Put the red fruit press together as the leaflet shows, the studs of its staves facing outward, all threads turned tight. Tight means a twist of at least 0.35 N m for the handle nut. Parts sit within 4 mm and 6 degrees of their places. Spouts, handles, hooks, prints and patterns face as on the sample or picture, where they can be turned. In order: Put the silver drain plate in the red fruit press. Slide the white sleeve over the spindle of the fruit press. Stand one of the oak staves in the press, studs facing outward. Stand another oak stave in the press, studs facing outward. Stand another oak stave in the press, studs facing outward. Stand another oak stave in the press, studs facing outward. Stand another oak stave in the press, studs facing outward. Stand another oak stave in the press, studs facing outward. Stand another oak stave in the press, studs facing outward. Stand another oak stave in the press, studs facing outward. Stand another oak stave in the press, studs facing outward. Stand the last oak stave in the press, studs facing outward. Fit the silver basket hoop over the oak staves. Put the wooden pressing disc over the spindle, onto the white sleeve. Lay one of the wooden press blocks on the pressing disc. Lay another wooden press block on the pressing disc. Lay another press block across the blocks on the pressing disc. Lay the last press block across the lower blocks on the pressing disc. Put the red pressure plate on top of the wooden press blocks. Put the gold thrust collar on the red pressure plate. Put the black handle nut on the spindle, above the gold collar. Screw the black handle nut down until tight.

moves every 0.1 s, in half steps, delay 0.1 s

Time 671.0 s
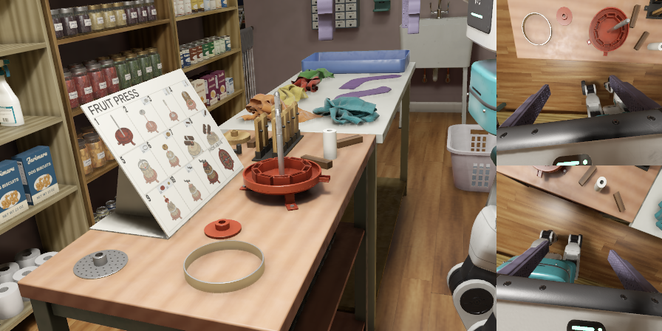C520 R597531563500600500519500598128e615483633 L535521487500600500519500598128e580466428

hold
B505500500
B518500500
B534500500
B545500499
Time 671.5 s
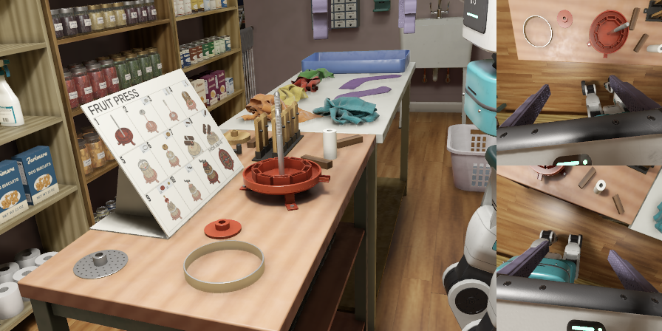C520 R593530564499600500519500598128e612482634 L531521488499600501519500598128e577466428

B550500499
B547500499
B537500500
B521500500
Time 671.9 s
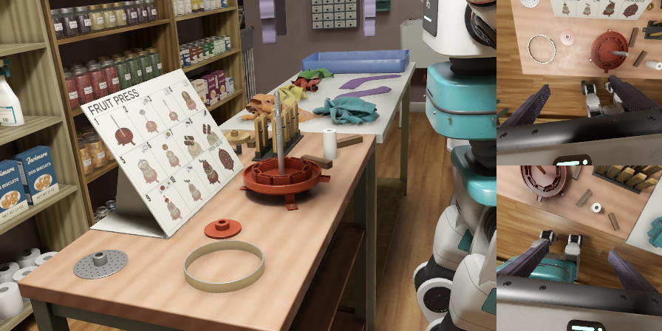C520 R571531569500600500519500598128e592483638 L509521493500600500519500598128e556466432

hold
hold
hold
hold
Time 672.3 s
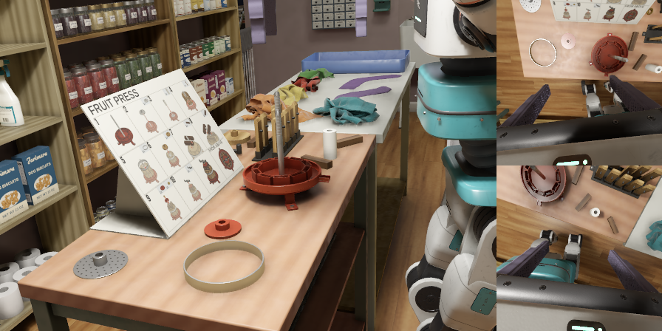C520 R569531569500600500519500598128e587483639 L507521493500600500519500598128e551466434

hold
hold
hold
R496502513500500503500 L491510497500500503500
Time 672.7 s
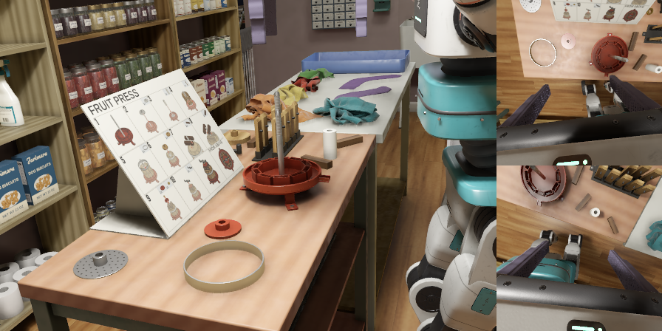C520 R568531569500600500519500598128e587483639 L507521493500600500519500598128e551466433

R490506529502500504500 L477524492499498504460
R482514552503500508500 L460542484500496508460
R473518573503500514500 L443558476500494514460
R468522593503500517500 L430574473499494518500
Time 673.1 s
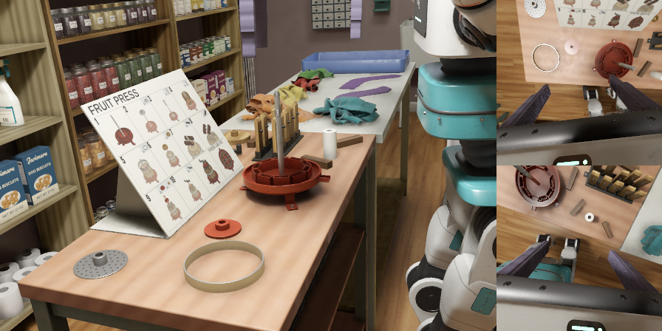C520 R565533578495600501519500598128e591486643 L500528490495600500517501599128e550468432

R464524606503500520500 L421580470499494521460e488526483
R461526609505500521500 L420582469499492521460e488526486
R462524607506500520500 L420582466499492521460e481542482
R465518599505500518500 L418584467501492523500e475554480
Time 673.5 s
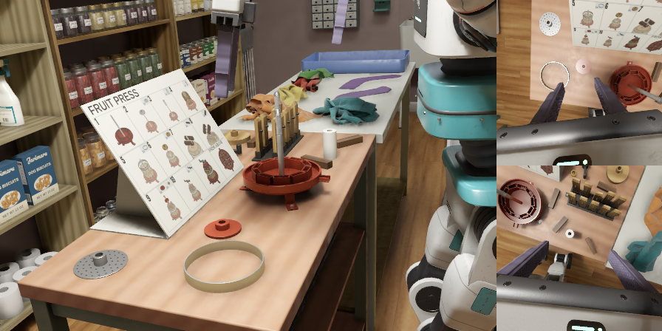C520 R557538600480598503519501598128e608499654 L483546484480598499511504599054e546475428

R469512586505500515500 L417584469501492523500e477554484
R478506562505500513500 L418582467501492523500e477558487
R487502537 L418582467502492521500
R493498516502502504500 L418582467504494523500
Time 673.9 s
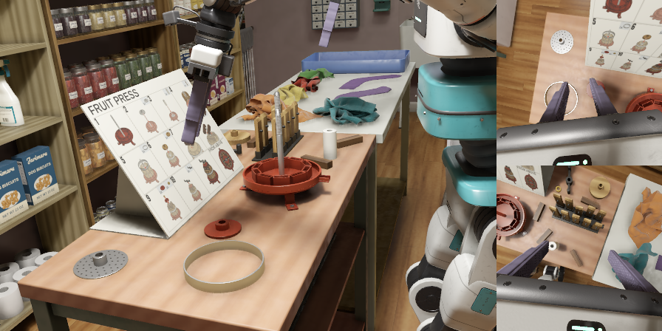C520 R551541617471595505519500598128e622508658 L465565476465594497505505600045e541487425

L417582469502494524500e479564496
L417582469502492524500
L417582466504492523500
L418580467504494523500
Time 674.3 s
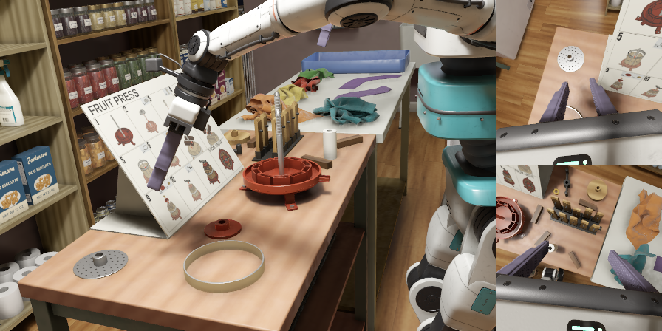C520 R551540618469595506520500598128e623508658 L447583469451587496499503600045e536500425

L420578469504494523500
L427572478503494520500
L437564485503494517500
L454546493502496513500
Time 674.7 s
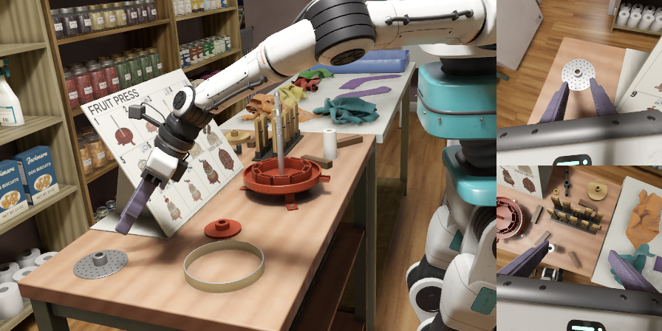C520 R551540618469595506520500598128e623508658 L431600463439579496494501600045e531513431

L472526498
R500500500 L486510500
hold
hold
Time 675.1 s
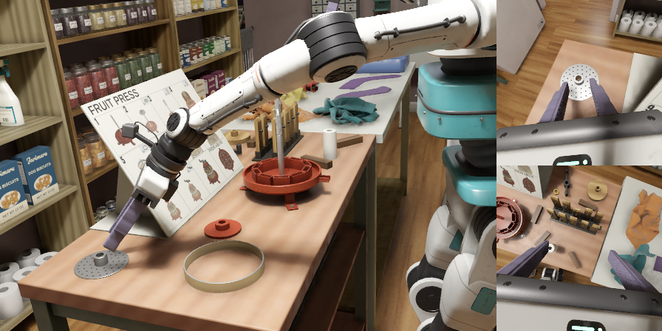C520 R551540618469595506520500598128e623508658 L425606462436577495493500600045e529520436

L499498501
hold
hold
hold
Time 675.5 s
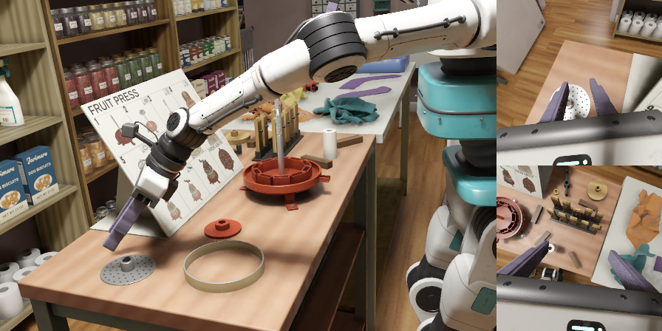C520 R551540618469595506520500598128e623508658 L425606462436577496493500600045e529520436

L511496497
L527492492
R500500500 L546484483e525484444
L563478477e533484427
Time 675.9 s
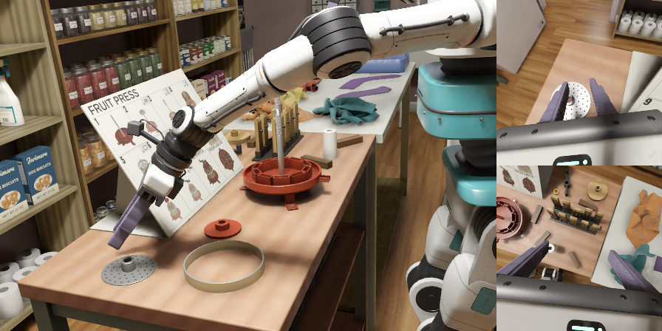C520 R551540618469595506520500598128e623508658 L429604461436577495493500600045e530518433

L563478477e536480435
L553486481
L526504486
L501520490
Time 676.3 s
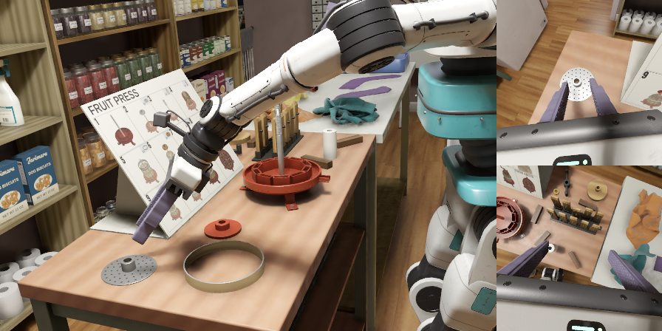C520 R551541618469595506520500598128e623508658 L442600456436576496493500600045e538515419

L489526495
L484522499
L490512499
hold
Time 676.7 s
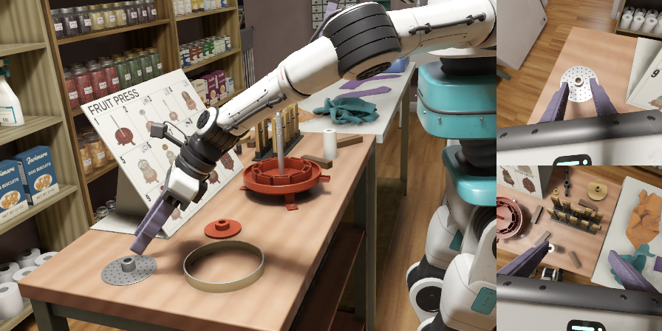C520 R551541618469595506520500598128e623508658 L439605455436577495493500600045e537517421

hold
hold
L496512499
L490524496
L481534494
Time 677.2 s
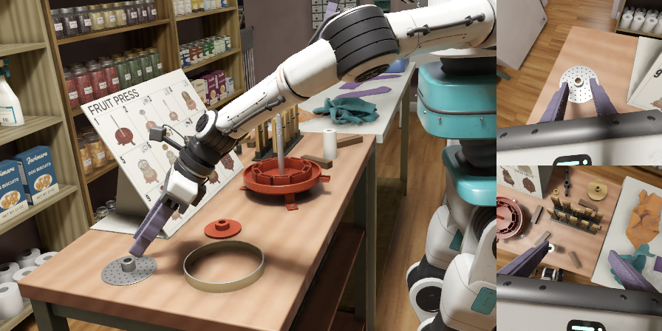C520 R551540618469595506520500598128e623508658 L439607455436577496493500600045e536518421

L476536497
L479530499
L484518499
hold
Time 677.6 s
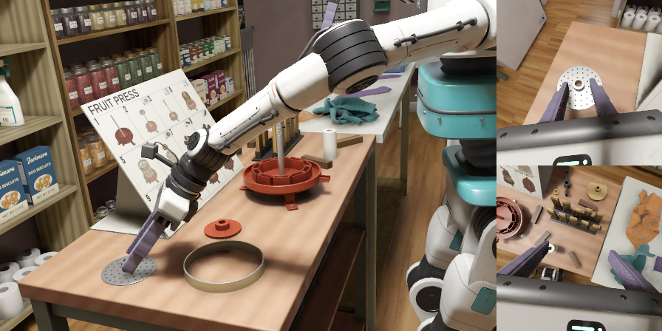C520 R551541618469595506520500598128e623508658 L434614454436577495493500600045e534523426

hold
L500500500
L500500500500500500460
L500500500500500500460
L500500500500500500460
hold
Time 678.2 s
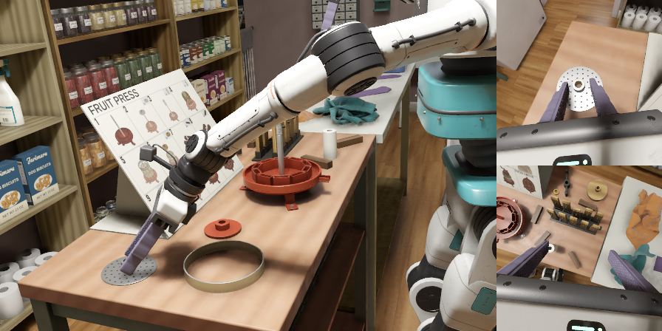C520 R551541618469595506520500598128e623508658 L434615454436577496493500600045e533523427

L500500500500500500470
hold
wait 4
L500486500
L500466500
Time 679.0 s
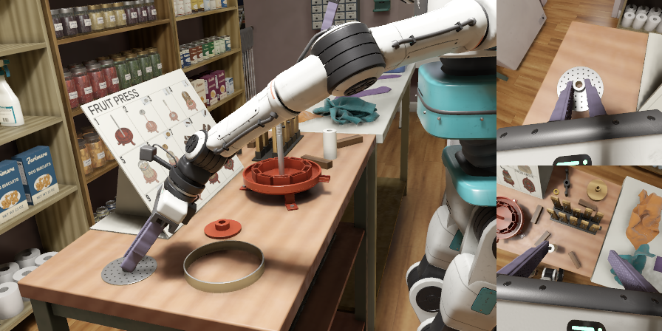C520 R551541618469595506520500598128e623508658 L434615454436577496493500600024e533523427

L504434504
L516412515
L535406536
L553412555e514446483
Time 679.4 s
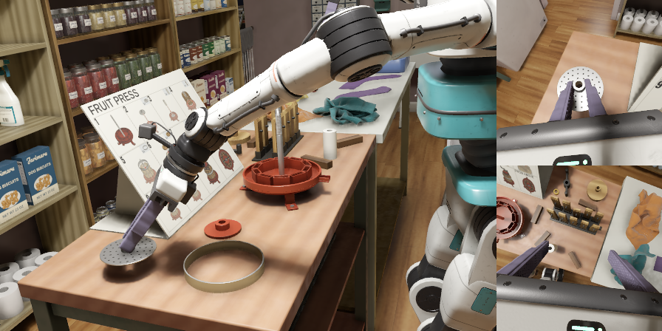C520 R551541618470595506520500598128e623508658 L435602456436577496493500600024e535516423

L564424569
L573438574
L576444577
L576444580500500500500
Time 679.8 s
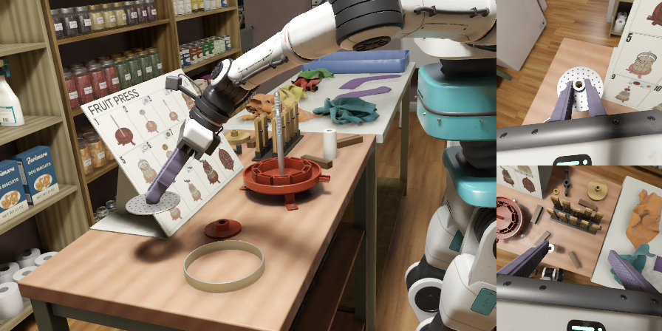C520 R551541618470595506520500598128e623509658 L449585470436577495493500600024e538507420

L578444581
L578444581
L576444580
L578444578e487458546
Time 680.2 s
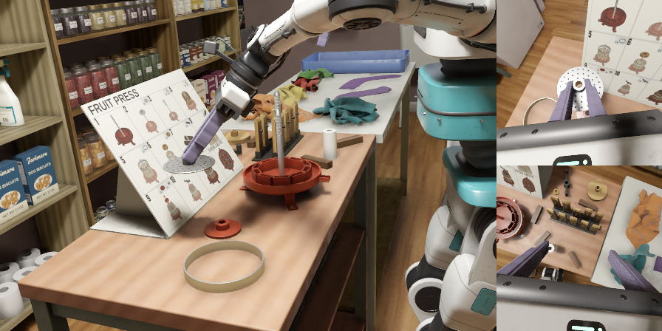C520 R551541618470595506520500598128e623509658 L466573487436577495493500600024e537500424

L578446578e488456551
L576444580e488458560
L576444580e489460567
L578444578e494458574
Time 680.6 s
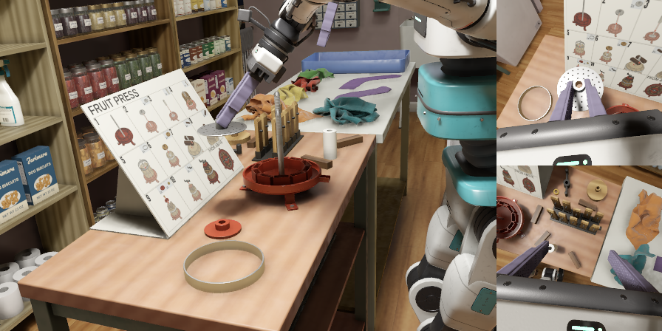C520 R551540618469595506520500598128e623508658 L483561504436577495493500600024e534491435

L578446578e498458578
L575446578e504458581
L570448574
L566456567
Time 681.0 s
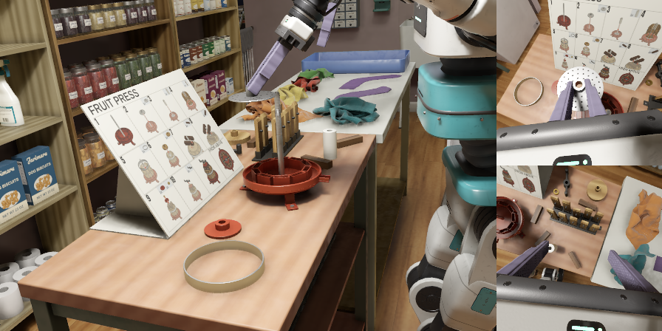C520 R551541618470595506520500598128e623508658 L499549522436577495493500600024e534481452

L550482549
L532508533
L515524517
L504528504
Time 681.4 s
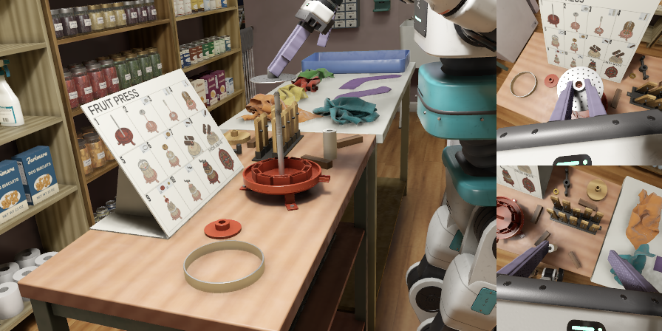C520 R551541618470595506520500598128e623508658 L511545533436577495493500600024e535477465

L500520500
hold
hold
hold
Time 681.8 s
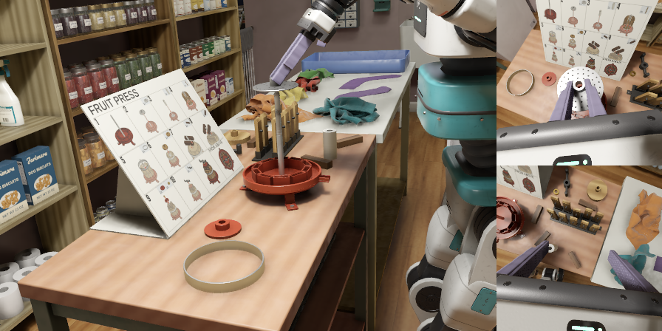C520 R551541618469595506520500598128e623508658 L511549534436577495493500600024e534479467

L500508500
L501516499
L503522500
L501528501
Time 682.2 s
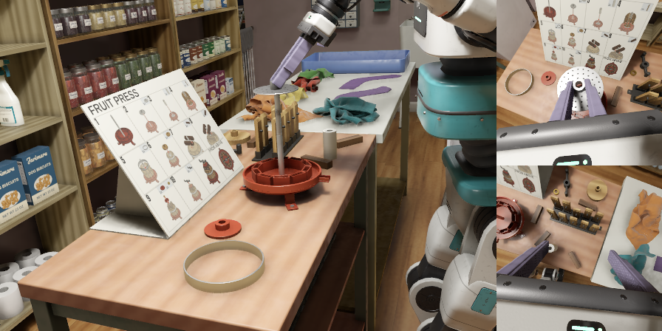C520 R551541618469595506520500598128e623508658 L511552534436577495493500600024e534480467

L500544500
L500560500
L500578500
L500590500
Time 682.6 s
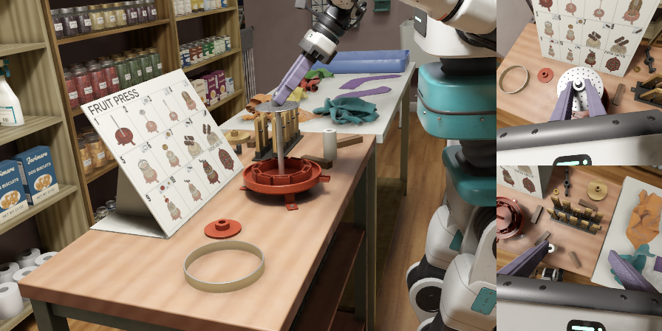C520 R551540618469595506520500598128e623508658 L511563534436577495493500600024e532485470

L500594500
L500596500
L500596500
L501594501
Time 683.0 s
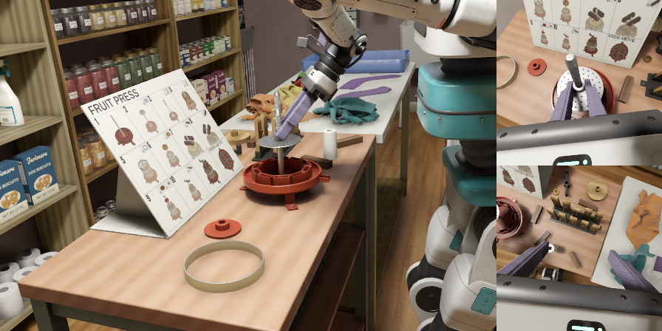C520 R551540618469595506520500598128e623508658 L511585534436577495493500600024e528496475

L501582501
L500568500
L500546500
L500526500
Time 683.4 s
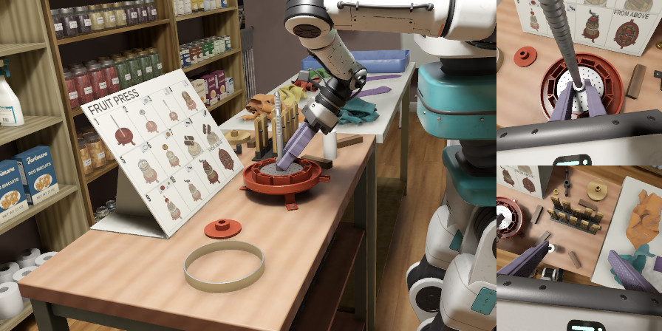C520 R551540618469595506520500598128e623508658 L511602534436577495493500600024e527508480

L501510501
L501502501
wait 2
L500500500500500500513
hold
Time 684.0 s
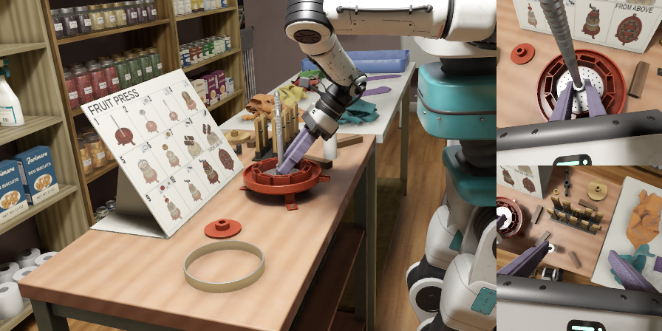C520 R551541618469595506520500598128e623508658 L511604534436576495493500600024e527511481

hold
hold
R500506497500496500500 L506494500
R501514493499492499500 L514482500
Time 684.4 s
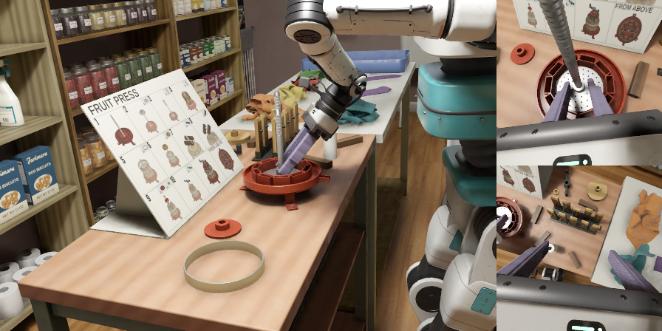C520 R551541618469595506519500598128e623508658 L511604534436576495493500600037e527511481

R505528483497484500500 L528466496501500496500
R509546470496472502500 L544448489502502489500
R513562451494458503460 L550436467504502484500
R515574434493444507460 L546432436505500477500
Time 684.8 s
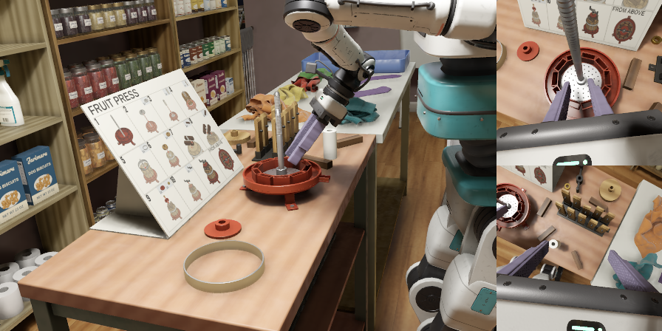C520 R552549613469595498502502600128e627511658 L519595532440580497494499600037e527506478

R513584430493438510460 L537430414506500476500
R512594437491434513500 L531430406505502477500
R510600452491436516500 L524430404504502479500
R506600467492440520500 L517428403504500479500
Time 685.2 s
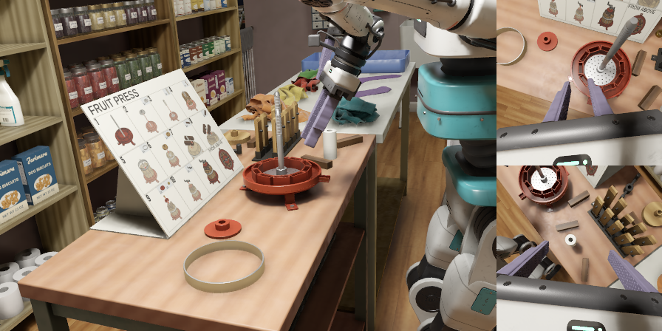C520 R555569599467592477455506589128e636516658 L527579513454589502495495600037e528494452

R504590481495450520500 L508426404504500481500e576478346
R501572493496462519500 L498426402502500486500
R497554494499474513460 L490426403500500489500
R493538493500488506470 L483426402500500492500
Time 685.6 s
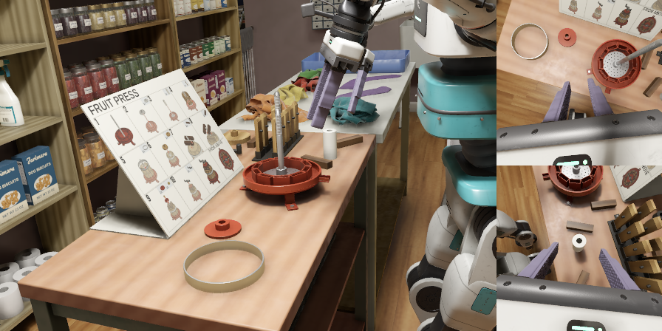C520 R556587595466585461427501568088e644517656 L528563492465594506495492600037e544490418

R493522493 L474428405500498494500
R497508497500500500500 L466428405498498496500
L464434406
L470444409
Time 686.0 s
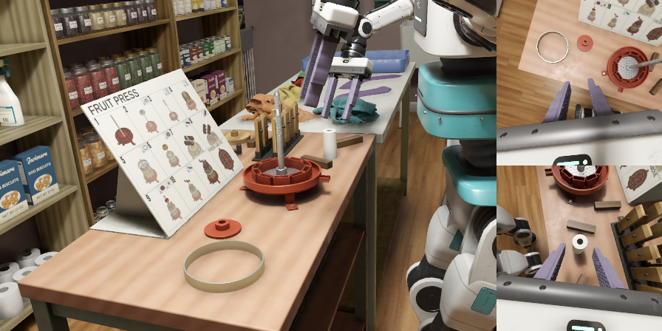C520 R554591593466585460424500565059e641517657 L522547472469595507495491599037e563497398

L478462421
L490482444
L498496468
L500500486
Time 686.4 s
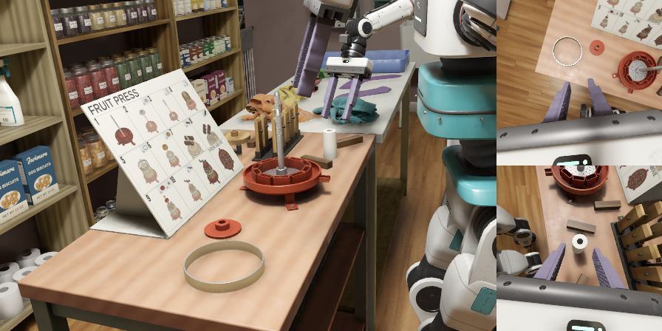C520 R554591593466585460424500565059e641517657 L519540457469595506494492599037e572504392

hold
hold
R497508494
R493520490
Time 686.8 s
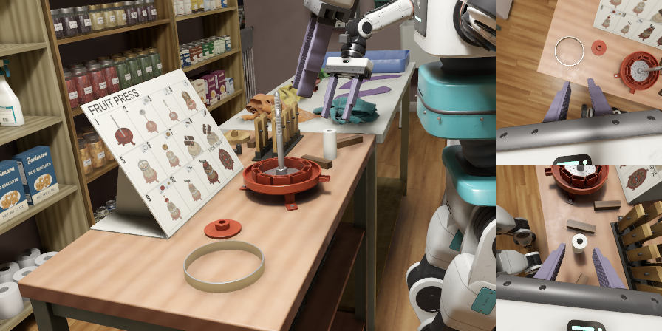C520 R554591593466585460424500565059e641517657 L519540456469595506494492600037e573505391

R487534485
R482544481
R482544478
R485538481
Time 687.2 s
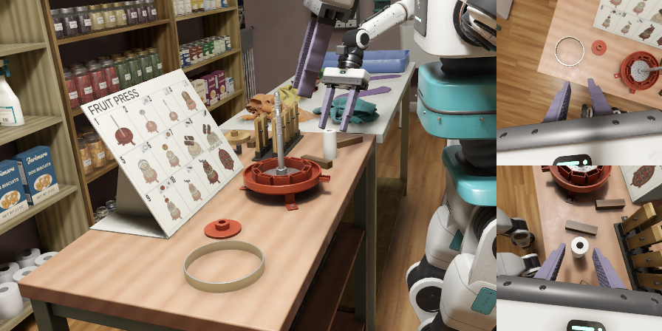C520 R551599590466585460424500565059e634519658 L519540456469595505494492600037e573505391

R490526488
R493518493
hold
hold
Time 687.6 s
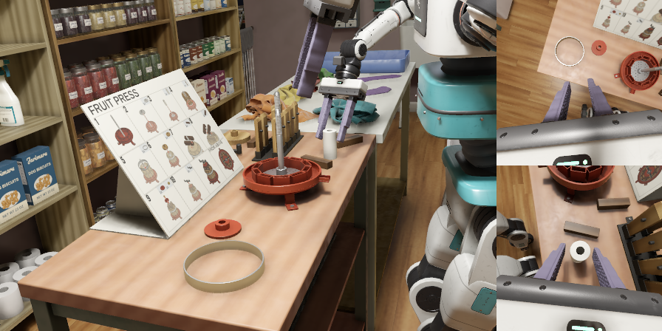C520 R549605587466585460424500565059e627521658 L519540456469595505494492600037e573505391

hold
R500500500499500501460
R500500500499500501460
R500500500500500500460
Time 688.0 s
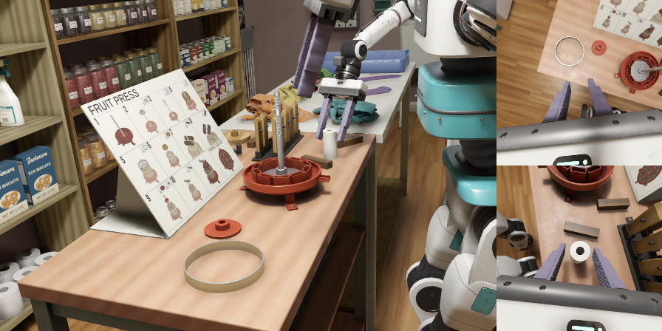C520 R549605587465585460424500565059e627521658 L519540456469595505494492600037e573505391

hold
R500500500500500500460
R500500500500500500490
R500500500500500500490
R500500500500500500490
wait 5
R500488500
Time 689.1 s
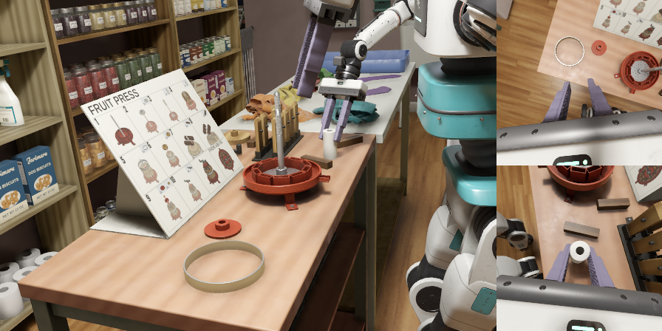C520 R549605587465585460424500565036e627521658 L519540456469595505494492600037e573505391

R499472499
R493448490
R484428476e484484502 Le500502500
R472420457
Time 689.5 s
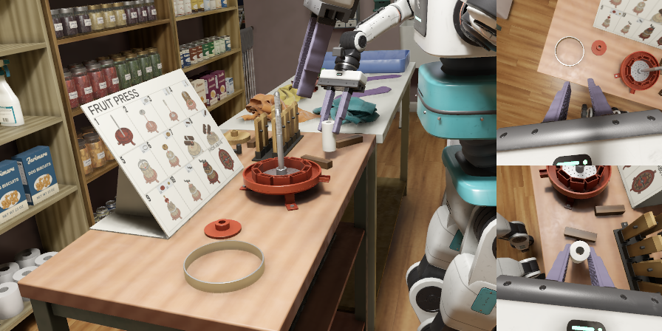C520 R548596586465585460425500566036e628520658 L519540456469595505494492600037e573505391

R459418442
R454420432
R453422434
R453422434
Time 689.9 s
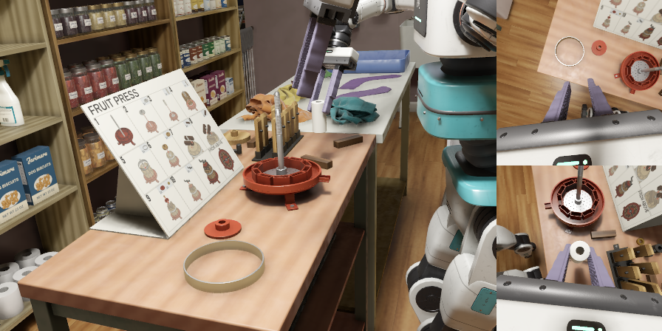C520 R539578573466585460424500565036e613516658 L519540456469595505494492600037e573505392

R453420434e410454468
R454420432e412450462 Le506496500
R454420432e419454454
R453422434e425454449
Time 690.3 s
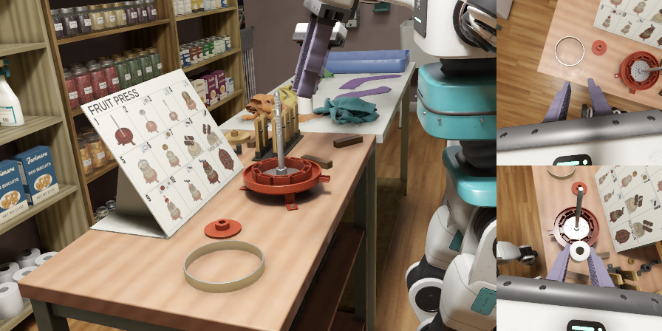C520 R529561558466585460424500565036e593507651 L519540456469595505494492600037e573505392

R454422435
R454420435
R454422435
R460432440
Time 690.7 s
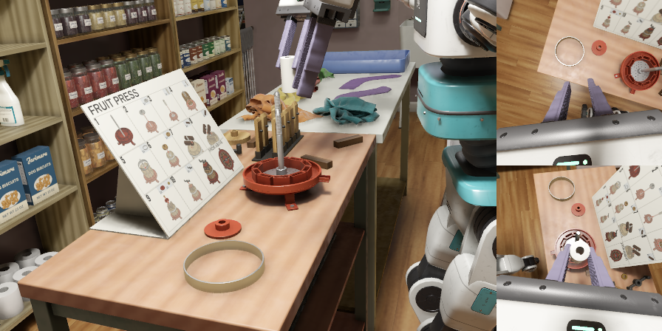C520 R519543543466585460424500565036e577496638 L519540456469595505494492600037e573504391

R467448450
R475478465
R484506479
R491522489e493504493
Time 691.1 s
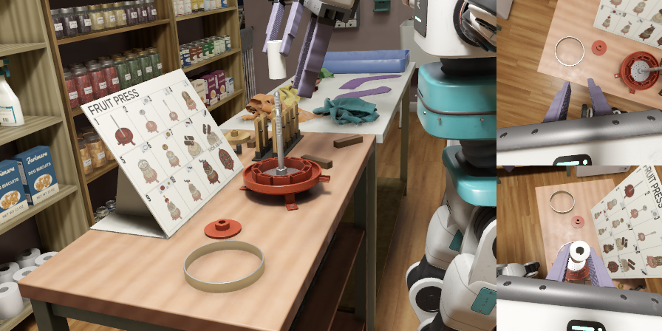C520 R512535533466585460424500565036e569490627 L519540456469595505494492600037e573504391

R497526497e499502499
R500518500
hold
hold
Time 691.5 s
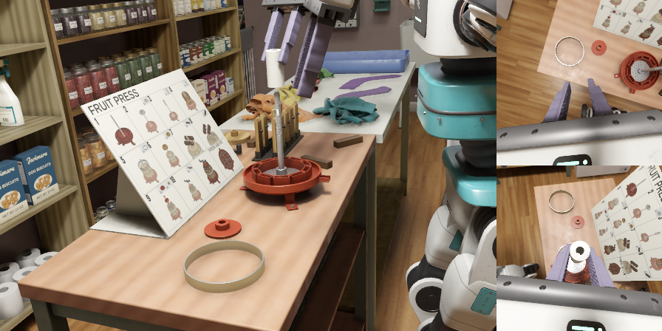C520 R511539532465585460424500566036e568491626 L519540456469595505494492600037e573504391

hold
R500502500501500499500
R499504499
R499510499
R500518500501500501500
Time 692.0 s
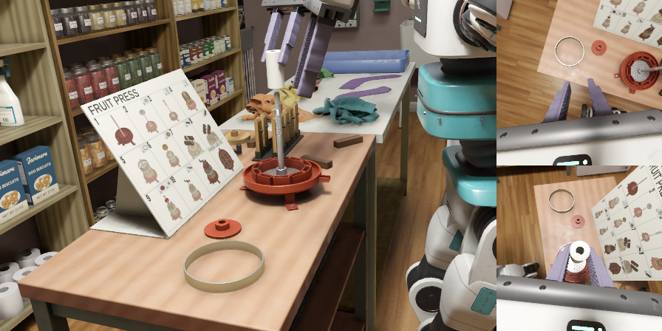C520 R511540532466585460424500566036e567491626 L519540456469595505494492600037e573504391

R500522500
R500524500
R500536500
R500550500
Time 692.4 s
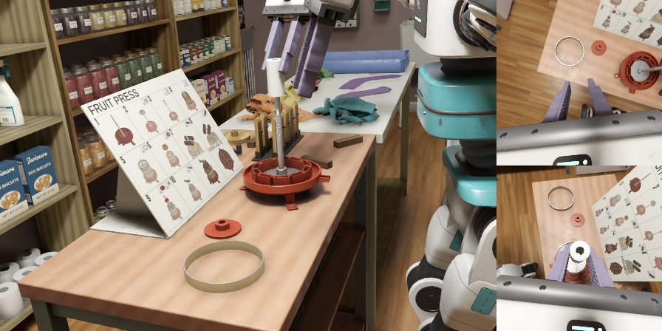C520 R511545532465585461424499565036e567493626 L519540456469595505494492600037e573504391

R500568500
R500584500e493534504
R500590500e493536504
R500590500e490538499
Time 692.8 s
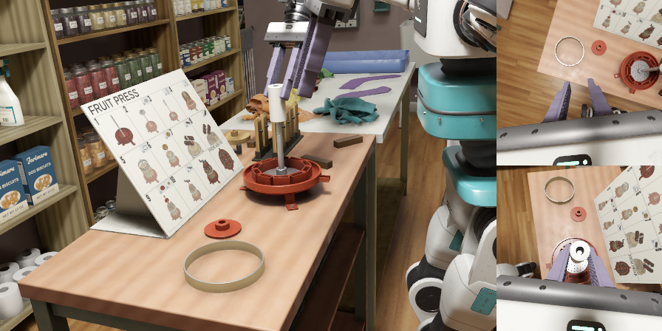C520 R511561532465585461424500565036e566500627 L519540456469595505494492600037e573504391

R500590500
R500588500
R500576500
R500562500
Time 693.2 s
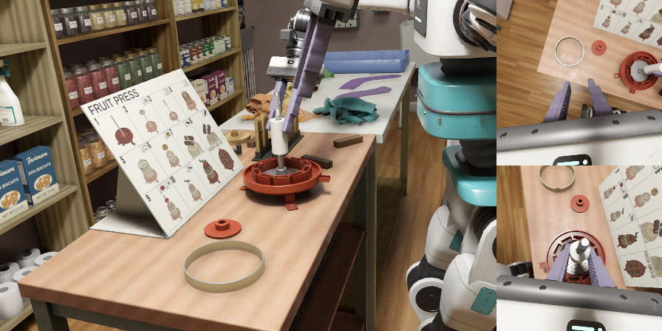C520 R511581532465585460424500565036e564509627 L519540456469595505494492600037e573504391

R500542500
R500524500
R500510500
hold
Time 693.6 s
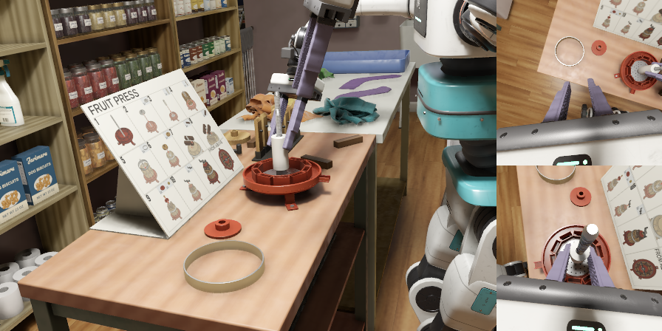C520 R511589532465585461424499565036e563515627 L519540456469595505494492600037e573504391

R500502500
hold
R500502500500500500515
hold
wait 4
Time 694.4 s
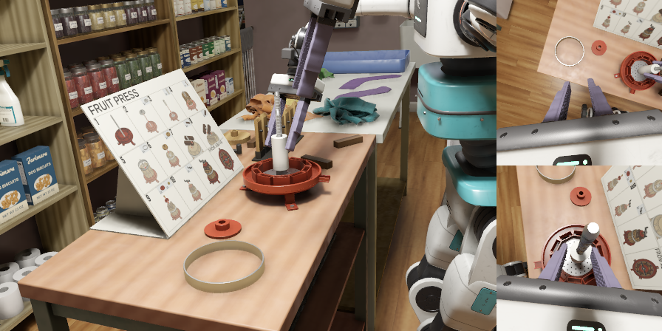C520 R511589532465585461424499565051e563516627 L519540456469595505494492600037e573504391

R500498500
R504488504
R510474512501500499500e510476512
R521454530504500498500e521462522
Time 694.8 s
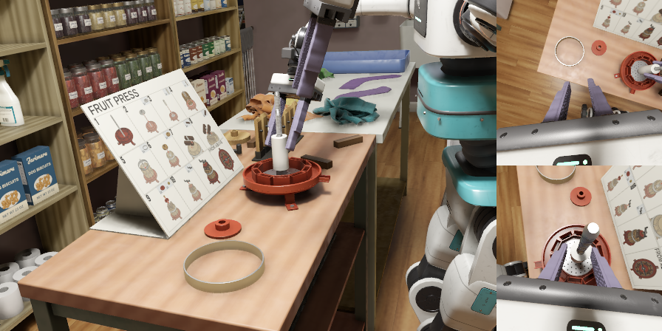C520 R511588533465585461424499565051e563515627 L519540456469595505494492600037e573504391

R530438547510502498500e531452532
R538438571513502498500e545454542
R542446589514502497500e560460550
R544448599517502497500
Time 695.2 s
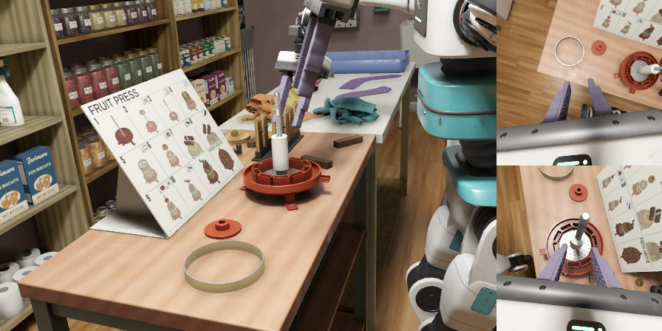C520 R518576543465588466425496566051e570506634 L519540456469595506494492600037e573504391

R546448600517502497500
R544448599517502497500
R544450602517502497500
R544450602517504497500e582488538
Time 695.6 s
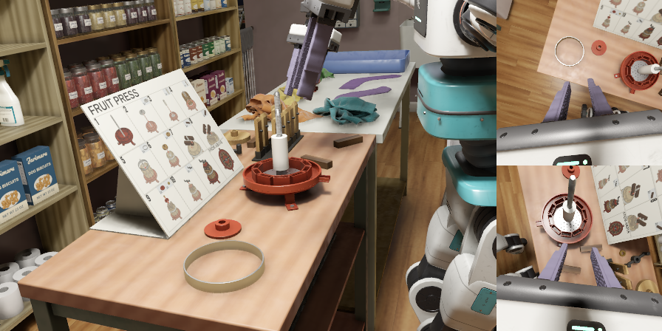C520 R527565565466591477426489567051e586500646 L519540456469595506494492600037e573504391

R544448602517504497500e579492530
R544448602517502497500e577496523
R544448602518502495500
R544448602518504495500
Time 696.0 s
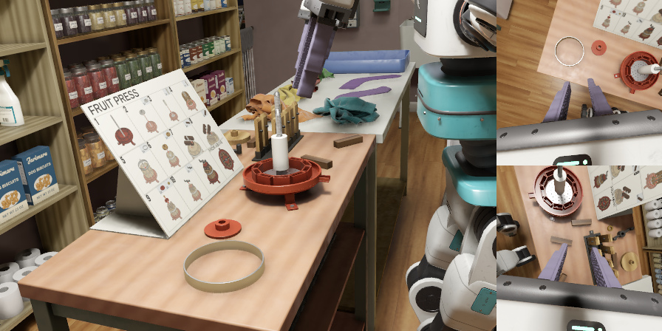C520 R537553587467594489427482566051e605499654 L519540456469595506494492600037e573504391

R543448600517504497500
R541458593516502498500
R538470585514502497500
R528484564511502497500
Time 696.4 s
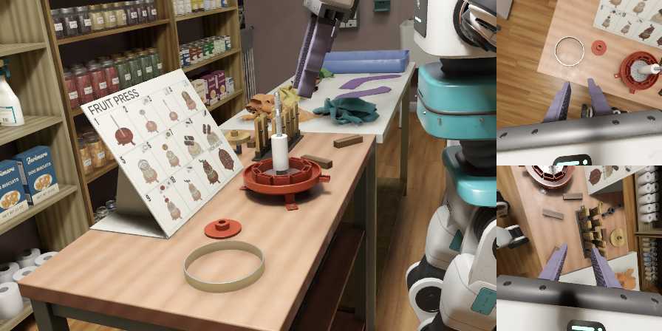C520 R547542608468595500428476565051e620503657 L519540456469595506494492600037e573504391

R517494540507502498500
R506498520
hold
R500500500501500499500
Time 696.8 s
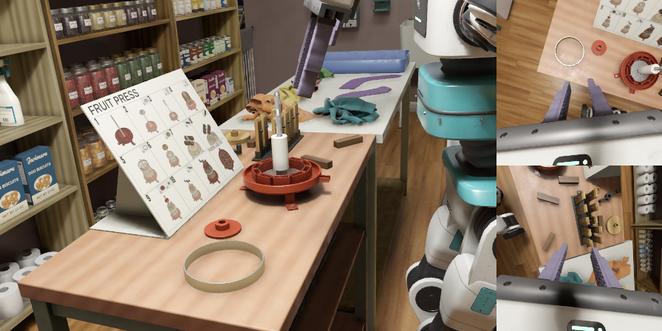C520 R551540618469595505429473565051e625506658 L519540456469595506494492600037e573504391

hold
B500500501
B500500510
B500500525
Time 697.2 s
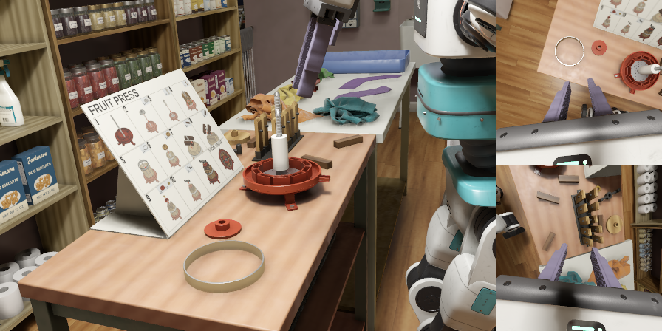C520 R551540618470595506428473564051e625506658 L519540456469595505494492600037e573504391

R499500499 B500500542
L500500497 B500500555
R499500499 B500500562
L501500499 B500500563
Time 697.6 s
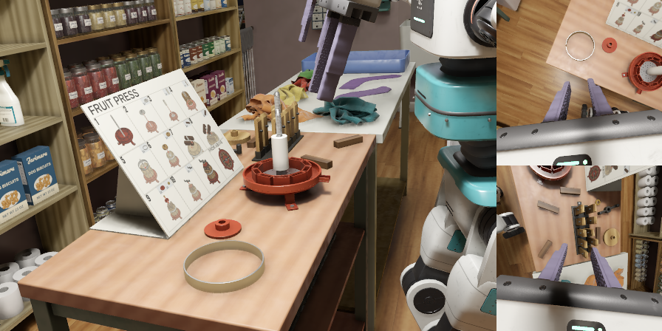C520 R539540609469595502421473556051e608506656 L527540444469595502482492598037e589504386

B499500559
B500500550
B500500535
L499500501 B500500518
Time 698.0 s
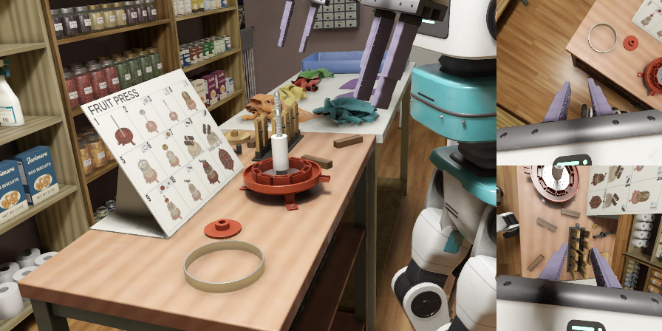C520 R525540591469595497413473540051e584505651 L543540427469595496465492593037e614505382

R501502501
R503500503 L499500501
L499500501
hold
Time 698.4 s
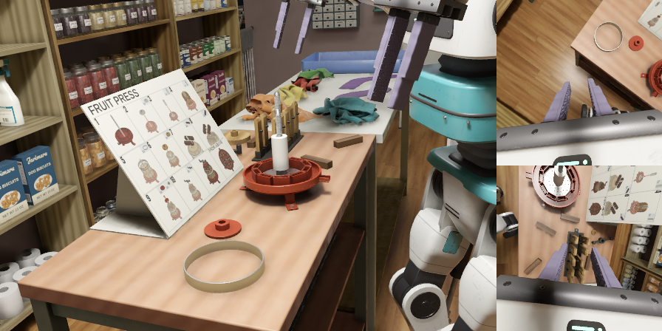C520 R523540588469595496411473538051e580506650 L546540425469595495462492592037e618504381

L500500500
hold
hold
R494514503500500497500
R487532505501500493475
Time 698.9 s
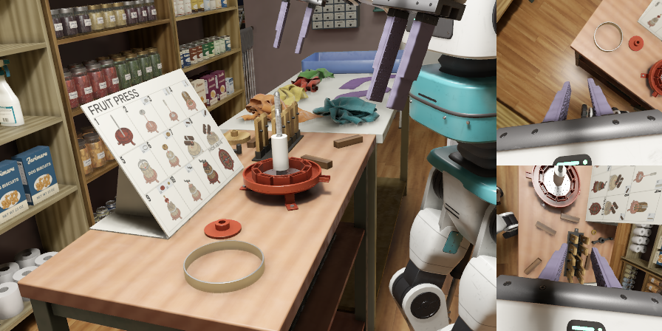C520 R523540588469595496411473538051e580506650 L545540425469595495462492592037e618504381

R473560511502500486500
R460582517502500480500
R458602518503500476500
R462612517503500476500
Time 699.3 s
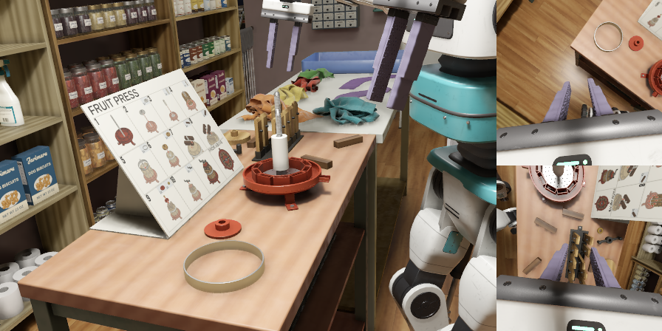C520 R516555591482598497409485537036e577507649 L545540425469595495462492592037e618504381

R476610513504500479500e464504483
R490600507504500481500e470504485
R497572503502500489500e476512488
R500544500e489514495
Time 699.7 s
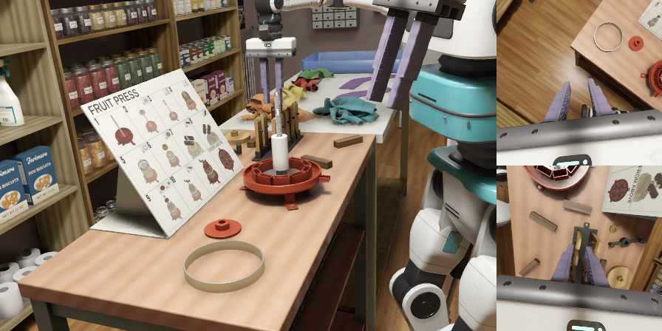C520 R512578594499600500407499537026e568509645 L545540425469595495462492592037e618504381

R500520500500500500500e501502501
Re500502500
hold
hold
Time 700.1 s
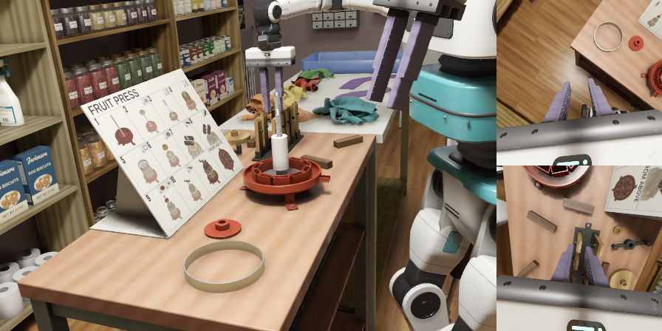C520 R512582593500600500407500537026e567510644 L545540425469595495462492592037e618504381

R500512500
R500526500
R503538500
R500544500
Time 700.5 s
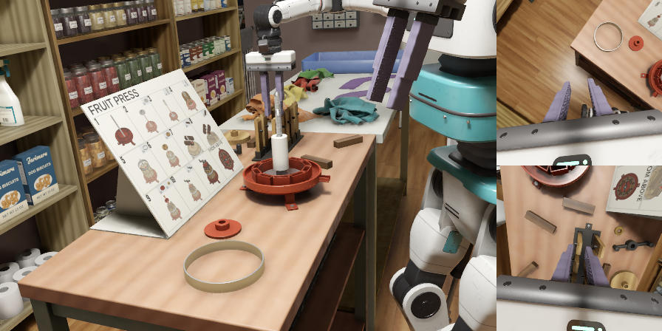C520 R512586594500600500407500537026e567511644 L545540425469595495462492592037e618504381

R500538500
R500524500
R500510500
hold
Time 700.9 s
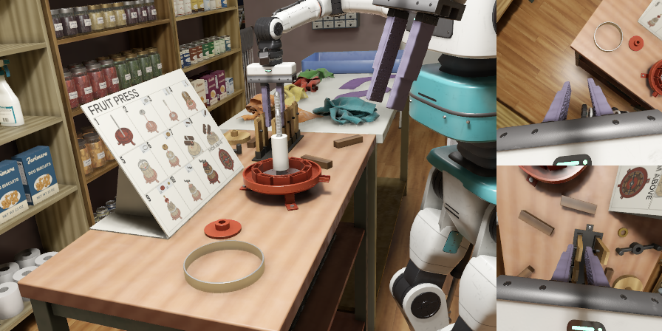C520 R512593593500600500407500537026e566513644 L545540425469595495462492592037e618504381

R500500500
R500500500500500500475
hold
hold
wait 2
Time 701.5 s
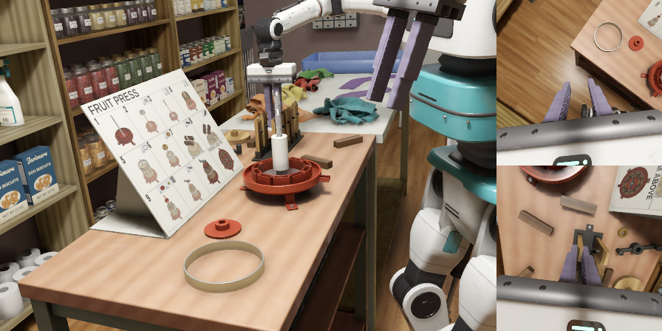C520 R512593594500600500407500537010e566513644 L545540425469595495462492592037e618504381

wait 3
R500488500
R500474500
R501456499500502500500
R501444496500504500500e503480500
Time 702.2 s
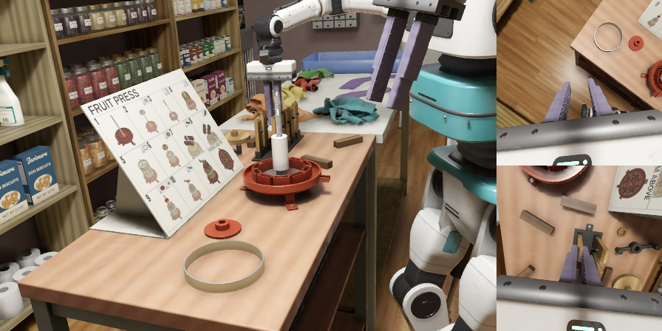C520 R512590594500600500407500537010e566513644 L545540425469595495462492592037e618504381

R511446480500510500500
R523450458500514500500
R533458432499516499500
R541466412500518497500
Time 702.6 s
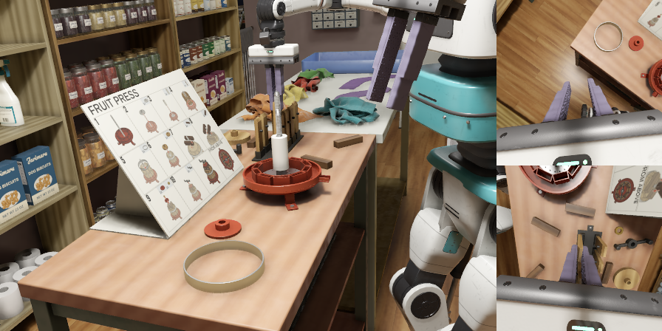C520 R515579589499600500410499543010e566509644 L545540425469595495462492592037e618504381

R541470401501520499500e451470462
R535470396499522499500e446464452
R528468394499522499500e440464438
R519468392499522499500e438464428
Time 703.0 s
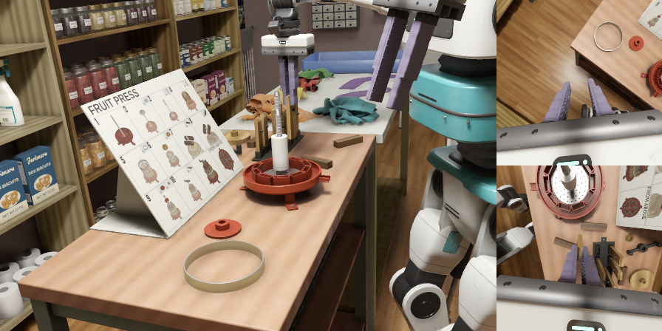C520 R523571568500600501417499556010e556503635 L545540425469595495462492592037e618504381

R509468391497522500500e442464418
R498468391497520500500e448464413
R490470394500520500500
R483474396499520501500
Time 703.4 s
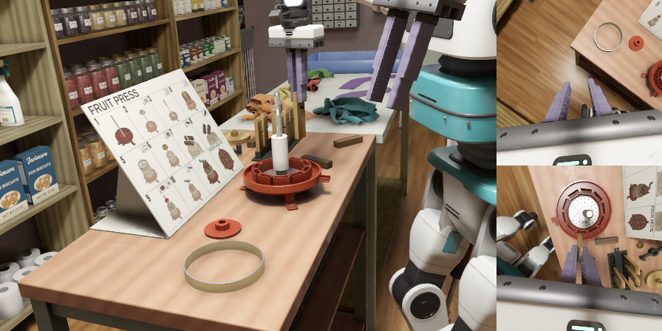C520 R526564544500600500428500569010e543494617 L545540425469595495462492592037e618504381

R479492409497520500500
R479516429497520500500
R486546454499520501500e483512457
R492564476499516501500e486520474
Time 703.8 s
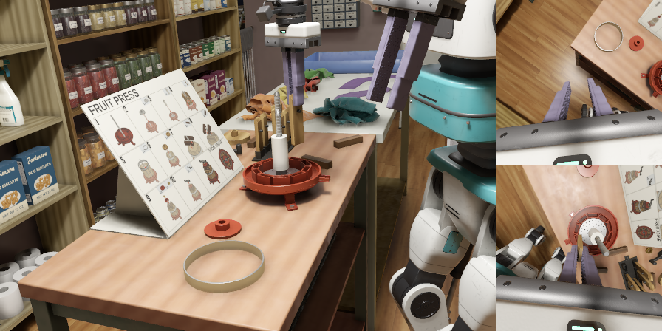C520 R522563524501600500439500580010e535492597 L545540425469595495462492592037e618504381

R497556492499510501500e491520492
R499536499
R500518500500502500500
hold
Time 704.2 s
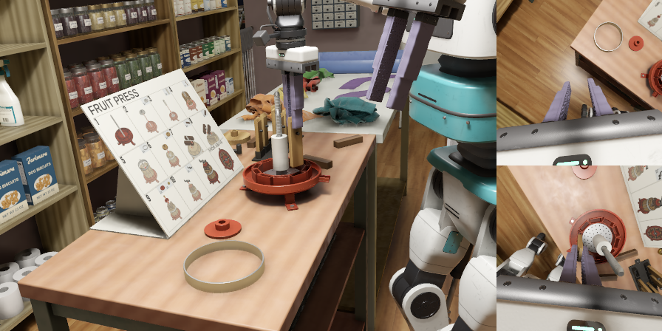C520 R520574520500600500446500584010e533495594 L545540425469595495462492592037e618504381

hold
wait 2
R500506500
R500516500
R501522501
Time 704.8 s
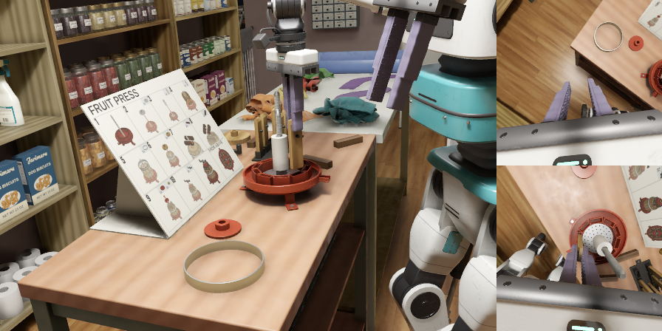C520 R520575520500600500447500585010e532496594 L545540425469595495462492592037e618504381

R500522500500498500500
R500524500
R500524500
R500522500
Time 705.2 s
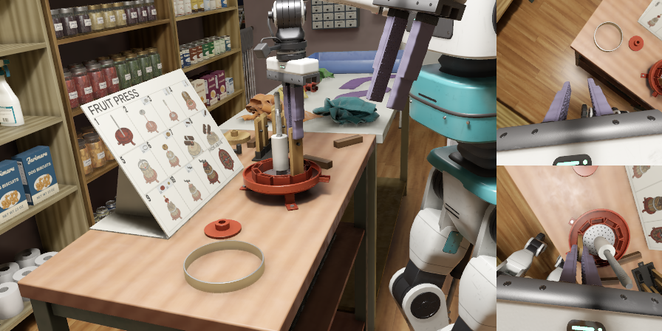C520 R521580520500600500446500584010e532499593 L545540425469595495462492592037e618504381

R500518500
R500510500
hold
hold
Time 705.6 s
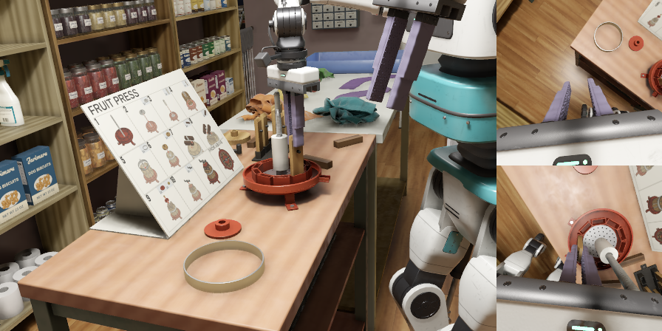C520 R521584520500600500446500584010e531501593 L545540425469595495462492592037e618504381

R500500500500500500513
hold
hold
hold
R500498500
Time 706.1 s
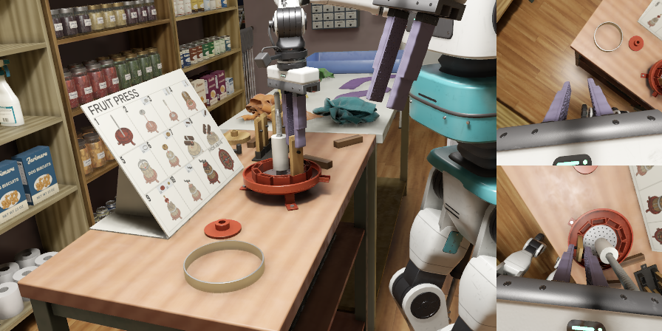C520 R521584520500600500446500584023e531501593 L545540425469595495462492592037e618504381

R500486500
R500470500
R502452504500498500500
R505442513500494500503e512468514
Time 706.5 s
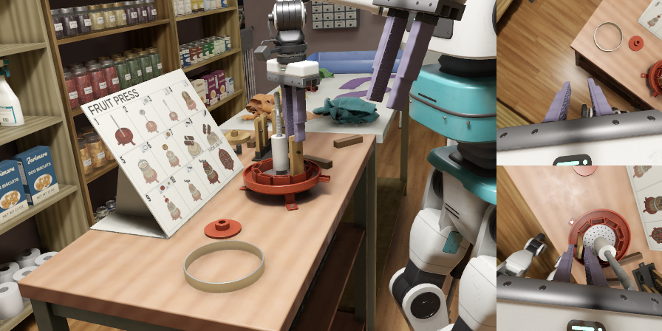C520 R521579521500600500446500584023e532499593 L545540425469595495462492592037e618504381

R514456535500488500500
R525478564501486499500
R534492589500484497500
R536498605500480500500
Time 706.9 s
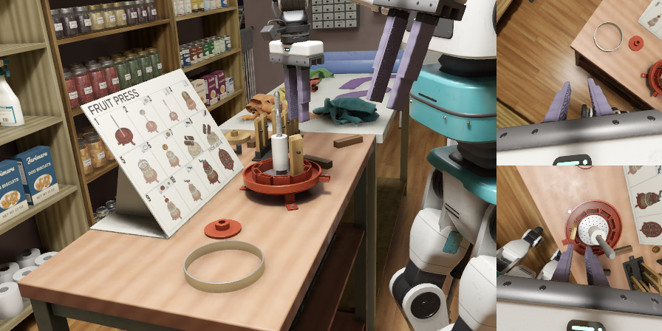C520 R525571531500600500439500579026e535495602 L545540425469595495462492592037e618504381

R528502614500480500500e559512607
R516504617501478499500e567518601
R500504617501476499500e574528597
R481504617501476499500e575530584
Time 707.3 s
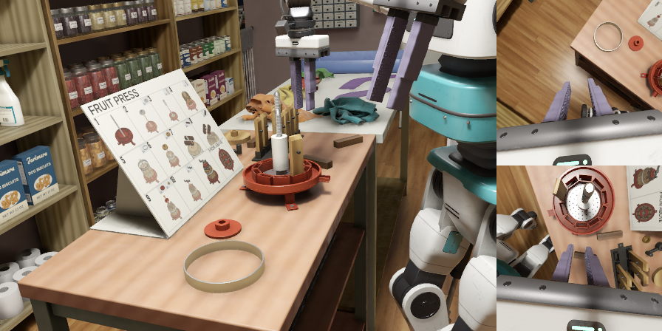C520 R529572556500600499426500568026e548498626 L545540425469595495462492592037e618504381

R464504612503478500500e564526560
R445504605503478500500
R429504596503478500500
R421504587501480501500
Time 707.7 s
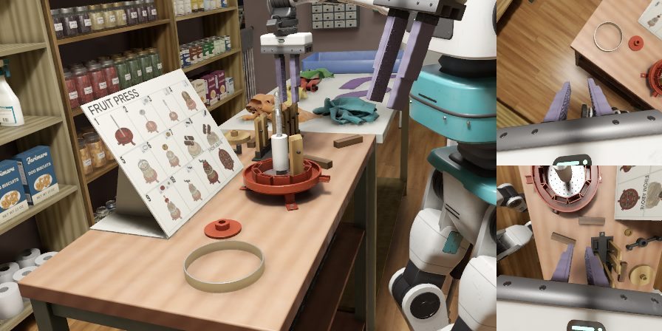C520 R520572580500600499416501554026e563505641 L545540425469595495462492592037e618504381

R416504581501480501500
R419506569501482501500
R438524546501484501500
R461542527501488501500e484504491
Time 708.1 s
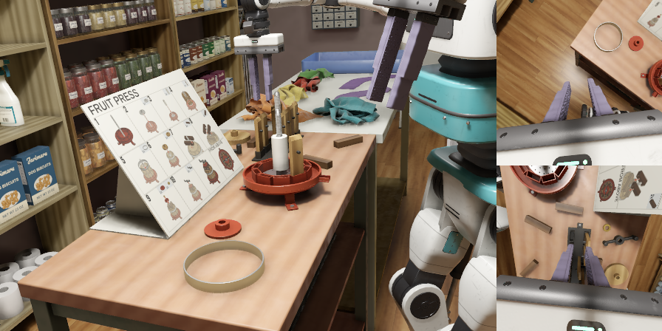C520 R503574596501600499409501541026e563507642 L545540425469595495462492592037e618504381

R481542512501492501500e493504496
R493532502e500502500
R500518500e500502500
Re501502501
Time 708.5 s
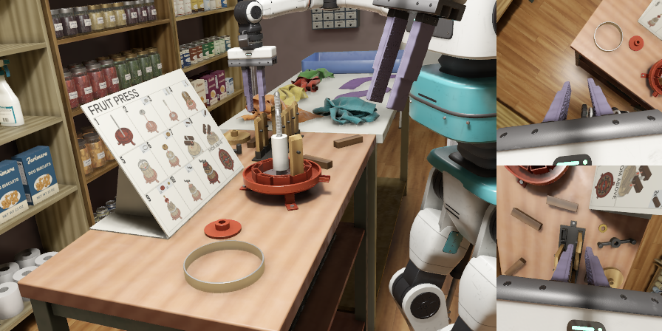C520 R500582598501600499407501536026e561508641 L545540425469595495462492592037e618504381

hold
hold
R499514499
R500526500501502501500
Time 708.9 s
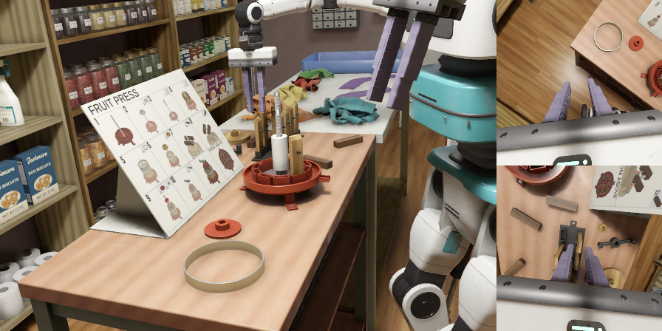C520 R500582598500600499407500537026e562508641 L545540425469595495462492592037e618504381

R500538503
R500546500
R500538500
R500524500
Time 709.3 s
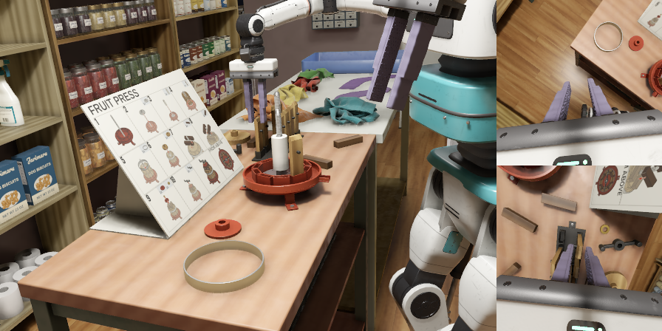C520 R500591598500600500407500537026e561511641 L545540425469595495462492592037e618504381

R500510500
R500504500
hold
R500500500500500500475
hold
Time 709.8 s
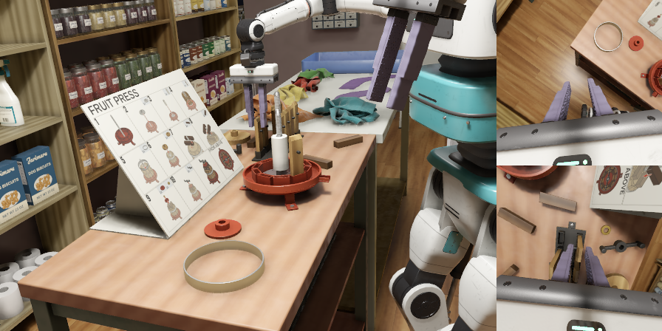C520 R500593598500600500407500537026e560512640 L545540425469595495462492592037e618504381

hold
hold
hold
hold
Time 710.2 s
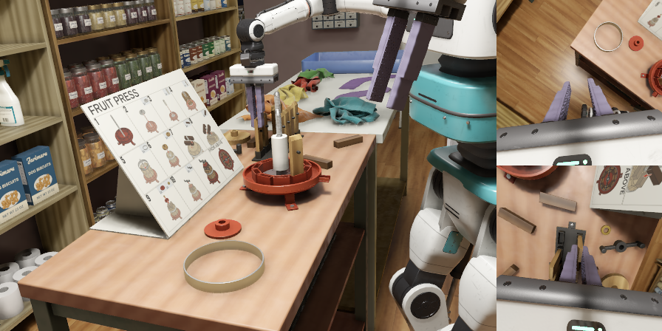C520 R500593598500600500407500537010e560512640 L545540425469595495462492592037e618504381

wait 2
R500486500
R500470500
R500454500
R503444494
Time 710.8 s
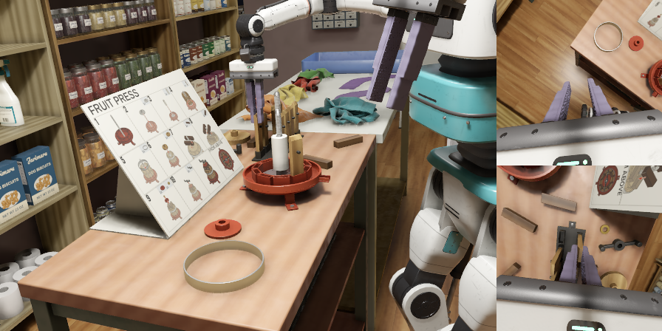C520 R500589598500600500407500537010e561511641 L545540425469595495462492592037e618504381

R510446474
R518456448e488478489
R530468418e478474479
R538478401
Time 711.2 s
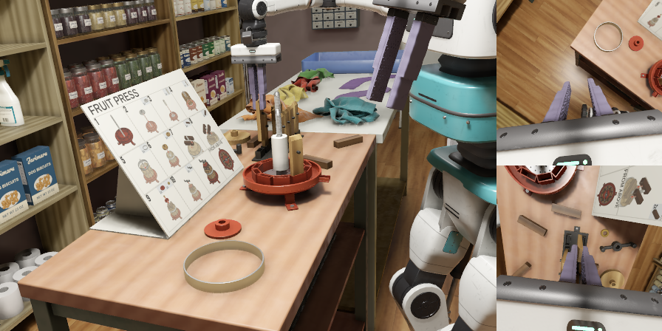C520 R503578590499600500407499538010e560508640 L545540425469595495462492592037e618504381

R540482393
R540480390
R542480391
R542480391e454472443
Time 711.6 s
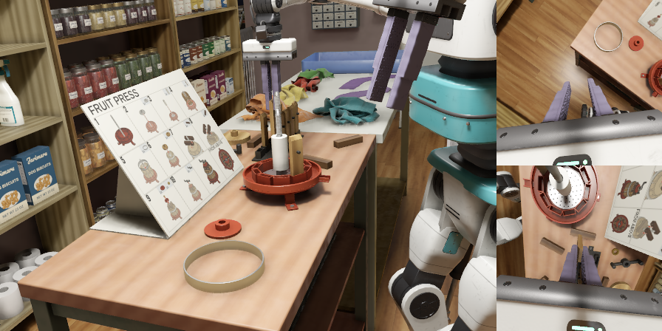C520 R512574566500600501407499537010e552503632 L545540425469595495462492592037e617504381

R542480391e452470431
R540480393e457470426
R541482395
R536486403
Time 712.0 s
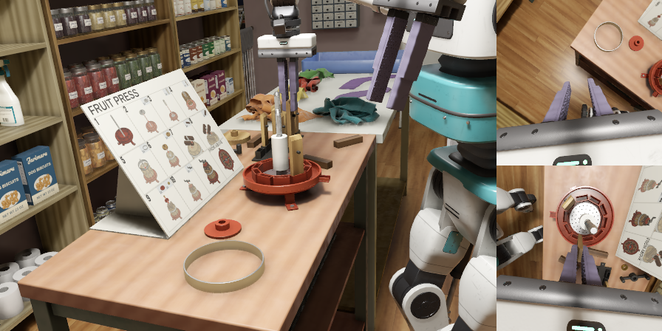C520 R521569543499600501407499537010e542497617 L545540425469595495462492592037e618504381

R527506427
R517524453
R508532477
R501530493
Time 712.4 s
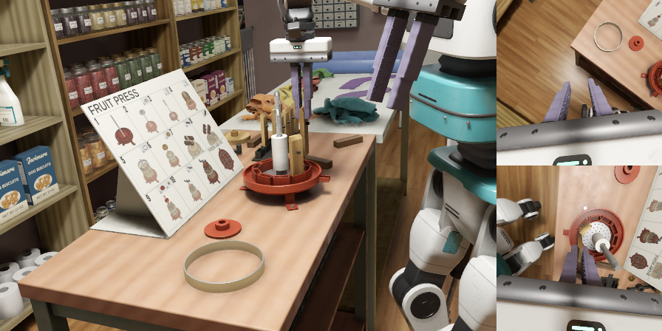C520 R527571528500600501407500537010e535495603 L545540425469595495462492592037e618504381

R500520500
hold
hold
hold
R500508500500498500500
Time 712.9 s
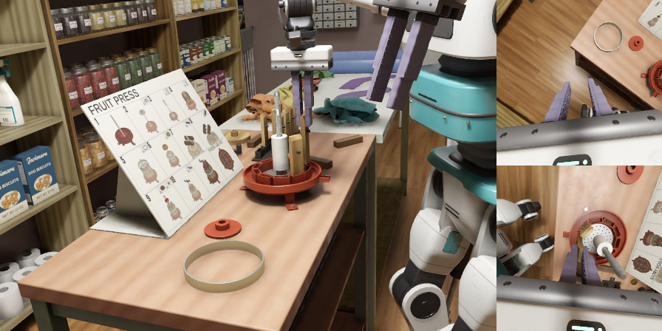C520 R527575528500600500407500537010e534497602 L545540425469595495462492592037e618504381

R500516500
R500520500
R500522500e499504499
R501524501e499504499
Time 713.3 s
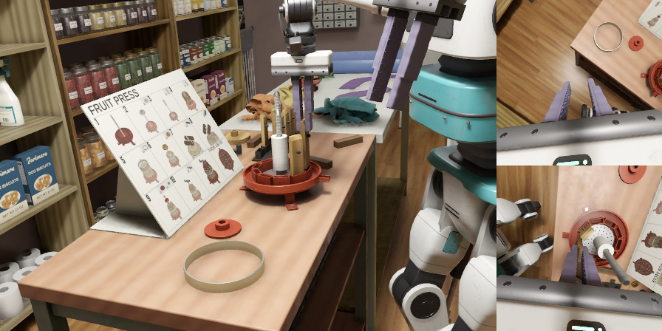C520 R527578528500600500407500537010e534499602 L545540425469595495462492592037e618504381

R500524500
R499522501
R499518501
R500510500
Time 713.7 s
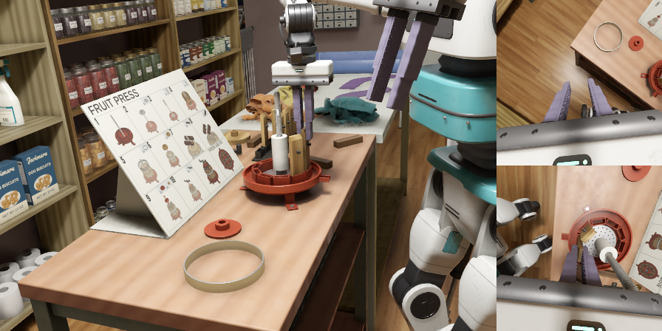C520 R527584528500600500407500537010e533501601 L545540425469595495462492592037e618504381

hold
hold
R500500500500500500513
hold
hold
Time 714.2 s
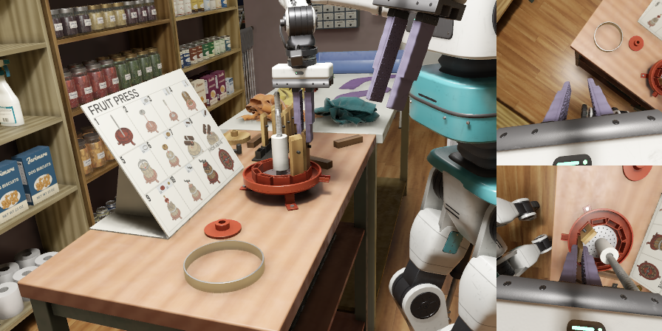C520 R527584528500600500407500537010e533501601 L545540425469595495462492592037e618504381

hold
R500496500
R500486500
R499472501
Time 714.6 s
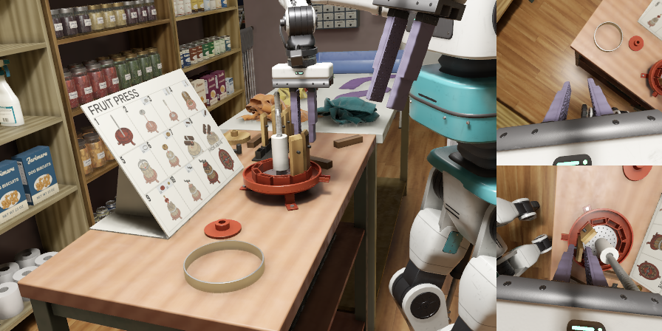C520 R527584528500600500407500537023e533501601 L545540425469595495462492592037e618504381

R499454504
R499442513501500499503
R496454537
R491476565500500500500e530490564
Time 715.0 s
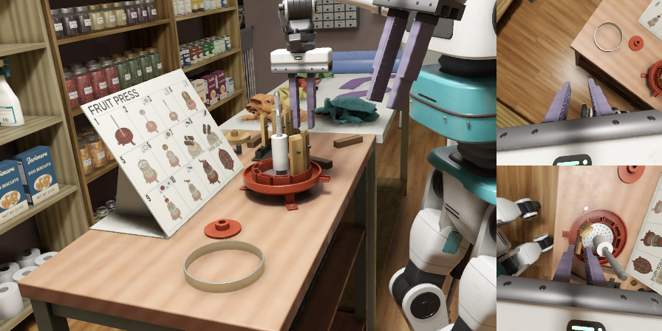C520 R526575529500600500407500537023e535497603 L545540425469595495462492592037e618504381

R486492594e542502584
R487500611e553516596
R487504616e560522591
R485504618e566520584
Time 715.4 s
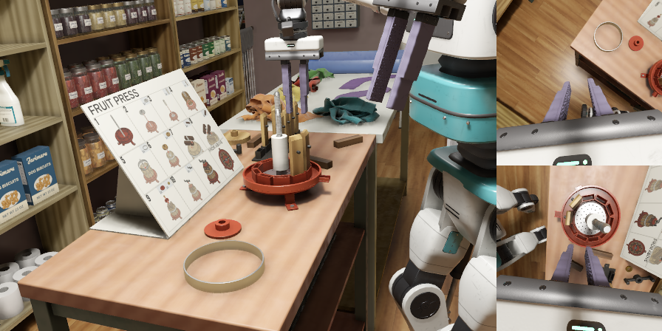C520 R524572548500600500407500537026e544498621 L545540425469595495462492592037e618504381

R484502617
R484502617
R484504617
R484504617
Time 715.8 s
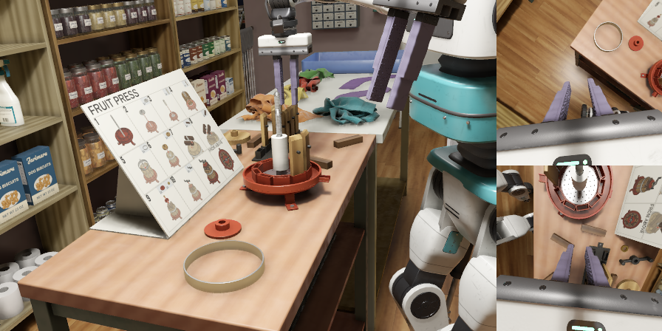C520 R520572574500600499407500536026e560504639 L545540425469595495462492592037e618504381

R485502612
R486506602
R488524574
R494542544
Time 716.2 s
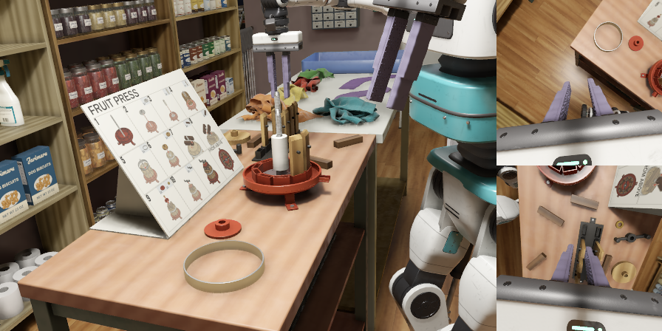C520 R517573599500600499407500536026e574510648 L545540425469595495462492592037e618504381

R496542519
R497532506
R499518499
hold
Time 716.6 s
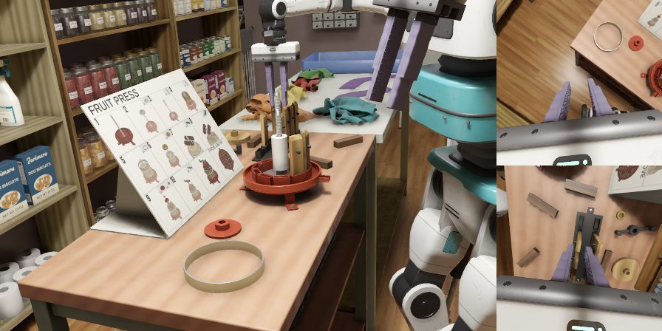C520 R516581605500600500407500537026e577513649 L545540425469595495462492592037e618504381

hold
hold
R500510500
R501524499
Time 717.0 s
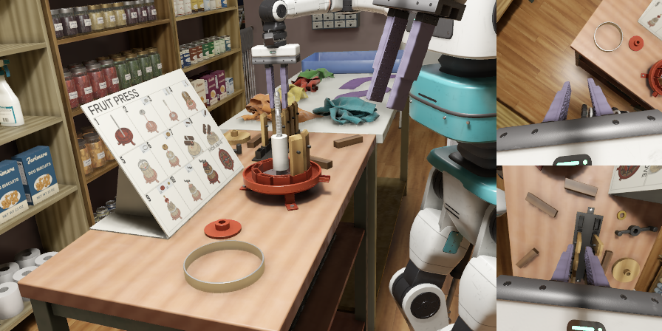C520 R516582605500600500407500537026e577513649 L545540425469595495462492592037e618504381

R501540499
R500546500e499500499
R500536500
R500522500
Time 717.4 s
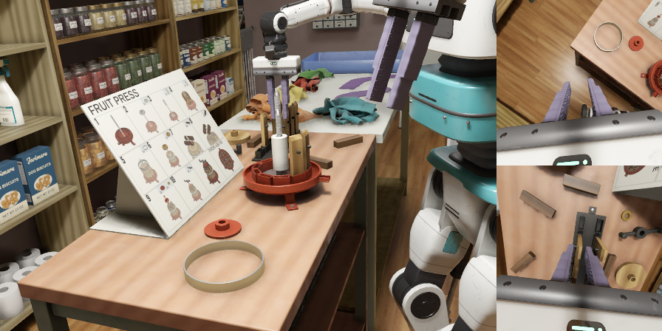C520 R516591605500600500407500537026e576514649 L545540425469595495462492592037e618504381

hold
hold
R500500500
R500500500499500501475
hold
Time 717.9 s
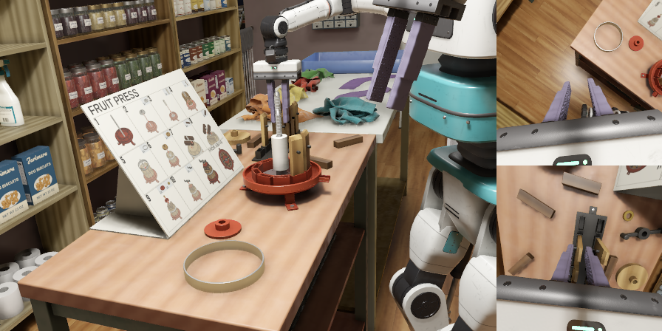C520 R516593605500600500407500537026e576514649 L545540425469595495462492592037e618504381

hold
hold
hold
hold
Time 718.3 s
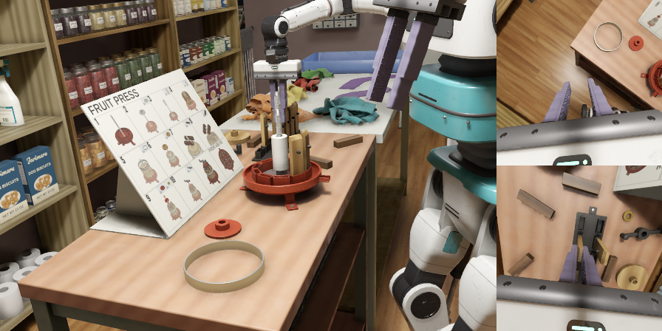C520 R516593605500600500407500537010e576514649 L545540425469595495462492592037e618504381

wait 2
R500486500
R500468500
R500450497500496500500
R500440492500492500500
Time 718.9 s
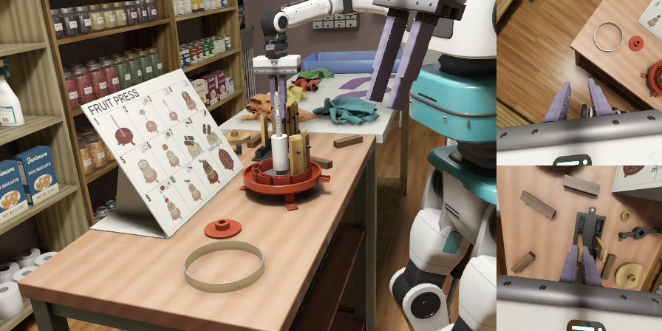C520 R516588605500600500407500536010e577514649 L545540425469595495462492592037e618504381

R505446466501486499500
R511458433501480499500
R515468405500476500500e451470473
R519474386500474500500
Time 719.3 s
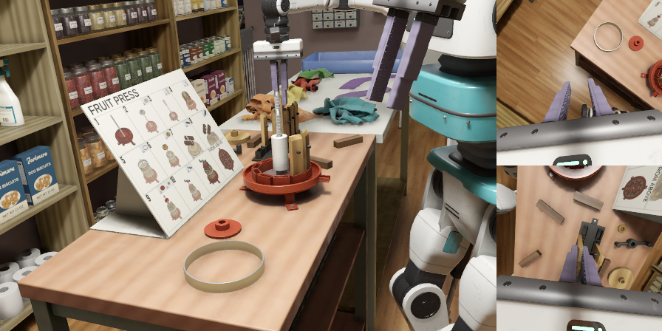C520 R518577594500600500403500524010e573511648 L545540425469595495462492592037e618504381

R520476379500474500500
R520478379499472499500
R520478379496472499500
R519478378497472500500e428466422
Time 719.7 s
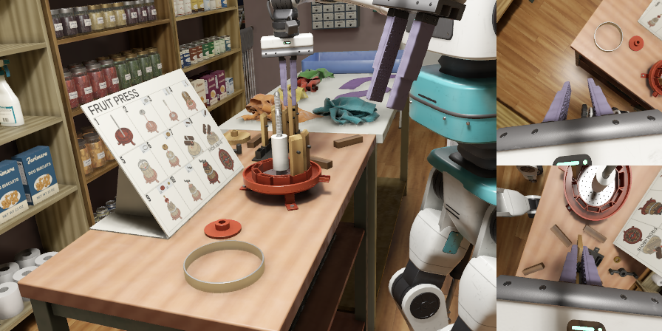C520 R522572568500600501400500503010e558503637 L545540425469595495462492592037e617504381

R517478382499474499500e432466414
R516480389499476499500e442472413
R514500415497478500500e460486432
R509520443499480501500
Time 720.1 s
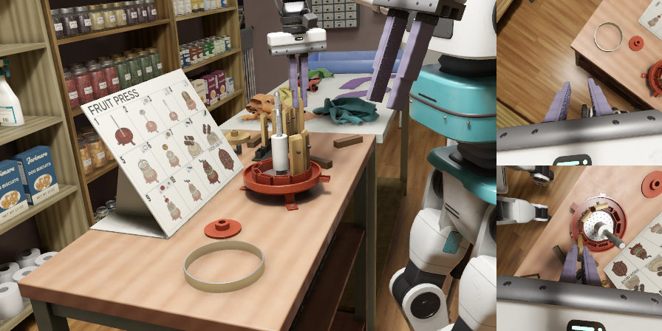C520 R526568543500600501401500484010e543496618 L545540425469595495462492592037e618504381

R503532473499486501500
R501532493
R500520500499498499500
hold
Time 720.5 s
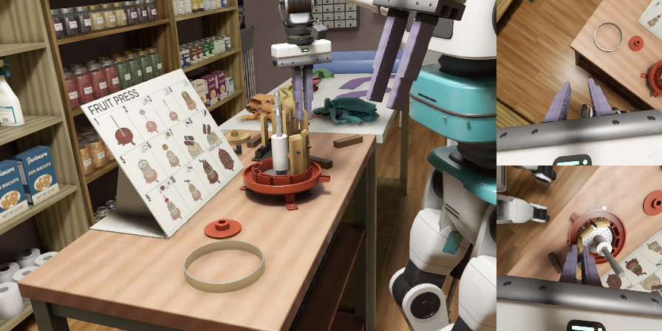C520 R527574537500600500403500475010e538498611 L545540425469595495462492592037e618504381

R499500501
hold
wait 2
R500508500
R500516500
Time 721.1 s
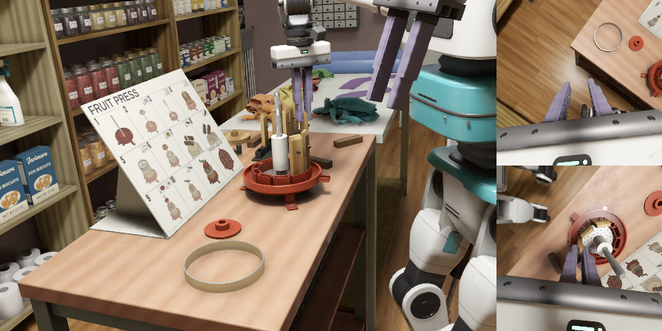C520 R527575538500600500403500475010e538498611 L545540425469595495462492592037e618504381

R500522500
R500524500
R501524501499500501500
R500522500
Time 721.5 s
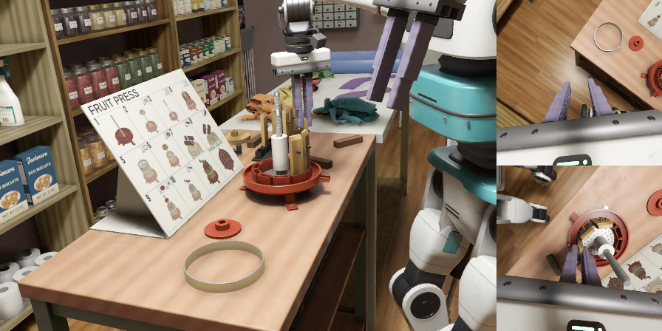C520 R527579538500600500403500475010e538501611 L545540425469595495462492592037e618504381

R500522500
R500518500
R500510500
hold
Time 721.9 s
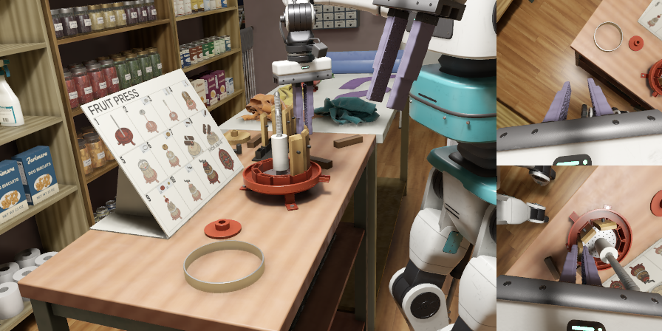C520 R527584538500600499403500475010e537503611 L545540425469595495462492592037e618504381

hold
hold
R500500500500500500513
hold
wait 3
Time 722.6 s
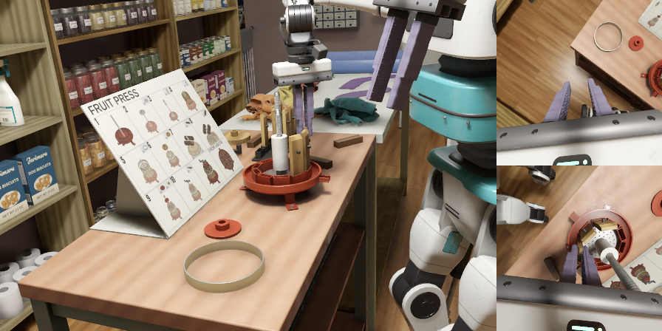C520 R527584538500600499403499475011e537503611 L545540425469595495462492592037e618504381

hold
R499492501
R499480501
R499462501500502500500
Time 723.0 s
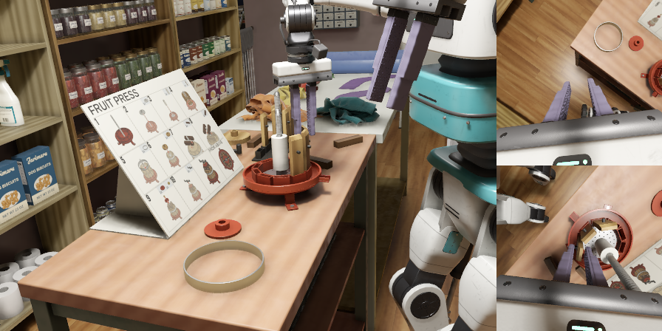C520 R527583538500600499403500475023e537503612 L545540425469595495462492592037e618504381

R500444503500506500500e510468504
R495448520501512499503
R486466547501516499500
R476486576500518500500
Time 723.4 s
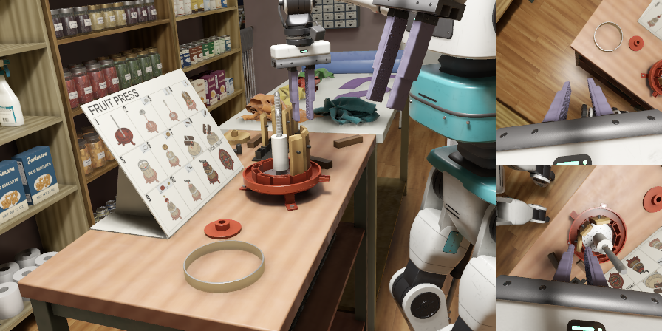C520 R527573540500600500402500480023e539498614 L545540425469595495462492592037e618504381

R469496597500522500500
R467502609500524500500e558518576
R464504612500524500500e560516567
R464504612503522500500e557520559
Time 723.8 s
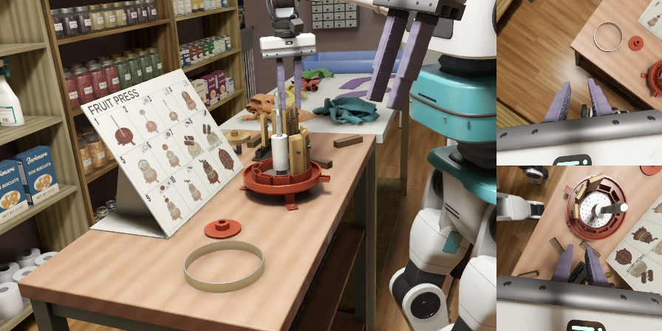C520 R520572560500600499400500496026e550501629 L545540425469595495462492592037e618504381

R464502612503522500500e553522549
R465502610501524501500e551520542
R465504610501524501500e548514534
R467504609501524499500
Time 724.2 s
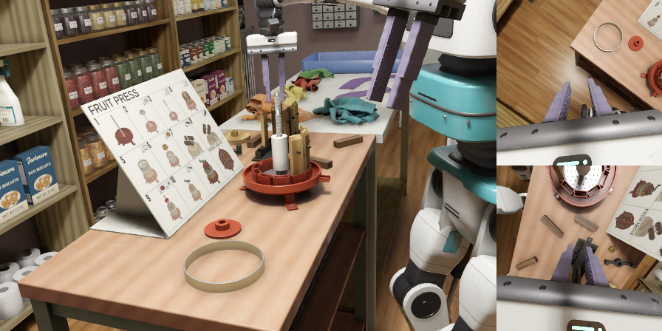C520 R512572584500600499401500514026e563505641 L545540425469595495462492592037e618504381

R467504603503522500500
R473516582501520501500
R483534553501518501500
R491542527501512501500
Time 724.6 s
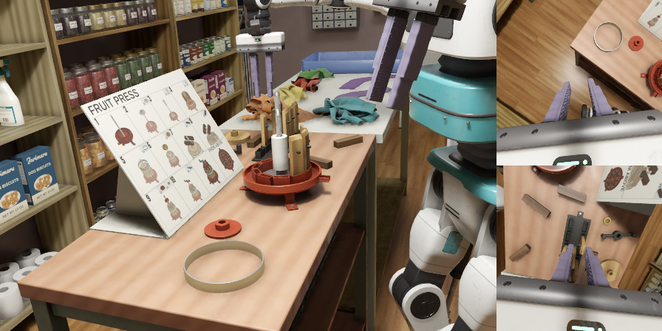C520 R506574606500600499405500531026e570509646 L545540425469595495462492592037e618504381

R495538509501506501500
R497524500
R501510499
hold
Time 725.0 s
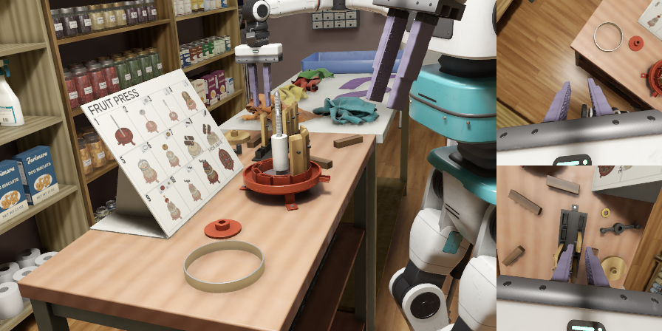C520 R504582610500600500407500536026e570511646 L545540425469595495462492592037e618504381

hold
hold
R499512499
R500526500500502500500
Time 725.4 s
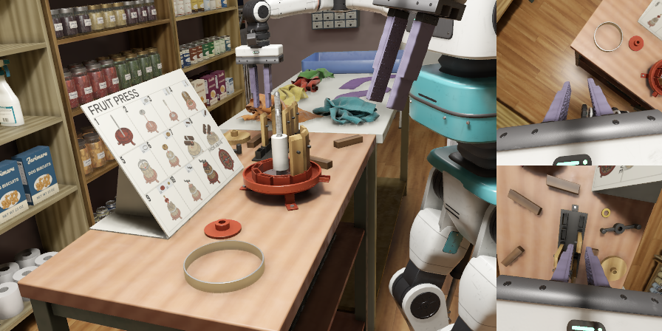C520 R504582610499600500407499536026e570511646 L545540425469595495462492592037e618504381

R500540500
R500544500
R500536500
R500524500
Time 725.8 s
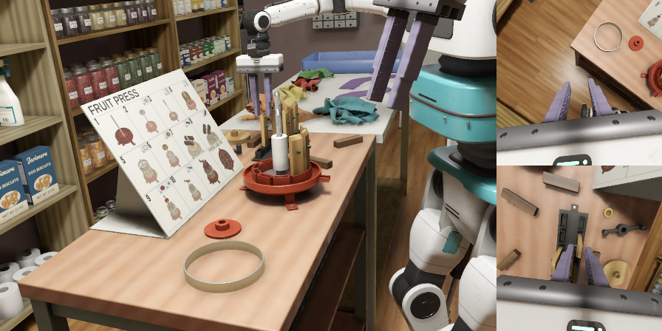C520 R504590610500600500407500537026e570513646 L545540425469595495462492592037e618504381

R500512500
hold
hold
R501500499501500499475
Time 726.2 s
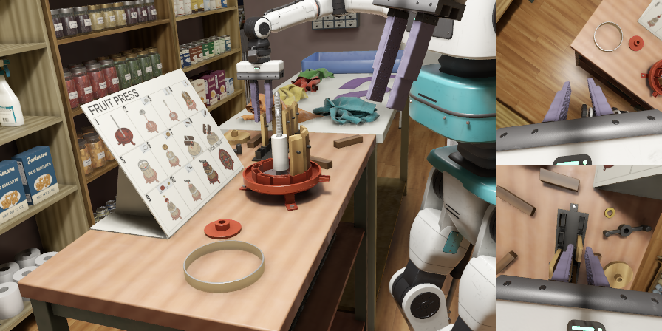C520 R504593610499600500407499537026e569513646 L545540425469595495462492592037e618504381

hold
R500500500
hold
hold
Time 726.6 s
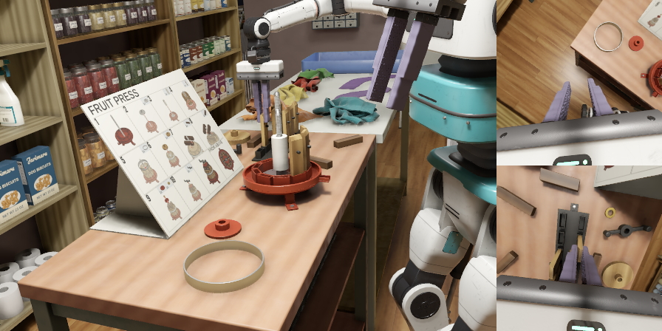C520 R504593610500600501407500537010e569513646 L545540425469595495462492592037e618504381

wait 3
R500488500
R500474500e504488501
R500458500499496501500
R500448497499490499500
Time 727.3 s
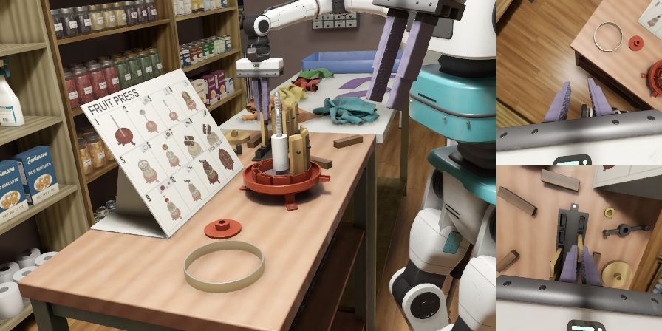C520 R504590610500600500407500537010e569512646 L545540425469595495462492592037e618504381

R505448483499480499500
R510452463500468500500
R518464434501458501500
R525474409501454499500
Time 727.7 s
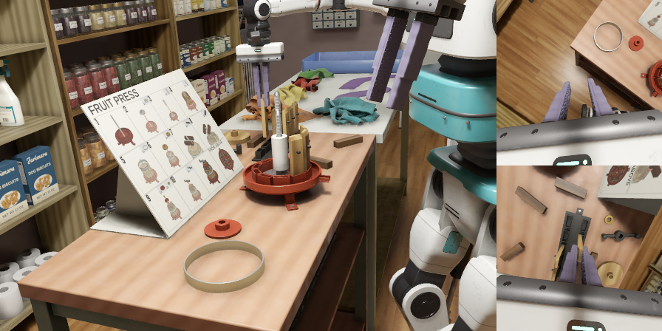C520 R505579606500600500403500522010e569510646 L545540425469595495462492592037e618504381

R528480394500452497500e460476473
R529480393499450499500e457474467
R529478393499450501500e455476463
R529478393497450500500e452478458
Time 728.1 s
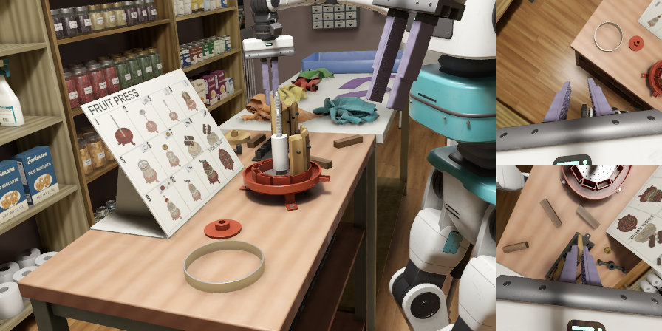C520 R511574584500600501401500485010e561505640 L545540425469595495462492592037e618504381

R529478393499448499500e447476448
R528480394499450499500e447476442
R525482403500454500500e451478441
R524488416500458500500e459484445
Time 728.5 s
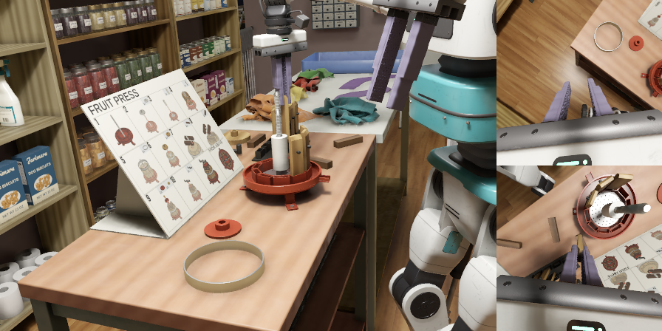C520 R518569560500600500414500449010e549500628 L545540425469595495462492592037e618504381

R518508440499462499500e470498459
R509528464499468499500e481510477
R502534486497480500500e491514492
R501528496499490501500
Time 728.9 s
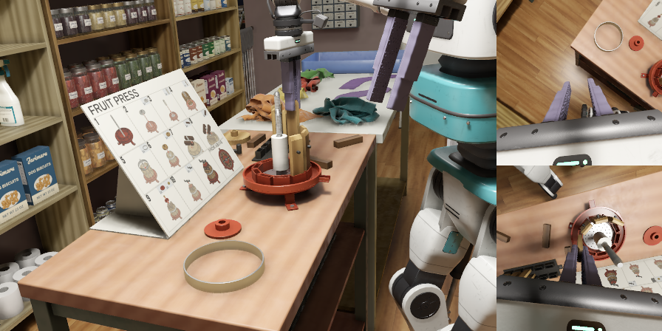C520 R522571546500600501433501426010e542499618 L545540425469595495462492592037e618504381

R501516501
R500504500500500500500
hold
hold
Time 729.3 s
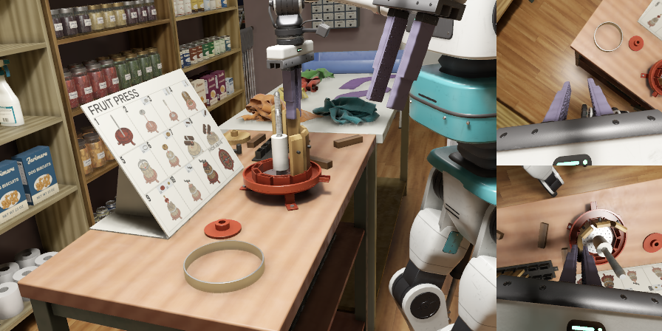C520 R522575546500600500436500423010e541500618 L545540425469595495462492592037e618504381

R500502500
R500504500501502501500
R501510499
R501516499
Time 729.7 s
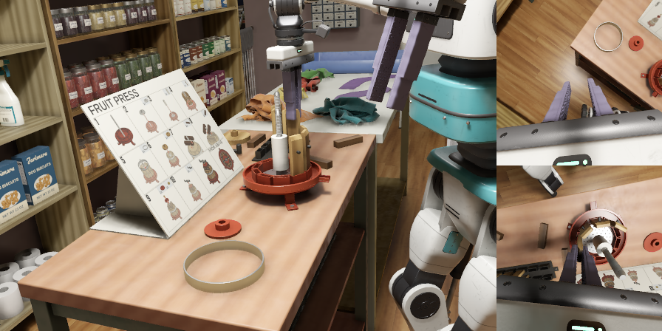C520 R522575545499600500436500423010e541500618 L545540425469595495462492592037e618504381

R500520500
R499522501
R500522500
R500522500
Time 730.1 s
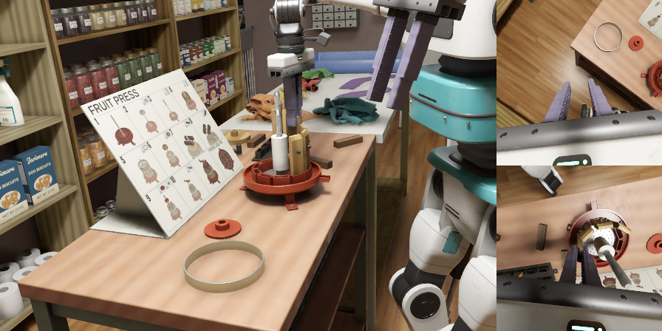C520 R522580545500600501436500423010e541502617 L545540425469595495462492592037e618504381

R500520500
R500518500
hold
hold
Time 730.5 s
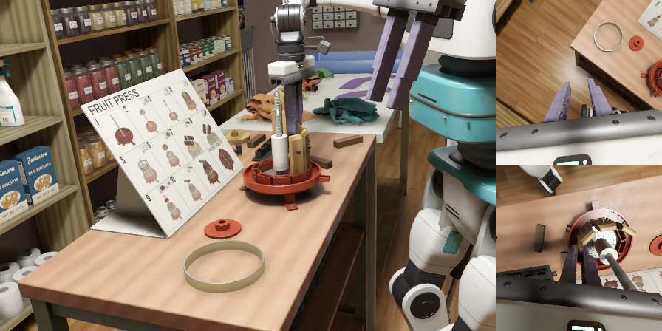C520 R522584546499600501436500423010e540505617 L545540425469595495462492592037e618504381

hold
R500500500500500500513
hold
hold
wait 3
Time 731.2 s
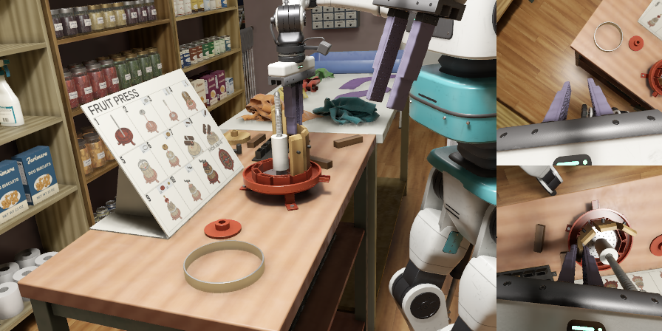C520 R522584545499600501436500423022e540505617 L545540425469595495462492592037e618504381

R500492500
R500480500
R499462501500504500500
R499444504500510500500
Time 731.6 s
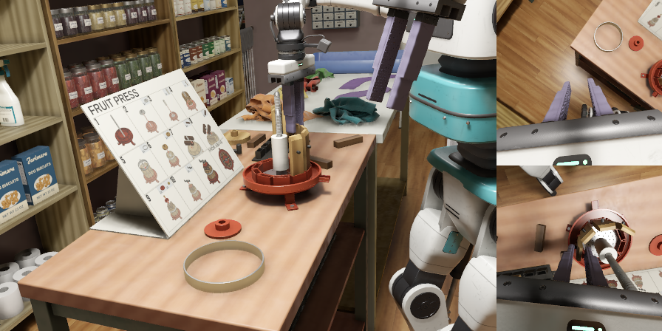C520 R522582546500600501436500423023e540504617 L545540425469595495462492592037e618504381

R498448520500518500503e518476519
R494466547500526500500e531484540
R491486577499534499500e546500559
R488498601500540500500
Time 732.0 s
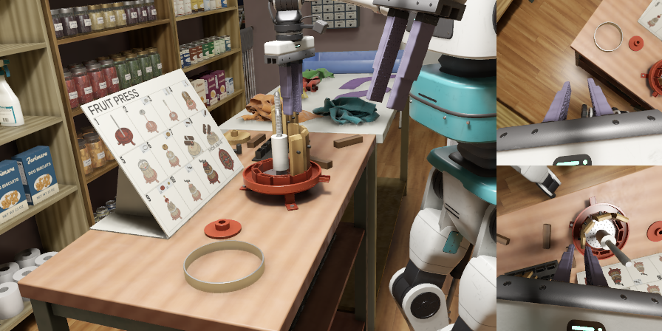C520 R522572551499600500426500433023e544500622 L545540425469595495462492592037e618504381

R487502614500542500500
R485502615500542500500
R485502615501542499500
R485504615501542499500
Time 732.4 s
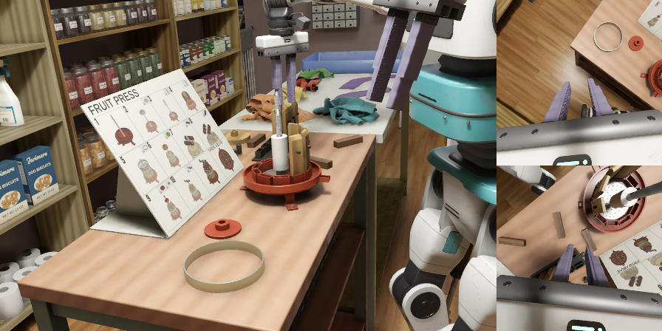C520 R519572575499600499409499459026e559504638 L545540425469595495462492592037e618504381

R487504616501542499500
R485502618503542500500
R485504612501542501500
R486506605501540501500
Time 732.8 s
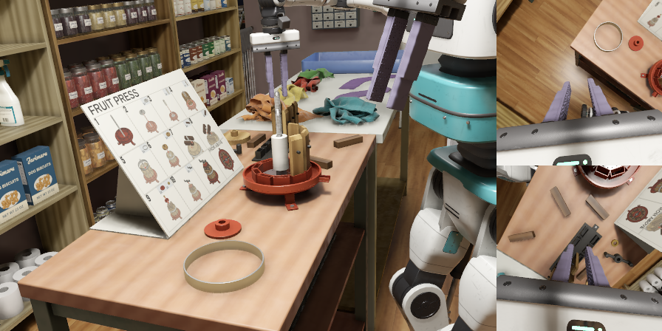C520 R515572600500600499400500491026e574510648 L545540425469595495462492592037e618504381

R489516585503536500500
R493534554501532499500
R497542527501522499500
R497536509501510501500
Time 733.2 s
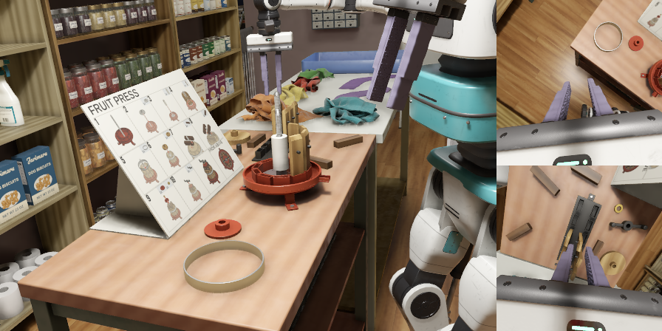C520 R513577619500600499402500519026e581514651 L545540425469595495462492592037e618504381

R500524500
R500510497
R499502499500500500500
R500500500
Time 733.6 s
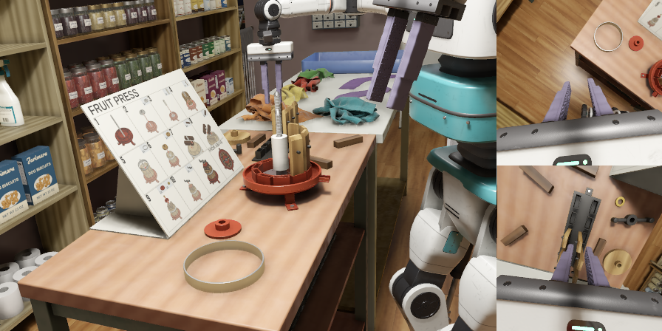C520 R513582620500600500403500524026e581515651 L545540425469595495462492592037e618504381

hold
R500506500
R499518499500502500500
R499532499
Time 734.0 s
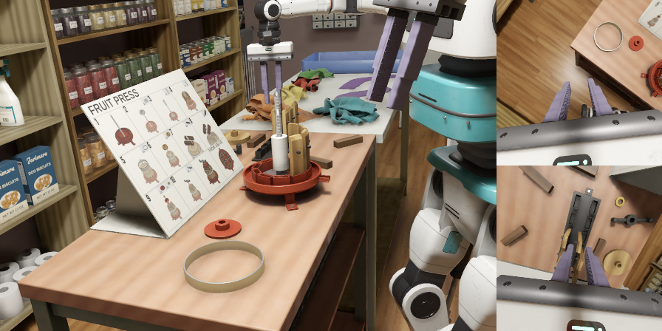C520 R513583620500600500403500524026e581515651 L545540425469595495462492592037e618504381

R500542500500502500500e497498497
R501542501
R500530500
R500518500
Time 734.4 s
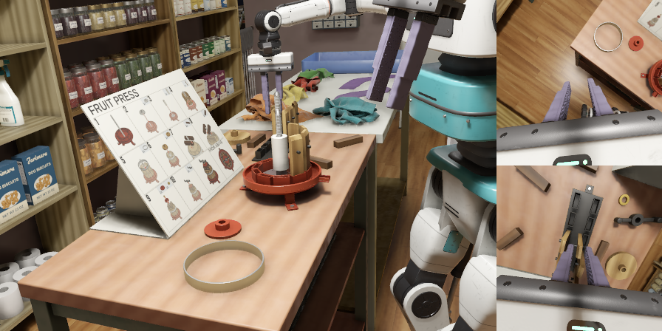C520 R513591620500600500403500525026e581515651 L545540425469595495462492592037e618504381

hold
hold
R500500500500500500475
hold
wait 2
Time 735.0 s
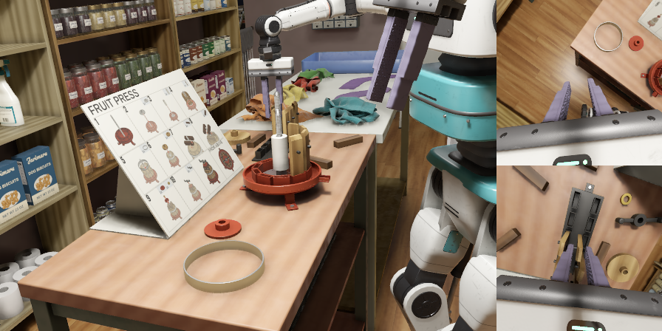C520 R513593620500600500403500525026e580515651 L545540425469595495462492592037e618504381

hold
hold
hold
hold
R499486499
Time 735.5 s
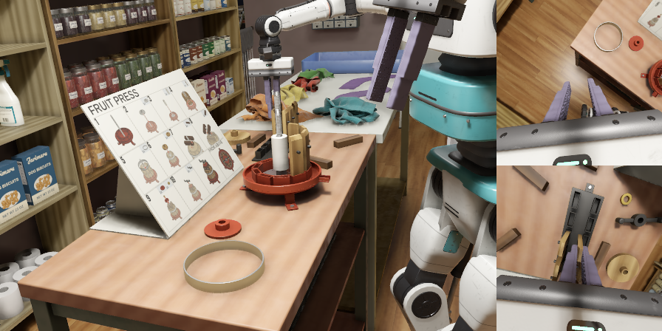C520 R513593620500600500403500525010e580515651 L545540425469595495462492592037e618504381

R499470499
R500456500500494500500
R501446496500486500500
R501448479500470500500
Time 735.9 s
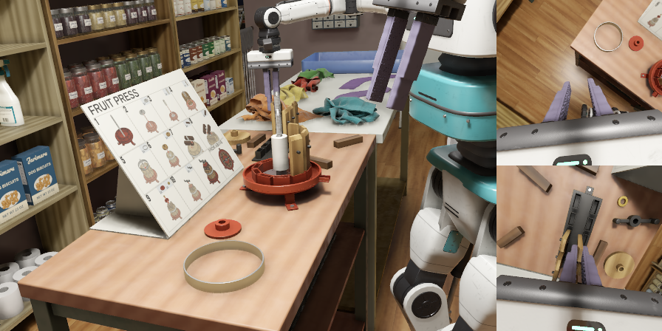C520 R513586620500600500402500522010e581514651 L545540425469595495462492592037e618504381

R500456456500456500500
R500466424500444500500e466480484
R501476400500436500500e448474476
R499478387500430500500e437474468
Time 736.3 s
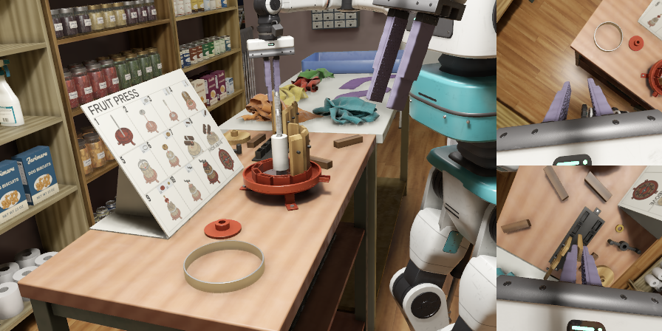C520 R513577607500600500401500486010e577512649 L545540425469595495462492592037e618504381

R500480383500428500500e432474461
R500480383499428499500e434472457
R500478383499430499500e430468446
R500478383497430500500
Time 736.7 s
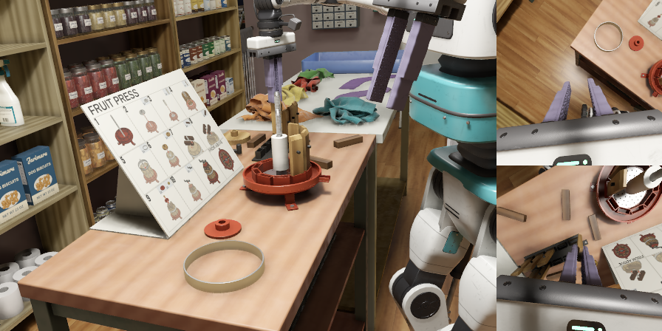C520 R513572581500600501424501436010e562506641 L545540425469595495462492592037e618504381

R501480385497430500500
R501482394497434500500
R500488407499440501500
R499506434499448501500e466492452
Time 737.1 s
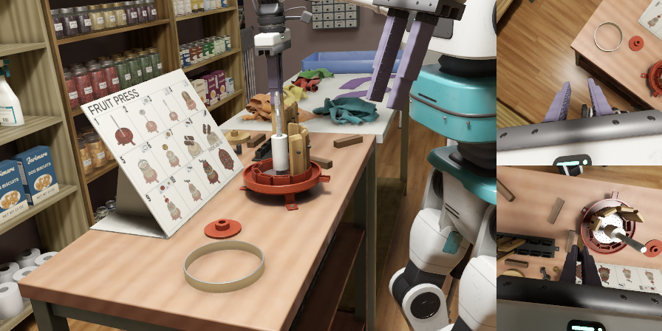C520 R513568557500600500466500406010e547500626 L545540425469595495462492592037e618504381

R500528462500458500500
R500534486499474499500
R500530497497488500500
R499516501499496501500
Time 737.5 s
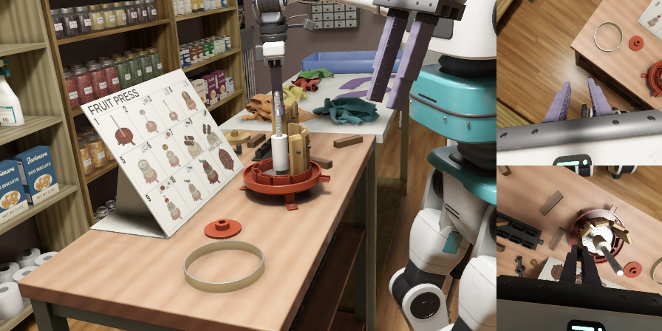C520 R513573549500600500493500400010e541501618 L545540425469595495462492592037e618504381

hold
hold
R500508500
R499516501
R499522501
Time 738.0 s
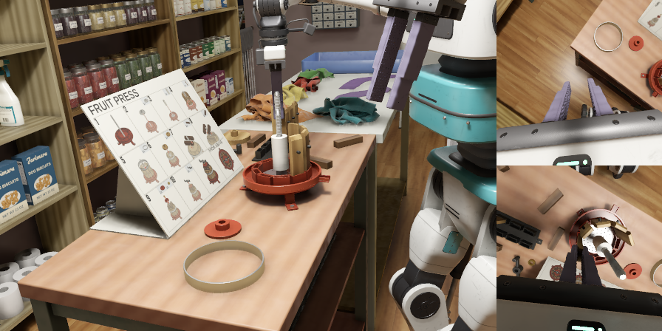C520 R513575549500600500494500400010e541502619 L545540425469595495462492592037e618504381

R500524500
R501524501
R500524500
R500522500
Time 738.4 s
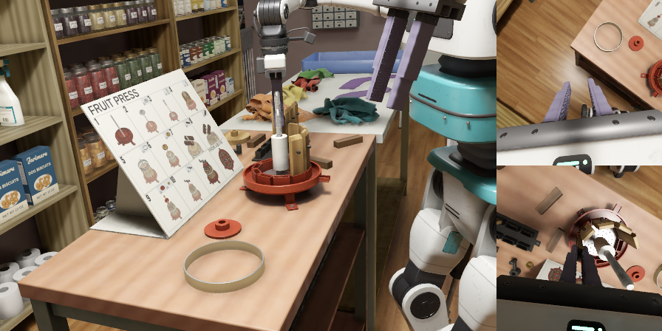C520 R513580549500600500494500400010e541505619 L545540425469595495462492592037e618504381

R500520500
hold
hold
R500500500
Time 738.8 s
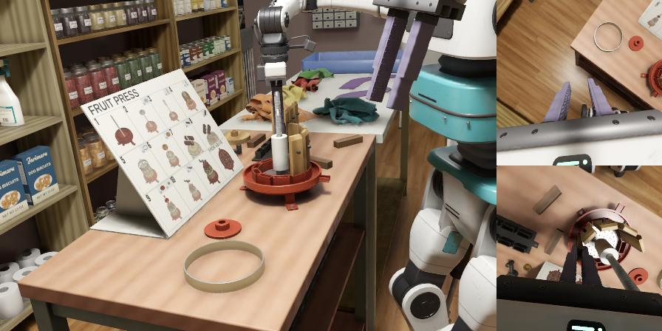C520 R513584549500600500494500400010e541507619 L545540425469595495462492592037e618504381

hold
R500500500500500500513
hold
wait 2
R500498500
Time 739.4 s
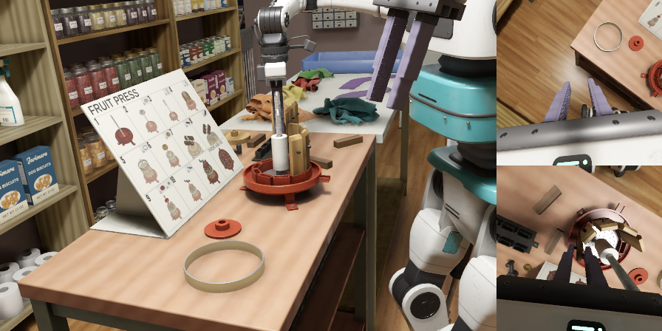C520 R513584549500600500494500400023e541507619 L545540425469595495462492592037e618504381

R500488500
R500472500500502500500
R500456500500510500500e504474498
R500448506500520500503
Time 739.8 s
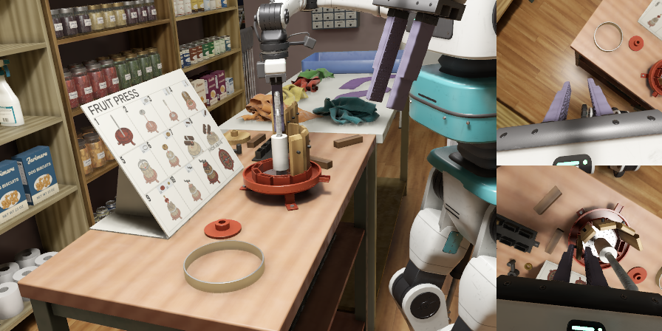C520 R513581549500600500493500400023e541506619 L545540425469595495462492592037e618504381

R502456524500534500500
R506470547500548500500
R509486575500560500500
R512498596500568500500
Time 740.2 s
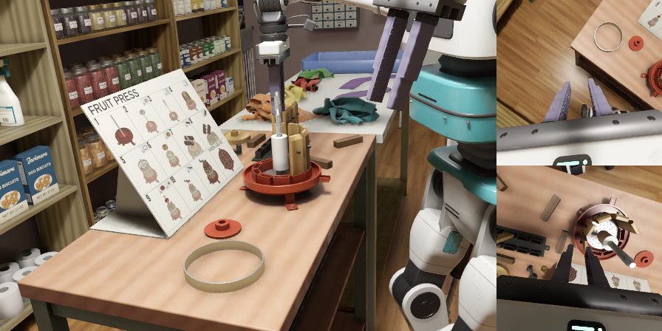C520 R514572555499600500468500405026e545501623 L545540425469595495462492592037e618504381

R513504609501574499500e570510571
R514504614501578499500
R514502614501578499500
R515502616501578499500
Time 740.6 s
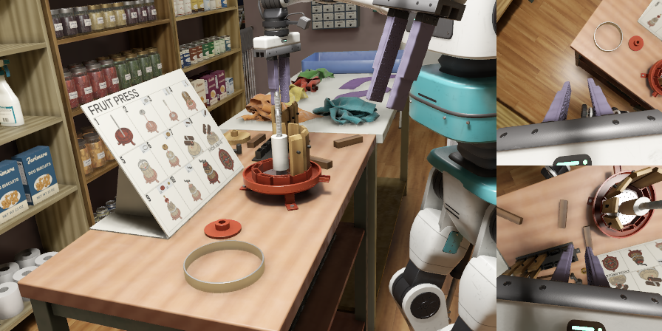C520 R516572578500600500422499437026e560504639 L545540425469595495462492592037e618504381

R515502616501578499500
R515502613501576499500
R513504600501570499500
R508510582503562500500
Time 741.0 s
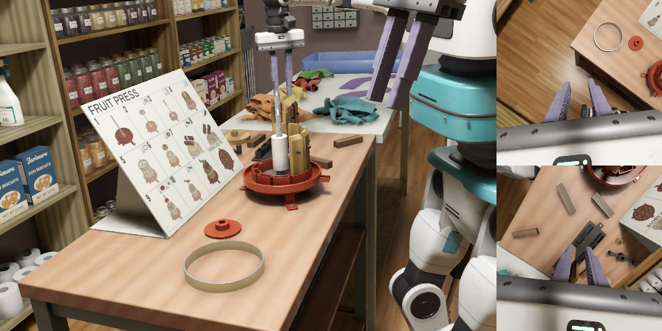C520 R520573603500600499400500492026e579512650 L545540425469595495462492592037e618504381

R506526552503552500500
R502540527503540500500
R499540510500524500500
R499530501500510500500
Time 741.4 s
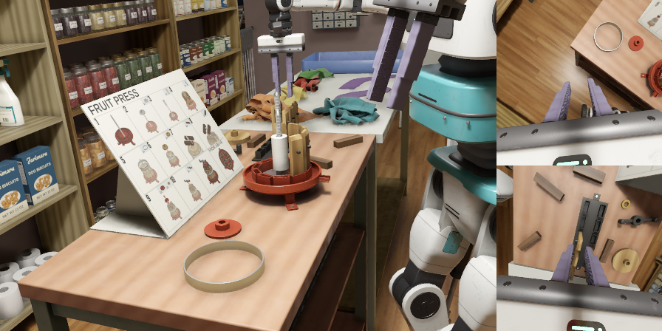C520 R521578616500600500405500532026e586515653 L545540425469595495462492592037e618504381

R500516500
hold
hold
hold
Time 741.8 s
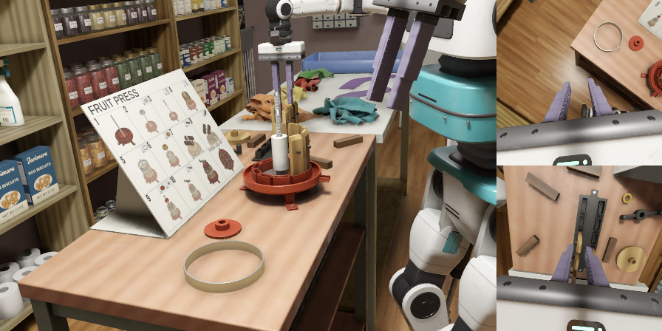C520 R521582616500600500407500537026e587516653 L545540425469595495462492592037e618504381

R500512500
R501526499
R501538499
R500544500
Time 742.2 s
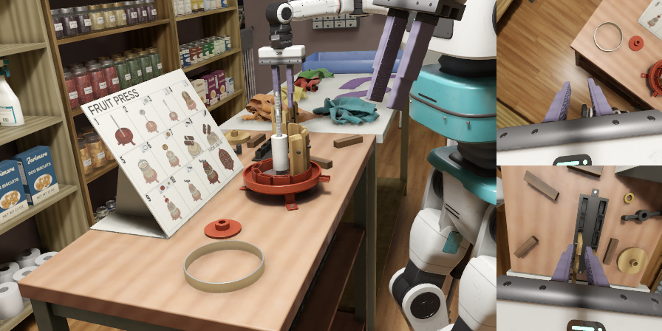C520 R521586616500600500407500537026e587516653 L545540425469595495462492592037e618504381

R500536500
R500524500
R500512500
hold
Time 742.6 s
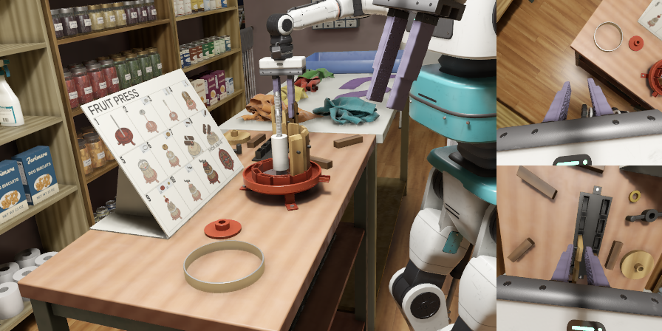C520 R521593616500600500407500537026e586517652 L545540425469595495462492592037e618504381

hold
R500498500500500500475
hold
hold
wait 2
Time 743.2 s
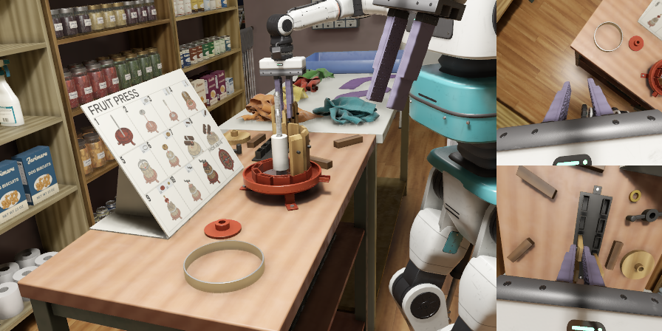C520 R521593616500600500407500537010e586517652 L545540425469595495462492592037e618504381

hold
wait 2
R500488500
R500474500
R500460500500496500500
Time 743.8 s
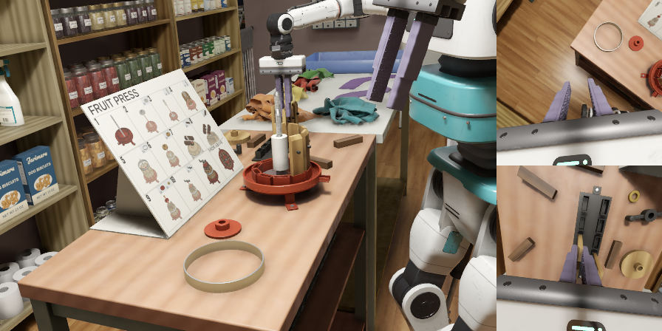C520 R521591616500600500407500537010e586517653 L545540425469595495462492592037e618504381

R499452499500488500500
R493452490500472500500
R485456481500454500500
R469468460500440500500e454476484
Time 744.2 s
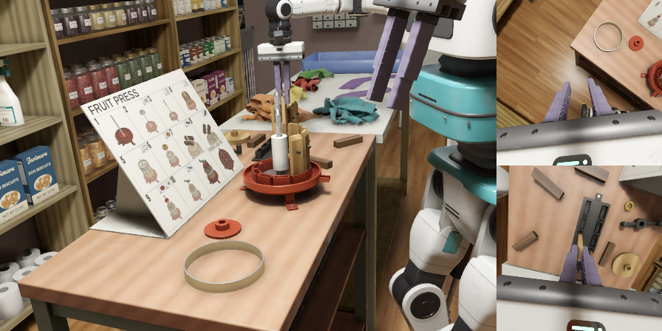C520 R520581615500600500402500521010e586516652 L545540425469595495462492592037e618504381

R454478438500432500500e431466474
R445484424501426501500e422462466
R446484420500422500500e421470459
R455482417499420501500e426478456
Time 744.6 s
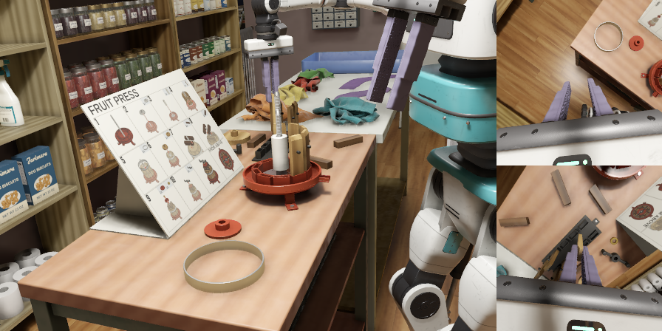C520 R510576601500600501405500468010e572509647 L545540425469595495462492592037e618504381

R462484415499418501500e432480453
R470484412499418501500e439478451
R477484410499420501500
R487482408499420501500
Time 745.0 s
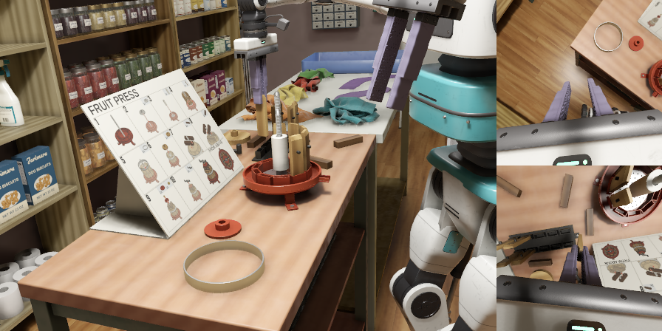C520 R502572581500600500442500418010e556504636 L545540425469595495462492592037e618504381

R494482407500420500500
R504484405500420500500e456486445
R510486405499422499500e461484445
R511488415497428500500e467488447
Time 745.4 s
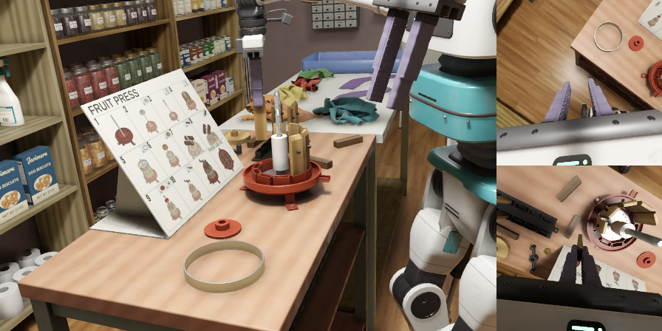C520 R502569561500600501500501400010e545501624 L545540425469595495462492592037e618504381

R510494430499436501500
R507512454500446500500
R504532479499456499500
R501534493497472500500
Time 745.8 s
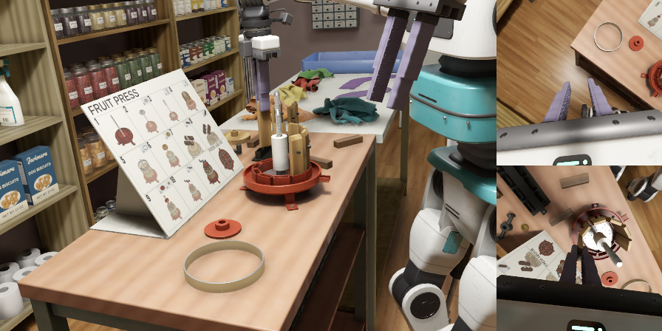C520 R504570547500600501545501411010e539500614 L545540425469595495462492592037e618504381

R500526500499488501500
R500514500500496500500
R500504500
hold
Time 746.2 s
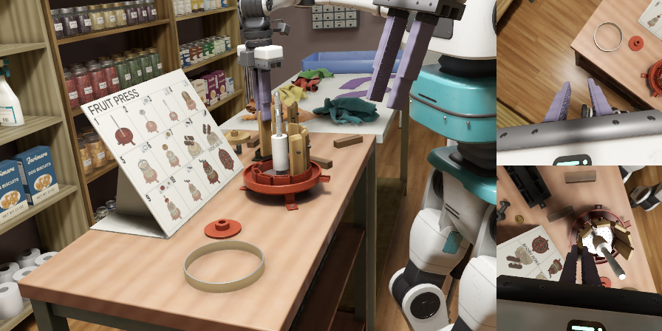C520 R504575547500600500554500416010e538503614 L545540425469595495462492592037e618504381

hold
R500502500
R499504499500500503500
R499510499
R500516500
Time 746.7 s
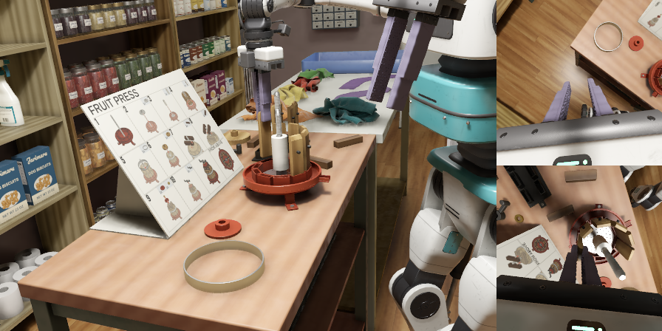C520 R504575547499600500554501416010e538503614 L545540425469595495462492592037e618504381

R500522500
R500524500
R500522500e499502499
R500522500
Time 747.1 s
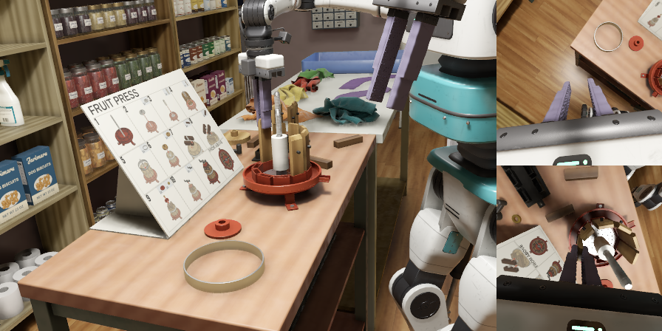C520 R504580547499600500554501416010e538505614 L545540425469595495462492592037e618504381

R500520500
R500518500
R500510500
hold
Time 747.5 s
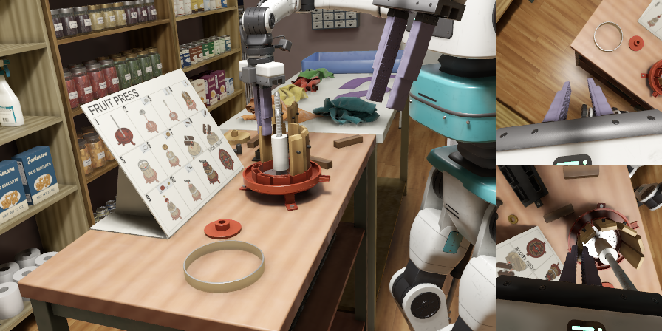C520 R504584547499600500554501416010e538507614 L545540425469595495462492592037e618504381

hold
R500502500500500500513
hold
hold
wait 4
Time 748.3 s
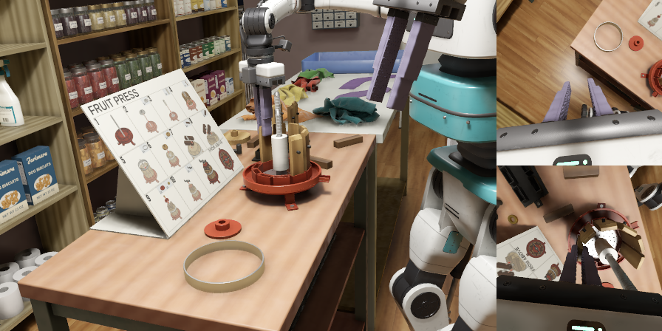C520 R504584547499600500554501416010e538507614 L545540425469595495462492592037e618504381

hold
R500490500
R500476500
R500460500500506500500
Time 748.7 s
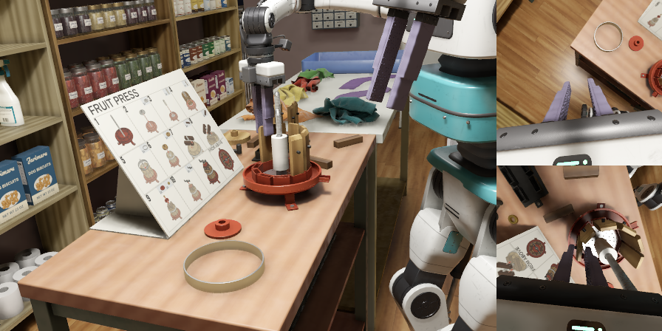C520 R504583547499600500554501416023e538507614 L545540425469595495462492592037e618504381

R501448501500518500500
R505452515499534499503
R510466539499550499500e522480529
R518482566500564500500
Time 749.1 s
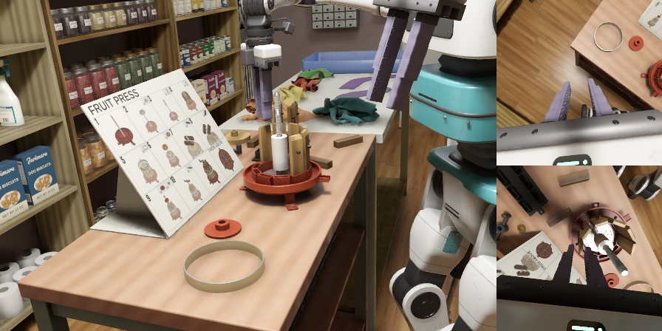C520 R505573549499600499536500407023e539503615 L545540425469595495462492592037e618504381

R527494591500576500500
R529502607500582497500
R529502612500586497500
R532502612501588499500e580514572
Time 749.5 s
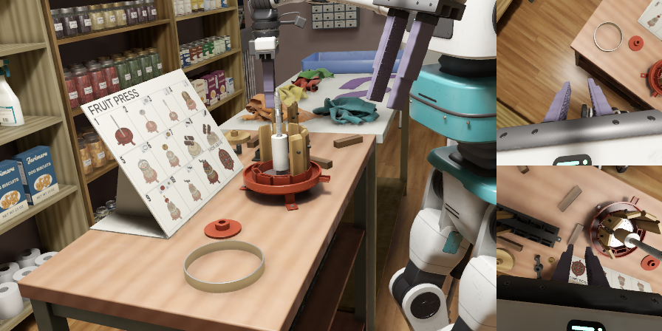C520 R510572570499600499478499402026e551503630 L545540425469595495462492592037e618504381

R532502612501588499500e584516565
R532502612501586499500
R532504612501586499500
R529504612501588499500
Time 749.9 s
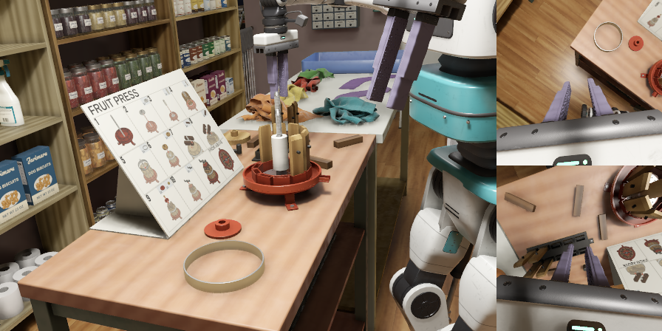C520 R517572595499600500422499437026e570508646 L545540425469595495462492592037e618504381

R529502612501588499500
R529502607501584499500
R527504597501576499500
R519514573501566499500
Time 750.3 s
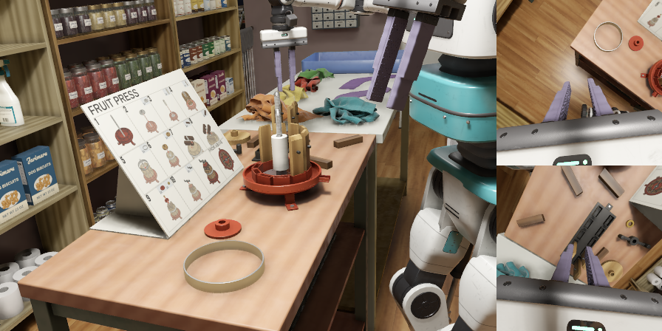C520 R524573619500600499400500498026e588515653 L545540425469595495462492592037e618504381

R510532542501556499500
R505542518503540500500
R500538506501520501500
R499526501
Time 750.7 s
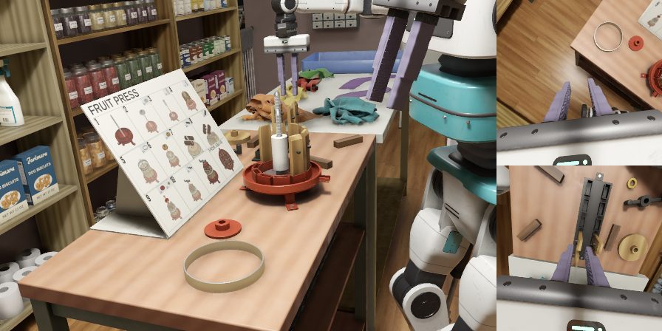C520 R526580628500600500406500535026e596518654 L545540425469595495462492592037e618504381

R500512500500500500500
R501502499
hold
hold
R499512499
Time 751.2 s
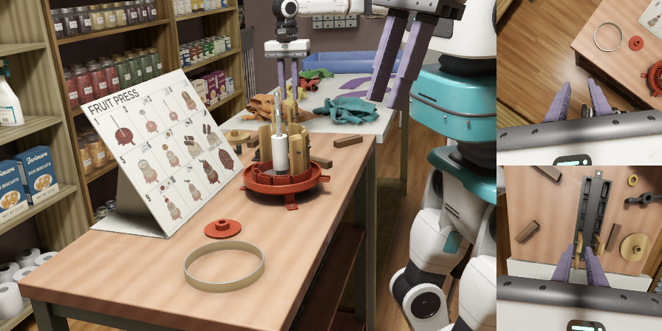C520 R526582628500600500407500536026e596518654 L545540425469595495462492592037e618504381

R499526499500502500500
R500538500
R500544500
R500536500
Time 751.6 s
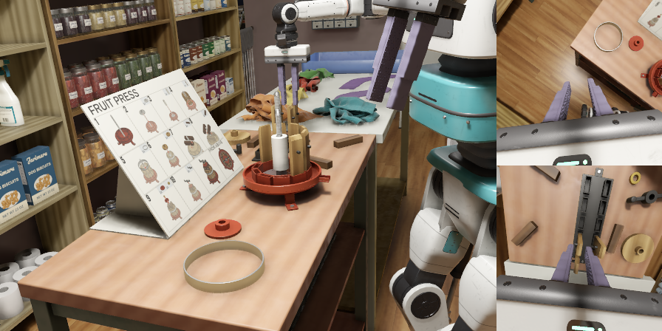C520 R526587627500600500407500537026e596518654 L545540425469595495462492592037e618504381

R500524500
hold
hold
R500500500
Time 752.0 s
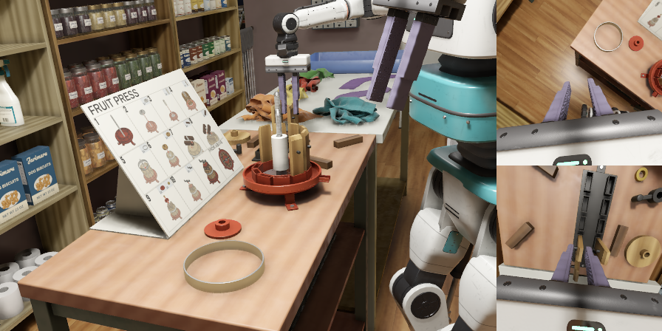C520 R526593627500600500407500537026e596518654 L545540425469595495462492592037e618504381

R500500500500500500475
hold
hold
hold
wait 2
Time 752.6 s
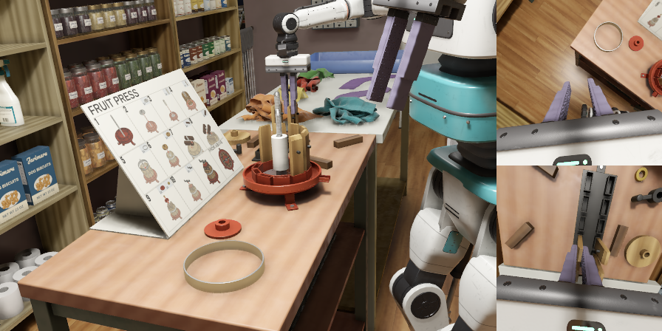C520 R526593627500600500407500537010e596518654 L545540425469595495462492592037e618504381

hold
hold
R500488500
R500472500
R500454500500502500500
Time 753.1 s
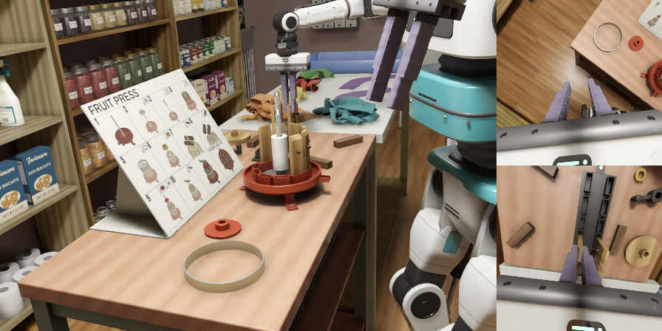C520 R526591627500600500407500537010e596518654 L545540425469595495462492592037e618504381

R501444496500506500500
R509442473500512500500
R520448450501518499500
R529454423501522499500
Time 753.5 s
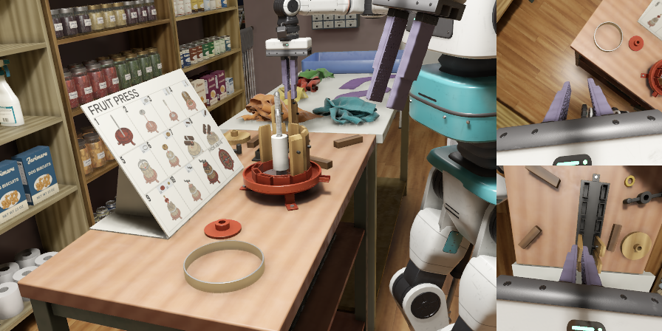C520 R527579623499600500410499543010e596518654 L545540425469595495462492592037e618504381

R535460404499524499500
R539464397499524499500
R539466394499524499500
R535464393499524499500e439466484 Le501500501
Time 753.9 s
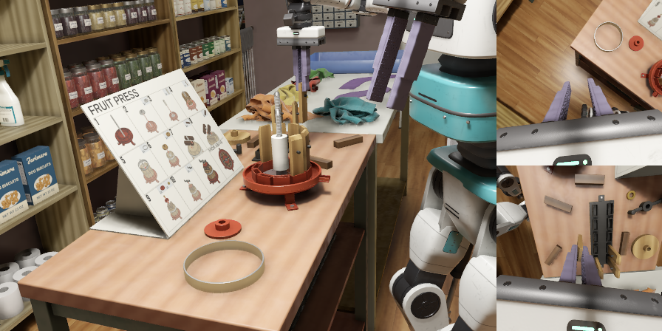C520 R535570603499600501419499559010e590516653 L545540425469595495462492592037e618504381

R528462392497524497500e427452475
R518458390497526500500e417442463
R508460387499528499500e406434448
R495460388497528497500e407432432
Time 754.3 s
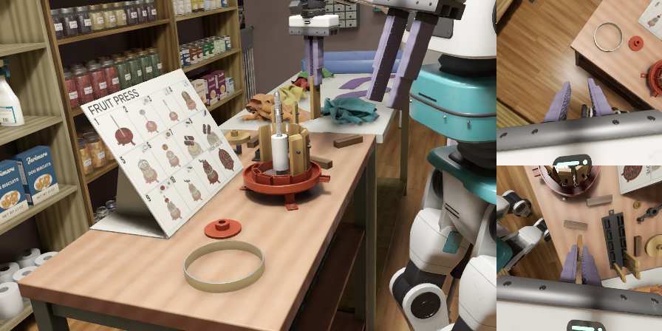C520 R540562579499600501432498573010e574506648 L545540425469595495462492592037e618504381

R482460390496528499500e415434421
R471460391497528500500
R460460394497526500500
R450460398497526500500
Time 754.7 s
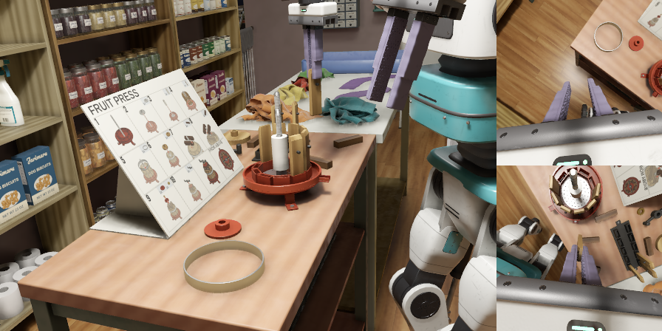C520 R536553555500600501449499586010e555491630 L545540425469595495462492592037e618504381

R443462403499526501500
R438462406499524501500e460464405
R435464409499524501500e470468406
R435472414497524503500e476478409
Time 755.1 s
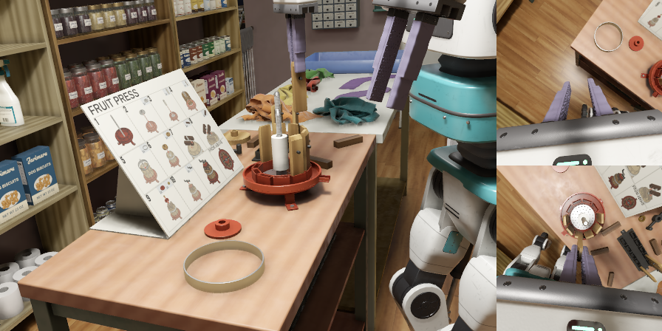C520 R523544534501600501466499594010e543483609 L545540425469595495462493592037e618504381

R441488423497524503500
R454520443499524501500
R468556464499524501500
R482588484499526501500
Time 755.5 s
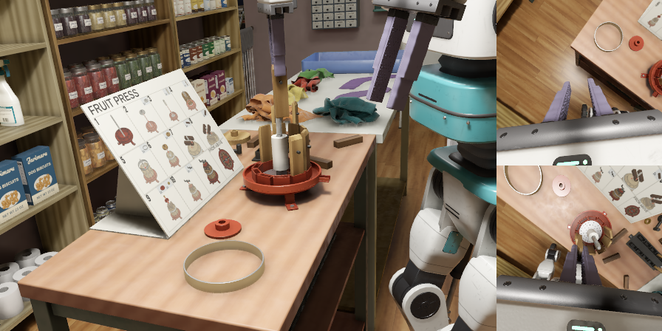C520 R513545519501600501485500599010e538481590 L545540425469595495462492592037e618504381

R494606495499524501500e483534498
R500604500499522501500e486532500
R499590501500518500500e487532499
R499564501500512500500
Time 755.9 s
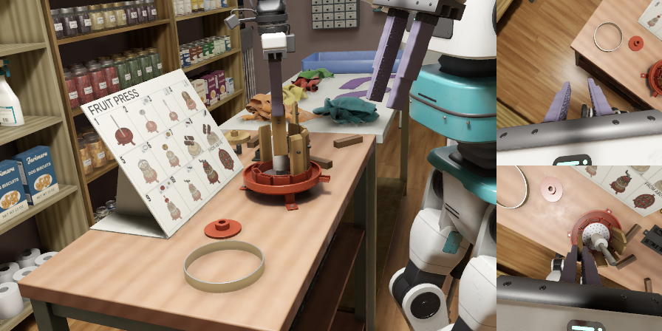C520 R511567518500600500503500600010e534488589 L545540425469595495462492592037e618504381

R500538500
R500518500
hold
hold
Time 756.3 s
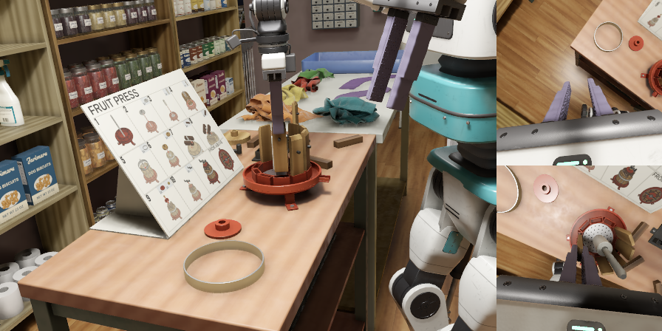C520 R511575518500600500506500600010e533492588 L545540425469595495462492592037e618504381

hold
R500506500
R500514500
R500522500
R500524500
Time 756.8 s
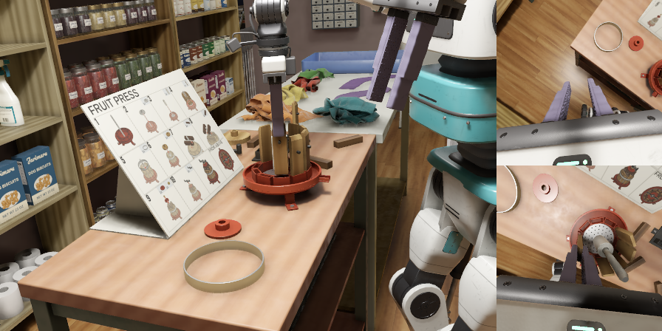C520 R511577518500600500506500600010e532493588 L545540425469595495462492592037e618504381

R500524500
R501522501
R501522501
R500518500
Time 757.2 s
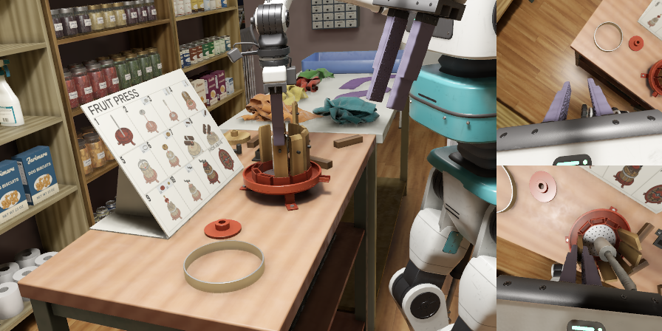C520 R511582518500600500506500600010e532496588 L545540425469595495462492592037e618504381

R500510500
hold
hold
R500500500500500500513
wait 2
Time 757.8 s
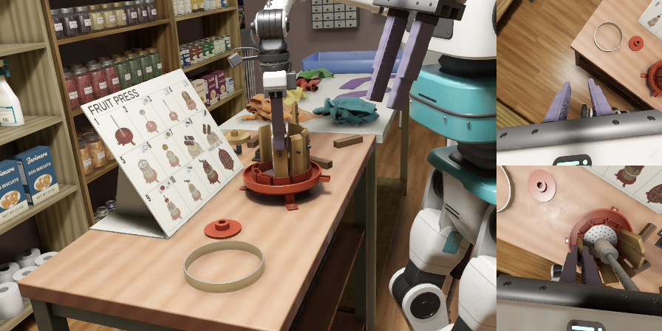C520 R511584518500600500506500600010e531497588 L545540425469595495462492592037e618504381

hold
R500498500
R500486500
R500470500
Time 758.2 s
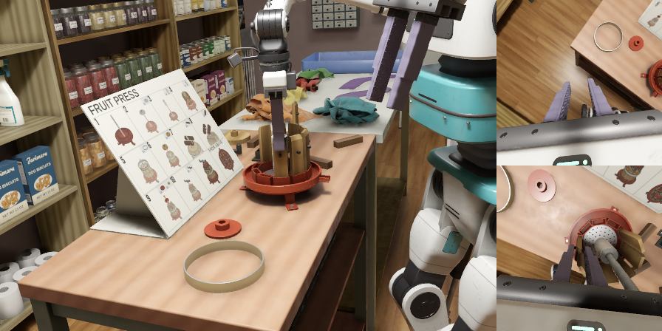C520 R511584518500600500506500600023e531497588 L545540425469595495462492592037e618504381

R500446500500496500500e509472505
R500424500500490500500e513462504
R500402500500482500500e516458504
R501390501500476500500e517458505
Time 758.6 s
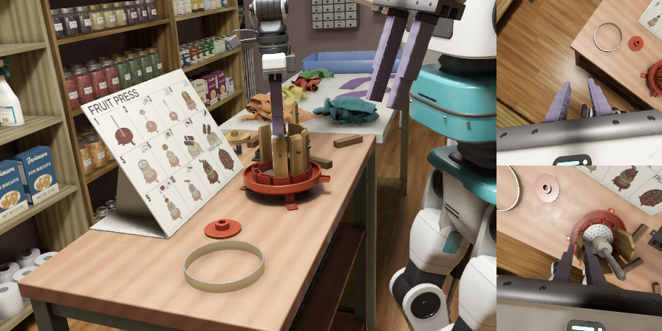C520 R511573518500600500502500600023e533491589 L545540425469595495462492592037e618504381

R500392508500474500500e519460506
R501404517501472499503e517468511
R501436542501472499500e515482533
R501472569500474500500e516498562
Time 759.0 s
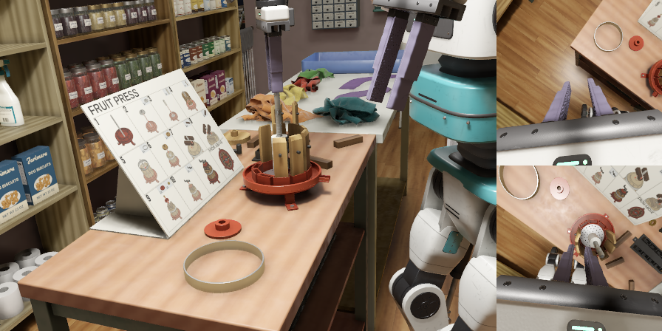C520 R511549520500600500482500598023e537483591 L545540425469595495462492592037e618504381

R502504595500474500500e520516584
R502522609500474500500e526526595
R504530613501474499500e533532597
R502532615501474499500e538536591
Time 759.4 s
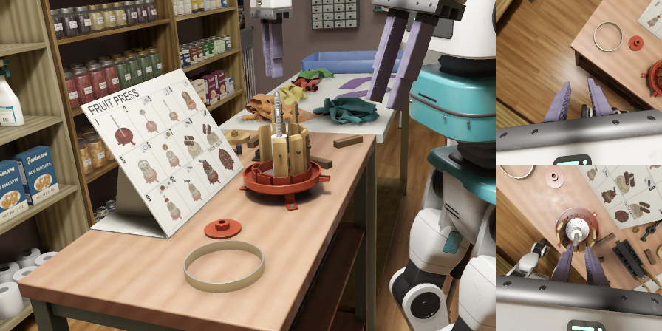C520 R512548539500600499463501593026e542485608 L545540425469595495462492592037e618504381

R502532612501474499500e545536586
R502530612501474501500
R504530613501474501500
R504530613501474499500
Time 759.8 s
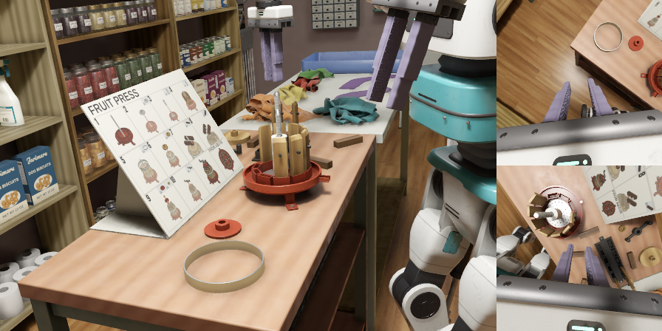C520 R512555564500600499445501583026e552494628 L545540425469595495462492592037e618504381

R502530615501472499500
R502530615503472500500
R502530612503474500500e561532543
R502530612501474501500e563528538
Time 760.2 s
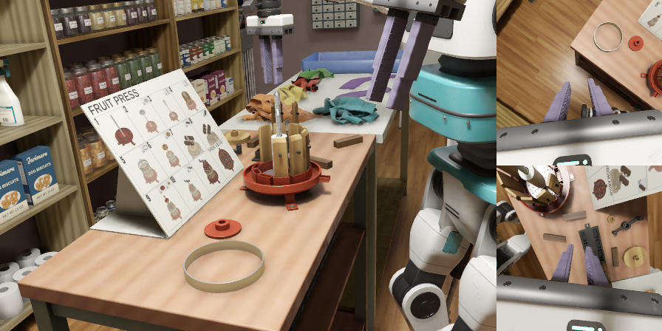C520 R513562590500600499429501570026e566504643 L545540425469595495462492592037e618504381

R502528612501474501500
R502528612503474500500
R502530612503474500500
R502532603500474500500
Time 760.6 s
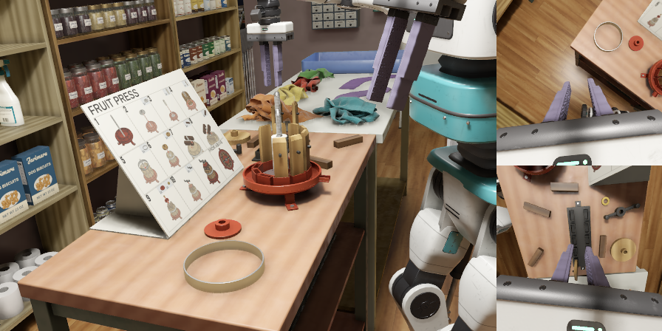C520 R513568615500600500416500555026e579511650 L545540425469595495462492592037e618504381

R502542574500476500500
R501552542501480501500
R499546518503488500500
R499532504
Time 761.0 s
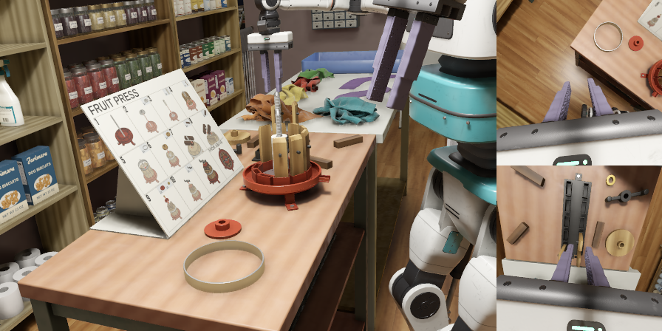C520 R514578632500600499408501539026e586515652 L545540425469595495462492592037e618504381

R499516499
hold
hold
R499512499
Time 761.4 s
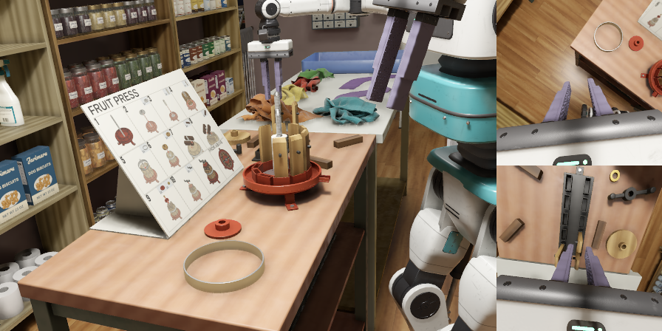C520 R514582632501600500407501538026e586515652 L545540425469595495462492592037e618504381

R500526500500500503500
R499540501
R499546501
R500536500
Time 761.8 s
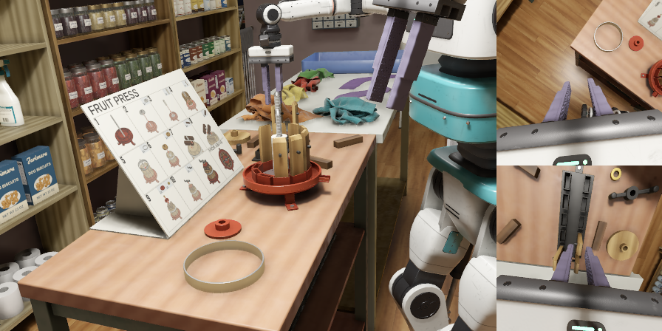C520 R514587632499600500407499538026e586516652 L545540425469595495462492592037e618504381

R500524500
hold
R500502500
hold
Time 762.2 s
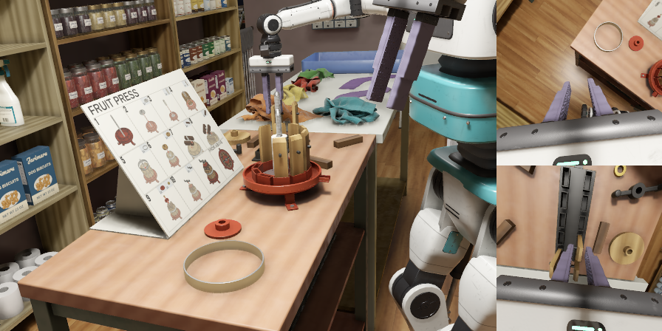C520 R513593633500600500407500538026e586517652 L545540425469595495462492592037e618504381

R500500500500500500475
hold
hold
hold
hold
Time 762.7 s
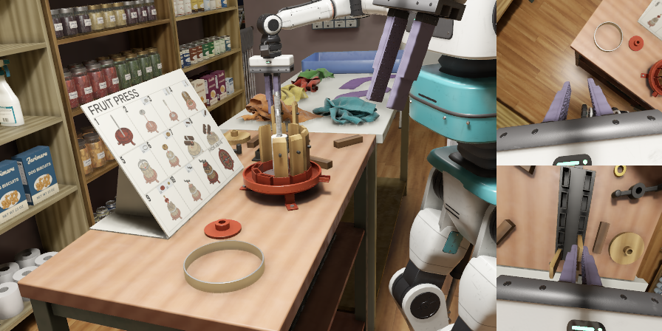C520 R513593633499600500407499538010e586517652 L545540425469595495462492592037e618504381

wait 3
R500488500
R500472500
R500456500500504500500
R498448496500508500500
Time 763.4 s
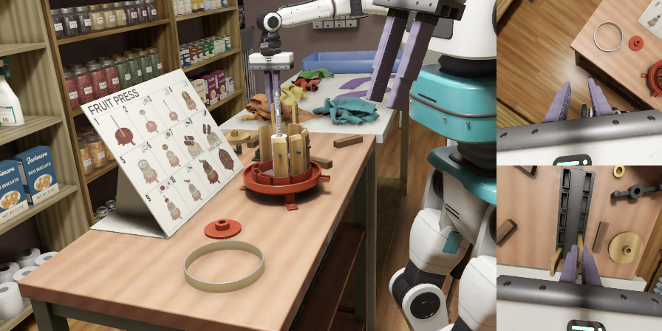C520 R513590633500600500407500537010e586516652 L545540425469595495462492592037e618504381

R488450481500518500500
R475458463500528500500
R458472439499536499500e441470478
R445484418499542499500
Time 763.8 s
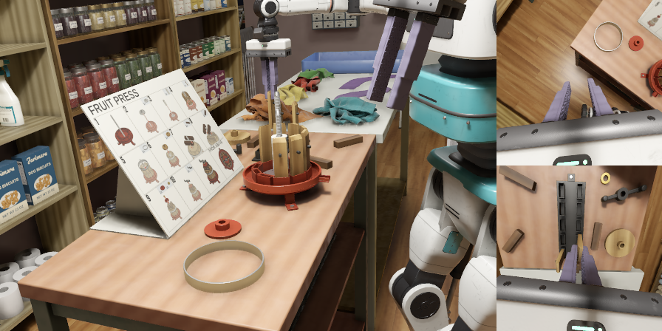C520 R511580628499600500413499550010e583515651 L545540425469595495462492592037e618504381

R436488410500544500500
R436490404500544500500
R439488402499544501500
R444488401499546501500
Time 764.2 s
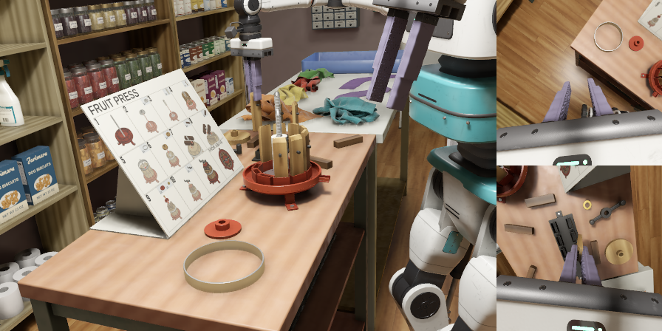C520 R498576609500600500434500575010e564507643 L545540425469595495462492592037e618504381

R453486398499548501500e432478439
R464486392500550500500e438476434
R477486390501550501500e447476434
R488486387499550501500
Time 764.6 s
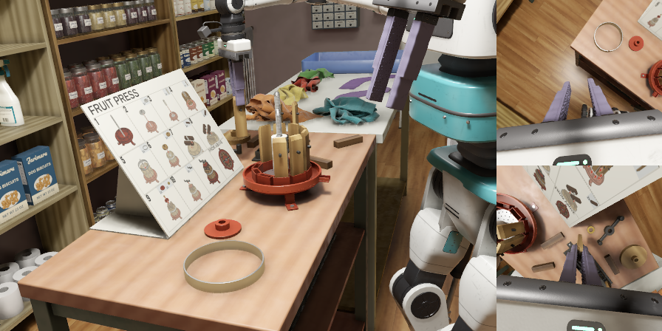C520 R487574586500600500465500594010e549502628 L545540425469595495462492592037e618504381

R502486387499550501500
R515488388499550501500
R526488390499548501500e473482444
R535488393499546499500e478478444
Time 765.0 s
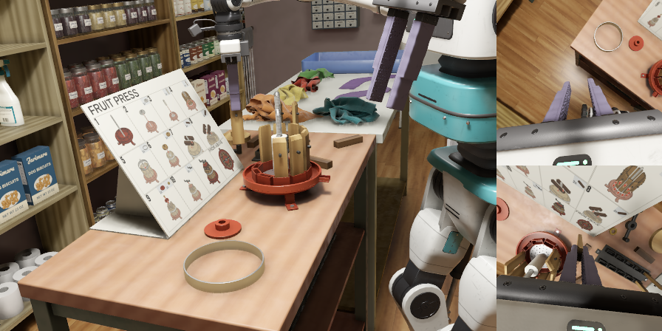C520 R487571561499600501503499600010e540499614 L545540425469595495462492592037e618504381

R542488394499546499500e480478440
R543488395497544500500e484478441
R541490401499542501500e485480437
R537494411499540499500e487486435
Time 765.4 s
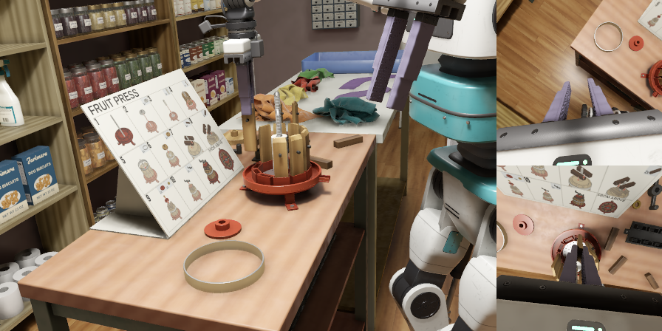C520 R496568537499600500537500593010e535494601 L545540425469595495462492592037e618504381

R526512434499536499500
R516530460497530500500
R508536483499520501500
R501530496500510500500
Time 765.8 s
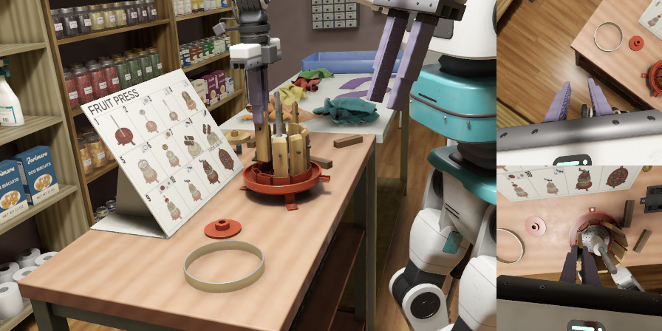C520 R502571522500600500560500580010e533493590 L545540425469595495462492592037e618504381

R500516500
R499504501
hold
hold
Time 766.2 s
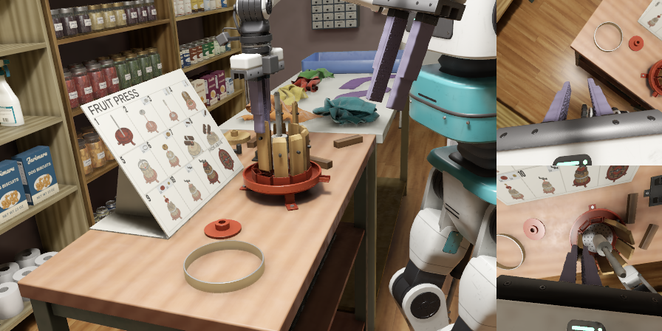C520 R502575521500600500564500577010e532494589 L545540425469595495462492592037e618504381

R500508500
R500516500
R500522500
R500524500
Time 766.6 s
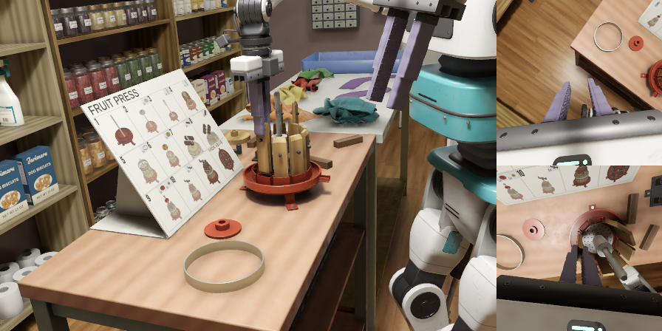C520 R502576521500600500564500577010e532495589 L545540425469595495462492592037e618504381

R500524500
R500522500
R500522500
R500518500
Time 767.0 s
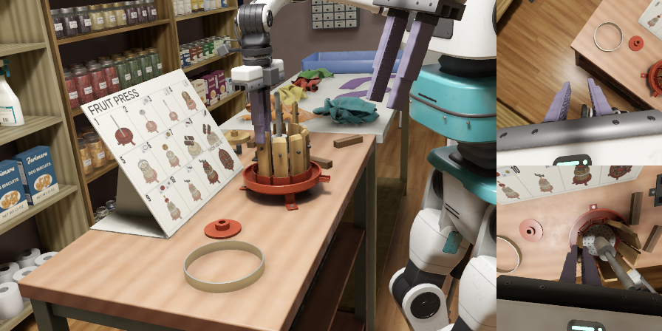C520 R502582521500600500564500577010e531498589 L545540425469595495462492592037e618504381

R499510501
hold
R500500500
hold
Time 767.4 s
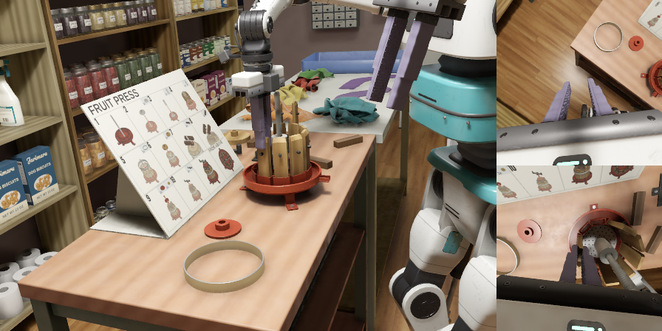C520 R502584522500600500564500577010e531499589 L545540425469595495462492592037e618504381

R500500500499500499513
hold
R500500500500500500500
hold
R500498500
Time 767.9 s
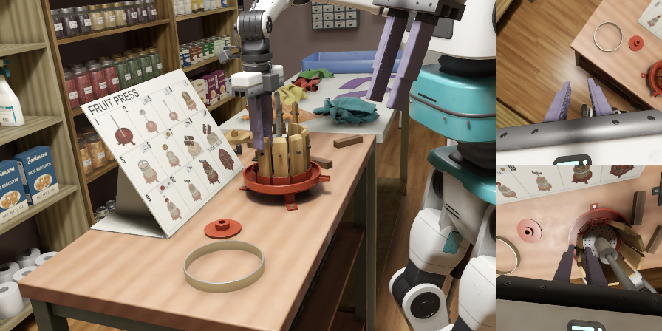C520 R502584522500600499564500577023e531500589 L545540425469595495462492592037e618504381

R500484500e503486497
R500468500e506478500
R500442500500506500500e509470503
R500418503500512500500e511462502
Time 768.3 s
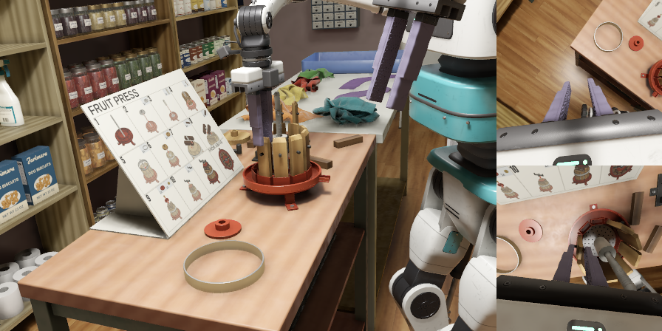C520 R502581522500600500564500577023e531497589 L545540425469595495462492592037e618504381

R502398510500522500500e517452508
R505390521500530500500e523448519
R513400548500534500500e530452541
R519422576501538499503e537462565
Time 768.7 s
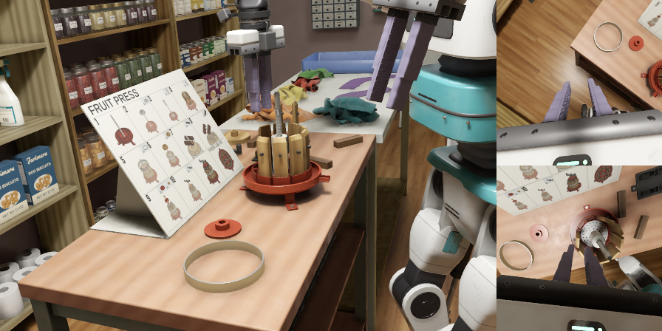C520 R503559524499600500575501566023e535487592 L545540425469595495462492592037e618504381

R523458598501538499500e541482585
R526490612500534500500e544500599
R528514617500530500500e547514602
R526526615501528499500e550526596
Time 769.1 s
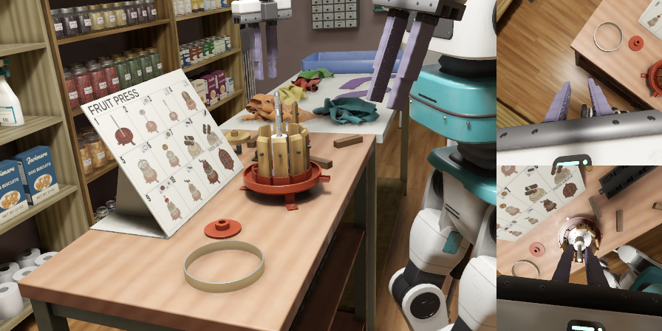C520 R507549544499600499590501543026e544482610 L545540425469595495462492592037e618504381

R528530614500526497500e555534590
R528532614501526499500e562536586
R528530614501526499500e566542579
R528530614501526499500e570550571
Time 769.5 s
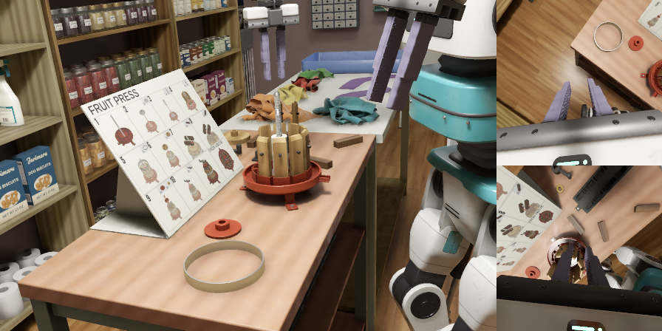C520 R513555570499600499597501523026e557489632 L545540425469595495462492592037e618504381

R526530615501526499500e574556564
R526530615501526499500e577558556
R528530614503526500500
R528530614503526500500
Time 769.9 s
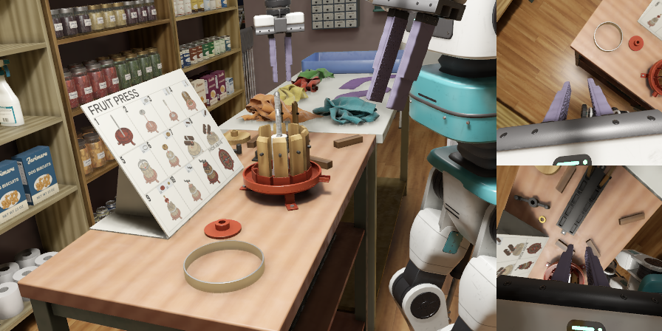C520 R520562595500600499600500502026e575502647 L545540425469595495462492592037e618504381

R526530615501526499500
R525528617501526499500
R526528615503526500500
R525532605503524500500
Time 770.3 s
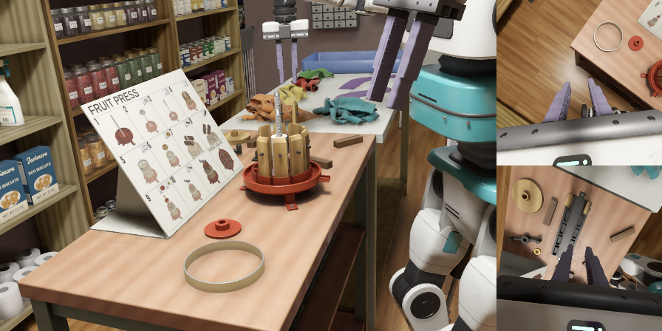C520 R526568620500600498598500482026e592517654 L545540425469595495462492592037e618504381

R518542580503522500500
R510550551503518500500
R502546524503512500500
R500534508
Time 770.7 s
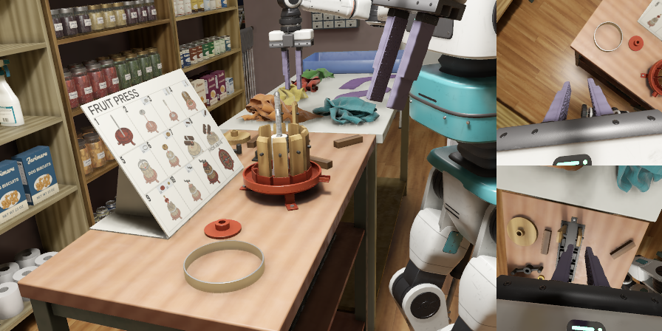C520 R530578638499600499594500466026e602525654 L545540425469595495462492592037e618504381

R500518500
hold
hold
hold
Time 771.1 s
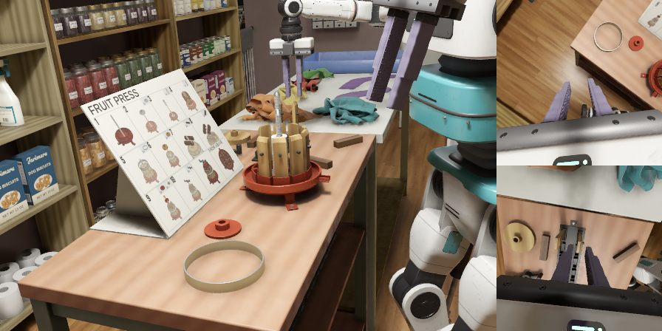C520 R530582639500600500593500464026e603526654 L545540425469595495462492592037e618504381

hold
R500512500
R500526500499502499500
R500538500
R500544500
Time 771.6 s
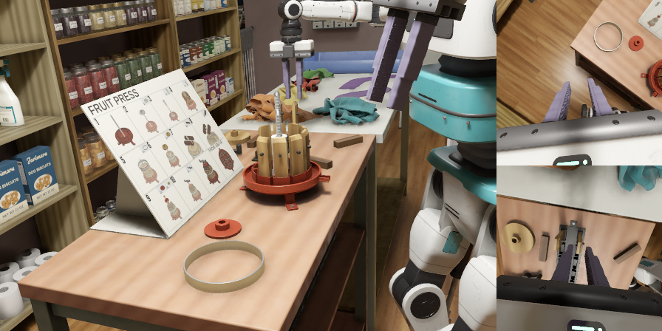C520 R530585639500600500593500463026e603526654 L545540425469595495462492592037e618504381

R500536500
R500524500
R500512500
hold
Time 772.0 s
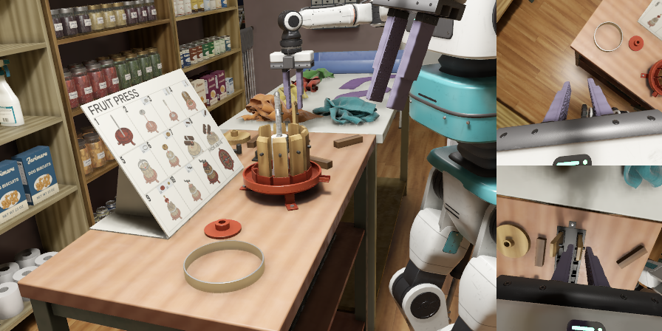C520 R530593639500600499593499463026e603525654 L545540425469595495462492592037e618504381

hold
R500500500500500500475
hold
hold
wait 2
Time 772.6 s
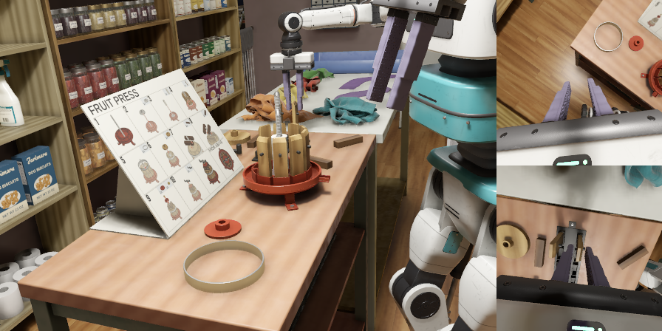C520 R530593639500600499593500463026e603525654 L545540425469595495462492592037e618504381

hold
hold
hold
R500486500
R500470500
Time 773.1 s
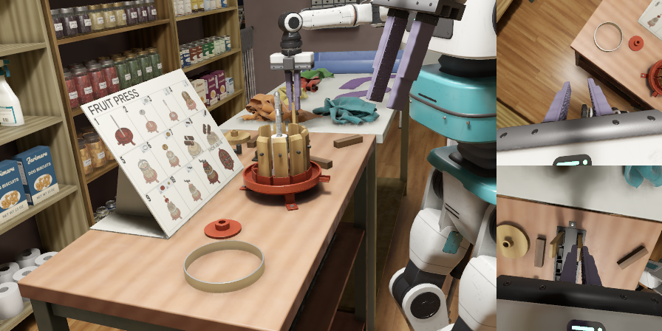C520 R530593639500600499593499463010e603525654 L545540425469595495462492592037e618504381

R500456500500494500500
R499448499500484500500
R487450488500466500500
R472460471501448499500
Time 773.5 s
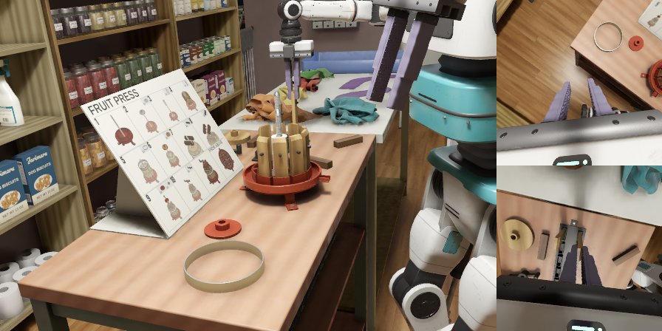C520 R530583638500600499596500472010e603525654 L545540425469595495462492592037e618504381

R450474451501432499500
R433486434500422500500
R425488425499418501500
R421488420499416501500e411442472
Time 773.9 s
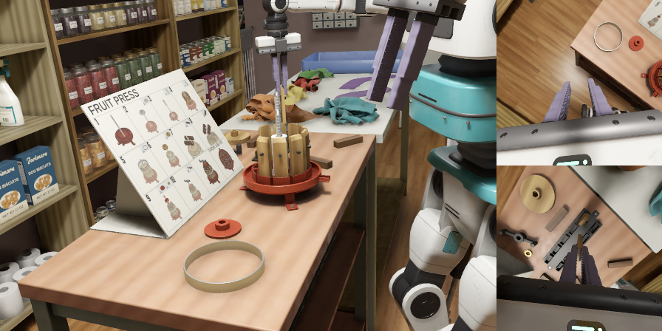C520 R518578627501600500597499525010e590516653 L545540425469595495462492592037e618504381

R420488419499414501500e410440462
R421488420500414503500e412450453
R428490419499414501500e419462449
R436488416499414501500
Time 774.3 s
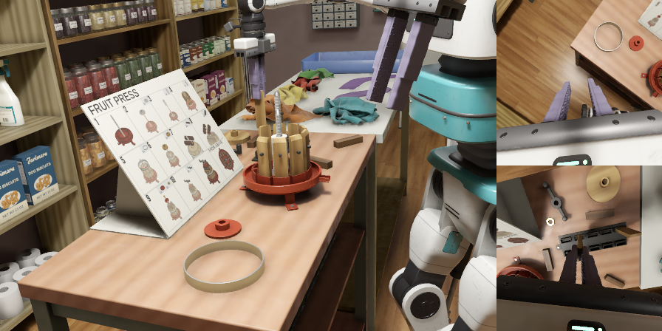C520 R500575608501600500561499579010e569504645 L545540425469595495462492592037e618504381

R449488411499412501500
R460488408499412501500
R471488405499414501500
R483488402499414501500e454484446
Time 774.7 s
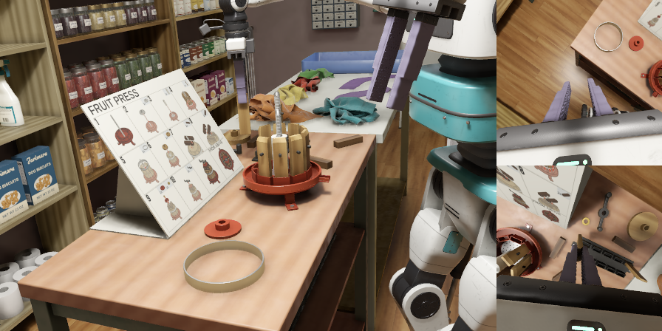C520 R490573588501600500498500600010e553500632 L545540425469595495462492592037e618504381

R498488397499414501500e462482447
R509488394500414503500
R516488392500414500500
R519488392500414500500
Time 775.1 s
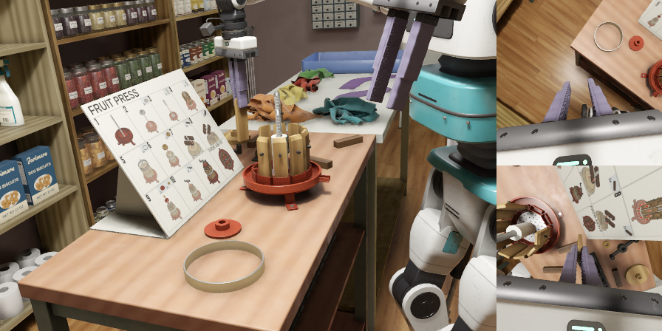C520 R490570565500600500437500578010e544497620 L545540425469595495462492592037e618504381

R521488390500414500500e468492437
R522488392499414501500e471488432
R519490400497420500500
R516496413499428499500
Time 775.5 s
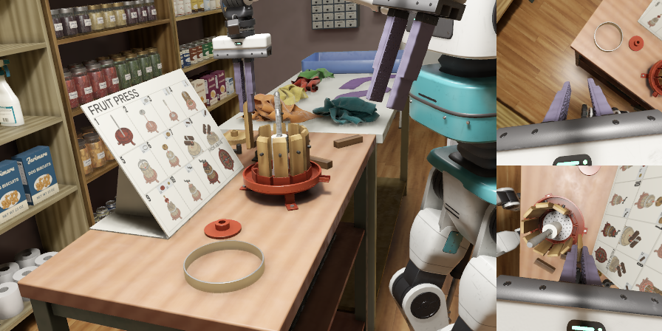C520 R495568541500600500403500522010e537495605 L545540425469595495462492592037e618504381

R511514442500438500500
R505532469499450501500
R502536489497468500500
R500528497500484500500e497508497
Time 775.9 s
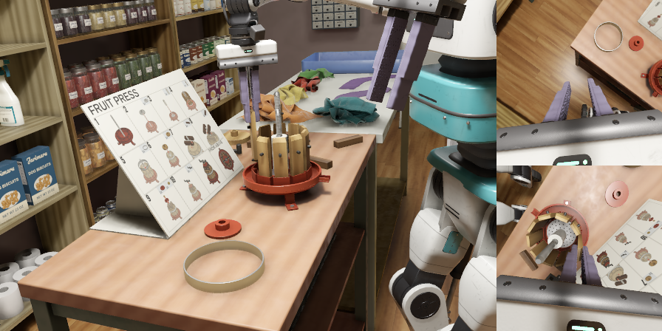C520 R497572530500600500402500479010e533498596 L545540425469595495462492592037e618504381

R500514500
R500504500
hold
hold
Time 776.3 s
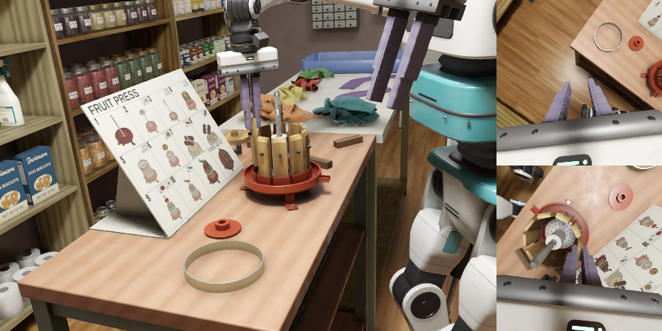C520 R497575530500600500403500475010e532499595 L545540425469595495462492592037e618504381

R500500500
hold
R500504500
R501512501
R501520501
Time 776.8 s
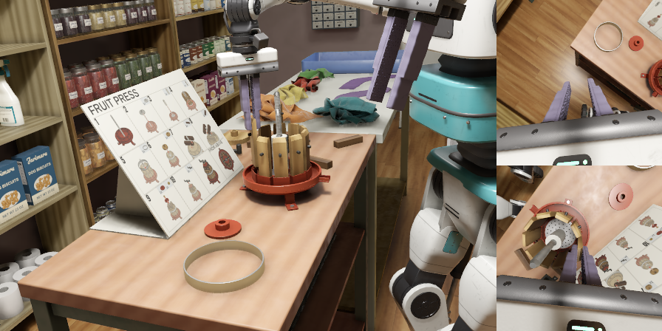C520 R497575530500600500403500475010e532499596 L545540425469595495462492592037e618504381

R499522501
R499524501
R500524500
R501524499
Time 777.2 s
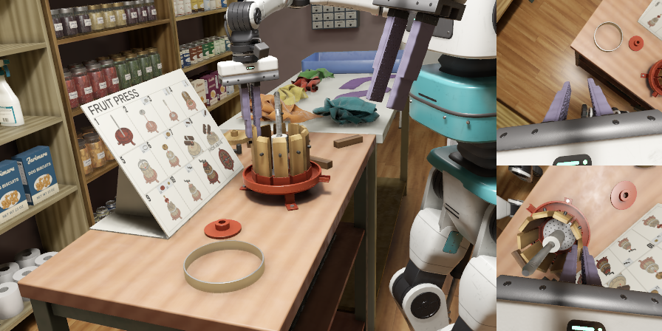C520 R497580530500600500403500475010e531502596 L545540425469595495462492592037e618504381

R500520500
R500514500
hold
hold
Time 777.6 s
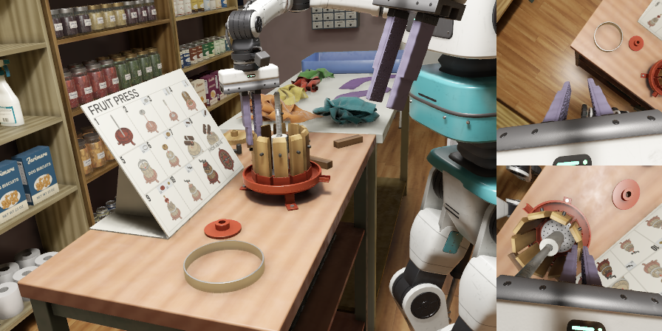C520 R497584530500600500403500475010e531504596 L545540425469595495462492592037e618504381

R500500500
hold
R500500500500500500513
hold
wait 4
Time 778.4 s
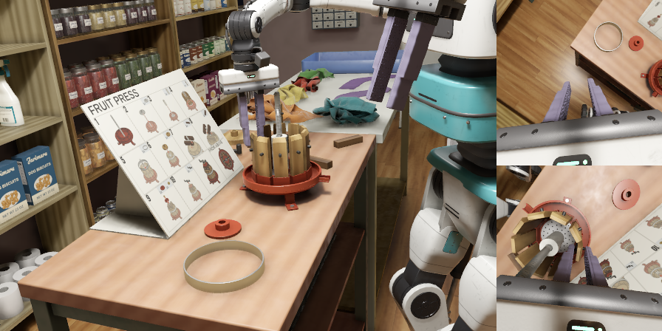C520 R497584530500600500403500475023e531504595 L545540425469595495462492592037e618504381

R500492500
R500478500
R500464500500506500500e504476498
R500452500500516500500
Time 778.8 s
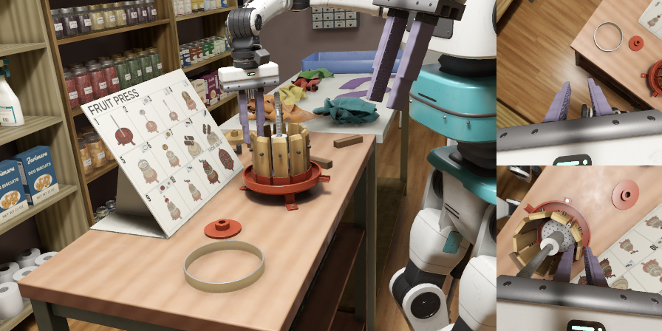C520 R497582530500600500403500475023e531503596 L545540425469595495462492592037e618504381

R502452510500532500503
R505462530500548500500
R512478555500564500500
R515492580500574500500e529486568
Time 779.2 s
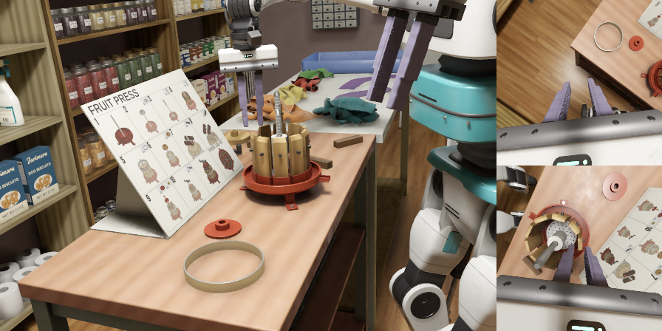C520 R497572533500600500400500499023e533498599 L545540425469595495462492592037e618504381

R516500594500580500500e538490579
R519502597500584500500e542494578
R520502598501586499500e546500576
R519502600500586497500e549502571
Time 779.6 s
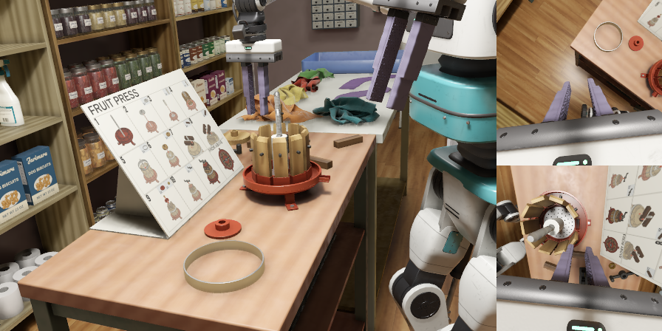C520 R501572552499600500417499556026e541496615 L545540425469595495462492592037e618504381

R519502600500586497500
R520502598501584499500
R520502598501584499500
R517502598500586500500
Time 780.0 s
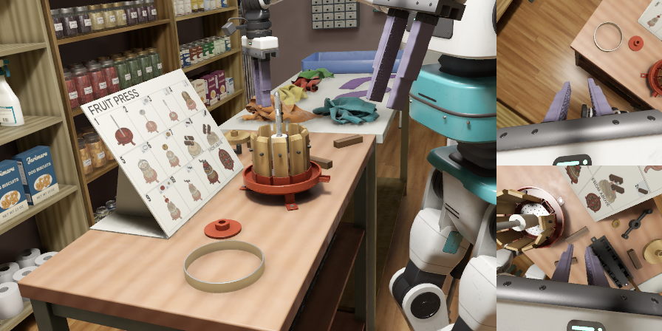C520 R505572574500600500469500595026e554497632 L545540425469595495462492592037e618504381

R517502598500586500500
R519502600501584499500e561522543
R519500600501584499500e561520538
R517500598501584499500
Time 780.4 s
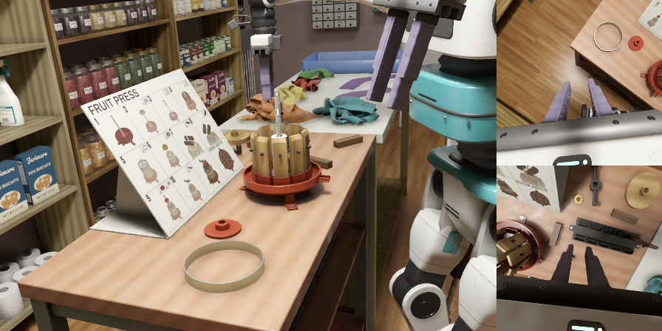C520 R509572596500600499534501594026e568503644 L545540425469595495462492592037e618504381

R517502598501584499500
R517502598501586499500
R519502600501586499500
R519502600503584500500
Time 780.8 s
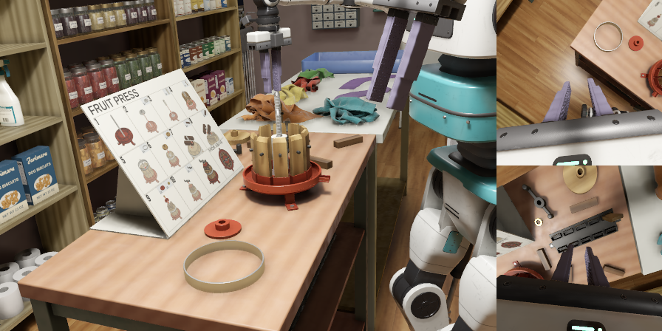C520 R513573618500600499584500554026e581510651 L545540425469595495462492592037e618504381

R517502593501580501500
R515506583500576500500
R512518563501566499500
R505534532501556499500
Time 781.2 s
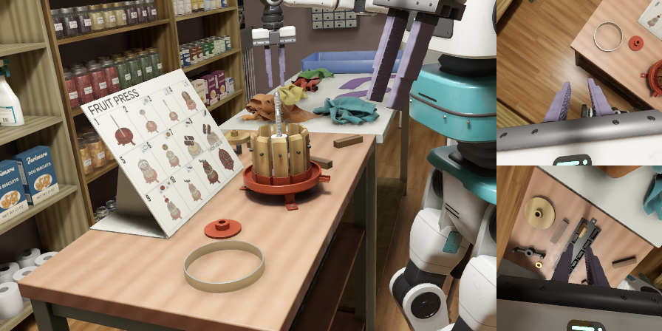C520 R517573639500600499600500494026e590516653 L545540425469595495462492592037e618504381

R502540513503540500500
R500534503501518501500
R501524499500504500500
hold
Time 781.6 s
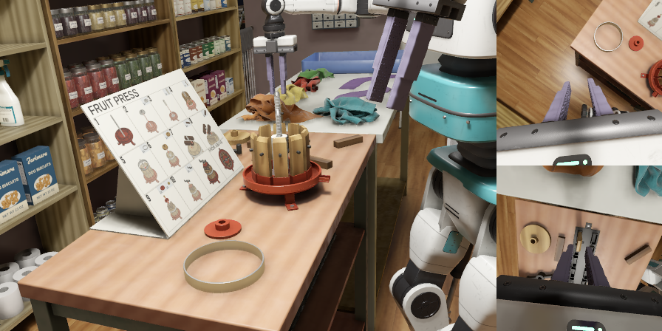C520 R518581644500600500593500465026e592518654 L545540425469595495462492592037e618504381

R500502500500500500500
hold
hold
R499512499
R499526499500502500500
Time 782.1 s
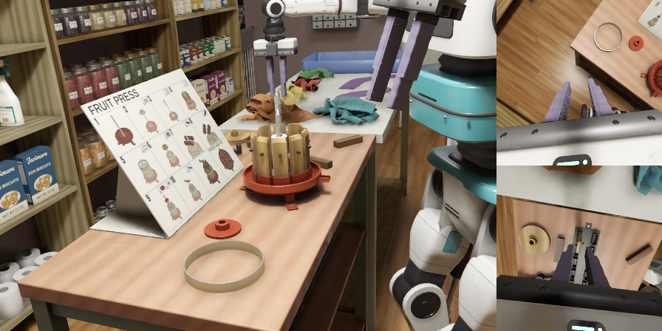C520 R518582644500600500593500464026e592518654 L545540425469595495462492592037e618504381

R500538500
R499544501
R499536501
R500524500
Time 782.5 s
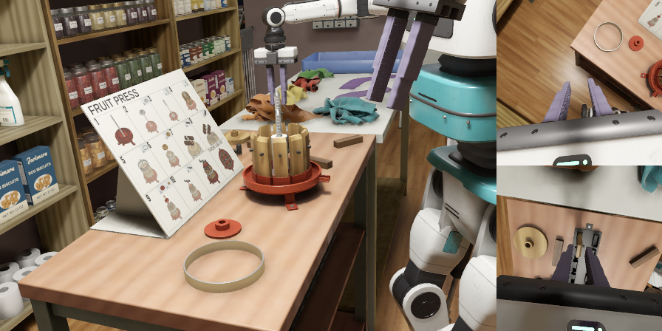C520 R518590644500600500593500463026e592518654 L545540425469595495462492592037e618504381

hold
R500502500
R500500500
R500500500500500500475
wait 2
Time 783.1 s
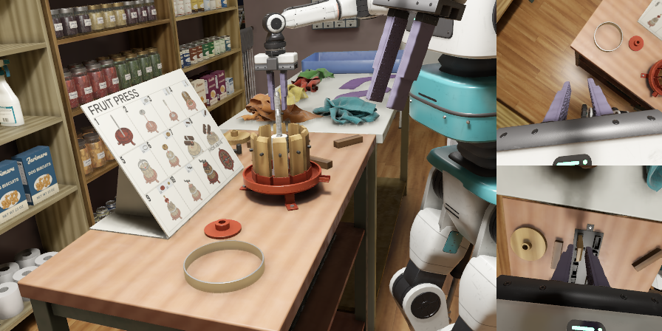C520 R518593644500600500593500463026e592518654 L545540425469595495462492592037e618504381

hold
hold
hold
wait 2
R500488500
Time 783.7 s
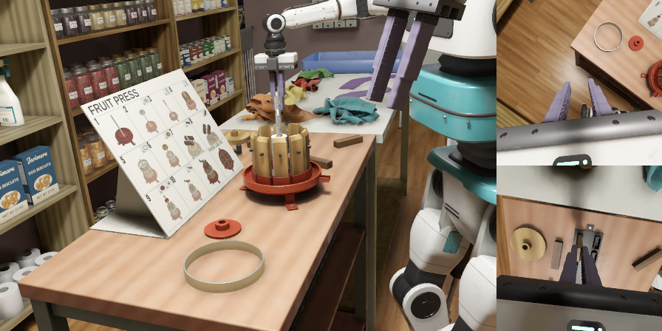C520 R518593644500600500593500463010e592518654 L545540425469595495462492592037e618504381

R500472500
R500458500500496500500
R500448497500488500500
R492448485500472500500
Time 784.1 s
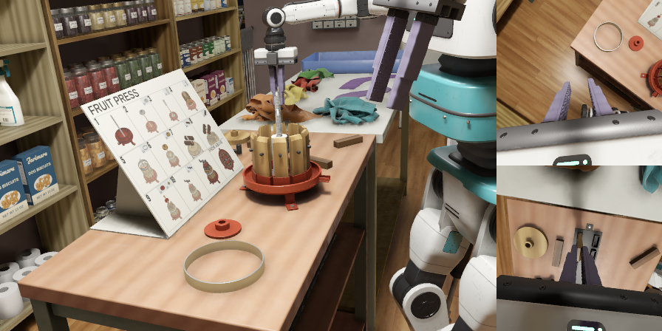C520 R518588644500600500593500464010e592518654 L545540425469595495462492592037e618504381

R482452467500456500500
R468458437500444500500
R458466416500436500500
R452470405500432500500e430458475
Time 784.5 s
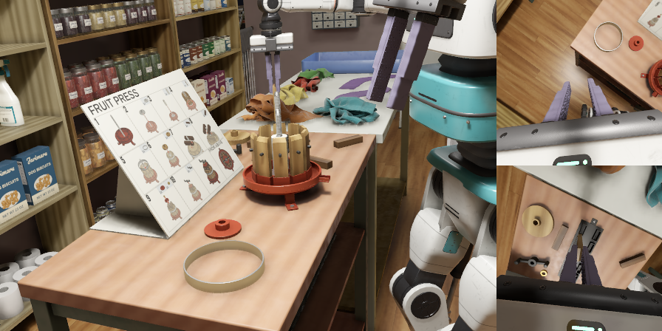C520 R514577636500600500600500495010e587515653 L545540425469595495462492592037e618504381

R450468401500430500500e425452468
R453466401500428500500e430456464
R456468398499428501500e434460460
R461468395499428501500
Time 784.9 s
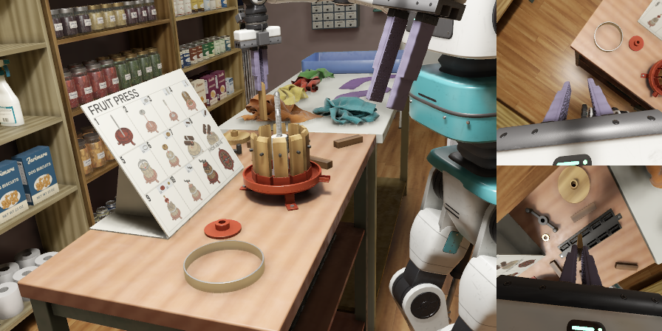C520 R503570614501600500588499547010e571505646 L545540425469595495462492592037e618504381

R468466393500426500500
R477466393500426500500
R484468392499426501500
R491468390497428500500e451472444
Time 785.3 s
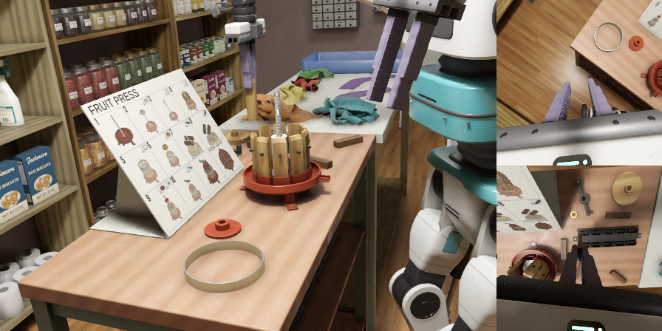C520 R496563591500600501549499587010e557498635 L545540425469595495462492592037e618504381

R496468390499428499500e456470439
R502466390499428501500e458474436
R508468389499428501500e461480436
R509468391500428500500e462484432
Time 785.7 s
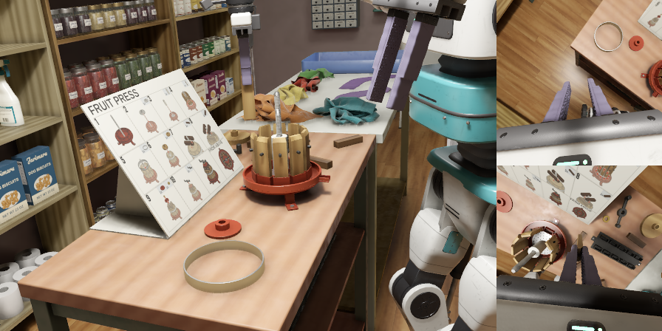C520 R495555566500600500495500600010e546492621 L545540425469595495462492592037e618504381

R508474398500430500500e467486430
R507498416499434501500e473498444
R504526440499436501500e478512463
R502560469499436499500e482528484
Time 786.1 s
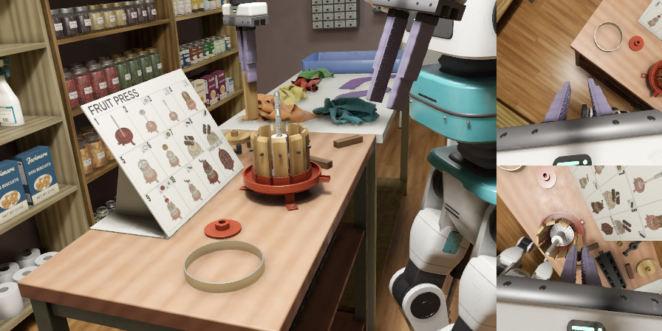C520 R497551544500600500444500583010e539489606 L545540425469595495462492592037e618504381

R501584487499436499500
R500584497499444501500
R500568500499458501500
R500550500500474500500
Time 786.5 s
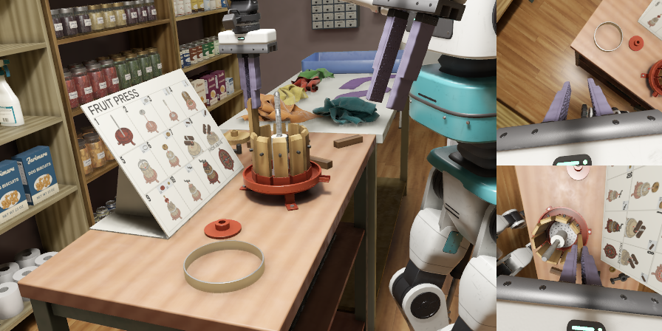C520 R498567539500600500412500548010e535497604 L545540425469595495462492592037e618504381

R500532500500488500500
R500516500
hold
hold
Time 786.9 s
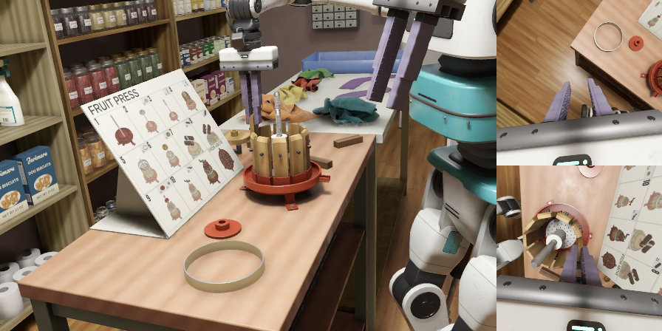C520 R498575539500600500407500537010e534502605 L545540425469595495462492592037e618504381

hold
R499500501
R500504503503500500500
R500510503
R500516500
R500520500
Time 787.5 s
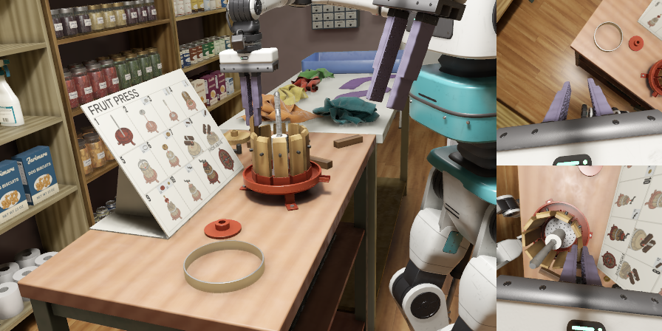C520 R498576540500600501407500537010e534502604 L545540425469595495462492592037e618504381

R500522500e500502500
R500522500
R500522500
R500522500
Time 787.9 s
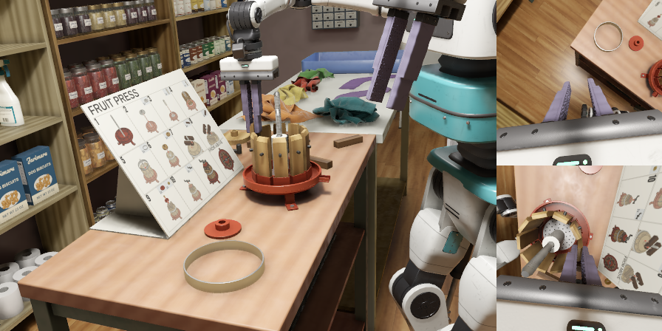C520 R497580540500600501407500537010e534503604 L545540425469595495462492592037e618504381

R500518500
hold
R500502500
hold
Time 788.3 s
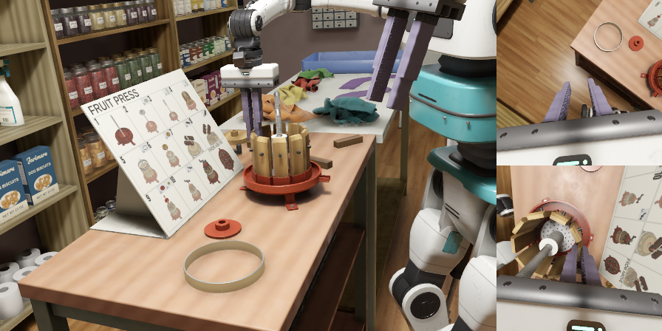C520 R497584540500600501407500537010e533505604 L545540425469595495462492592037e618504381

hold
R500500500500500500513
hold
hold
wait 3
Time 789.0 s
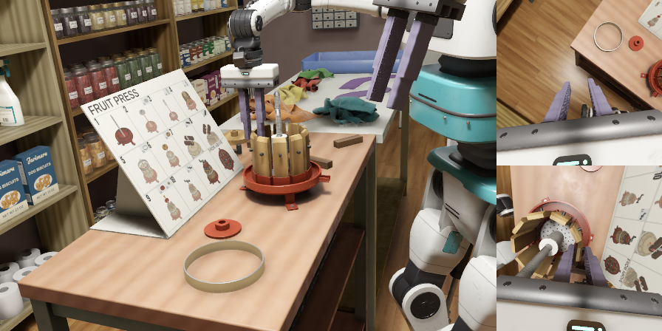C520 R497584540500600501407500537023e533505604 L545540425469595495462492592037e618504381

R500492500 L496504502
R500478500 L489514503501496499500
R500458503499500501500 L476530508504490496487
R502438507499500504500 L459548514505486494500
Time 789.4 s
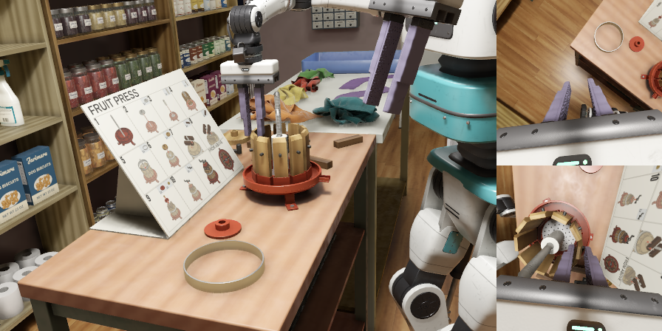C520 R498581540500600501407500537023e534504604 L544542425470595495460492591037e617504381

R514434526500500506500 L444564519507480493500
R530444556499500507500e539470564 L436576522508476491500
R544454582497500509500e557476589 L430582525508474491500
R550458596499500510500 L430582525508474491500
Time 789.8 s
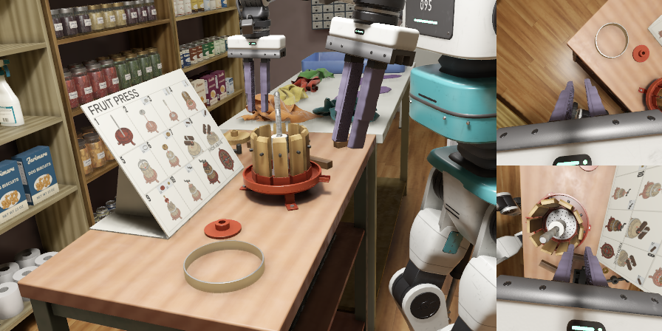C520 R502568548494600499407495537023e539498613 L531557430478597496445491583024e605501384

R551458600499500510500 L429582524507474490500
R554458600500500508500 L429584524507472490500
R553458602500500508500 L427584525507472490500
R553458602499500510500 L427584525505472491500
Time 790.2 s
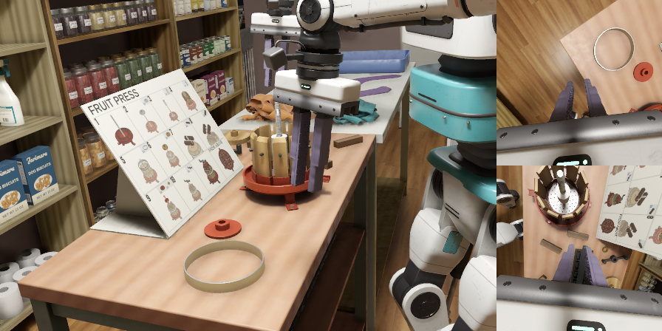C520 R514558570486599498408487537023e557498635 L515576435488599498428493569024e586501391

R554460603499500510500 L427584525505472491500
R556460602500500508500 L429584524504472490500
R554458600500500508500 L440582520503474491500e431538562
R553458602500500508500 L459578514503478494500e452536548
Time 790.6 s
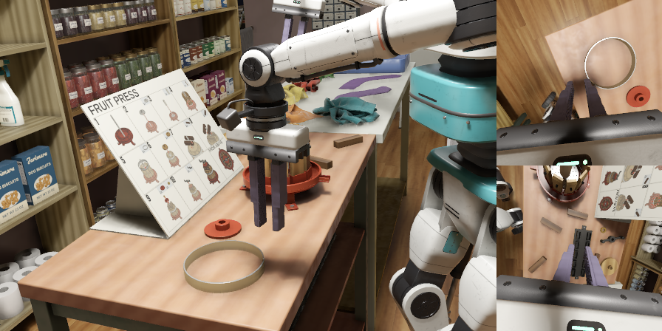C520 R525549593477597497409480537023e580508650 L500595440497600499415498553024e567508403

R551462597500500508500 L480564506501484496500
R548468592499500507500 L493544502501492499500
R539478575500500506500e550550500 L497524500
R526490552e533534500
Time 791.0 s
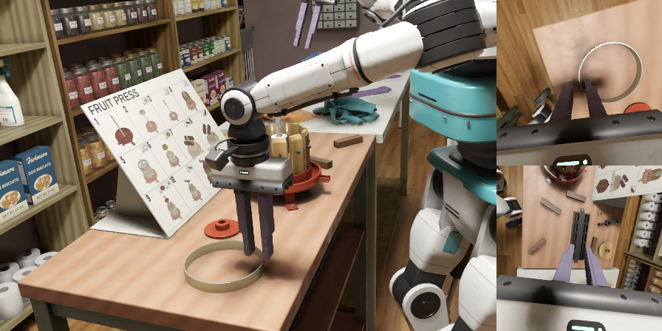C520 R536541613470595495411474538023e600521655 L496607441501600500410501544024e560515411

R514498529
L499500499
hold
hold
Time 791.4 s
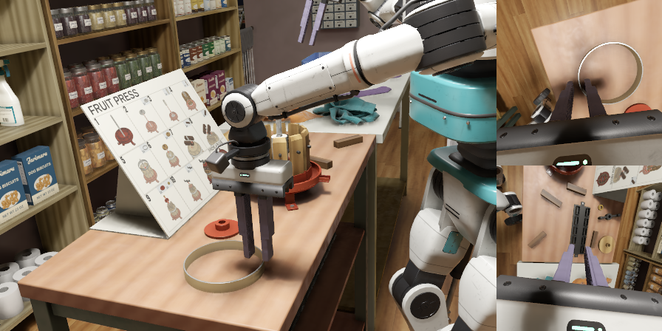C520 R539540618470595496411473537023e605526654 L496608441500600500410500544024e560516411

hold
L500516500
L500532497
L500534497
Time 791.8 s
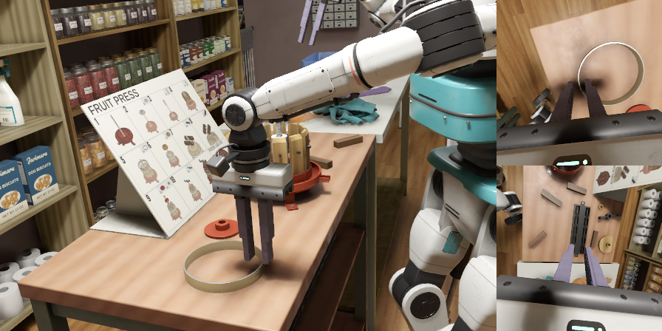C520 R539540618470595496411473537023e605526654 L496610441500600500410500544024e560517411

L499526499
R500500500499500501500 L500514500
hold
hold
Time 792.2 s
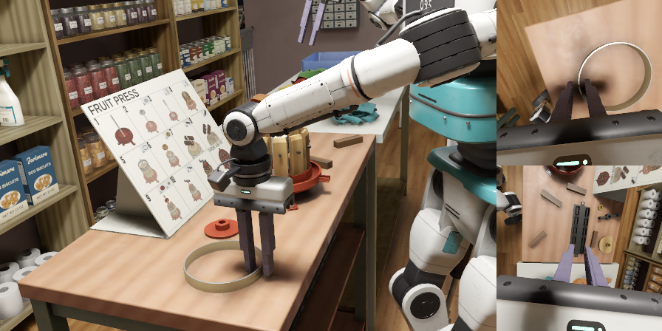C520 R539540618469595495411473538023e605526654 L496615441500600500410500544024e559520412

L500500500500498500476
hold
hold
hold
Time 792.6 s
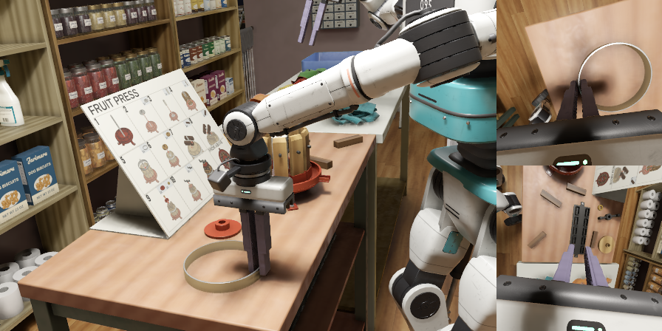C520 R539540618469595495411473538023e605526654 L496615441500600500410500543003e559520412

hold
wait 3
L499486499
L500466500
L500436506
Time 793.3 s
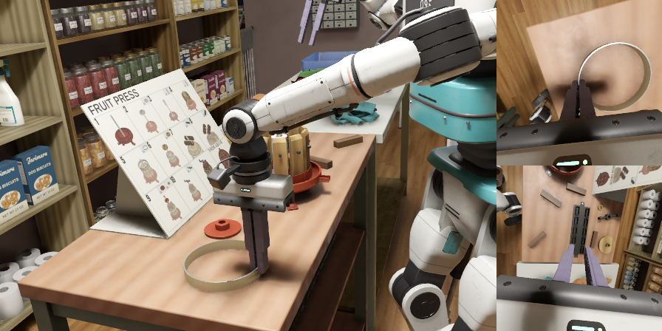C520 R539540618469595495411473538023e605526654 L496613441501600500410500543003e559519412

R501500501 L503412511
L509394525
L517392540e507444498
L522400559e503442508
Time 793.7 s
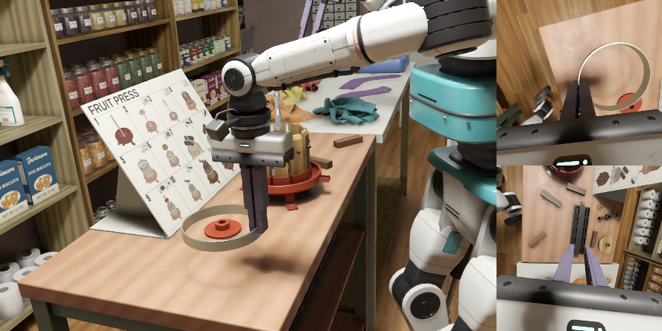C520 R539540618469595495411473538023e605526654 L497593445500600500410500543003e561510410

L528410573500502500500
R500500500 L534424584
L534434592
L536438596
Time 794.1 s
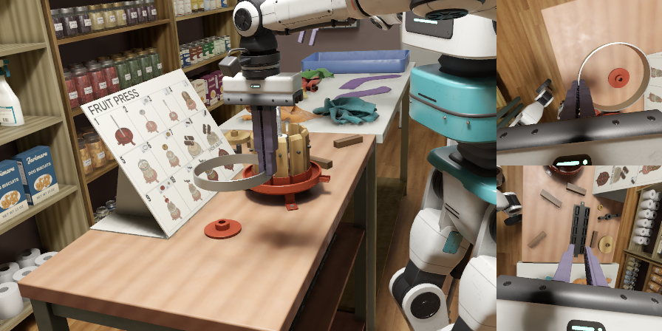C520 R539540618469595495411473538023e605526654 L504574462500600499410500544003e561499413

L537440598
L537442598
L537440598e488458554
L538440596
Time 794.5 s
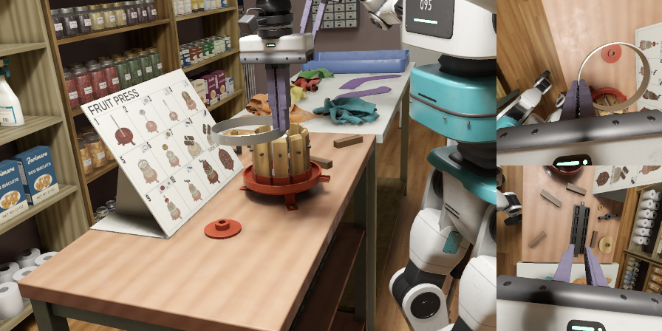C520 R539540618469595495411473538023e605526654 L512561483500600499410501544003e558491422

L538440596
L537444598
L536452599
L536474599
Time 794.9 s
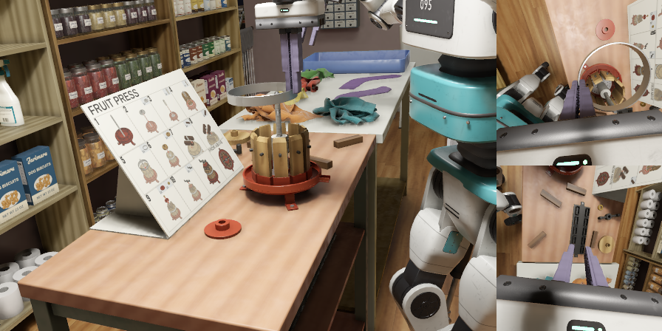C520 R539540618469595495411473538023e605526654 L521548505500600499410501544003e555483437

L537502592e494488571
L528544573
L519580550
L511598527
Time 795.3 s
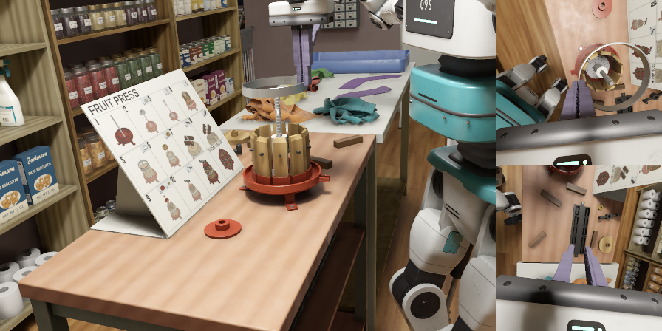C520 R539540618469595495411473538023e605526654 L528553523500600499410501544003e553481452

L503594511
L500568503
L500540500
L500516500
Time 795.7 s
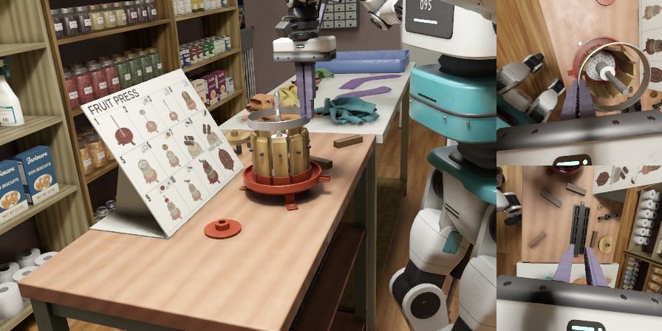C520 R539540618469595495411473538023e605526654 L528571526501600500410501544003e549490455

L500504500
hold
hold
L499504499
L499512499
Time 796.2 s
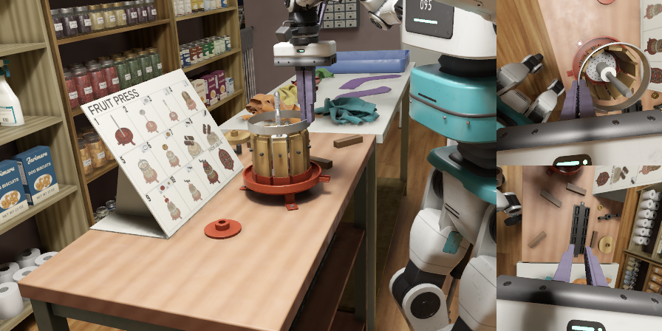C520 R539540618469595495411473538023e605526654 L528572526500600500410500544003e549491455

L499516499
L500518500
L500516500
L500512500
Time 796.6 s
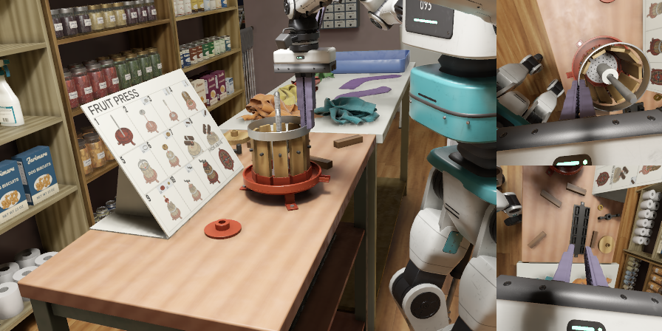C520 R539540618469595495411473538023e605526654 L528576526501600500410501544003e548493455

L500506500
hold
hold
L500500500500500500510
L500500500500500500509
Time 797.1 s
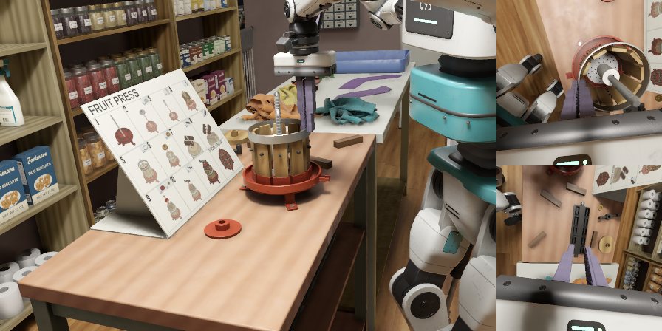C520 R539540618469595495411473538023e605526654 L528578526501600500410501544003e548494455

hold
hold
R499502501 L500498500
R490508505500504500500 L500486500
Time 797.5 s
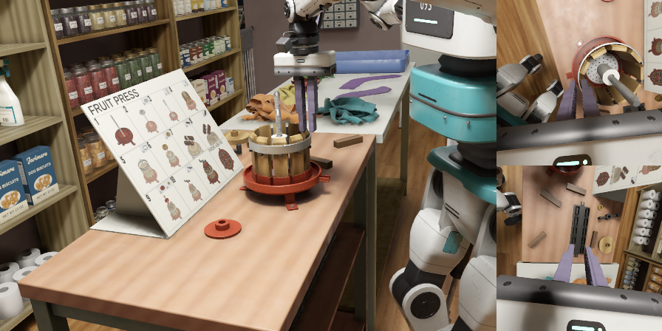C520 R539540618469595495411473537023e605526654 L528578526501600500410501544012e548494455

R481520512499508499522e510496501 L501472499
R464536521494514497500e513494501 L501452493500500503500e511468494
R447552530491520497500 L501440482500500506500e516458482
R432566538491526497500 L508446450499500507500
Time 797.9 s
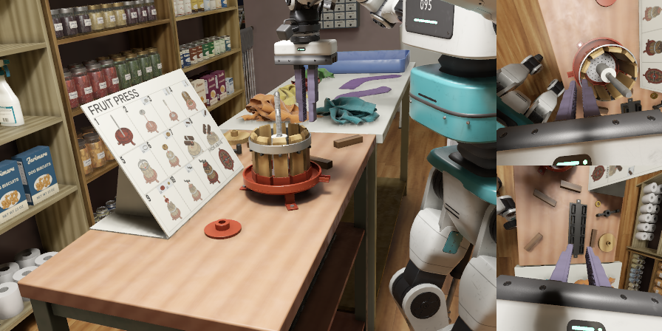C520 R533547622471595495414476545039e607525654 L528570525499600500410499544012e549490454

R422574542490530499500 L513460416499500507500
R419574545489532498500 L515466396499500507500
R421576546490532496500 L518470390497500509500
R419576545491532497500 L519470389497500509500
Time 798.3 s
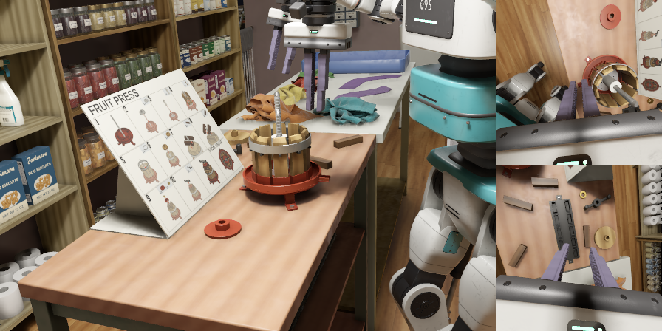C520 R516563631473596493426483565045e604522655 L531560506492600500410493544012e555482438

R419576545490532499500 L519470386497500509500e563486398
R419576545490532499500 L520470385497500509500e572492400
R419576545491532497500 L519470386497500509500e578504406
R419576545491532497500 L519470386496498507500e583514408
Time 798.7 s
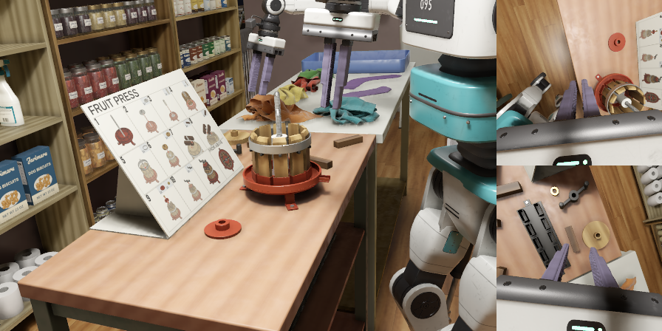C520 R498580641474596492443491582045e593517654 L536554481484599499411486544012e569480414

R422576542491532497500 L519470386496498507500e589524414
R436576530491530497500 L519470386497500509500e594536421
R454572517494524497500 L519470386497500509500e598542430
R472554507497516500500 L519470383496500507500
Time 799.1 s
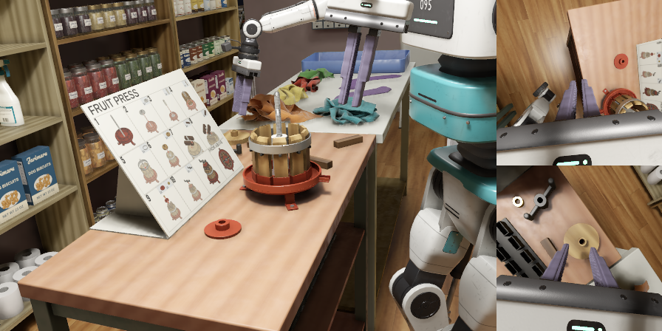C520 R484597649476597491463499593045e575515648 L540547456477597498412480544012e590485395

R484534499 L519470386496500507500
R493516499 L518476393496500507500
L517482406496500507500
L512490432
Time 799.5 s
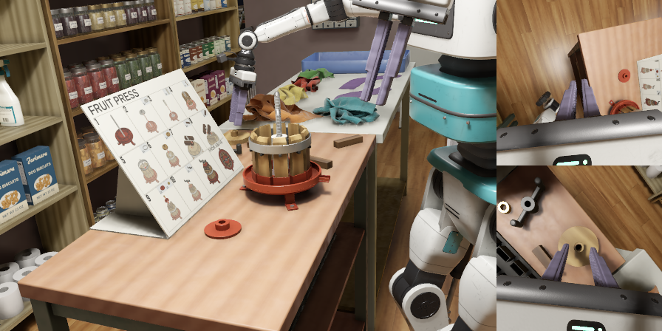C520 R481604649475597491467500595045e569517646 L544541433471596497414475545012e611498383

R500500500 L506496459497498503500
L499500480
L500500492
hold
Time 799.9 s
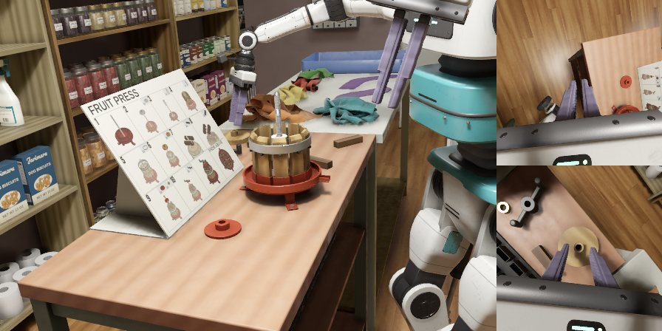C520 R481604649475597492467500595045e569517646 L546540425469595496414474544012e618505381

L500500500
R500502500
R499510499
R494520497
R491530497
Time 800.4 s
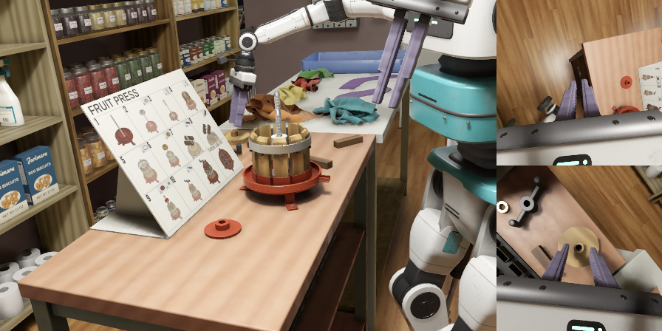C520 R480605649475597492467500595045e568517646 L546540425469595496414474544012e618505381

R490536496
R494530497e481502491
R496518499e490502493
R496506499e497502497
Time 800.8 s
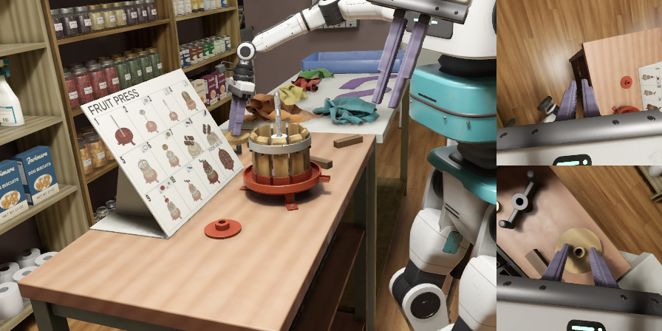C520 R479612648475597492467500594045e565519643 L546540425469595495414474544012e618505381

hold
R500500500
R500500500500500500460
R500500500500500500460
R500500500500500500460
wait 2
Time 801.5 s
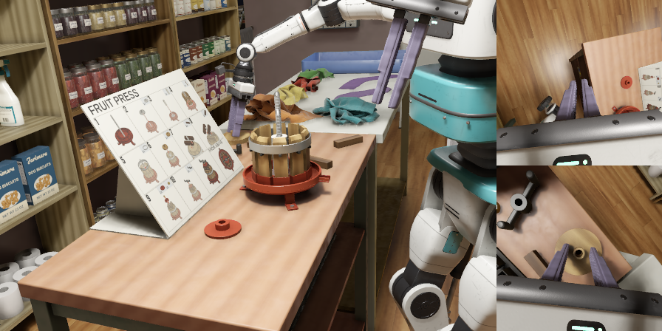C520 R479613648475597492467500594045e564519643 L546540425469595496414474544012e618505381

R500500500500500500470
hold
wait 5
R500486500
R501470499
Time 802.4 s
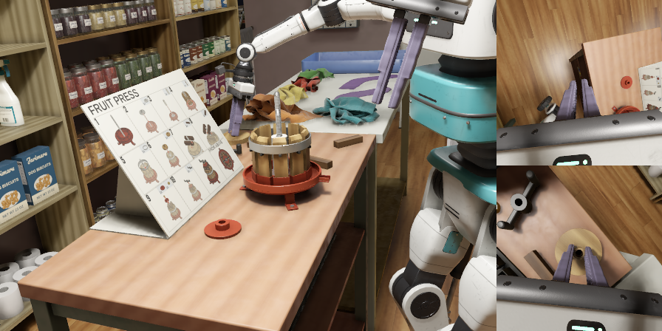C520 R479613648475597492467500594023e564519643 L546540425469595496414474544012e618505381

R504450484
R509436467
R518434437
R524442413
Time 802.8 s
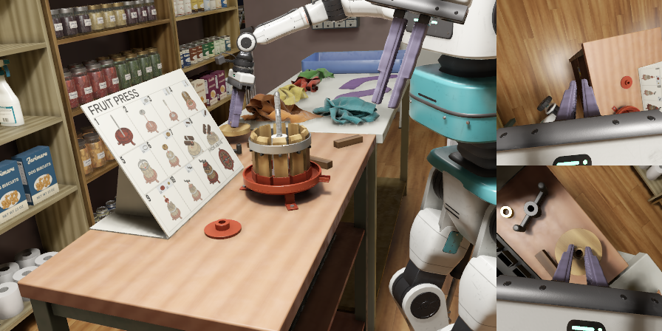C520 R480603645475596492467500595023e568516646 L546540425469595495414474544012e618505381

R527444402
R528444400e514484505
R527446402e504484501
R527446402e497484497
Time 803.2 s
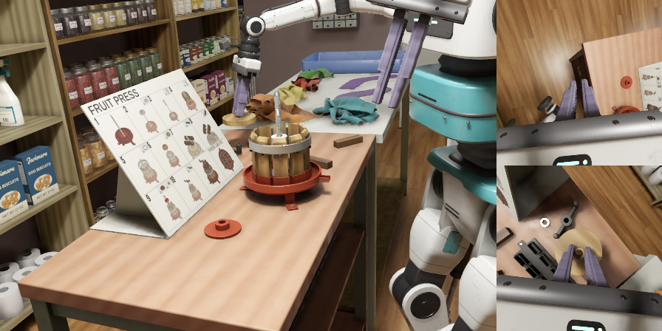C520 R485590624475596492468499595023e574513648 L546540425469595495414474544012e618504381

R528446400
R528444400
R528444400
R528444400
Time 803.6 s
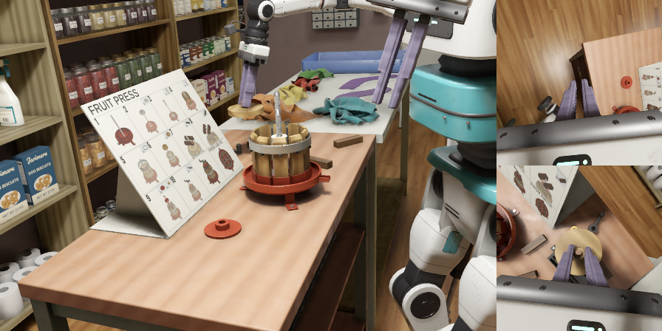C520 R491577602475596492468499595023e572509647 L546540425469595495414474544012e618505381

R527446402e465466476
R527446402e461458469
R528444403
R527444402
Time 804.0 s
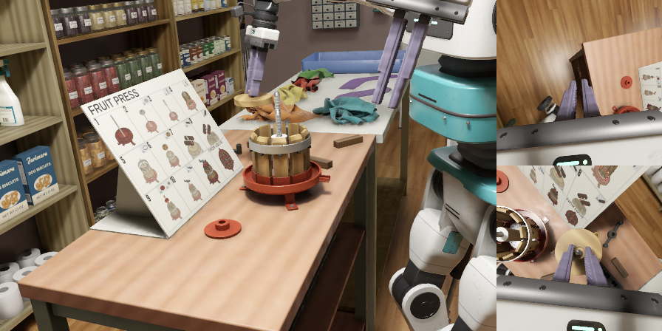C520 R498565580475596492468499595023e565502642 L546540425469595495414474544012e618505381

R527446402
R527446402e459450445
R528444400e461446439
R528444403e464450433
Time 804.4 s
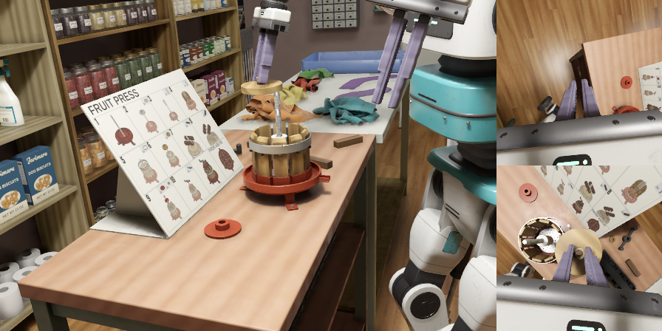C520 R504553559475597492467499595023e555492631 L546540425469595495414474544012e618505381

R525450411e470454433
R523460420e475462439
R518486440e483478454
R510512463
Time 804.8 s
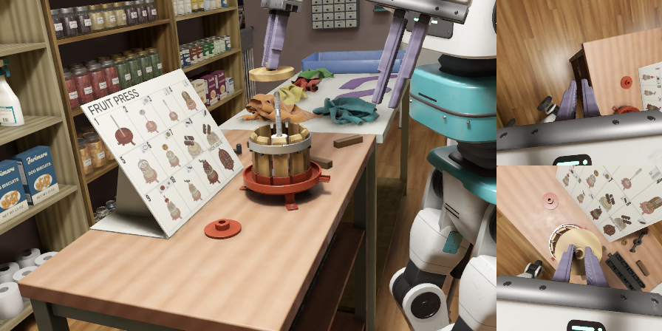C520 R510542539475597492467499595023e548482616 L546540425469595495414474544012e618504381

R504524481
R500528494
R500518500
hold
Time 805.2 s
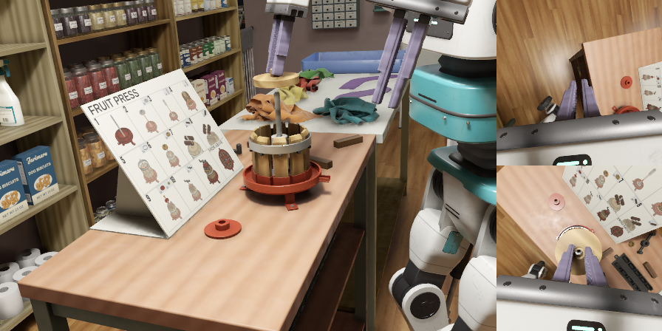C520 R511546533475597492467500595023e545482612 L546540425469595496414474544012e618505381

R500500500
hold
hold
R500508500
R500516500
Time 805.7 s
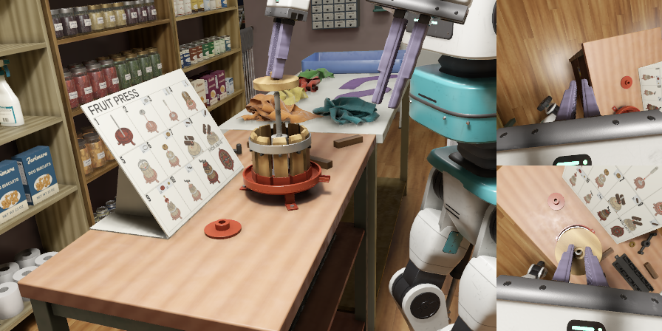C520 R511547533475596492467500594023e545482612 L546540425469595496414474544012e618505381

R500522500
R500526500
R500536500
R500550500
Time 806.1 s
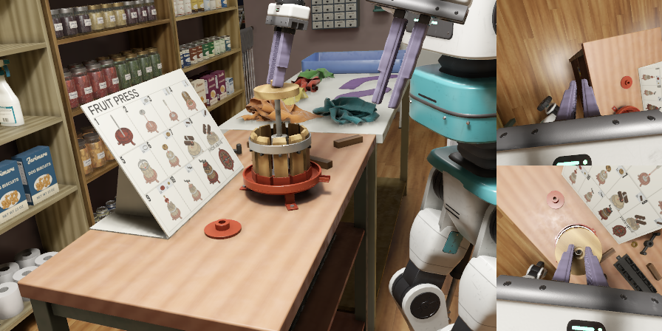C520 R511552533475597492467500595023e544484612 L546540425469595496414474544012e618505381

R500568500e489522500
R500580500e486526498
R500576500e486528498
R500562500e489524498
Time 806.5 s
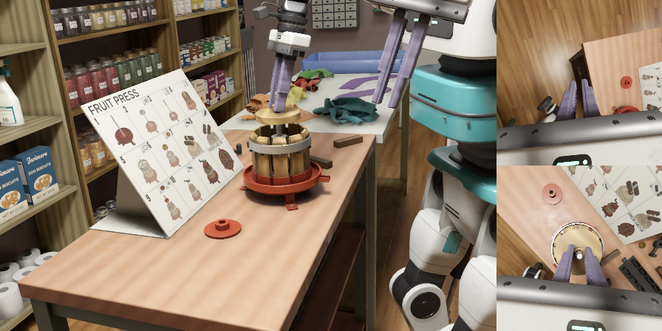C520 R511568533475597492467500595023e542489612 L546540425469595496414474544012e618505381

R501542501
R500522500
R500510500
hold
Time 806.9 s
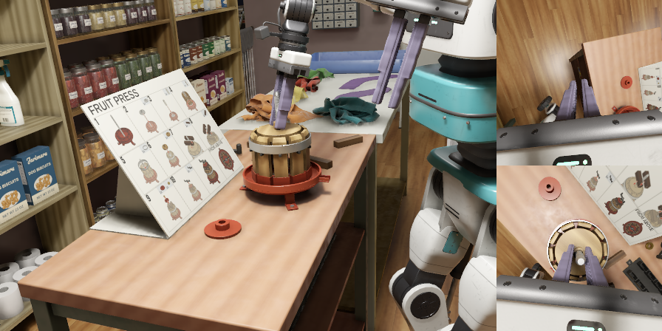C520 R511576533475597492467500594023e540493611 L546540425469595496414474544012e618505381

hold
hold
R500498500500500500513
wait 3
R500500500
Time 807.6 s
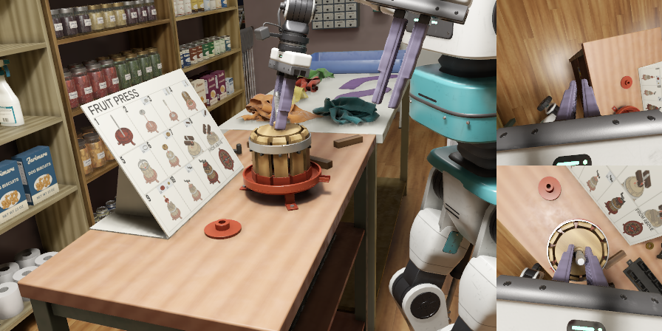C520 R511576533475597492467500594024e540494611 L546540425469595496414474544012e618505381

hold
R503494500
R504480501
R511464505500498500500
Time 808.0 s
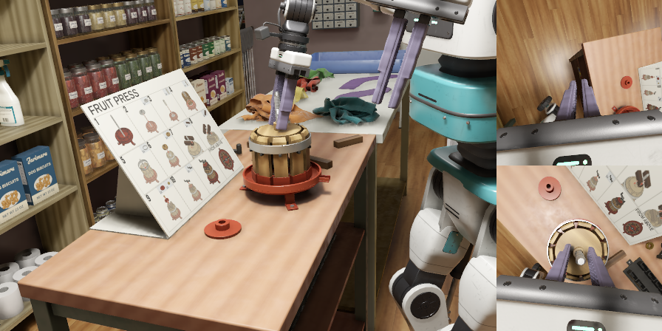C520 R511576533475597492467500594036e540493611 L546540425469595496414474544012e618505381

R520452511501492499500
R533464523500486497540
R548494539500480497540
R559522560501476499540e543518571
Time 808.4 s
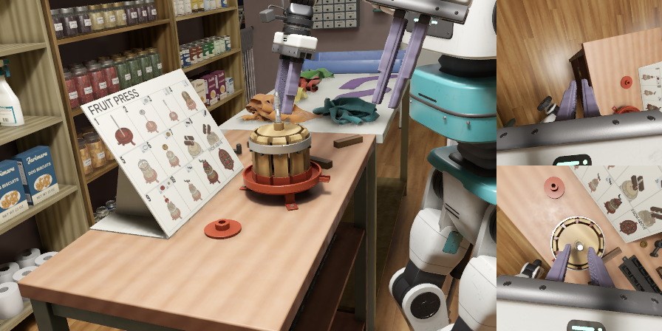C520 R516567536476597490462500592036e544491616 L546540425469595496414474544012e618505381

R560538576501470499540
R544550585501466499540
R513556592501462499540
R476556587501460499500
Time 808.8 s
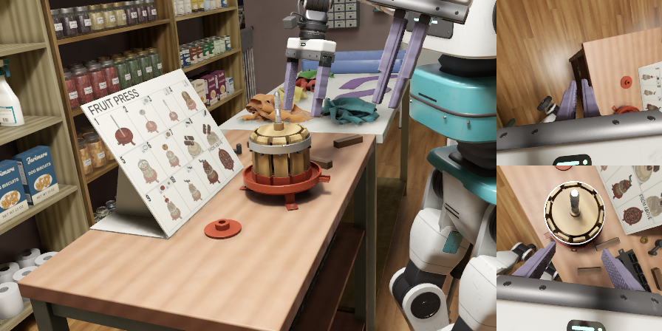C520 R527575552480597486442500582109e556499634 L546540425469595496414474544012e618505381

R440550573500464500500
R423554559500468500500
R422564545501470501500e487512493
R440576529500472503500e474508484
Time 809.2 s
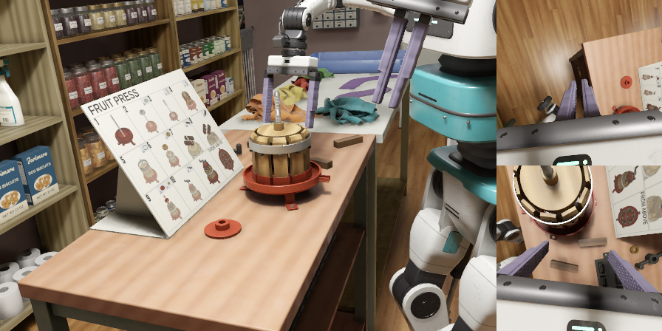C520 R517587568485597480422501563128e567509644 L546540425469595496414474544012e618505381

R465582514500474503500e476518488
R484572502500482503500e478520488
R494550495
R497526494
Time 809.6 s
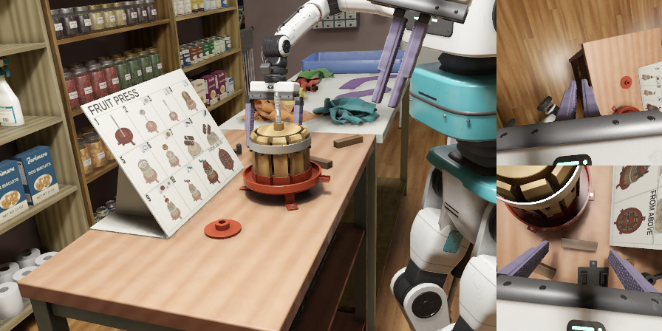C520 R508604573488597477412501547128e562512641 L546540425469595495414474544012e618504381

R498508496
R499500499500500500500
hold
hold
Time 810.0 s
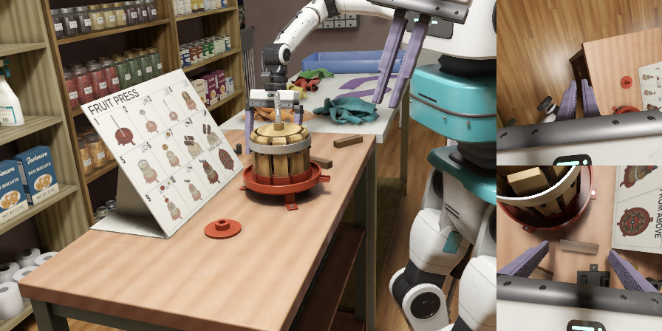C520 R507607572488597477412500547128e560513640 L546540425469595496414474544012e618505381

R500510497
R498522493500498500500
R497532492
R494536492
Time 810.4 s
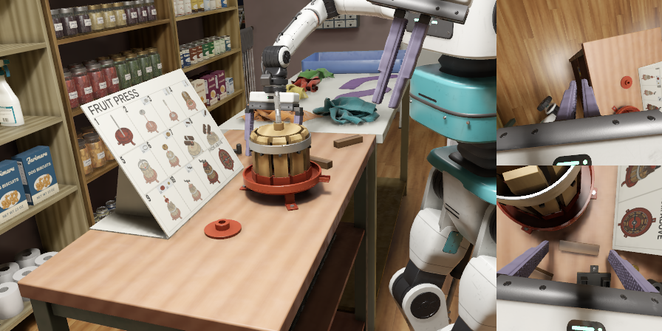C520 R507610571488597477411500546128e559514640 L546540425469595495414474544012e618505381

R496532493
R498520496
R500510497
hold
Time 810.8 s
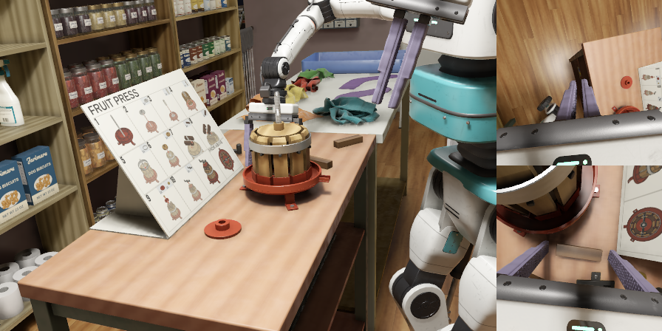C520 R506616570488597477411500546128e556516637 L546540425469595495414474544012e618505381

hold
R500498500500500500460
R500498500500500500460
R500500500500500500460
hold
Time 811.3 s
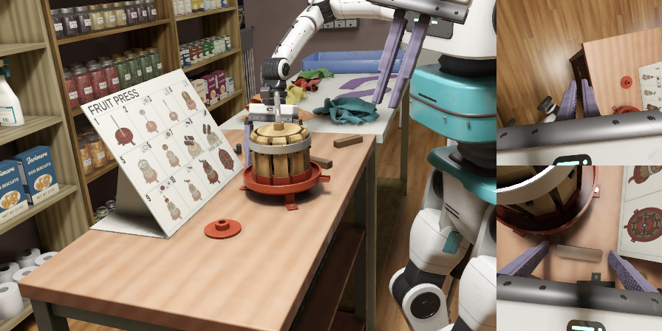C520 R506616569488597477411500546128e556516637 L546540425469595496414474544012e618505381

hold
R500500500500500500460
R500500500500500500460
R500500500500500500490
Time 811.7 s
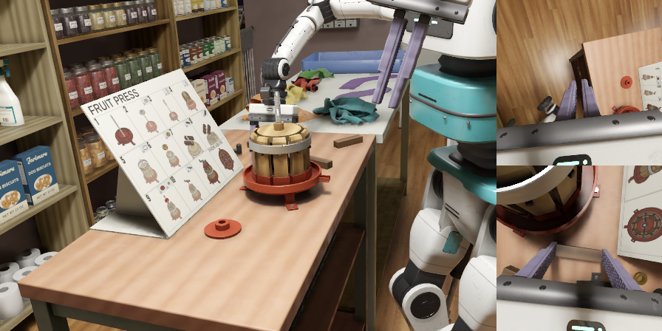C520 R506616569488597477411500546093e556516637 L546540425469595496414474544012e618505381

R500500500500500500490
R500500500500500500490
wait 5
R500486500
R500468500500504500500
R499446501501516499500e510476507
R499426504504530496500e512468508
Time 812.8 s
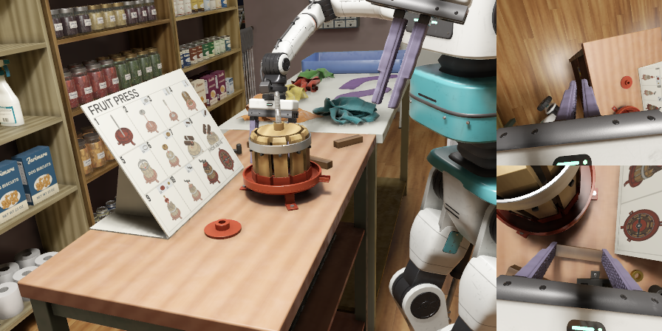C520 R506612570488597477413500549093e557515638 L546540425469595496414474544012e618505381

R500404503503540494500e514468508
R499390501503548494500e510462501
R494386497504552496500e501456493
R490386493504554496500
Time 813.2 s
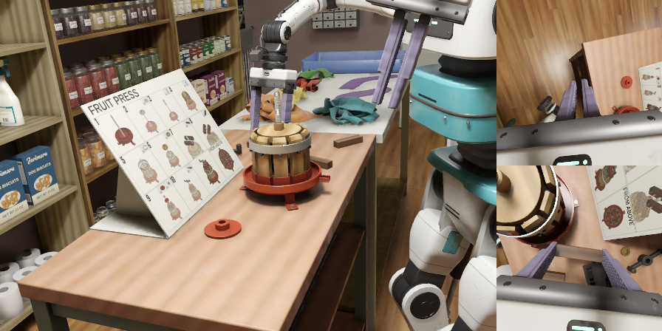C520 R506590570484597484433501574093e560508640 L546540425469595495414474544012e618505381

R480396481504556496500
R468416467503558497500
R457446446503554500500
R460472429503550503500
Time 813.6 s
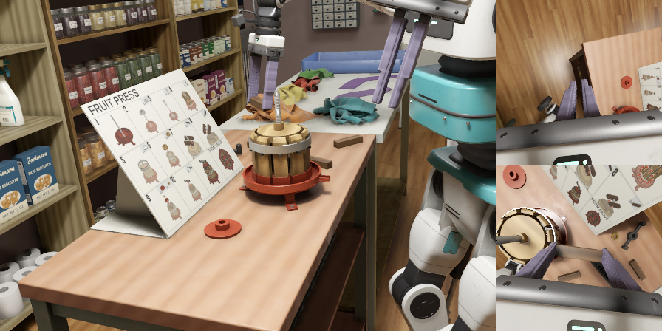C520 R500569565482598494471500596093e555498633 L546540425469595495414474544012e618505381

R483486413502552504500e445460413
R510488402499556507500e455458408
R530488413499550507500e468464420
R539494432497540506500e480474437
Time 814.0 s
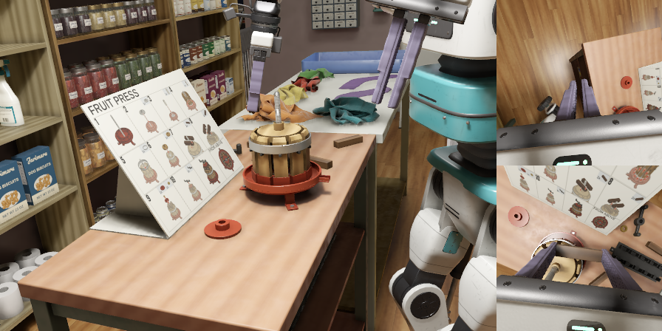C520 R499565545478597504511498599093e543489613 L546540425469595495414474544012e618504381

R531514458497534506500e486488454
R519532477499530504500e488500466
R510536490499520501500
R503530497499508501500
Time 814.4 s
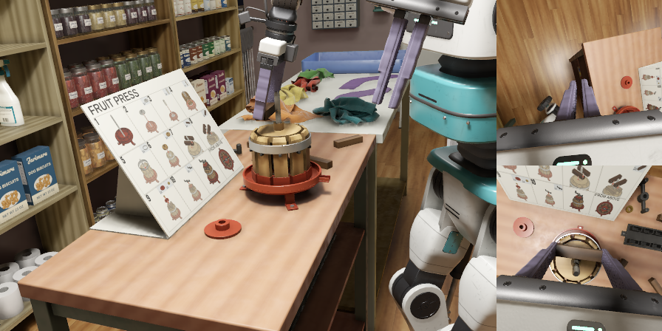C520 R505569537476597509535500594093e539485602 L546540425469595495414474544012e618505381

R500518500
hold
hold
hold
R499508501500502500500
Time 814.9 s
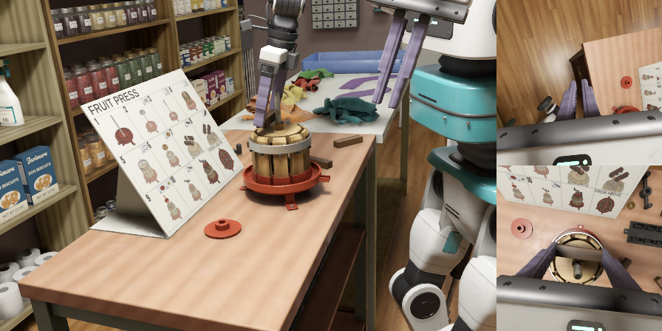C520 R505572536476597509536500593093e538487601 L546540425469595496414474544012e618505381

R499514501
R500518500
R501516499
R500510500
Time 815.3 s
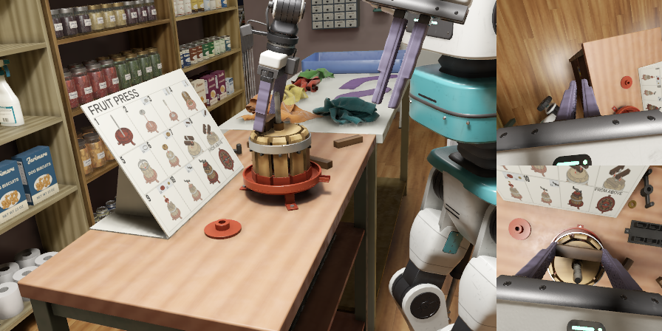C520 R505575537476597510537500593093e537488600 L546540425469595496414474544012e618505381

hold
hold
hold
R500500500500500500512
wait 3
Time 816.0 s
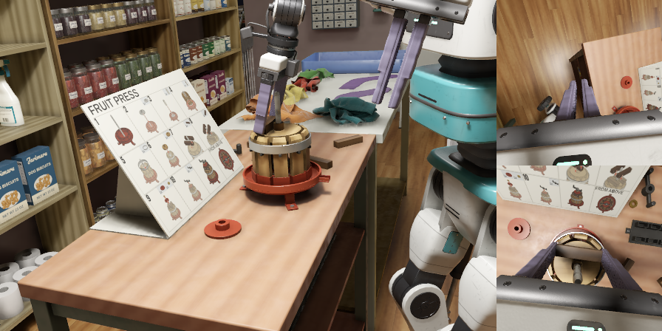C520 R505576537476597509537500593093e537489600 L546540425469595496414474544012e618505381

hold
hold
R503492500
R506478497
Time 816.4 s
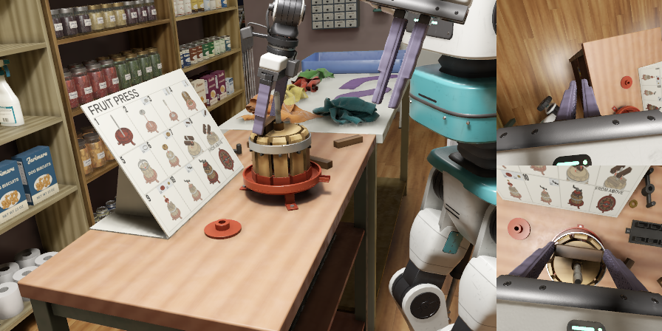C520 R505576537476597509537500593105e537489600 L546540425469595496414474544012e618505381

R514462497501494499500
R524450498503486494500
R540462507504476493523e516478518
R562492522504470490500e518488533
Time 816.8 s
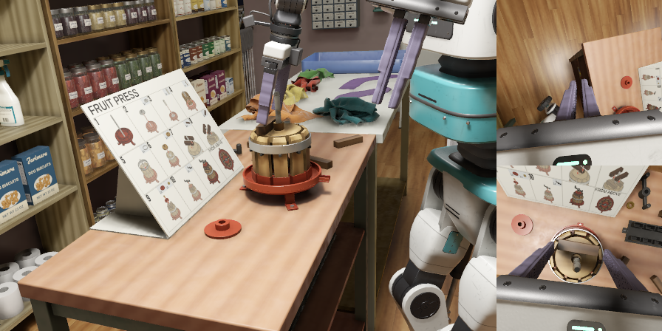C520 R508568536477597509532499595105e539486602 L546540425469595496414474544012e618505381

R579516541505464489500
R591528558505456486500
R589534575505452486500
R575536592502450486500
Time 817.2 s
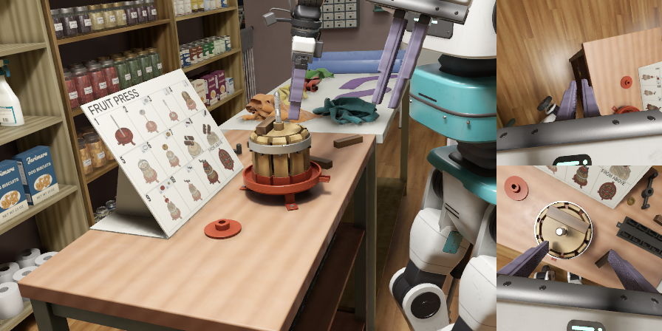C520 R524570545483598507504494600128e544486613 L546540425469595496414474544012e618504381

R553540602502450486500e571550608
R530546602502452486500e578556595
R515564586502452486500e568562577
R510594562501450487500e541558544
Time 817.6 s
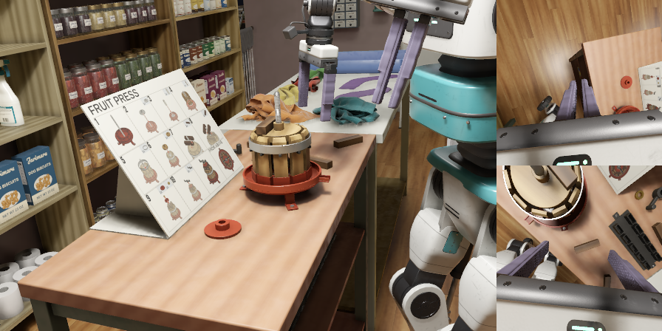C520 R536579566491600503466494594128e559497636 L546540425469595496414474544012e618505381

R505606538500452489500e513554518
R503598517500458492500e493550502
R502578507500472494500e486536495
R500554503500488497500
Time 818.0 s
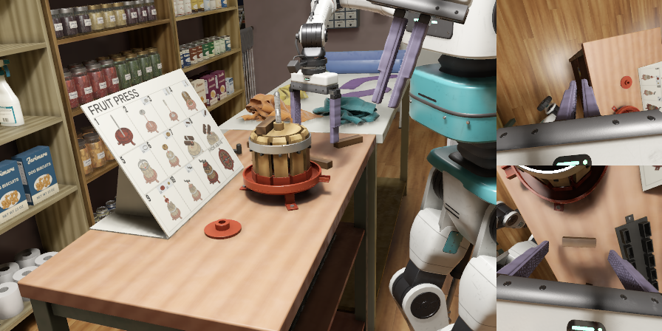C520 R538600575499600500435499576128e563510642 L546540425469595496414474544012e618505381

R500530500500496500500
hold
hold
hold
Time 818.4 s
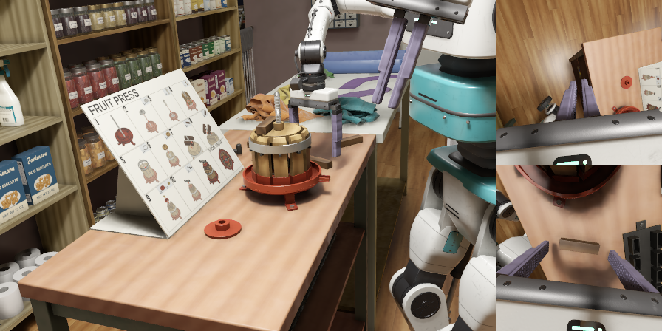C520 R538608575501600500430500571128e561513641 L546540425469595496414474544012e618504381

hold
R500510500
R500522500
R500532500
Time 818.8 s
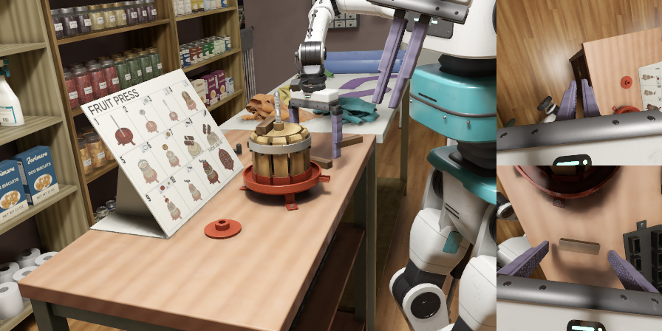C520 R538610575500600500430500571128e561513641 L546540425469595496414474544012e618504381

R500536500
R500530500
R500520500e497516500
Re501512501
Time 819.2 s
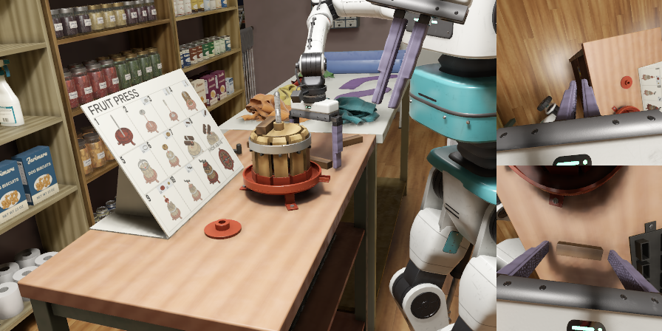C520 R538616575500600500430500571128e559516639 L546540425469595496414474544012e618504381

R500502500
hold
R500500500500500500460
R500500500500500500460
R500500500500500500460
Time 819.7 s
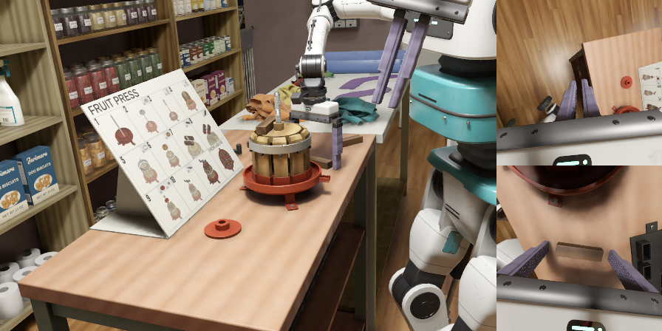C520 R538617575500600500430500572128e559517640 L546540425469595496414474544012e618505381

R500500500500500500460
R500500500500500500460
R500500500500500500490
R500500500500500500490
R500500500500500500490
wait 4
R500486500500502500500
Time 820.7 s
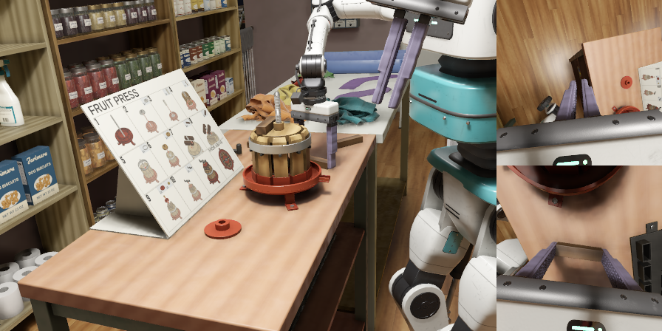C520 R538617575500600500430500572093e559517640 L546540425469595496414474544012e618505381

R500468500500504500500
R500444500500514500500
R499422499500526500500
R495402490500538500500
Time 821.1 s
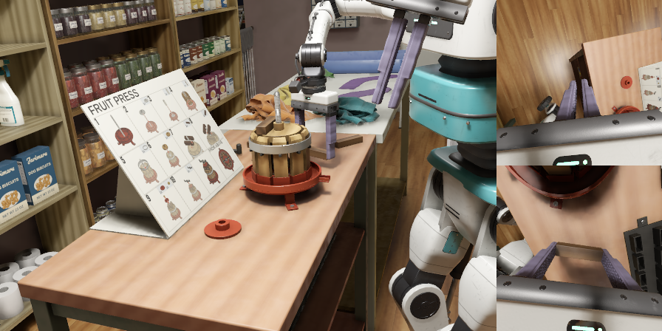C520 R538608575500600500436500577093e562515641 L546540425469595496414474544012e618505381

R492392482500546500500
R485394464501550499500e475454480
R476402444501552499500e450444456
R465416426501550499500e436448440
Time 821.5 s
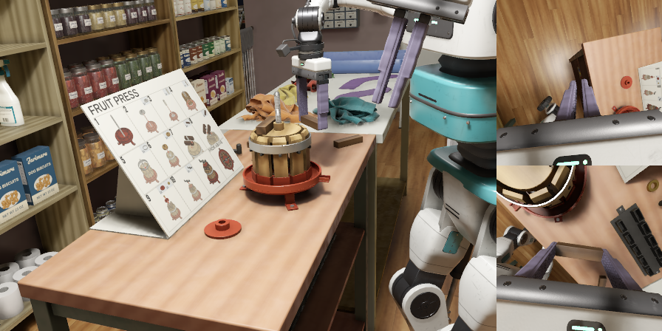C520 R535585569500600500467500594093e562508641 L546540425469595495414474544012e618505381

R460432414499548499500e434450424
R457450402497548500500
R454460400499544501500
R456468404499540501500
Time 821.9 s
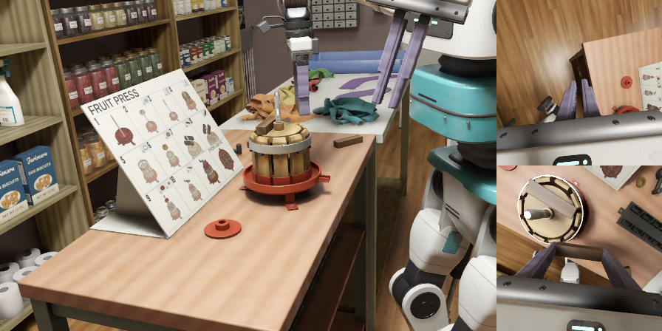C520 R527571549500600500504500600093e547496624 L546540425469595495414474544012e618505381

R460476411499538501500
R471498434499534501500
R480520460499528501500e483498460
R491532483499518501500e491504483
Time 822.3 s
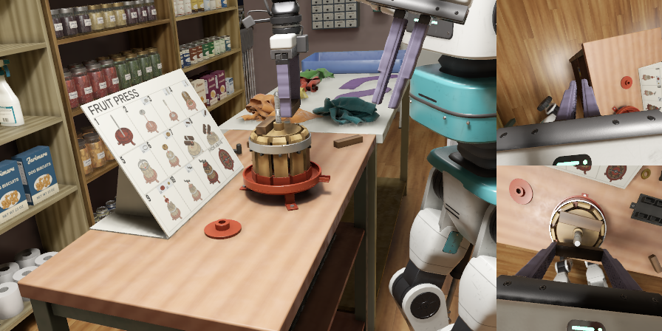C520 R519568532500600501531499595093e538492606 L546540425469595495414474544012e618505381

R497530497499508501500e496508496
R500518500
hold
hold
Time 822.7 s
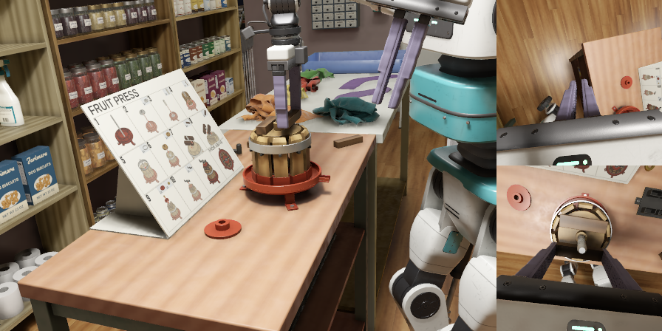C520 R519573531500600500537500593093e536493603 L546540425469595495414474544012e618505381

R500508500
R500516500
R500520500
R500516500
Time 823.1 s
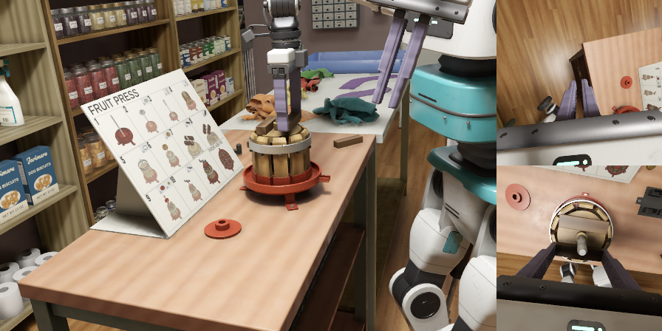C520 R519575531500600500537500593093e536494603 L546540425469595496414474544012e618505381

R501510501
hold
R500500500500502500500
hold
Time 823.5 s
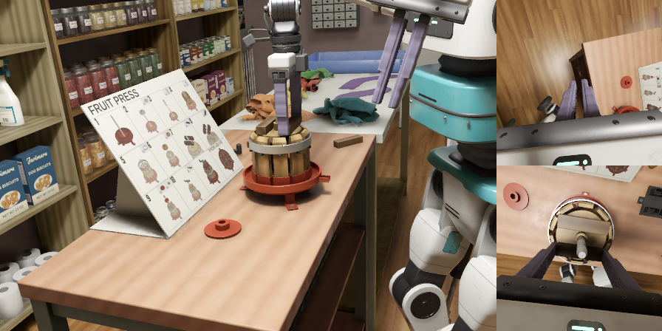C520 R519577531500600500537500593093e536495603 L546540425469595496414474544012e618505381

hold
R500500500500500500512
hold
hold
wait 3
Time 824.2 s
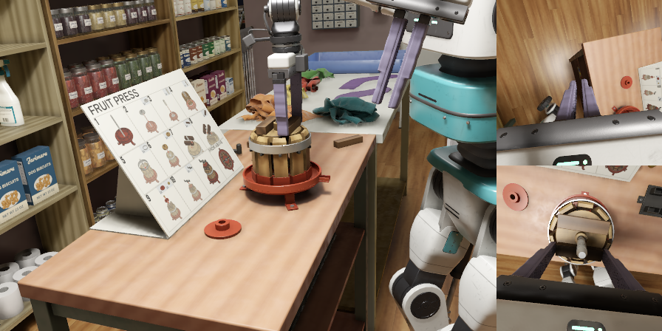C520 R519577531500600500537500593105e535495603 L546540425469595496414474544012e618505381

R500498500
R500486500
R500470500500496500500
R502456504499486499500
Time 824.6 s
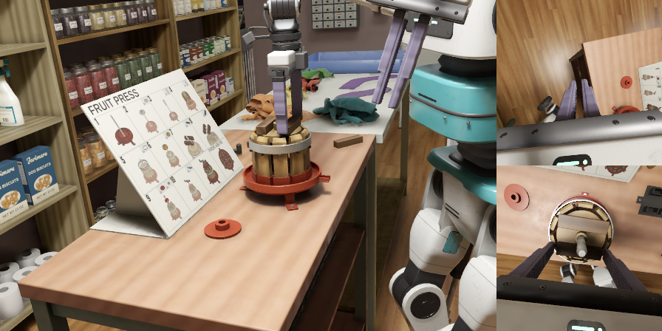C520 R519575531500600500537500593105e536495603 L546540425469595496414474544012e618505381

R505452510497472497523
R517472532496460499500
R530502556496452499500
R542524578493442499500e542526589
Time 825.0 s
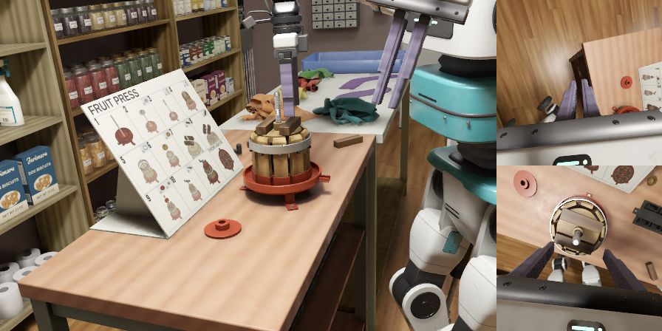C520 R521567536501600497514503599105e538493609 L546540425469595496414474544012e618505381

R551534592493434499500
R556538599492428500500
R556540602492428500500
R556538602493428502500
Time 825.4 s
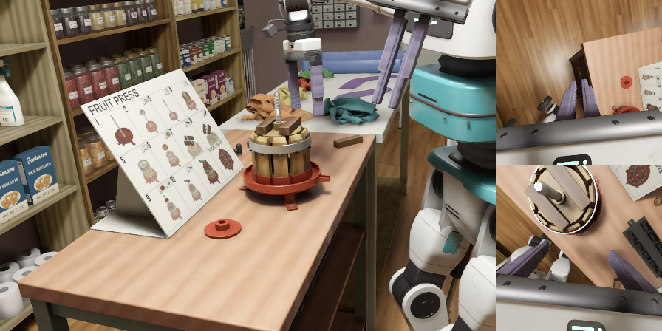C520 R532575557503600492463509592128e551501630 L546540425469595496414474544012e618505381

R556538602492428503500
R556538602490428505500
R556538602490428505500
R556538602492428506500
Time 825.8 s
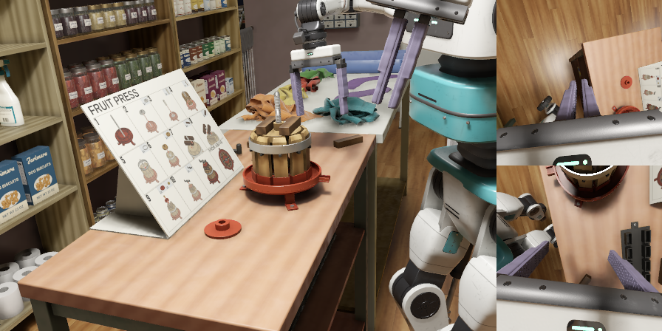C520 R545583579506599486420513558128e578513650 L546540425469595496414474544012e618505381

R556540602490428507500
R556538602489428509500e644536501
R554538600489428509500e630538487
R550536593489432509500
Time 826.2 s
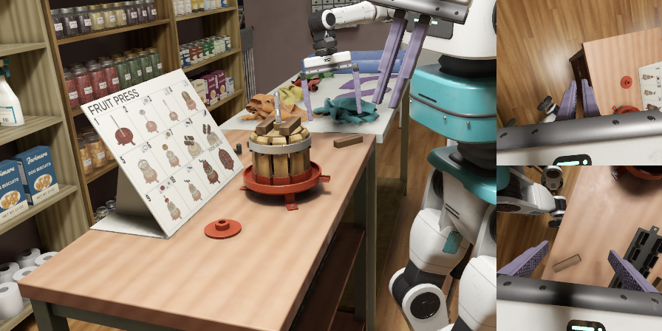C520 R557592601509598481401510507128e611522655 L546540425469595496414474544012e618505381

R545536583489438509500
R533544556490446510500
R521550525493456507500
R511544505496472504500e501504499
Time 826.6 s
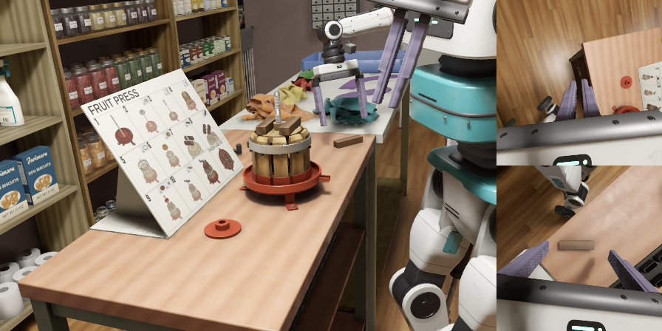C520 R566601616511597477407502463128e630526650 L546540425469595496414474544012e618505381

R504532496
R501516496501498501500
hold
hold
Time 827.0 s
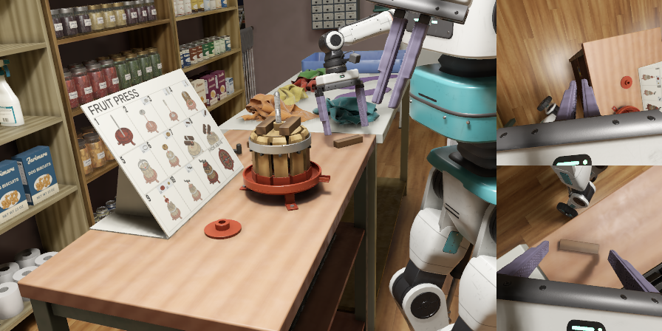C520 R567607616512597477411500455128e630526650 L546540425469595496414474544012e618504381

R500500500
R500502500
R501510496
R503520494
R504532493
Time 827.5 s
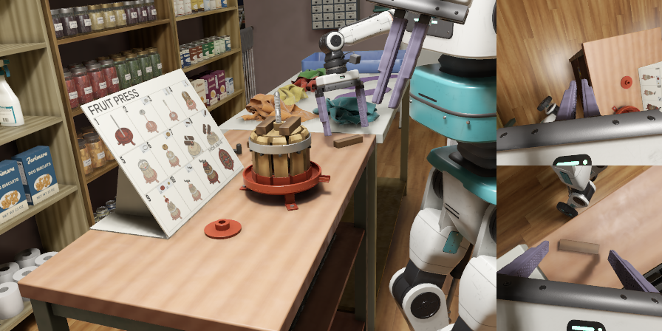C520 R567608616512597477411500455128e630526650 L546540425469595496414474544012e618505381

R504536493
R504530493e496504502
R503520494
R500510497
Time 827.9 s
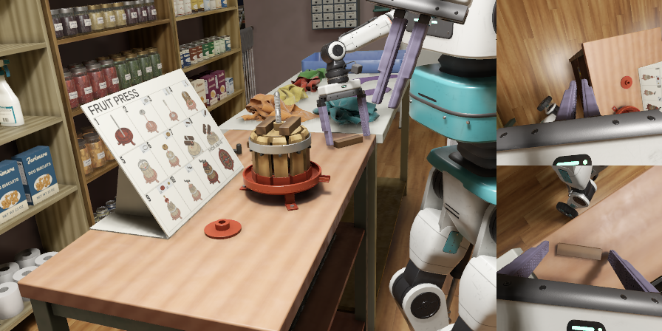C520 R568615614512597477411500455128e628525651 L546540425469595496414474544012e618504381

hold
hold
R500498500499500501460
R500500500499500501460
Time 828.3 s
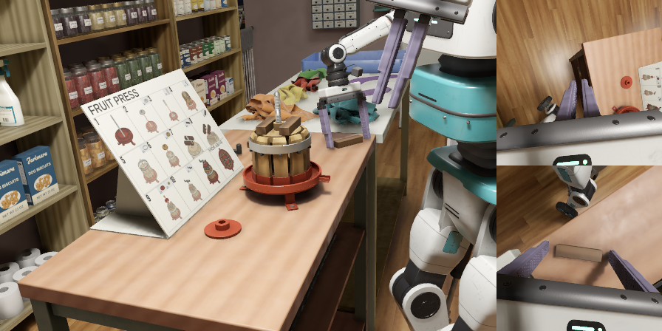C520 R568616614512597477411500455128e627526651 L546540425469595496414474544012e618504381

R500500500500500500460
hold
R500500500500500500460
R500500500500500500460
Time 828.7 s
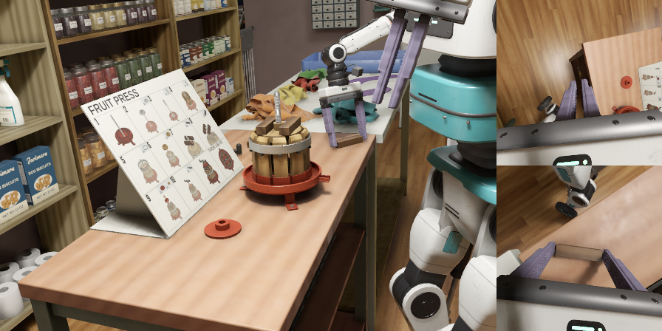C520 R568616614511597477411500455094e628526651 L546540425469595496414474544012e618504381

R500500500500500500490
R500500500500500500490
R500500500500500500490
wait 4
R500486500
R500468497500502500500
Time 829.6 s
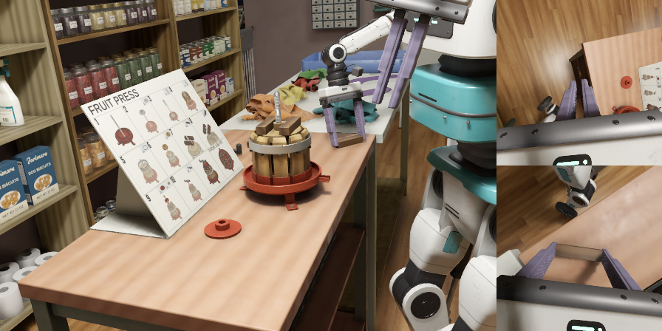C520 R568616614512597477411500455093e628526651 L546540425469595496414474544012e618504381

R490450485500510500500
R478436468501518499500e493508502
R459436442503522500500
R442440421501524501500
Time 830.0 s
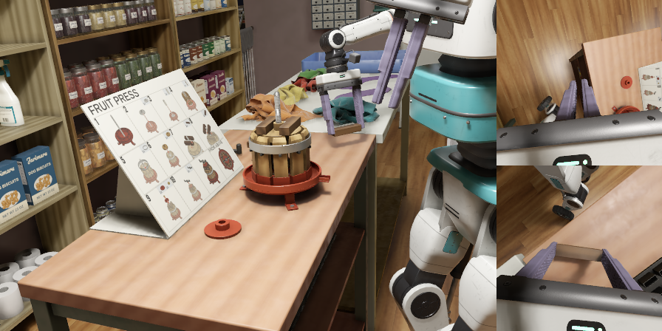C520 R565604609509597477407500464093e629526651 L546540425469595495414474544012e618504381

R436442413500524500500
R435444412500526500500
R435444412500526500500
R436444413499526501500
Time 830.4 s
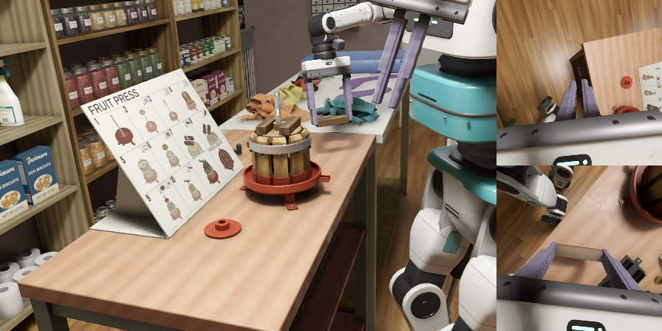C520 R551591589505597477402500482093e607522655 L546540425469595495414474544012e618504381

R436444413497528500500
R438444411497526500500
R436444410499526501500e388442455
R435442412499526501500e399440449
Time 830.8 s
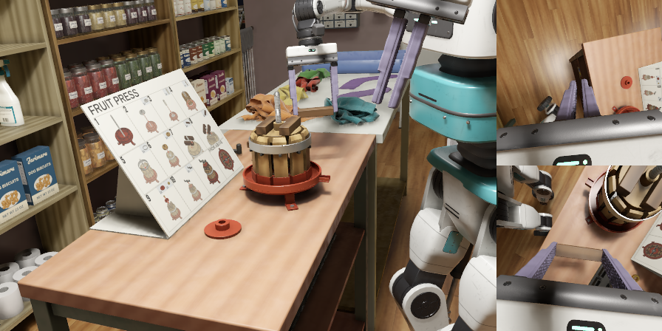C520 R537579570500597476400500502093e580513650 L546540425469595495414474544012e618504381

R436442413499526501500
R439444413497526500500
R439446418496524502500
R445454427496522502500
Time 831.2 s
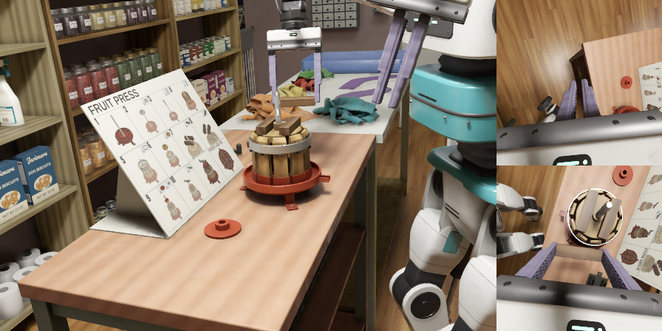C520 R523566550495597477402500522093e558500637 L546540425469595495414474544012e618504381

R460482443496520502500
R472510463499518501500e475486468
R485526483499512501500
R496528496
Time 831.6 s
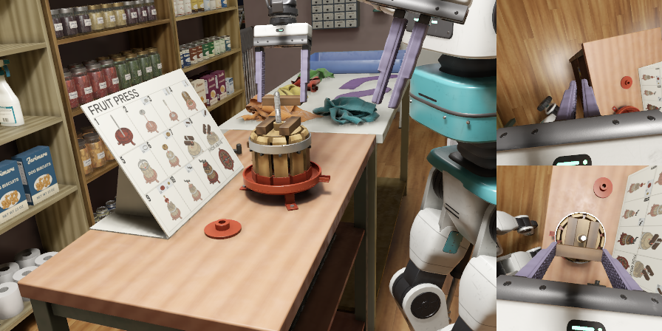C520 R515564539491597476407500536093e549495626 L546540425469595495414474544012e618504381

R501520501
hold
hold
hold
R499508501500502500500
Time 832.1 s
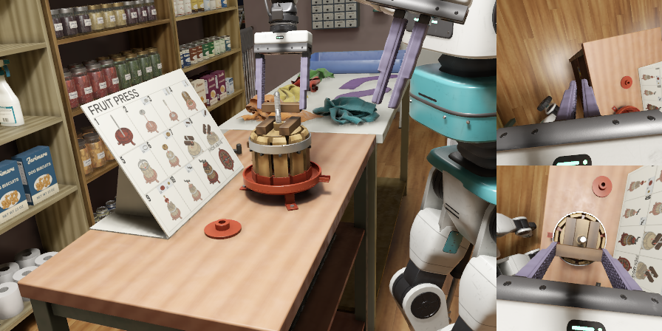C520 R515567539490597476407500536093e548496625 L546540425469595496414474544012e618504381

R499514501
R501518501
R500516500
R500510500
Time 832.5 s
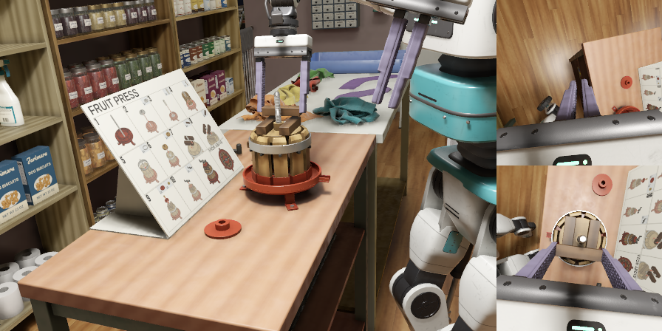C520 R515570539490597476407500537093e548497626 L546540425469595496414474544012e618504381

hold
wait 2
R500500500500500500512
hold
hold
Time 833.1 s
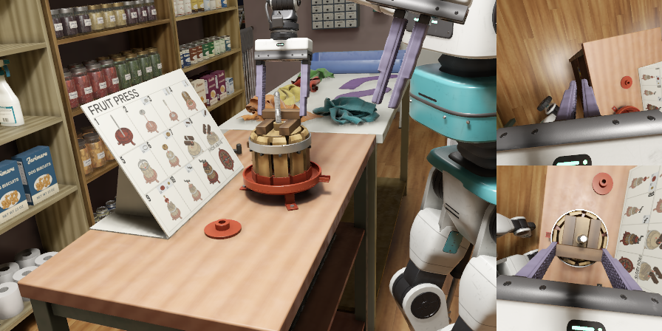C520 R514571539490597476407500537093e548498626 L546540425469595496414474544012e618504381

hold
hold
hold
R500492503
R502478504
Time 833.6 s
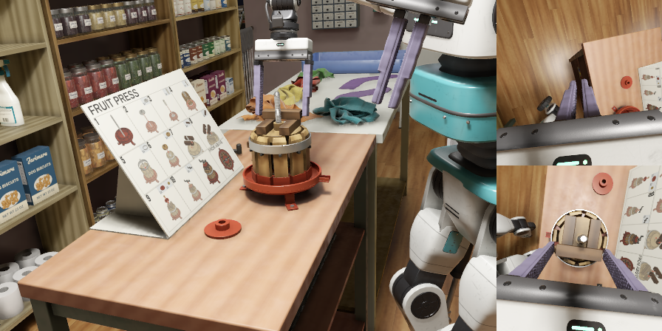C520 R515571539490597476407500537105e548498626 L546540425469595496414474544012e618504381

R503464511501500499500
R502454521504500498500
R498466540504500498460e522488518
R491498563506502497460e528502529
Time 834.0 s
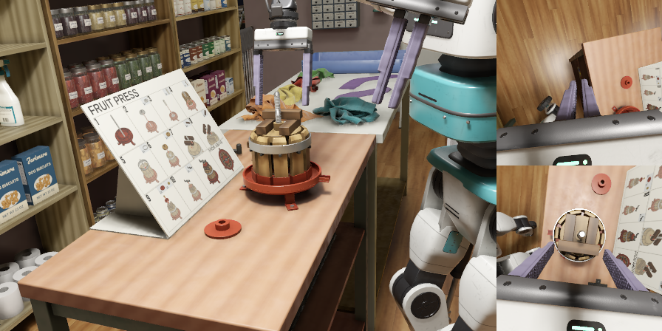C520 R515564542491597477407500537105e550496627 L546540425469595496414474544012e618504381

R481526584506502497460
R476542598507502496460
R474548607508502497463
R474550607508502497500
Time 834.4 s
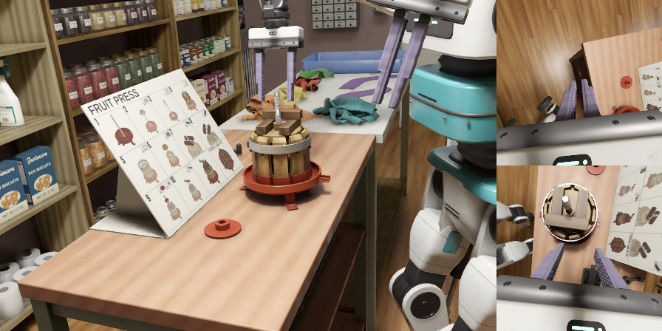C520 R511568560493598481408501538065e557500635 L546540425469595496414474544012e618505381

R475548608508504497500e533524529
R474548610508504497500e530518523
R472548608510502498500e526518519
R474548607510502498500e517522514
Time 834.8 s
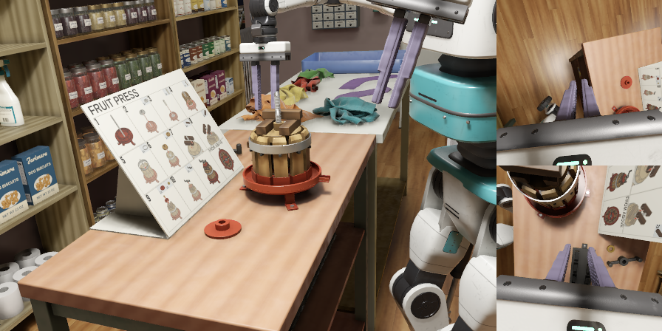C520 R506578584495599487409501540037e565506642 L546540425469595496414474544012e618505381

R474548607508502497500e514520511
R474548607508502497500e510512507
R474548607510504498500e501508501
R474548607510504498500
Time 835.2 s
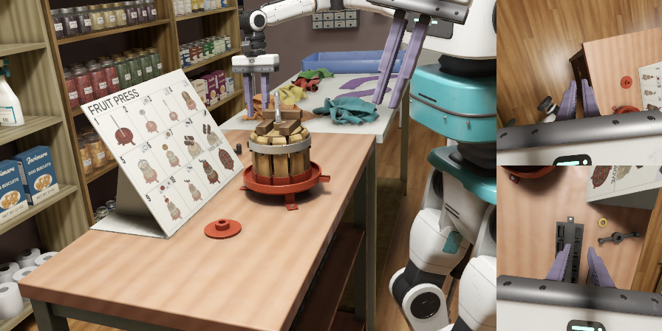C520 R500589608498600493409501542037e568510645 L546540425469595496414474544012e618505381

R477554591508502497500
R485560563507502498500
R491558533506502500500
R495544511504500501500
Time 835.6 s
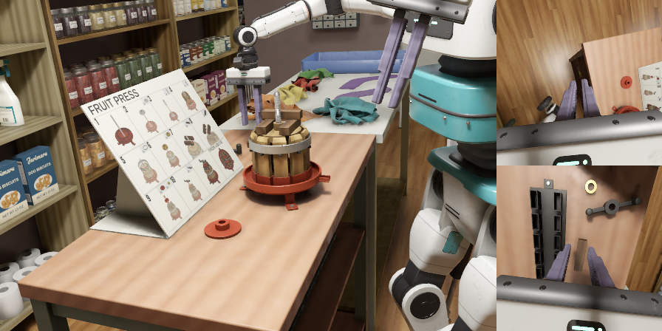C520 R495601627500600498410501544037e566513644 L546540425469595496414474544012e618505381

R499526501
hold
hold
hold
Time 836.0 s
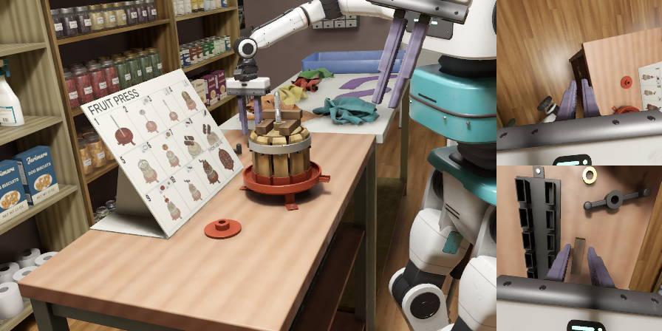C520 R495608629500600500410500544037e564515643 L546540425469595496414474544012e618505381

hold
R499510499
R499522499
R499532499
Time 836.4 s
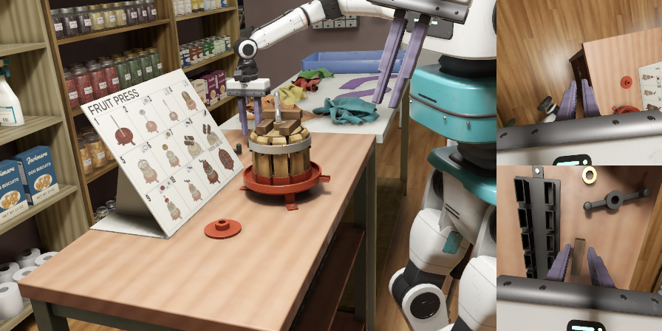C520 R495609629500600500410500544037e564515643 L546540425469595496414474544012e618505381

R501536499
R500530500
R500520500
R499510499
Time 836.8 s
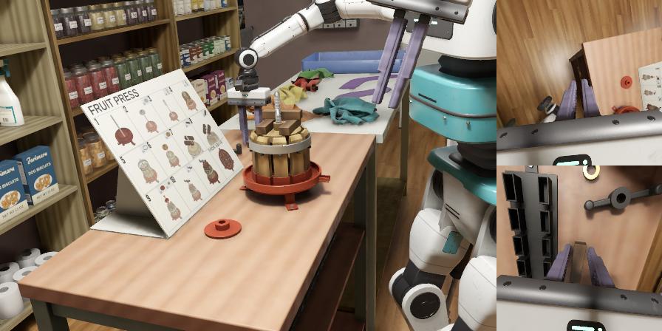C520 R494616629500600500410500544037e562517642 L546540425469595496414474544012e618505381

hold
hold
R500500500500500500464
hold
hold
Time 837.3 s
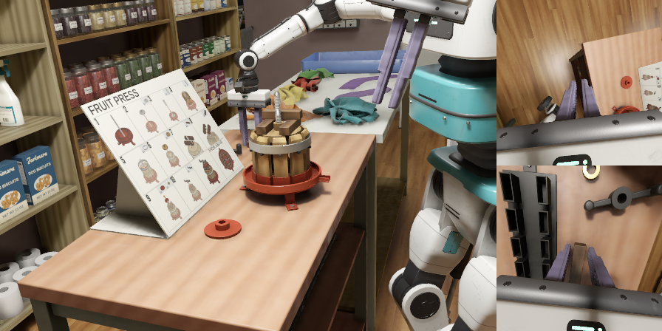C520 R494617628500600500410500544033e561518641 L546540425469595496414474544012e618505381

hold
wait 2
R500486500
R501470499500504500500
R502448486500512500500e507478504
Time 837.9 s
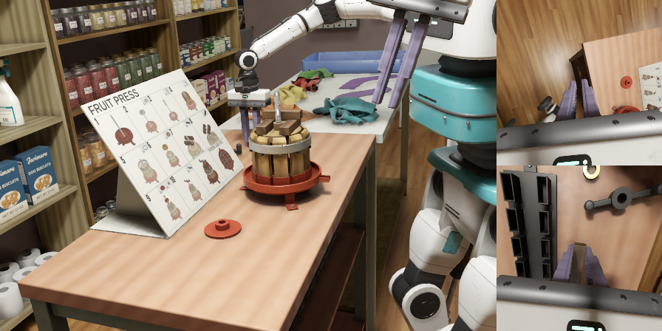C520 R494616628500600500410500544024e562517641 L546540425469595496414474544012e618505381

R503434470501522499500
R504430440501528499500
R506434415499532499500
R508434404499534499500
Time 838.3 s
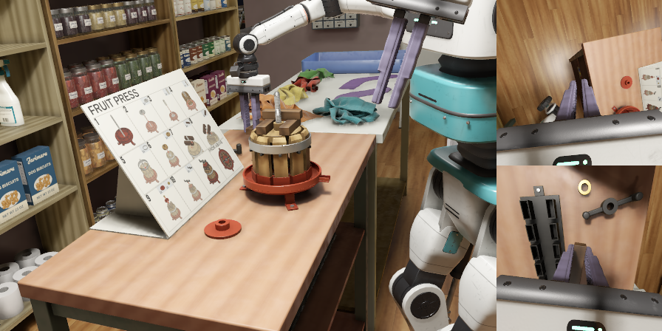C520 R495603621500600500418499557024e564513642 L546540425469595495414474544012e618505381

R510436402499534499500e477470481
R508436404499534499500
R508434404499534499500
R508434404499534499500
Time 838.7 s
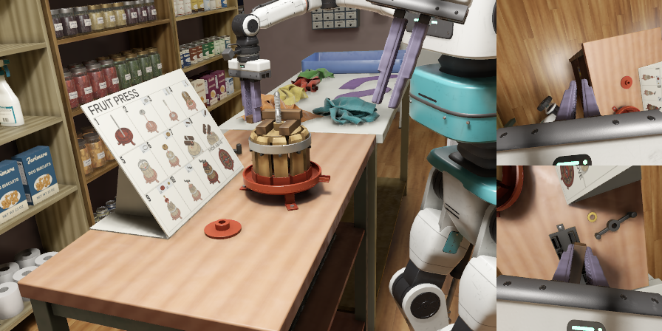C520 R497588600500600500435500576024e559507639 L546540425469595495414474544012e618505381

R508436404500532500500
R507436402500532500500e463460454
R507436402499534499500e464452447
R507436405499534499500
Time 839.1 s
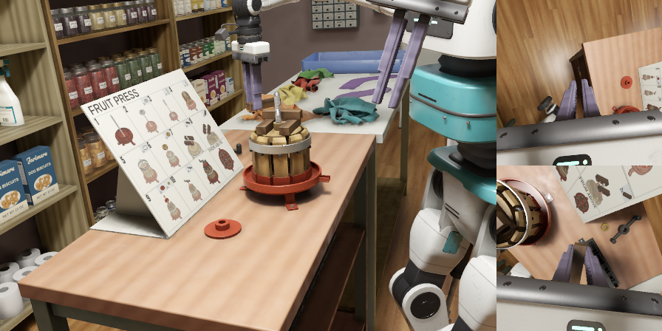C520 R499574578500600501456499590024e552499631 L546540425469595495414474544012e618504381

R507434405499534499500
R508434404500534500500
R508436404500534500500
R508436404499534501500e479454426
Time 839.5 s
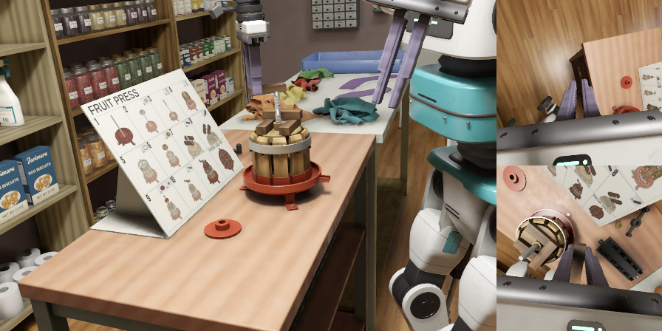C520 R500559557500600501481499598024e545490617 L546540425469595495414474544012e618505381

R507438405497532500500e485456425
R506458418499532499500e487470433
R505486433500532500500e488484445
R503528456499532501500e489502468
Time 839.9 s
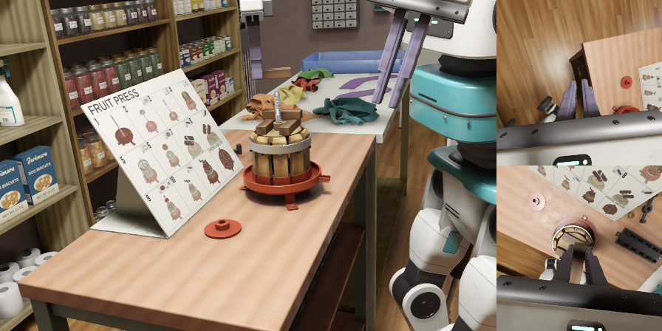C520 R502547536501600500506500600024e541481601 L546540425469595495414474544012e618504381

R502566477499532501500e487518488
R500584492499528499500e486526498
R500582497499524499500
R500564500499516501500
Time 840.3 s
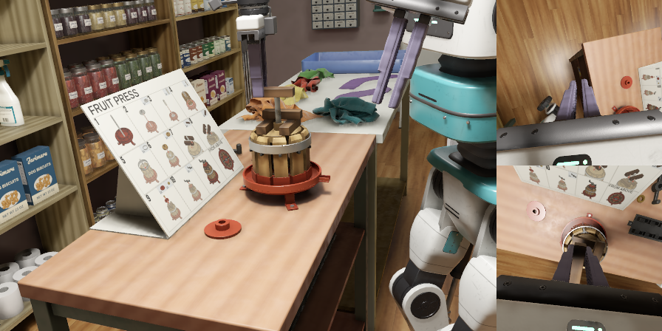C520 R503558530500600500530500595024e538484596 L546540425469595495414474544012e618504381

R501540501499508501500
R500516500500502500500
hold
R500500500
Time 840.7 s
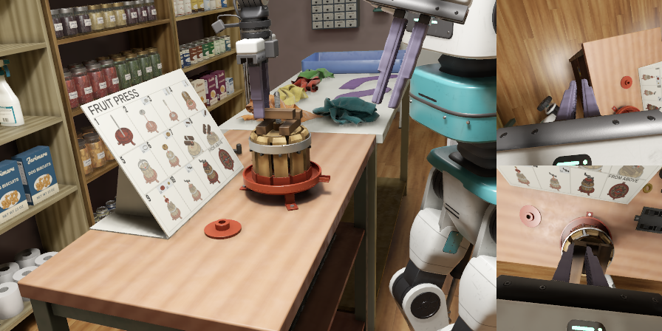C520 R503568530500600500537500593024e536487596 L546540425469595495414474544012e618505381

hold
hold
R499508501
R499516501
R499518501
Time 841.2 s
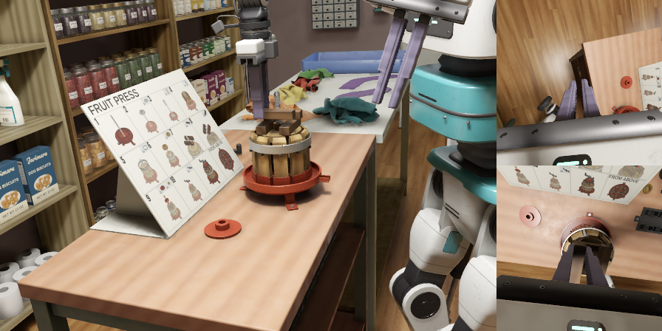C520 R503569530500600500537500593024e536488596 L546540425469595496414474544012e618505381

R500516500
R500510500
hold
hold
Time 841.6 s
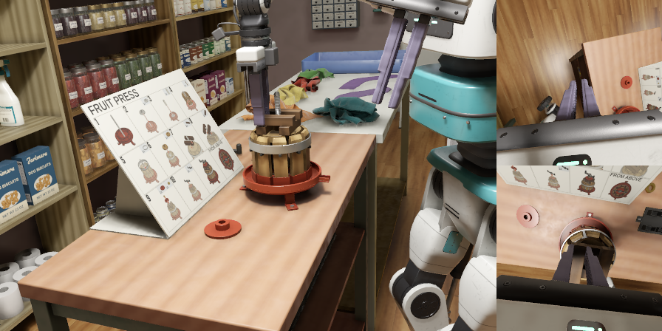C520 R502572530500600500537500593024e535489596 L546540425469595496414474544012e618505381

R500500500500500500513
hold
hold
hold
R500498500 L499500501
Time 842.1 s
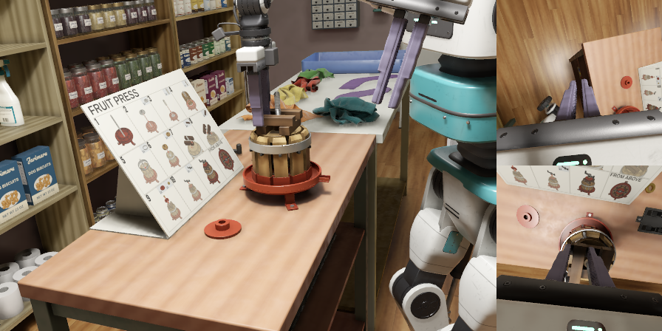C520 R502572530500600500537500593037e535489596 L546540425469595496414474544012e618505381

R500488500 L493506507499504499500
R500472500 L482516516499508499539
R500446503500500503500e514470505 L467530532496512499500
R502424510500500506500e522462515 L453542547494518497500
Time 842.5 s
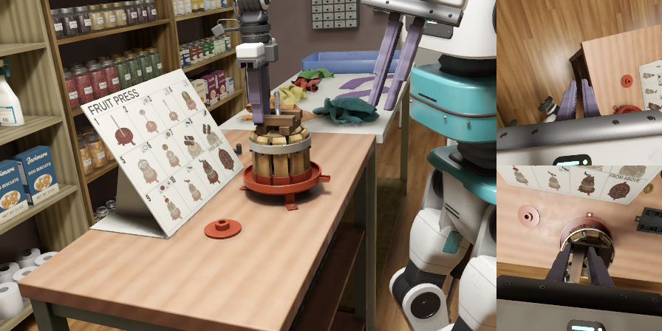C520 R503569530500600500537500593037e536488596 L544542427469595496415475547012e616503382

R512420534499500507500e532462541 L441554560494526497500e433464519
R522430559497500509500e545466566 L433560566493530499500
R534452581499500510500 L430560569492530500500
R541472596500500508500 L430562572493530499500
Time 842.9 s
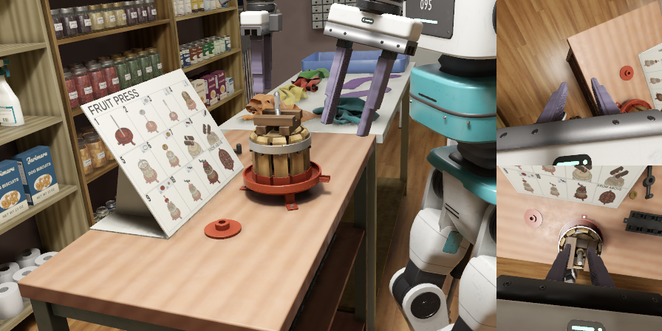C520 R505553537494600499537503593037e543480605 L531553439471596496425480562051e601496386

R541482602500500508500 L429562570493530499500
R541486602499500507500 L429562570493530499500
R543488603499500507500 L429562570493530499500
R543488603500500508500e582542588 L429562570493530499500e416510566
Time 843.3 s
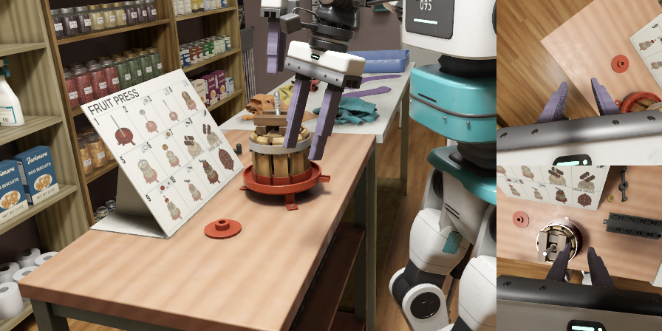C520 R514548559487599498536507593037e557483628 L516567454472596496440486579051e579495397

R543486603500500508500e587552579 L429562570493532499500
R544486605502500507500 L430562569492532500500
R543488606502500507500 L429562570493530502500
R542488605499502507500 L427562569494530500500
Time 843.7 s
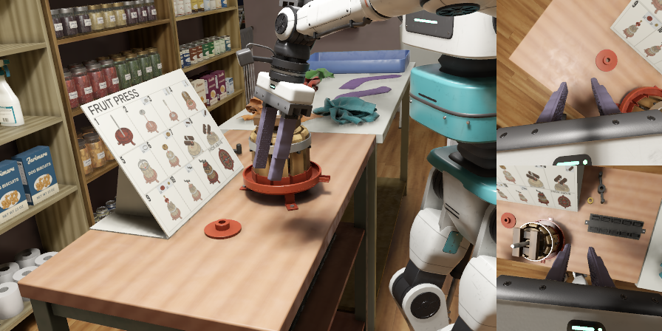C520 R524544582479598496535511593037e576496646 L500581469474596497460492591051e561499413

R542486605500502508500 L427562569493530499500
R543488603502500507500 L430562566493530499500
R540490595502500504500 L444564549494528500500
R534492581502500504500e552558503 L460564528496522502500
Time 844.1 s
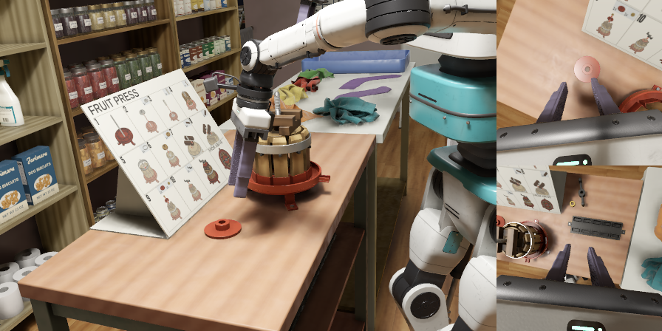C520 R533542604472596495535515593037e594518654 L485595484475597497482498598051e549509432

R525494559e545526501 L473552511497514503500
R515498539501502501500e531508499 L484534502
R506500520e517502499 L493516499
hold
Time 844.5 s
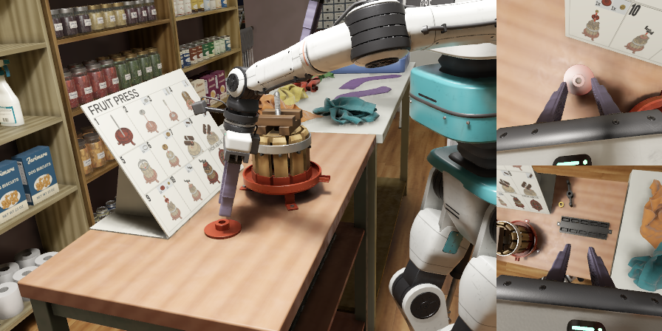C520 R539540618469595495534516593037e604527654 L479607488474597498493500600051e546517439

L499500499500500500500
hold
hold
L499508499
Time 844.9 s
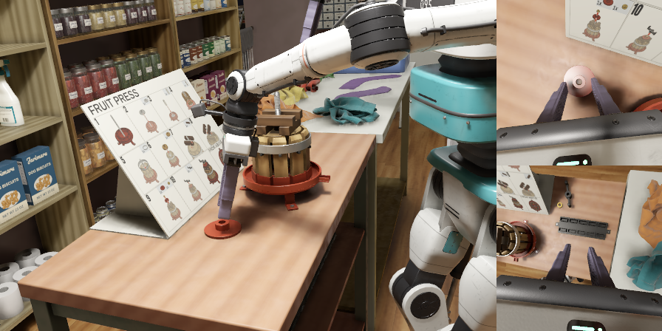C520 R539540619469595495535516592037e605527654 L478607488474597498493500600051e546518440

L496518499
L493528499
L491530497
L493524496
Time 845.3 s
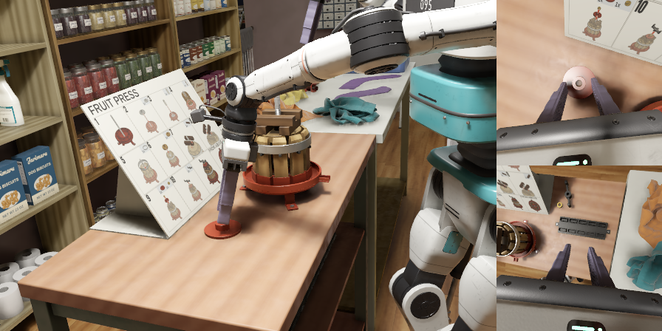C520 R539540619469595495535516592037e605527654 L477611488474597498493500600051e546520441

L494518497
hold
hold
L501500501500500500460
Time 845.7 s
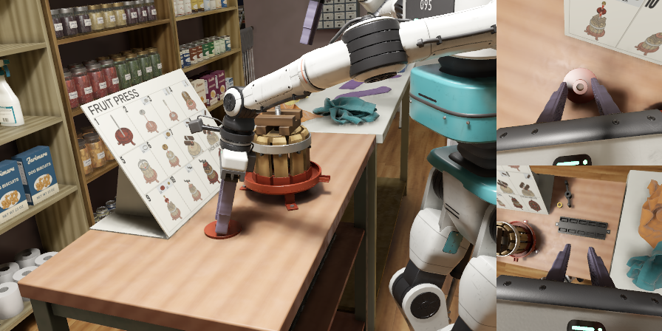C520 R539540619469595495535516592037e605527654 L476615487474597498493500600051e546523442

L500500500500500500460
L500500500500500500460
hold
L500500500500500500468
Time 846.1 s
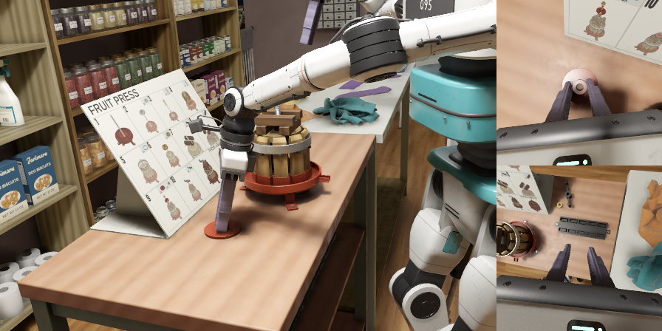C520 R539540619469595495535516592037e605527654 L476615487474597498493500600031e546523442

hold
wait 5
L500484500
L501466501
L500432503
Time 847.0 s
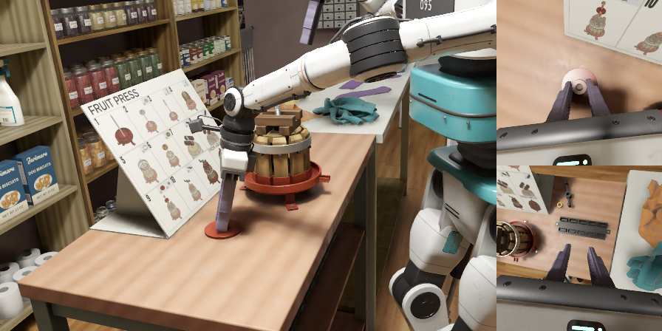C520 R539540619469595495535516592037e605527654 L476614487474597498493500600031e546522442

L503402503
L507384510
L516382521e507430496
L525384535e509428505
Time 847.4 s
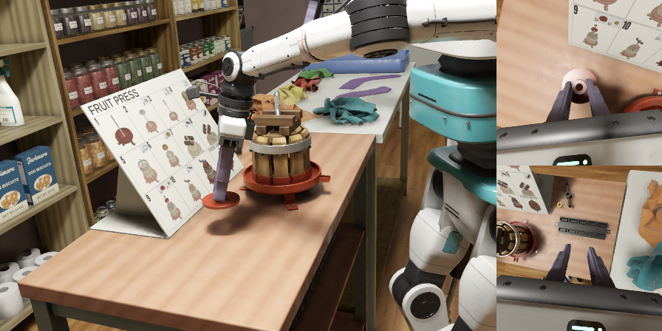C520 R539540618469595495535516592037e605527654 L477595488474597498493500600031e547512439

L535390547
L546402559
L552412568
L556420575
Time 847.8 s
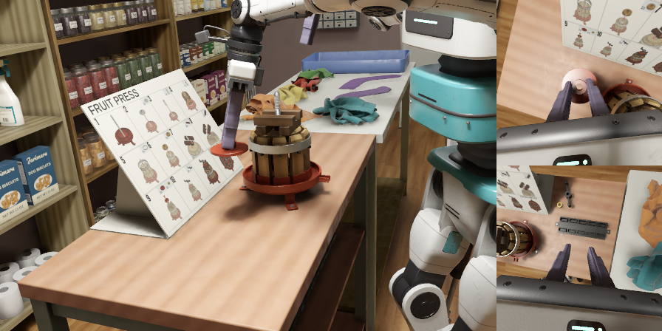C520 R539540618470595495535516592037e605527654 L485571498474597498493500600031e548497441

L562428580
L565434583
L562436583
L561438579
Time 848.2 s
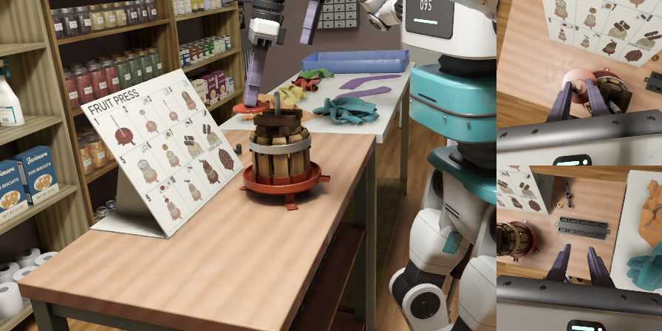C520 R539540619470595495535516592037e605527654 L498554516474597498493500600031e550487451

L555446570
L540474554
L527502536
L513522518
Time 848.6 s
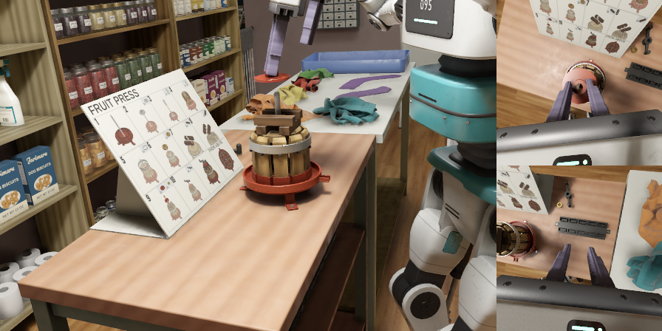C520 R539540619469595495535516592037e605527654 L510544531474597498493501600031e553482462

L506528505
L500518500
L499504499
hold
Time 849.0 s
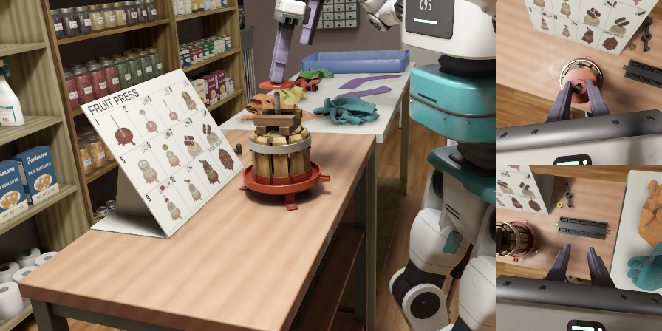C520 R539540618469595495535516592037e605527654 L511549534474597498493500600031e552483464

hold
L500500500501500501500
L499504501500500503500
L500510500500500503500
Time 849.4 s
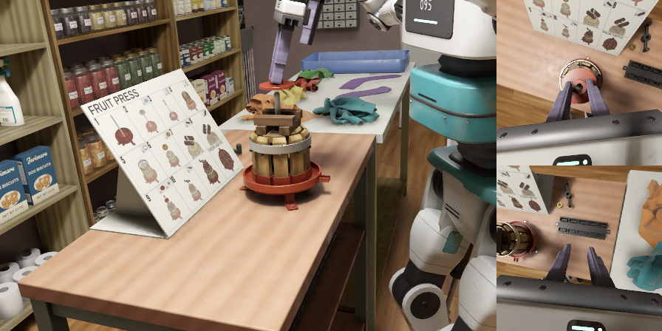C520 R539540619469595495535516592037e605527654 L511549534474596499493500600031e552483463

L500518500
L500524500
L500530500
L501542501e496510502
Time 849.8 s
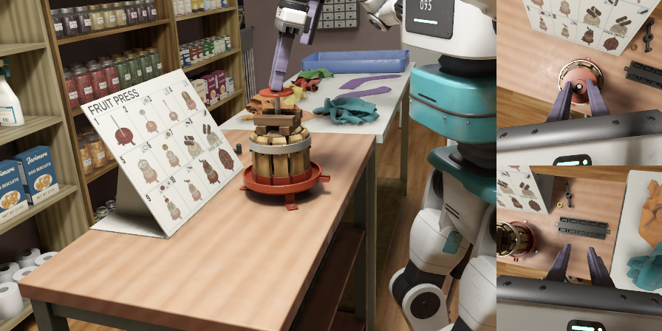C520 R539540618469595495535516592037e605527654 L511554534473596499493499600031e551485463

L500550500
L501540499
L503526500
L500512500
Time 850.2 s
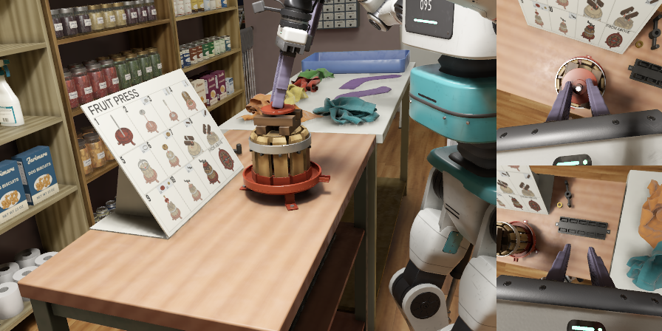C520 R539540619469595495535516592037e605527654 L511564534473596498493500600031e550488463

L500502500
hold
hold
L500500500500500500512
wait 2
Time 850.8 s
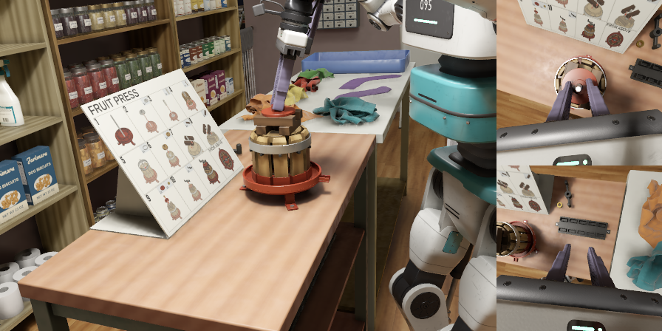C520 R539540619469595495535516592037e605527654 L511565534473596498493500600031e550489463

hold
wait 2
R496504499501498499500 L503494500
R489512495501496499500 L506482500
R476526491504490498511 L507458498
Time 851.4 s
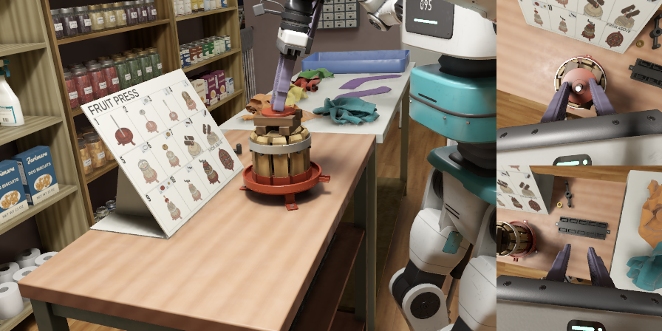C520 R539541618470595496534515593037e604526654 L511564534473596498493500600043e550488463

R460542484507482496500 L507432496
R446556479508476494500 L511422477
R433568475510472493500 L517428447499500501500
R425574471508470491500 L523448420
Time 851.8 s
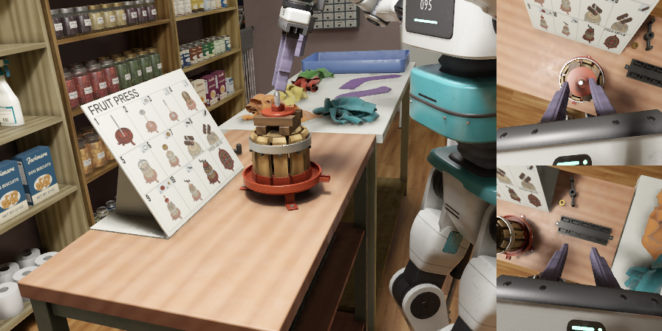C520 R530550615474596496523510597048e601523655 L513551532473596499493500600043e552482460

R423576471508468491500 L529472401
R423576471508468491500 L532488390
R423576471507468493500 L532496387e535492393
R424576473507466493500 L533498389497498500500
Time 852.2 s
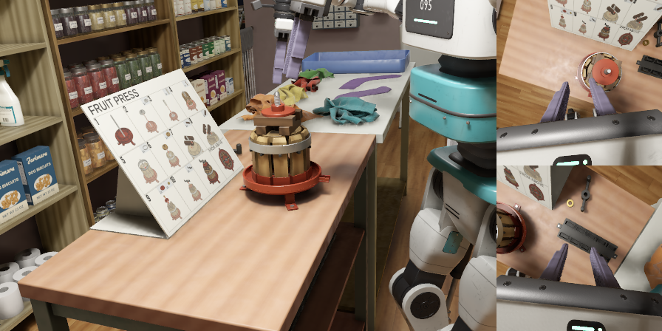C520 R514567609483598498500502600048e586514652 L519543511471596498493500600043e557478439

R424576473507466493500 L535498387
R423576471504468493500 L533498386
R423576471504468493500e411494446 L532498387499500499500
R424576473504466493500e409502436 L533496389497500500500
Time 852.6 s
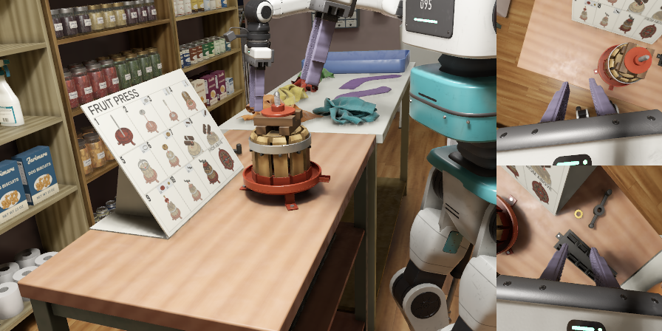C520 R497584603491600499475499597048e567509644 L527542486471596498493500600043e568479416

R424574473504466493500 L535496387
R437574477503470494500 L535498387e587536419
R460572484503474494500 L532498387e592542428
R481562494501480496500 L535496387497500500500e594550438
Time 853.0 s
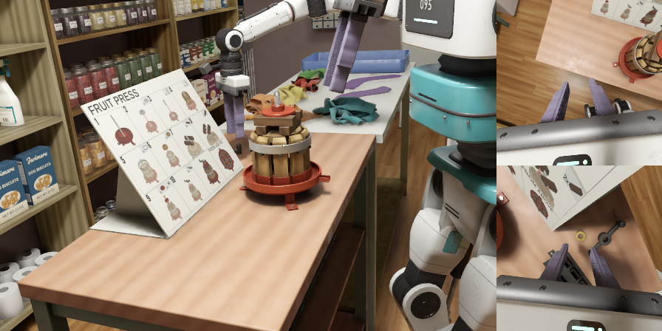C520 R482601597498600500452499587048e548513629 L534541462470595497493500600043e586487396

R493544499 L535496387e596554447
R497524500 L532496393
L529498401
L523498423
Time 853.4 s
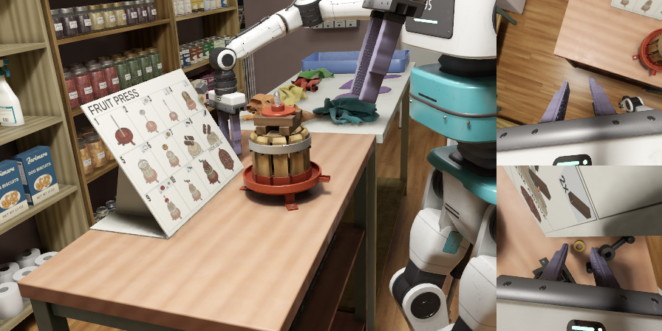C520 R479611596500600500444500583048e544517624 L542540437469595497493501600043e608499384

L515500449497498500500
L508500471
R500500500
hold
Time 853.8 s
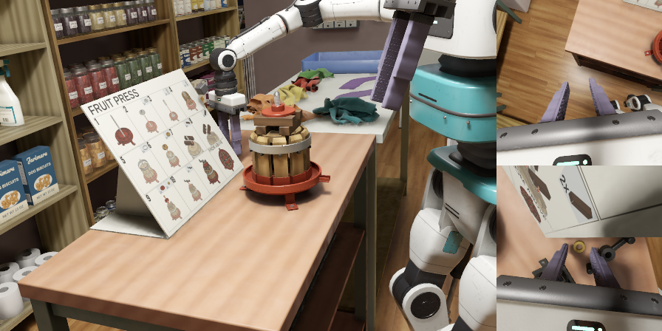C520 R479611596500600500444500583048e544517625 L546540425469595496493502600043e618506381

hold
hold
R500516500
R499530499
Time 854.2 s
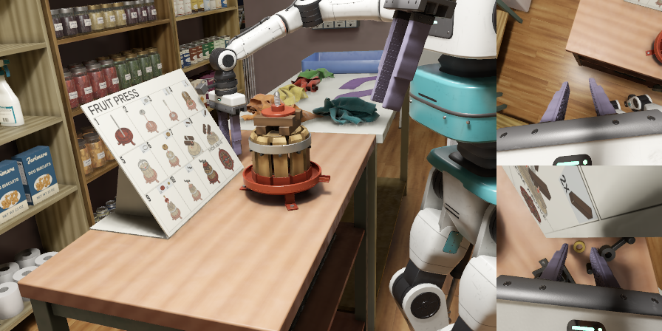C520 R479611596500600500444500583048e544517625 L546540425469595496493502600043e617506381

R499532499
R500526500
R500514500
hold
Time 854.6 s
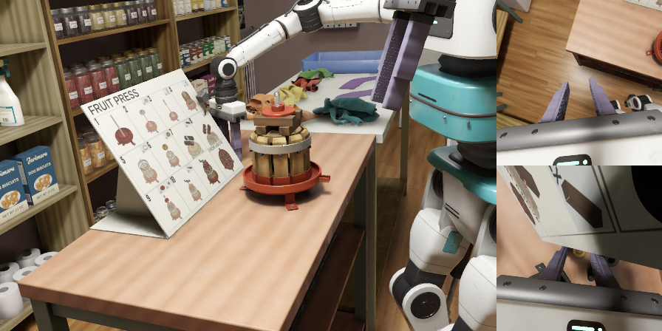C520 R479617596500600500444500583048e543521623 L546540425469595496493502600043e617506381

hold
R500500500500500500460
R500500503500500500460
R501500501500500500460
R500500500500500500460
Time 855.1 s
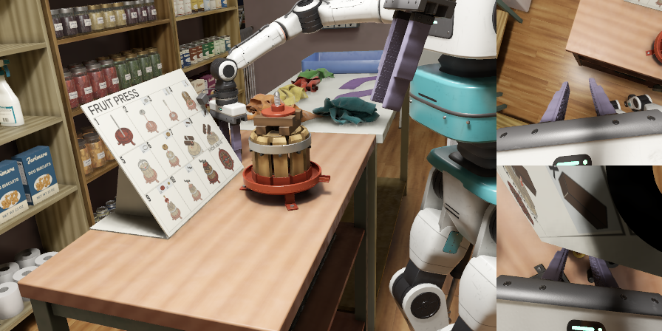C520 R479618596500600500444500583033e543521623 L546540425469595496493502600043e617506381

R499500499500500500473
hold
R500500500
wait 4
R500486500
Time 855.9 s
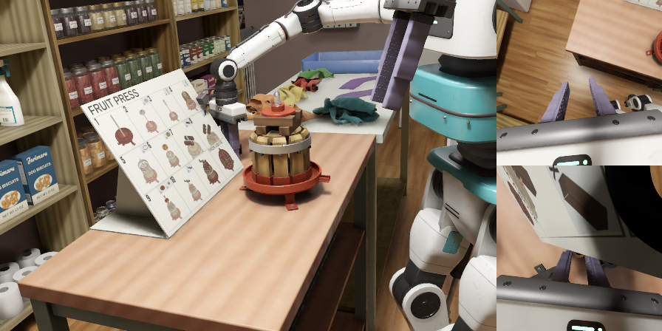C520 R479618596500600500444500583027e543521623 L546540425469595496493502600043e617506381

R501470499
R507446487e506470511
R515426473e506458508
R525418450
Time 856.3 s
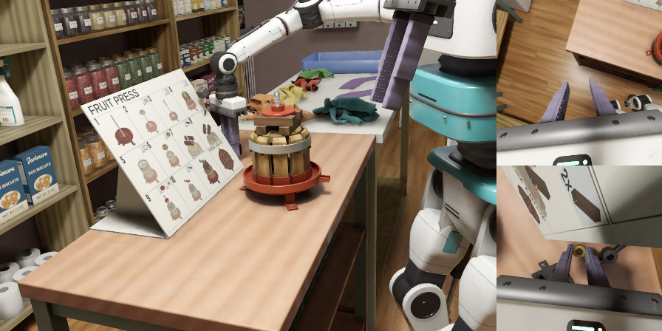C520 R480611595500600500444500583027e544517625 L545540425469595496493502600043e617506381

R536422432
R540422425
R540422425
R540422425
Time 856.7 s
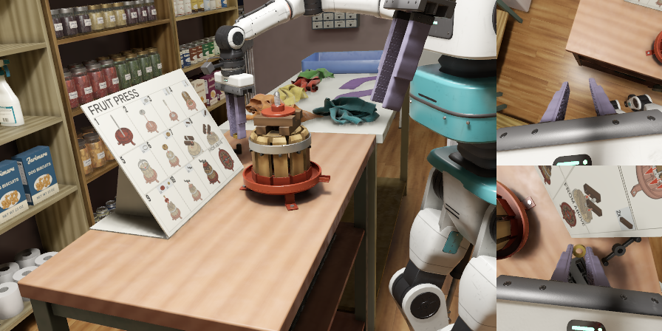C520 R487593582499600501444499583027e545509626 L546540425469595496493502600043e617506381

R541422424e492458479
R540422422e491458475
R539424424e489460471
R539424424e489460465
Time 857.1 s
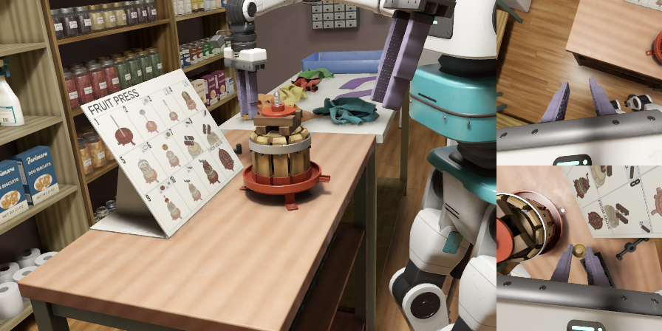C520 R496576565499600501444499583027e544500622 L546540425469595496493502600043e617506381

R540422425e490456461
R540422425
R540424425499498499500
R536432432
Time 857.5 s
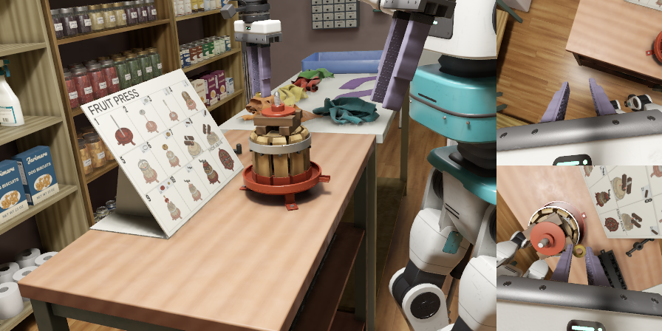C520 R505558548500600501444499583027e542491613 L546540425469595496493502600043e617506381

R529446442
R520476458
R512506473
R507524487
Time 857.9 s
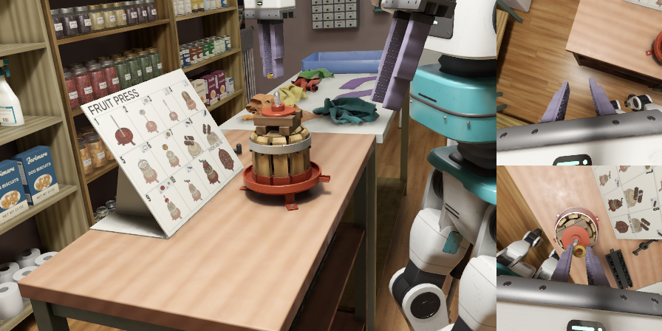C520 R511547535500600500444500583027e540485604 L546540425469595496493502600043e617506381

R503528497e497504500
R500518500
hold
hold
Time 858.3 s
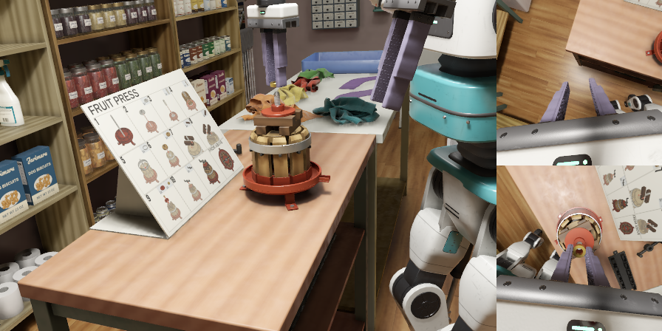C520 R512552534500600500444500583027e539486604 L546540425469595496493502600043e617506381

hold
R500508503
R500518503
R500524500
R500526500
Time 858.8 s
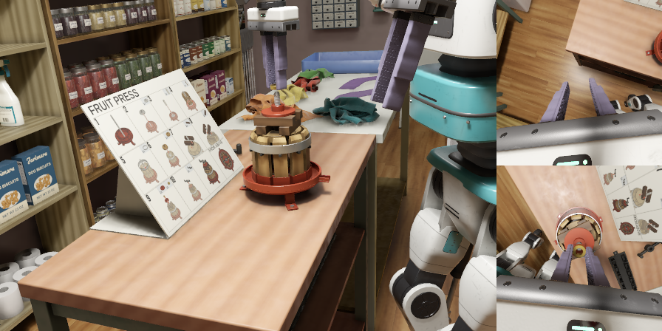C520 R512554534500600500444500583027e539487604 L546540425469595496493502600043e617506381

R500526500
R500526500
R500524500
R500520500
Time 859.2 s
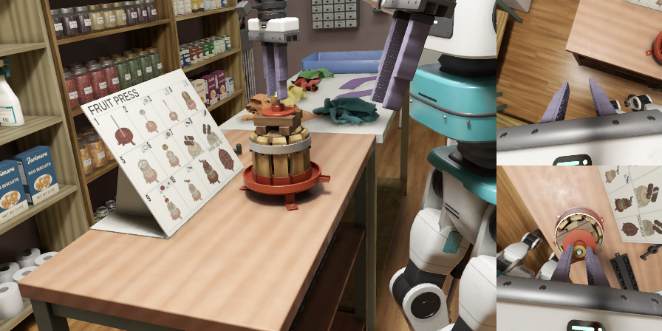C520 R512560534500600500443500582027e538489604 L546540425469595496493502600043e617506381

R500512500
hold
hold
hold
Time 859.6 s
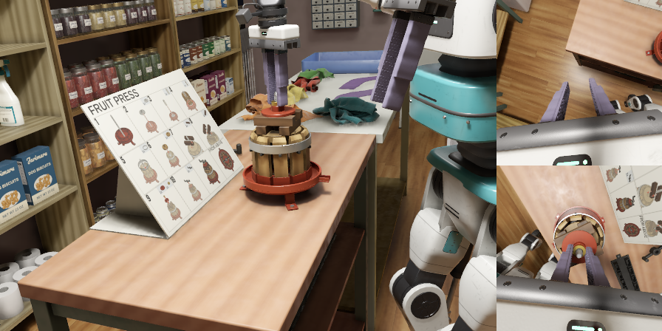C520 R512563534500600500444500583027e538491604 L546540425469595496493502600043e617506381

R500500500500500500513
hold
hold
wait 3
R500492500
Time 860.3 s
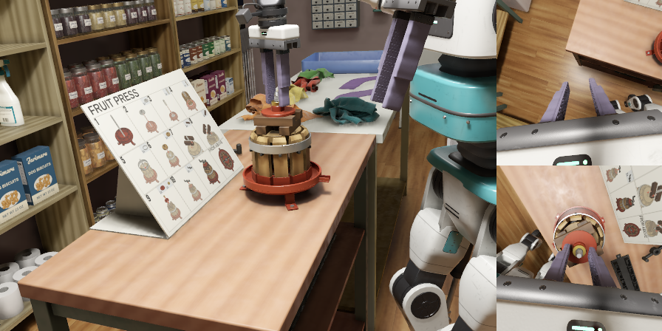C520 R512563534500600500444500583040e538491604 L546540425469595496493502600043e617506381

R500478500
R499458501500492500500
R500436503500480500500e511474500
R492434514500466500500e513476504
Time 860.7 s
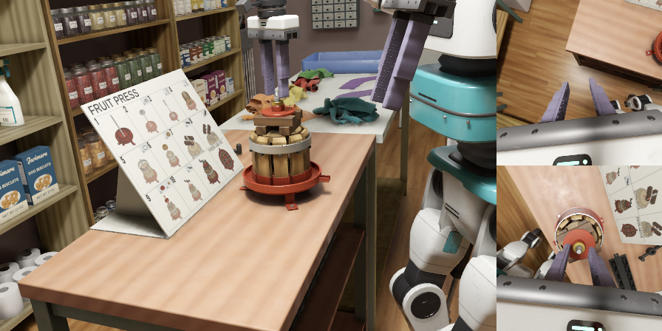C520 R512556534500600500440500580040e538489604 L546540425469595496493502600043e617506381

R483448530500452500500e510492515
R471482555500444500507e510512534
R459520576500442500500e510530548
R452544589500444500500e512540552
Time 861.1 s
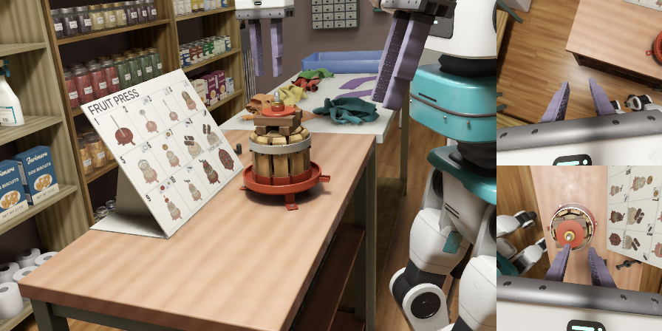C520 R507548543500600499415500552040e541487609 L546540425469595496493502600043e617506381

R449552595501444501500
R449556595501442501500
R449556595500442500500
R448554594501444501500
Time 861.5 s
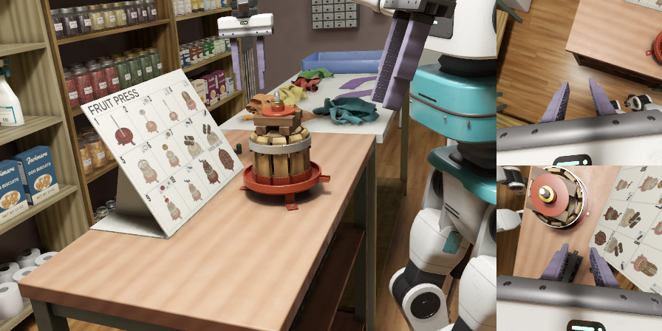C520 R496560564501600500401501512047e544497620 L546540425469595496493502600043e617506381

R448554594501444501500e514528526
R449556595501442501500e509526520
R449556595501442501500e508526515
R448554594500444503500e505524510
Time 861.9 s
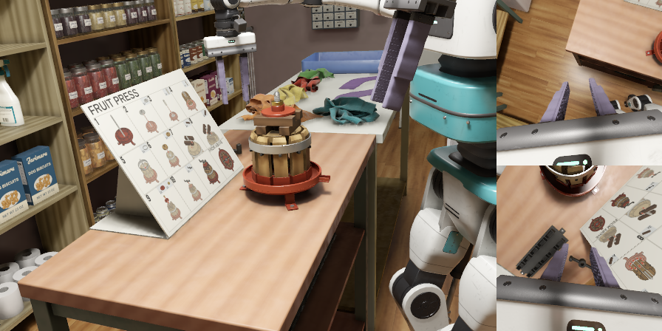C520 R485572585501600500405501469047e546504626 L546540425469595496493502600043e617506381

R448554594500444503500
R452564586501440501500
R458578573501438501500
R471586552501442501500
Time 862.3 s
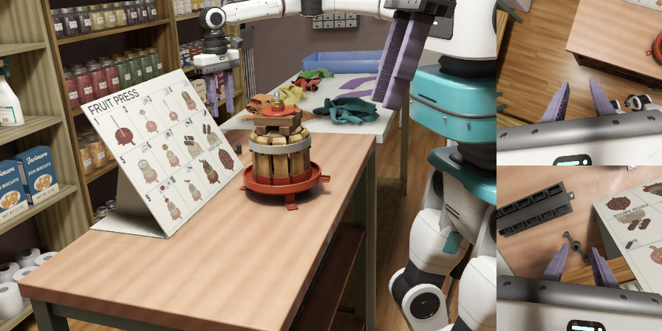C520 R474586605501600500428501431047e546511626 L546540425469595496493502600043e617506381

R482582525500452503500
R492568506500466503500
R497548500501484501500
R499528499500494500500
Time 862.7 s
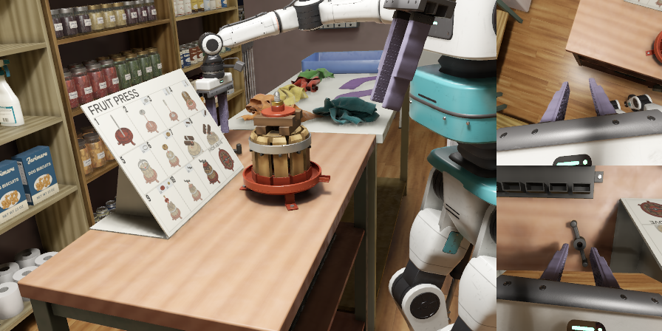C520 R471602611500600500452500412047e543520624 L546540425469595496493502600043e617506381

hold
hold
hold
hold
R500514500e500496497
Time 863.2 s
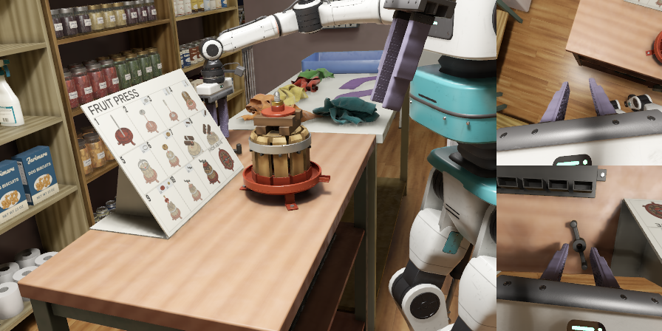C520 R471605610501600500454500411047e543521623 L546540425469595496493502600043e617506381

R501528499
R500542497500502500500
R499548499
R500538500
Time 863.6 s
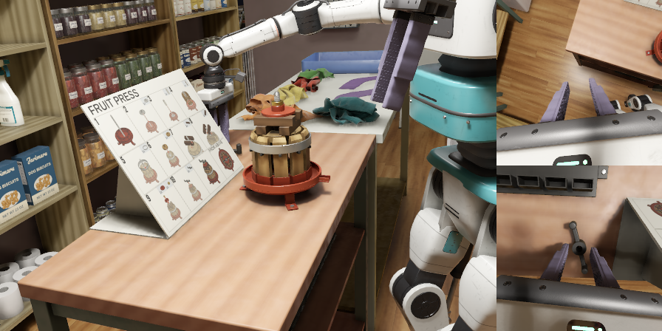C520 R471610610501600500453500412047e542523622 L546540425469595496493502600043e617506381

R500524500
R500512500
hold
hold
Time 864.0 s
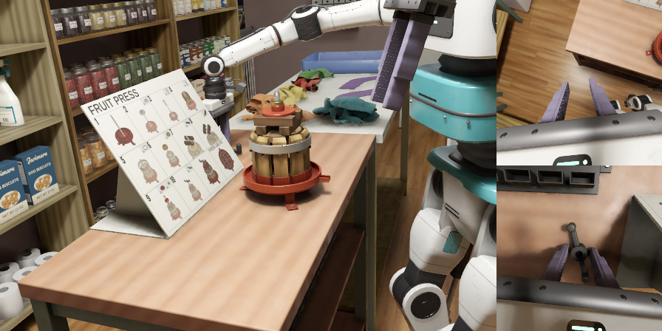C520 R471616610501600500453500412047e541526620 L546540425469595496493502600043e617506381

R500500500501500501460
R500500500501500501460
R500500500500500500460
hold
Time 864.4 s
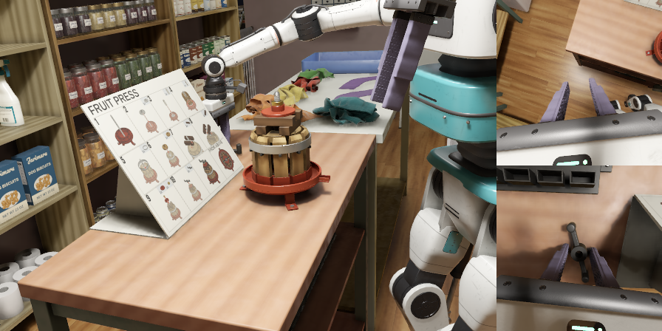C520 R471617610500600501453500412047e542526621 L546540425469595496493502600043e617506381

R500500500500500500470
hold
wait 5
R500486500
R500466500
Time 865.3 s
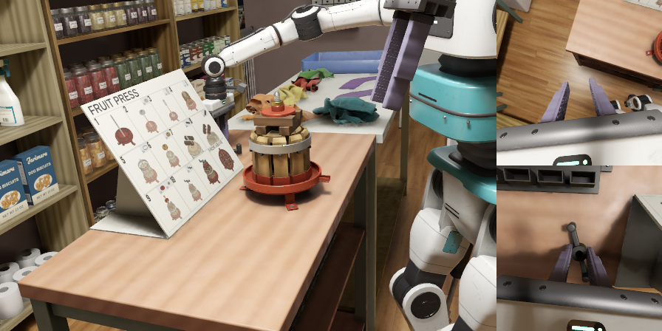C520 R471617610500600500453500412031e542526621 L546540425469595496493502600043e617506381

R500434497
R503408494
R507390487499498499500e512448519
R513384477499498499500e515446517
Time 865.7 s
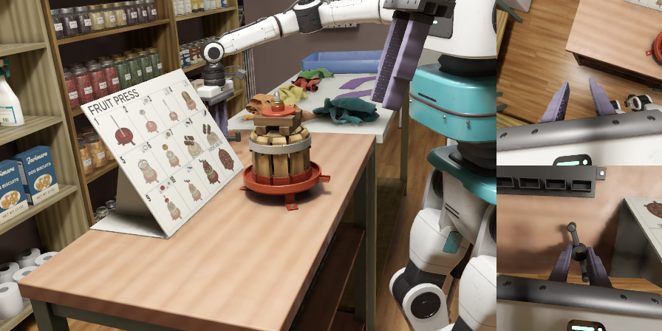C520 R471604610500600500453500412031e543520624 L545540425469595496493502600043e617506381

R523390458e516450515
R531398444e514458511
R537410428500498500500e509464505
R544424418e507466501
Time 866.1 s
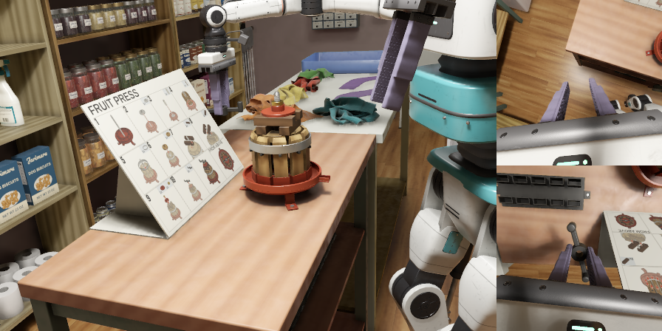C520 R476580601499600500454500411031e546509627 L545540425469595496493502600043e617506381

R549438409
R551446402
R552452401
R553452399499498499500e485472472
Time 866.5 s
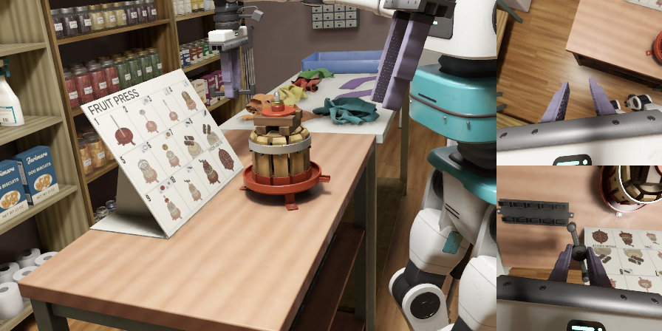C520 R486565582499600500454500411031e547503626 L546540425469595496493502600043e617506381

R553454399e483470468
R552452401e480468460
R552452401e479466453
R553454402499498499500e478466447
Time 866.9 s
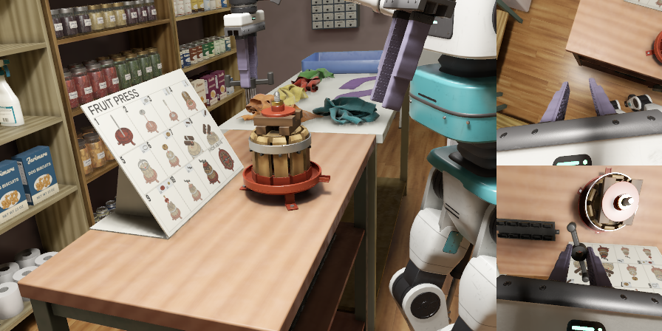C520 R498555560499600500455500411031e543497619 L546540425469595496493502600043e617506381

R551456405e481468444
R545462414e484472444
R535486437e487484458
R523510458e489498473
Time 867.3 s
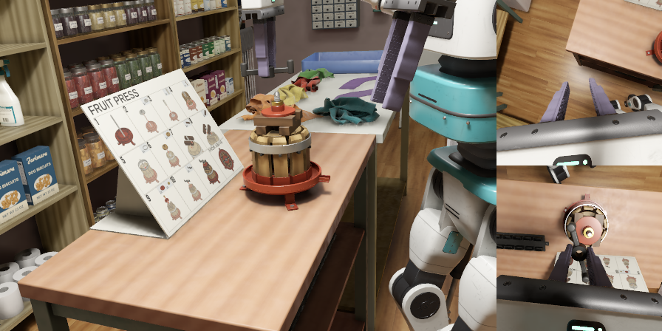C520 R509546539499600500456500410031e539490607 L546540425469595496493502600043e617506381

R511526480e491508489
R503530494e494512500
R500518500e497508503
Re500502500
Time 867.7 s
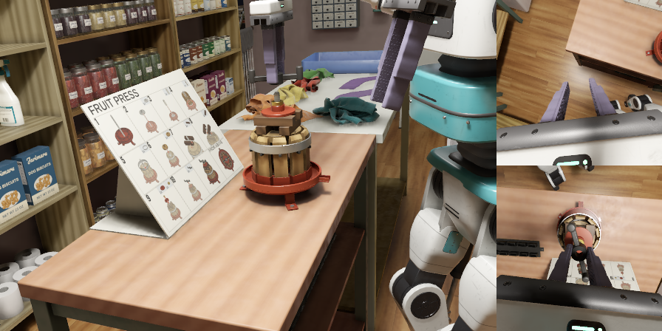C520 R512550534500600500456500410031e537490604 L545540425469595496493502600043e617506381

R500498500
hold
hold
R500506500500498500500
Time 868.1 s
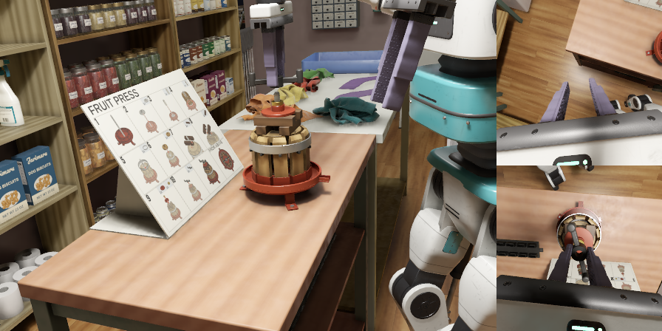C520 R512551534500600500456500410031e537491604 L546540425469595496493502600043e617506381

R500514500
R500518500
R499520501
R499520501
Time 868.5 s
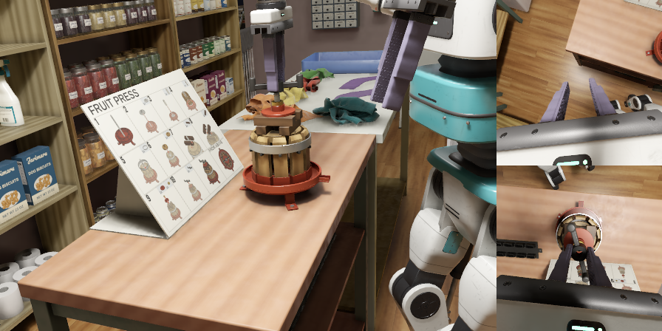C520 R512554534500600500457500410031e537492605 L546540425469595496493502600043e617506381

R500516500
R500510500501500501500
hold
hold
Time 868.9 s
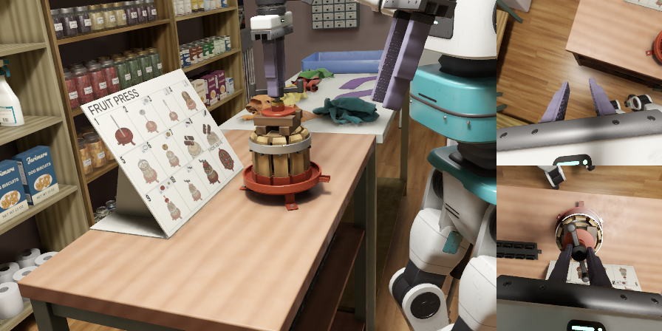C520 R512557534500600500456500410031e536494605 L546540425469595496493502600043e617506381

R499504501501522501500
R499504501501548501500e503490500
R499504501501572501500
R499504501501588501500e506484500
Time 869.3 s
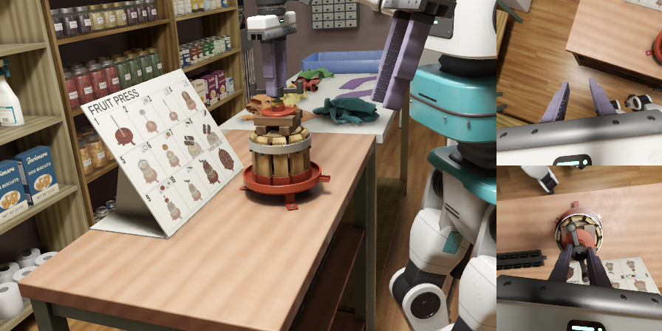C520 R512557534500600500436500423031e537493605 L546540425469595496493502600043e617506381

R499504501501594501500
R499504501501596501500
R499504501501598501500e506482497
R499504501501598501500
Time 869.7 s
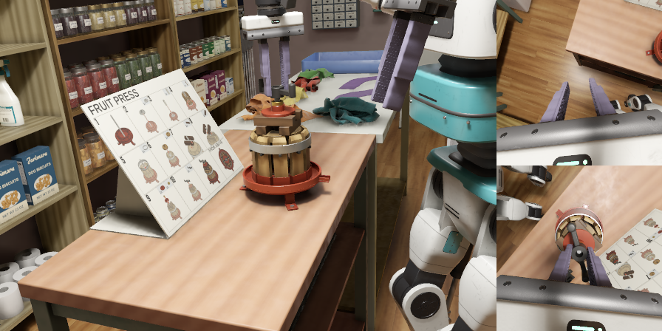C520 R512557534500600500401500484031e538490604 L546540425469595496493502600043e617506381

R499504501501598501500e507482496
R499504501501594501500
R499504501501582501500
R499504501500566500500e506486497
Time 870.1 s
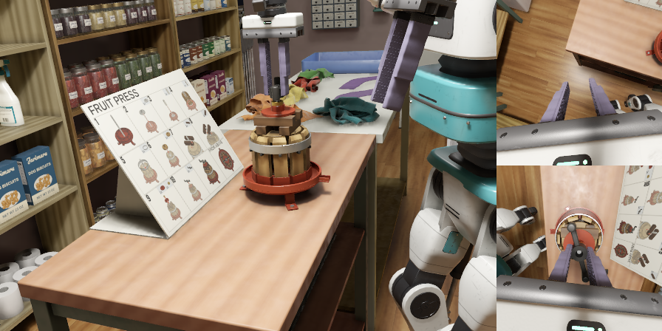C520 R512557534500600500415500553031e539487604 L546540425469595496493502600043e617506381

R499504501500538500500
hold
hold
R500498500
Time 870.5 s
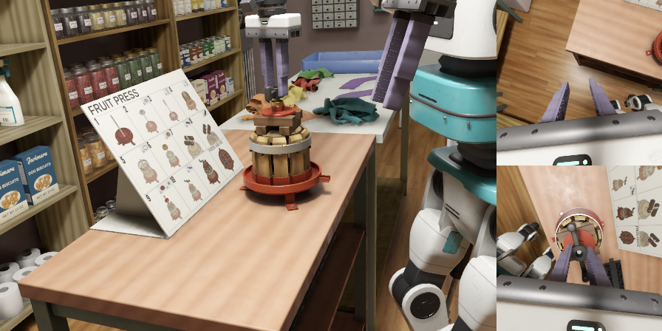C520 R512557534500600500430500572031e540485603 L546540425469595496493502600043e617506381

hold
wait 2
R499500501500500500513
hold
hold
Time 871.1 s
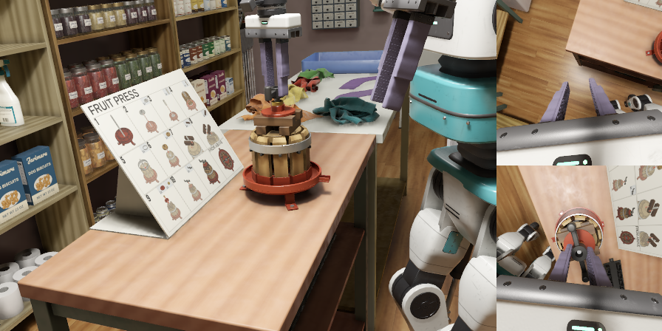C520 R512557534500600500430500572032e540485603 L546540425469595496493502600043e617506381

hold
R501500499
R501492499
R501480499
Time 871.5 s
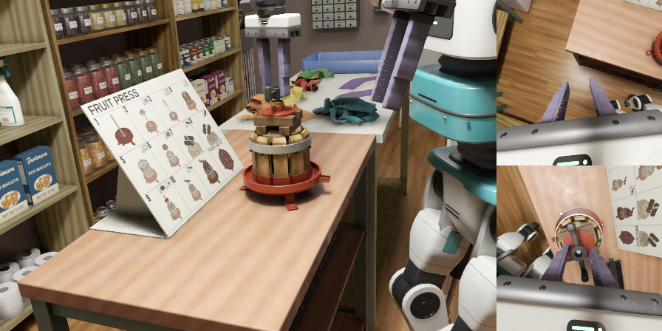C520 R512557534500600500430500572044e540485603 L546540425469595496493502600043e617506381

R503464497
R507452490500500500460
R520462470500500500460
R534484449501500499460e497478459
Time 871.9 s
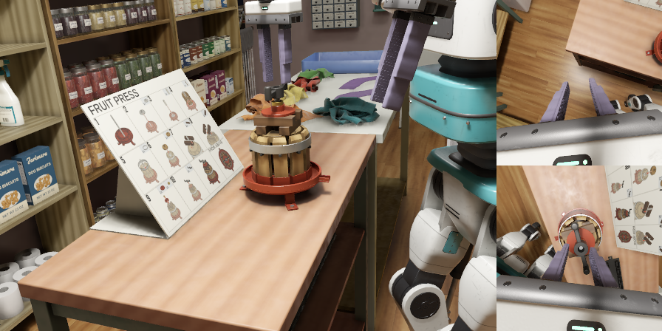C520 R513548532500600500430500572044e541482603 L546540425469595496493502600043e617506381

R531510449
R520530464500500500469
R512538484
R504534496
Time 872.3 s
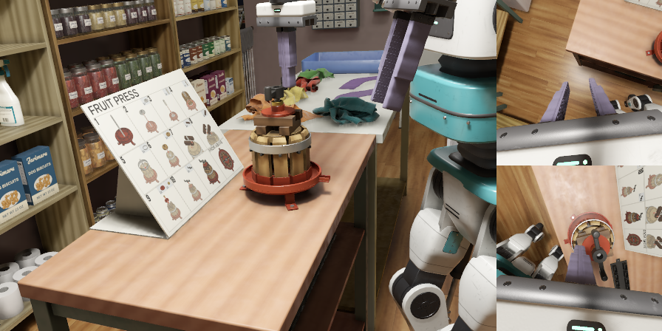C520 R519552523500600501430499572000e539480595 L546540425469595496493502600043e617506381

R501522499
R500508500
hold
hold
hold
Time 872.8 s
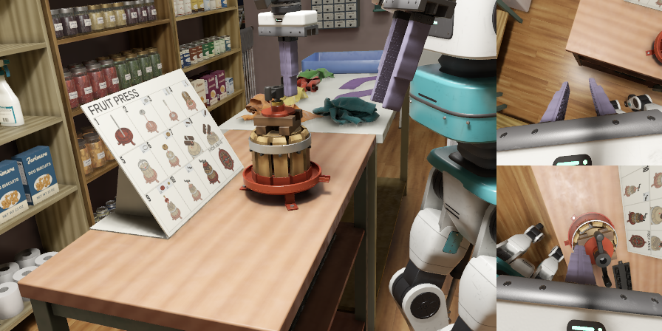C520 R519556522500600500430500572000e538482595 L546540425469595496493502600043e617506381

hold
R493498493
R481498488500498500500
R463500484500496500500
R443502488500496500500
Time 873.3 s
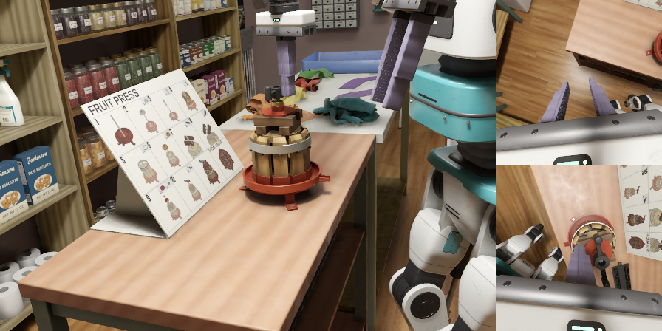C520 R517555521500600500430500571000e538482593 L546540425469595496493502600043e617506381

R428502507500496500500e491514486
R426502532499494501500e496512504
R440500556499494501500e502510530
R458500573499494501500e507510551
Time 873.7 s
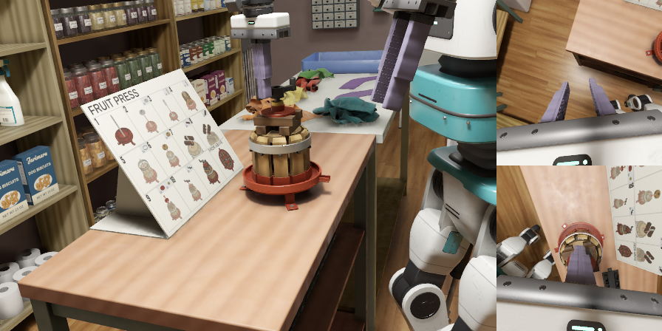C520 R503556523500600500427500568000e536485590 L546540425469595496493502600043e617506381

R483500583500494503500e515506566 L500500500
R510502583501494501500e524502574
R539500572500494500500e531500575
R563500559500494500500e535500571
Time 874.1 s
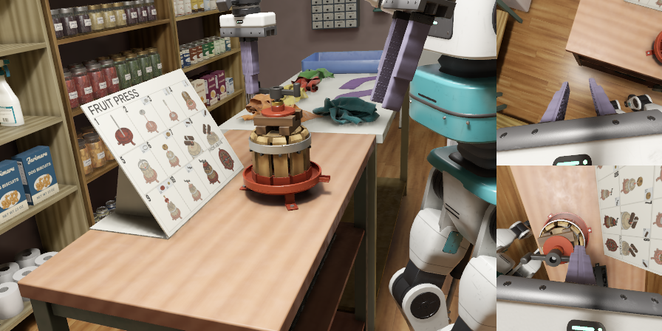C520 R499556540500600500424500565000e539487604 L545540425469595496493502600043e617506381

R578502534503494500500e531498554
R584502507501494499500e524494533
R581500478501494499500e510488507
R571500454501494499500e497482480
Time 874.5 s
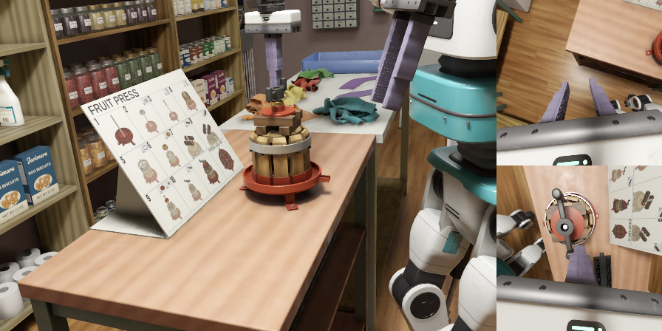C520 R515556548499600500421500561000e546487616 L546540425469595496493502600043e617506381

R552500433500494497500
R530500421500494497500
R500502415499494499500
R472502419500494500500
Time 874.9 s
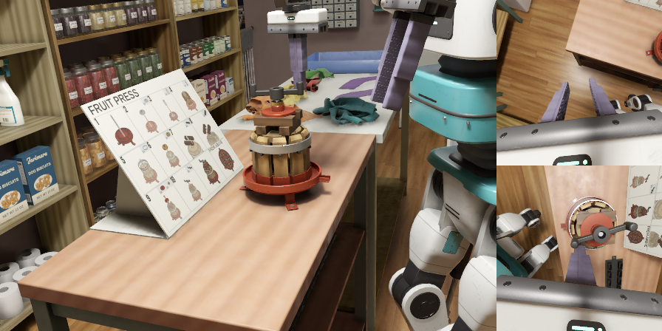C520 R526556534500600500418500558000e543483607 L546540425469595496493502600043e617506381

R448502435500494500500e477502431
R431500454499494501500e481508444
R420500480497494500500e485516467
R414500507499494501500e488518486
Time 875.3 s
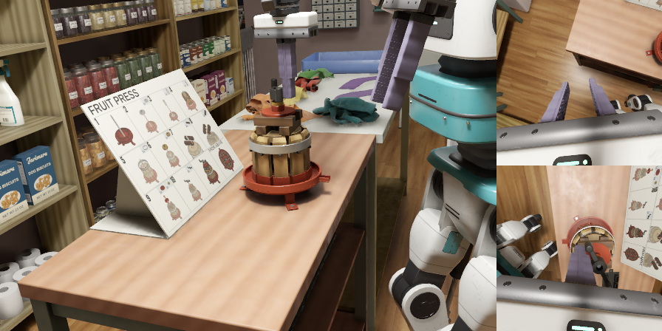C520 R516556520500600501416500554000e537484592 L546540425469595496493502600043e617506381

R422502536499494501500e495516509
R438502557499494501500
R460502575500494503500
R484500584501494501500
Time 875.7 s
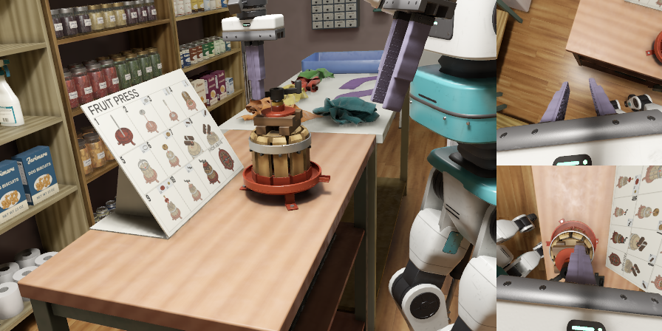C520 R500557526501600500413501550000e535488593 L546540425469595496493502600043e617506381

R515500583500494500500
R541500574500494500500e534496578
R564500555500494500500
R578500534501496501500
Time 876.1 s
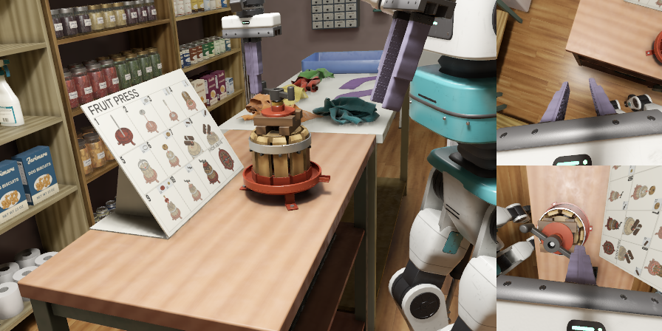C520 R502557544500600499411500546000e540489609 L546540425469595496493502600043e617506381

R584502504501494499500
R581500478501494499500e509486503
R569500452501494499500e494480475
R552502433501494499500e480480451
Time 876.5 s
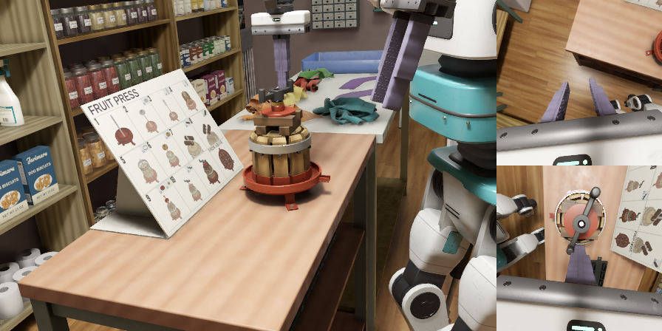C520 R519557546499600500409499542000e545487617 L546540425469595496493502600043e617506381

R526502420500494497500e472484433
R500500415499494499500e471490423
R471500420499494499500e471498423
R447500434500494500500
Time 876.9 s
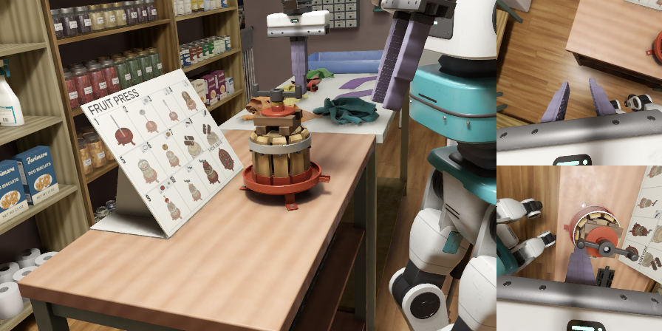C520 R526557529500600500407500538000e540484603 L546540425469595496493502600043e617506381

R429502456499494501500
R417502480497494500500
R415502511497494500500
R423502538499494501500e497512509
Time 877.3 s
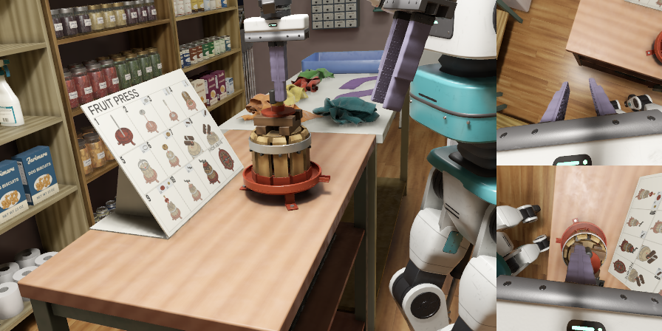C520 R511557519501600500406501533000e535487590 L546540425469595496493502600043e617506381

R440500559500494503500
R460500575500494503500
R490502584500494500500
R515502583500494500500
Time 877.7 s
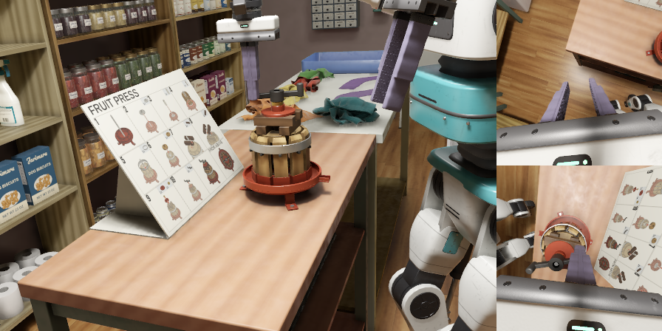C520 R498557531500600500404500529000e535490596 L546540425469595496493502600043e617506381

R536500564501494501500e529494566
R548500545501496501500
R543500524
R527500509501498499500
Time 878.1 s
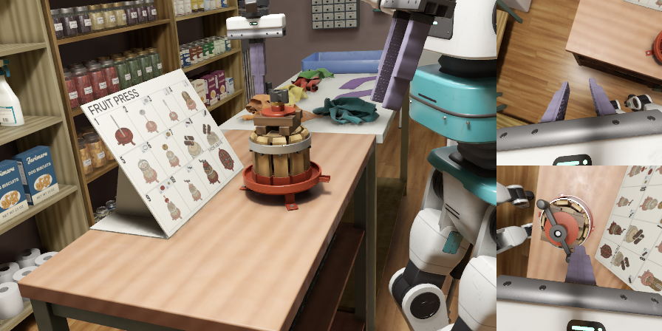C520 R505558545499600500403499525000e541490611 L546540425469595496493502600043e617506381

R513500501
hold
hold
hold
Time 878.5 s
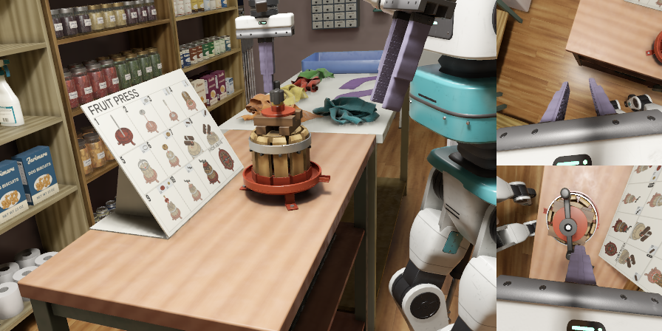C520 R508558547500600500403500524000e542490614 L546540425469595496493502600043e617506381

R503500500
R507500501
R509498503
R511498502
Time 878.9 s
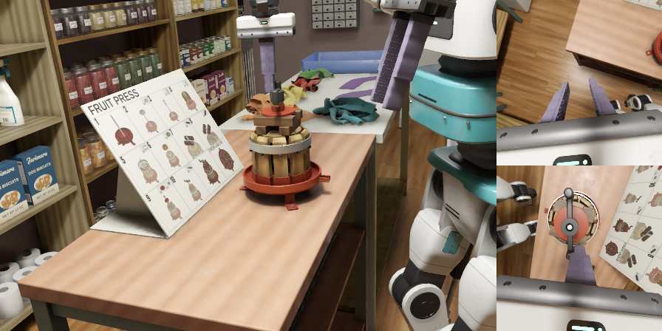C520 R509558547500600500403500524000e543490614 L546540425469595496493502600043e617506381

R511500502
R510500501
R511500500
R511500500
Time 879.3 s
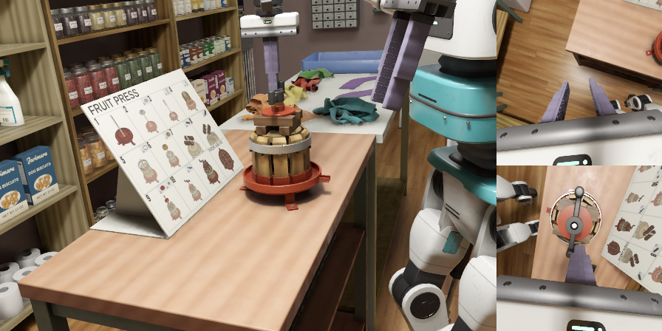C520 R511558547500600500403500524000e543490615 L546540425469595496493502600043e617506381

R511500500
R511500500
R511500500
R511500500
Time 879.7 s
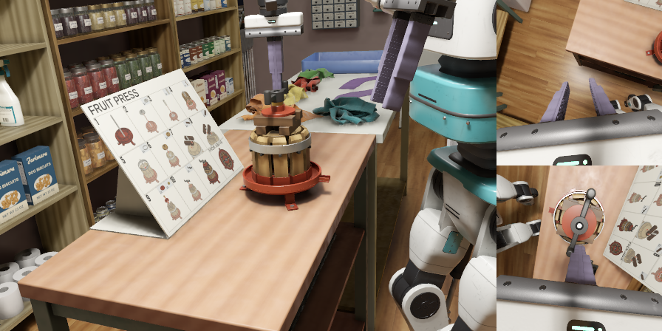C520 R514558547499600500403499524000e544489616 L546540425469595496493502600043e617506381

R516500498
R501500501500500500500
hold
hold
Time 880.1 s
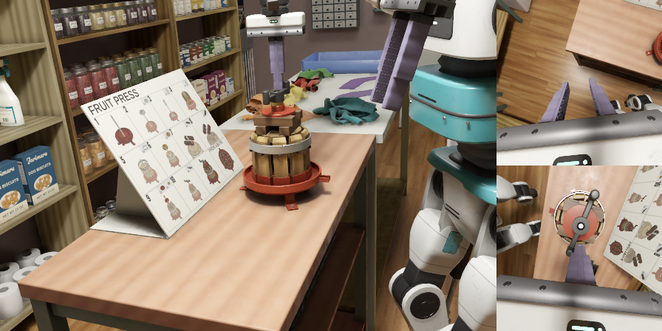C520 R514558547499600500403499525000e544489616 L546540425469595496493502600043e617506381

hold
hold
hold
R506500500500500497500
R508500500
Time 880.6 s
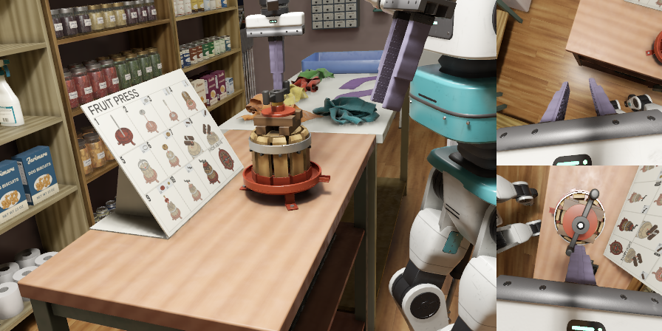C520 R514558547499600500403499524000e544490616 L546540425469595496493502600043e617506381

R510500498
R516500498
R520500497
R520500497500498497500
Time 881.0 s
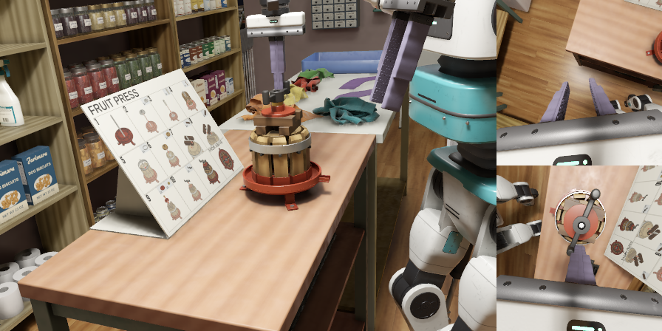C520 R515558547499600500403499525000e544490616 L545540425469595496493502600043e617506381

hold
hold
R510500498
R504500501
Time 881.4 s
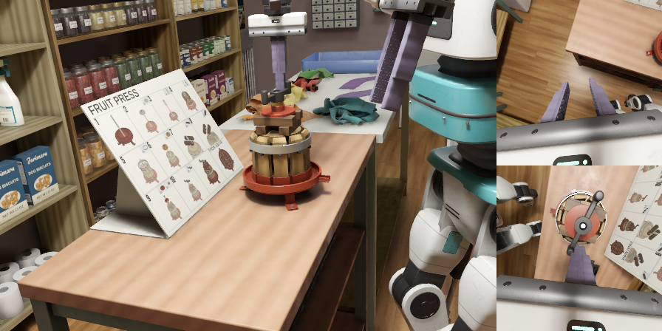C520 R515558547499600500403499525000e544489616 L545540425469595496493502600043e617506381

R497500503
R492498503
R492488503
R496476502
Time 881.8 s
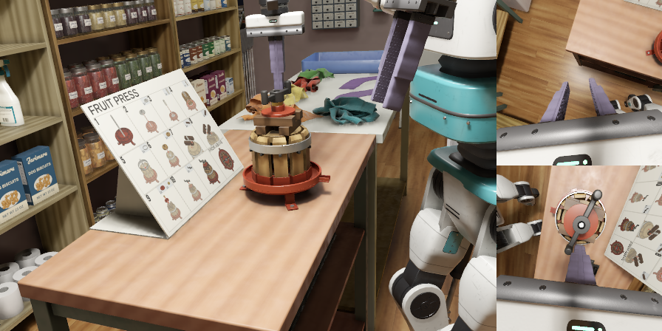C520 R514557547500600500403500524000e544490616 L546540425469595496493502600043e617506381

R499454501500500503500
R500440506500500506540
R504448528499500510540e529480527
R509466552498500514540e546490554
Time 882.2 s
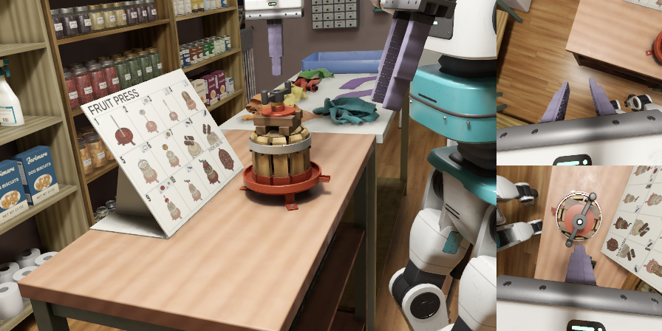C520 R514547548497600500403497524000e545487616 L546540425469595496493502600043e617506381

R517478579498500517540
R520484596496500519540
R522488603496500519540
R522490603499500518520
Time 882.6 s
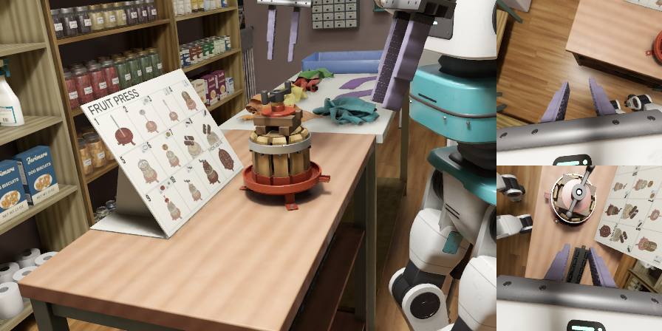C520 R518542567484599497404485524050e559489633 L546540425469595496493502600043e617506381

R520492593501500517500
R517494579500500514500
R512498555500500508500
R507500531500500503500
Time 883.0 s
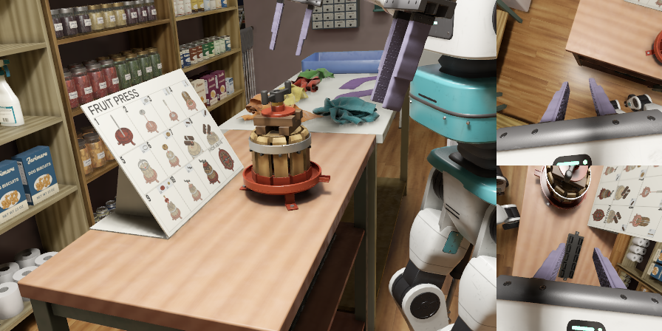C520 R522540586471596495407473525060e576502648 L546540425469595496493502600043e617506381

R503500514501500501500
hold
hold
hold
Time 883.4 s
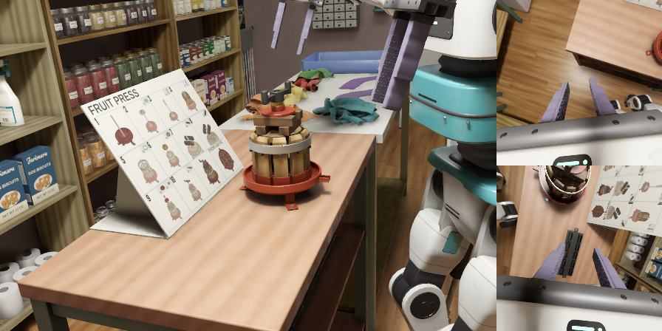C520 R522540589470595495407472524060e580505650 L546540425469595496493502600043e617506381

hold
hold
hold
hold
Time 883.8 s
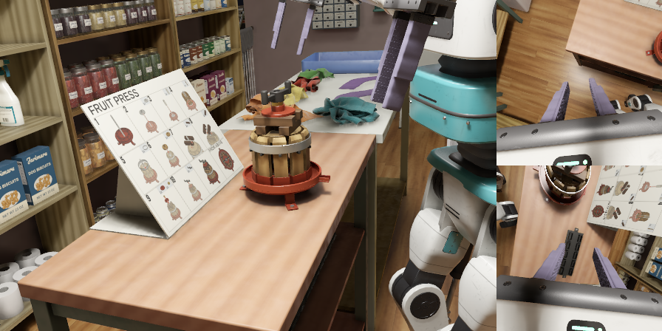C520 R522541588470595496407472524060e580505650 L546540425469595496493502600043e617506381

hold
hold
hold
hold
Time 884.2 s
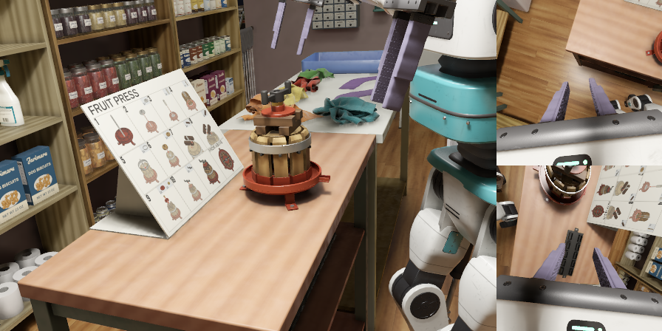C520 R522541588470595496407472524060e580505650 L546540425469595496493502600043e617506381

done
